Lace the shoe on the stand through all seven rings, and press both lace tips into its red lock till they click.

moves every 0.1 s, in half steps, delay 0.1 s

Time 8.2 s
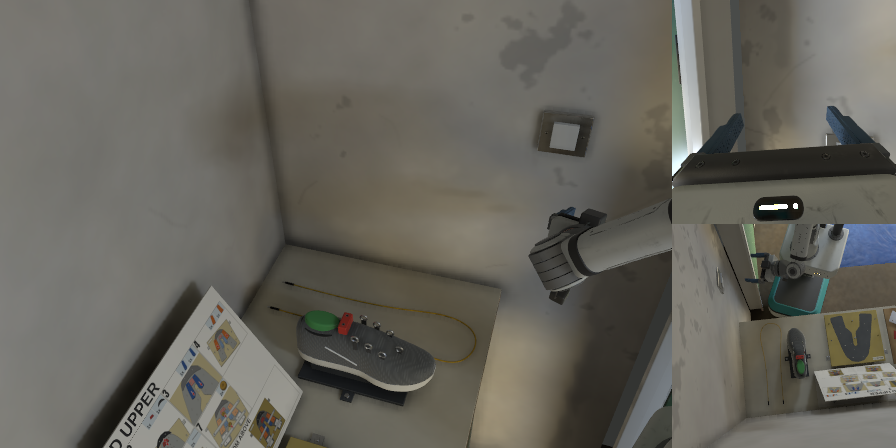C541 R608692460558536573421507561110e626608374

hold
R500502500
R500512500e500512500
R500524500e500526500
R500534500e502538499
R500542500e498542501
R500554500e494544505
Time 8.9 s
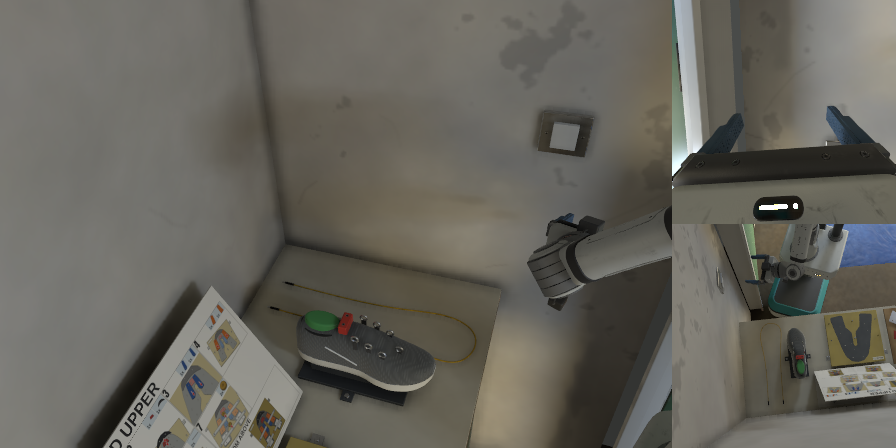C541 R608697460559536573421507561110e626612374

R500552500e494544505
R500544500e498542501
R500540500e500542500
R500542500e500542500
R500540500e502542499
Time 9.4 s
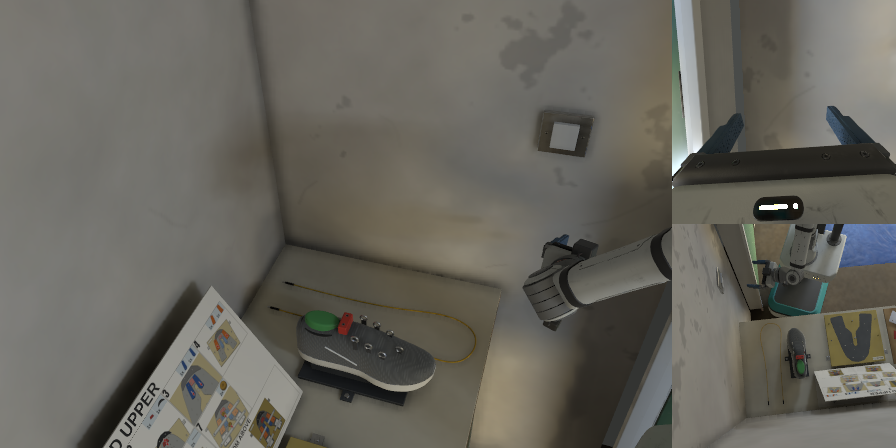C541 R608710460559536573421507561110e625624375

R500540500e502542499
R500542500e500542500
R500544500e500542500
R500542500e500542500
R500540500e502542499
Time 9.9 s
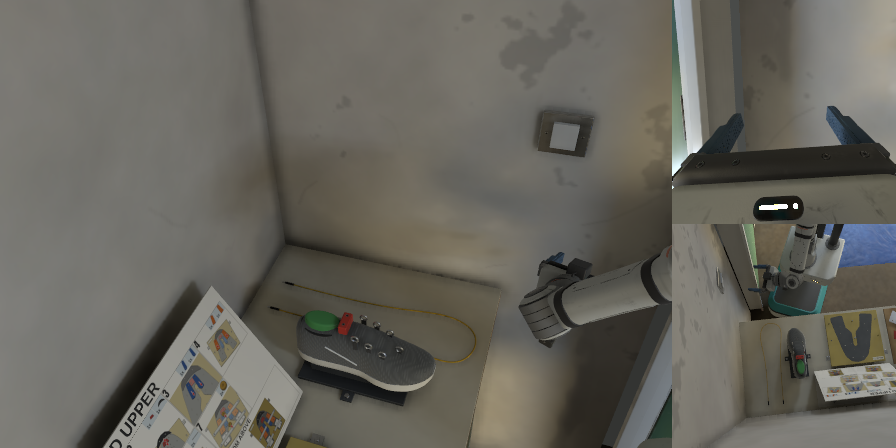C541 R608723460558536573421507561110e625637375

R500540500e502542499
R500540500e502542499
R500540500e502542499
R500542500e500542500
R500538500e504542498
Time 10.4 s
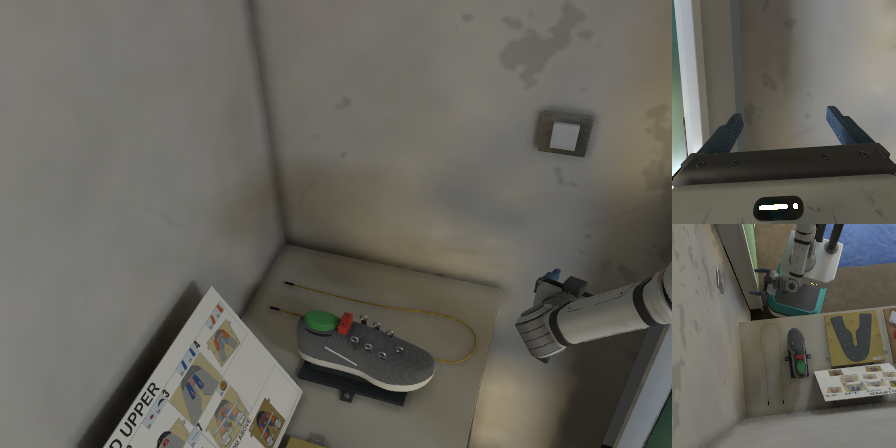C541 R608733460559536573421507561110e625648375

R500528500e510542493
R500514500e508526494
hold
R500502500
hold
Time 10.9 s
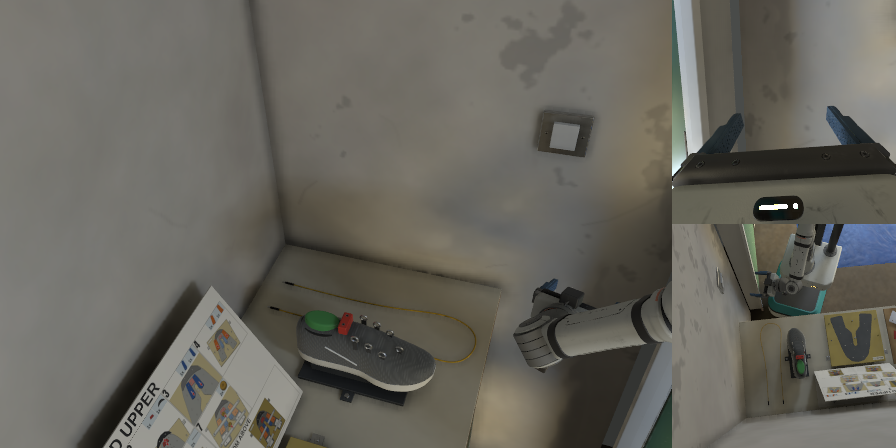C541 R608738460558536573421507561110e626654374

hold
hold
R494506496507510519500
R486512494512520539500
R479516493516528552500
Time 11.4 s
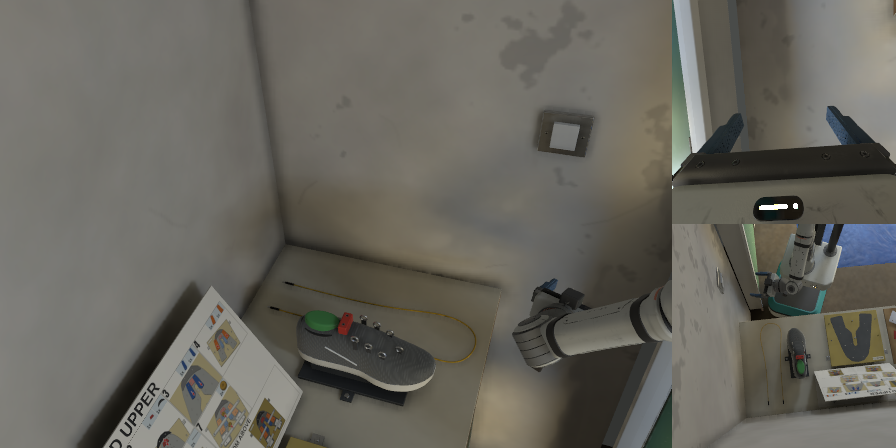C541 R606740460558541570425493566110e626654374

R473516491520532559500
R471516490521534561500
R468516489519536562500
R465516488518538560500
R462512490518540560500
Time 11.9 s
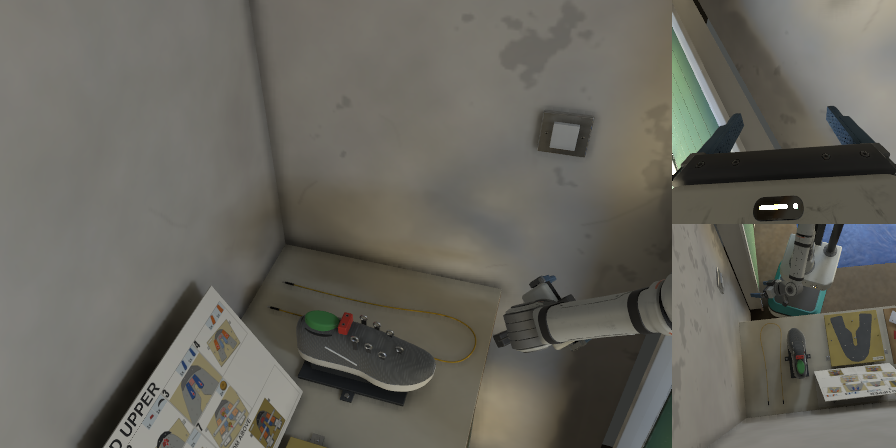C541 R598744457552559562466448578110e626654374

R461510488517542558500
R459508489516544557500
R456508488515544557500
R452506488513544558500
R452502488512546556500
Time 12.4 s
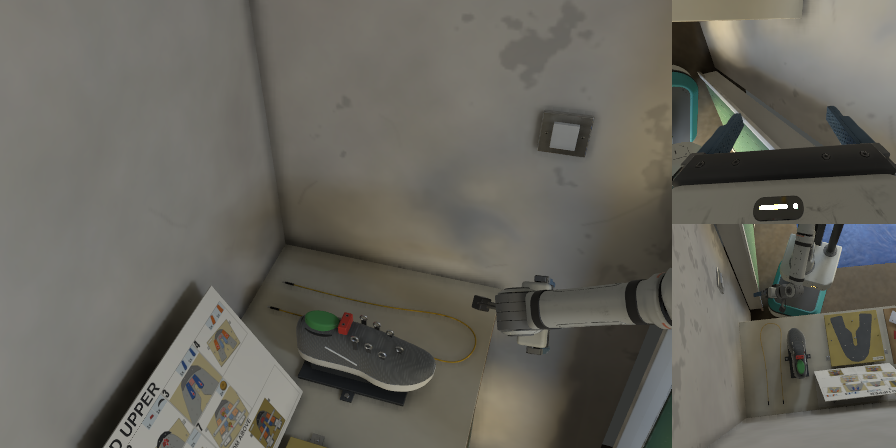C541 R587746454540575553529435570110e626654374

R450502489510548553500
R447500488508550554500
R446496486507550555500
R446492486506550553500
R446490489503552552500
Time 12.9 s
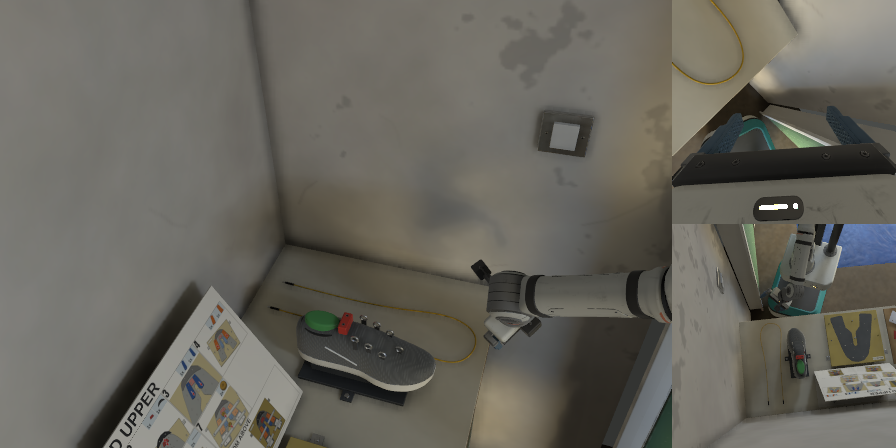C541 R574745451524585546579455542110e626654374

R443488488500552551500
R443486488498554550500
R441482489498554550500
R441480489495554549500
R440476487492554548500
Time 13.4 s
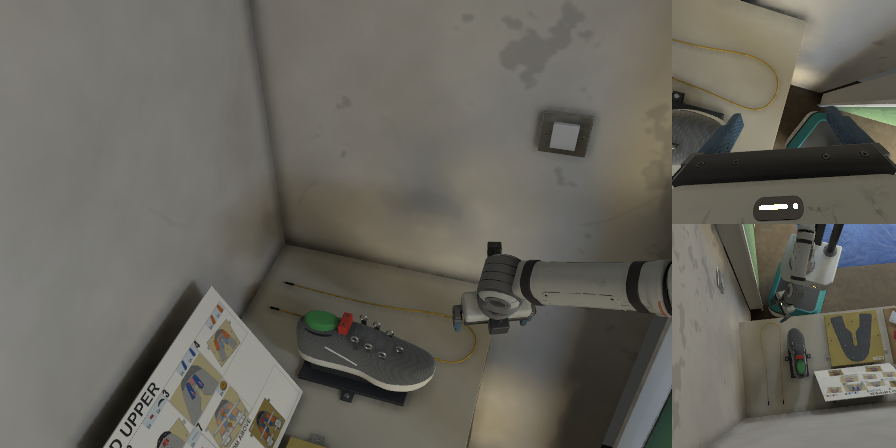C541 R557741448502592539600502491110e626654374

R441472489491554549500
R439470490488554548500
R441468489485556547500
R441464489483556546500
R441462489481554547500
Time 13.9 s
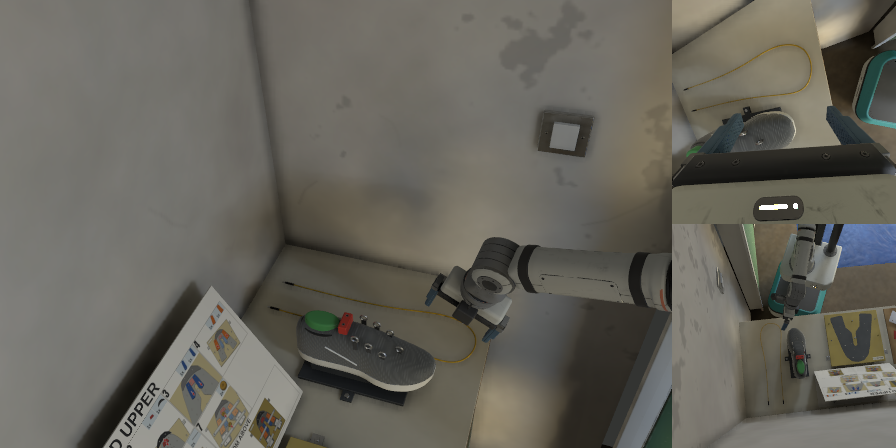C541 R541733446480592533573537442110e626654373

R441458489478552546500
R443456488475552545500
R444452490475552544500
R446448491472552543500
R446448491468550544500
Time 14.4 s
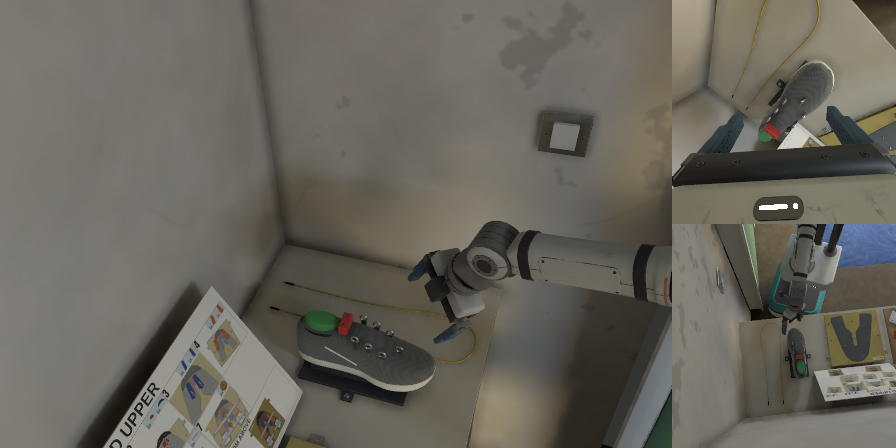C541 R526721443458586529519539410110e626654373

R449446491466550543500
R451442491465548542500
R454442491465544542500
R463450492468536535500
R473462495476528525500
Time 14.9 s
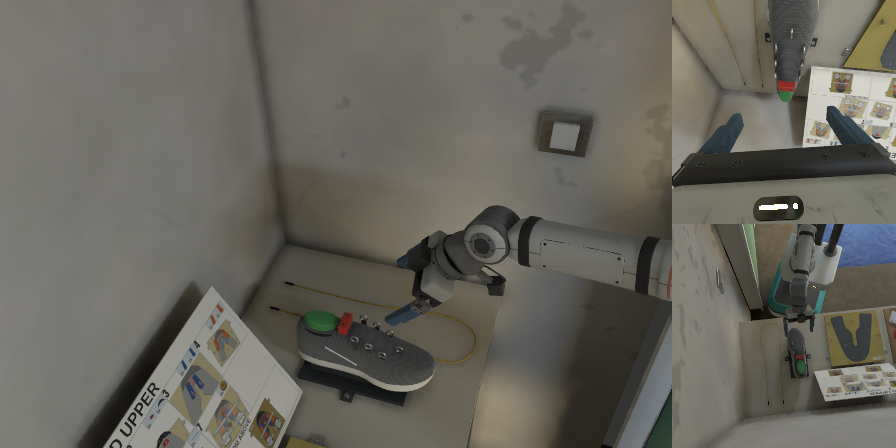C541 R514706441438574526470507405110e627654373

R485478496486514513500
hold
hold
hold
R489514528500500500460
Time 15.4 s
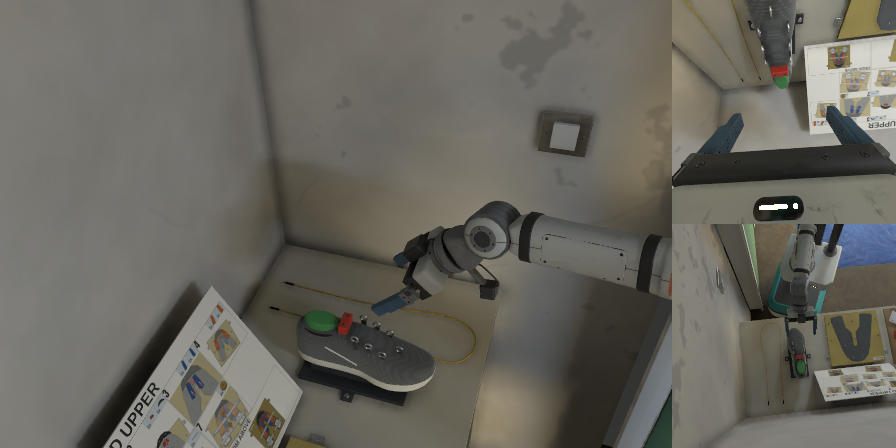C541 R512703440436572525463500407110e627654373

R476526556500502500460
R465538579500502500460
R463540585501500502460
R462542587501500502460
R462542590503502501460
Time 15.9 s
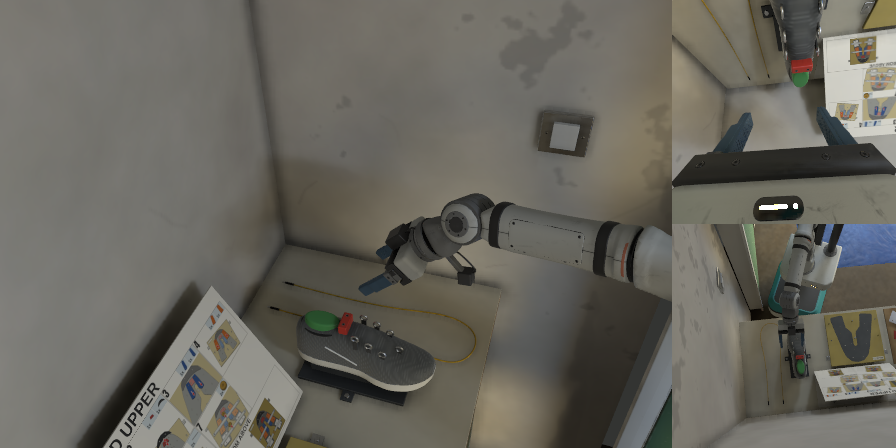C541 R504713460435572526463500407075e612656385

R461542588503502501460
R462542590501502502468
R460542591
R461542588
R461546584501502502500
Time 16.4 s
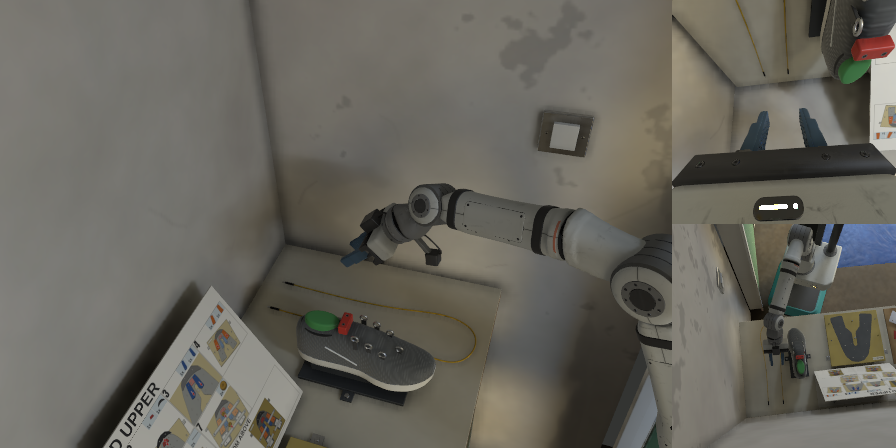C541 R494724484435572527462500408034e597665403

R463552578
R463562565
R465570552
R468578535503500501500
R471582523
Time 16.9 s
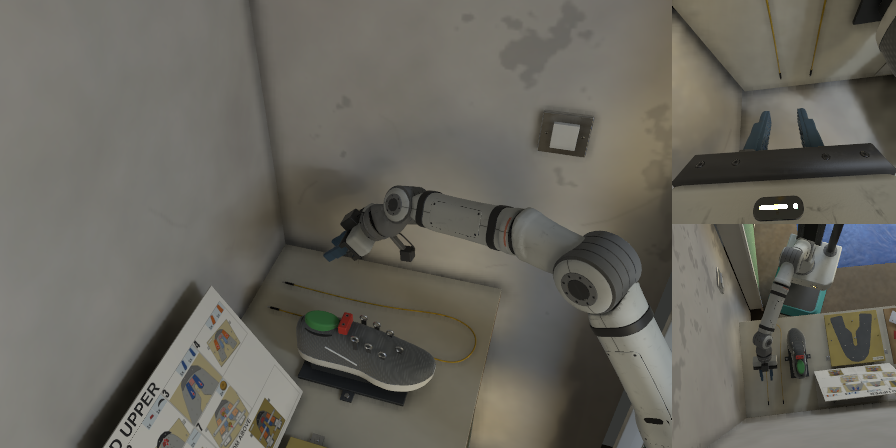C541 R485742500435571527461500408034e585677418

R473582513
R476582510
R478580509
R481574507
R485560505
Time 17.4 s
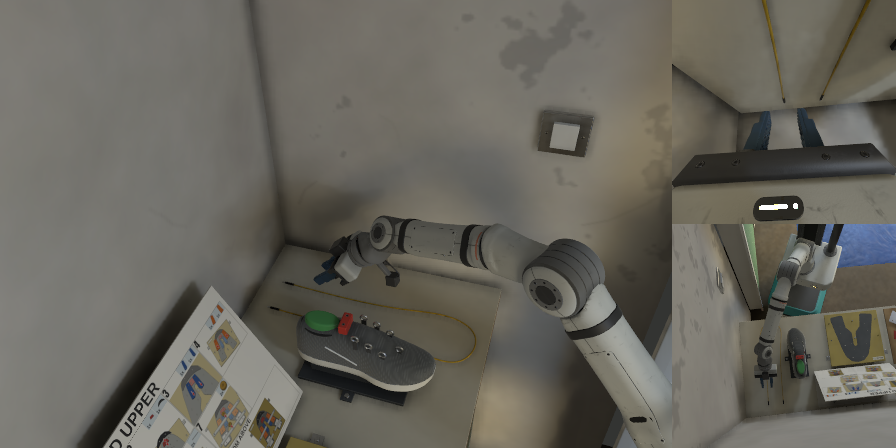C541 R478763503435571528461501408034e577687424

R488542503
R494522501
hold
hold
hold
hold
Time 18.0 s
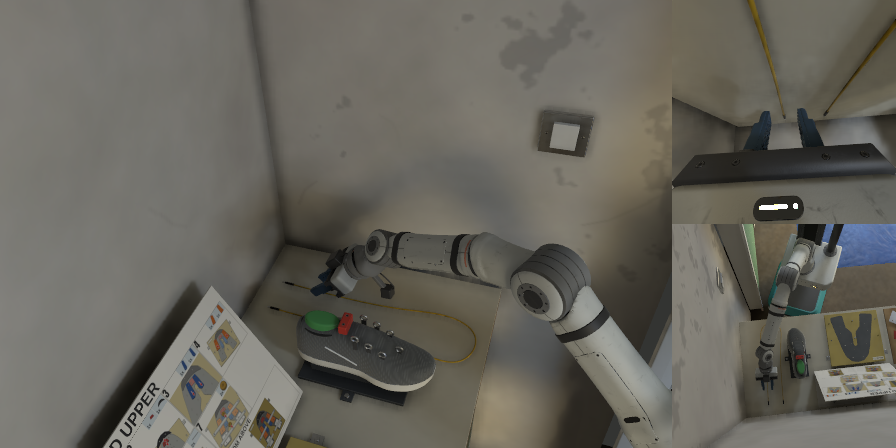C541 R477769503435571528461501408034e575690426

R500502500
R500506500
R500510500
R500510500
R502510499
R502510499
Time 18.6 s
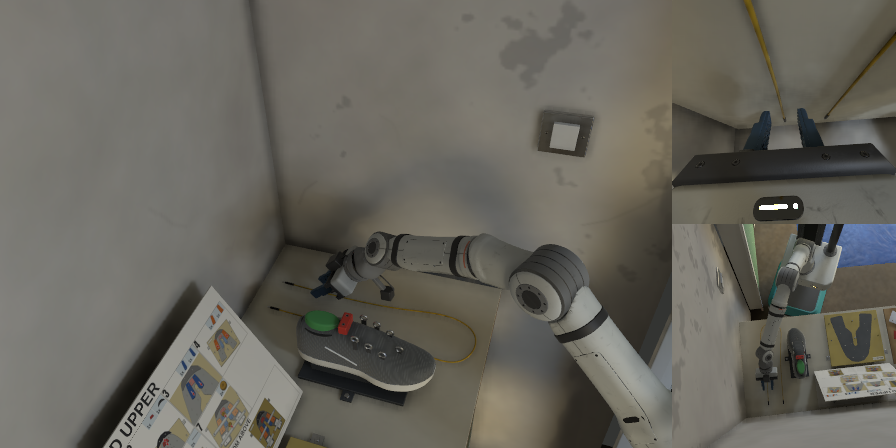C541 R477771504435571528461501408034e574691426

R500510500
R500510500
R500510500
R500510500
R500500500
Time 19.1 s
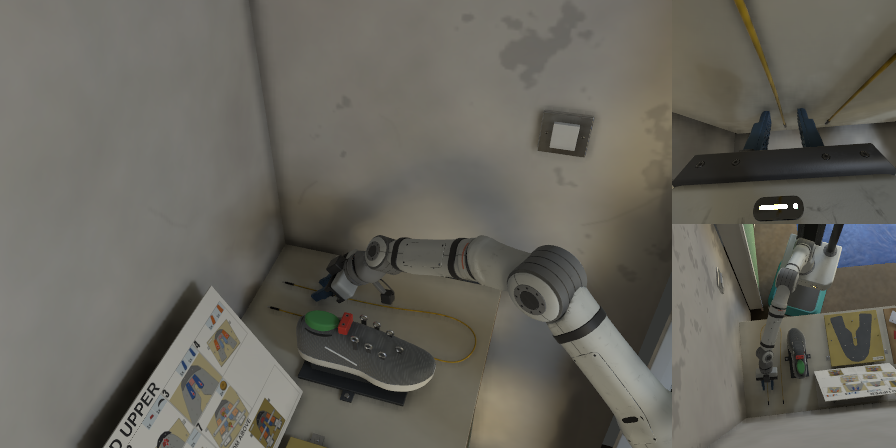C541 R477773503435571528461501408034e574692427

hold
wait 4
R500500500500500500466
hold
R504498498
R522496491
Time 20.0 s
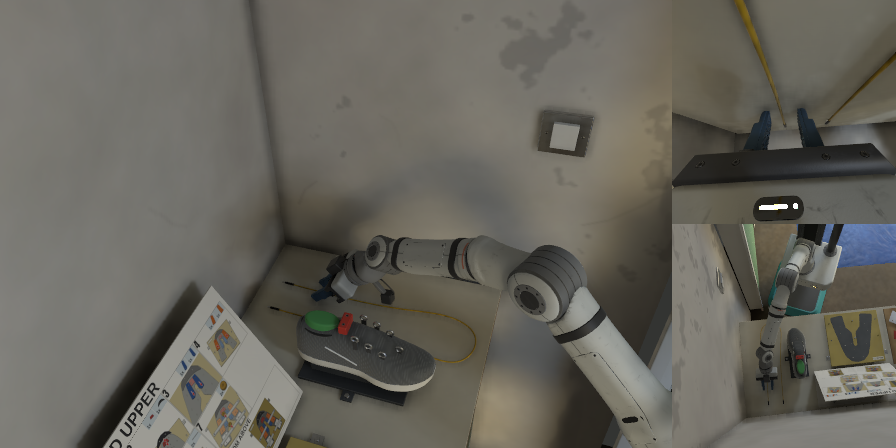C541 R477773503435571528461501408033e574692427

R548494483
R566494477
R573496471
R575500470500500500500
R577500471
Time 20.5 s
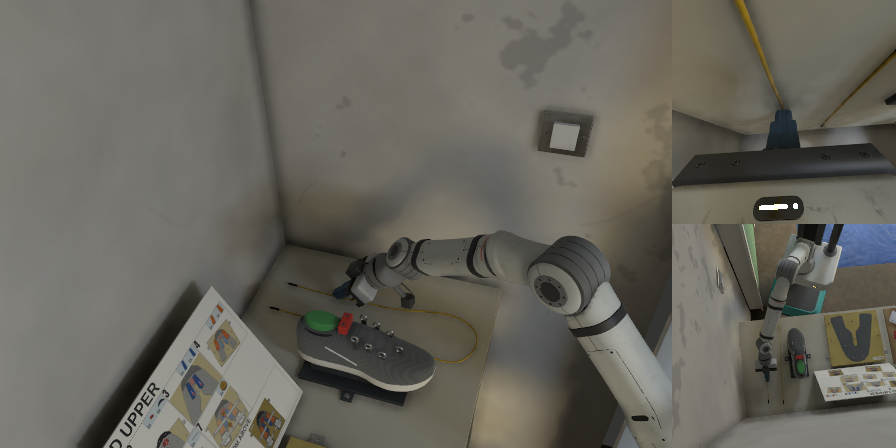C541 R491773498435571528461501408000e584681422

R577500471
R573500471
R564500476
R548502481
R526502490
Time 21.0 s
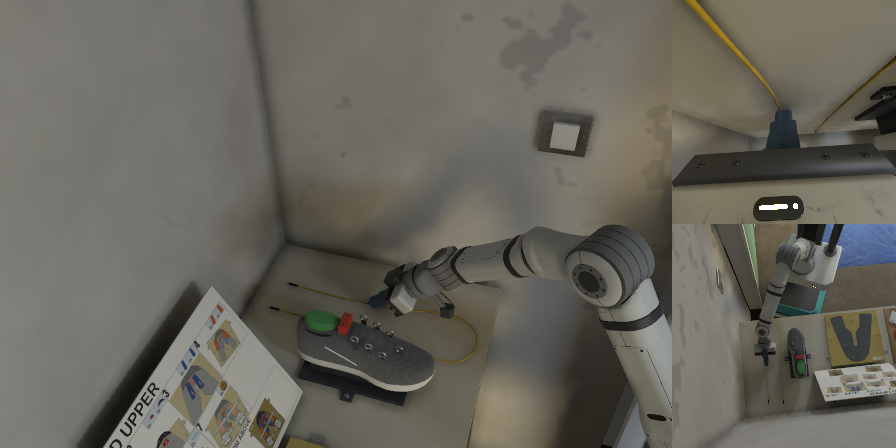C541 R510772490435571528461501408000e593672416

R509500496
hold
R500500500
R495498503500500500534
R472488511500498500500
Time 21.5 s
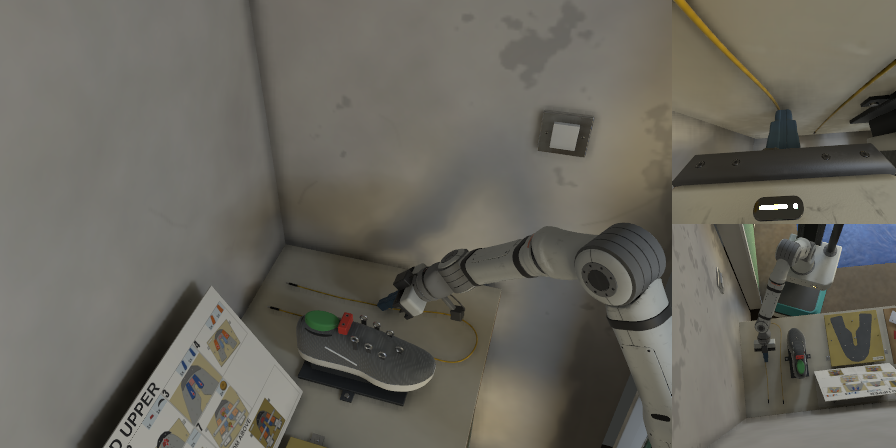C541 R511773490435571528461501408000e594672416

R445480520498496501500
R423486529
R409494538
R402498541
R406500539
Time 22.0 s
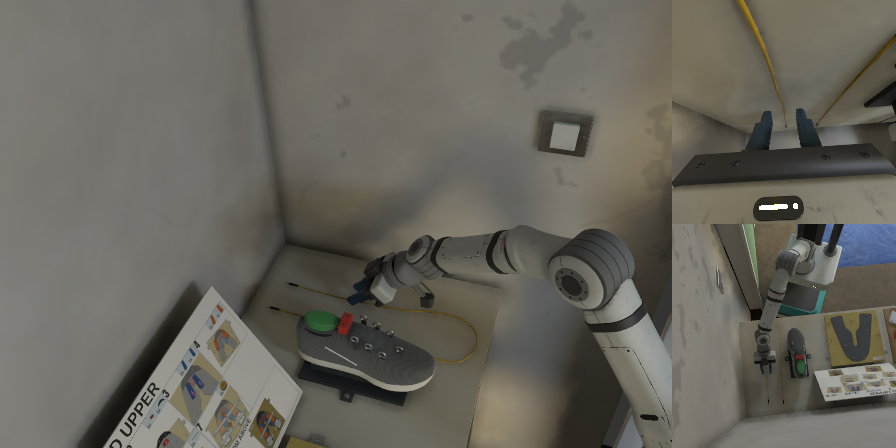C541 R491770498435571526463500407034e583681422

R424502531
R444504523
R470502512
hold
R500498500
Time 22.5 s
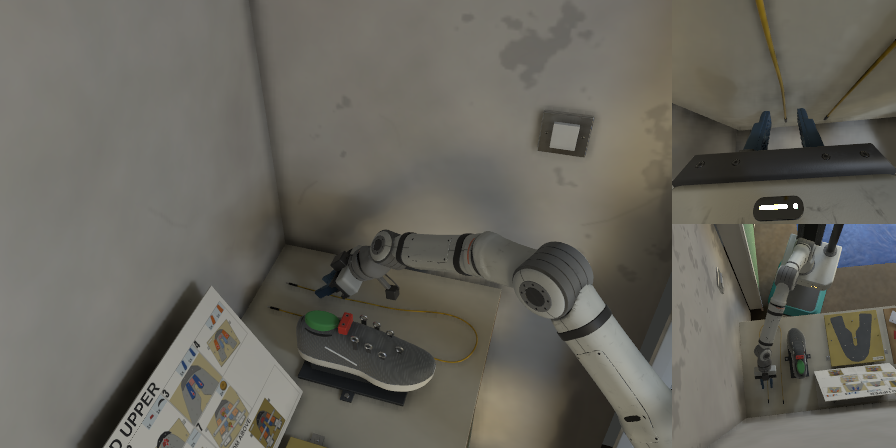C541 R479771503434571526463500407034e576690426

hold
hold
R500504500
R500508500
R500510500
R500508500
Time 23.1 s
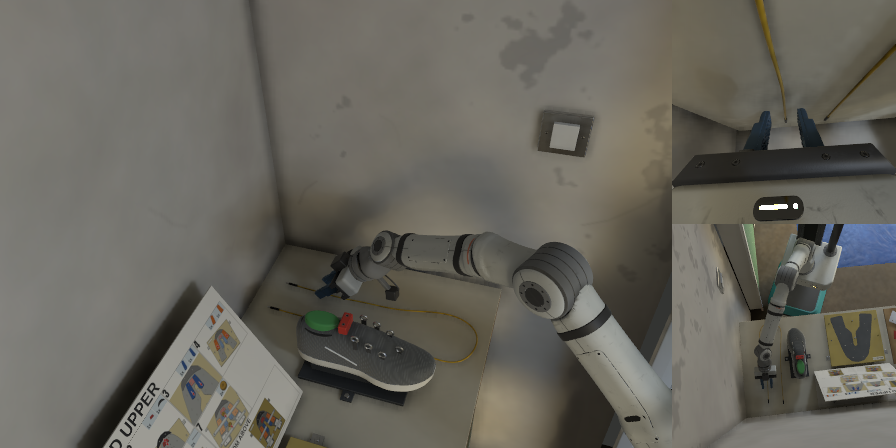C541 R479772504434571526463500407034e576690427

R502510499
R502510499
R500510500
R500512500
R500500500
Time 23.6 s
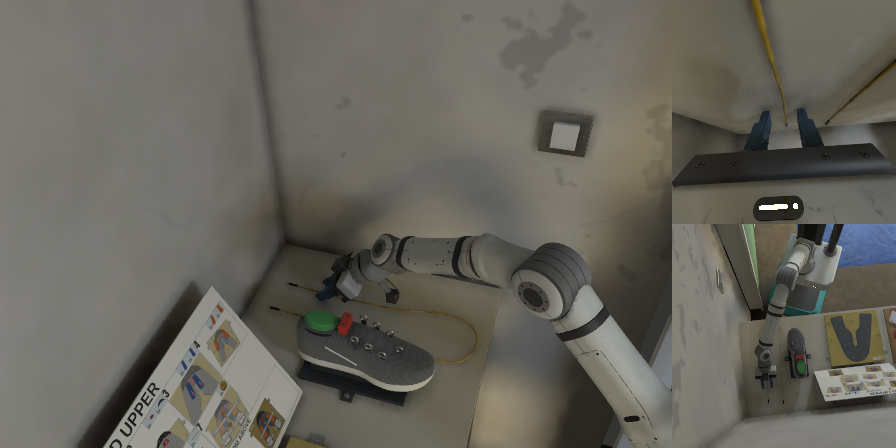C541 R479773503434570527463500407034e575691427

hold
hold
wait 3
R500500500500500500466
hold
hold
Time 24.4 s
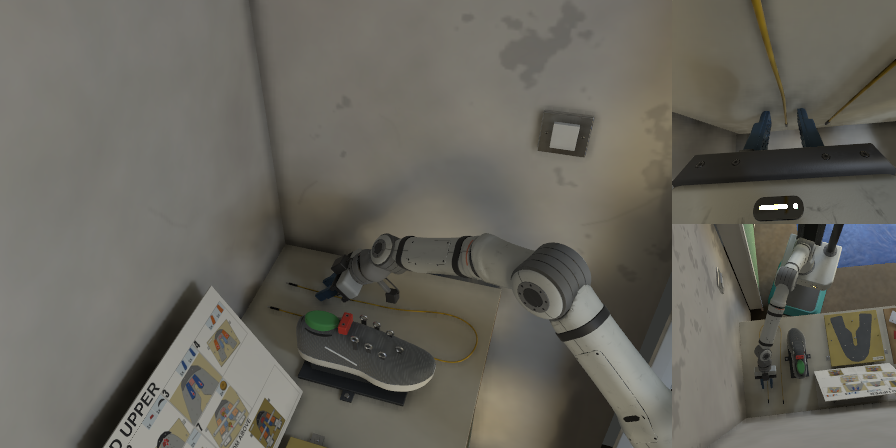C541 R479773504434570526463500407034e575691427

hold
R499500498
hold
hold
hold
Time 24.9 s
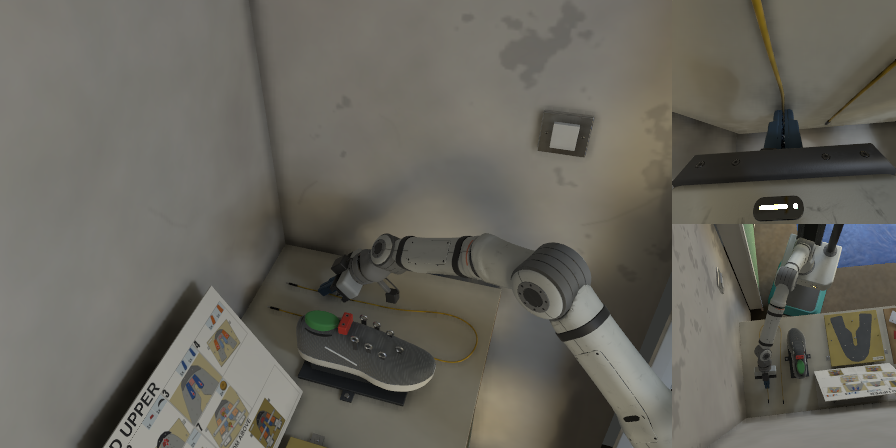C541 R479773504434570527463500407000e575691427

hold
hold
hold
hold
hold
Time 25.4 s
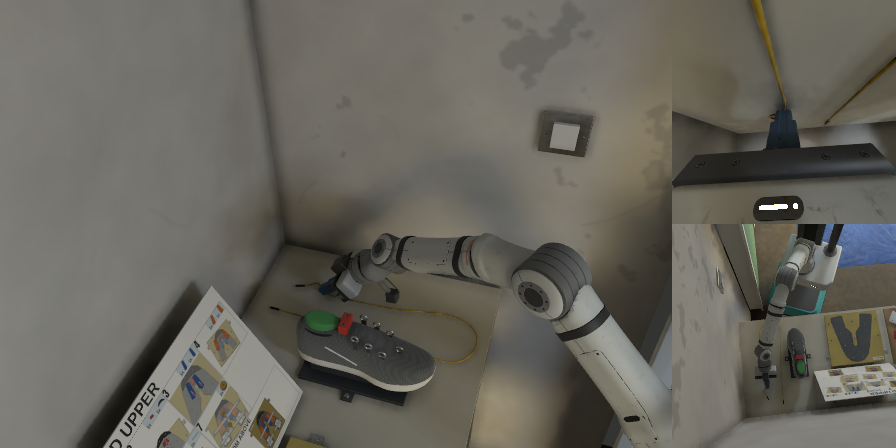C541 R479773503434570527463500407000e575691427

R522500491
R548496479
R566494472
R573496471
R575500470
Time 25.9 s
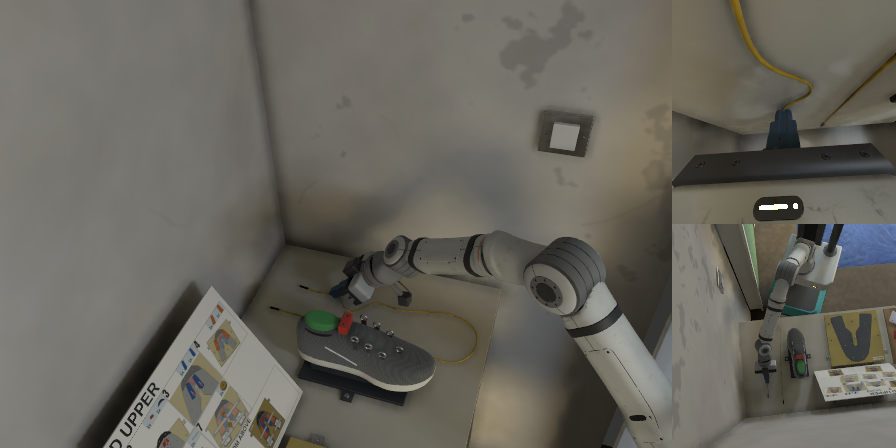C541 R489773499434570527463500407000e582682423

R575500468
R575500468
R575500470
R563500474
R548500479
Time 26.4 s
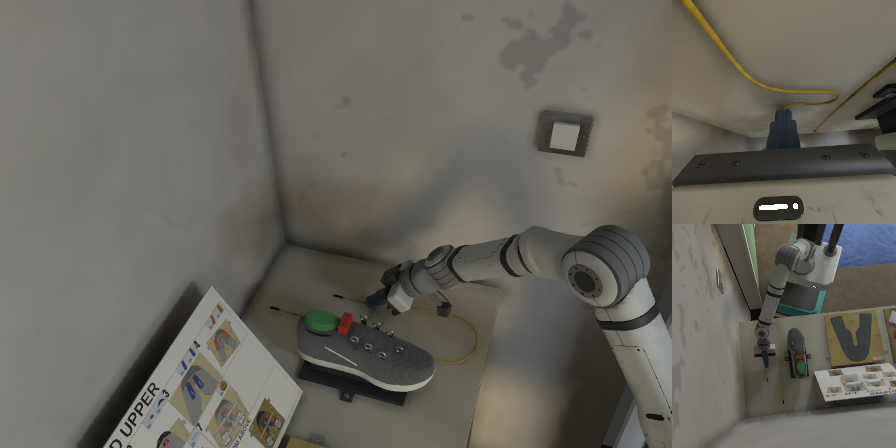C541 R509773491434570527462500407000e593673417

R526500490
R509500496
hold
hold
R500500500500500500517
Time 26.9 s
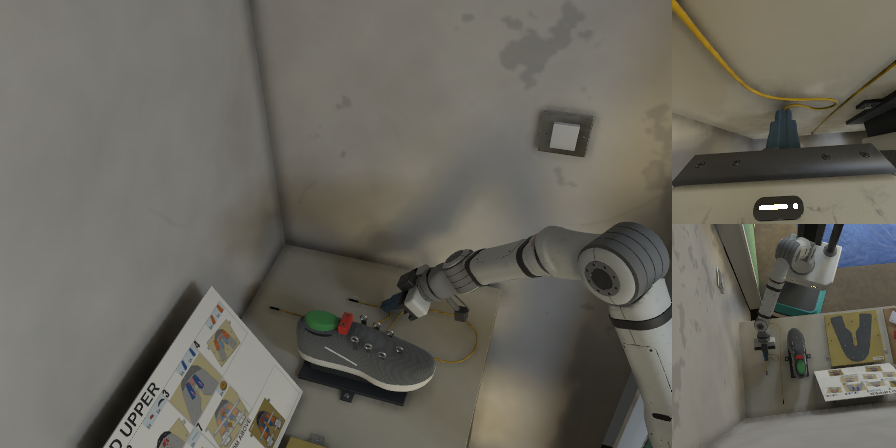C541 R513773488434571526463500407000e595671416

hold
hold
hold
hold
hold
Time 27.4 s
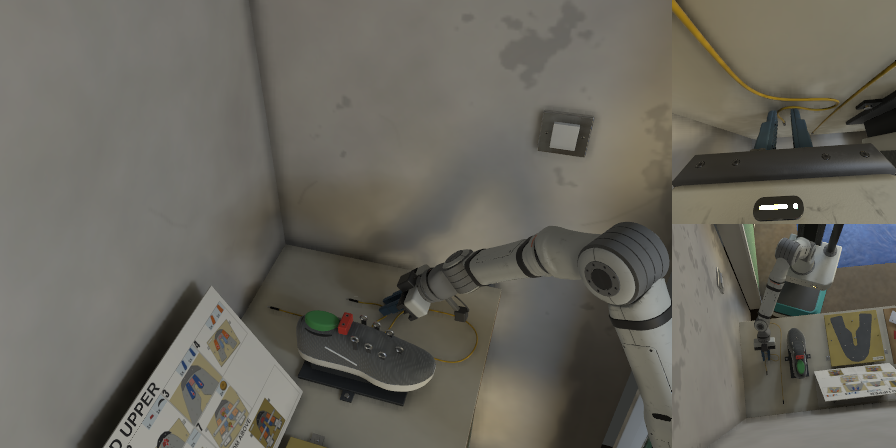C541 R513773488434571526463500407017e595671416

R498498501499500498500
R492492502496500491500
R485488505493500481500
R481488507490500474500
R484496508487500469500
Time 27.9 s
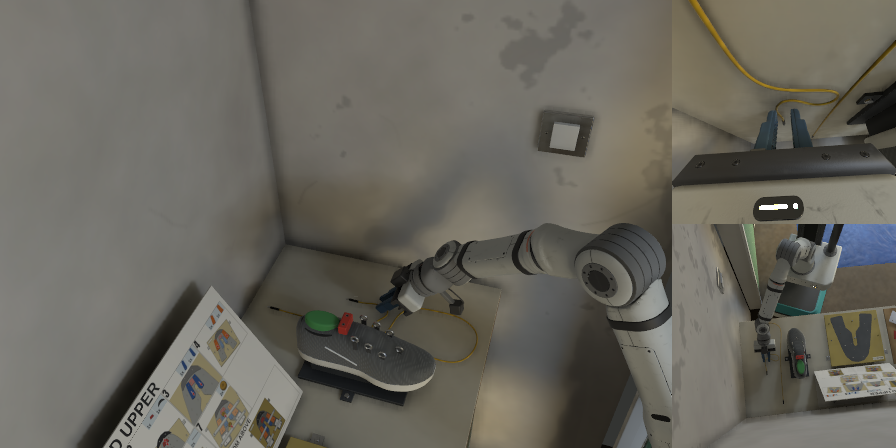C541 R511771489441577523463500407017e594672416

R486502509488502466500
R486504509486502462500
R485504510482502453500
R482502513480502445500
R479500512480502445500
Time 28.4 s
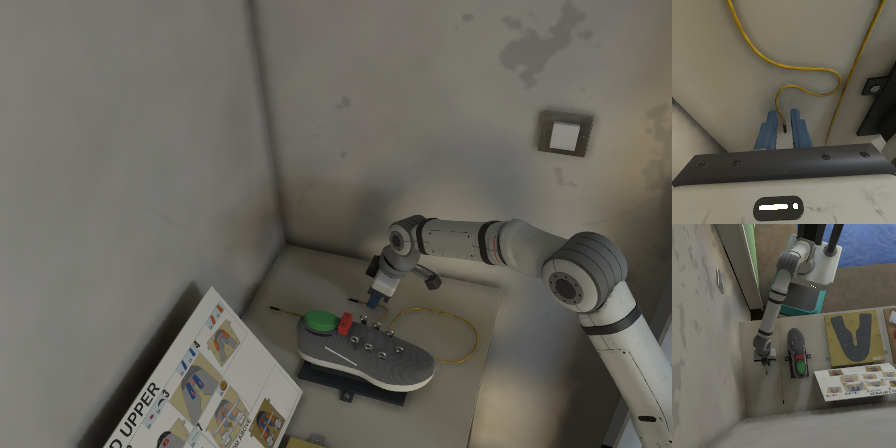C541 R507771492472595511462499407017e584680420

R480500510482502449500
R478506511486500462500
R474514510492500479500
R483510506496500493500
hold
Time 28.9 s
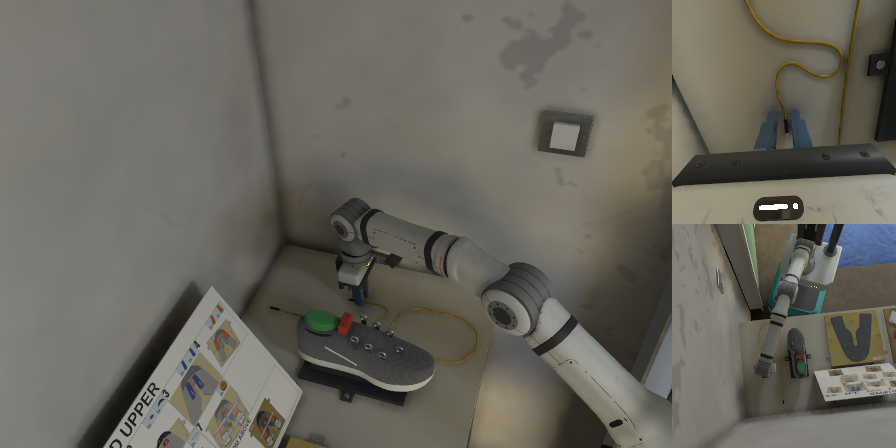C541 R500774495505600498461500408017e565708431

hold
hold
hold
R500504500500498500500
R500508500500494500500
R502510499
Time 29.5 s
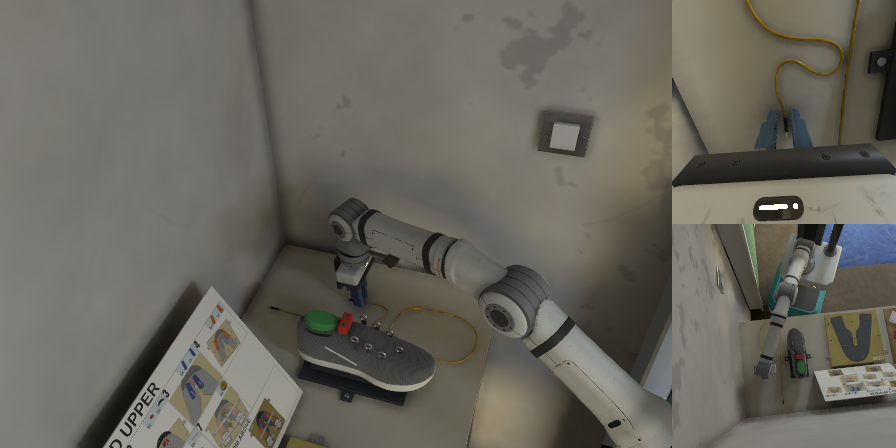C541 R500774495505600498462500408017e564708432

R504508498
R505508497
R504508498
R500500500
hold
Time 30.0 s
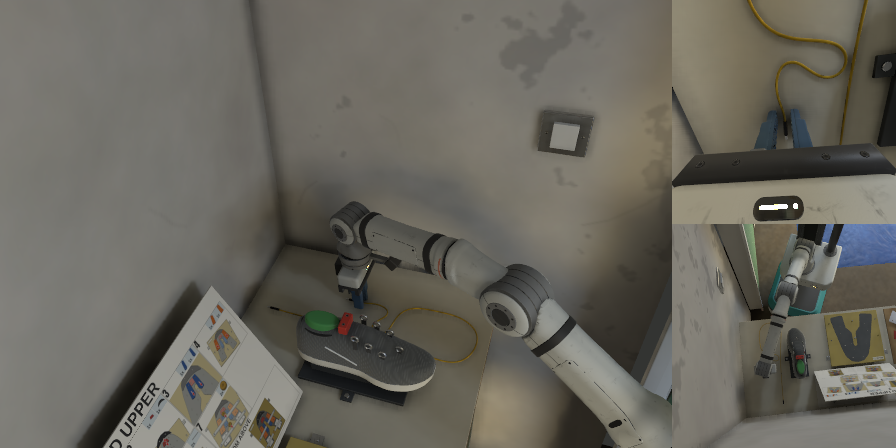C541 R501775494504600498463500407017e565707431

hold
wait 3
R500500500500500500483
hold
hold
hold
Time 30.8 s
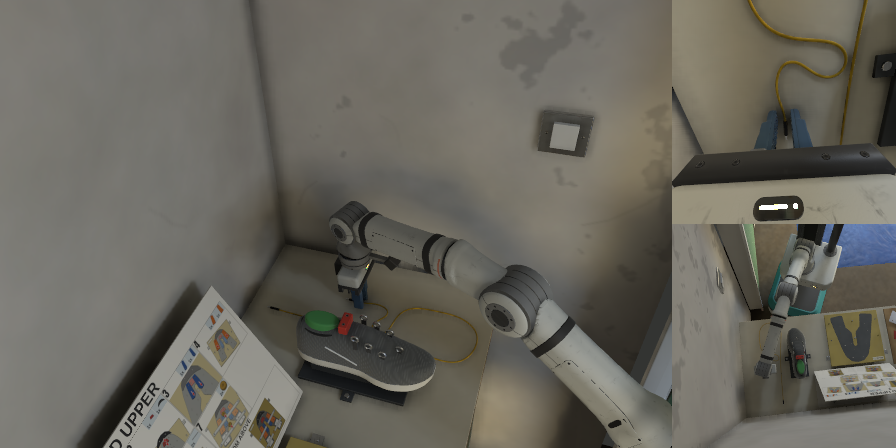C541 R501775495505600498463500407008e565707431

hold
hold
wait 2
R499470494500498500500
R501440488503494501500
R508424480506482504500
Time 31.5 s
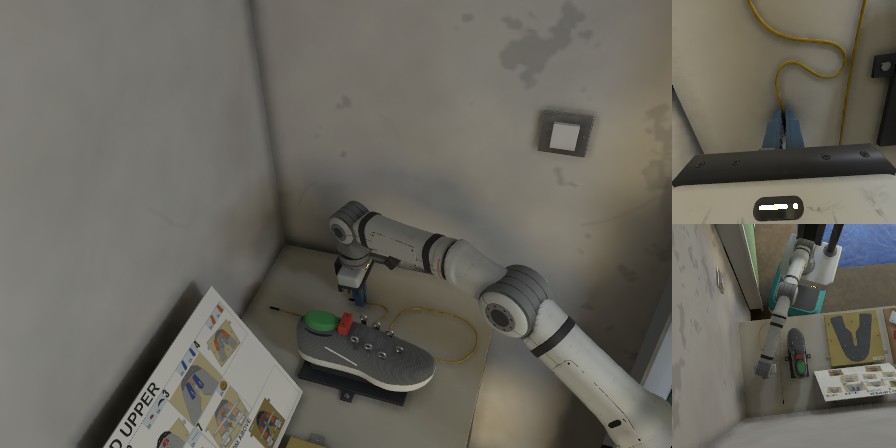C541 R500774494505600498464500407004e565707431

R518428473512466505500
R524436471514458506500
R528442471515454508500
R527448473515452508500
R526448472517454507500
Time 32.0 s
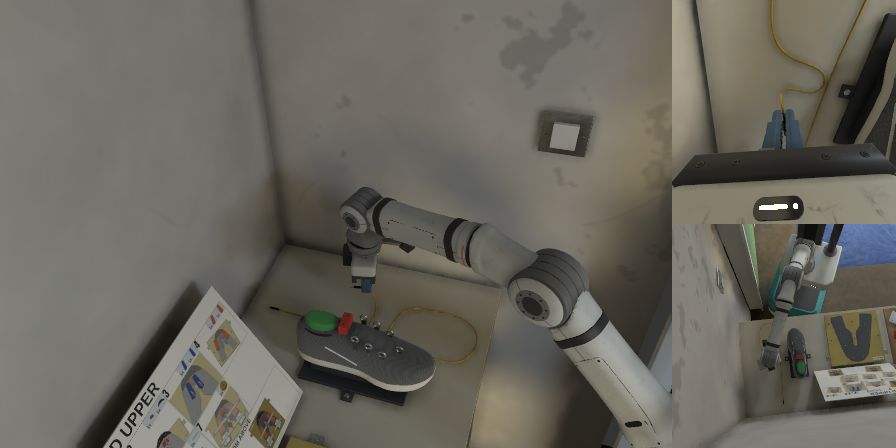C541 R506754487498599511497510401004e577682417

R525452470517454507500
R524460471514454506500
R522470472514456506500
R517480472514458506500
R517488472514460506500
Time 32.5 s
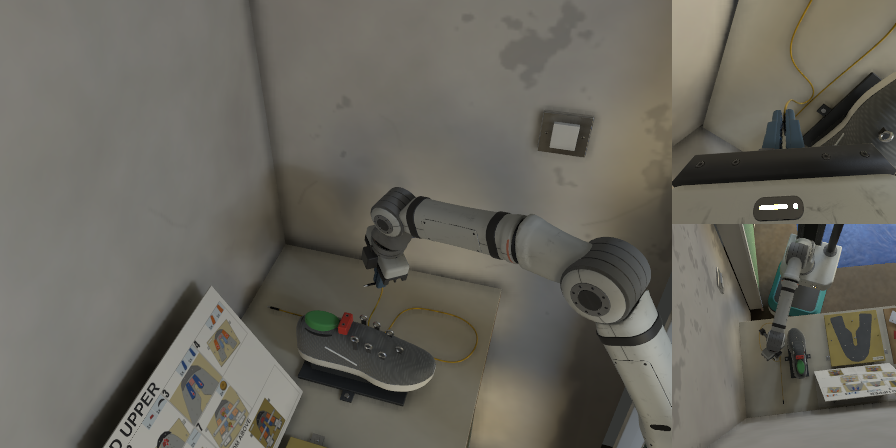C541 R511744479485596522536526410004e590668405

R515496472512460505500
R515500472512460505500
R515500472512462507500
R516500470512462507500
R516500470512462507500
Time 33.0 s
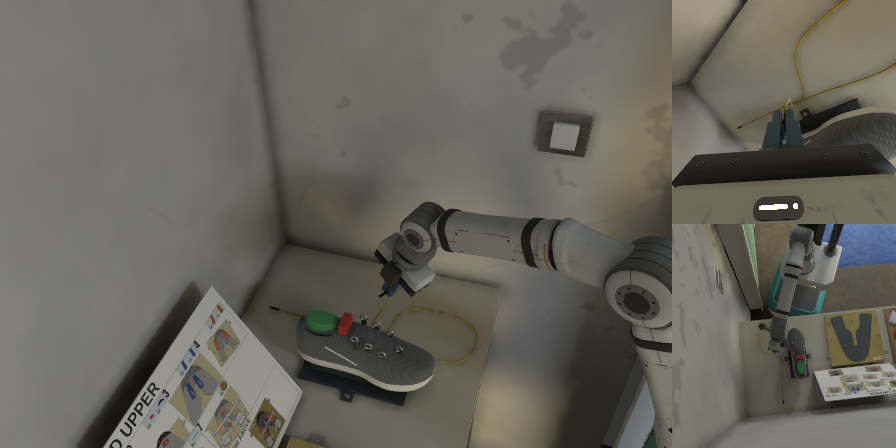C541 R515743472471592525563539433004e600662397

R515500471513460505500
R515500471513460505500
R514502469512462507500
R511504468512464505500
R498512468508476503500
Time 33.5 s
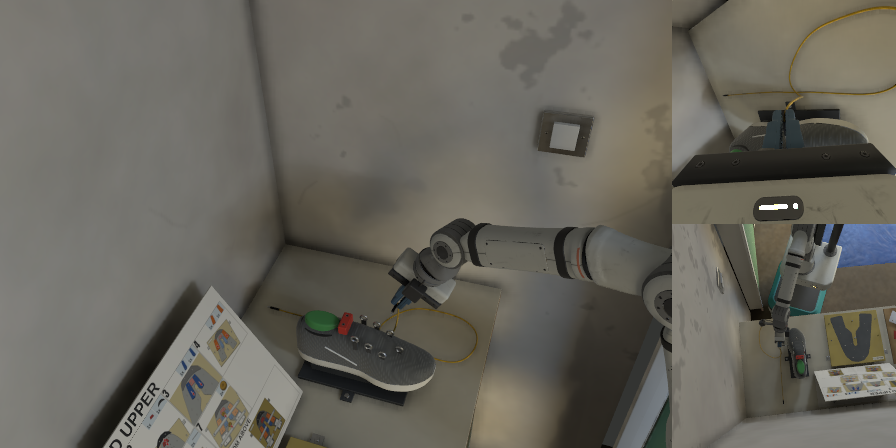C541 R519744464457587523579549464004e609658390

R484518472503490501500
R485514483
hold
hold
hold
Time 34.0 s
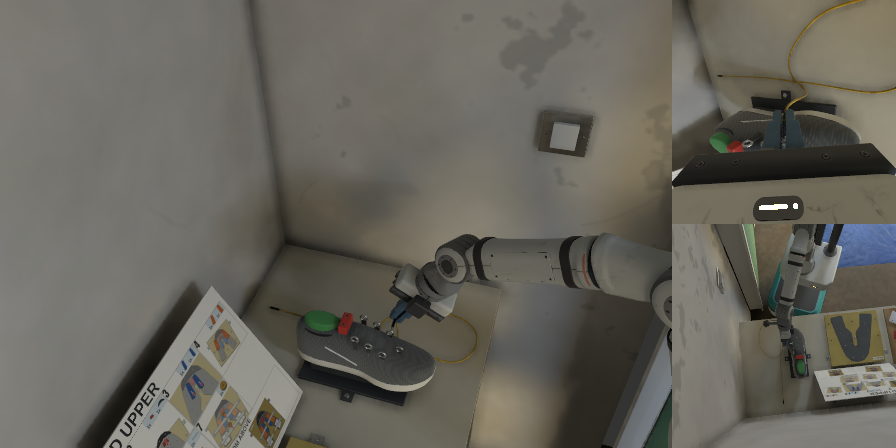C541 R517746459455586522581550471004e608658390

hold
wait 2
R498502496
R494504492
R495502489
R497500488
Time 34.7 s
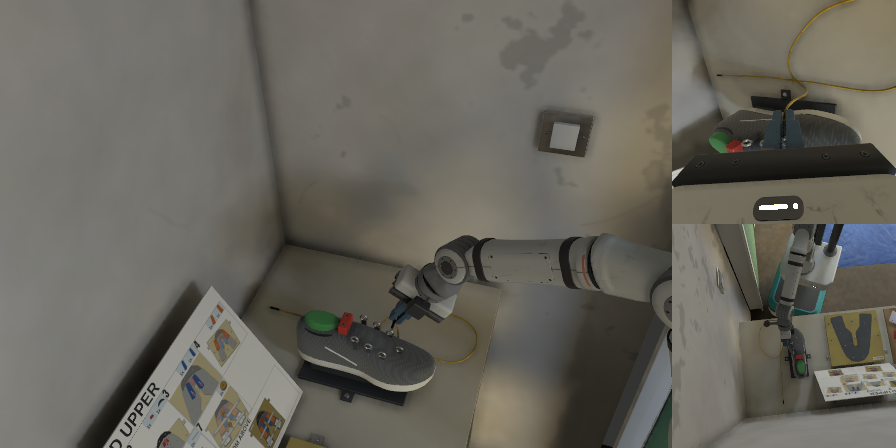C541 R517747458455586522581550471004e608658390

R497498490
R496500491
R497500495
hold
R499500498
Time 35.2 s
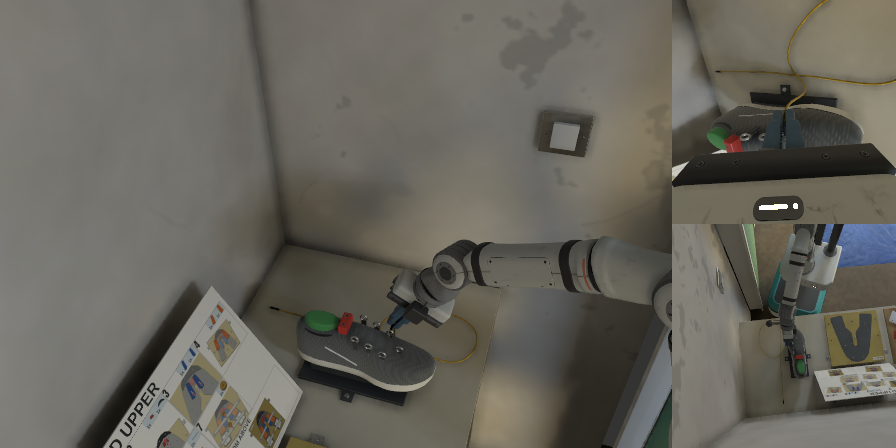C541 R516747456455586522581550471004e608658389

hold
R499500498
R497500495
R497500488
R495498485
R495498485
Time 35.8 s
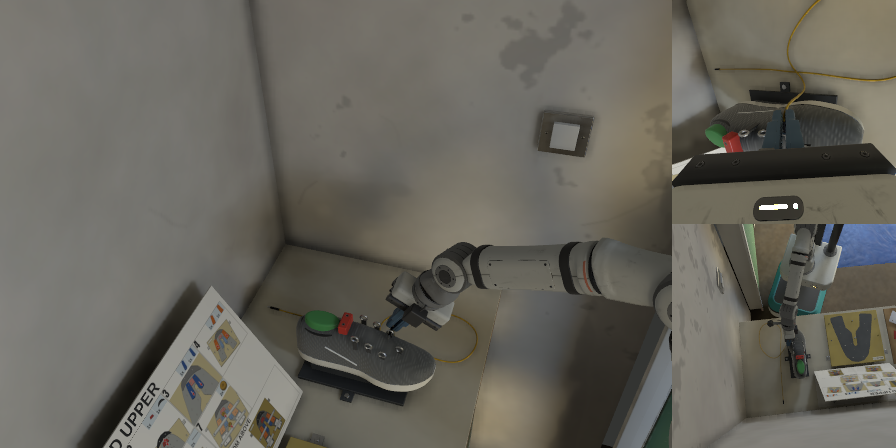C541 R515747454455586522581550471004e608657388

hold
hold
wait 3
R500500500500500500512
hold
hold
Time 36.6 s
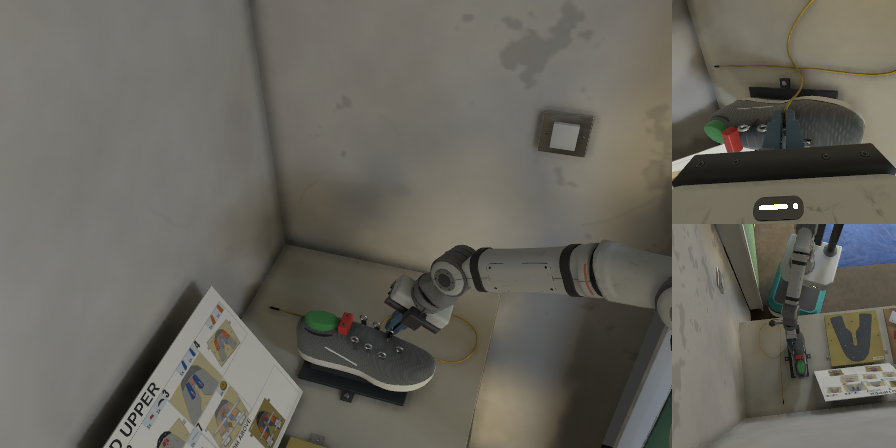C541 R515747453455586522581550471008e608657387

hold
hold
hold
R504492494
R509480487496498497500
R506478475493498495500
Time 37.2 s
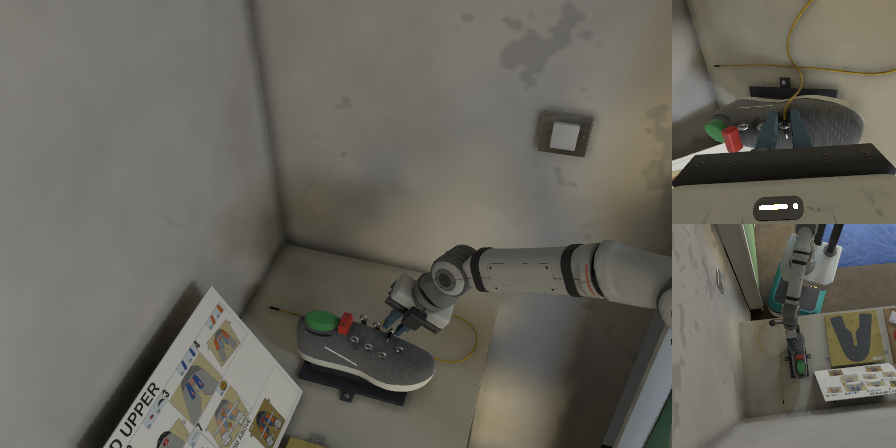C541 R515745451455587521582549471016e610657386

R494490465490498489500
R485506469490496489500
R483522488
R487522502
R492512502
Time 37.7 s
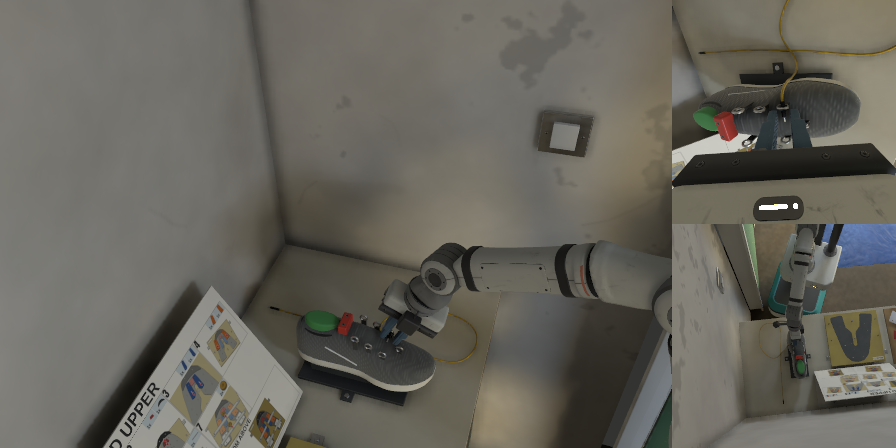C541 R512747446460590515585543470016e606658387

hold
hold
hold
R500500500500500500484
hold
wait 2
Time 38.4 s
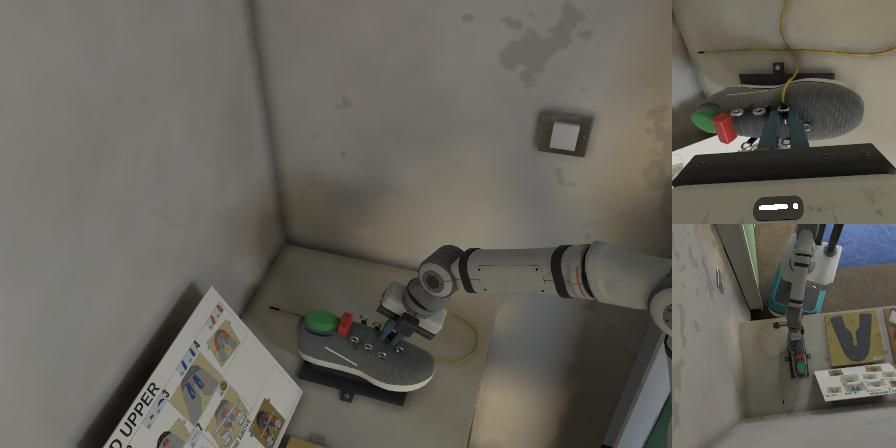C541 R512747446460590515585543470005e606658388

hold
hold
R499500494
R495500480
R492500470
R491500469499500498500
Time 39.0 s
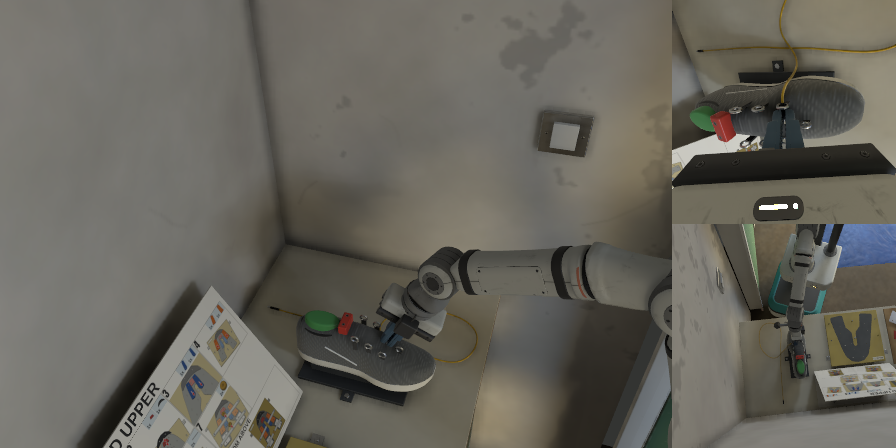C541 R511747444460590515585543470004e606658386

R495500476
R497500488
hold
hold
hold
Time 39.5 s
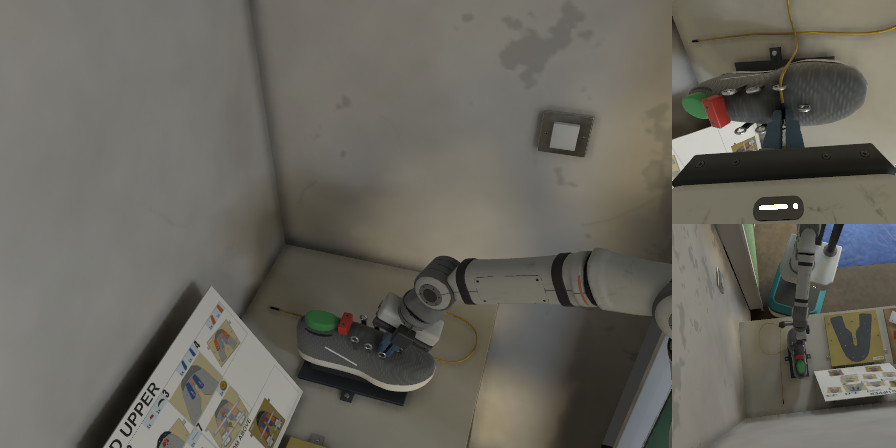C541 R510747440461591514586542470004e606658385

R502500499498502501510
R500500500498502501508
R500498500500500500500
hold
hold
hold
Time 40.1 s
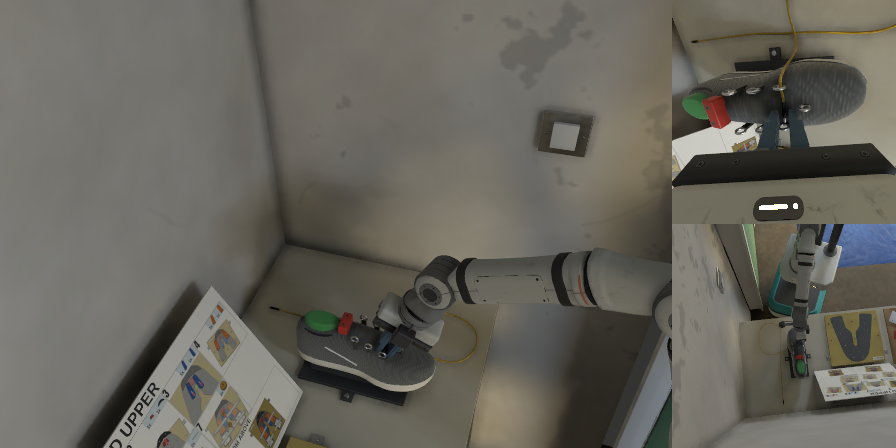C541 R510747440460591514585542469012e606658385

R504500507
R508500521
R510502529
R509502531
R505502524
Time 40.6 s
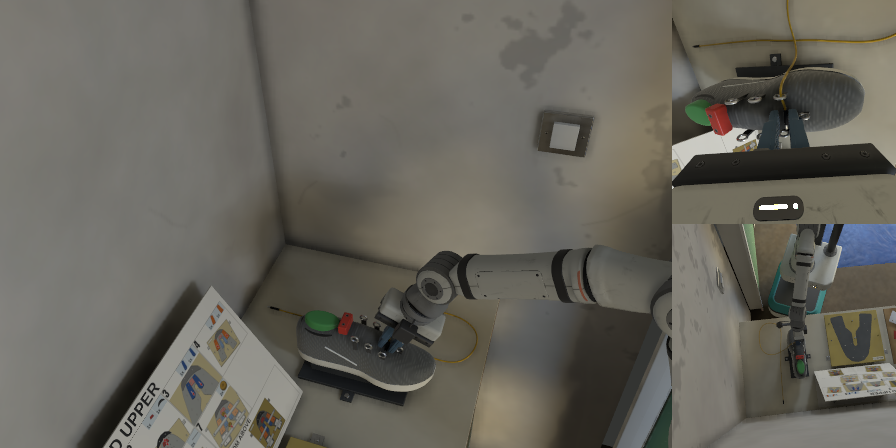C541 R512747444460591514585542469012e606658387

hold
R500504504
hold
hold
R501504502500500500488
hold
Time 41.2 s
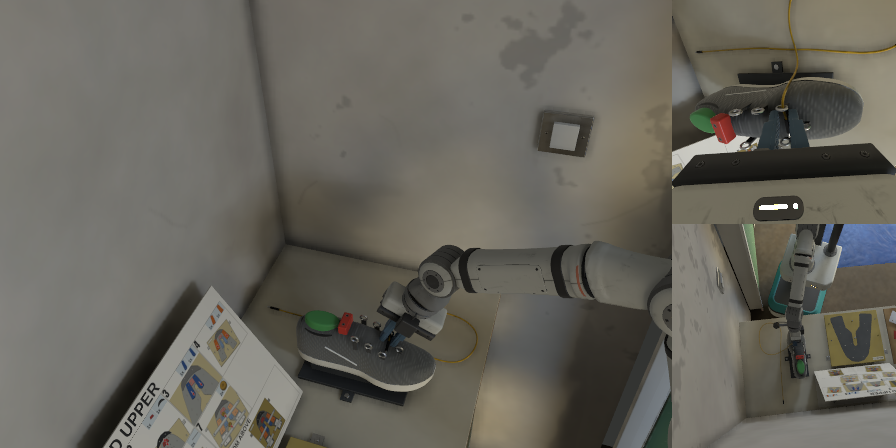C541 R512747446460591514585542469012e606658388

hold
hold
hold
hold
hold
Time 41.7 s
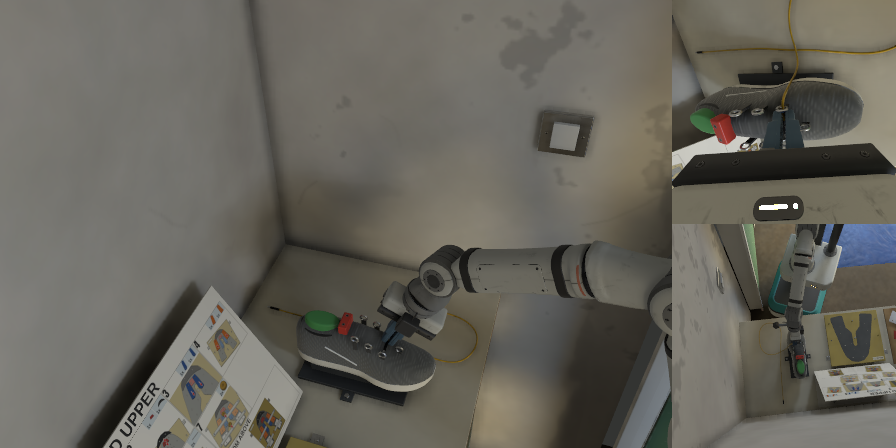C541 R513747446460590514585543469004e606658388

hold
R505490496
R512480492
R517472489
R522476494
R528490511502500504500
R533504526503500510500
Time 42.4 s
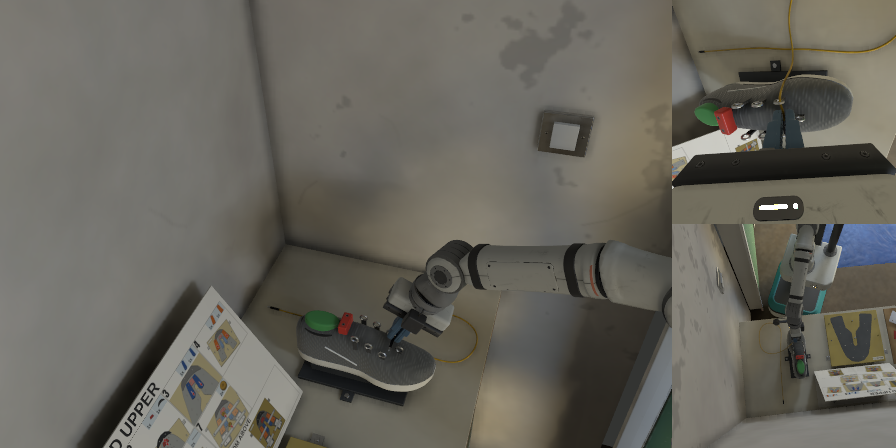C541 R516742445460590514585543469004e611656385

R534514533503500512500
R526518530504500509500
R508522516503500505500
R493524504
R489516496
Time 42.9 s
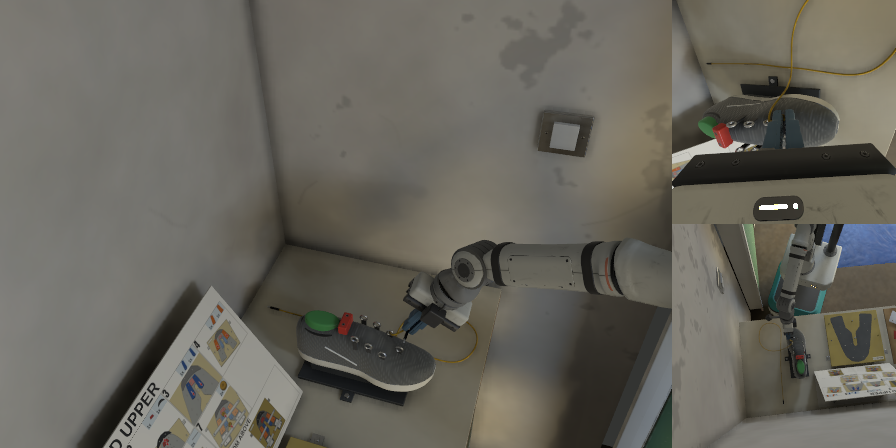C541 R522746451453587517582550471004e613656385

R494508496
hold
hold
hold
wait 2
R499500494
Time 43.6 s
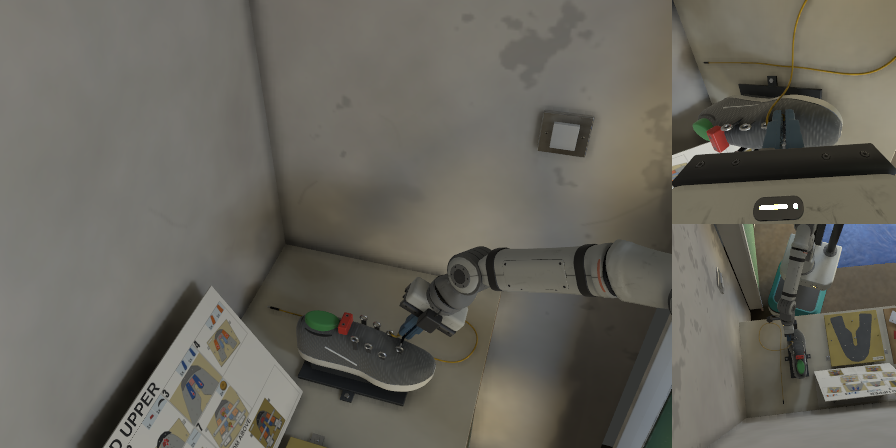C541 R521749451453587517582550471004e612656386

R497500488
R496500487
R497500488
R497500488
R496500491
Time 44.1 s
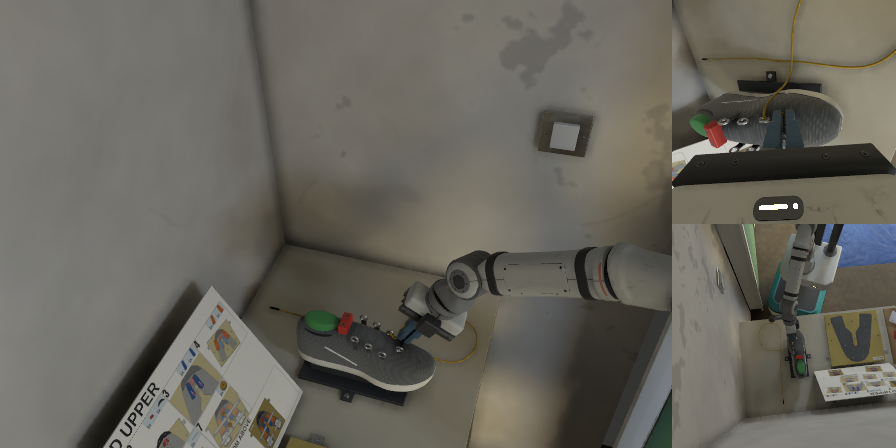C541 R520749447453587517582550471004e612656385

R497498495
hold
hold
R500500500
R502498504
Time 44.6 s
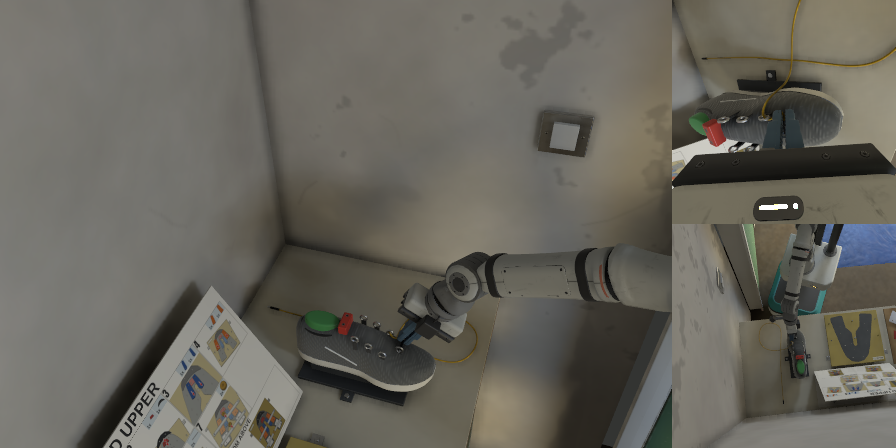C541 R520749447453587517582550471004e612656385

hold
hold
R499500498
R498500496
R497500495
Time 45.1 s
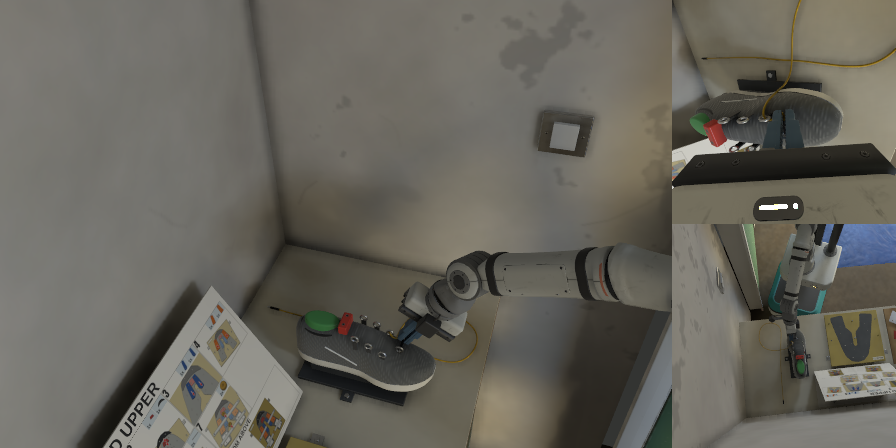C541 R520749448453587516582550471004e612656385

R497498495
hold
hold
R500498500
R502498504
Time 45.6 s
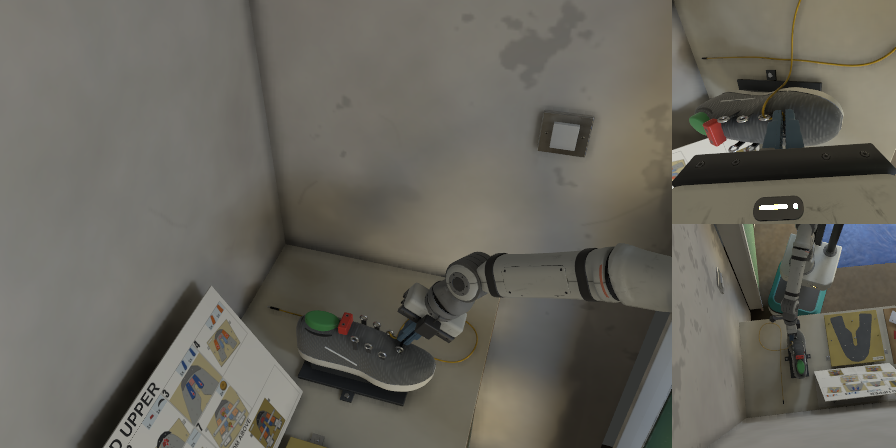C541 R520749447453587517582550471004e612656385

hold
hold
R499500498
R498500496
R499500494
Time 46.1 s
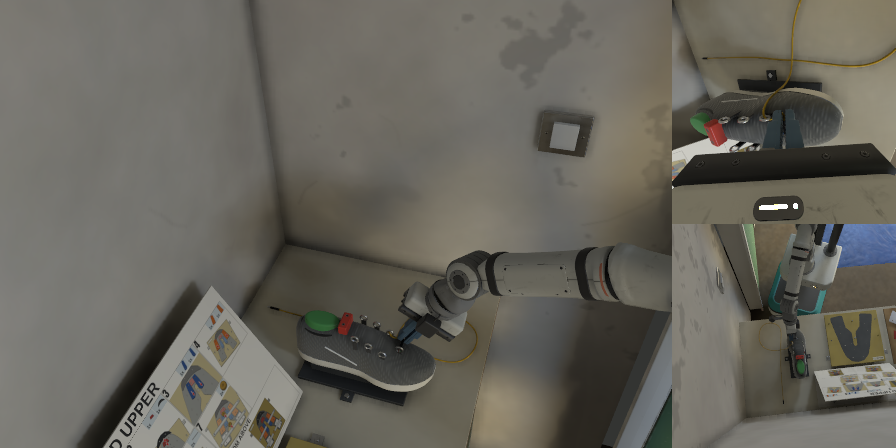C541 R520748447453587516582550471004e612656385

hold
hold
R497498490
R495498485
R492500479
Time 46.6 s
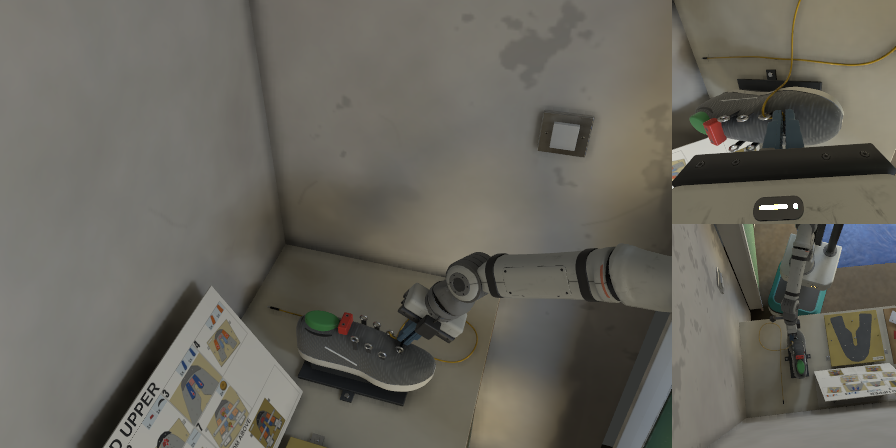C541 R520748447454587518582550471004e613656384

R491500473
hold
hold
hold
R500500500
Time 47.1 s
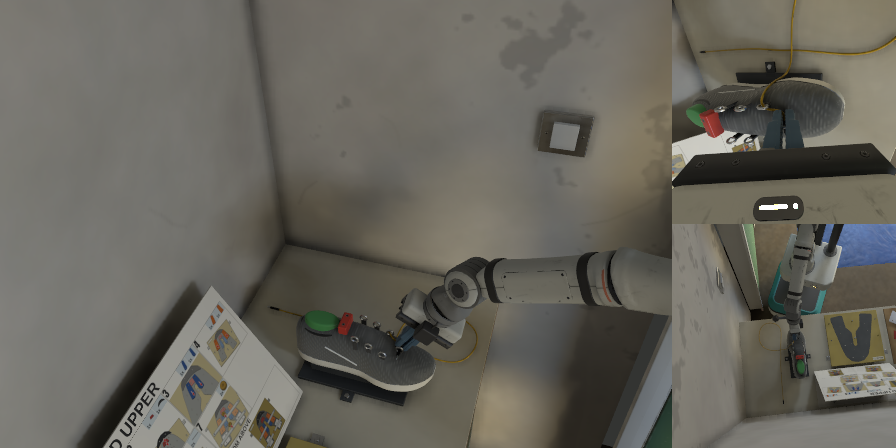C541 R519748444453587516582550471004e613656384

R500500500500500500512
hold
hold
hold
R502498499
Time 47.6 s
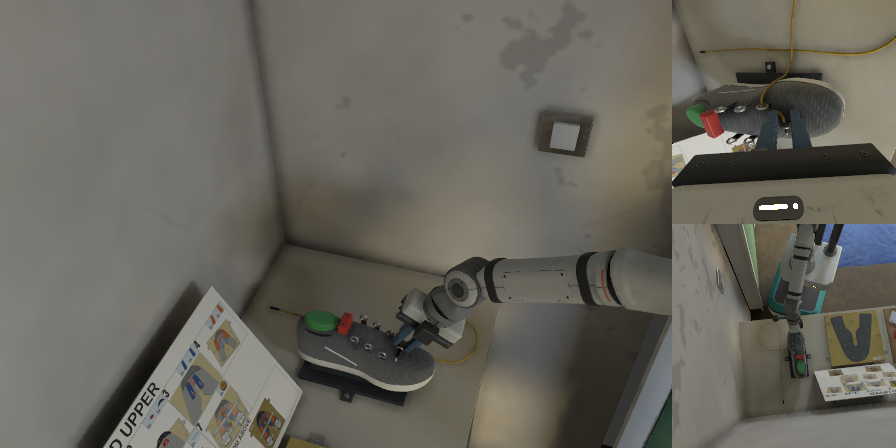C541 R519748444453587516582550471016e613656384

R505488493505502496500
R509480487509506491500
R505484478514510484500
R497494475519512480500
R489504478521514479500
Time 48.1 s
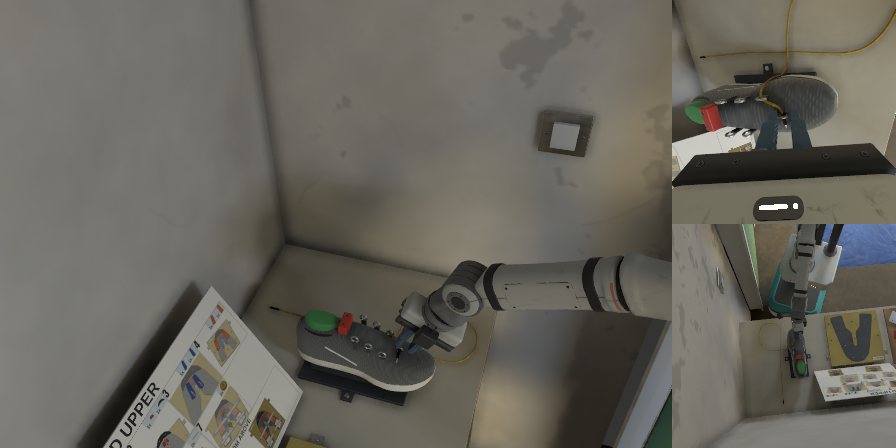C541 R519746439464589527585544470016e614655380

R488510484520512481500
R486518494513508489500
R485524501
R491516504
hold
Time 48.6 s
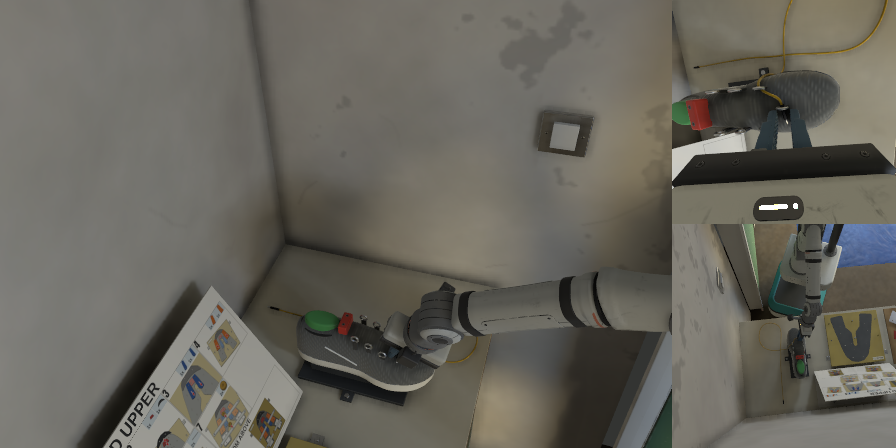C541 R516750438474589537587539469016e608657381

hold
R500502500500500500484
hold
hold
hold
hold
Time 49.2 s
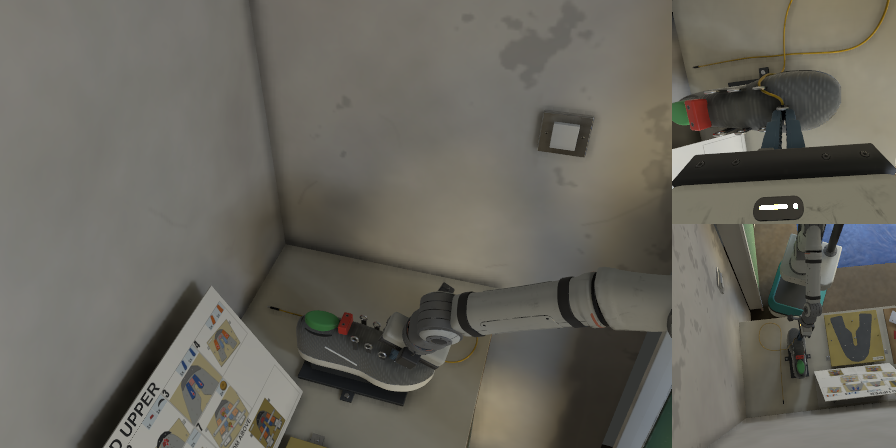C541 R516750438474589537587539469004e608657381

hold
hold
R496502491502500499500
R491502482506502499500
R490504480508504498500
R491506482510504497500
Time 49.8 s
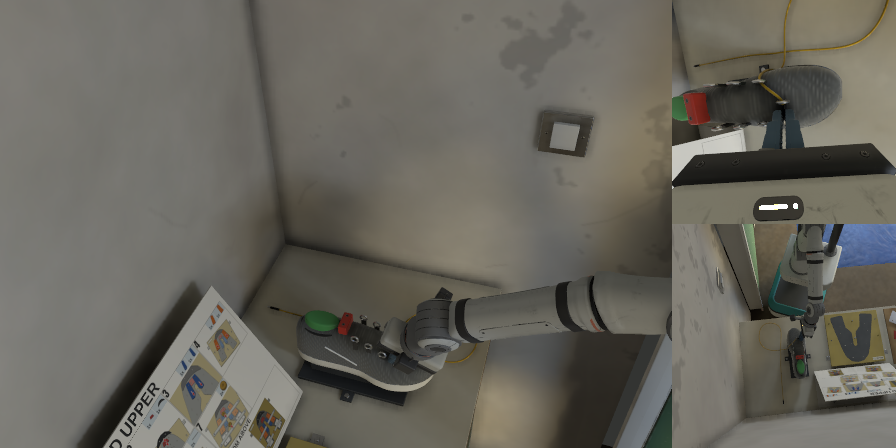C541 R514750435475588541586540469004e607657380

R491506486509504496500
R491506486509504496500
R494502492
hold
hold
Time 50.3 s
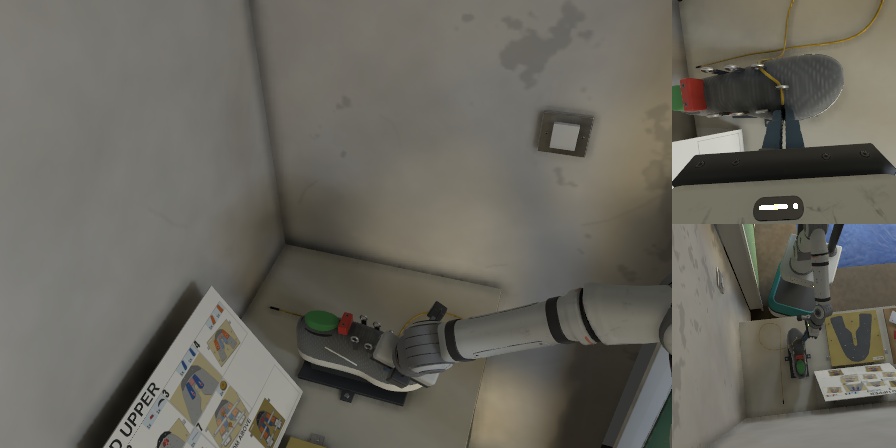C541 R513751432478586547587539469004e604657379

hold
R500500500501500502510
R500500500501500502508
hold
hold
R502498504
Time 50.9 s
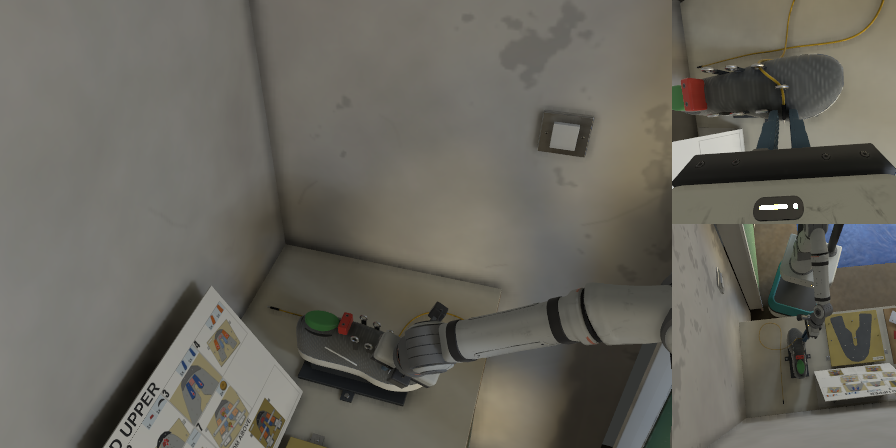C541 R513751432477585547586540469012e604657379

R505496511
R507494514
R508494516
R508494516
R509496518
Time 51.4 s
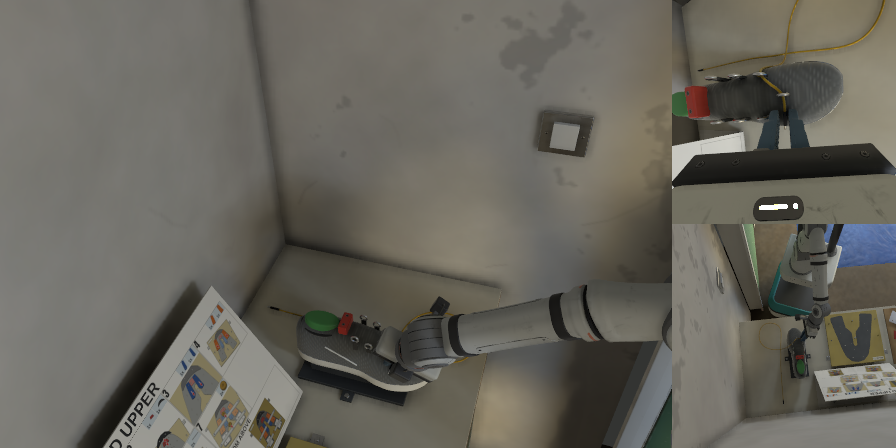C541 R514750435477585547586540469012e605657379

R507496514
hold
R499500503
hold
hold
R500502500
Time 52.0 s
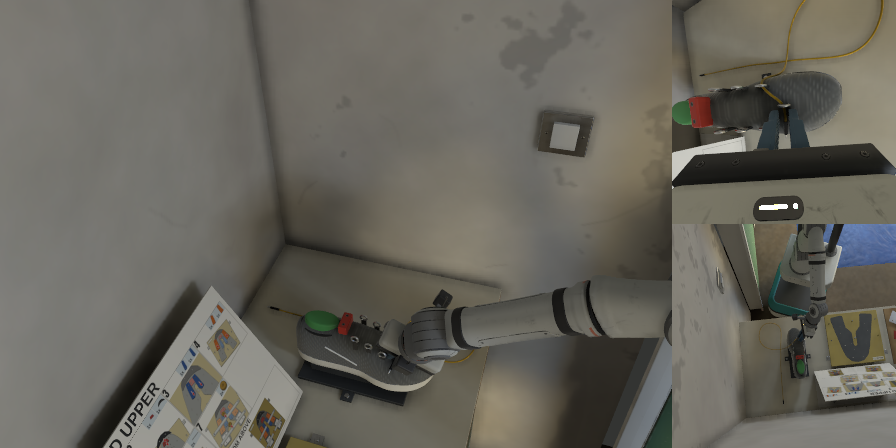C541 R515749437478585547586540469012e606657380

R500502500501500497500
hold
hold
hold
R500502500498500501488
hold
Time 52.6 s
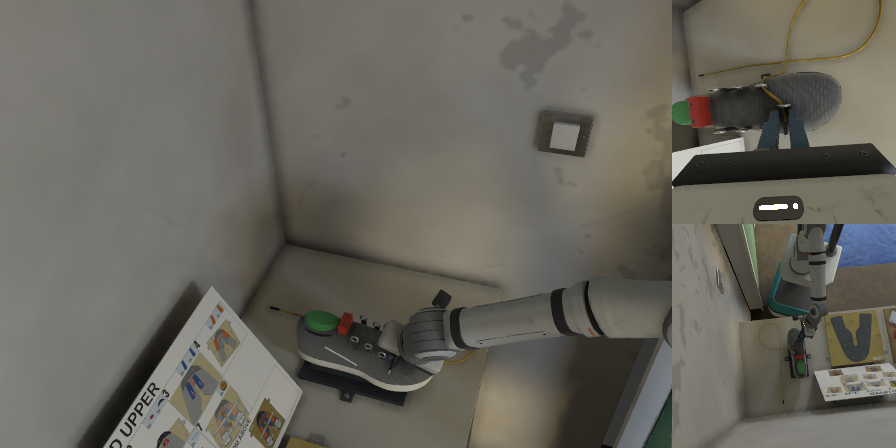C541 R516749437479586547587539469011e606657380

hold
hold
hold
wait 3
R503472492501498502500
R506442481500494504500
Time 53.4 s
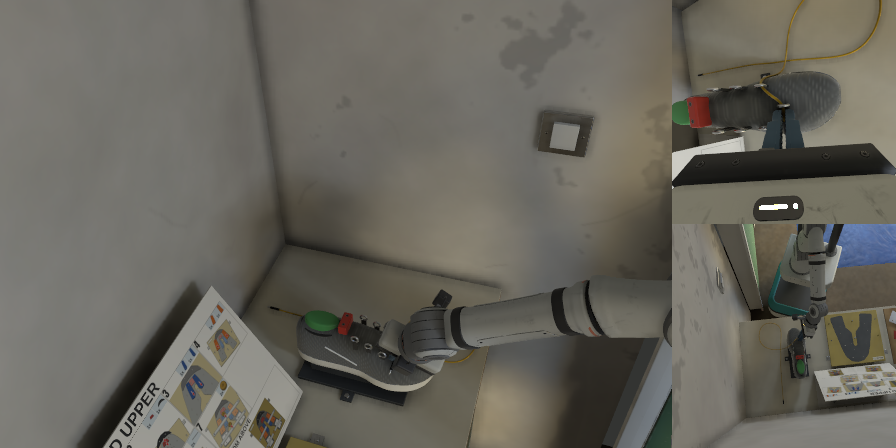C541 R516749437478586546587539469004e606657380

R504414476497486512500
R495400480495480518500
R491392482494476521500
R489390478494474521500
R489390478497474521500
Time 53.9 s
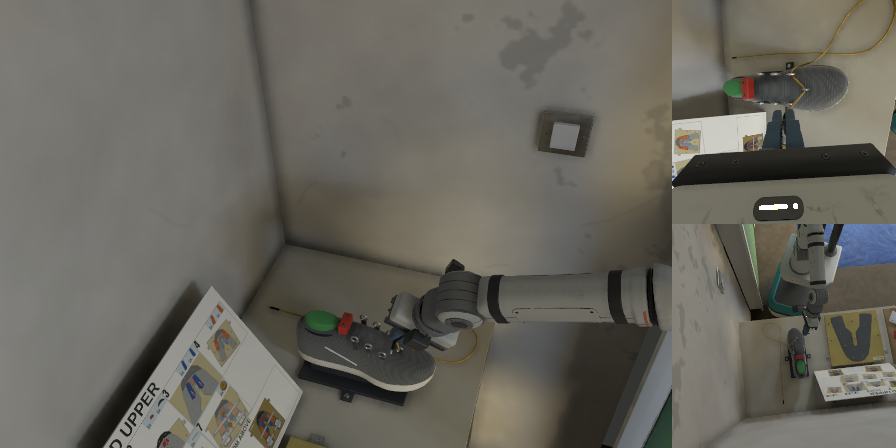C541 R515725432460583539585550481004e621654375

R490392480499474521500
R490390480502474517500
R491390482505474515500
R493390481511476514500
R495390480515476513500
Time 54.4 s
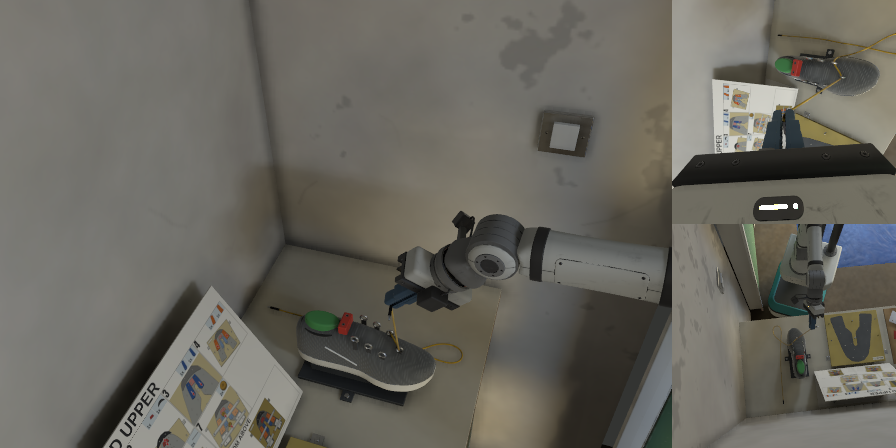C541 R512693426438573529577564504004e633654369

R493390481519476511500
R491392482522478509500
R493390481527478509500
R496390482529478508500
R496390482529478508500
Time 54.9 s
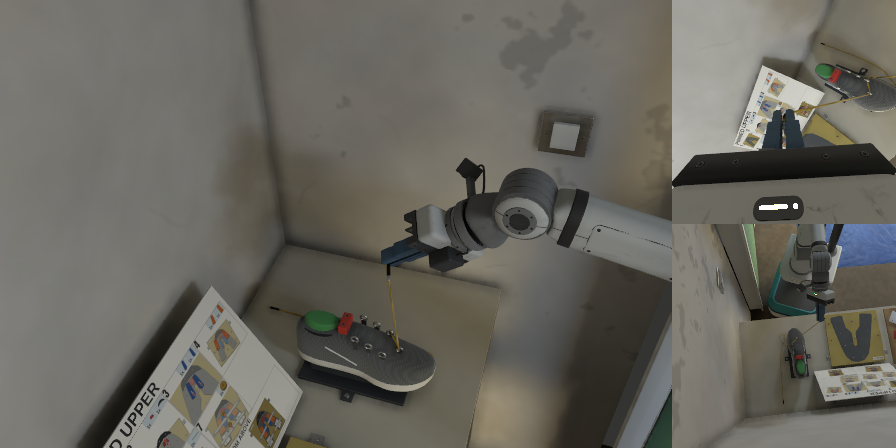C541 R511663421426561529568565534004e636654368

R494394483528480507500
R495412485523484506500
R497436488516488506500
R497466495508492503500
R497492499506496499500
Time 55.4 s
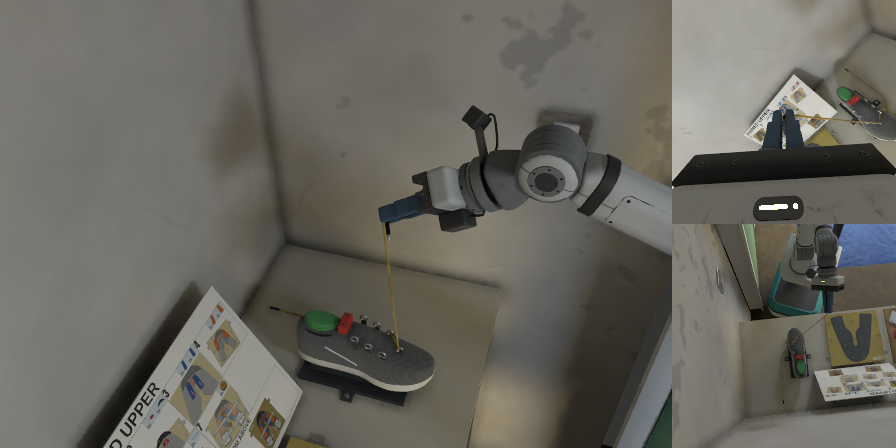C541 R510643417420553529559560554004e634654369

R496522502514488493500
R498544501525478488500
R496562502535470481500
R496570502541464475500
R495576503543462474500
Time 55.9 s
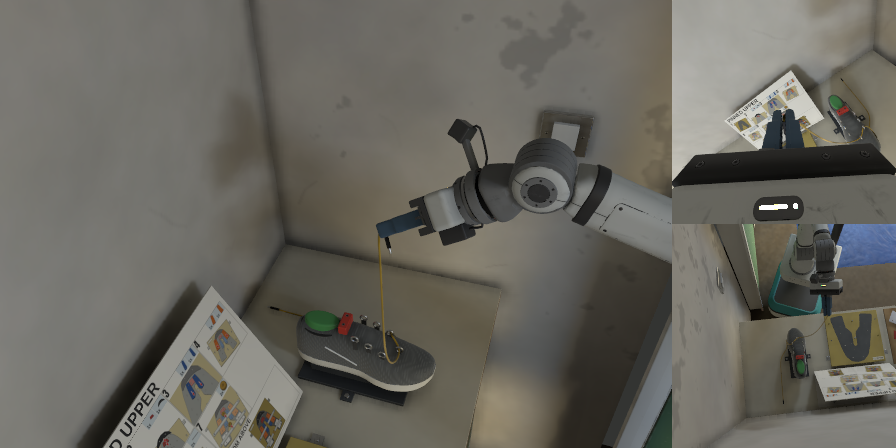C541 R508655418422557526552536578004e635654369

R496576502543460474500
R496574502543460474500
R496576502543460474500
R497576504544460476500
R497578504542460477500
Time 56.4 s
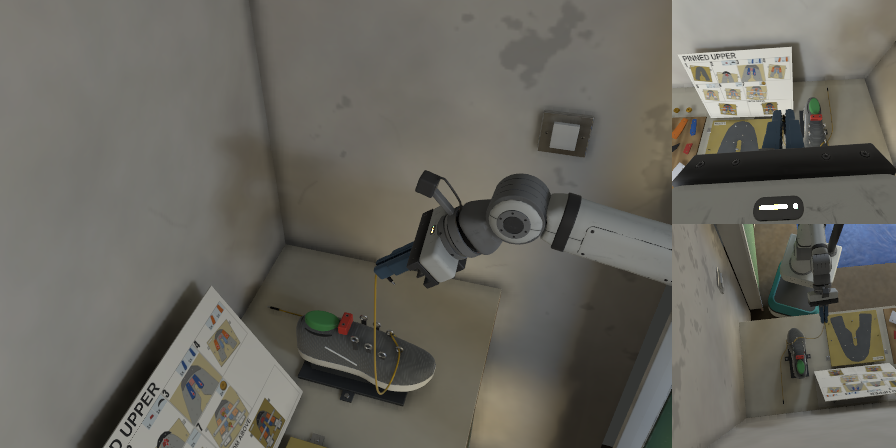C541 R508675419428565522522491597004e634654369

R497580504541458475500
R496582502541458475500
R497582504540456478500
R497582504539456479500
R497584504538454477500
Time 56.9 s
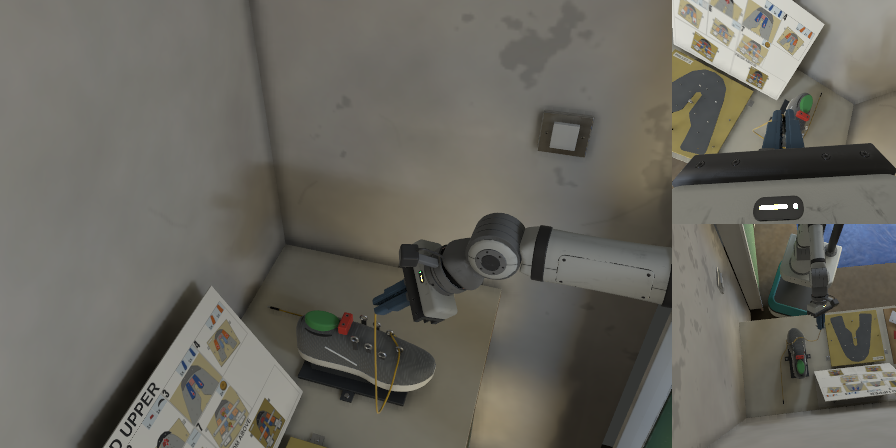C541 R507697420434572521479456587004e631654370

R497588504538454477500
R497588504536452478500
R498588505536452478500
R500590504535454476500
R502590504534456474500
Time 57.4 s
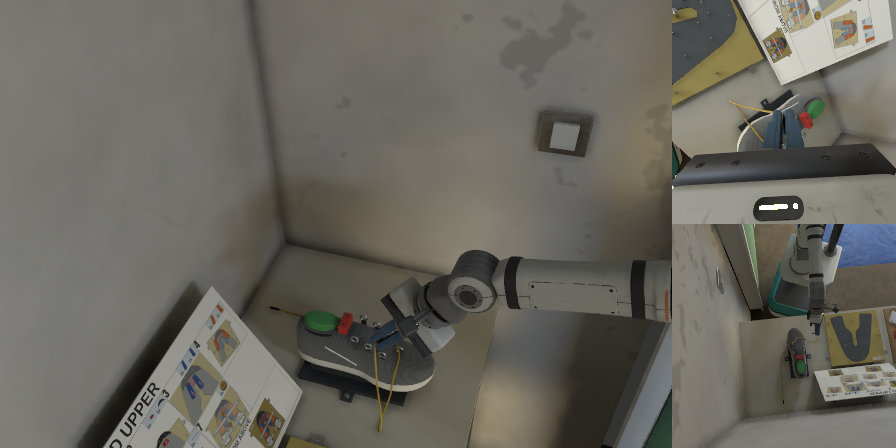C541 R506721421442579519437442551004e624654373

R505590502529468473500
R509588505522480472500
R503576514512490479500
R493562528505496488500
R488548530
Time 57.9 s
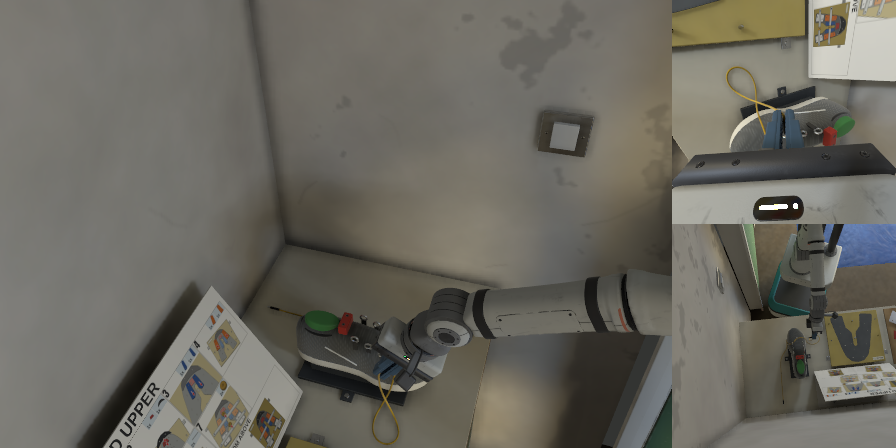C541 R507742424455587523418450529004e613655378

R491534527
R496518515
hold
hold
hold
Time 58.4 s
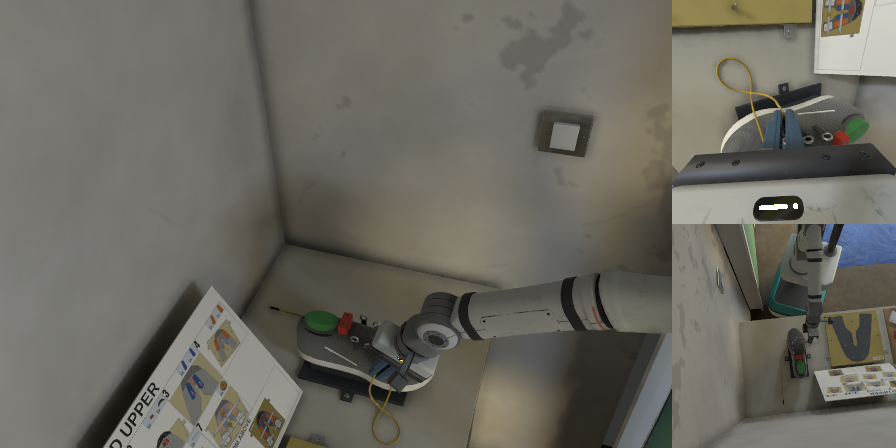C541 R506747427456587523418450529004e609656380

R500498504
R502498508
R503498512
R503500512
R503500510
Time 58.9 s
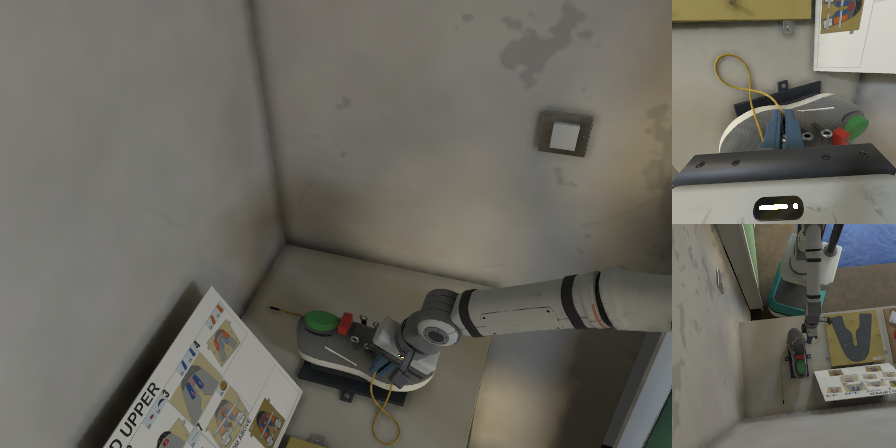C541 R506747429456587523418450529004e609656380

R503500510
hold
hold
hold
R503498505
R503498512
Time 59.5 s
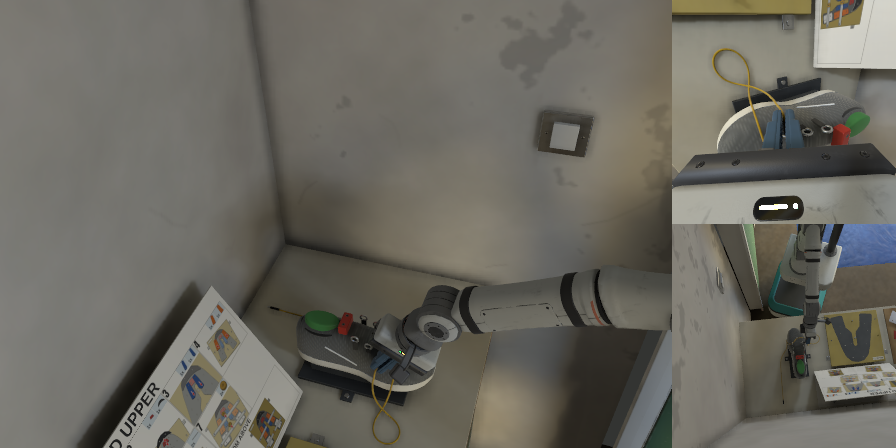C541 R506747431456587523418450529004e609656381

R504500513
R504500513
hold
hold
hold
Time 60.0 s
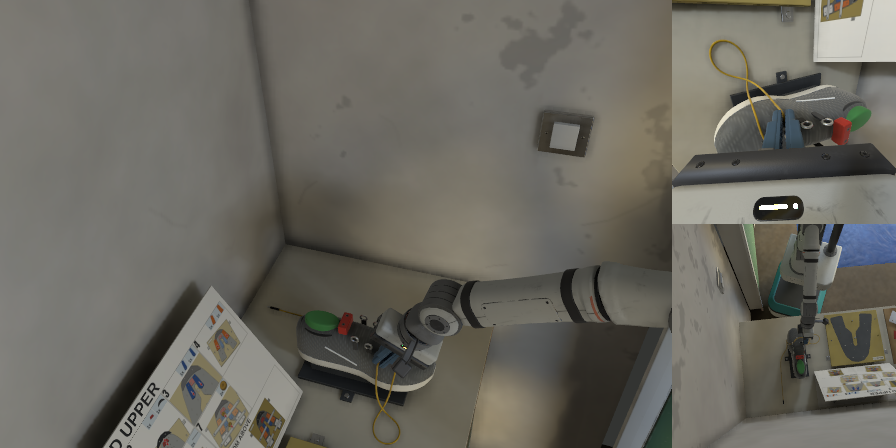C541 R507747433456587523418450529004e609656381

hold
R500500500500500500512
hold
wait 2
R503498501
R510486502497500499500
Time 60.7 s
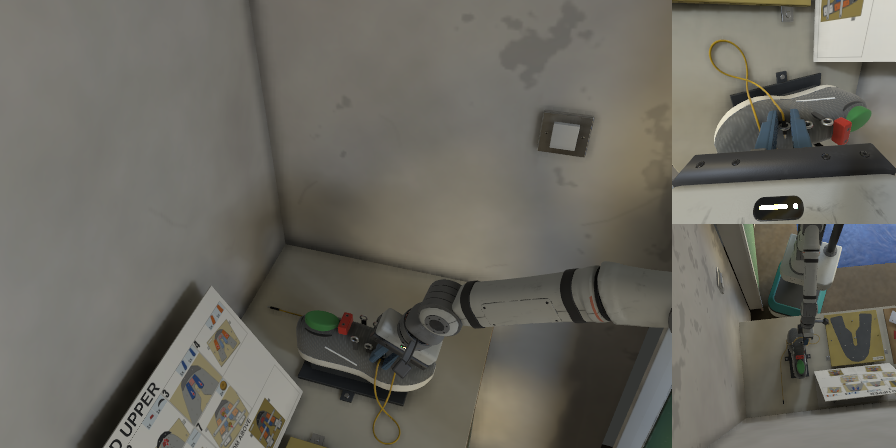C541 R507747433456587523418450529016e609656381

R519474506494498496500
R521478521490496494500
R514496533487496491500
R501516529489498492500
R489526514
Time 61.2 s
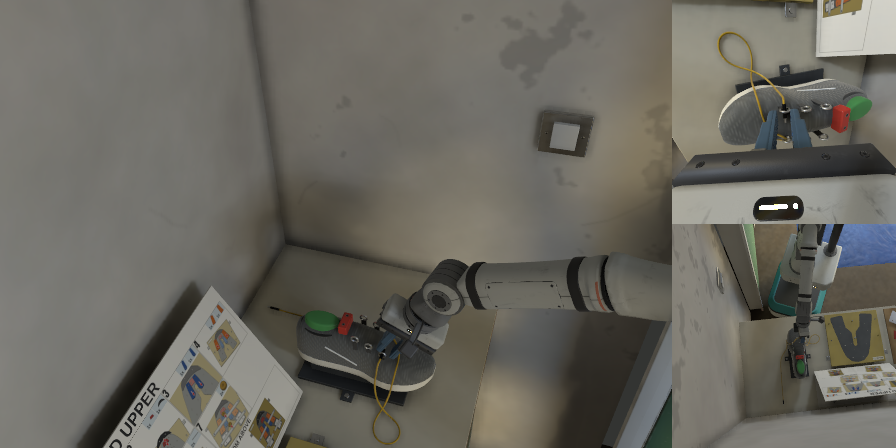C541 R511744438460590515415457531016e608657384

R491518504
hold
hold
hold
R500500500500498500484
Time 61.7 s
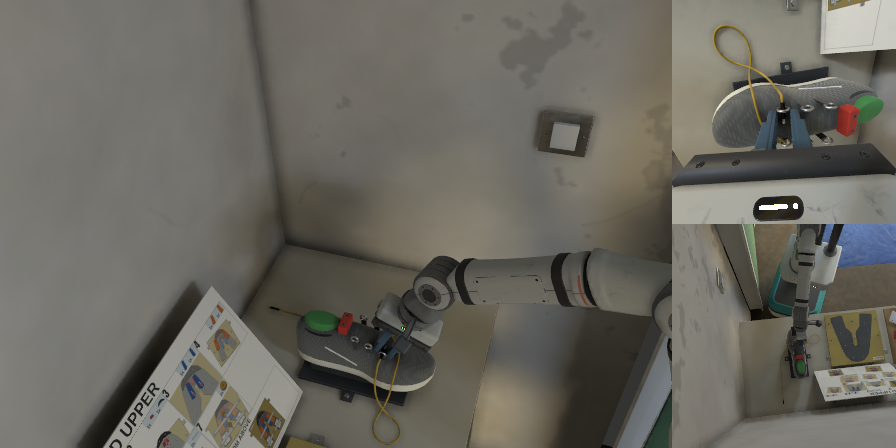C541 R510747439460591515415458531016e606658385

hold
R500500500500500500500
hold
hold
hold
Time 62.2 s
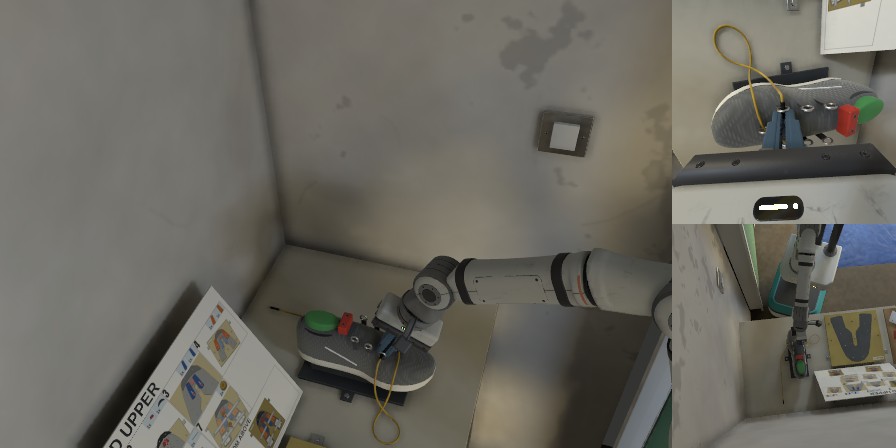C541 R510747439460591514415458531004e606658385

R501500502
R505498511
R510498524
R512500530
R511500528
R506500517
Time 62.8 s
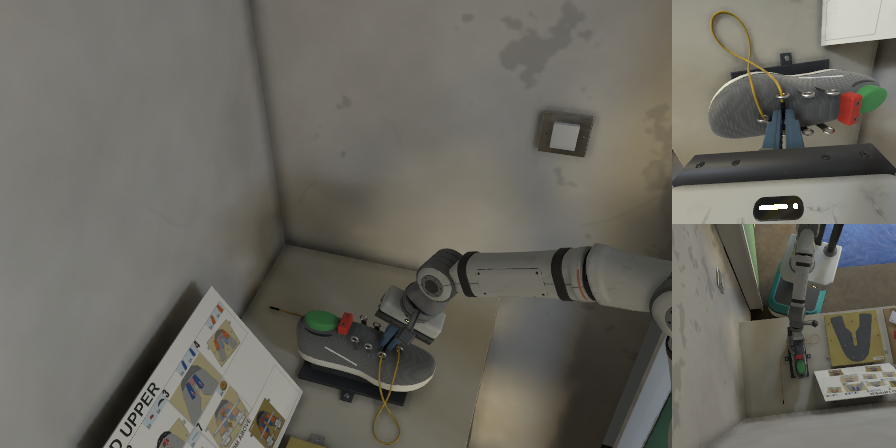C541 R512747445460591514415458531004e606658387

R504500507
hold
hold
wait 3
R500500500500498500510
R500500500500498500508
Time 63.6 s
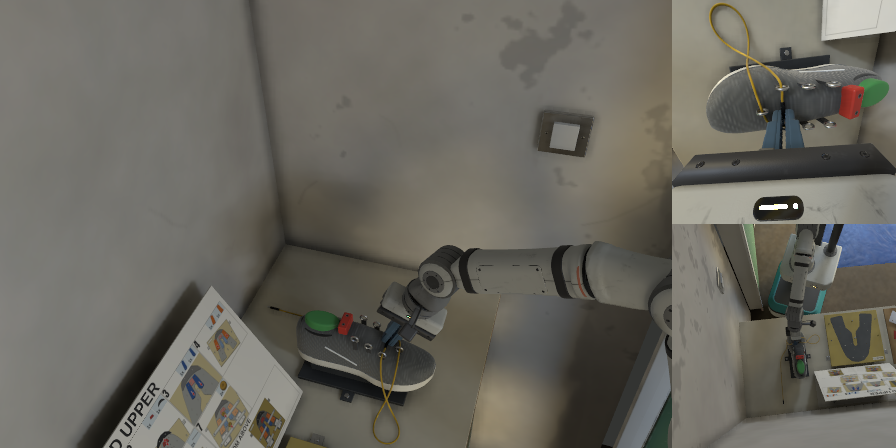C541 R512747446460591514415458530004e606658387

hold
hold
hold
R498500492
R492500479
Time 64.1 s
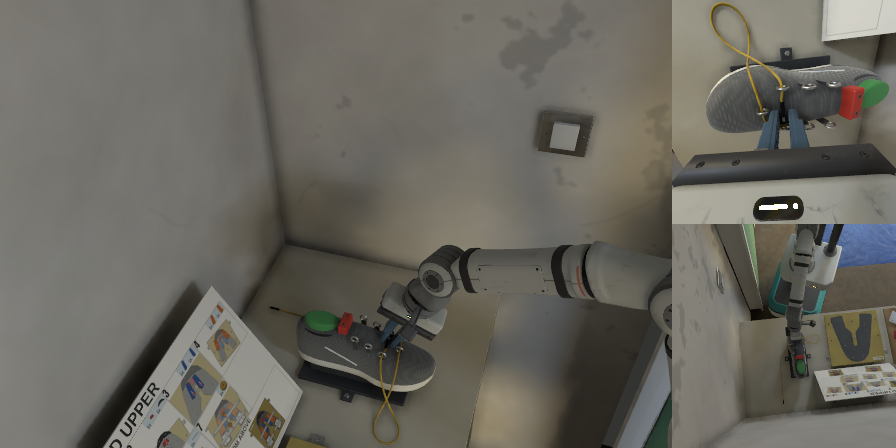C541 R512747445460591514414458530012e606658387

R490500469
R490500469
R492502479
hold
hold
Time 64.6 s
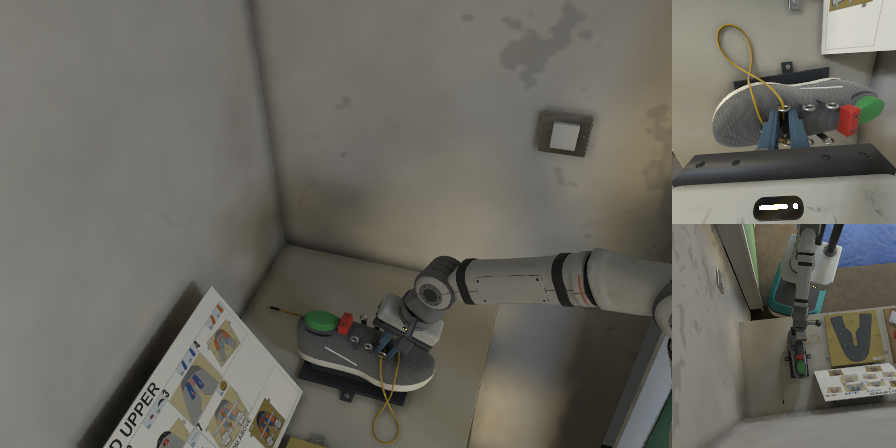C541 R510747440460591514414458530012e606658385

hold
R499500498500500500488
hold
hold
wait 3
R510474506499502503500
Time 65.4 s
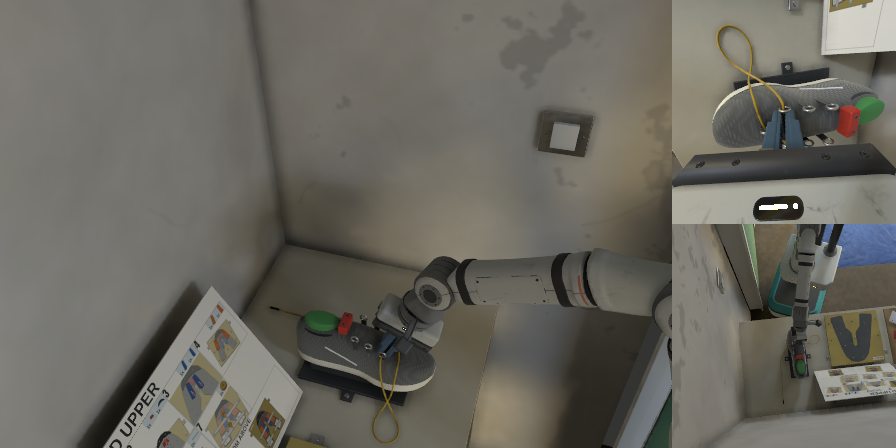C541 R510747439460591514414458530004e606658385

R515444513500504504500
R512416525499508512500
R501406535498512519500
R497400539498514523500
R497396539499516525500
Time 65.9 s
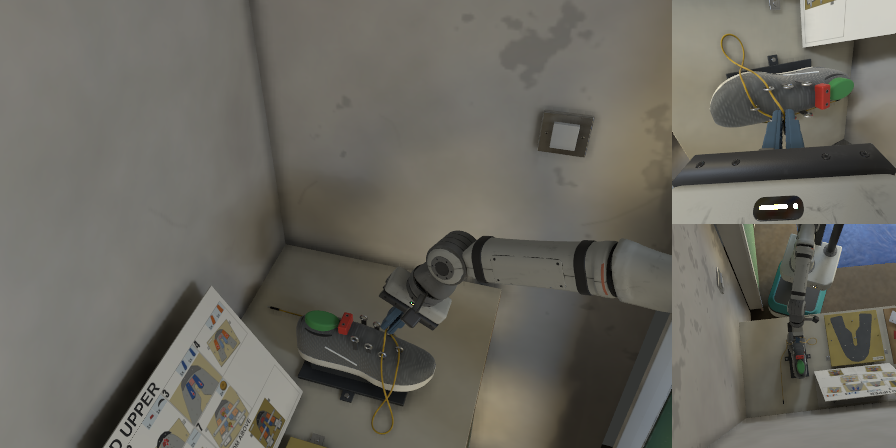C541 R512732444454587516420451535004e613656383

R497396539496516524500
R497396539494516525500
R496398538492518524500
R498396537490520525500
R500396536486522527500
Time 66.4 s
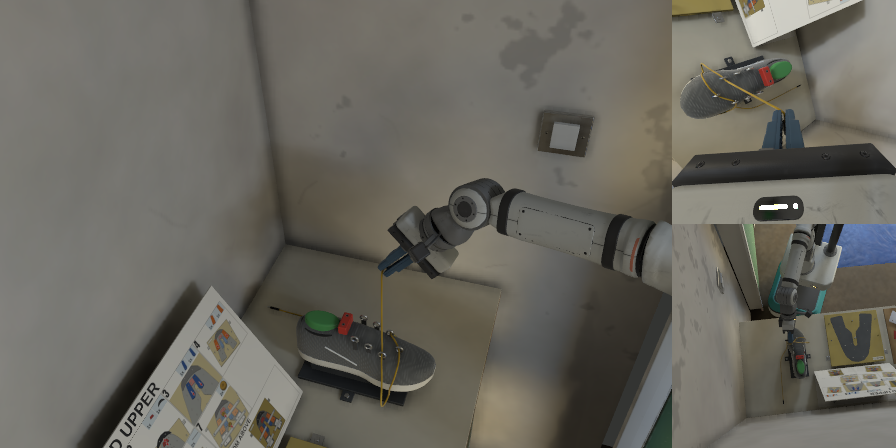C541 R511702455437575521441436550004e618655381

R499394534485522528500
R498394532482522527500
R499396534482524527500
R501396533480524528500
R501398530479524526500
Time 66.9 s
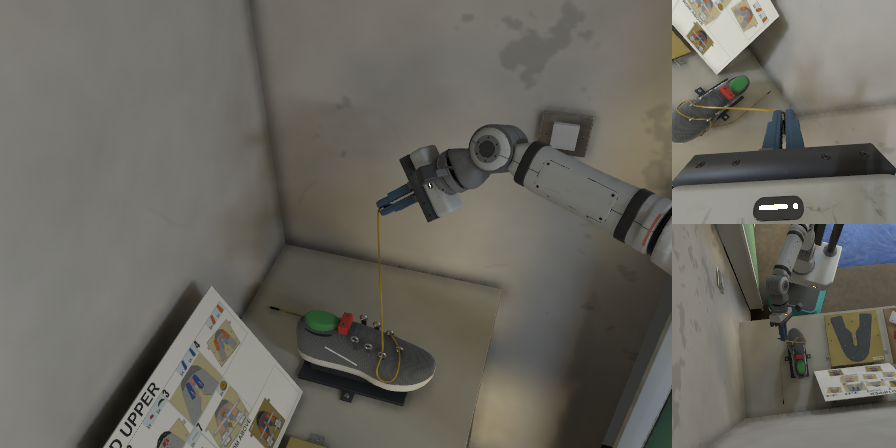C541 R511674465425561525470435569004e618655383

R501416524484520521500
R501440520488514517500
R500466509
R500490504495504504500
R500516500486512503500
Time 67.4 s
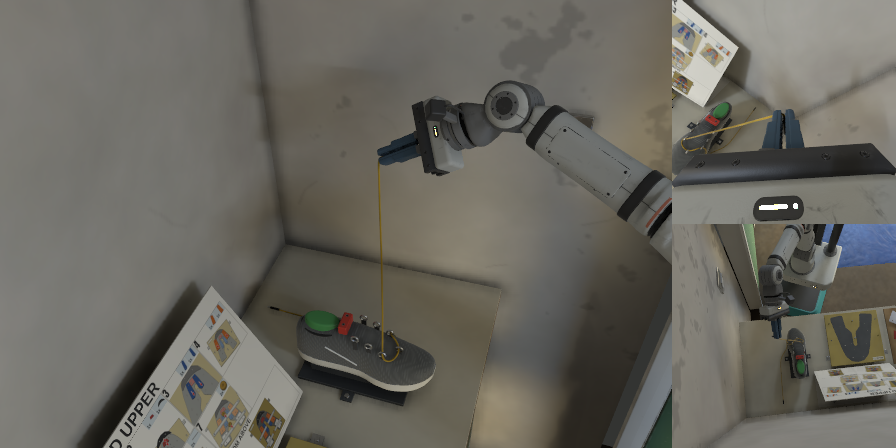C541 R512657470420553529489440579004e617656386

R502536499470522503500
R502550499460532504500
R502556499453536505500
R504558498452538506500
R505558497450538507500
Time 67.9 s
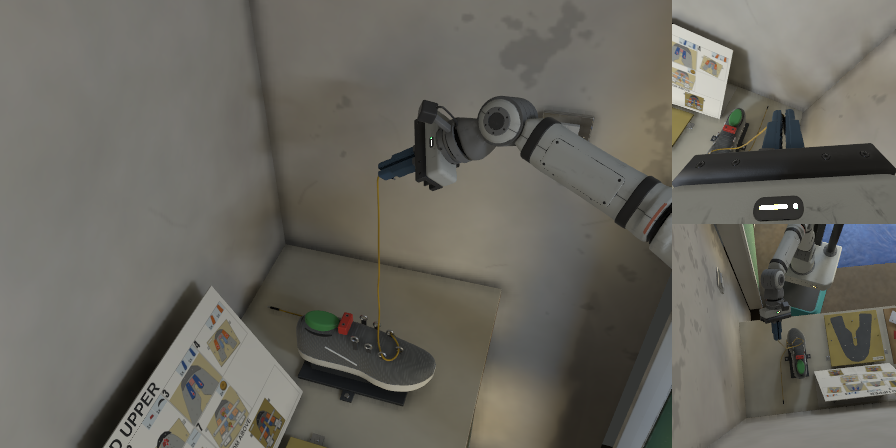C541 R512668469425559530513468594004e617655384

R504558498450540507500
R504560498450540507500
R504562498453540508500
R505562497453540508500
R505560496453542508500
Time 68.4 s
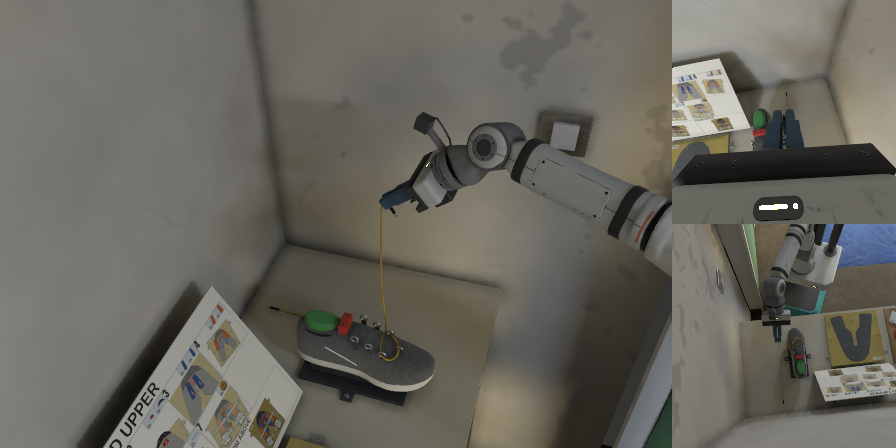C541 R513685469431566529548512587004e617655384

R503562496452542506500
R503564496453544505500
R505566497456544506500
R506568495458546505500
R505568496458546505500
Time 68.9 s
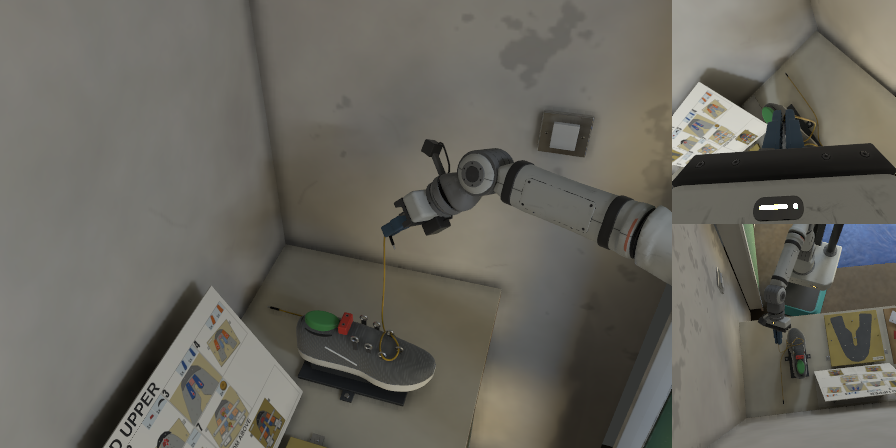C541 R514701468437573526574546549004e616656385

R505570496457548503500
R505570497457548503500
R506570495457546503500
R505574493457544503500
R508580489460532495500
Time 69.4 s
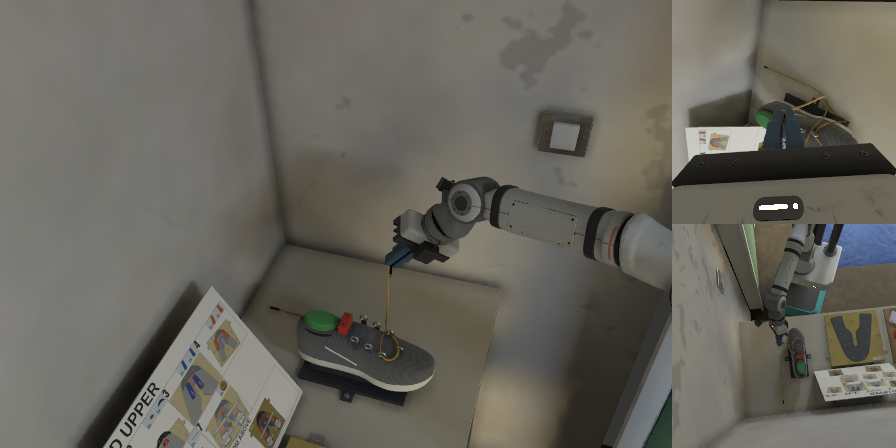C541 R515718467443580522581558500004e613657388

R506584484464518491500
R491576482474508493500
R477562480487504495500
R473546482
R477534485
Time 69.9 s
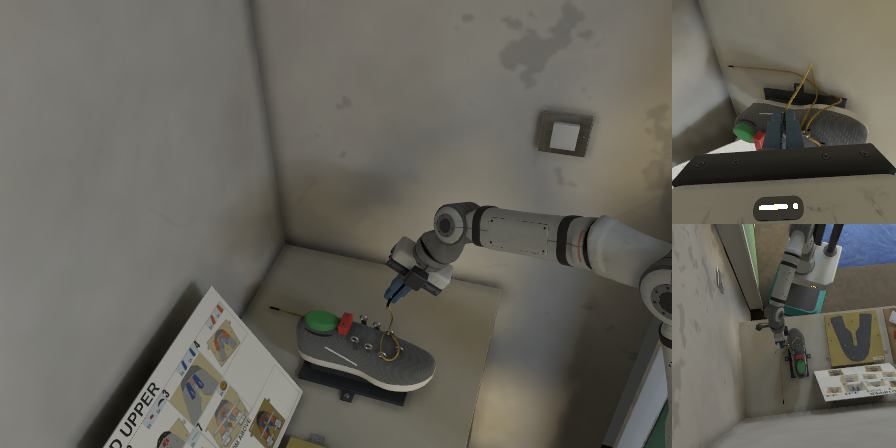C541 R513740462450586508581550470004e605660395

R487518491
hold
hold
R500498500
hold
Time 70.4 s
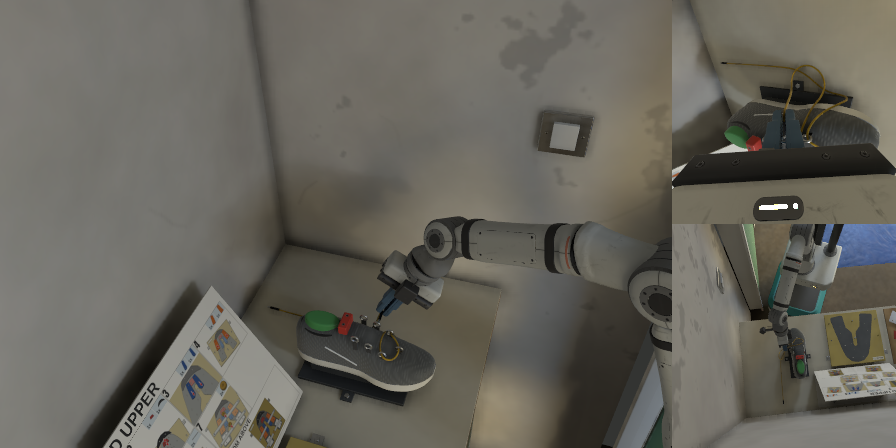C541 R511743461450586509581550470004e604660395

hold
hold
hold
hold
hold
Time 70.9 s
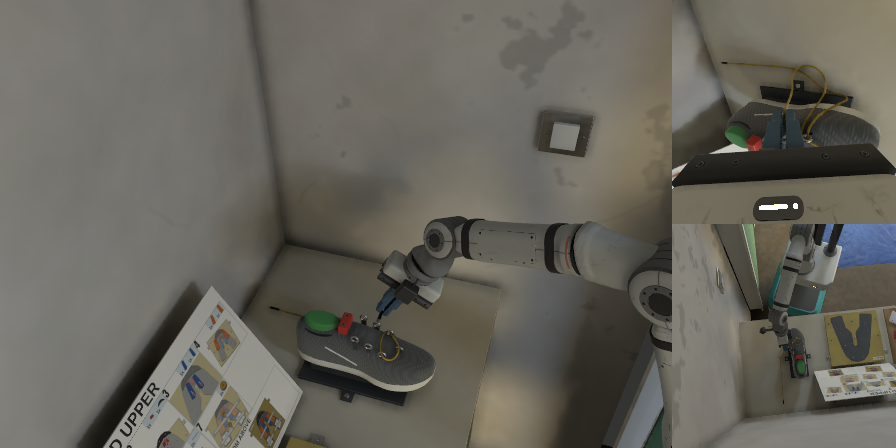C541 R511743461450586509581550470004e604660395

hold
hold
hold
hold
hold
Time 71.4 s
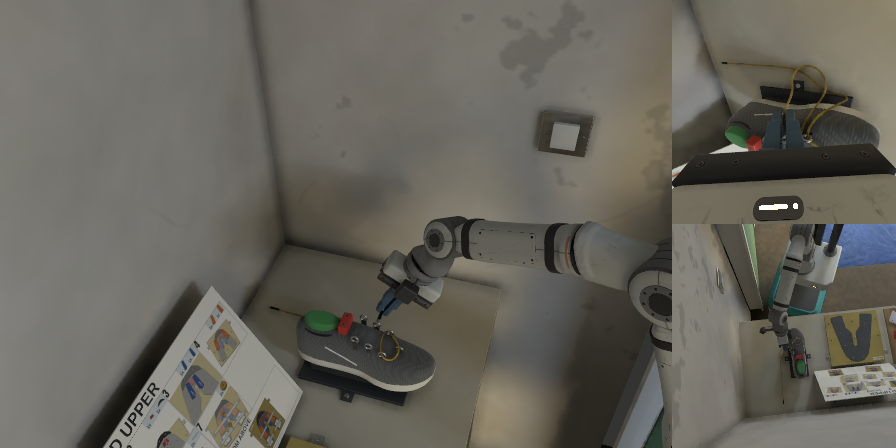C541 R511743461450586509581550470004e604660395

hold
R497500495
R496500491
R497500488
R497500488
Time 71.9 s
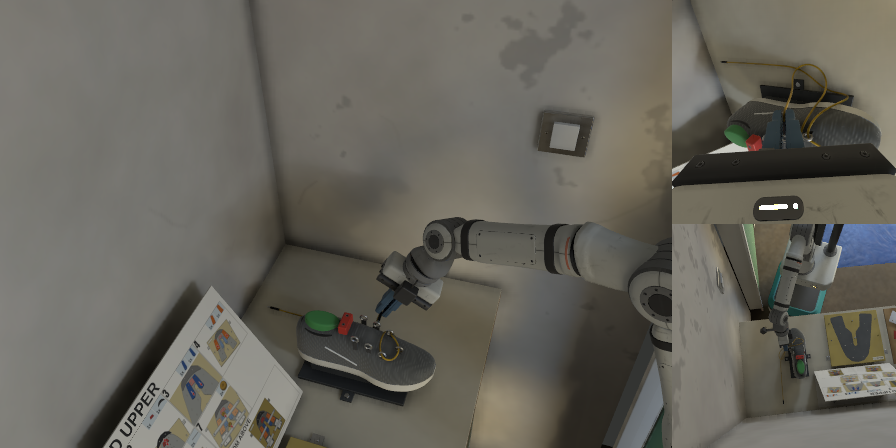C541 R510743460450586509581550470004e604660395

R497500490
R497500490
hold
hold
hold
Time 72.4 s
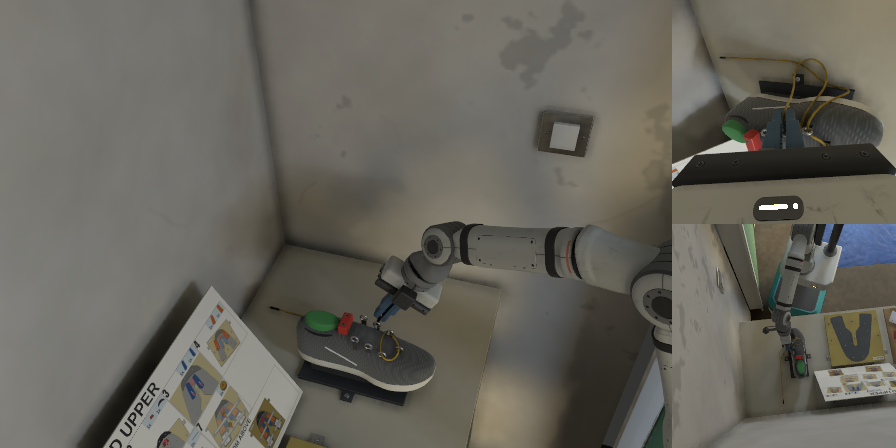C541 R509743457450586509581550470004e604660394

hold
R497498495
R497500488
R496500487
R496500487
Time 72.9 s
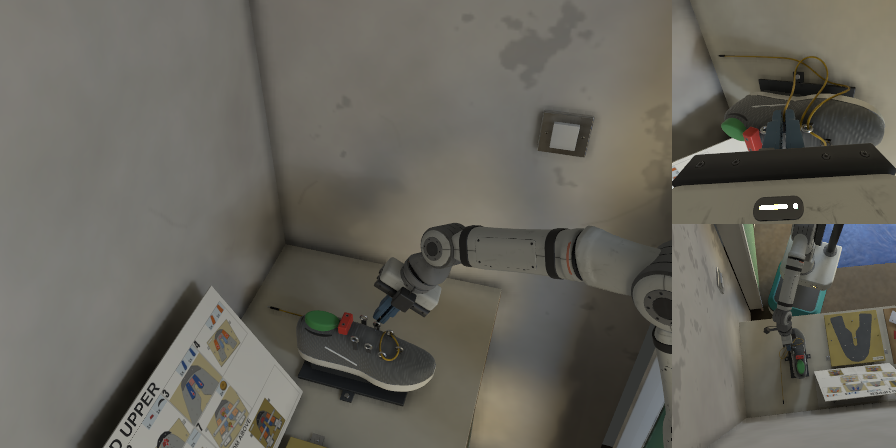C541 R509743456450586509581550470004e604660393

hold
hold
hold
R500498500
hold
R500498500500500500512
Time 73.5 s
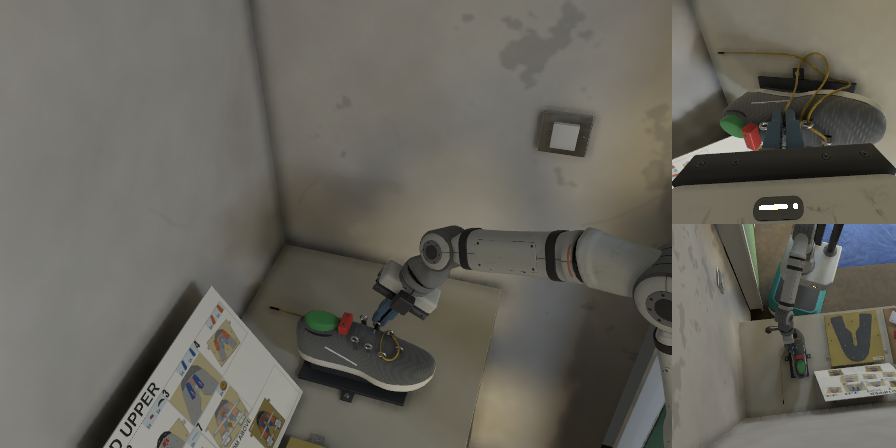C541 R508743455450586509581550470004e604660393

hold
hold
hold
R502498499
R507486492502500499500
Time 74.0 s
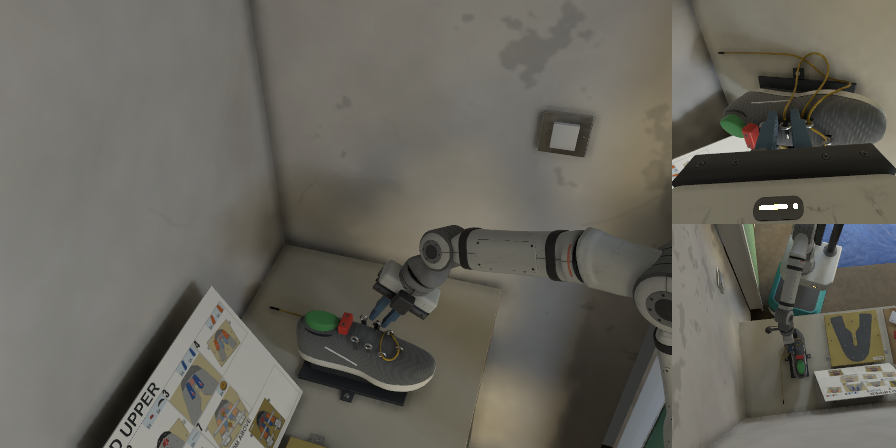C541 R508743455450586509581550470016e604659393

R510476484503502496500
R501482470507504492500
R490498465511506490500
R483516475508506494500
R486524494
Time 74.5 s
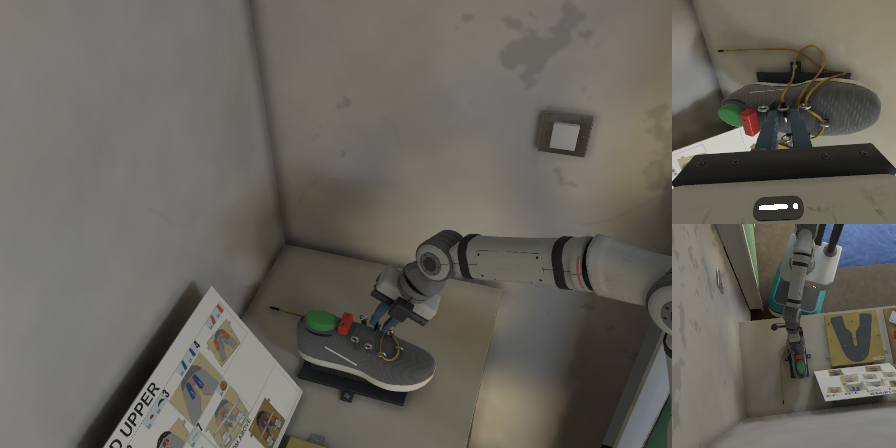C541 R507741448455588516583547470016e605658388

R490520503
R496506502
hold
hold
R498500501500500500484
hold
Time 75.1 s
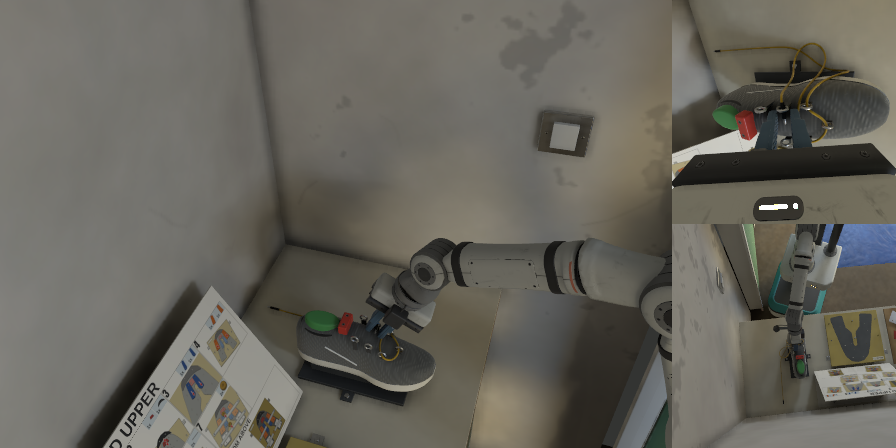C541 R506743449456588516583547470016e604659389

hold
hold
hold
hold
R499500498
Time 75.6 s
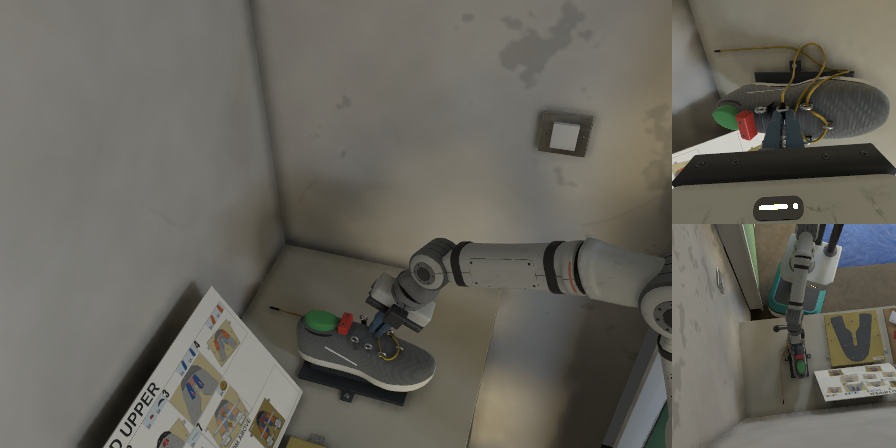C541 R506743449456588516583547470004e604659389

R496500487
R492500475502500499500
R489500468
R488500470
R492500484
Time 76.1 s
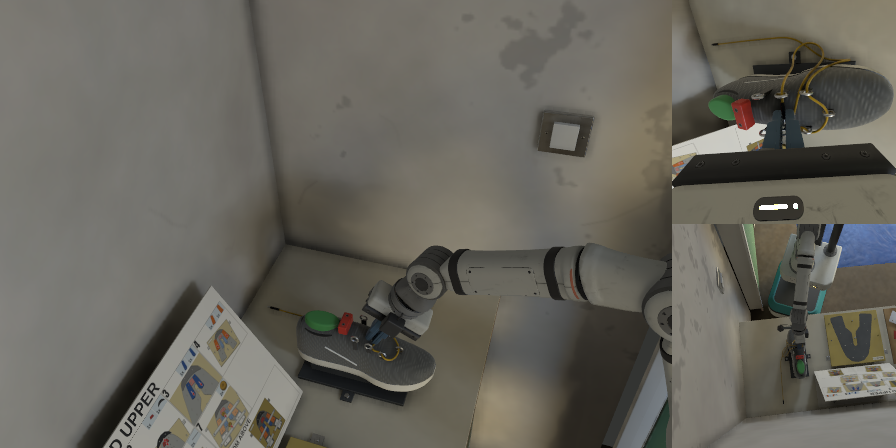C541 R504743443456588516583547470004e604658387

hold
hold
hold
hold
hold
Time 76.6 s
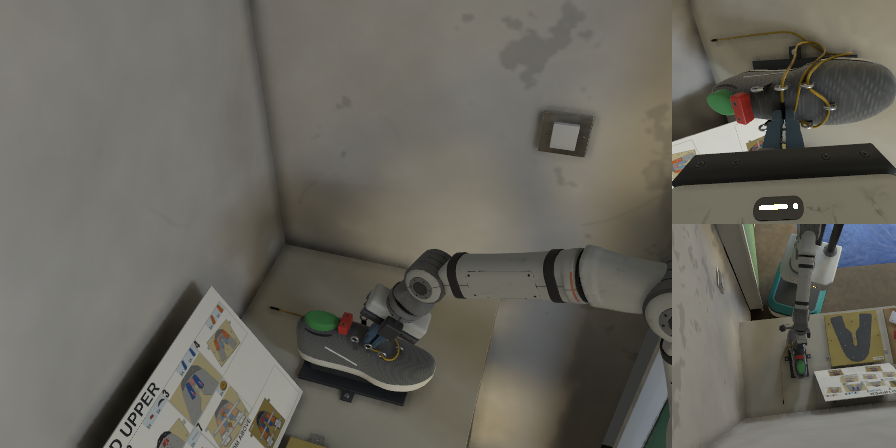C541 R504743442456588516583547470004e604658387

hold
R500500500500500500510
R500500500500500500508
hold
hold
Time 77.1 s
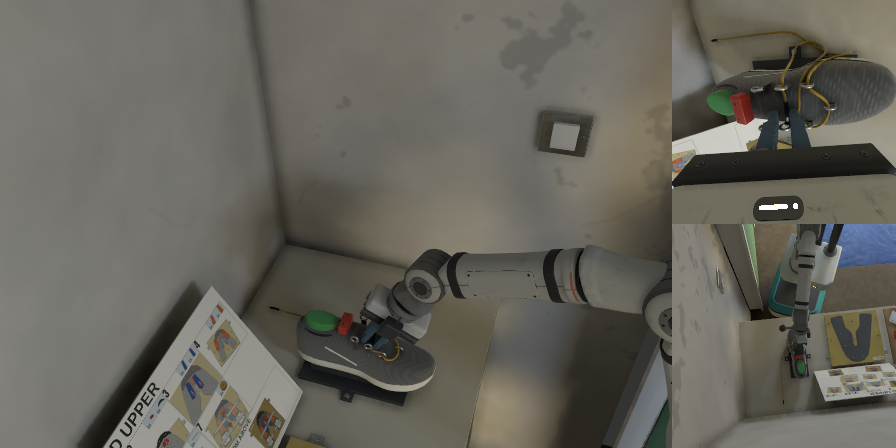C541 R504743442456588516583547470013e604658387

R502500504
R503500512
R506498517
R505498520
R505500520
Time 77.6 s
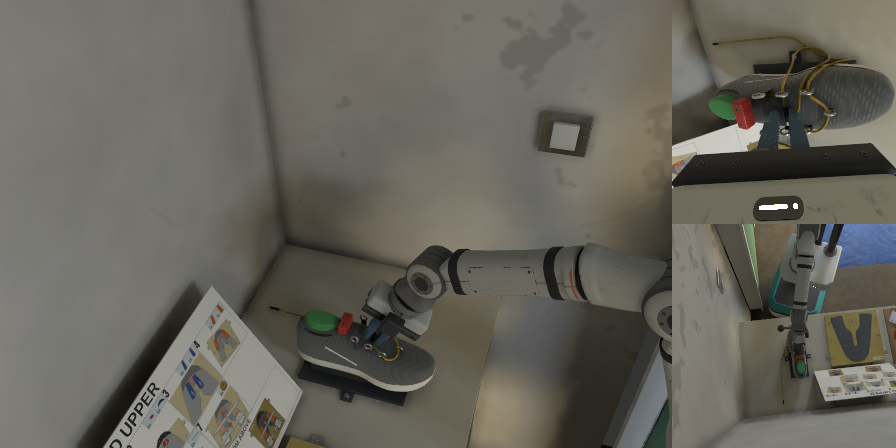C541 R505743445456588516583547470012e604659388

R505502520
R504502513
R502502508
hold
hold
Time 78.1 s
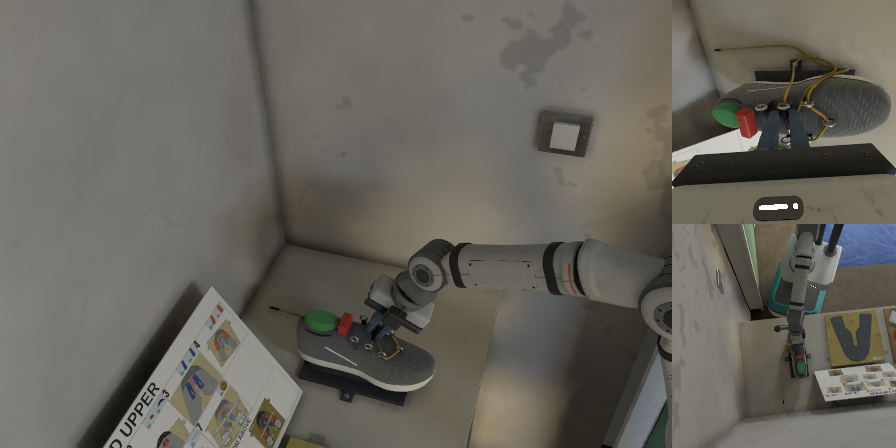C541 R506743448456588516583547470012e604659389

hold
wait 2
R500502504
R501502506
R500502504501500502500
hold
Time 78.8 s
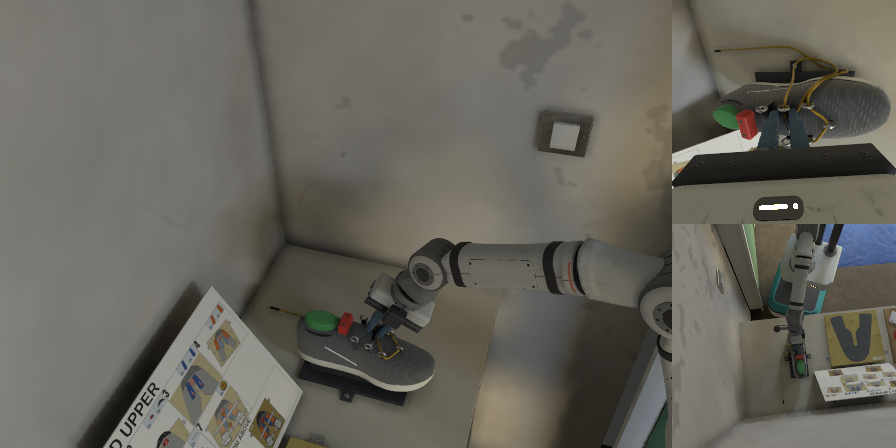C541 R506743448456588516583547470012e604659389

R499502503
hold
hold
R499502503502500499488
hold
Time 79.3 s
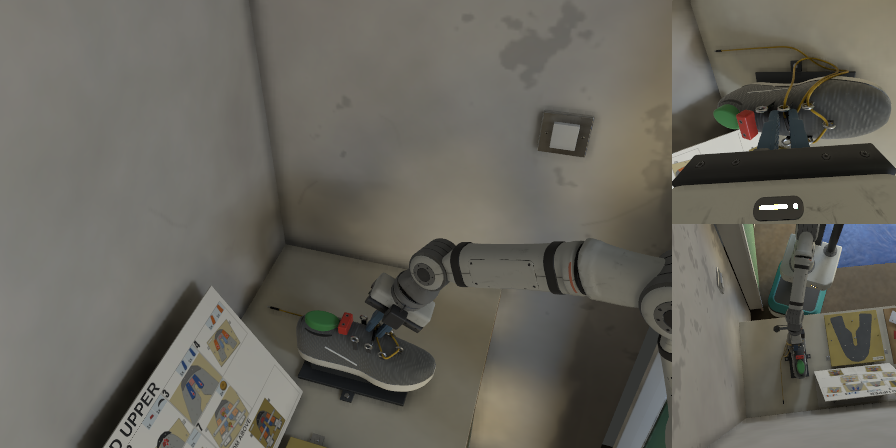C541 R506743449456588516583547470012e604659389

hold
hold
hold
hold
hold
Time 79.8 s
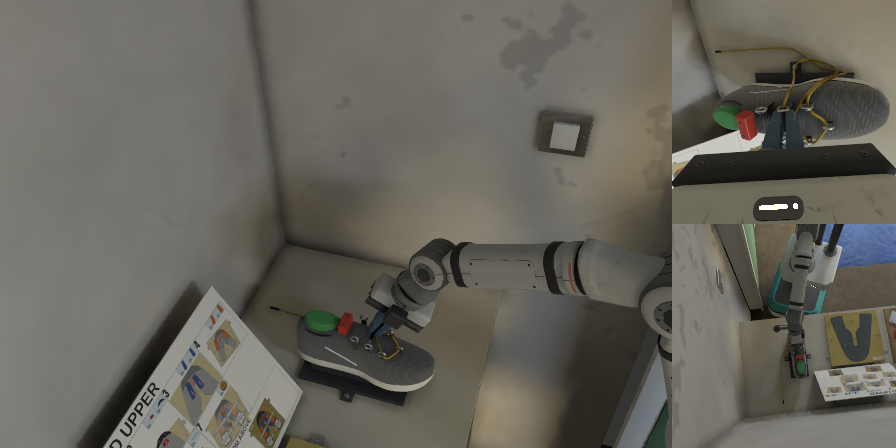C541 R506743449456588517583547471004e604659389

hold
R506492499
R510482497
R494472501505504502500
R473472504508506503500
R464488504508504503500
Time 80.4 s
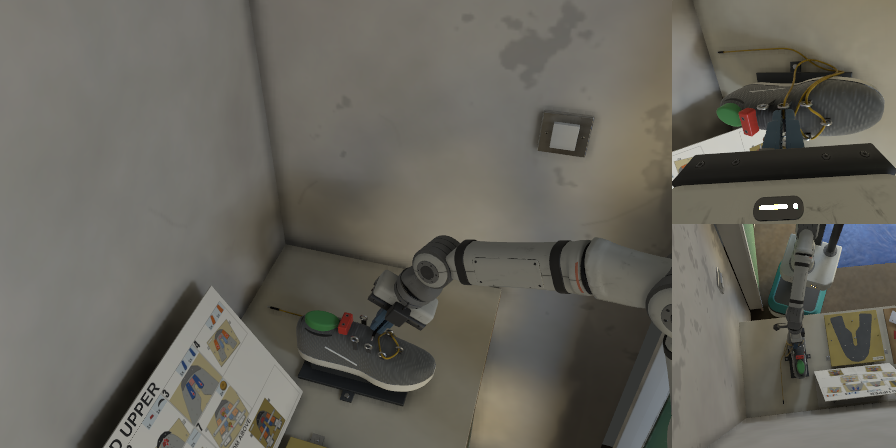C541 R507740449456588518583548470004e605658388

R469500504505502502500
R483502502504502503500
hold
hold
R500500500
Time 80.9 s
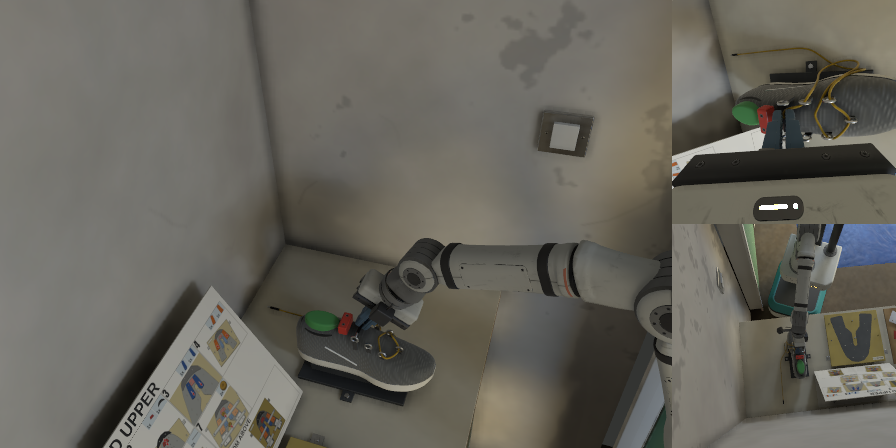C541 R501738449454586523581551470004e602659388

hold
hold
R497502495
R496504491
R495504489
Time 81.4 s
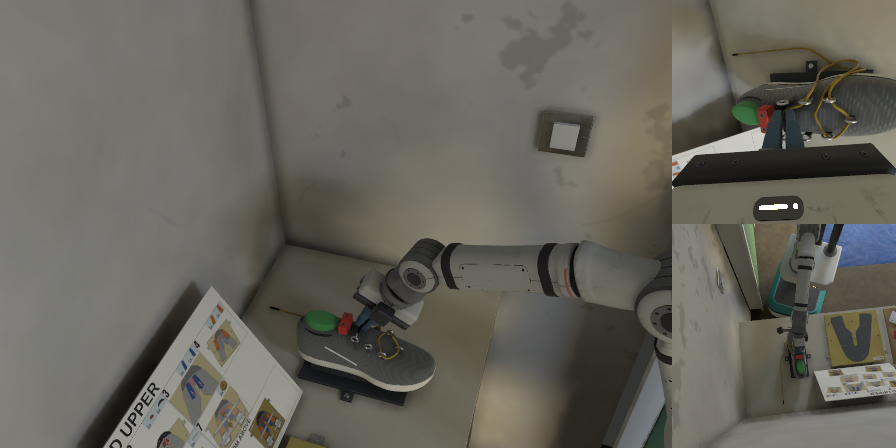C541 R500739449454586523581551470004e602659388

R495502489
R495502489
R497500490
R499500494
hold
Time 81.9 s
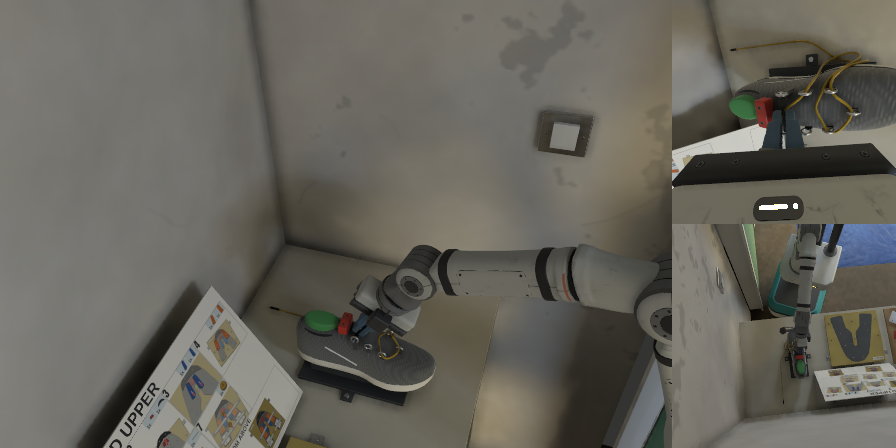C541 R499739446454586523581551470004e602659387

hold
hold
hold
R496500493
R493500486
hold
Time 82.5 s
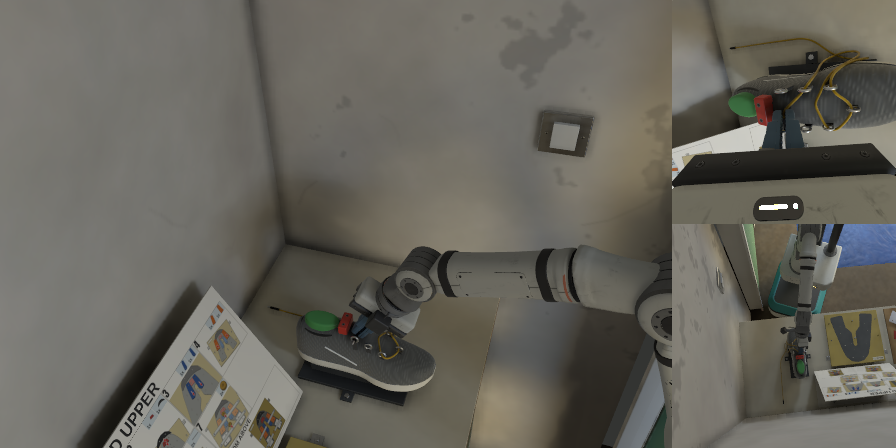C541 R498740445454586523581551470004e602659387

hold
hold
hold
R500500500500500500510
hold
hold
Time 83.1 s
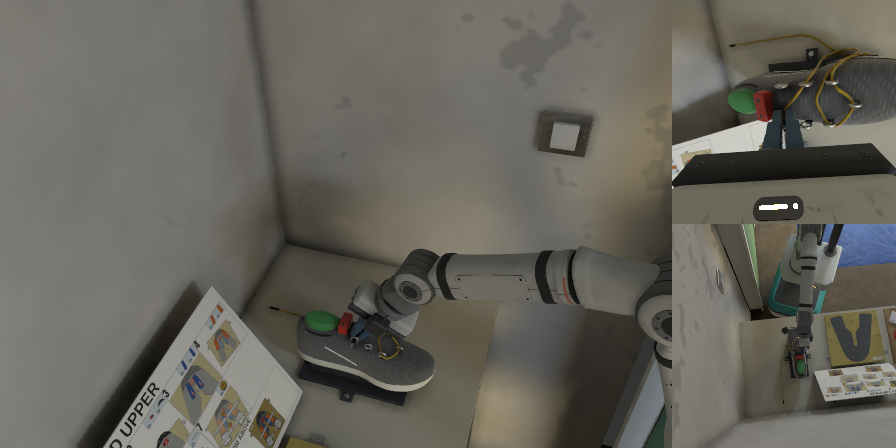C541 R498740444454586523581551470008e602659387

hold
R501498497499500498500
R504488489497498495500
R506480479494498492500
R499484467488496490500
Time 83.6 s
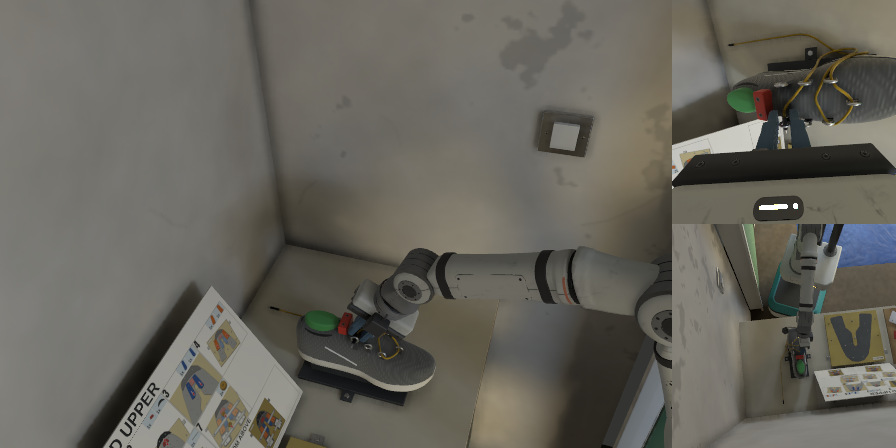C541 R498739443457587522582548470014e602659386

R491494462488494488500
R482516482491496491500
R483526497
R490518503
R496508502
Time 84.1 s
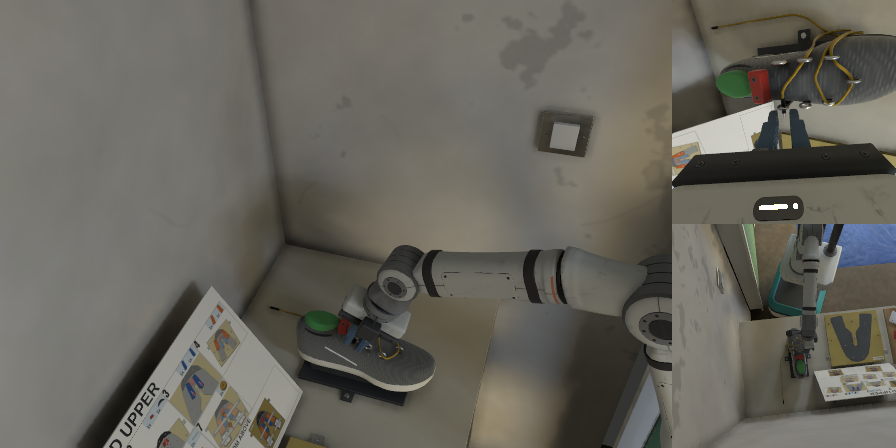C541 R495740438462591514586541469014e597661388

hold
hold
R500498500500500500486
hold
hold
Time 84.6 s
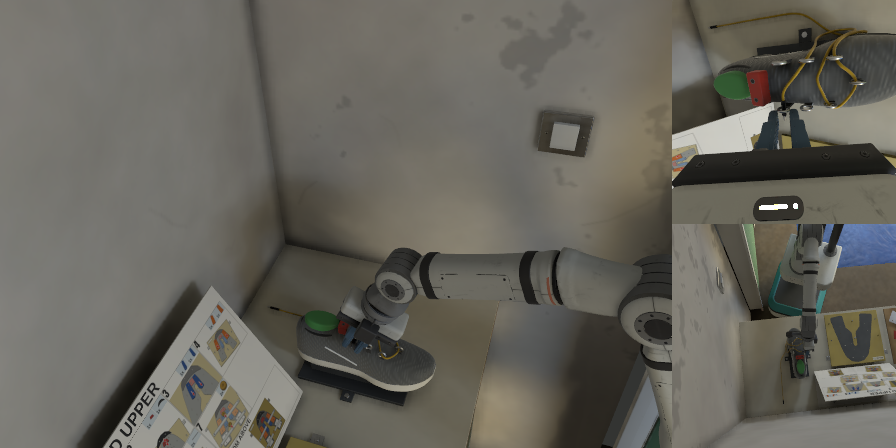C541 R495741438462591514586541469013e597661388

hold
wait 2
R499500498
R497500490
R495500480
R492500475
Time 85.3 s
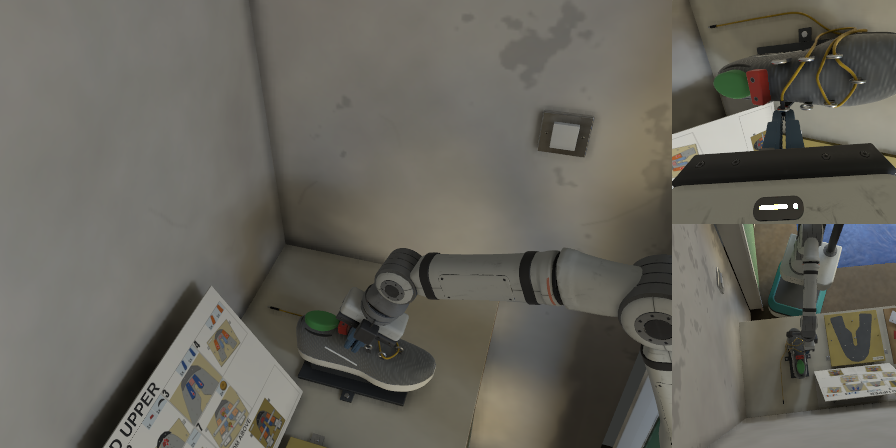C541 R495741437462591514586541469004e597661388

R491500478
R496500487
hold
R500498500
hold
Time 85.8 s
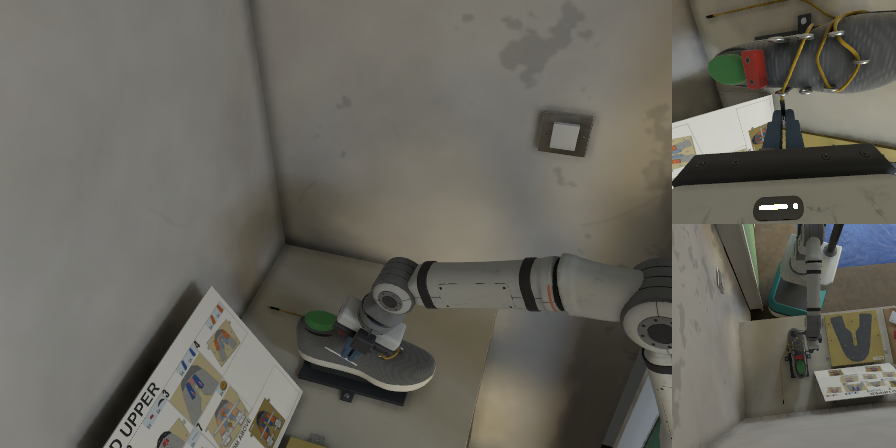C541 R493741433462591514586541469004e597661386

R500500500500500500513
hold
hold
hold
hold
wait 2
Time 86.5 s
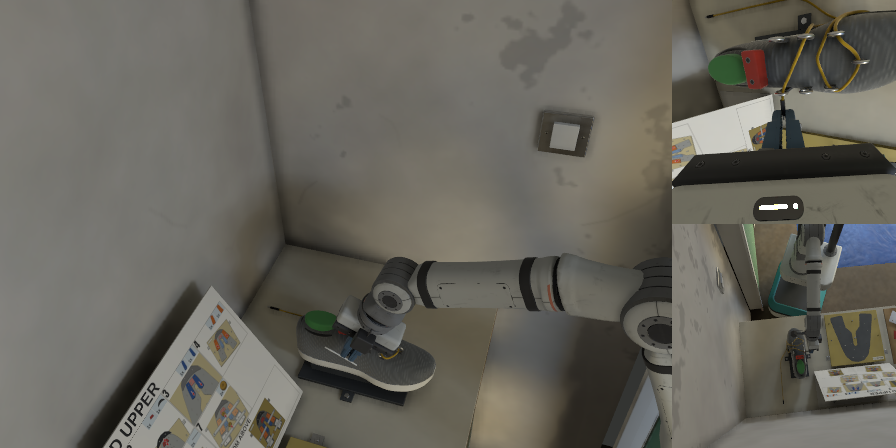C541 R493741433462591514586541469014e597661386

hold
R500500500501500497500
R501502502505502491500
R501504502513504485500
R501504502515504481500
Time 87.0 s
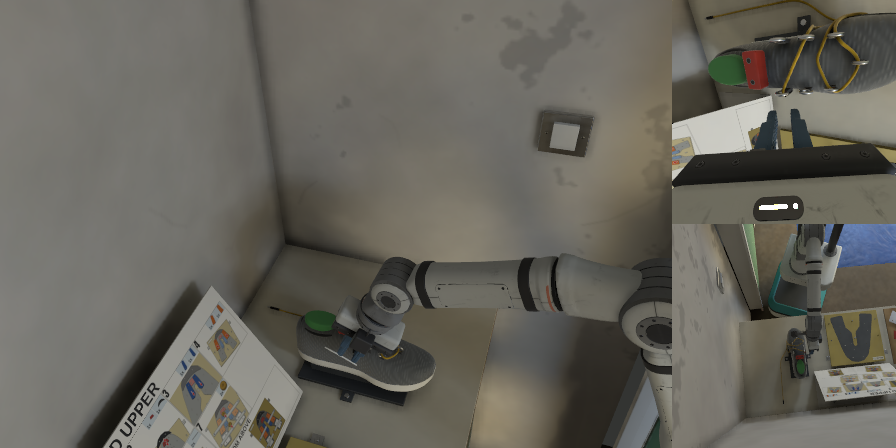C541 R493741433465592516587539469017e596661386

R502502504517506480500
R502504504517506480500
R501504502517504480500
R503504501516504479500
R504502503517506480500
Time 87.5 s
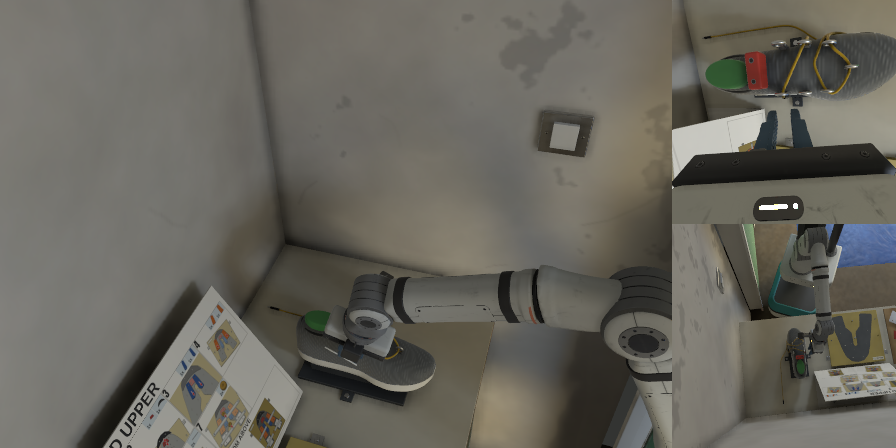C541 R494742434484593532592526471017e588664385

R502502504517506480500
R502502504517504480500
R501502502516504479500
R503502501516504479500
R503502501517506480500
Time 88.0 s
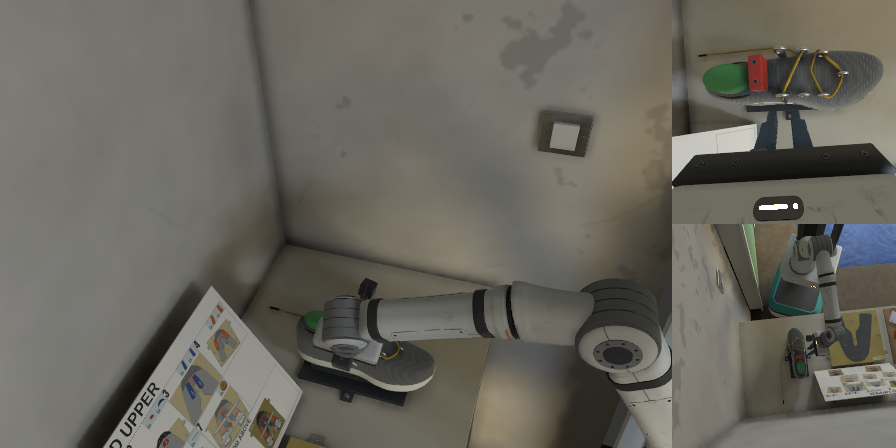C541 R494743435503589546594513469017e579668384

R502502504517506480500
R501500502517504480500
R503502505515504481500
R507506514510504488500
R509510522504502494500
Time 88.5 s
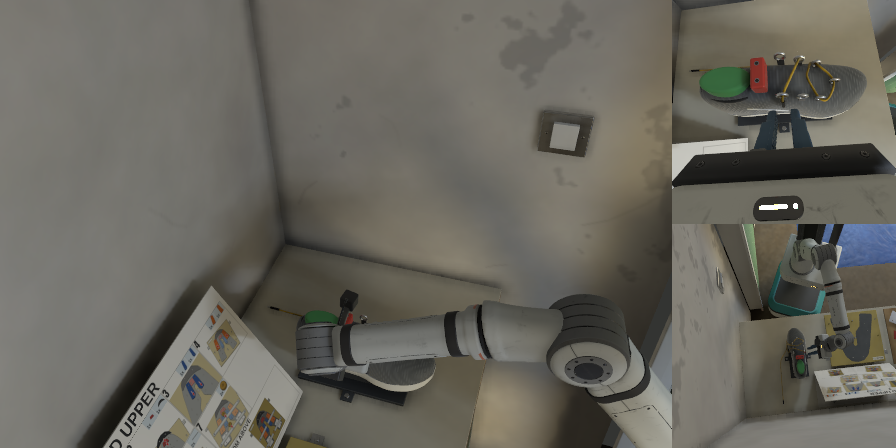C541 R495743435519580557594502467017e572673383

R508508516501500497500
R503502505
hold
hold
hold
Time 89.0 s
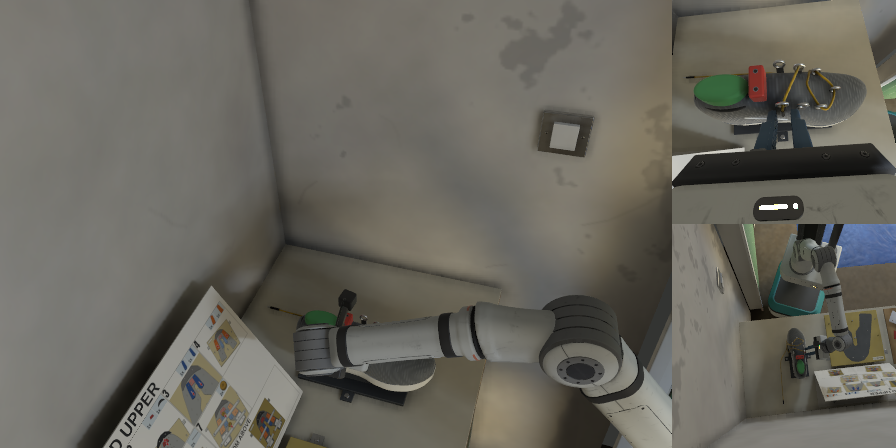C541 R496745438521578558594500466017e571674384

R500500500503500501500
hold
hold
hold
R500498500500500500483
hold
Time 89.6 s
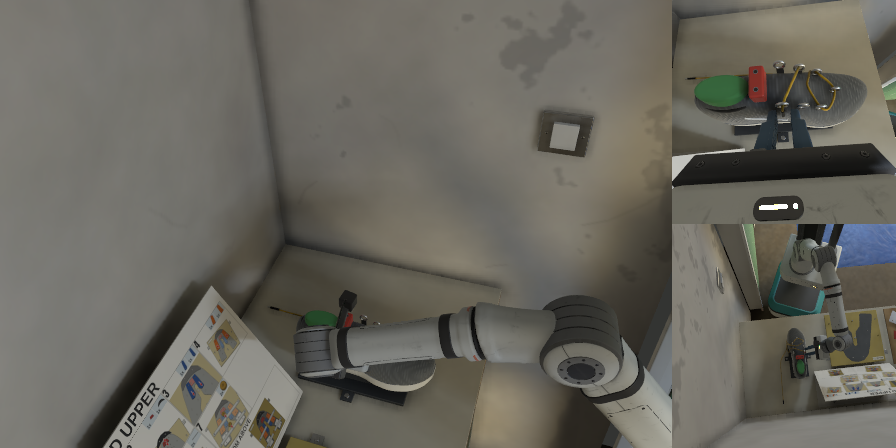C541 R496745438521578559594500466017e571673384

hold
hold
hold
hold
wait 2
R497480488500490500500
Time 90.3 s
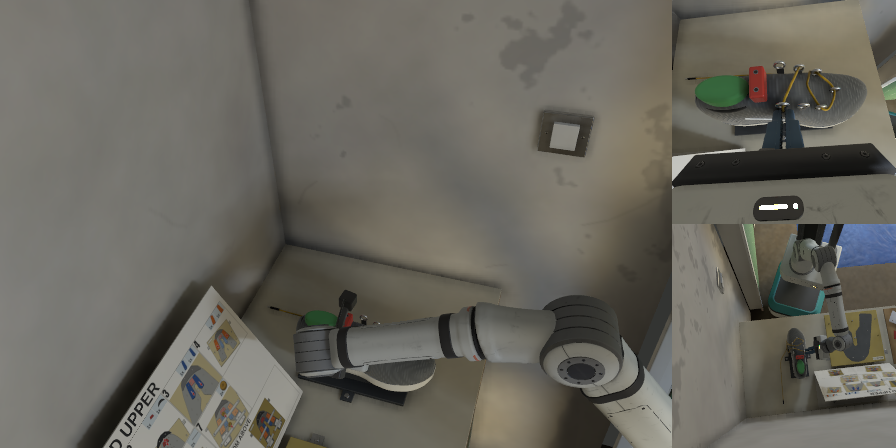C541 R496744438521578559594500466004e571673384

R492460479502476499500
R494444478503462501500
R497442488503450501500
R496442493503446501500
R496442491504444500500
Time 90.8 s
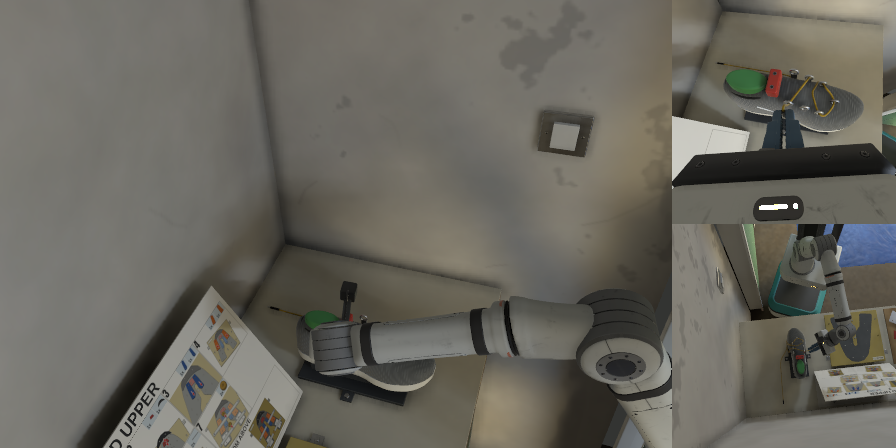C541 R494733435502577564600501496004e581667380

R495442489504444500500
R497436488503444501500
R496430487503444501500
R492422484503444501500
R489414478503444501500
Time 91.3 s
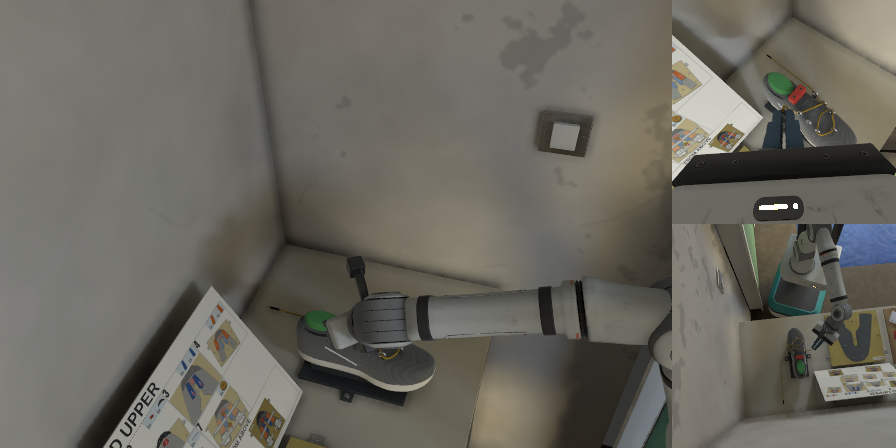C541 R493714431466574558586500550004e603658377

R488404475500444500500
R490400474500446500500
R488400475500448500500
R489416478500458500500
R491440482500468500500
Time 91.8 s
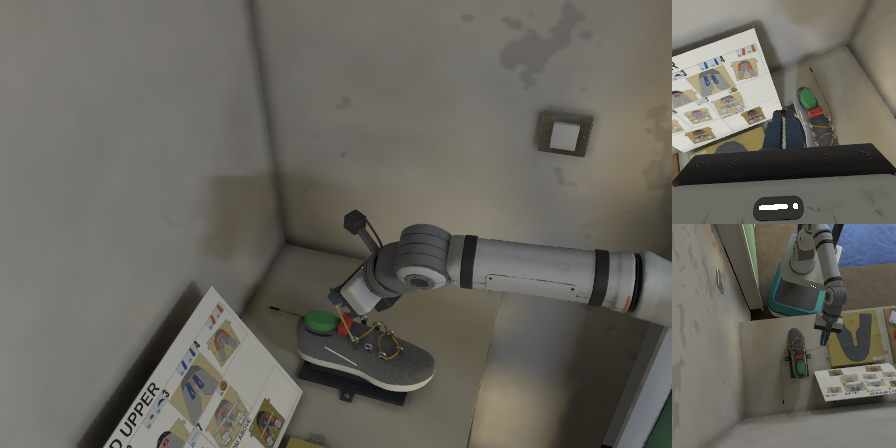C541 R490691425445574538557500582004e611656376

R496468491500482500500
R499494498
R497528504500496500500
R494558505500494500500
R491580509500490500500
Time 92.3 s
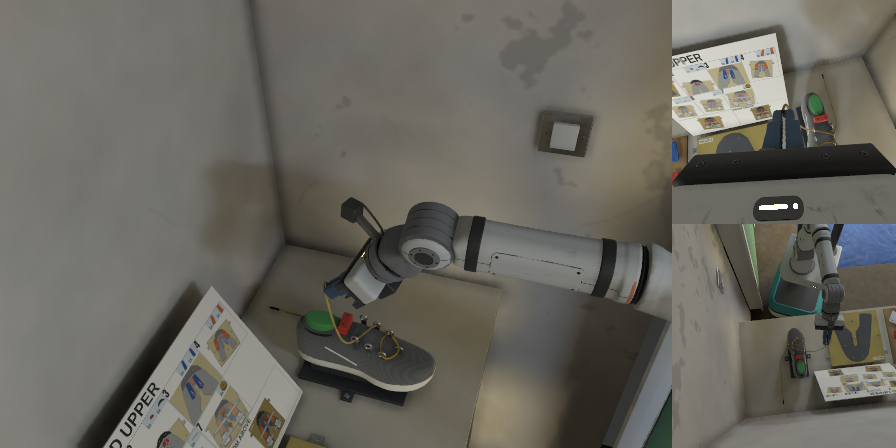C541 R488691424440574531546501589004e612655377

R487594511500488500500
R488598512500488500500
R490596516500488500500
R499586530500488500500
R509572547500492500500
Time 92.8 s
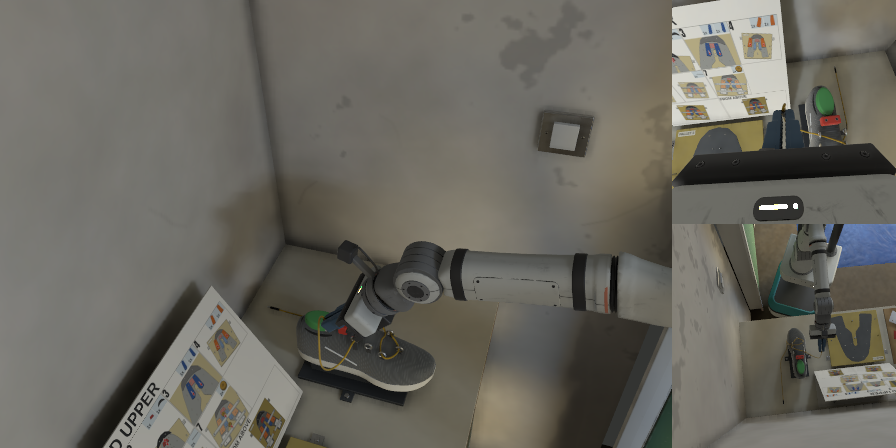C541 R486715429437574524536500593004e608656380

R519548562500496500500
R524530568
R526524567
R522526558
R512530534
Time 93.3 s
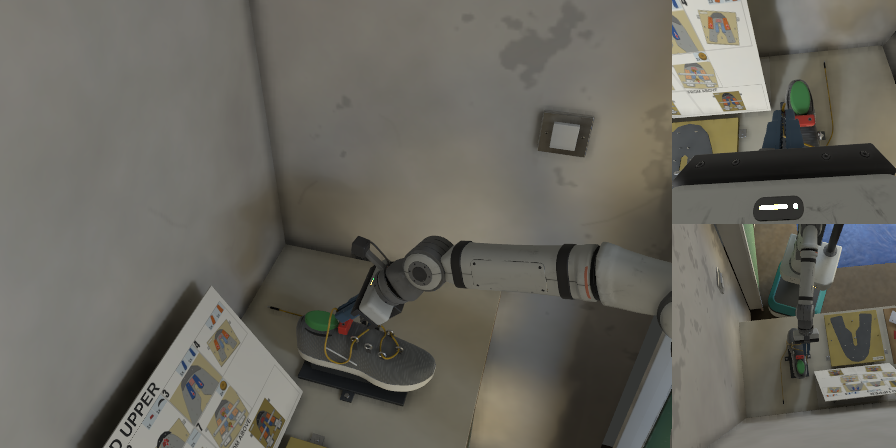C541 R492725445436574523534501594004e606657385

R505532511
R502520499
hold
hold
R500504500
R502510499
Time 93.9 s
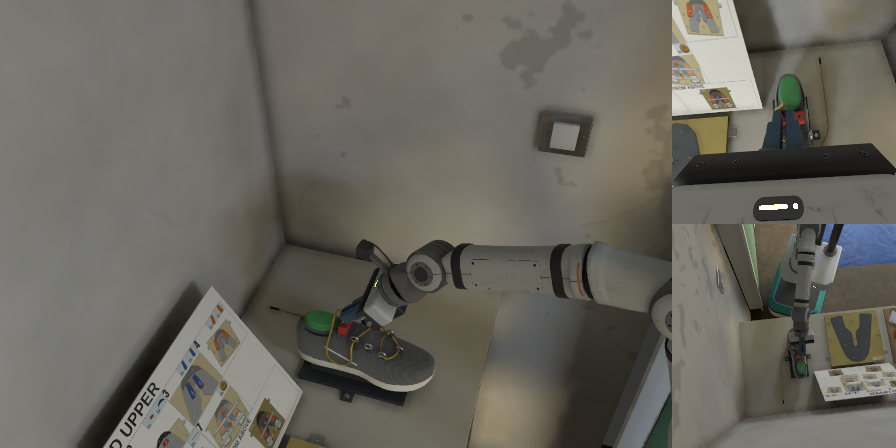C541 R493730447437574523534500594004e605658386

R502512499
R500508500
R500506500
hold
hold
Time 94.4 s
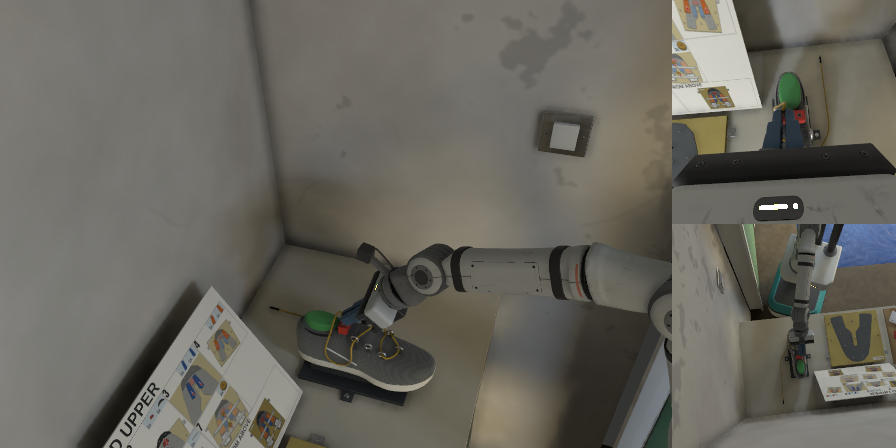C541 R493731447436574523534500594004e605658386

hold
R500510500
R500514500
R500518500
R499520498
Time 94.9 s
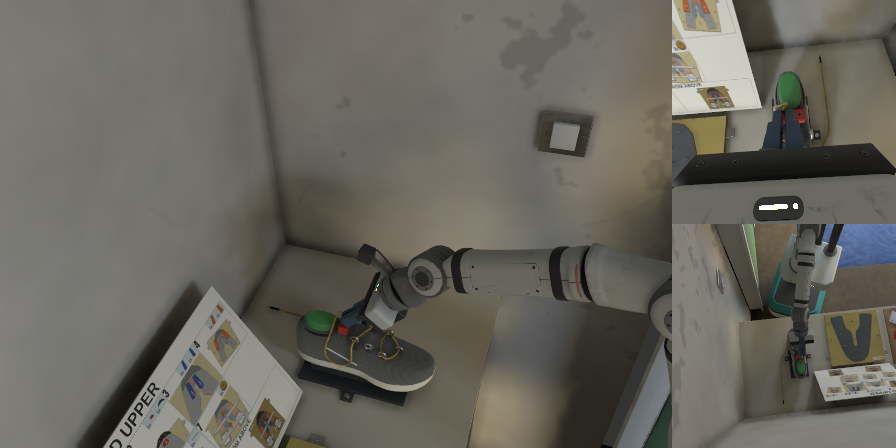C541 R493732447436573523534500594004e605658386

hold
hold
R500506500498498496500
R500502500
hold
hold
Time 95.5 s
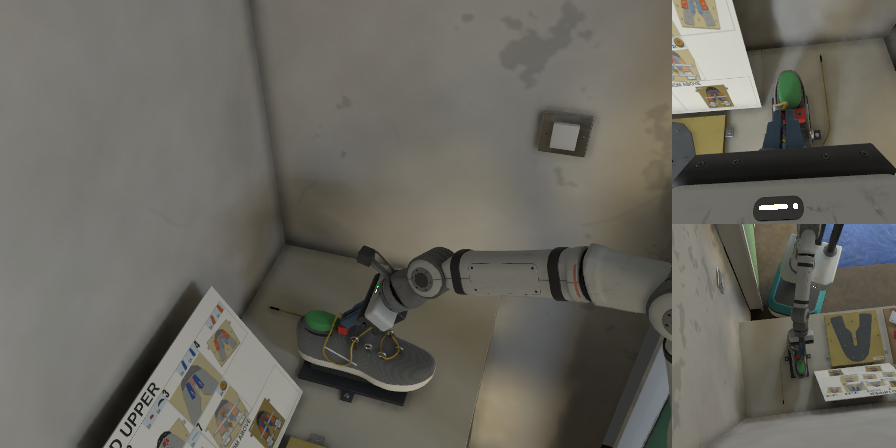C541 R493733447436574523534500594004e605658386

R500502500500500500513
hold
hold
hold
hold
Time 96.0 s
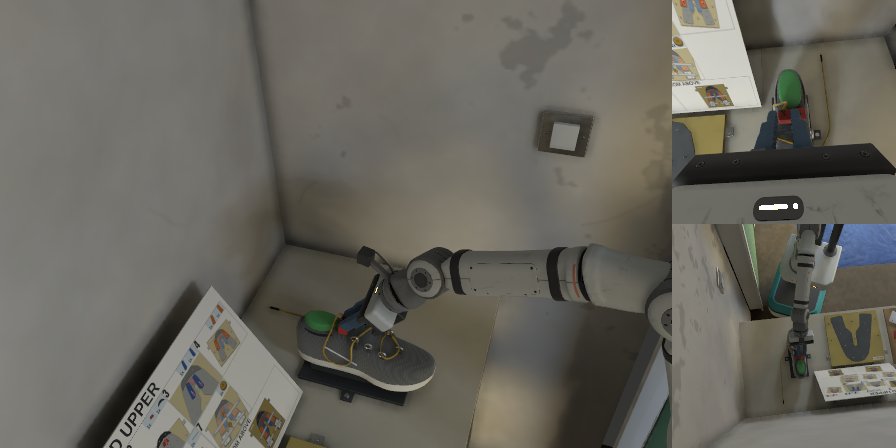C541 R493733447436574523534500594017e605658386

hold
R509490496
R524472490
R538452491494506501500
R540438496485516505500
R529446510473532509500
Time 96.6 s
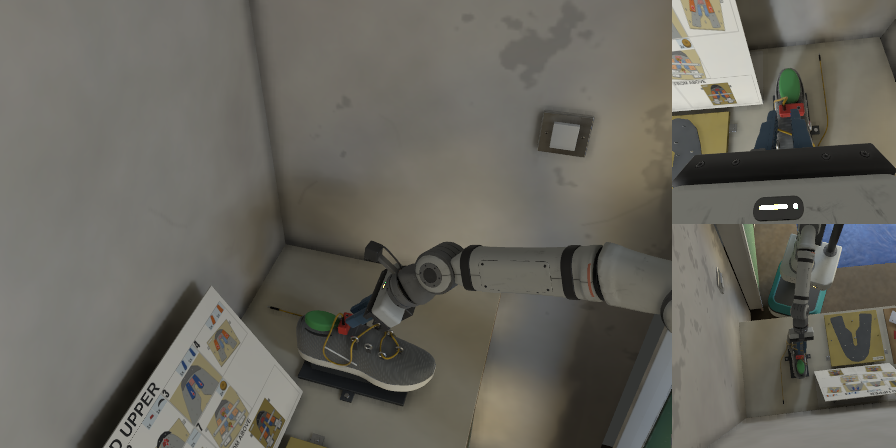C541 R497728445436574523535502594017e610657384

R510466526461546512500
R493484537453554514500
R490490538451558517500
R492488537451558517500
R492488537451558517500
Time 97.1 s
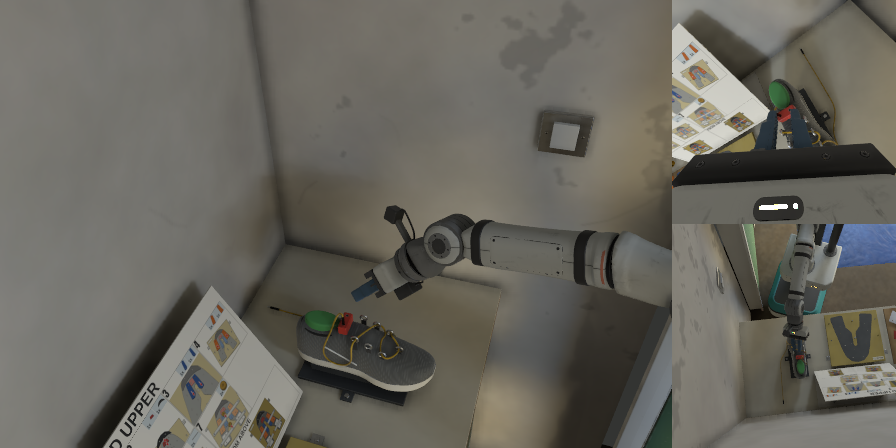C541 R500719453436574523569541560017e610657385

R490490538451558517500
R492488537451558517500
R491488536451556517500
R490492538451556517500
R485502538452558517500
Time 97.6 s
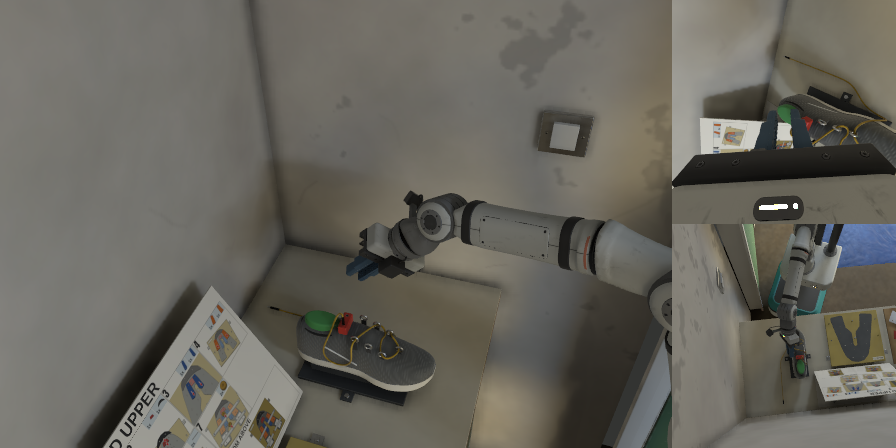C541 R498716463436574523575566495017e605659391

R483510537452558515500
R478522537450558516500
R475530539451558517500
R469538537452558517500
R467546536452558517500
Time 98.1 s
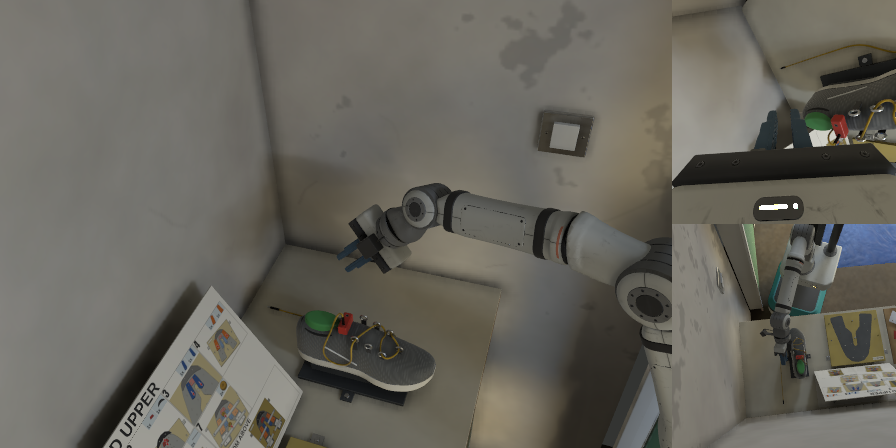C541 R492721473437574523545559433017e597663399

R467552536451558517500
R467552536451558517500
R467552536452558517500
R465552537452558517500
R469546533457552517500
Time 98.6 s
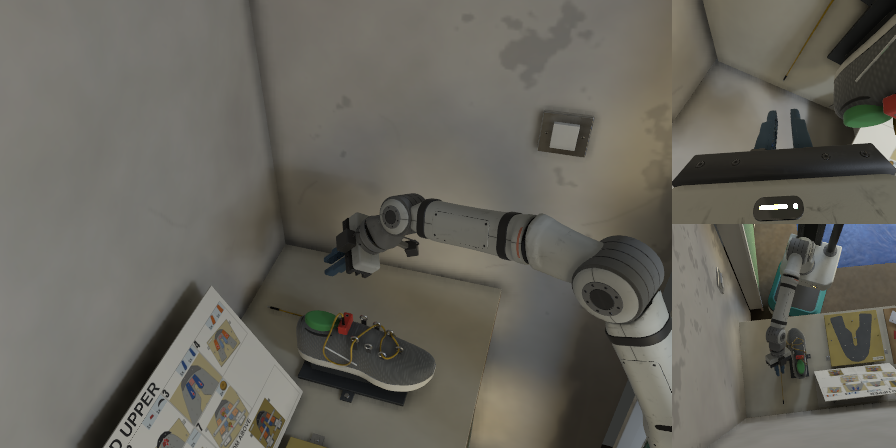C541 R483735483438575523493524403017e586672409

R476536527466540512500
R486522516478526509500
R495510507
hold
hold
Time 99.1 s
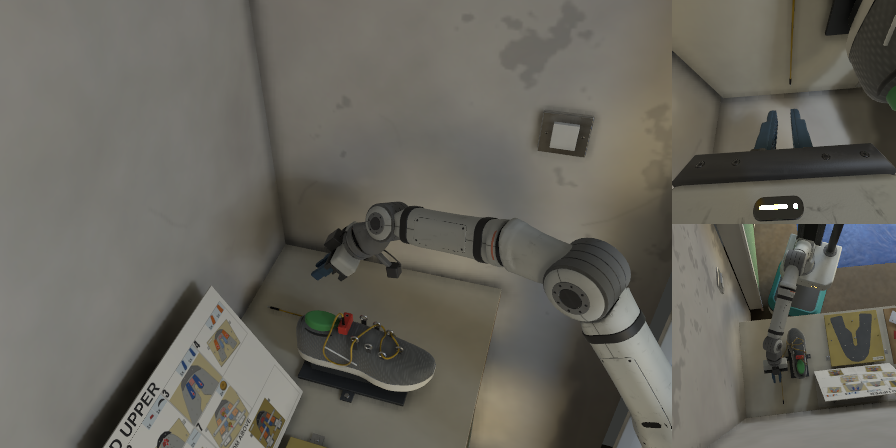C541 R479742488437574523466500406017e583676413

hold
R472514507502498504500
R444530514501496506500
R420548519502494508500
R416550519503494512500
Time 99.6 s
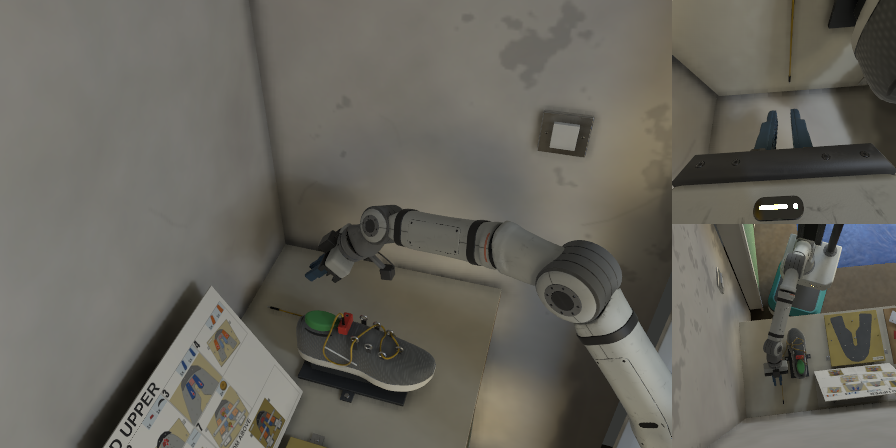C541 R473745489435573522468500405017e579680416

R422558514503496512500
R436568509503496510500
R462574503
R481574498
R490560494
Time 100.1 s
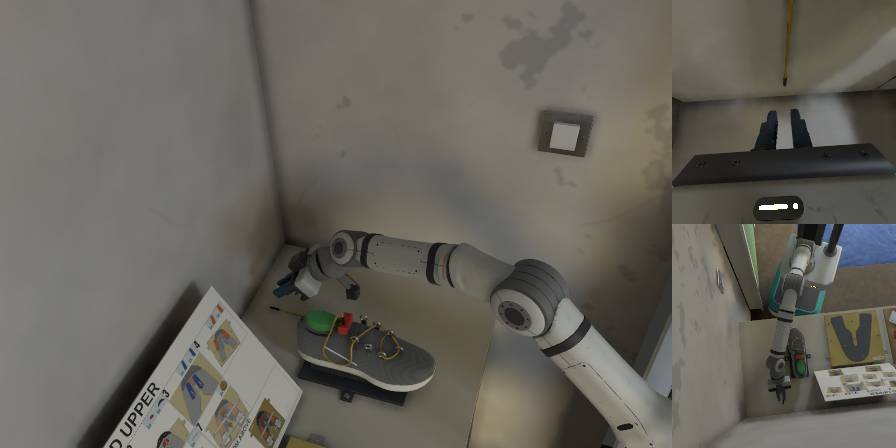C541 R455764493429567521472500404017e565698423

R491544495
R495522498
hold
R500498500
hold
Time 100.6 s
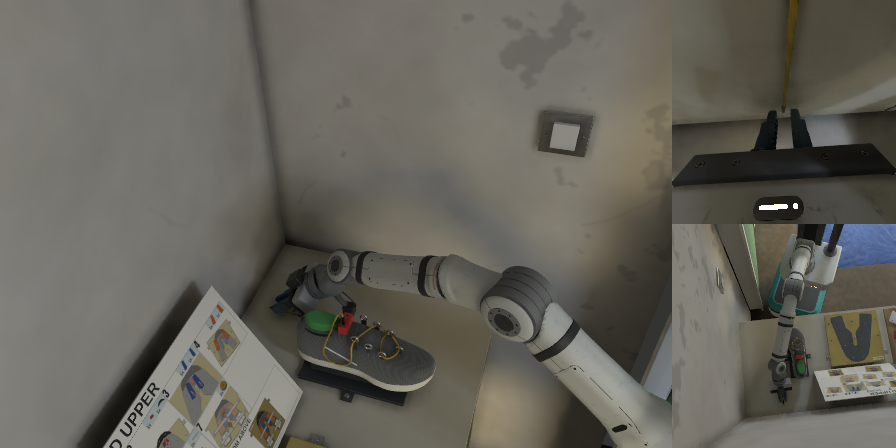C541 R454772492429567521472500404017e563701424

R500500500
R500504500
R497508499502498499500
R496510500
R496510500
R498512501
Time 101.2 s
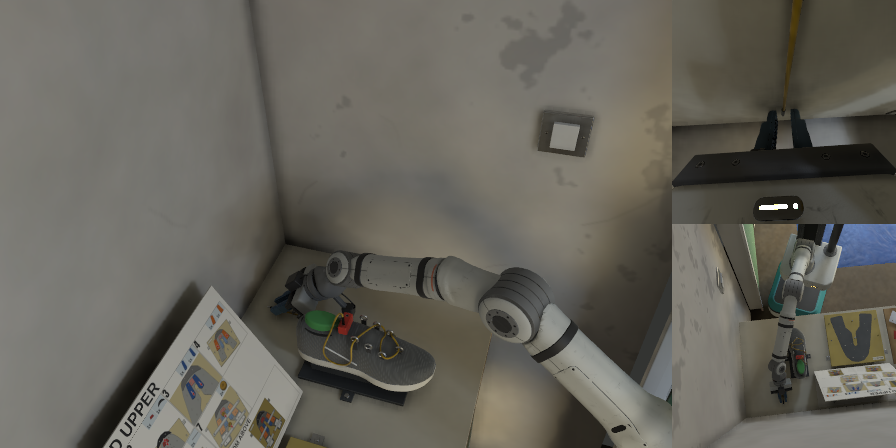C541 R453773492429567521472501404017e563702424

R500500500
hold
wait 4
R502500499500500500483
hold
hold
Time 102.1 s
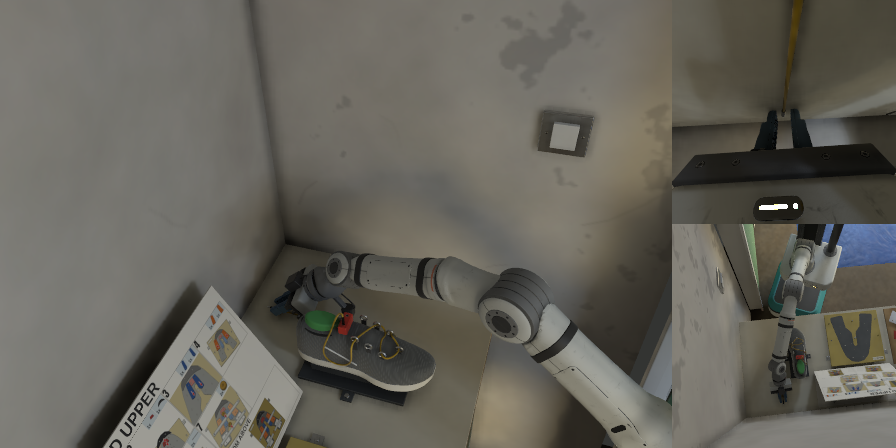C541 R453773492429567521472501404017e563702424

hold
hold
hold
hold
hold
R508466503
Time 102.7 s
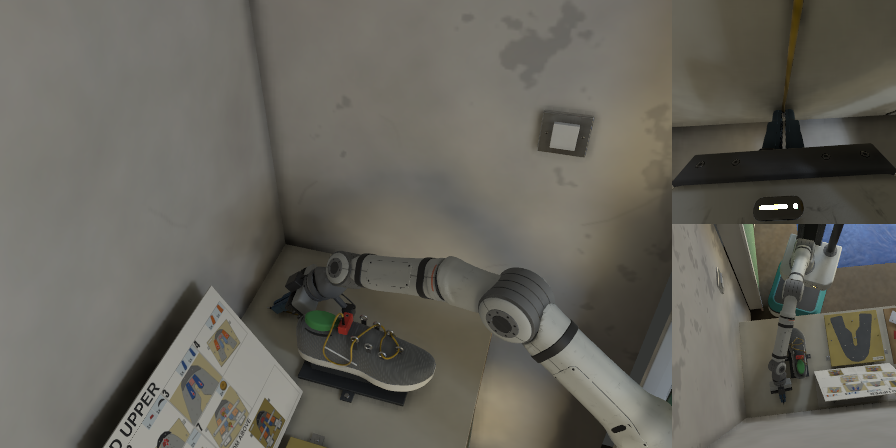C541 R453773492429567521472501404004e563702424

R520432504502498499500
R536406496508492498500
R546406484517484494500
R555406475527476491500
R563410469532470489500
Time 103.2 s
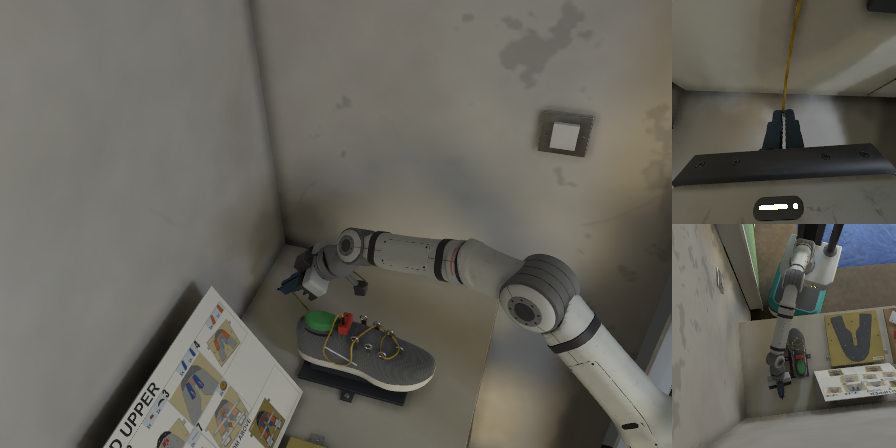C541 R461754490429567521480510402004e570691421

R567414468534466488500
R566416466536466487500
R566416466536466487500
R567416465536466487500
R566414466536466487500
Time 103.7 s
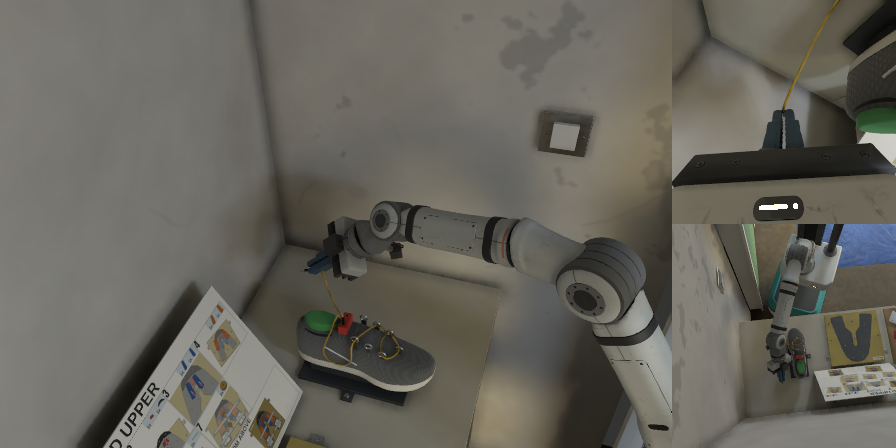C541 R480729481431568522516544412004e589670407

R564414467536468487500
R562412468534468488500
R563412469534468488500
R561410470534468488500
R558408469534468488500
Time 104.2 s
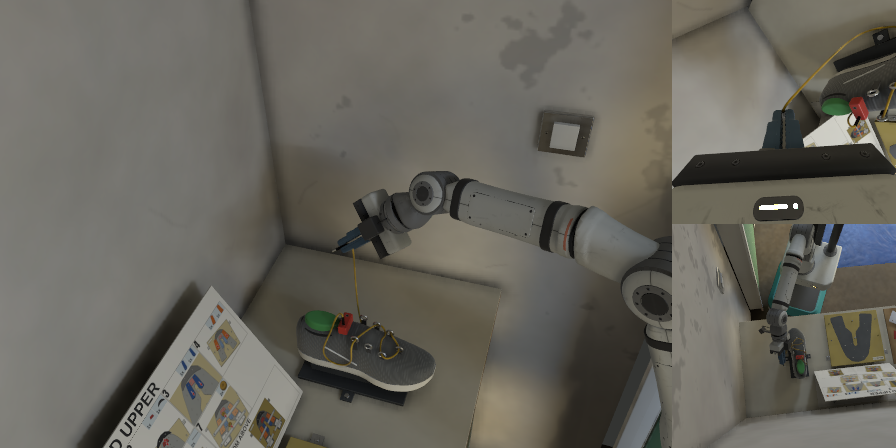C541 R497706472432569524545565439004e605660394

R554408469532468489500
R555408471532468489500
R553406472531470491500
R551404473531470491500
R549402474531470491500
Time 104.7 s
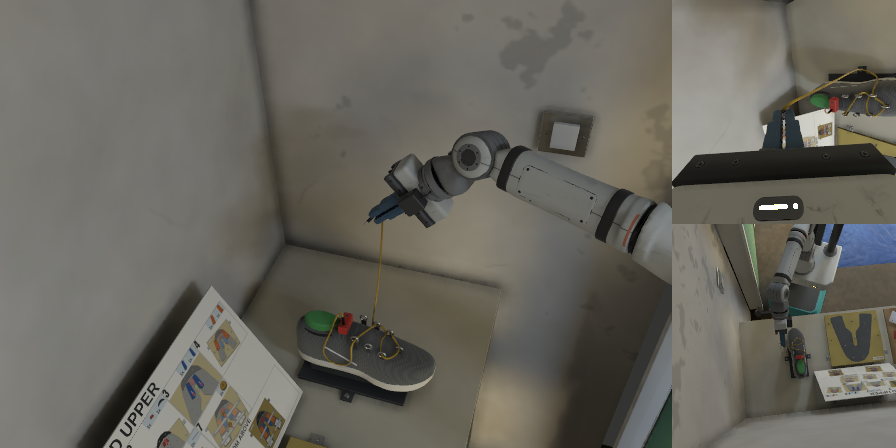C541 R511681464431568525564573476004e616655384

R549402474531470490500
R551404473531470490500
R548404470531470491500
R533408457532468493500
R515418439534468492500
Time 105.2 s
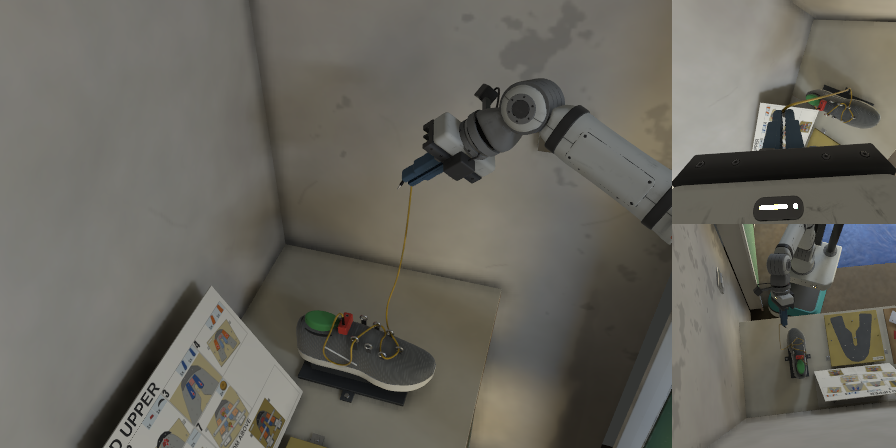C541 R523655455430567525571568516004e622654379

R484444421533472495500
R461468410528476498500
R445484405524480499500
R439492407524480499500
R439500407527478500500
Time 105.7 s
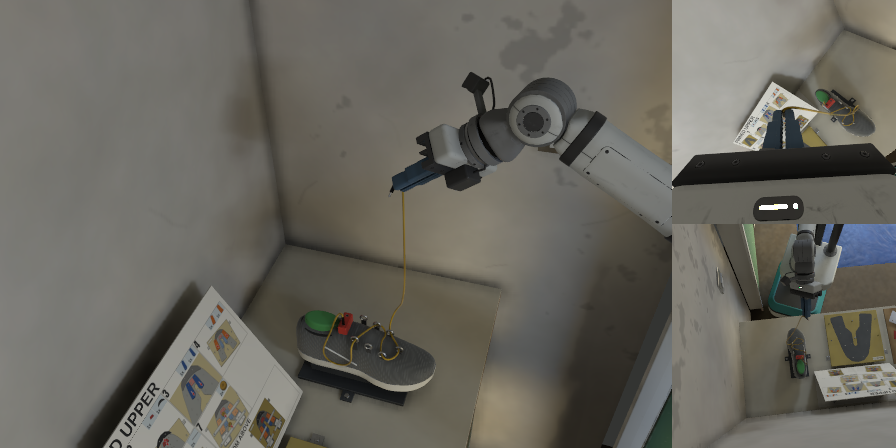C541 R512647432427563527567556548004e625654374

R442510413530474497500
R459534438537466489500
R474556470543458483500
R490570494546456480500
R497574504547456477500
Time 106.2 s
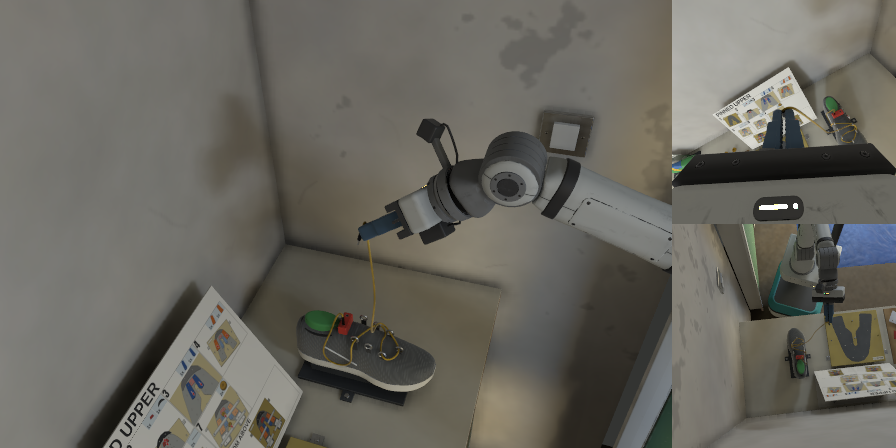C541 R503655419425562525552531579004e627654372

R500578509546458475500
R499578512546458475500
R501580511545458474500
R500580509546458471500
R498582510545462469500
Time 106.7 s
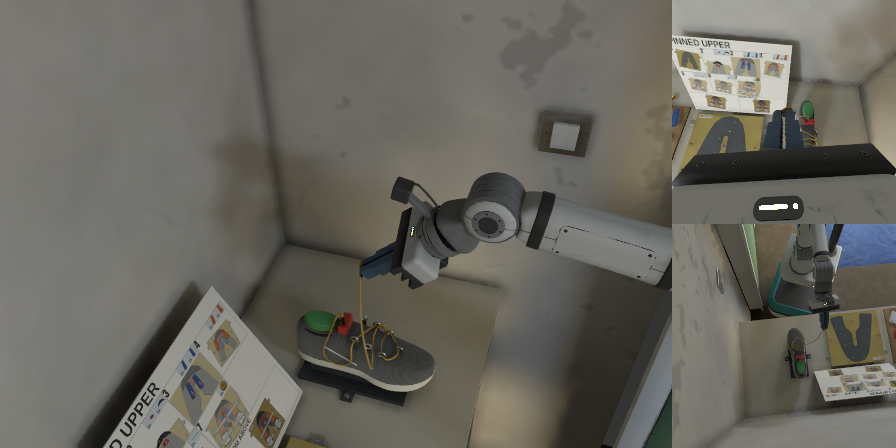C541 R503678421432569525514480597004e627654372

R498584510545464465500
R500584509545468460500
R500584509544470458500
R498584510543474457500
R498584510544478454500
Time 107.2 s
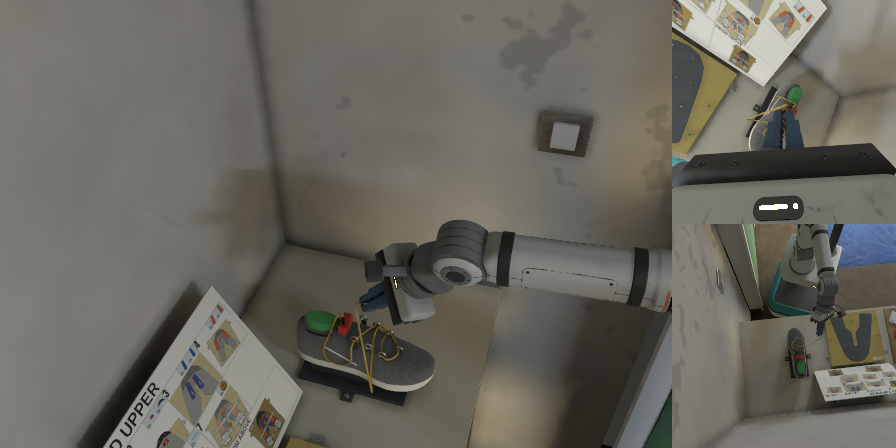C541 R502700424451579537473446579004e620654374

R497582508544480454500
R499580507543482452500
R499576507543482452500
R499576507542482455500
R508570503541482456500
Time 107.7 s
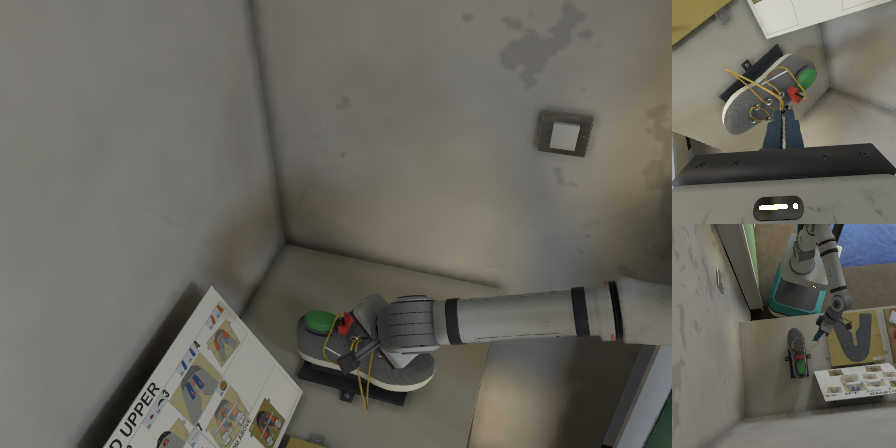C541 R502722426477575561435441548004e605657375

R514566502538484459500
R508564512528488471500
R496562524516492483500
R491550531
R491538527
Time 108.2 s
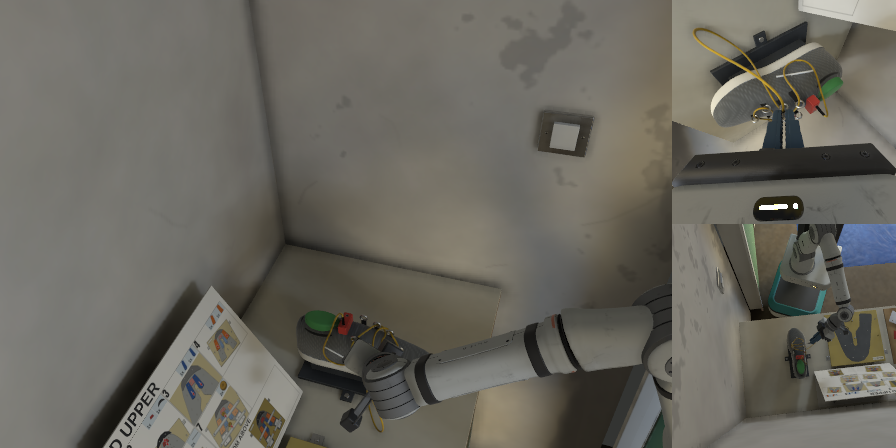C541 R502738430487565575418450529004e594660375

R494520516500500500500
hold
hold
R500498500
hold
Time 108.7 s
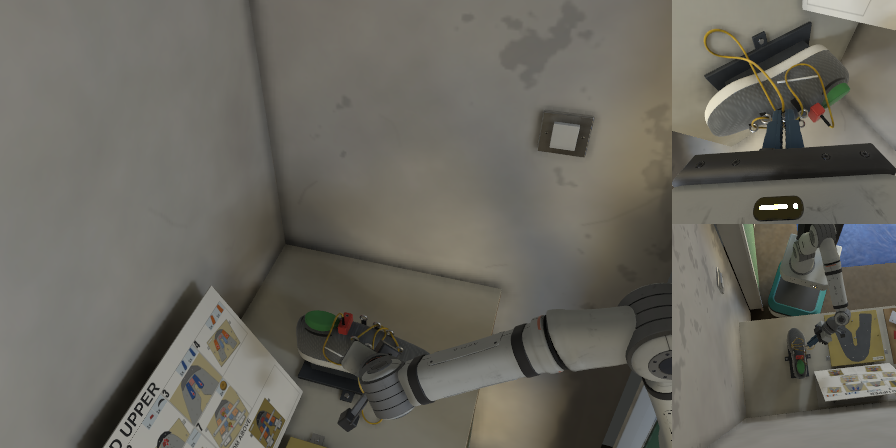C541 R502741432487565575418450529004e592661376

hold
hold
hold
hold
hold
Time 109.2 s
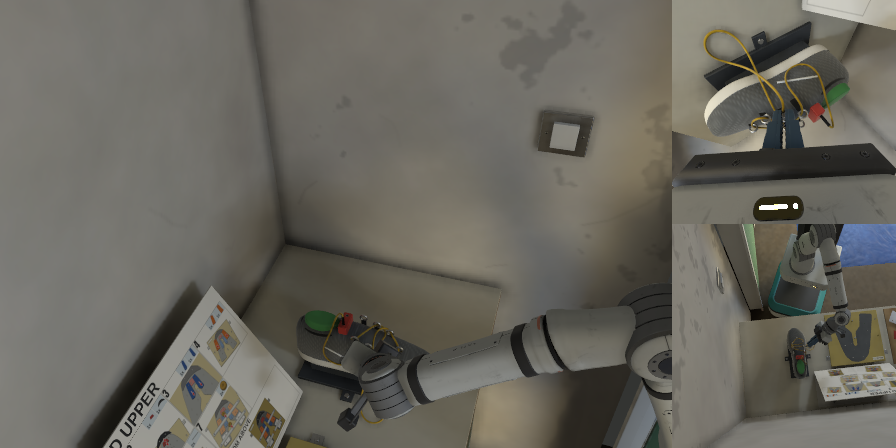C541 R502741432487565575418450529004e592661376

hold
hold
hold
hold
R501500506
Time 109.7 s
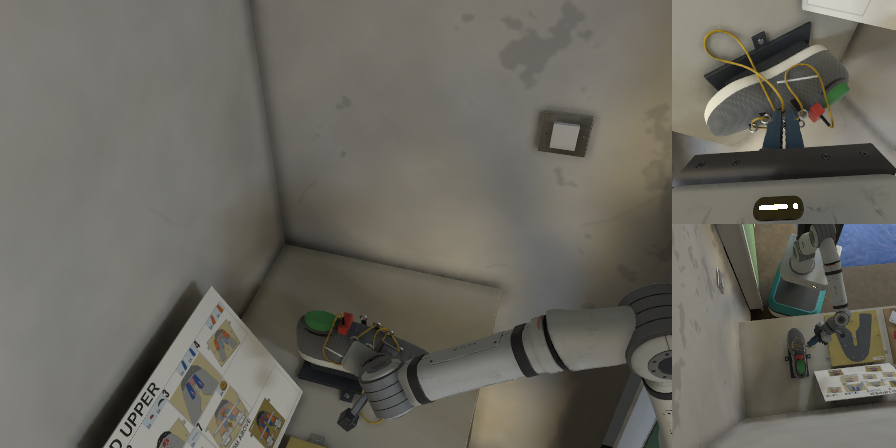C541 R502741432487565575418450529004e592661376

R501502511
R502502513
R503502510
R504500509
R503500510
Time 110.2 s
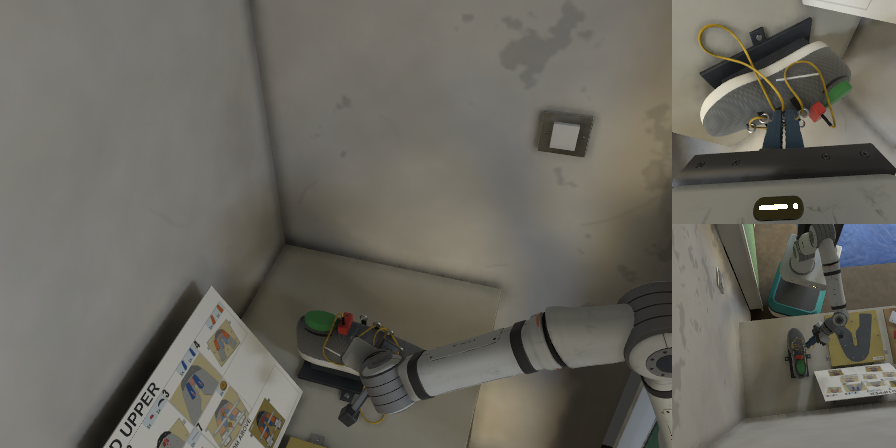C541 R502741435487565575418450529004e592661377

hold
R501500502
hold
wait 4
R502500504512508497500
R503500505522514491500
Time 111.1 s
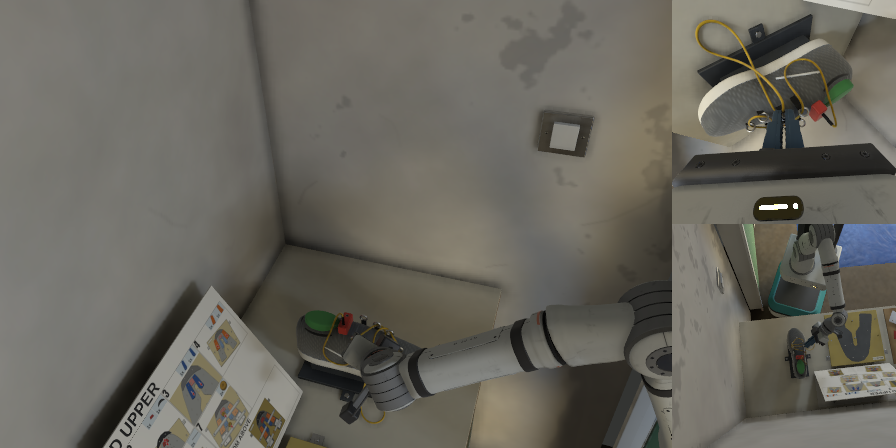C541 R503741435487565575418450529004e593661377

R500502504527516491500
R501500506527516491500
R503498505529518490500
R502498504529518490500
R502498504529516490500
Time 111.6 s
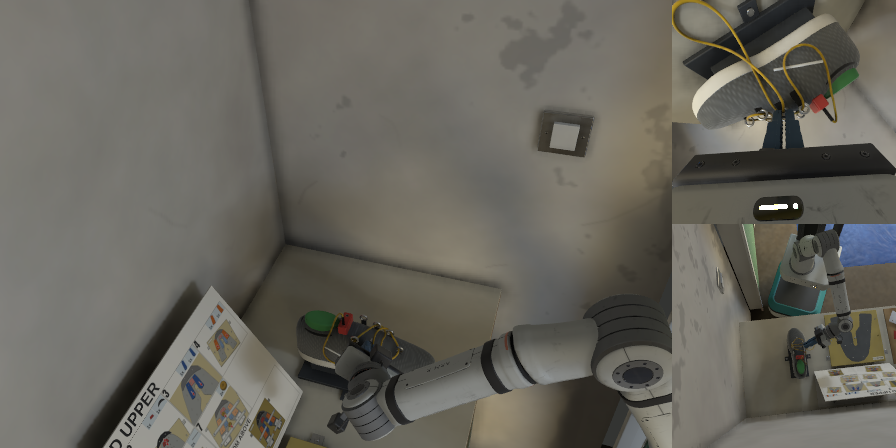C541 R503741437505545589418450529004e579668376

R502498504525516492500
R501498502515510495500
hold
R503498501502500499500
hold
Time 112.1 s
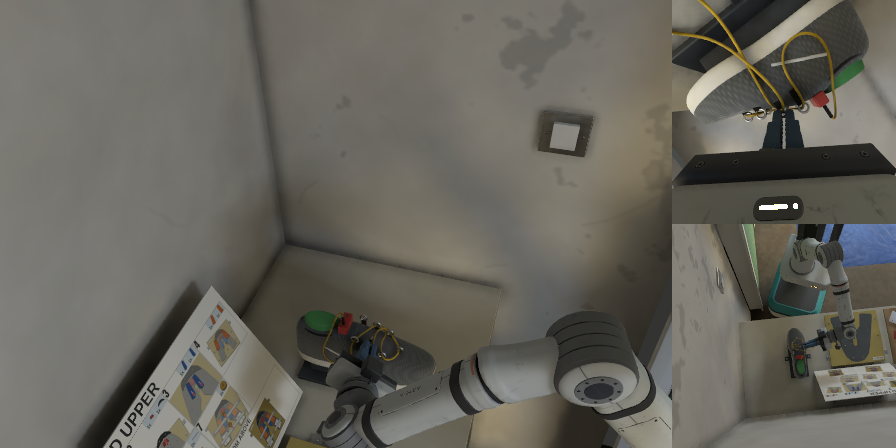C541 R503741438515531594419450529004e572672375

R502500499500500500512
hold
hold
hold
hold
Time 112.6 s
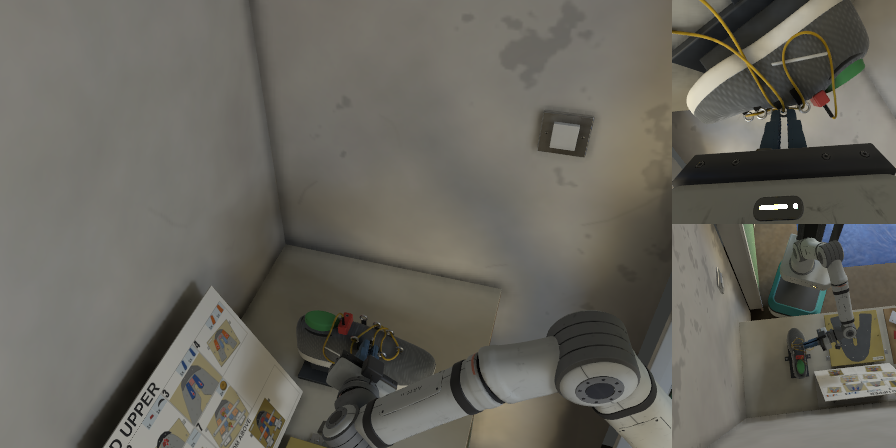C541 R503741438515531594418450529016e573672375

hold
R500496500
R507486496496498502500
R512478492490494503500
R510482497481488507500
R504496505473484509500
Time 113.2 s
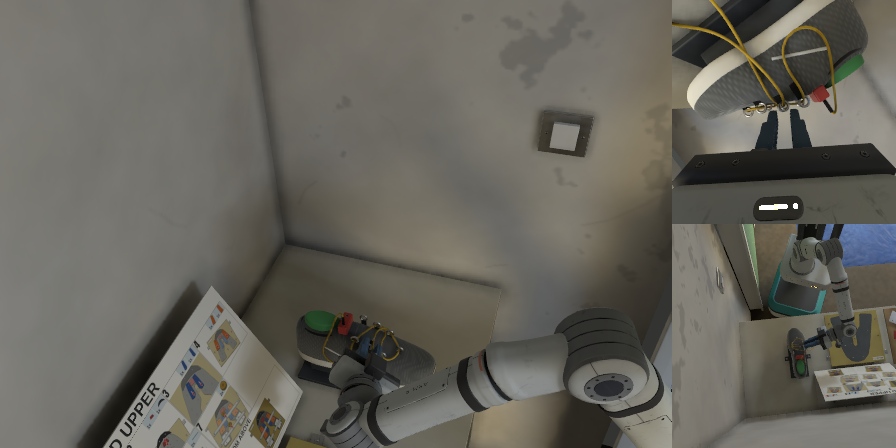C541 R505739437513534593418450529016e576669375

R501504511467482510500
R500504509465482510500
R499504507467480510500
R501504506468480511500
R501504506467482510500
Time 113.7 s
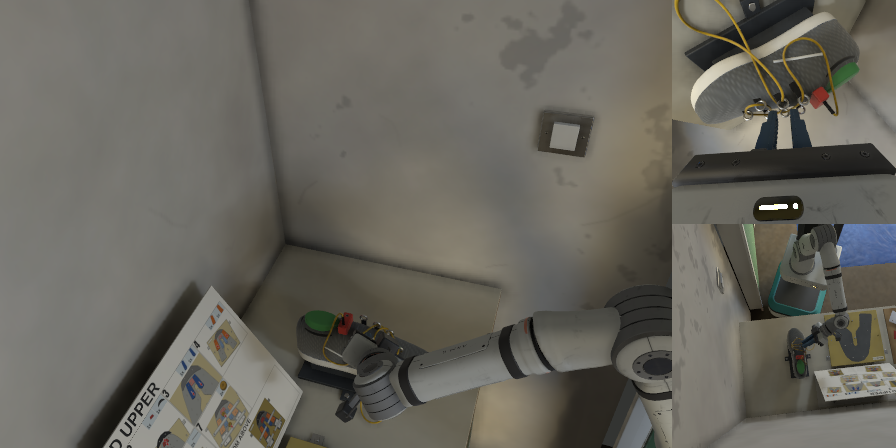C541 R505739439492561579418451530016e593661378

R501504506467482510500
R500504504467480510500
R502502504467480510500
R502502504467482510500
R500502504466482512500
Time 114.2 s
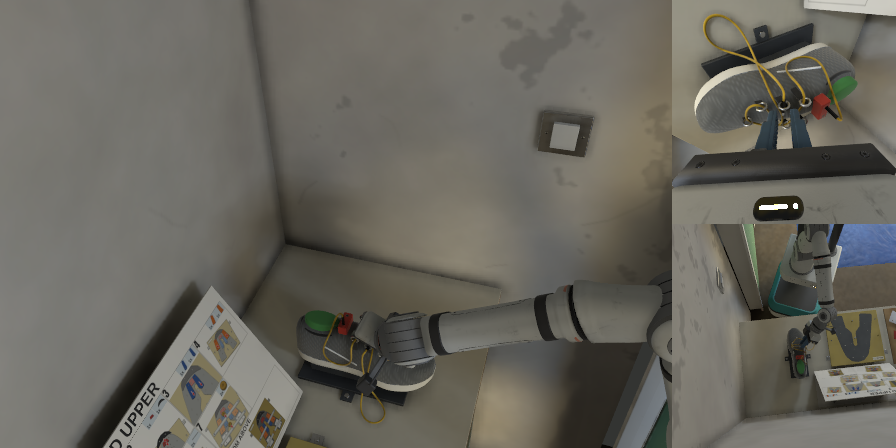C541 R505740440474580555417452530016e603658380

R502500504466480512500
R502498504467480510500
R501500502467480510500
R498504501469482509500
R492512502479488508500
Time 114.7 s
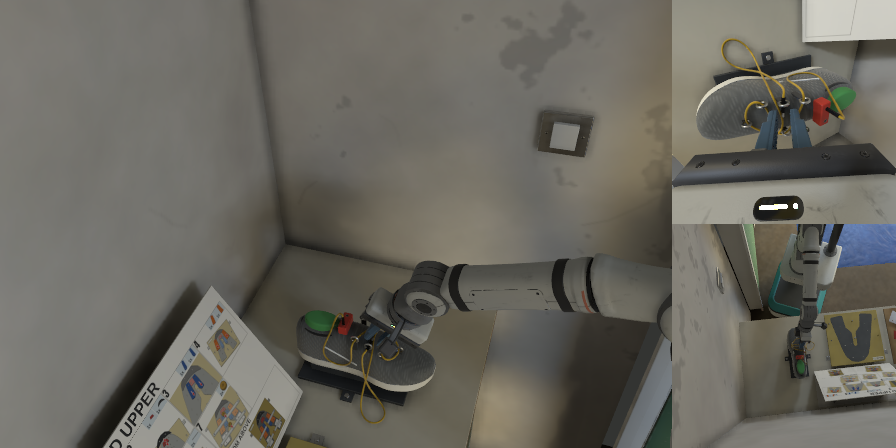C541 R506740441459588523417453530016e606657385

R485522501
R489520501498498501500
R496508500
hold
hold
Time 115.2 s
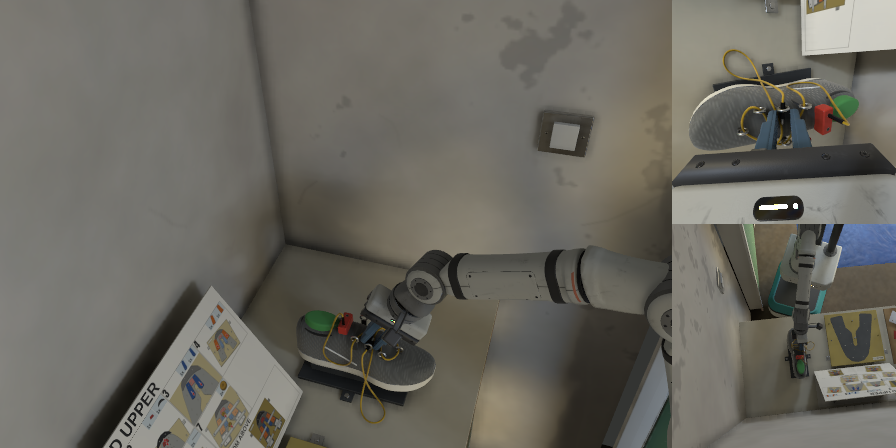C541 R504743442455588516417452530016e604658386

R500504500499500498492
R500504500499500498492
R498504501499500498492
R500504500500500500493
hold
R500504500499500498495
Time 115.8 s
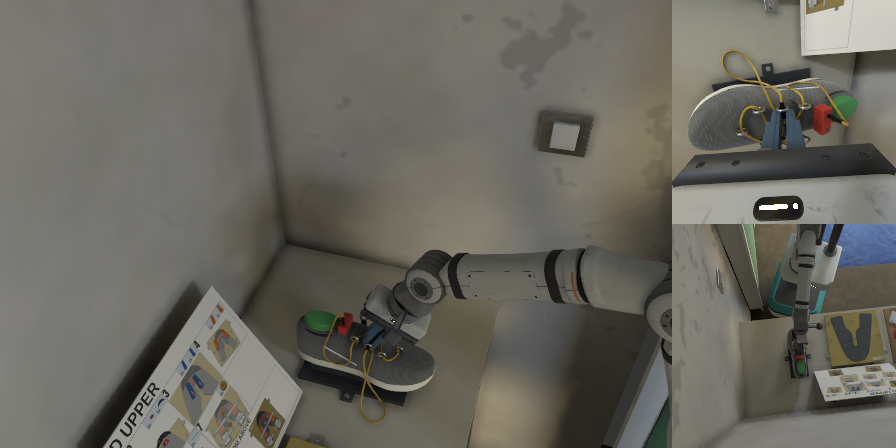C541 R504743442455588517418452530006e604658386

hold
hold
R501504502
R504504513
R508504525
R511502532499500498500
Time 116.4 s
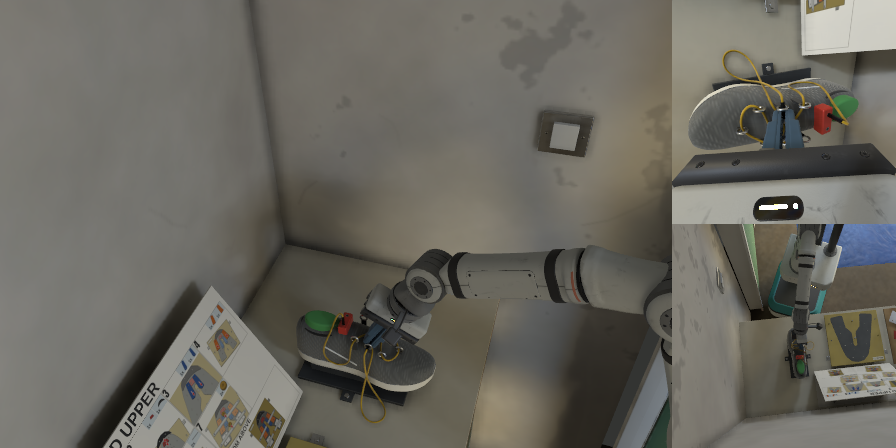C541 R504743443455588516417453530004e604658387

R510502533
R506502522
hold
hold
hold
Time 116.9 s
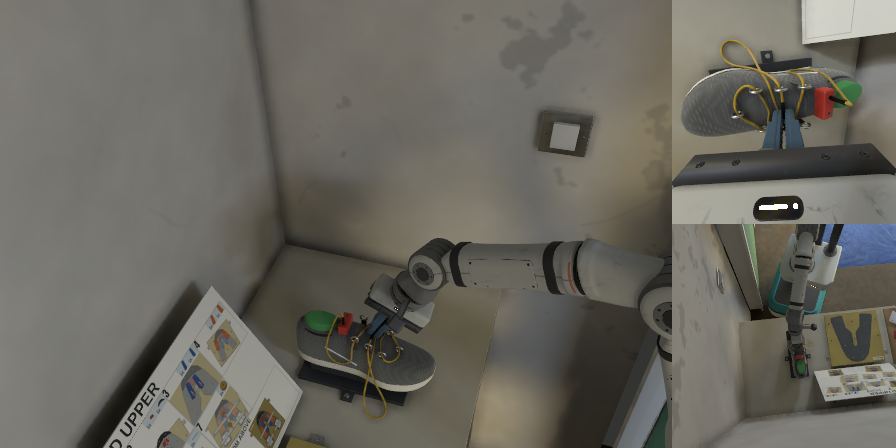C541 R506743448456588515417453530004e604659389

hold
hold
R500500500500500500500
hold
hold
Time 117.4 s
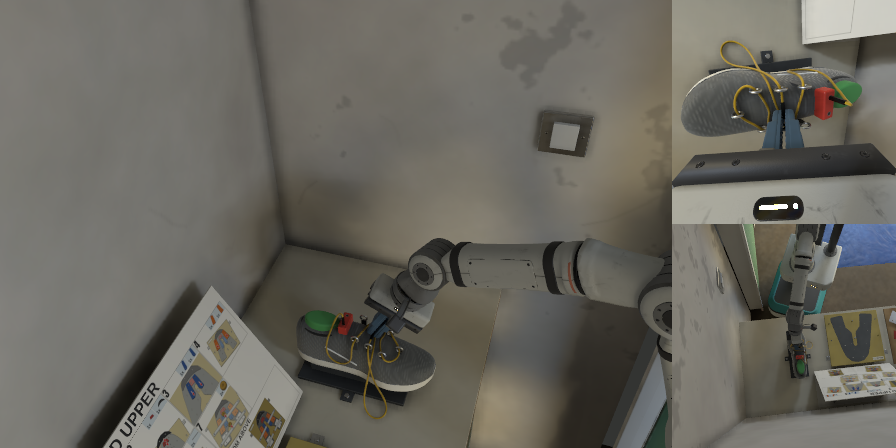C541 R506743448456588515417453530004e604659389

hold
R501500502500500500510
R501500502500500500509
hold
hold
hold
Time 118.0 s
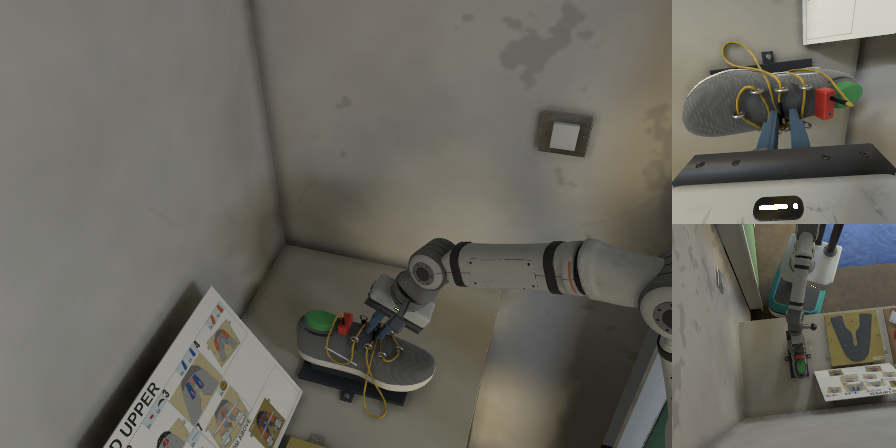C541 R506743448456589514417454530013e604659389

hold
hold
hold
hold
hold
hold
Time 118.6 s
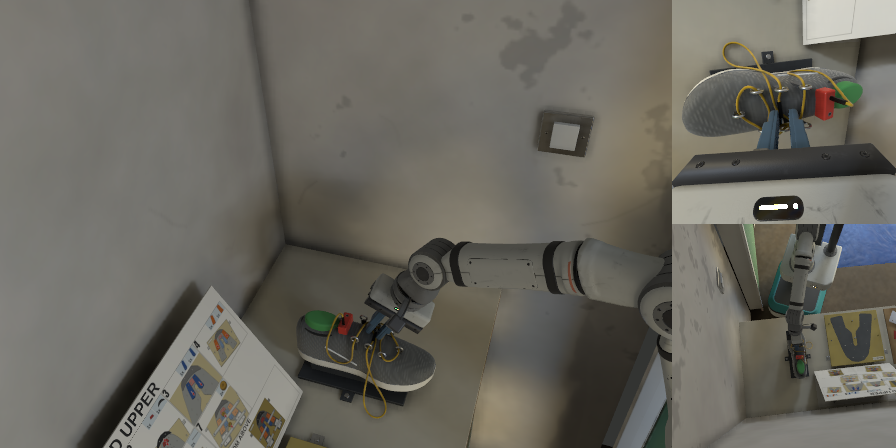C541 R506743448456589514417454530013e604659389

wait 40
R496500497
R495500489502502499500
R492500484
R492500479
R491502478
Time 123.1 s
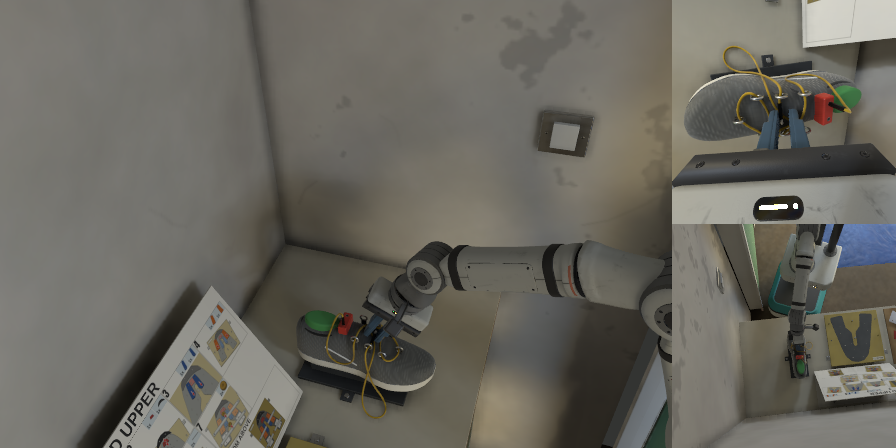C541 R505743445456589515417454530013e604659388

R492502479
R493502486
hold
hold
hold
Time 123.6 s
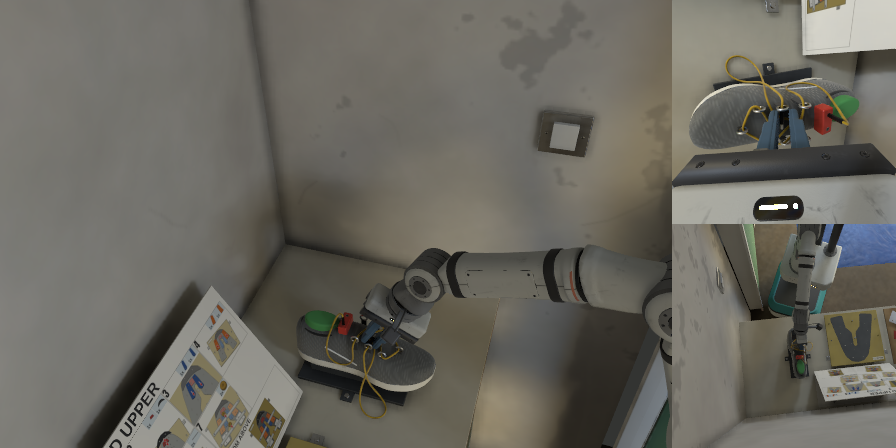C541 R504743442456589516417454530013e604658387

R499506498500498500500
R502506499501498502500
R503506496
R501506497
hold
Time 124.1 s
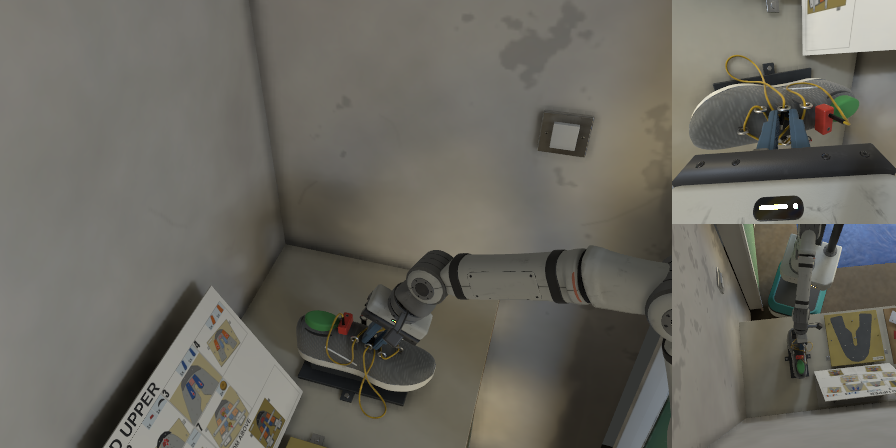C541 R504743442455588516417452529013e604658386

hold
hold
R500504500499500498487
hold
hold
hold
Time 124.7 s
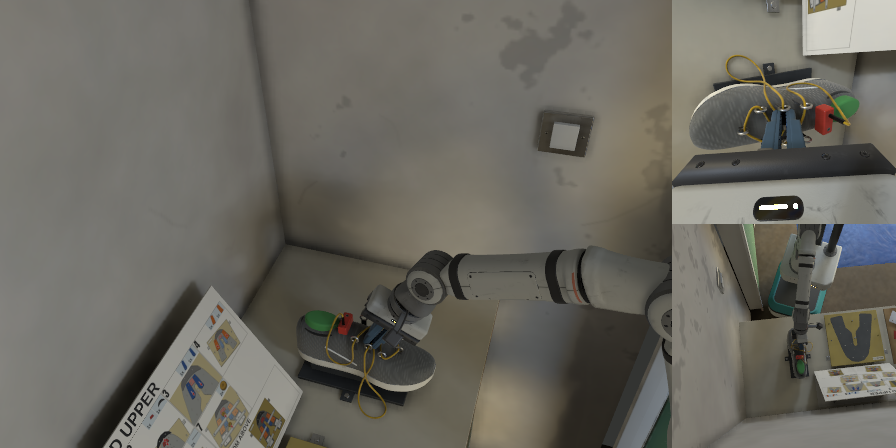C541 R504743442456588516417453529004e604658386

hold
hold
R503504505
R505504515497500499500
R507502523
R507502528
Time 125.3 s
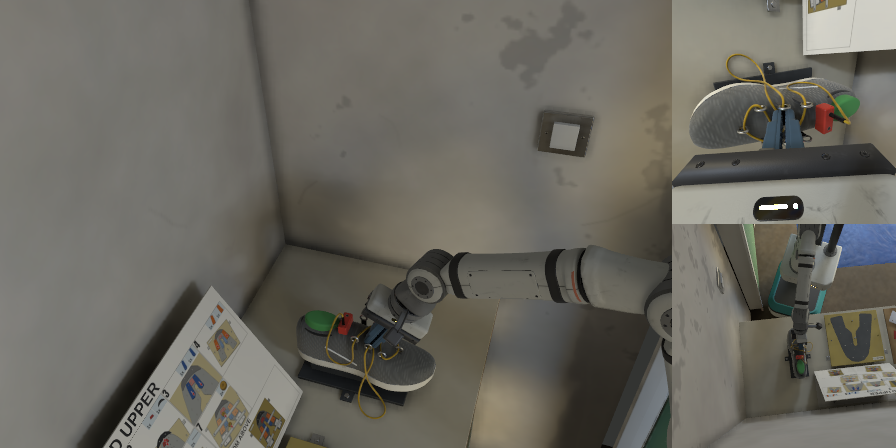C541 R504743443456588516417453530004e604658387

R504500522
hold
hold
hold
hold
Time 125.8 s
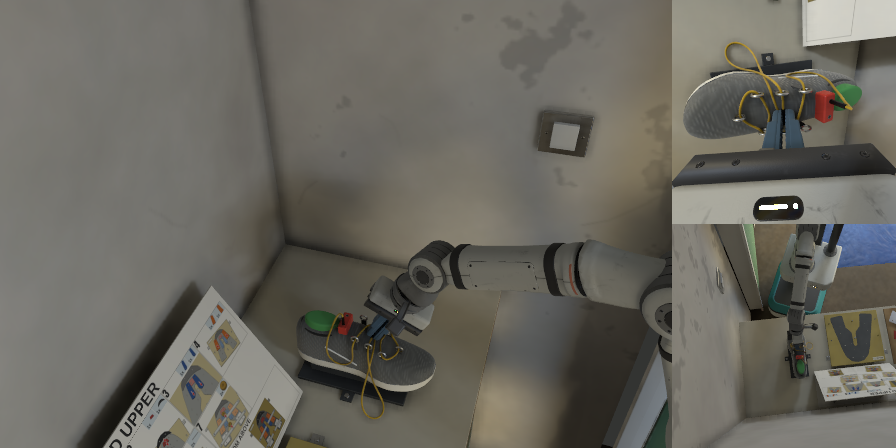C541 R506743447456588515417453530004e604659388

hold
R499502503499500498510
R499502503499500498508
hold
hold
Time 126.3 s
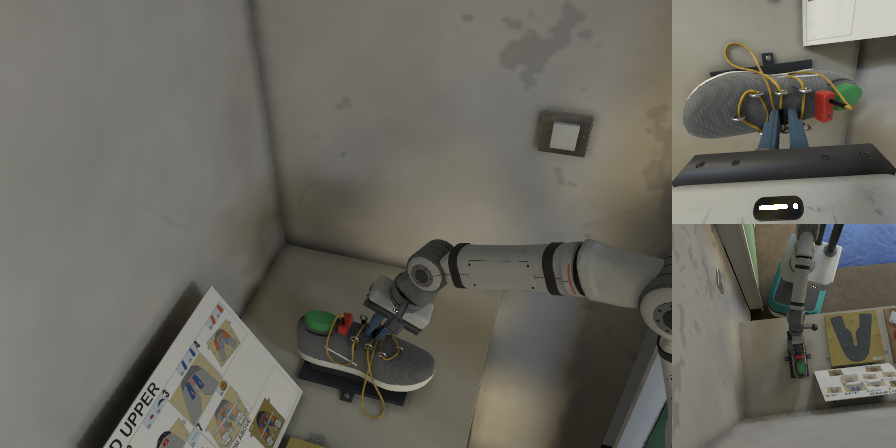C541 R505743447456589515416454530014e603659389

R500502500
hold
R497502495
R496502487
R494502478
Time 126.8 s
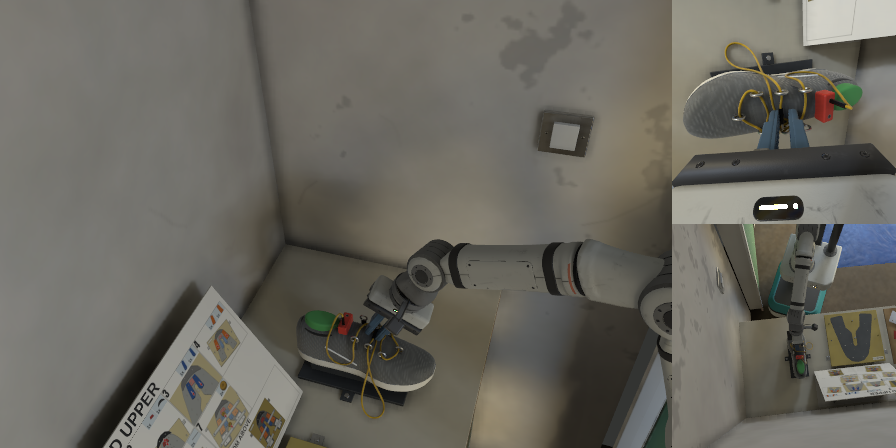C541 R505743446457589515416454530012e604659388

R491502478
R492502484
R496502491
hold
hold
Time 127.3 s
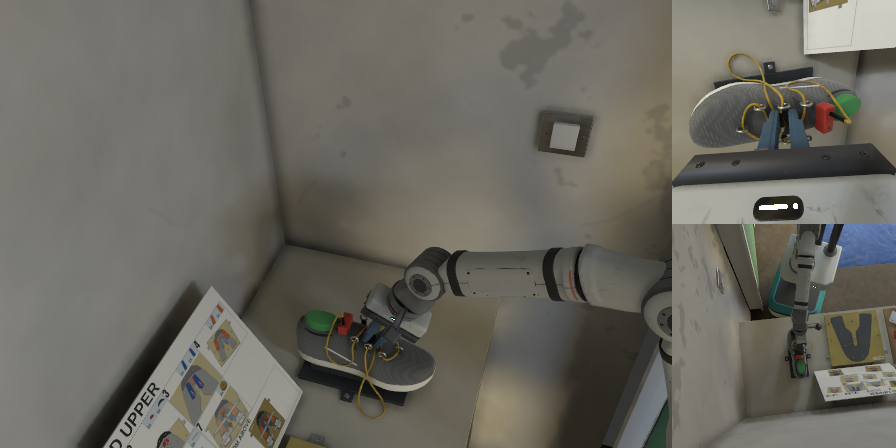C541 R504743442457589515416454530012e604658387

hold
R501502497501500502500
R502504495502502504500
hold
R500502500500500500500
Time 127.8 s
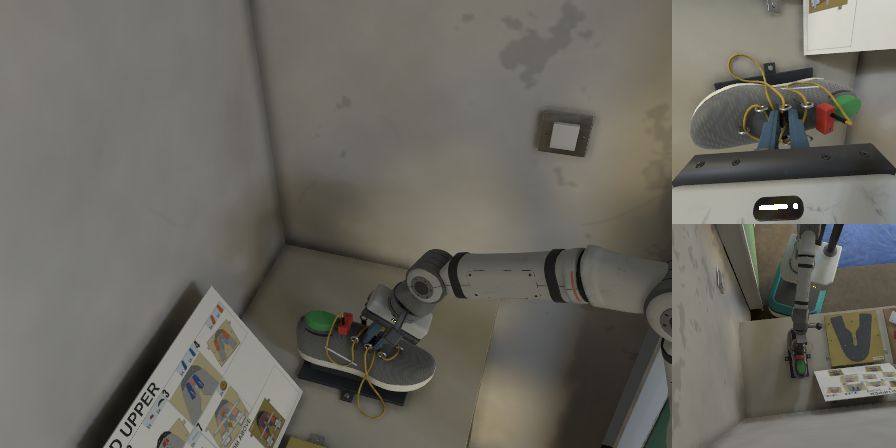C541 R504744442455588516417452530012e605658386

hold
R500502500
R500502500500500500488
hold
hold
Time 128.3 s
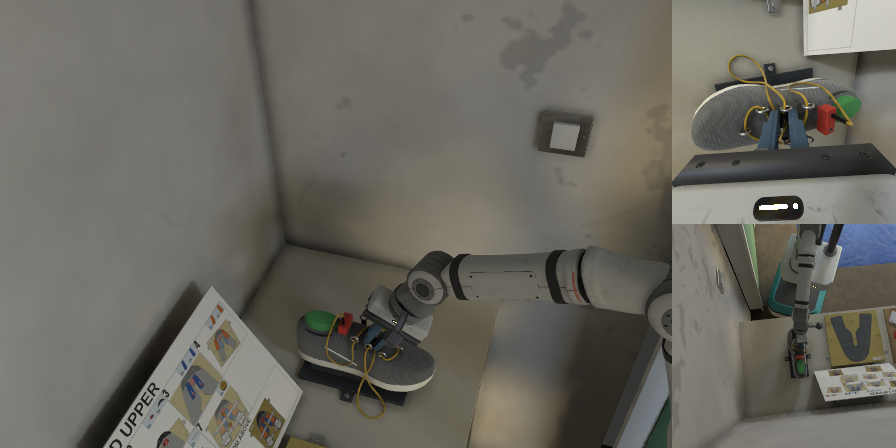C541 R504744442456588516417453530010e605658386

hold
R499500503
R500498513
R501496524
R502498521
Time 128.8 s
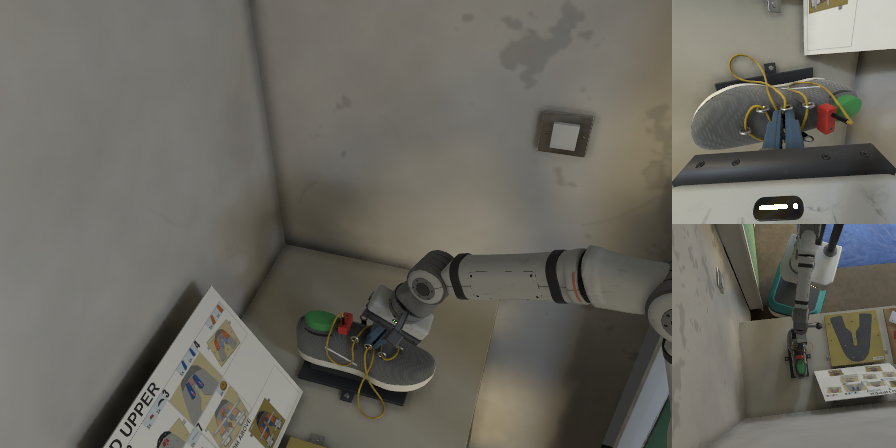C541 R505743442456588516417453530004e604658387

hold
hold
hold
R499502503502500499510
R499502503502500499509
R498500501500500500500
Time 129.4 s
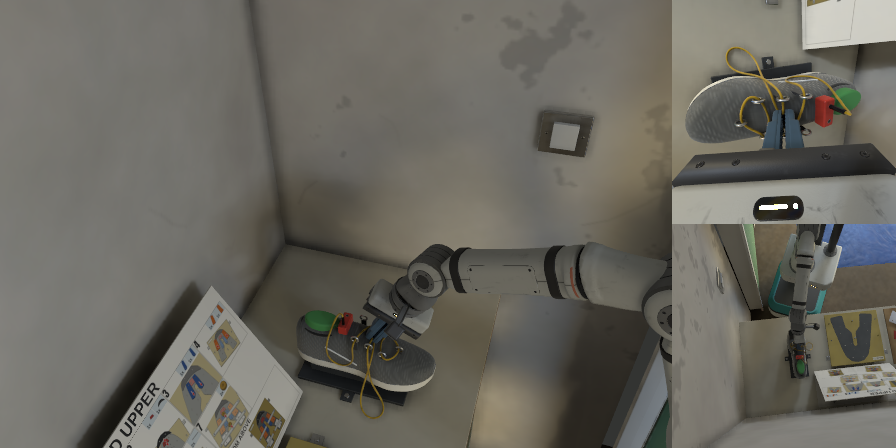C541 R505743445456588516417453530009e604658388

R500502500
R499502498
R497502490
R496502487
R495502485
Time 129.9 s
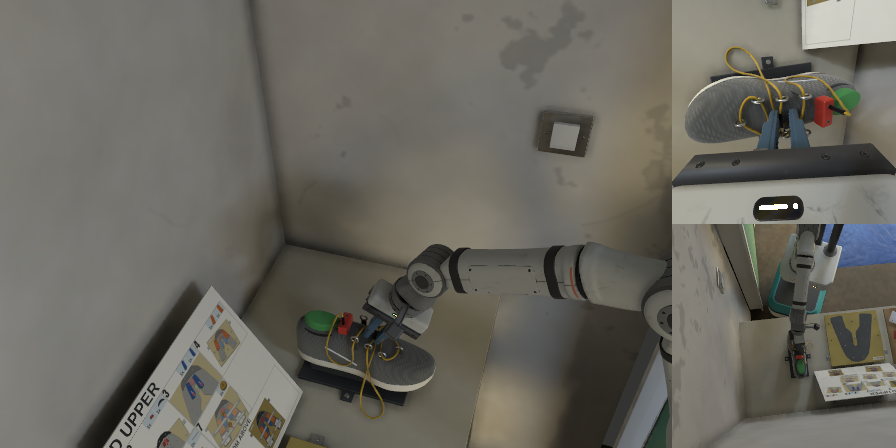C541 R505743444456588516417453530013e604658387

R495502489
R496502493
hold
hold
hold
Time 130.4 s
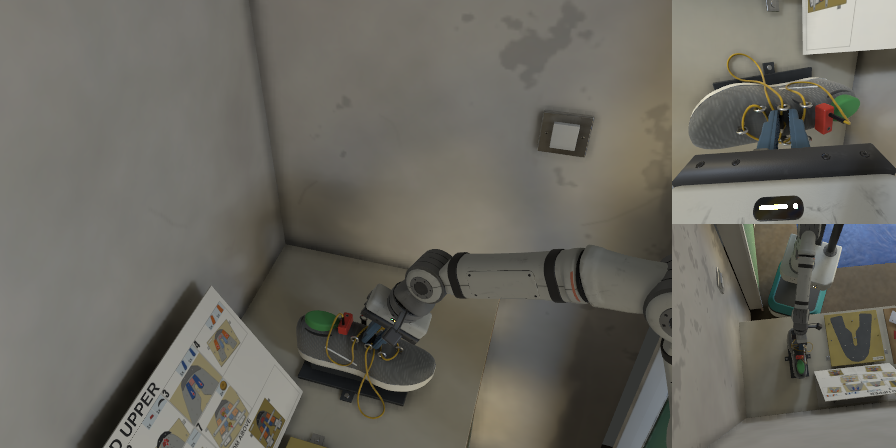C541 R504743442456588516417453530013e604658387

R502500499
R502498499
hold
hold
hold
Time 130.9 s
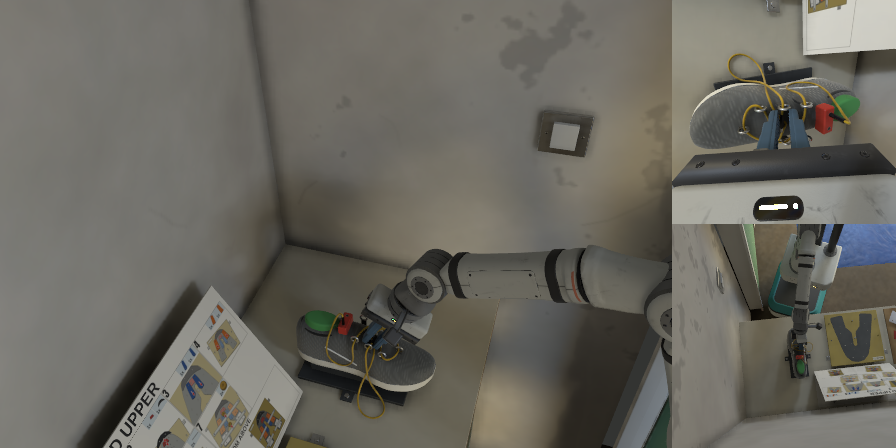C541 R504743442456588516417453530013e604658386

R500500500500500500487
hold
hold
hold
hold
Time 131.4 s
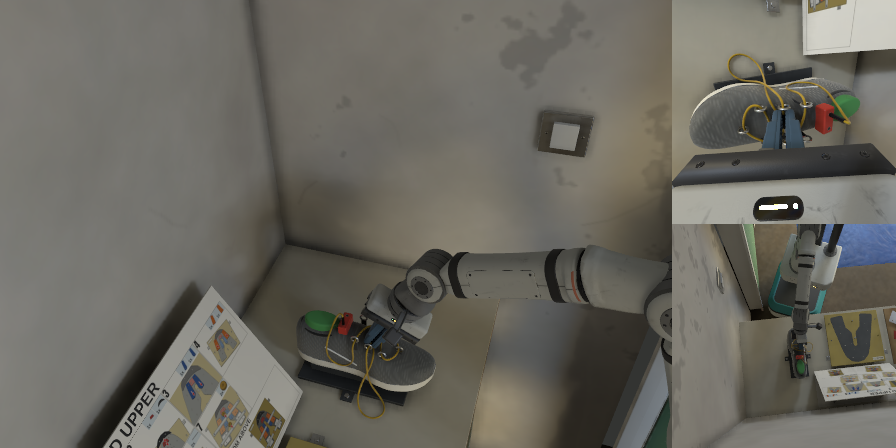C541 R504743442456588516417453530004e604658386

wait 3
R500496504
R500494509
R501496511
R498500510
hold
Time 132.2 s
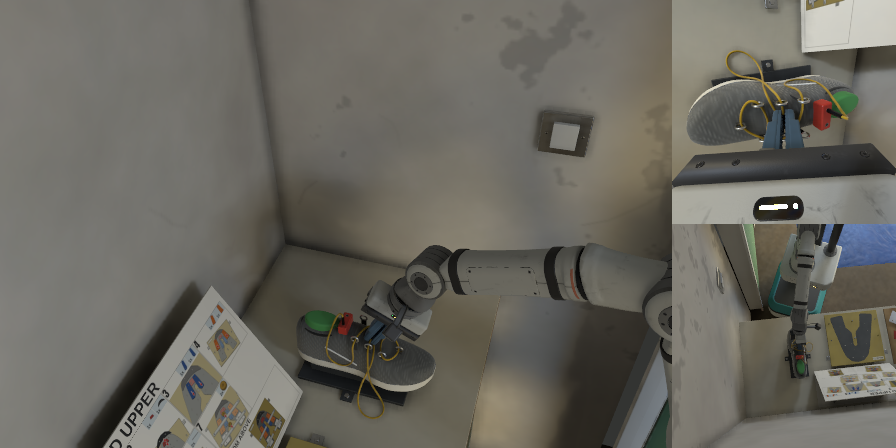C541 R504743444456588516417453530004e604658387

hold
hold
hold
R500500500500500500510
R500500500500500500509
hold
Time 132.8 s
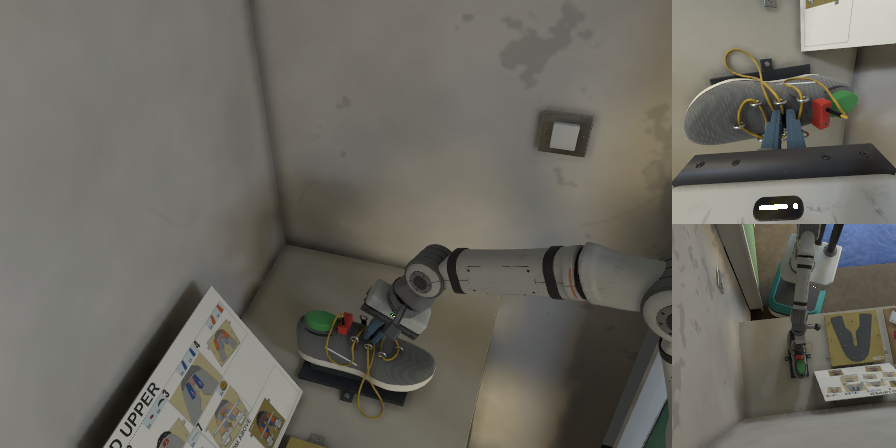C541 R504743444456588516417453530011e604659387

hold
R500500496
R497500488
R495500485
hold
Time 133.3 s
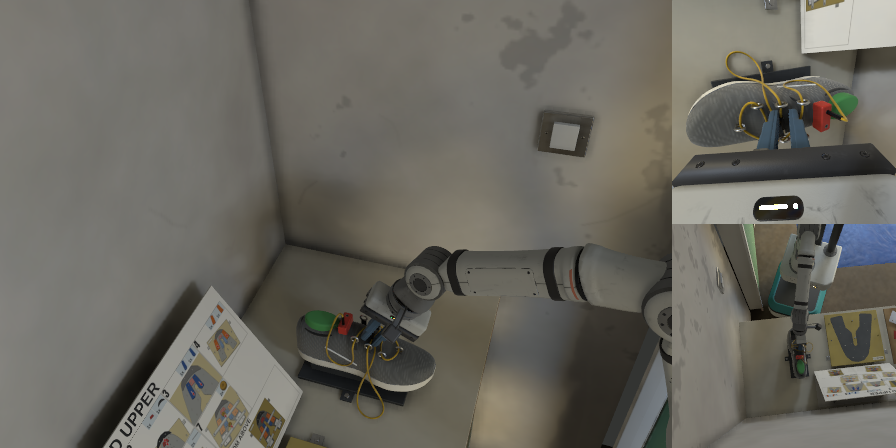C541 R503743442456588516417453530013e604658387

hold
hold
hold
hold
hold
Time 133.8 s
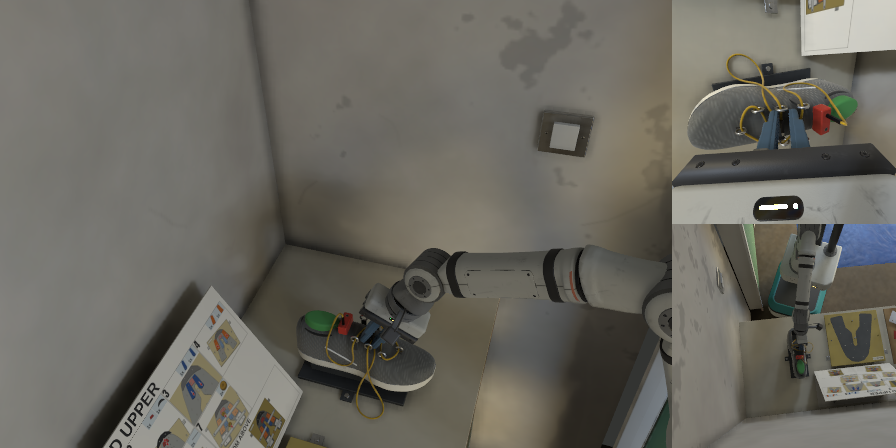C541 R503743442456588516417453530013e604658387

R500502500
R501504502
hold
hold
R498502501500500500487
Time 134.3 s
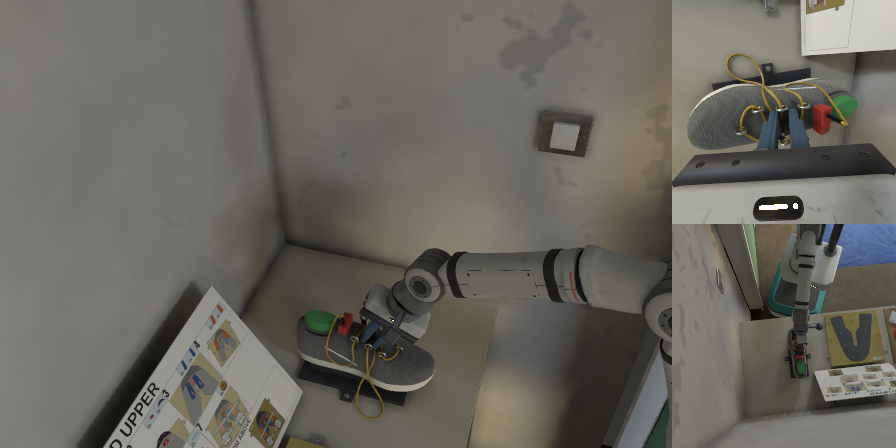C541 R503743442456588516417453530013e604658387

hold
hold
hold
hold
hold
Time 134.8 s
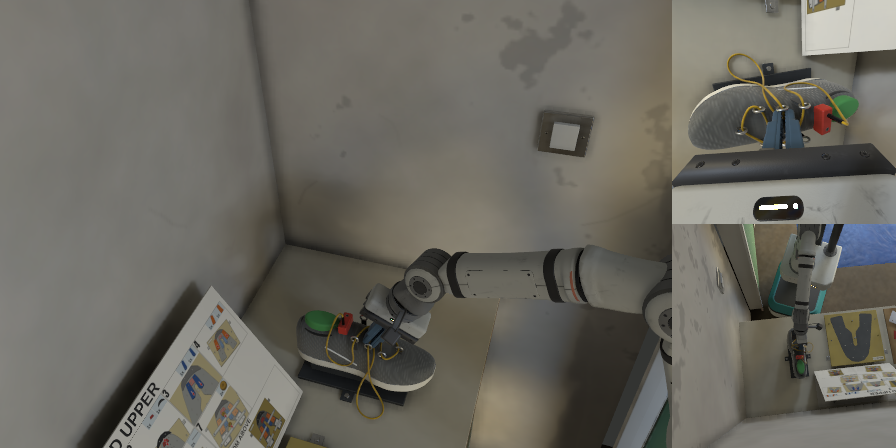C541 R504743442456588516417453530004e604658387

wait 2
R505492497
R509484496
R495476503504502503500
R477476511506504504500
R469490515506504504500
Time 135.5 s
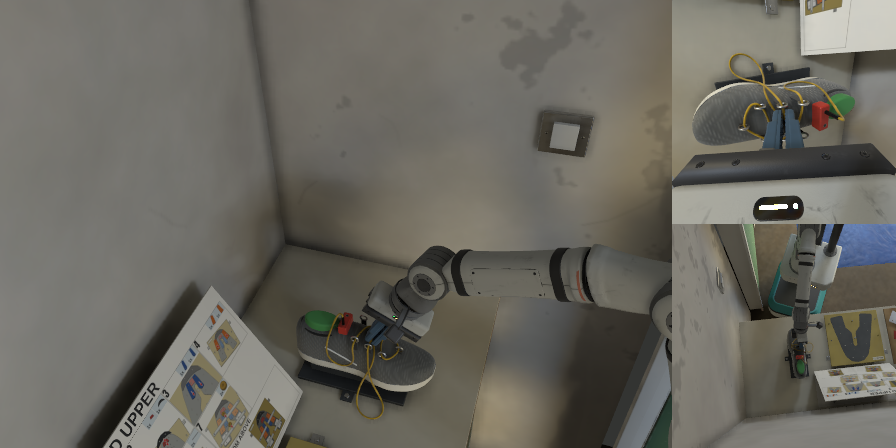C541 R503739442455587518418451530004e605658386

R475502512505502502500
R484504508
hold
R500500500
hold
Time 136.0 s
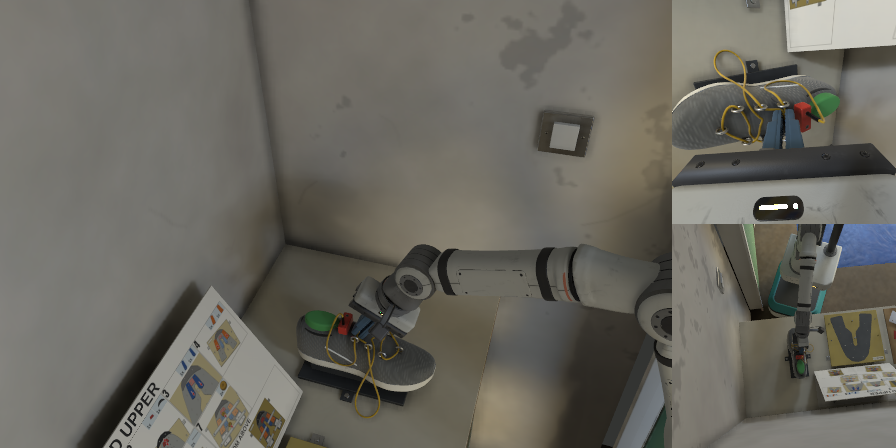C541 R499739445454586521419450529004e602659387

hold
R501502506
R503502510
R502502513
R503500512
R503502512
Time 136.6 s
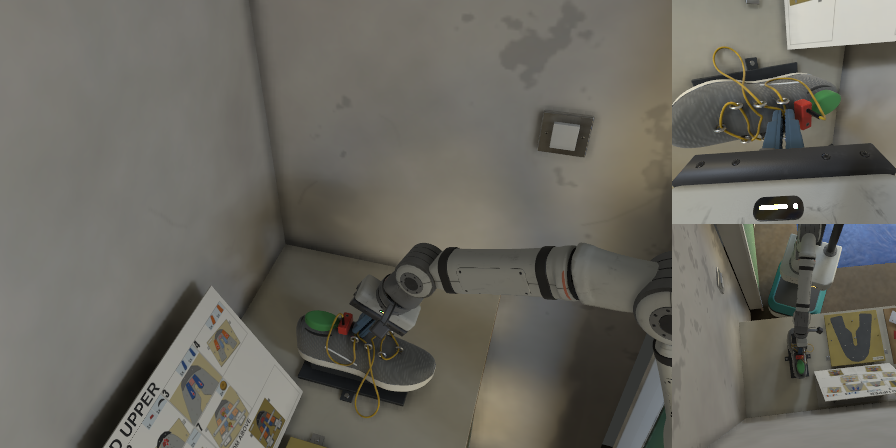C541 R499740447454586521419450529004e601659388

R503502512
hold
hold
hold
hold
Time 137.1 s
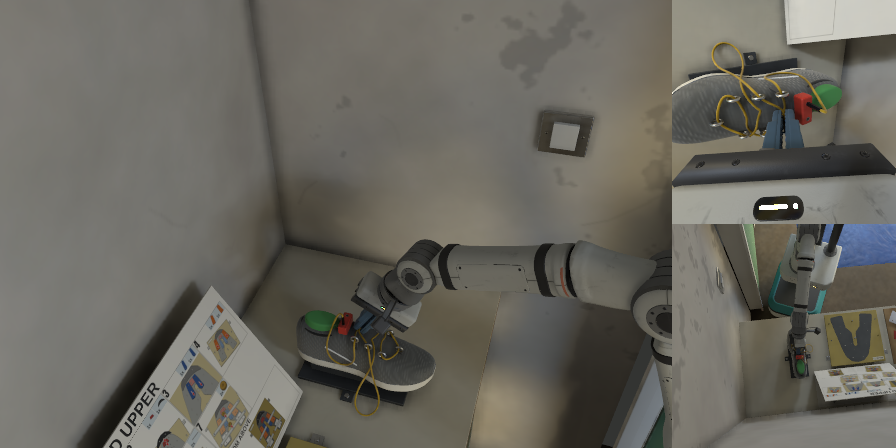C541 R500740448454586521419450529004e601659389

hold
hold
R503500510
R506500517
R504500513
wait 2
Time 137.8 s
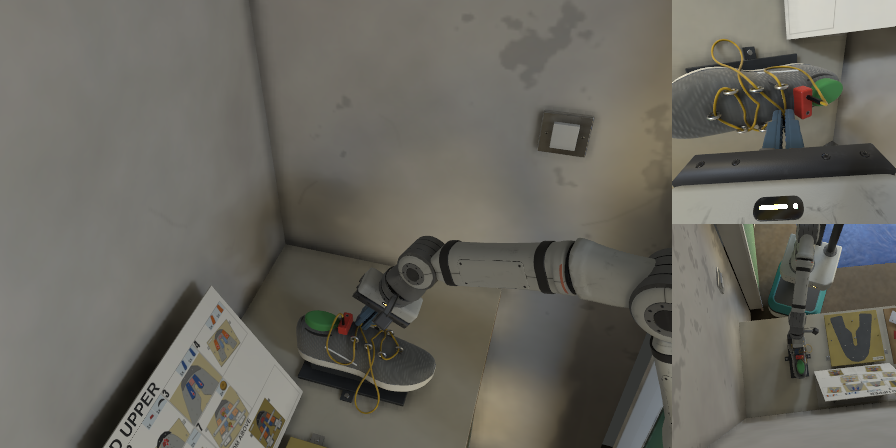C541 R500740451454586521419450529004e601660389

hold
R500500500500500500510
hold
hold
hold
R503498501
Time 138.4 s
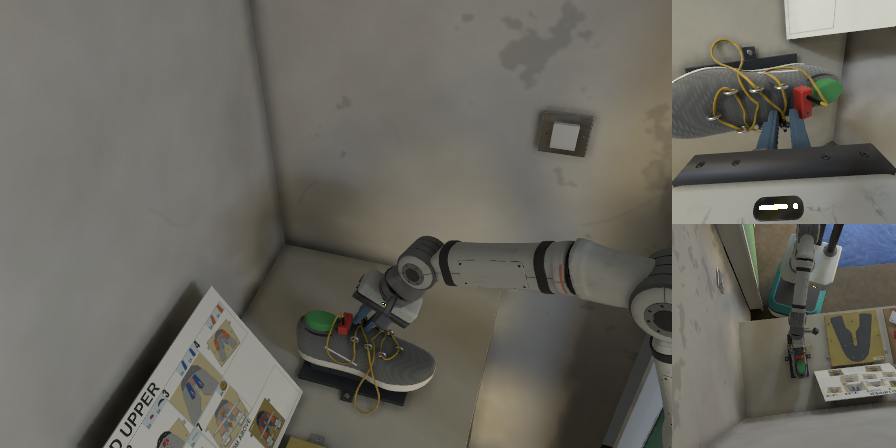C541 R500740451454586521419450529014e601660390

R509488505496500497500
R516478510495498494500
R519480526493498490500
R522486540492498488500
R507512532495500489500
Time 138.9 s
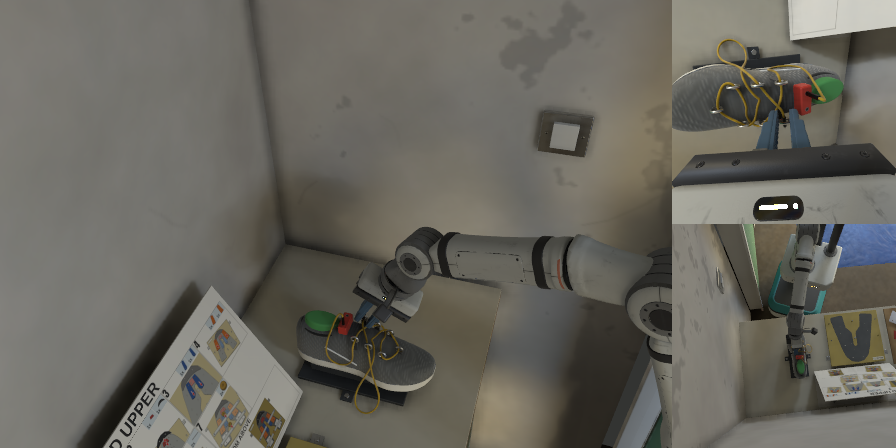C541 R502738452458589516416454530014e601660391

R486528513
R488518503
hold
hold
hold
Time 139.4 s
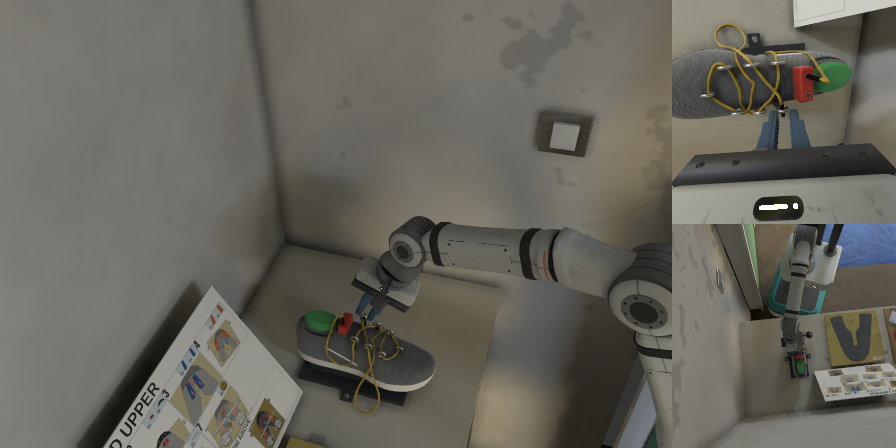C541 R502741457462591514414459531014e597662395

R502500499498500501486
hold
R500500500500500500500
hold
R501500502
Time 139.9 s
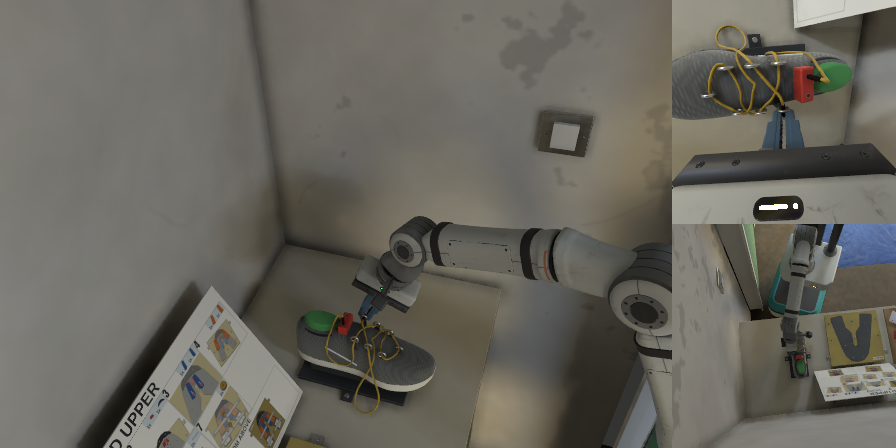C541 R502741457462591514414459531004e597662395

R505500515
R509500527
R507500523
hold
hold
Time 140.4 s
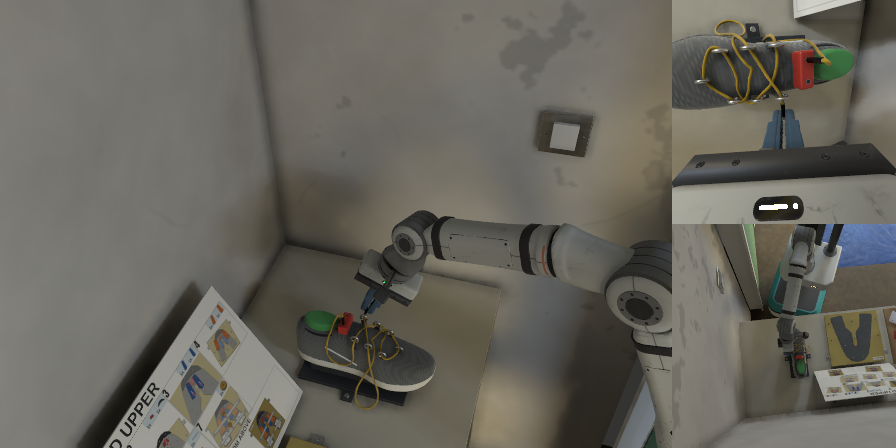C541 R503741461462591514414459531004e597663397

hold
hold
R502498499500500500513
hold
hold
hold
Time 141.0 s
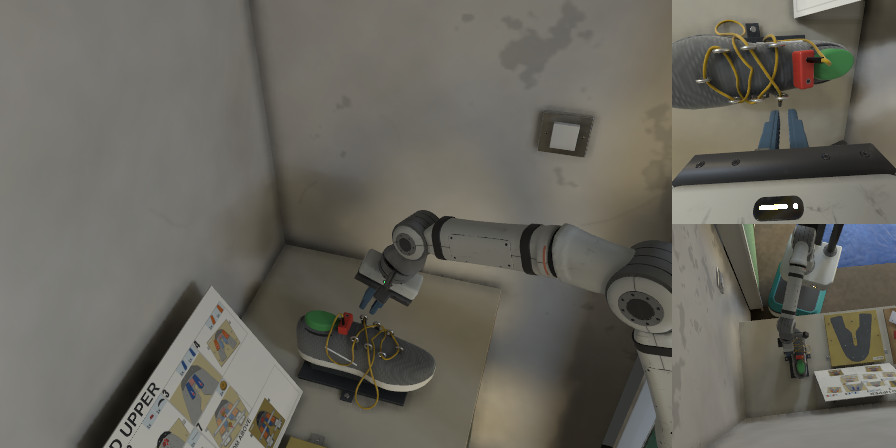C541 R504741461462591514414459531017e597663397

R500500500497500499500
R500502500490498498500
R499504498480496496500
R499504498475494494500
R499504498475494494500
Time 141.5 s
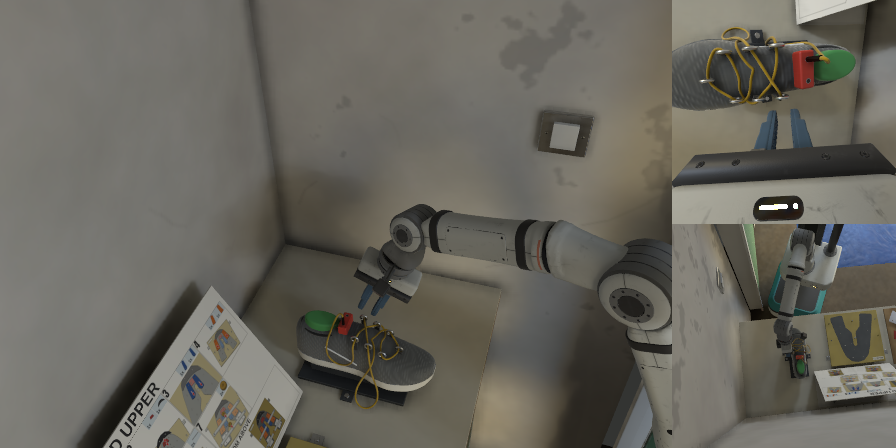C541 R503741460464593502412465534017e594665401

R500504500475496494500
R502504499475496494500
R501504497475494494500
R499502498473494495500
R499502498473496495500
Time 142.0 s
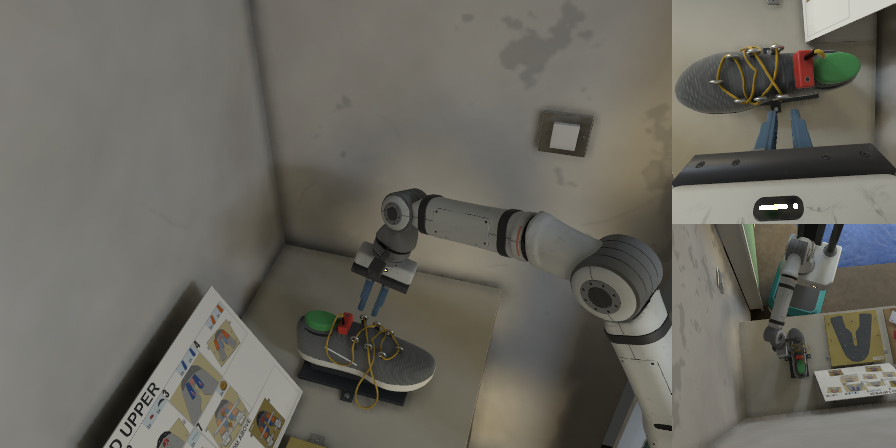C541 R504742460469592478409478536017e588671409

R501502497475496494500
R502502499475496494500
R500502500475494494500
R500502500473494495500
R501500497473496495500
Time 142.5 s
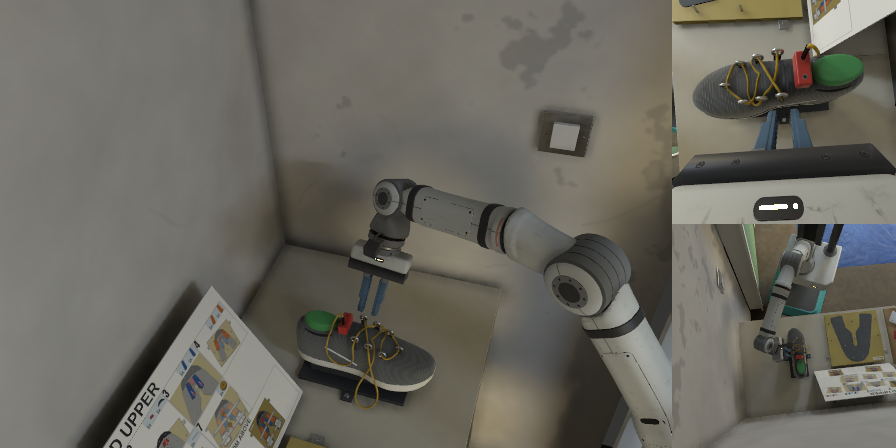C541 R504743460474586456407490536017e583679419

R501500497475496494500
R500502496477494494500
R496508487483496497500
R494510478
R495506480497500499500
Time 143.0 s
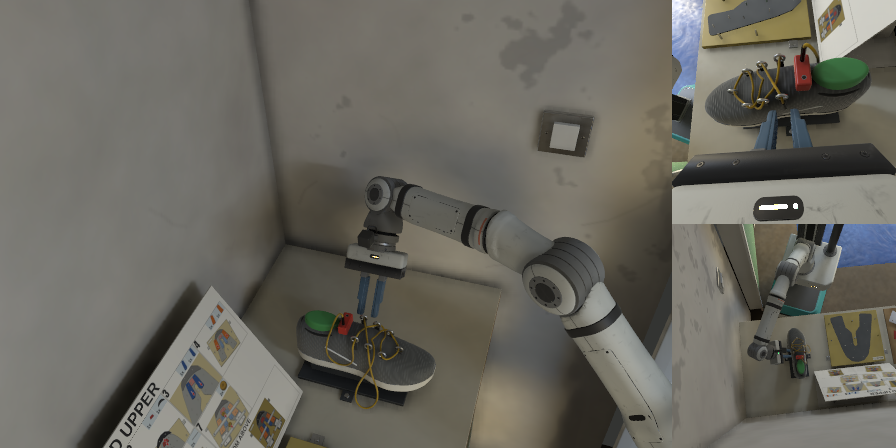C541 R503744458478578441406499534017e579686425

hold
hold
hold
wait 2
R499500498
hold
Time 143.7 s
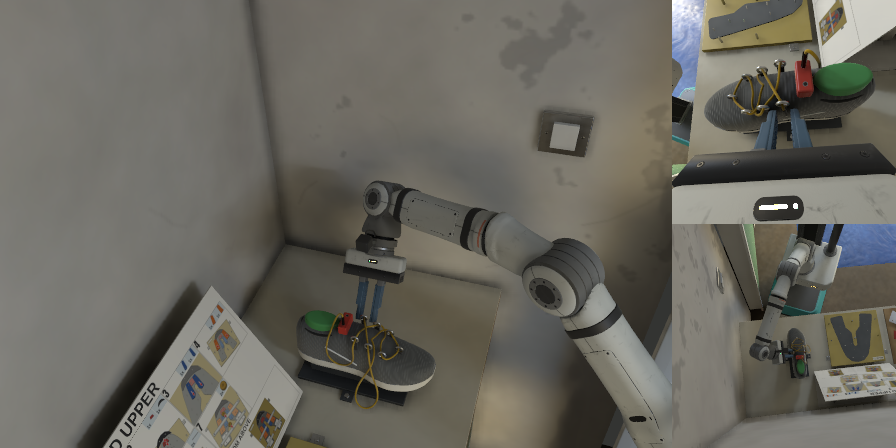C541 R503745456479578441406500534017e578686424

hold
R502500499
hold
hold
R500498500503500501483
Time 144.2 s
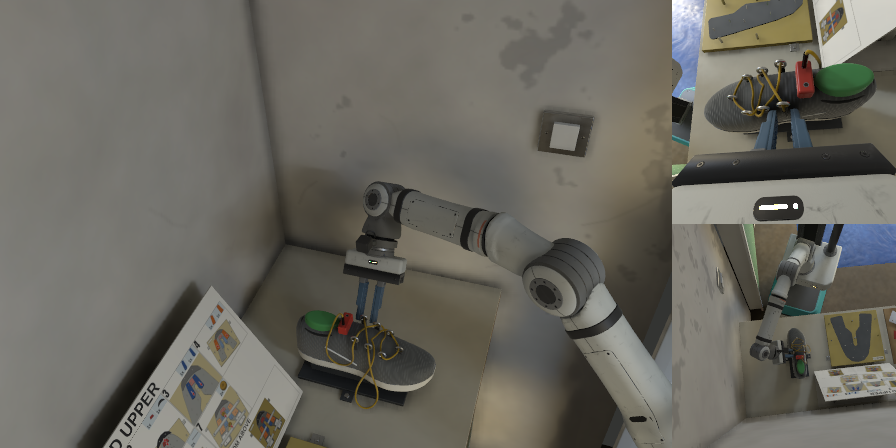C541 R503745456479578441406500534017e579686424

hold
R499498498500500500500
hold
hold
R504500498
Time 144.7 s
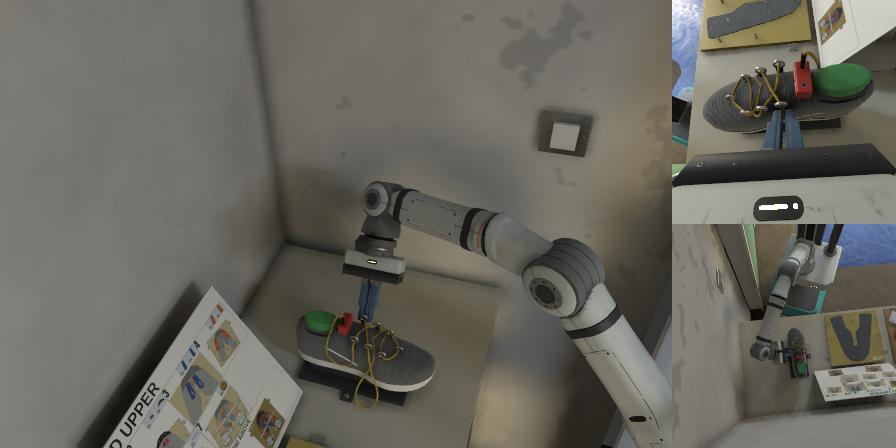C541 R502745456479578442406500534004e579685423

hold
hold
hold
R503476512500512500500
R506452522498524501500
R507436519499540503500
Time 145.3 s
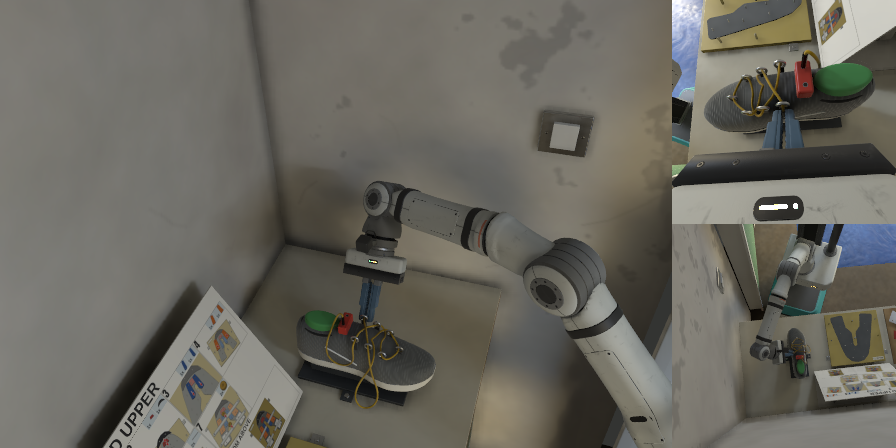C541 R503742458475578442408500539004e581683423

R503434512497552504500
R504430507497556504500
R504430509497558504500
R503428512496558502500
R504422513496558502500
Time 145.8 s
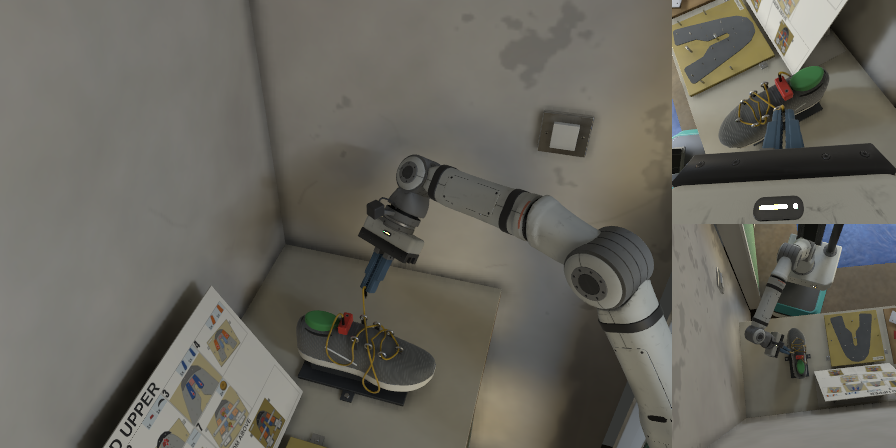C541 R504724461449576459437499577004e595670412

R504414518499558503500
R505406520499558503500
R506396522499556503500
R505394524500552500500
R506392526500550500500
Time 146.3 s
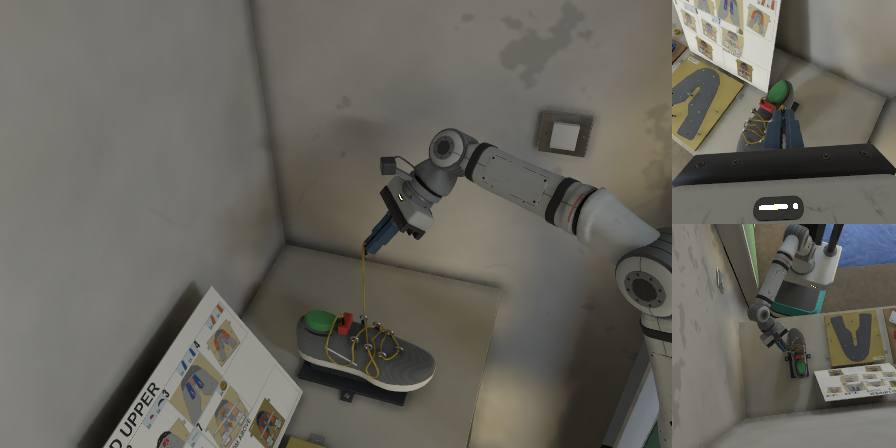C541 R505702465434574486479500598004e603662402

R505396524500546500500
R506412522500538500500
R505436515500528500500
R502466508500516500500
R499492503
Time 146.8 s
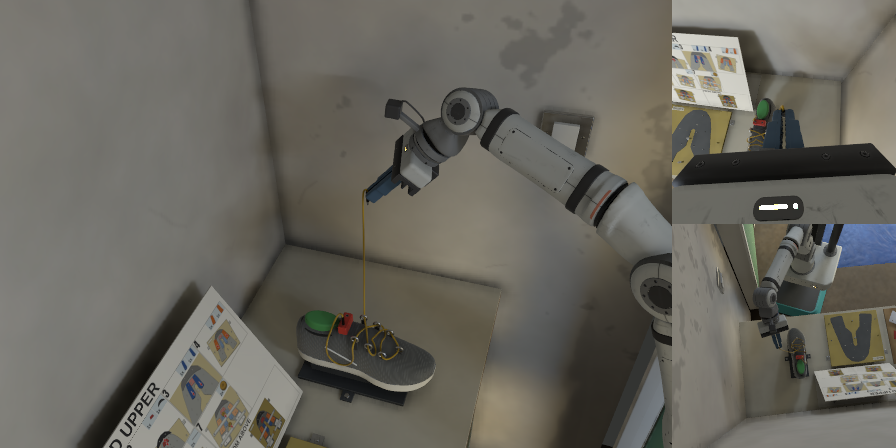C541 R507677471434574512518500598004e605660398

R496532500500504500500
R491566500500506500500
R488592499500510500500
R487604502500512500500
R487610500500512500500
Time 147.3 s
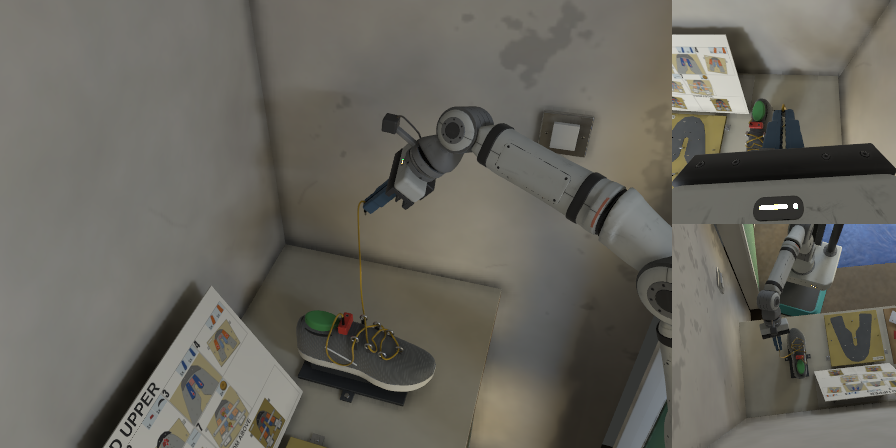C541 R505689472435574516523500597004e607659395

R488608497500510500500
R485604487500510500500
R481594474500510500500
R477570449
R477548429500504500500
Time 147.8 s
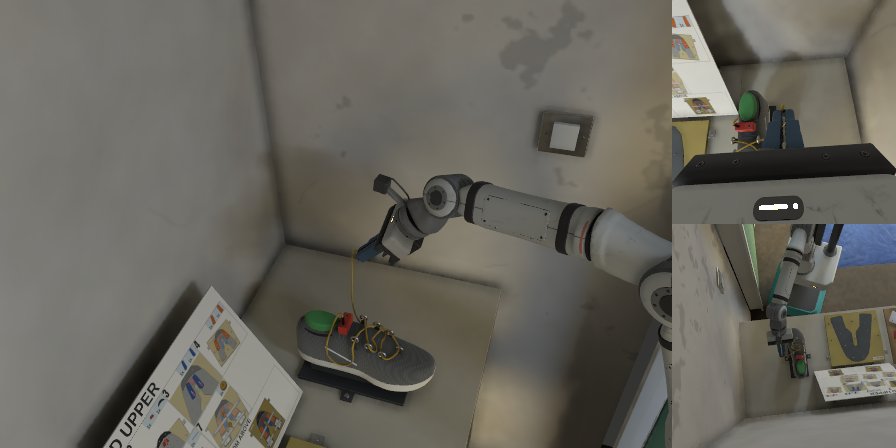C541 R500718468437574522533500594004e606659392

R477532420
R478526428
R487532455
R496534482
R499522498
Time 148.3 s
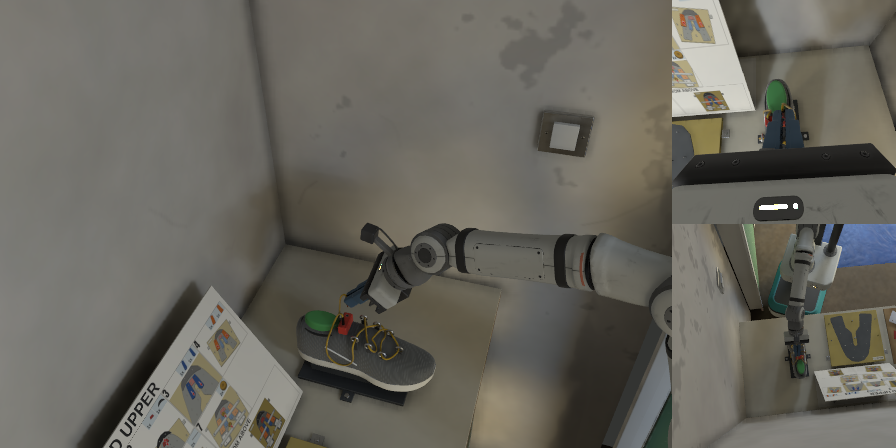C541 R495728452437574523534500594004e606658387

hold
hold
R501500502
hold
R496504502
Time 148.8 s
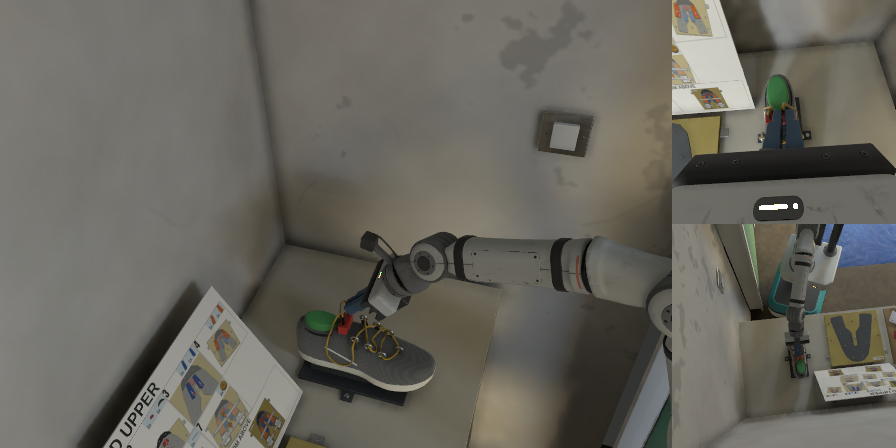C541 R495730452437574523534500594004e605658387

R495508503
R495512503
R498510501
R502508499
R500512500
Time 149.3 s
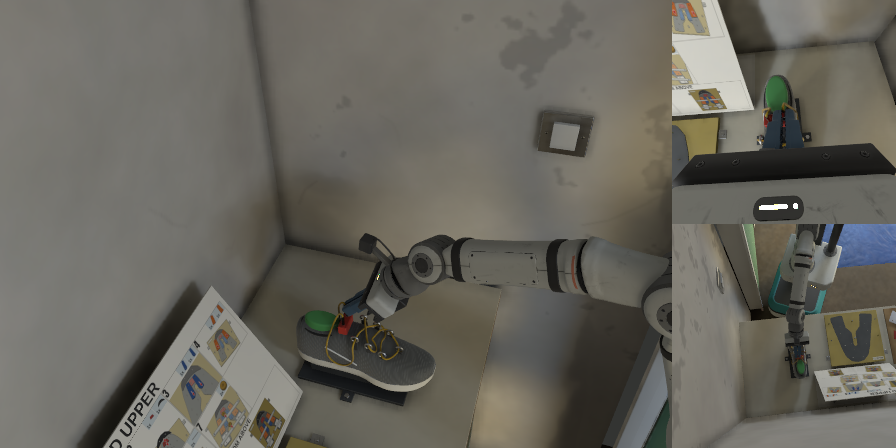C541 R494731452436573524534500594004e604658388

hold
hold
R502504499
R502498499
R504500498
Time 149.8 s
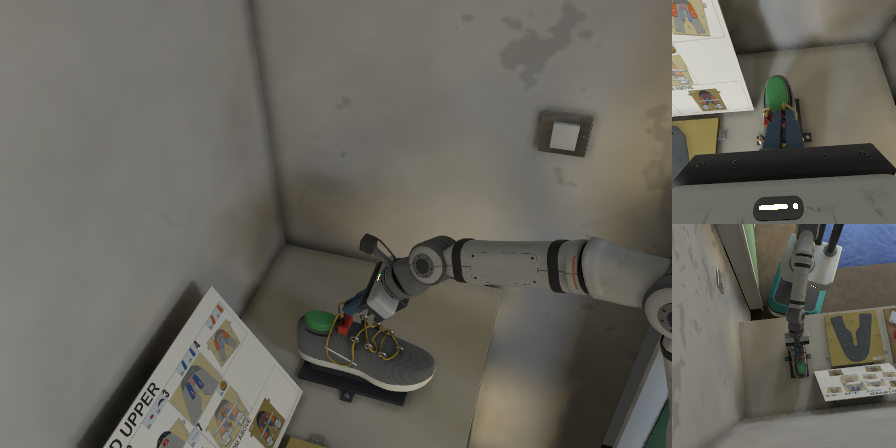C541 R494731452436574523534500594004e605658388

R504504498
R502508499
R502510499
R502508499
hold
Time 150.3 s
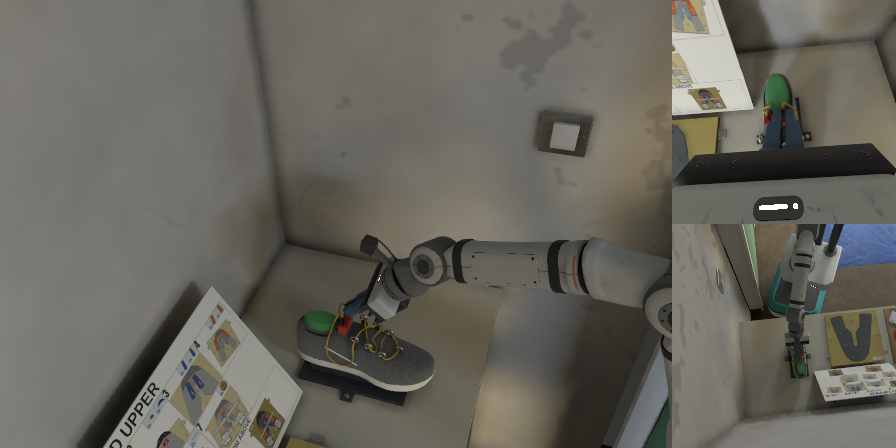C541 R495732452436573523534500594004e605658388

hold
R502512499
R502516499
R502520499
R500522500
hold
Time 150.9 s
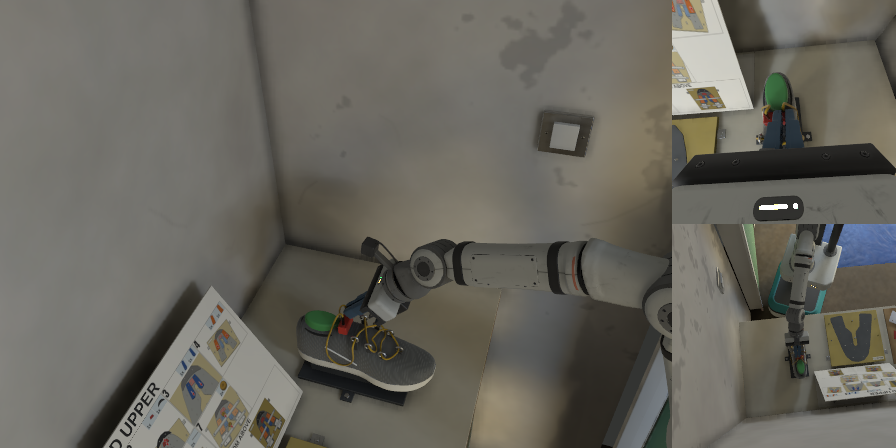C541 R495733452436573524534500594004e604658388

hold
R500512500
R500508500
R500506500
hold
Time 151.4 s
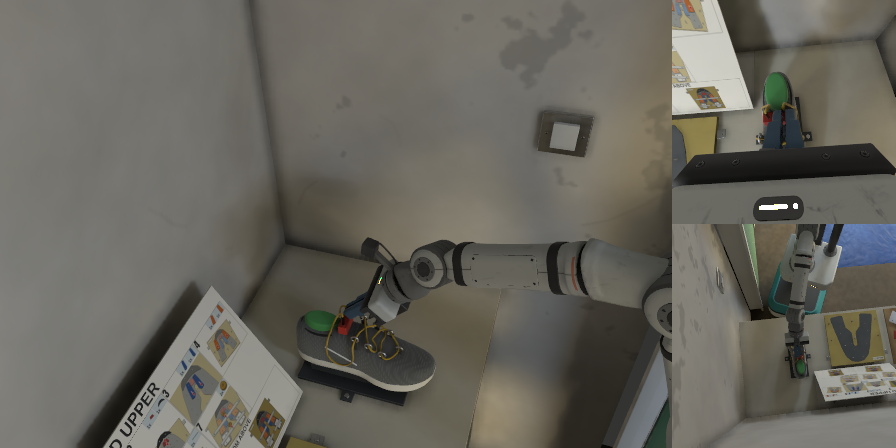C541 R495733452436573524534500594004e604658388

hold
R500500500500500500500
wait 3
R500500500500500500510
R500500500500500500509
hold
hold
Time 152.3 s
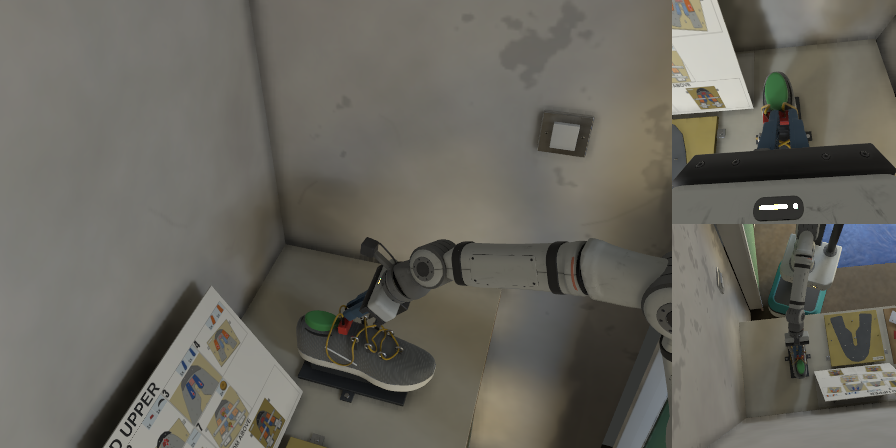C541 R495733452436573523534500594013e604658388

R504496498
R515490495499500498500
R527478491
R535462490499500498500
R534454488
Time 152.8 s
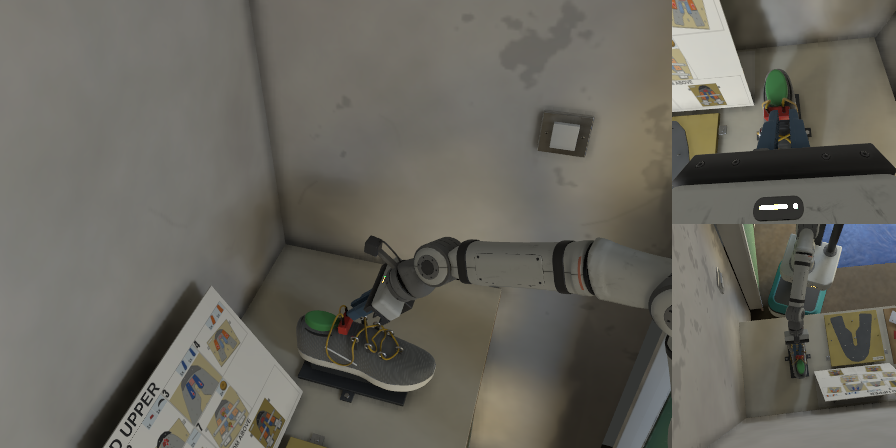C541 R497731451437574523534500594013e607658387

R527460491
R517472494
hold
hold
R500500500
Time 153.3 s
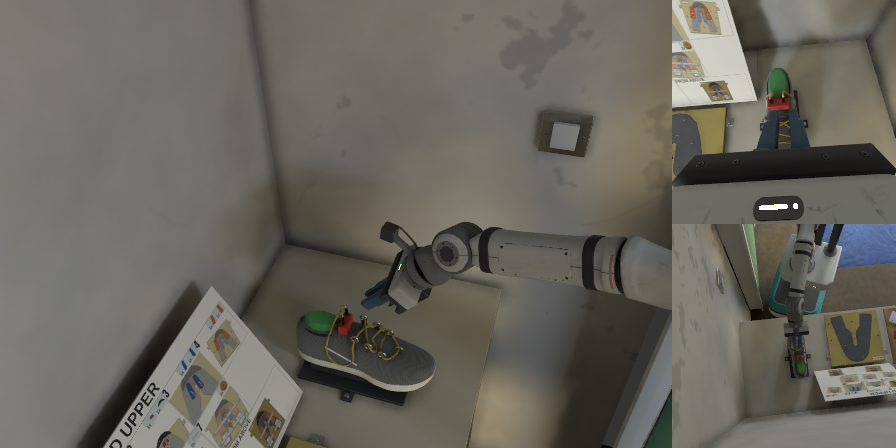C541 R503722449437574523534500594013e614656382

hold
hold
R508484494496500493540
R516466488494500483540
R525448483493500477540
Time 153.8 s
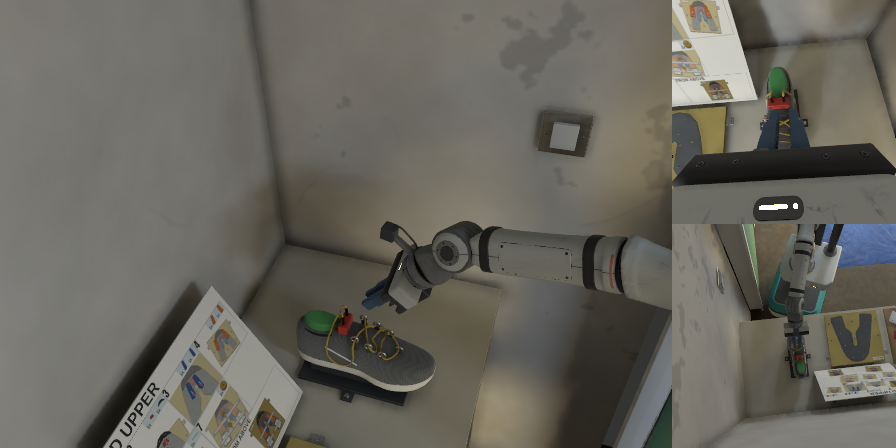C541 R504720448440577522534500594020e614655382

R529442482491500473540
R531440482490500471540
R531442482490500471538
R523454484491500478500
R516466488494500483500
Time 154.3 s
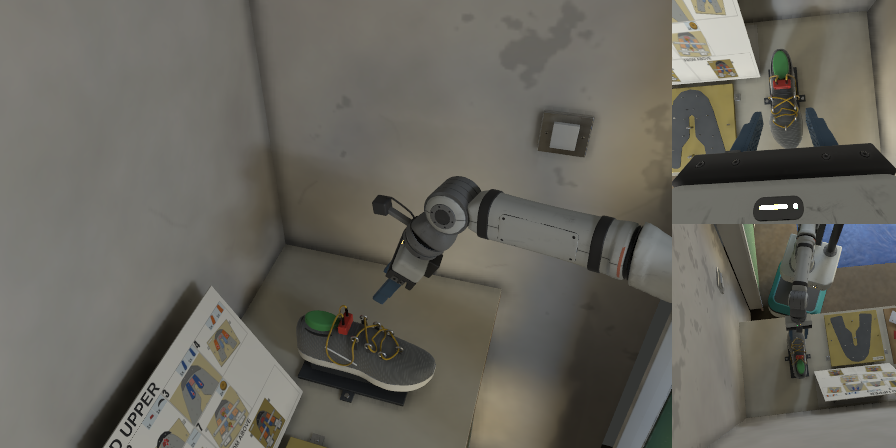C541 R512705443460590515534500594065e613656382

R508482494
hold
hold
hold
hold
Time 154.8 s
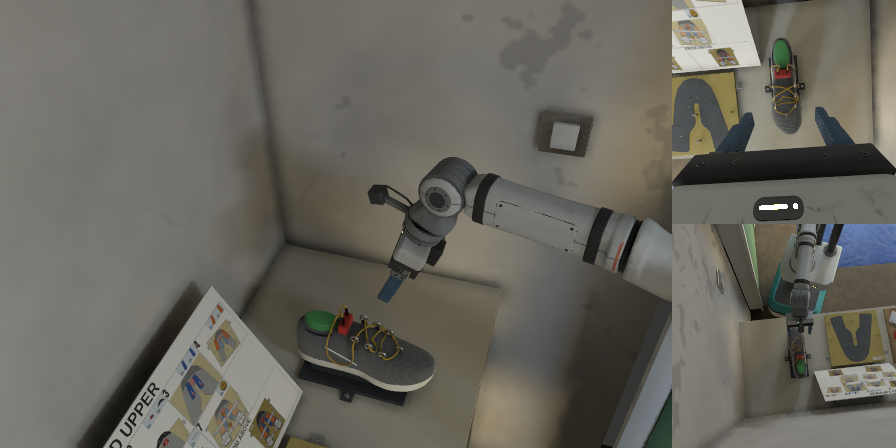C541 R513702442465593513534500594080e611656383

hold
hold
hold
hold
hold
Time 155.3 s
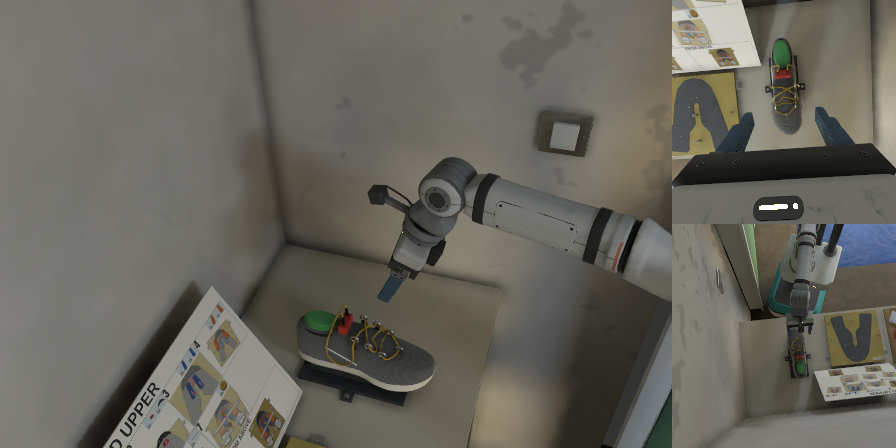C541 R513702442465593513534500594080e612656383

done
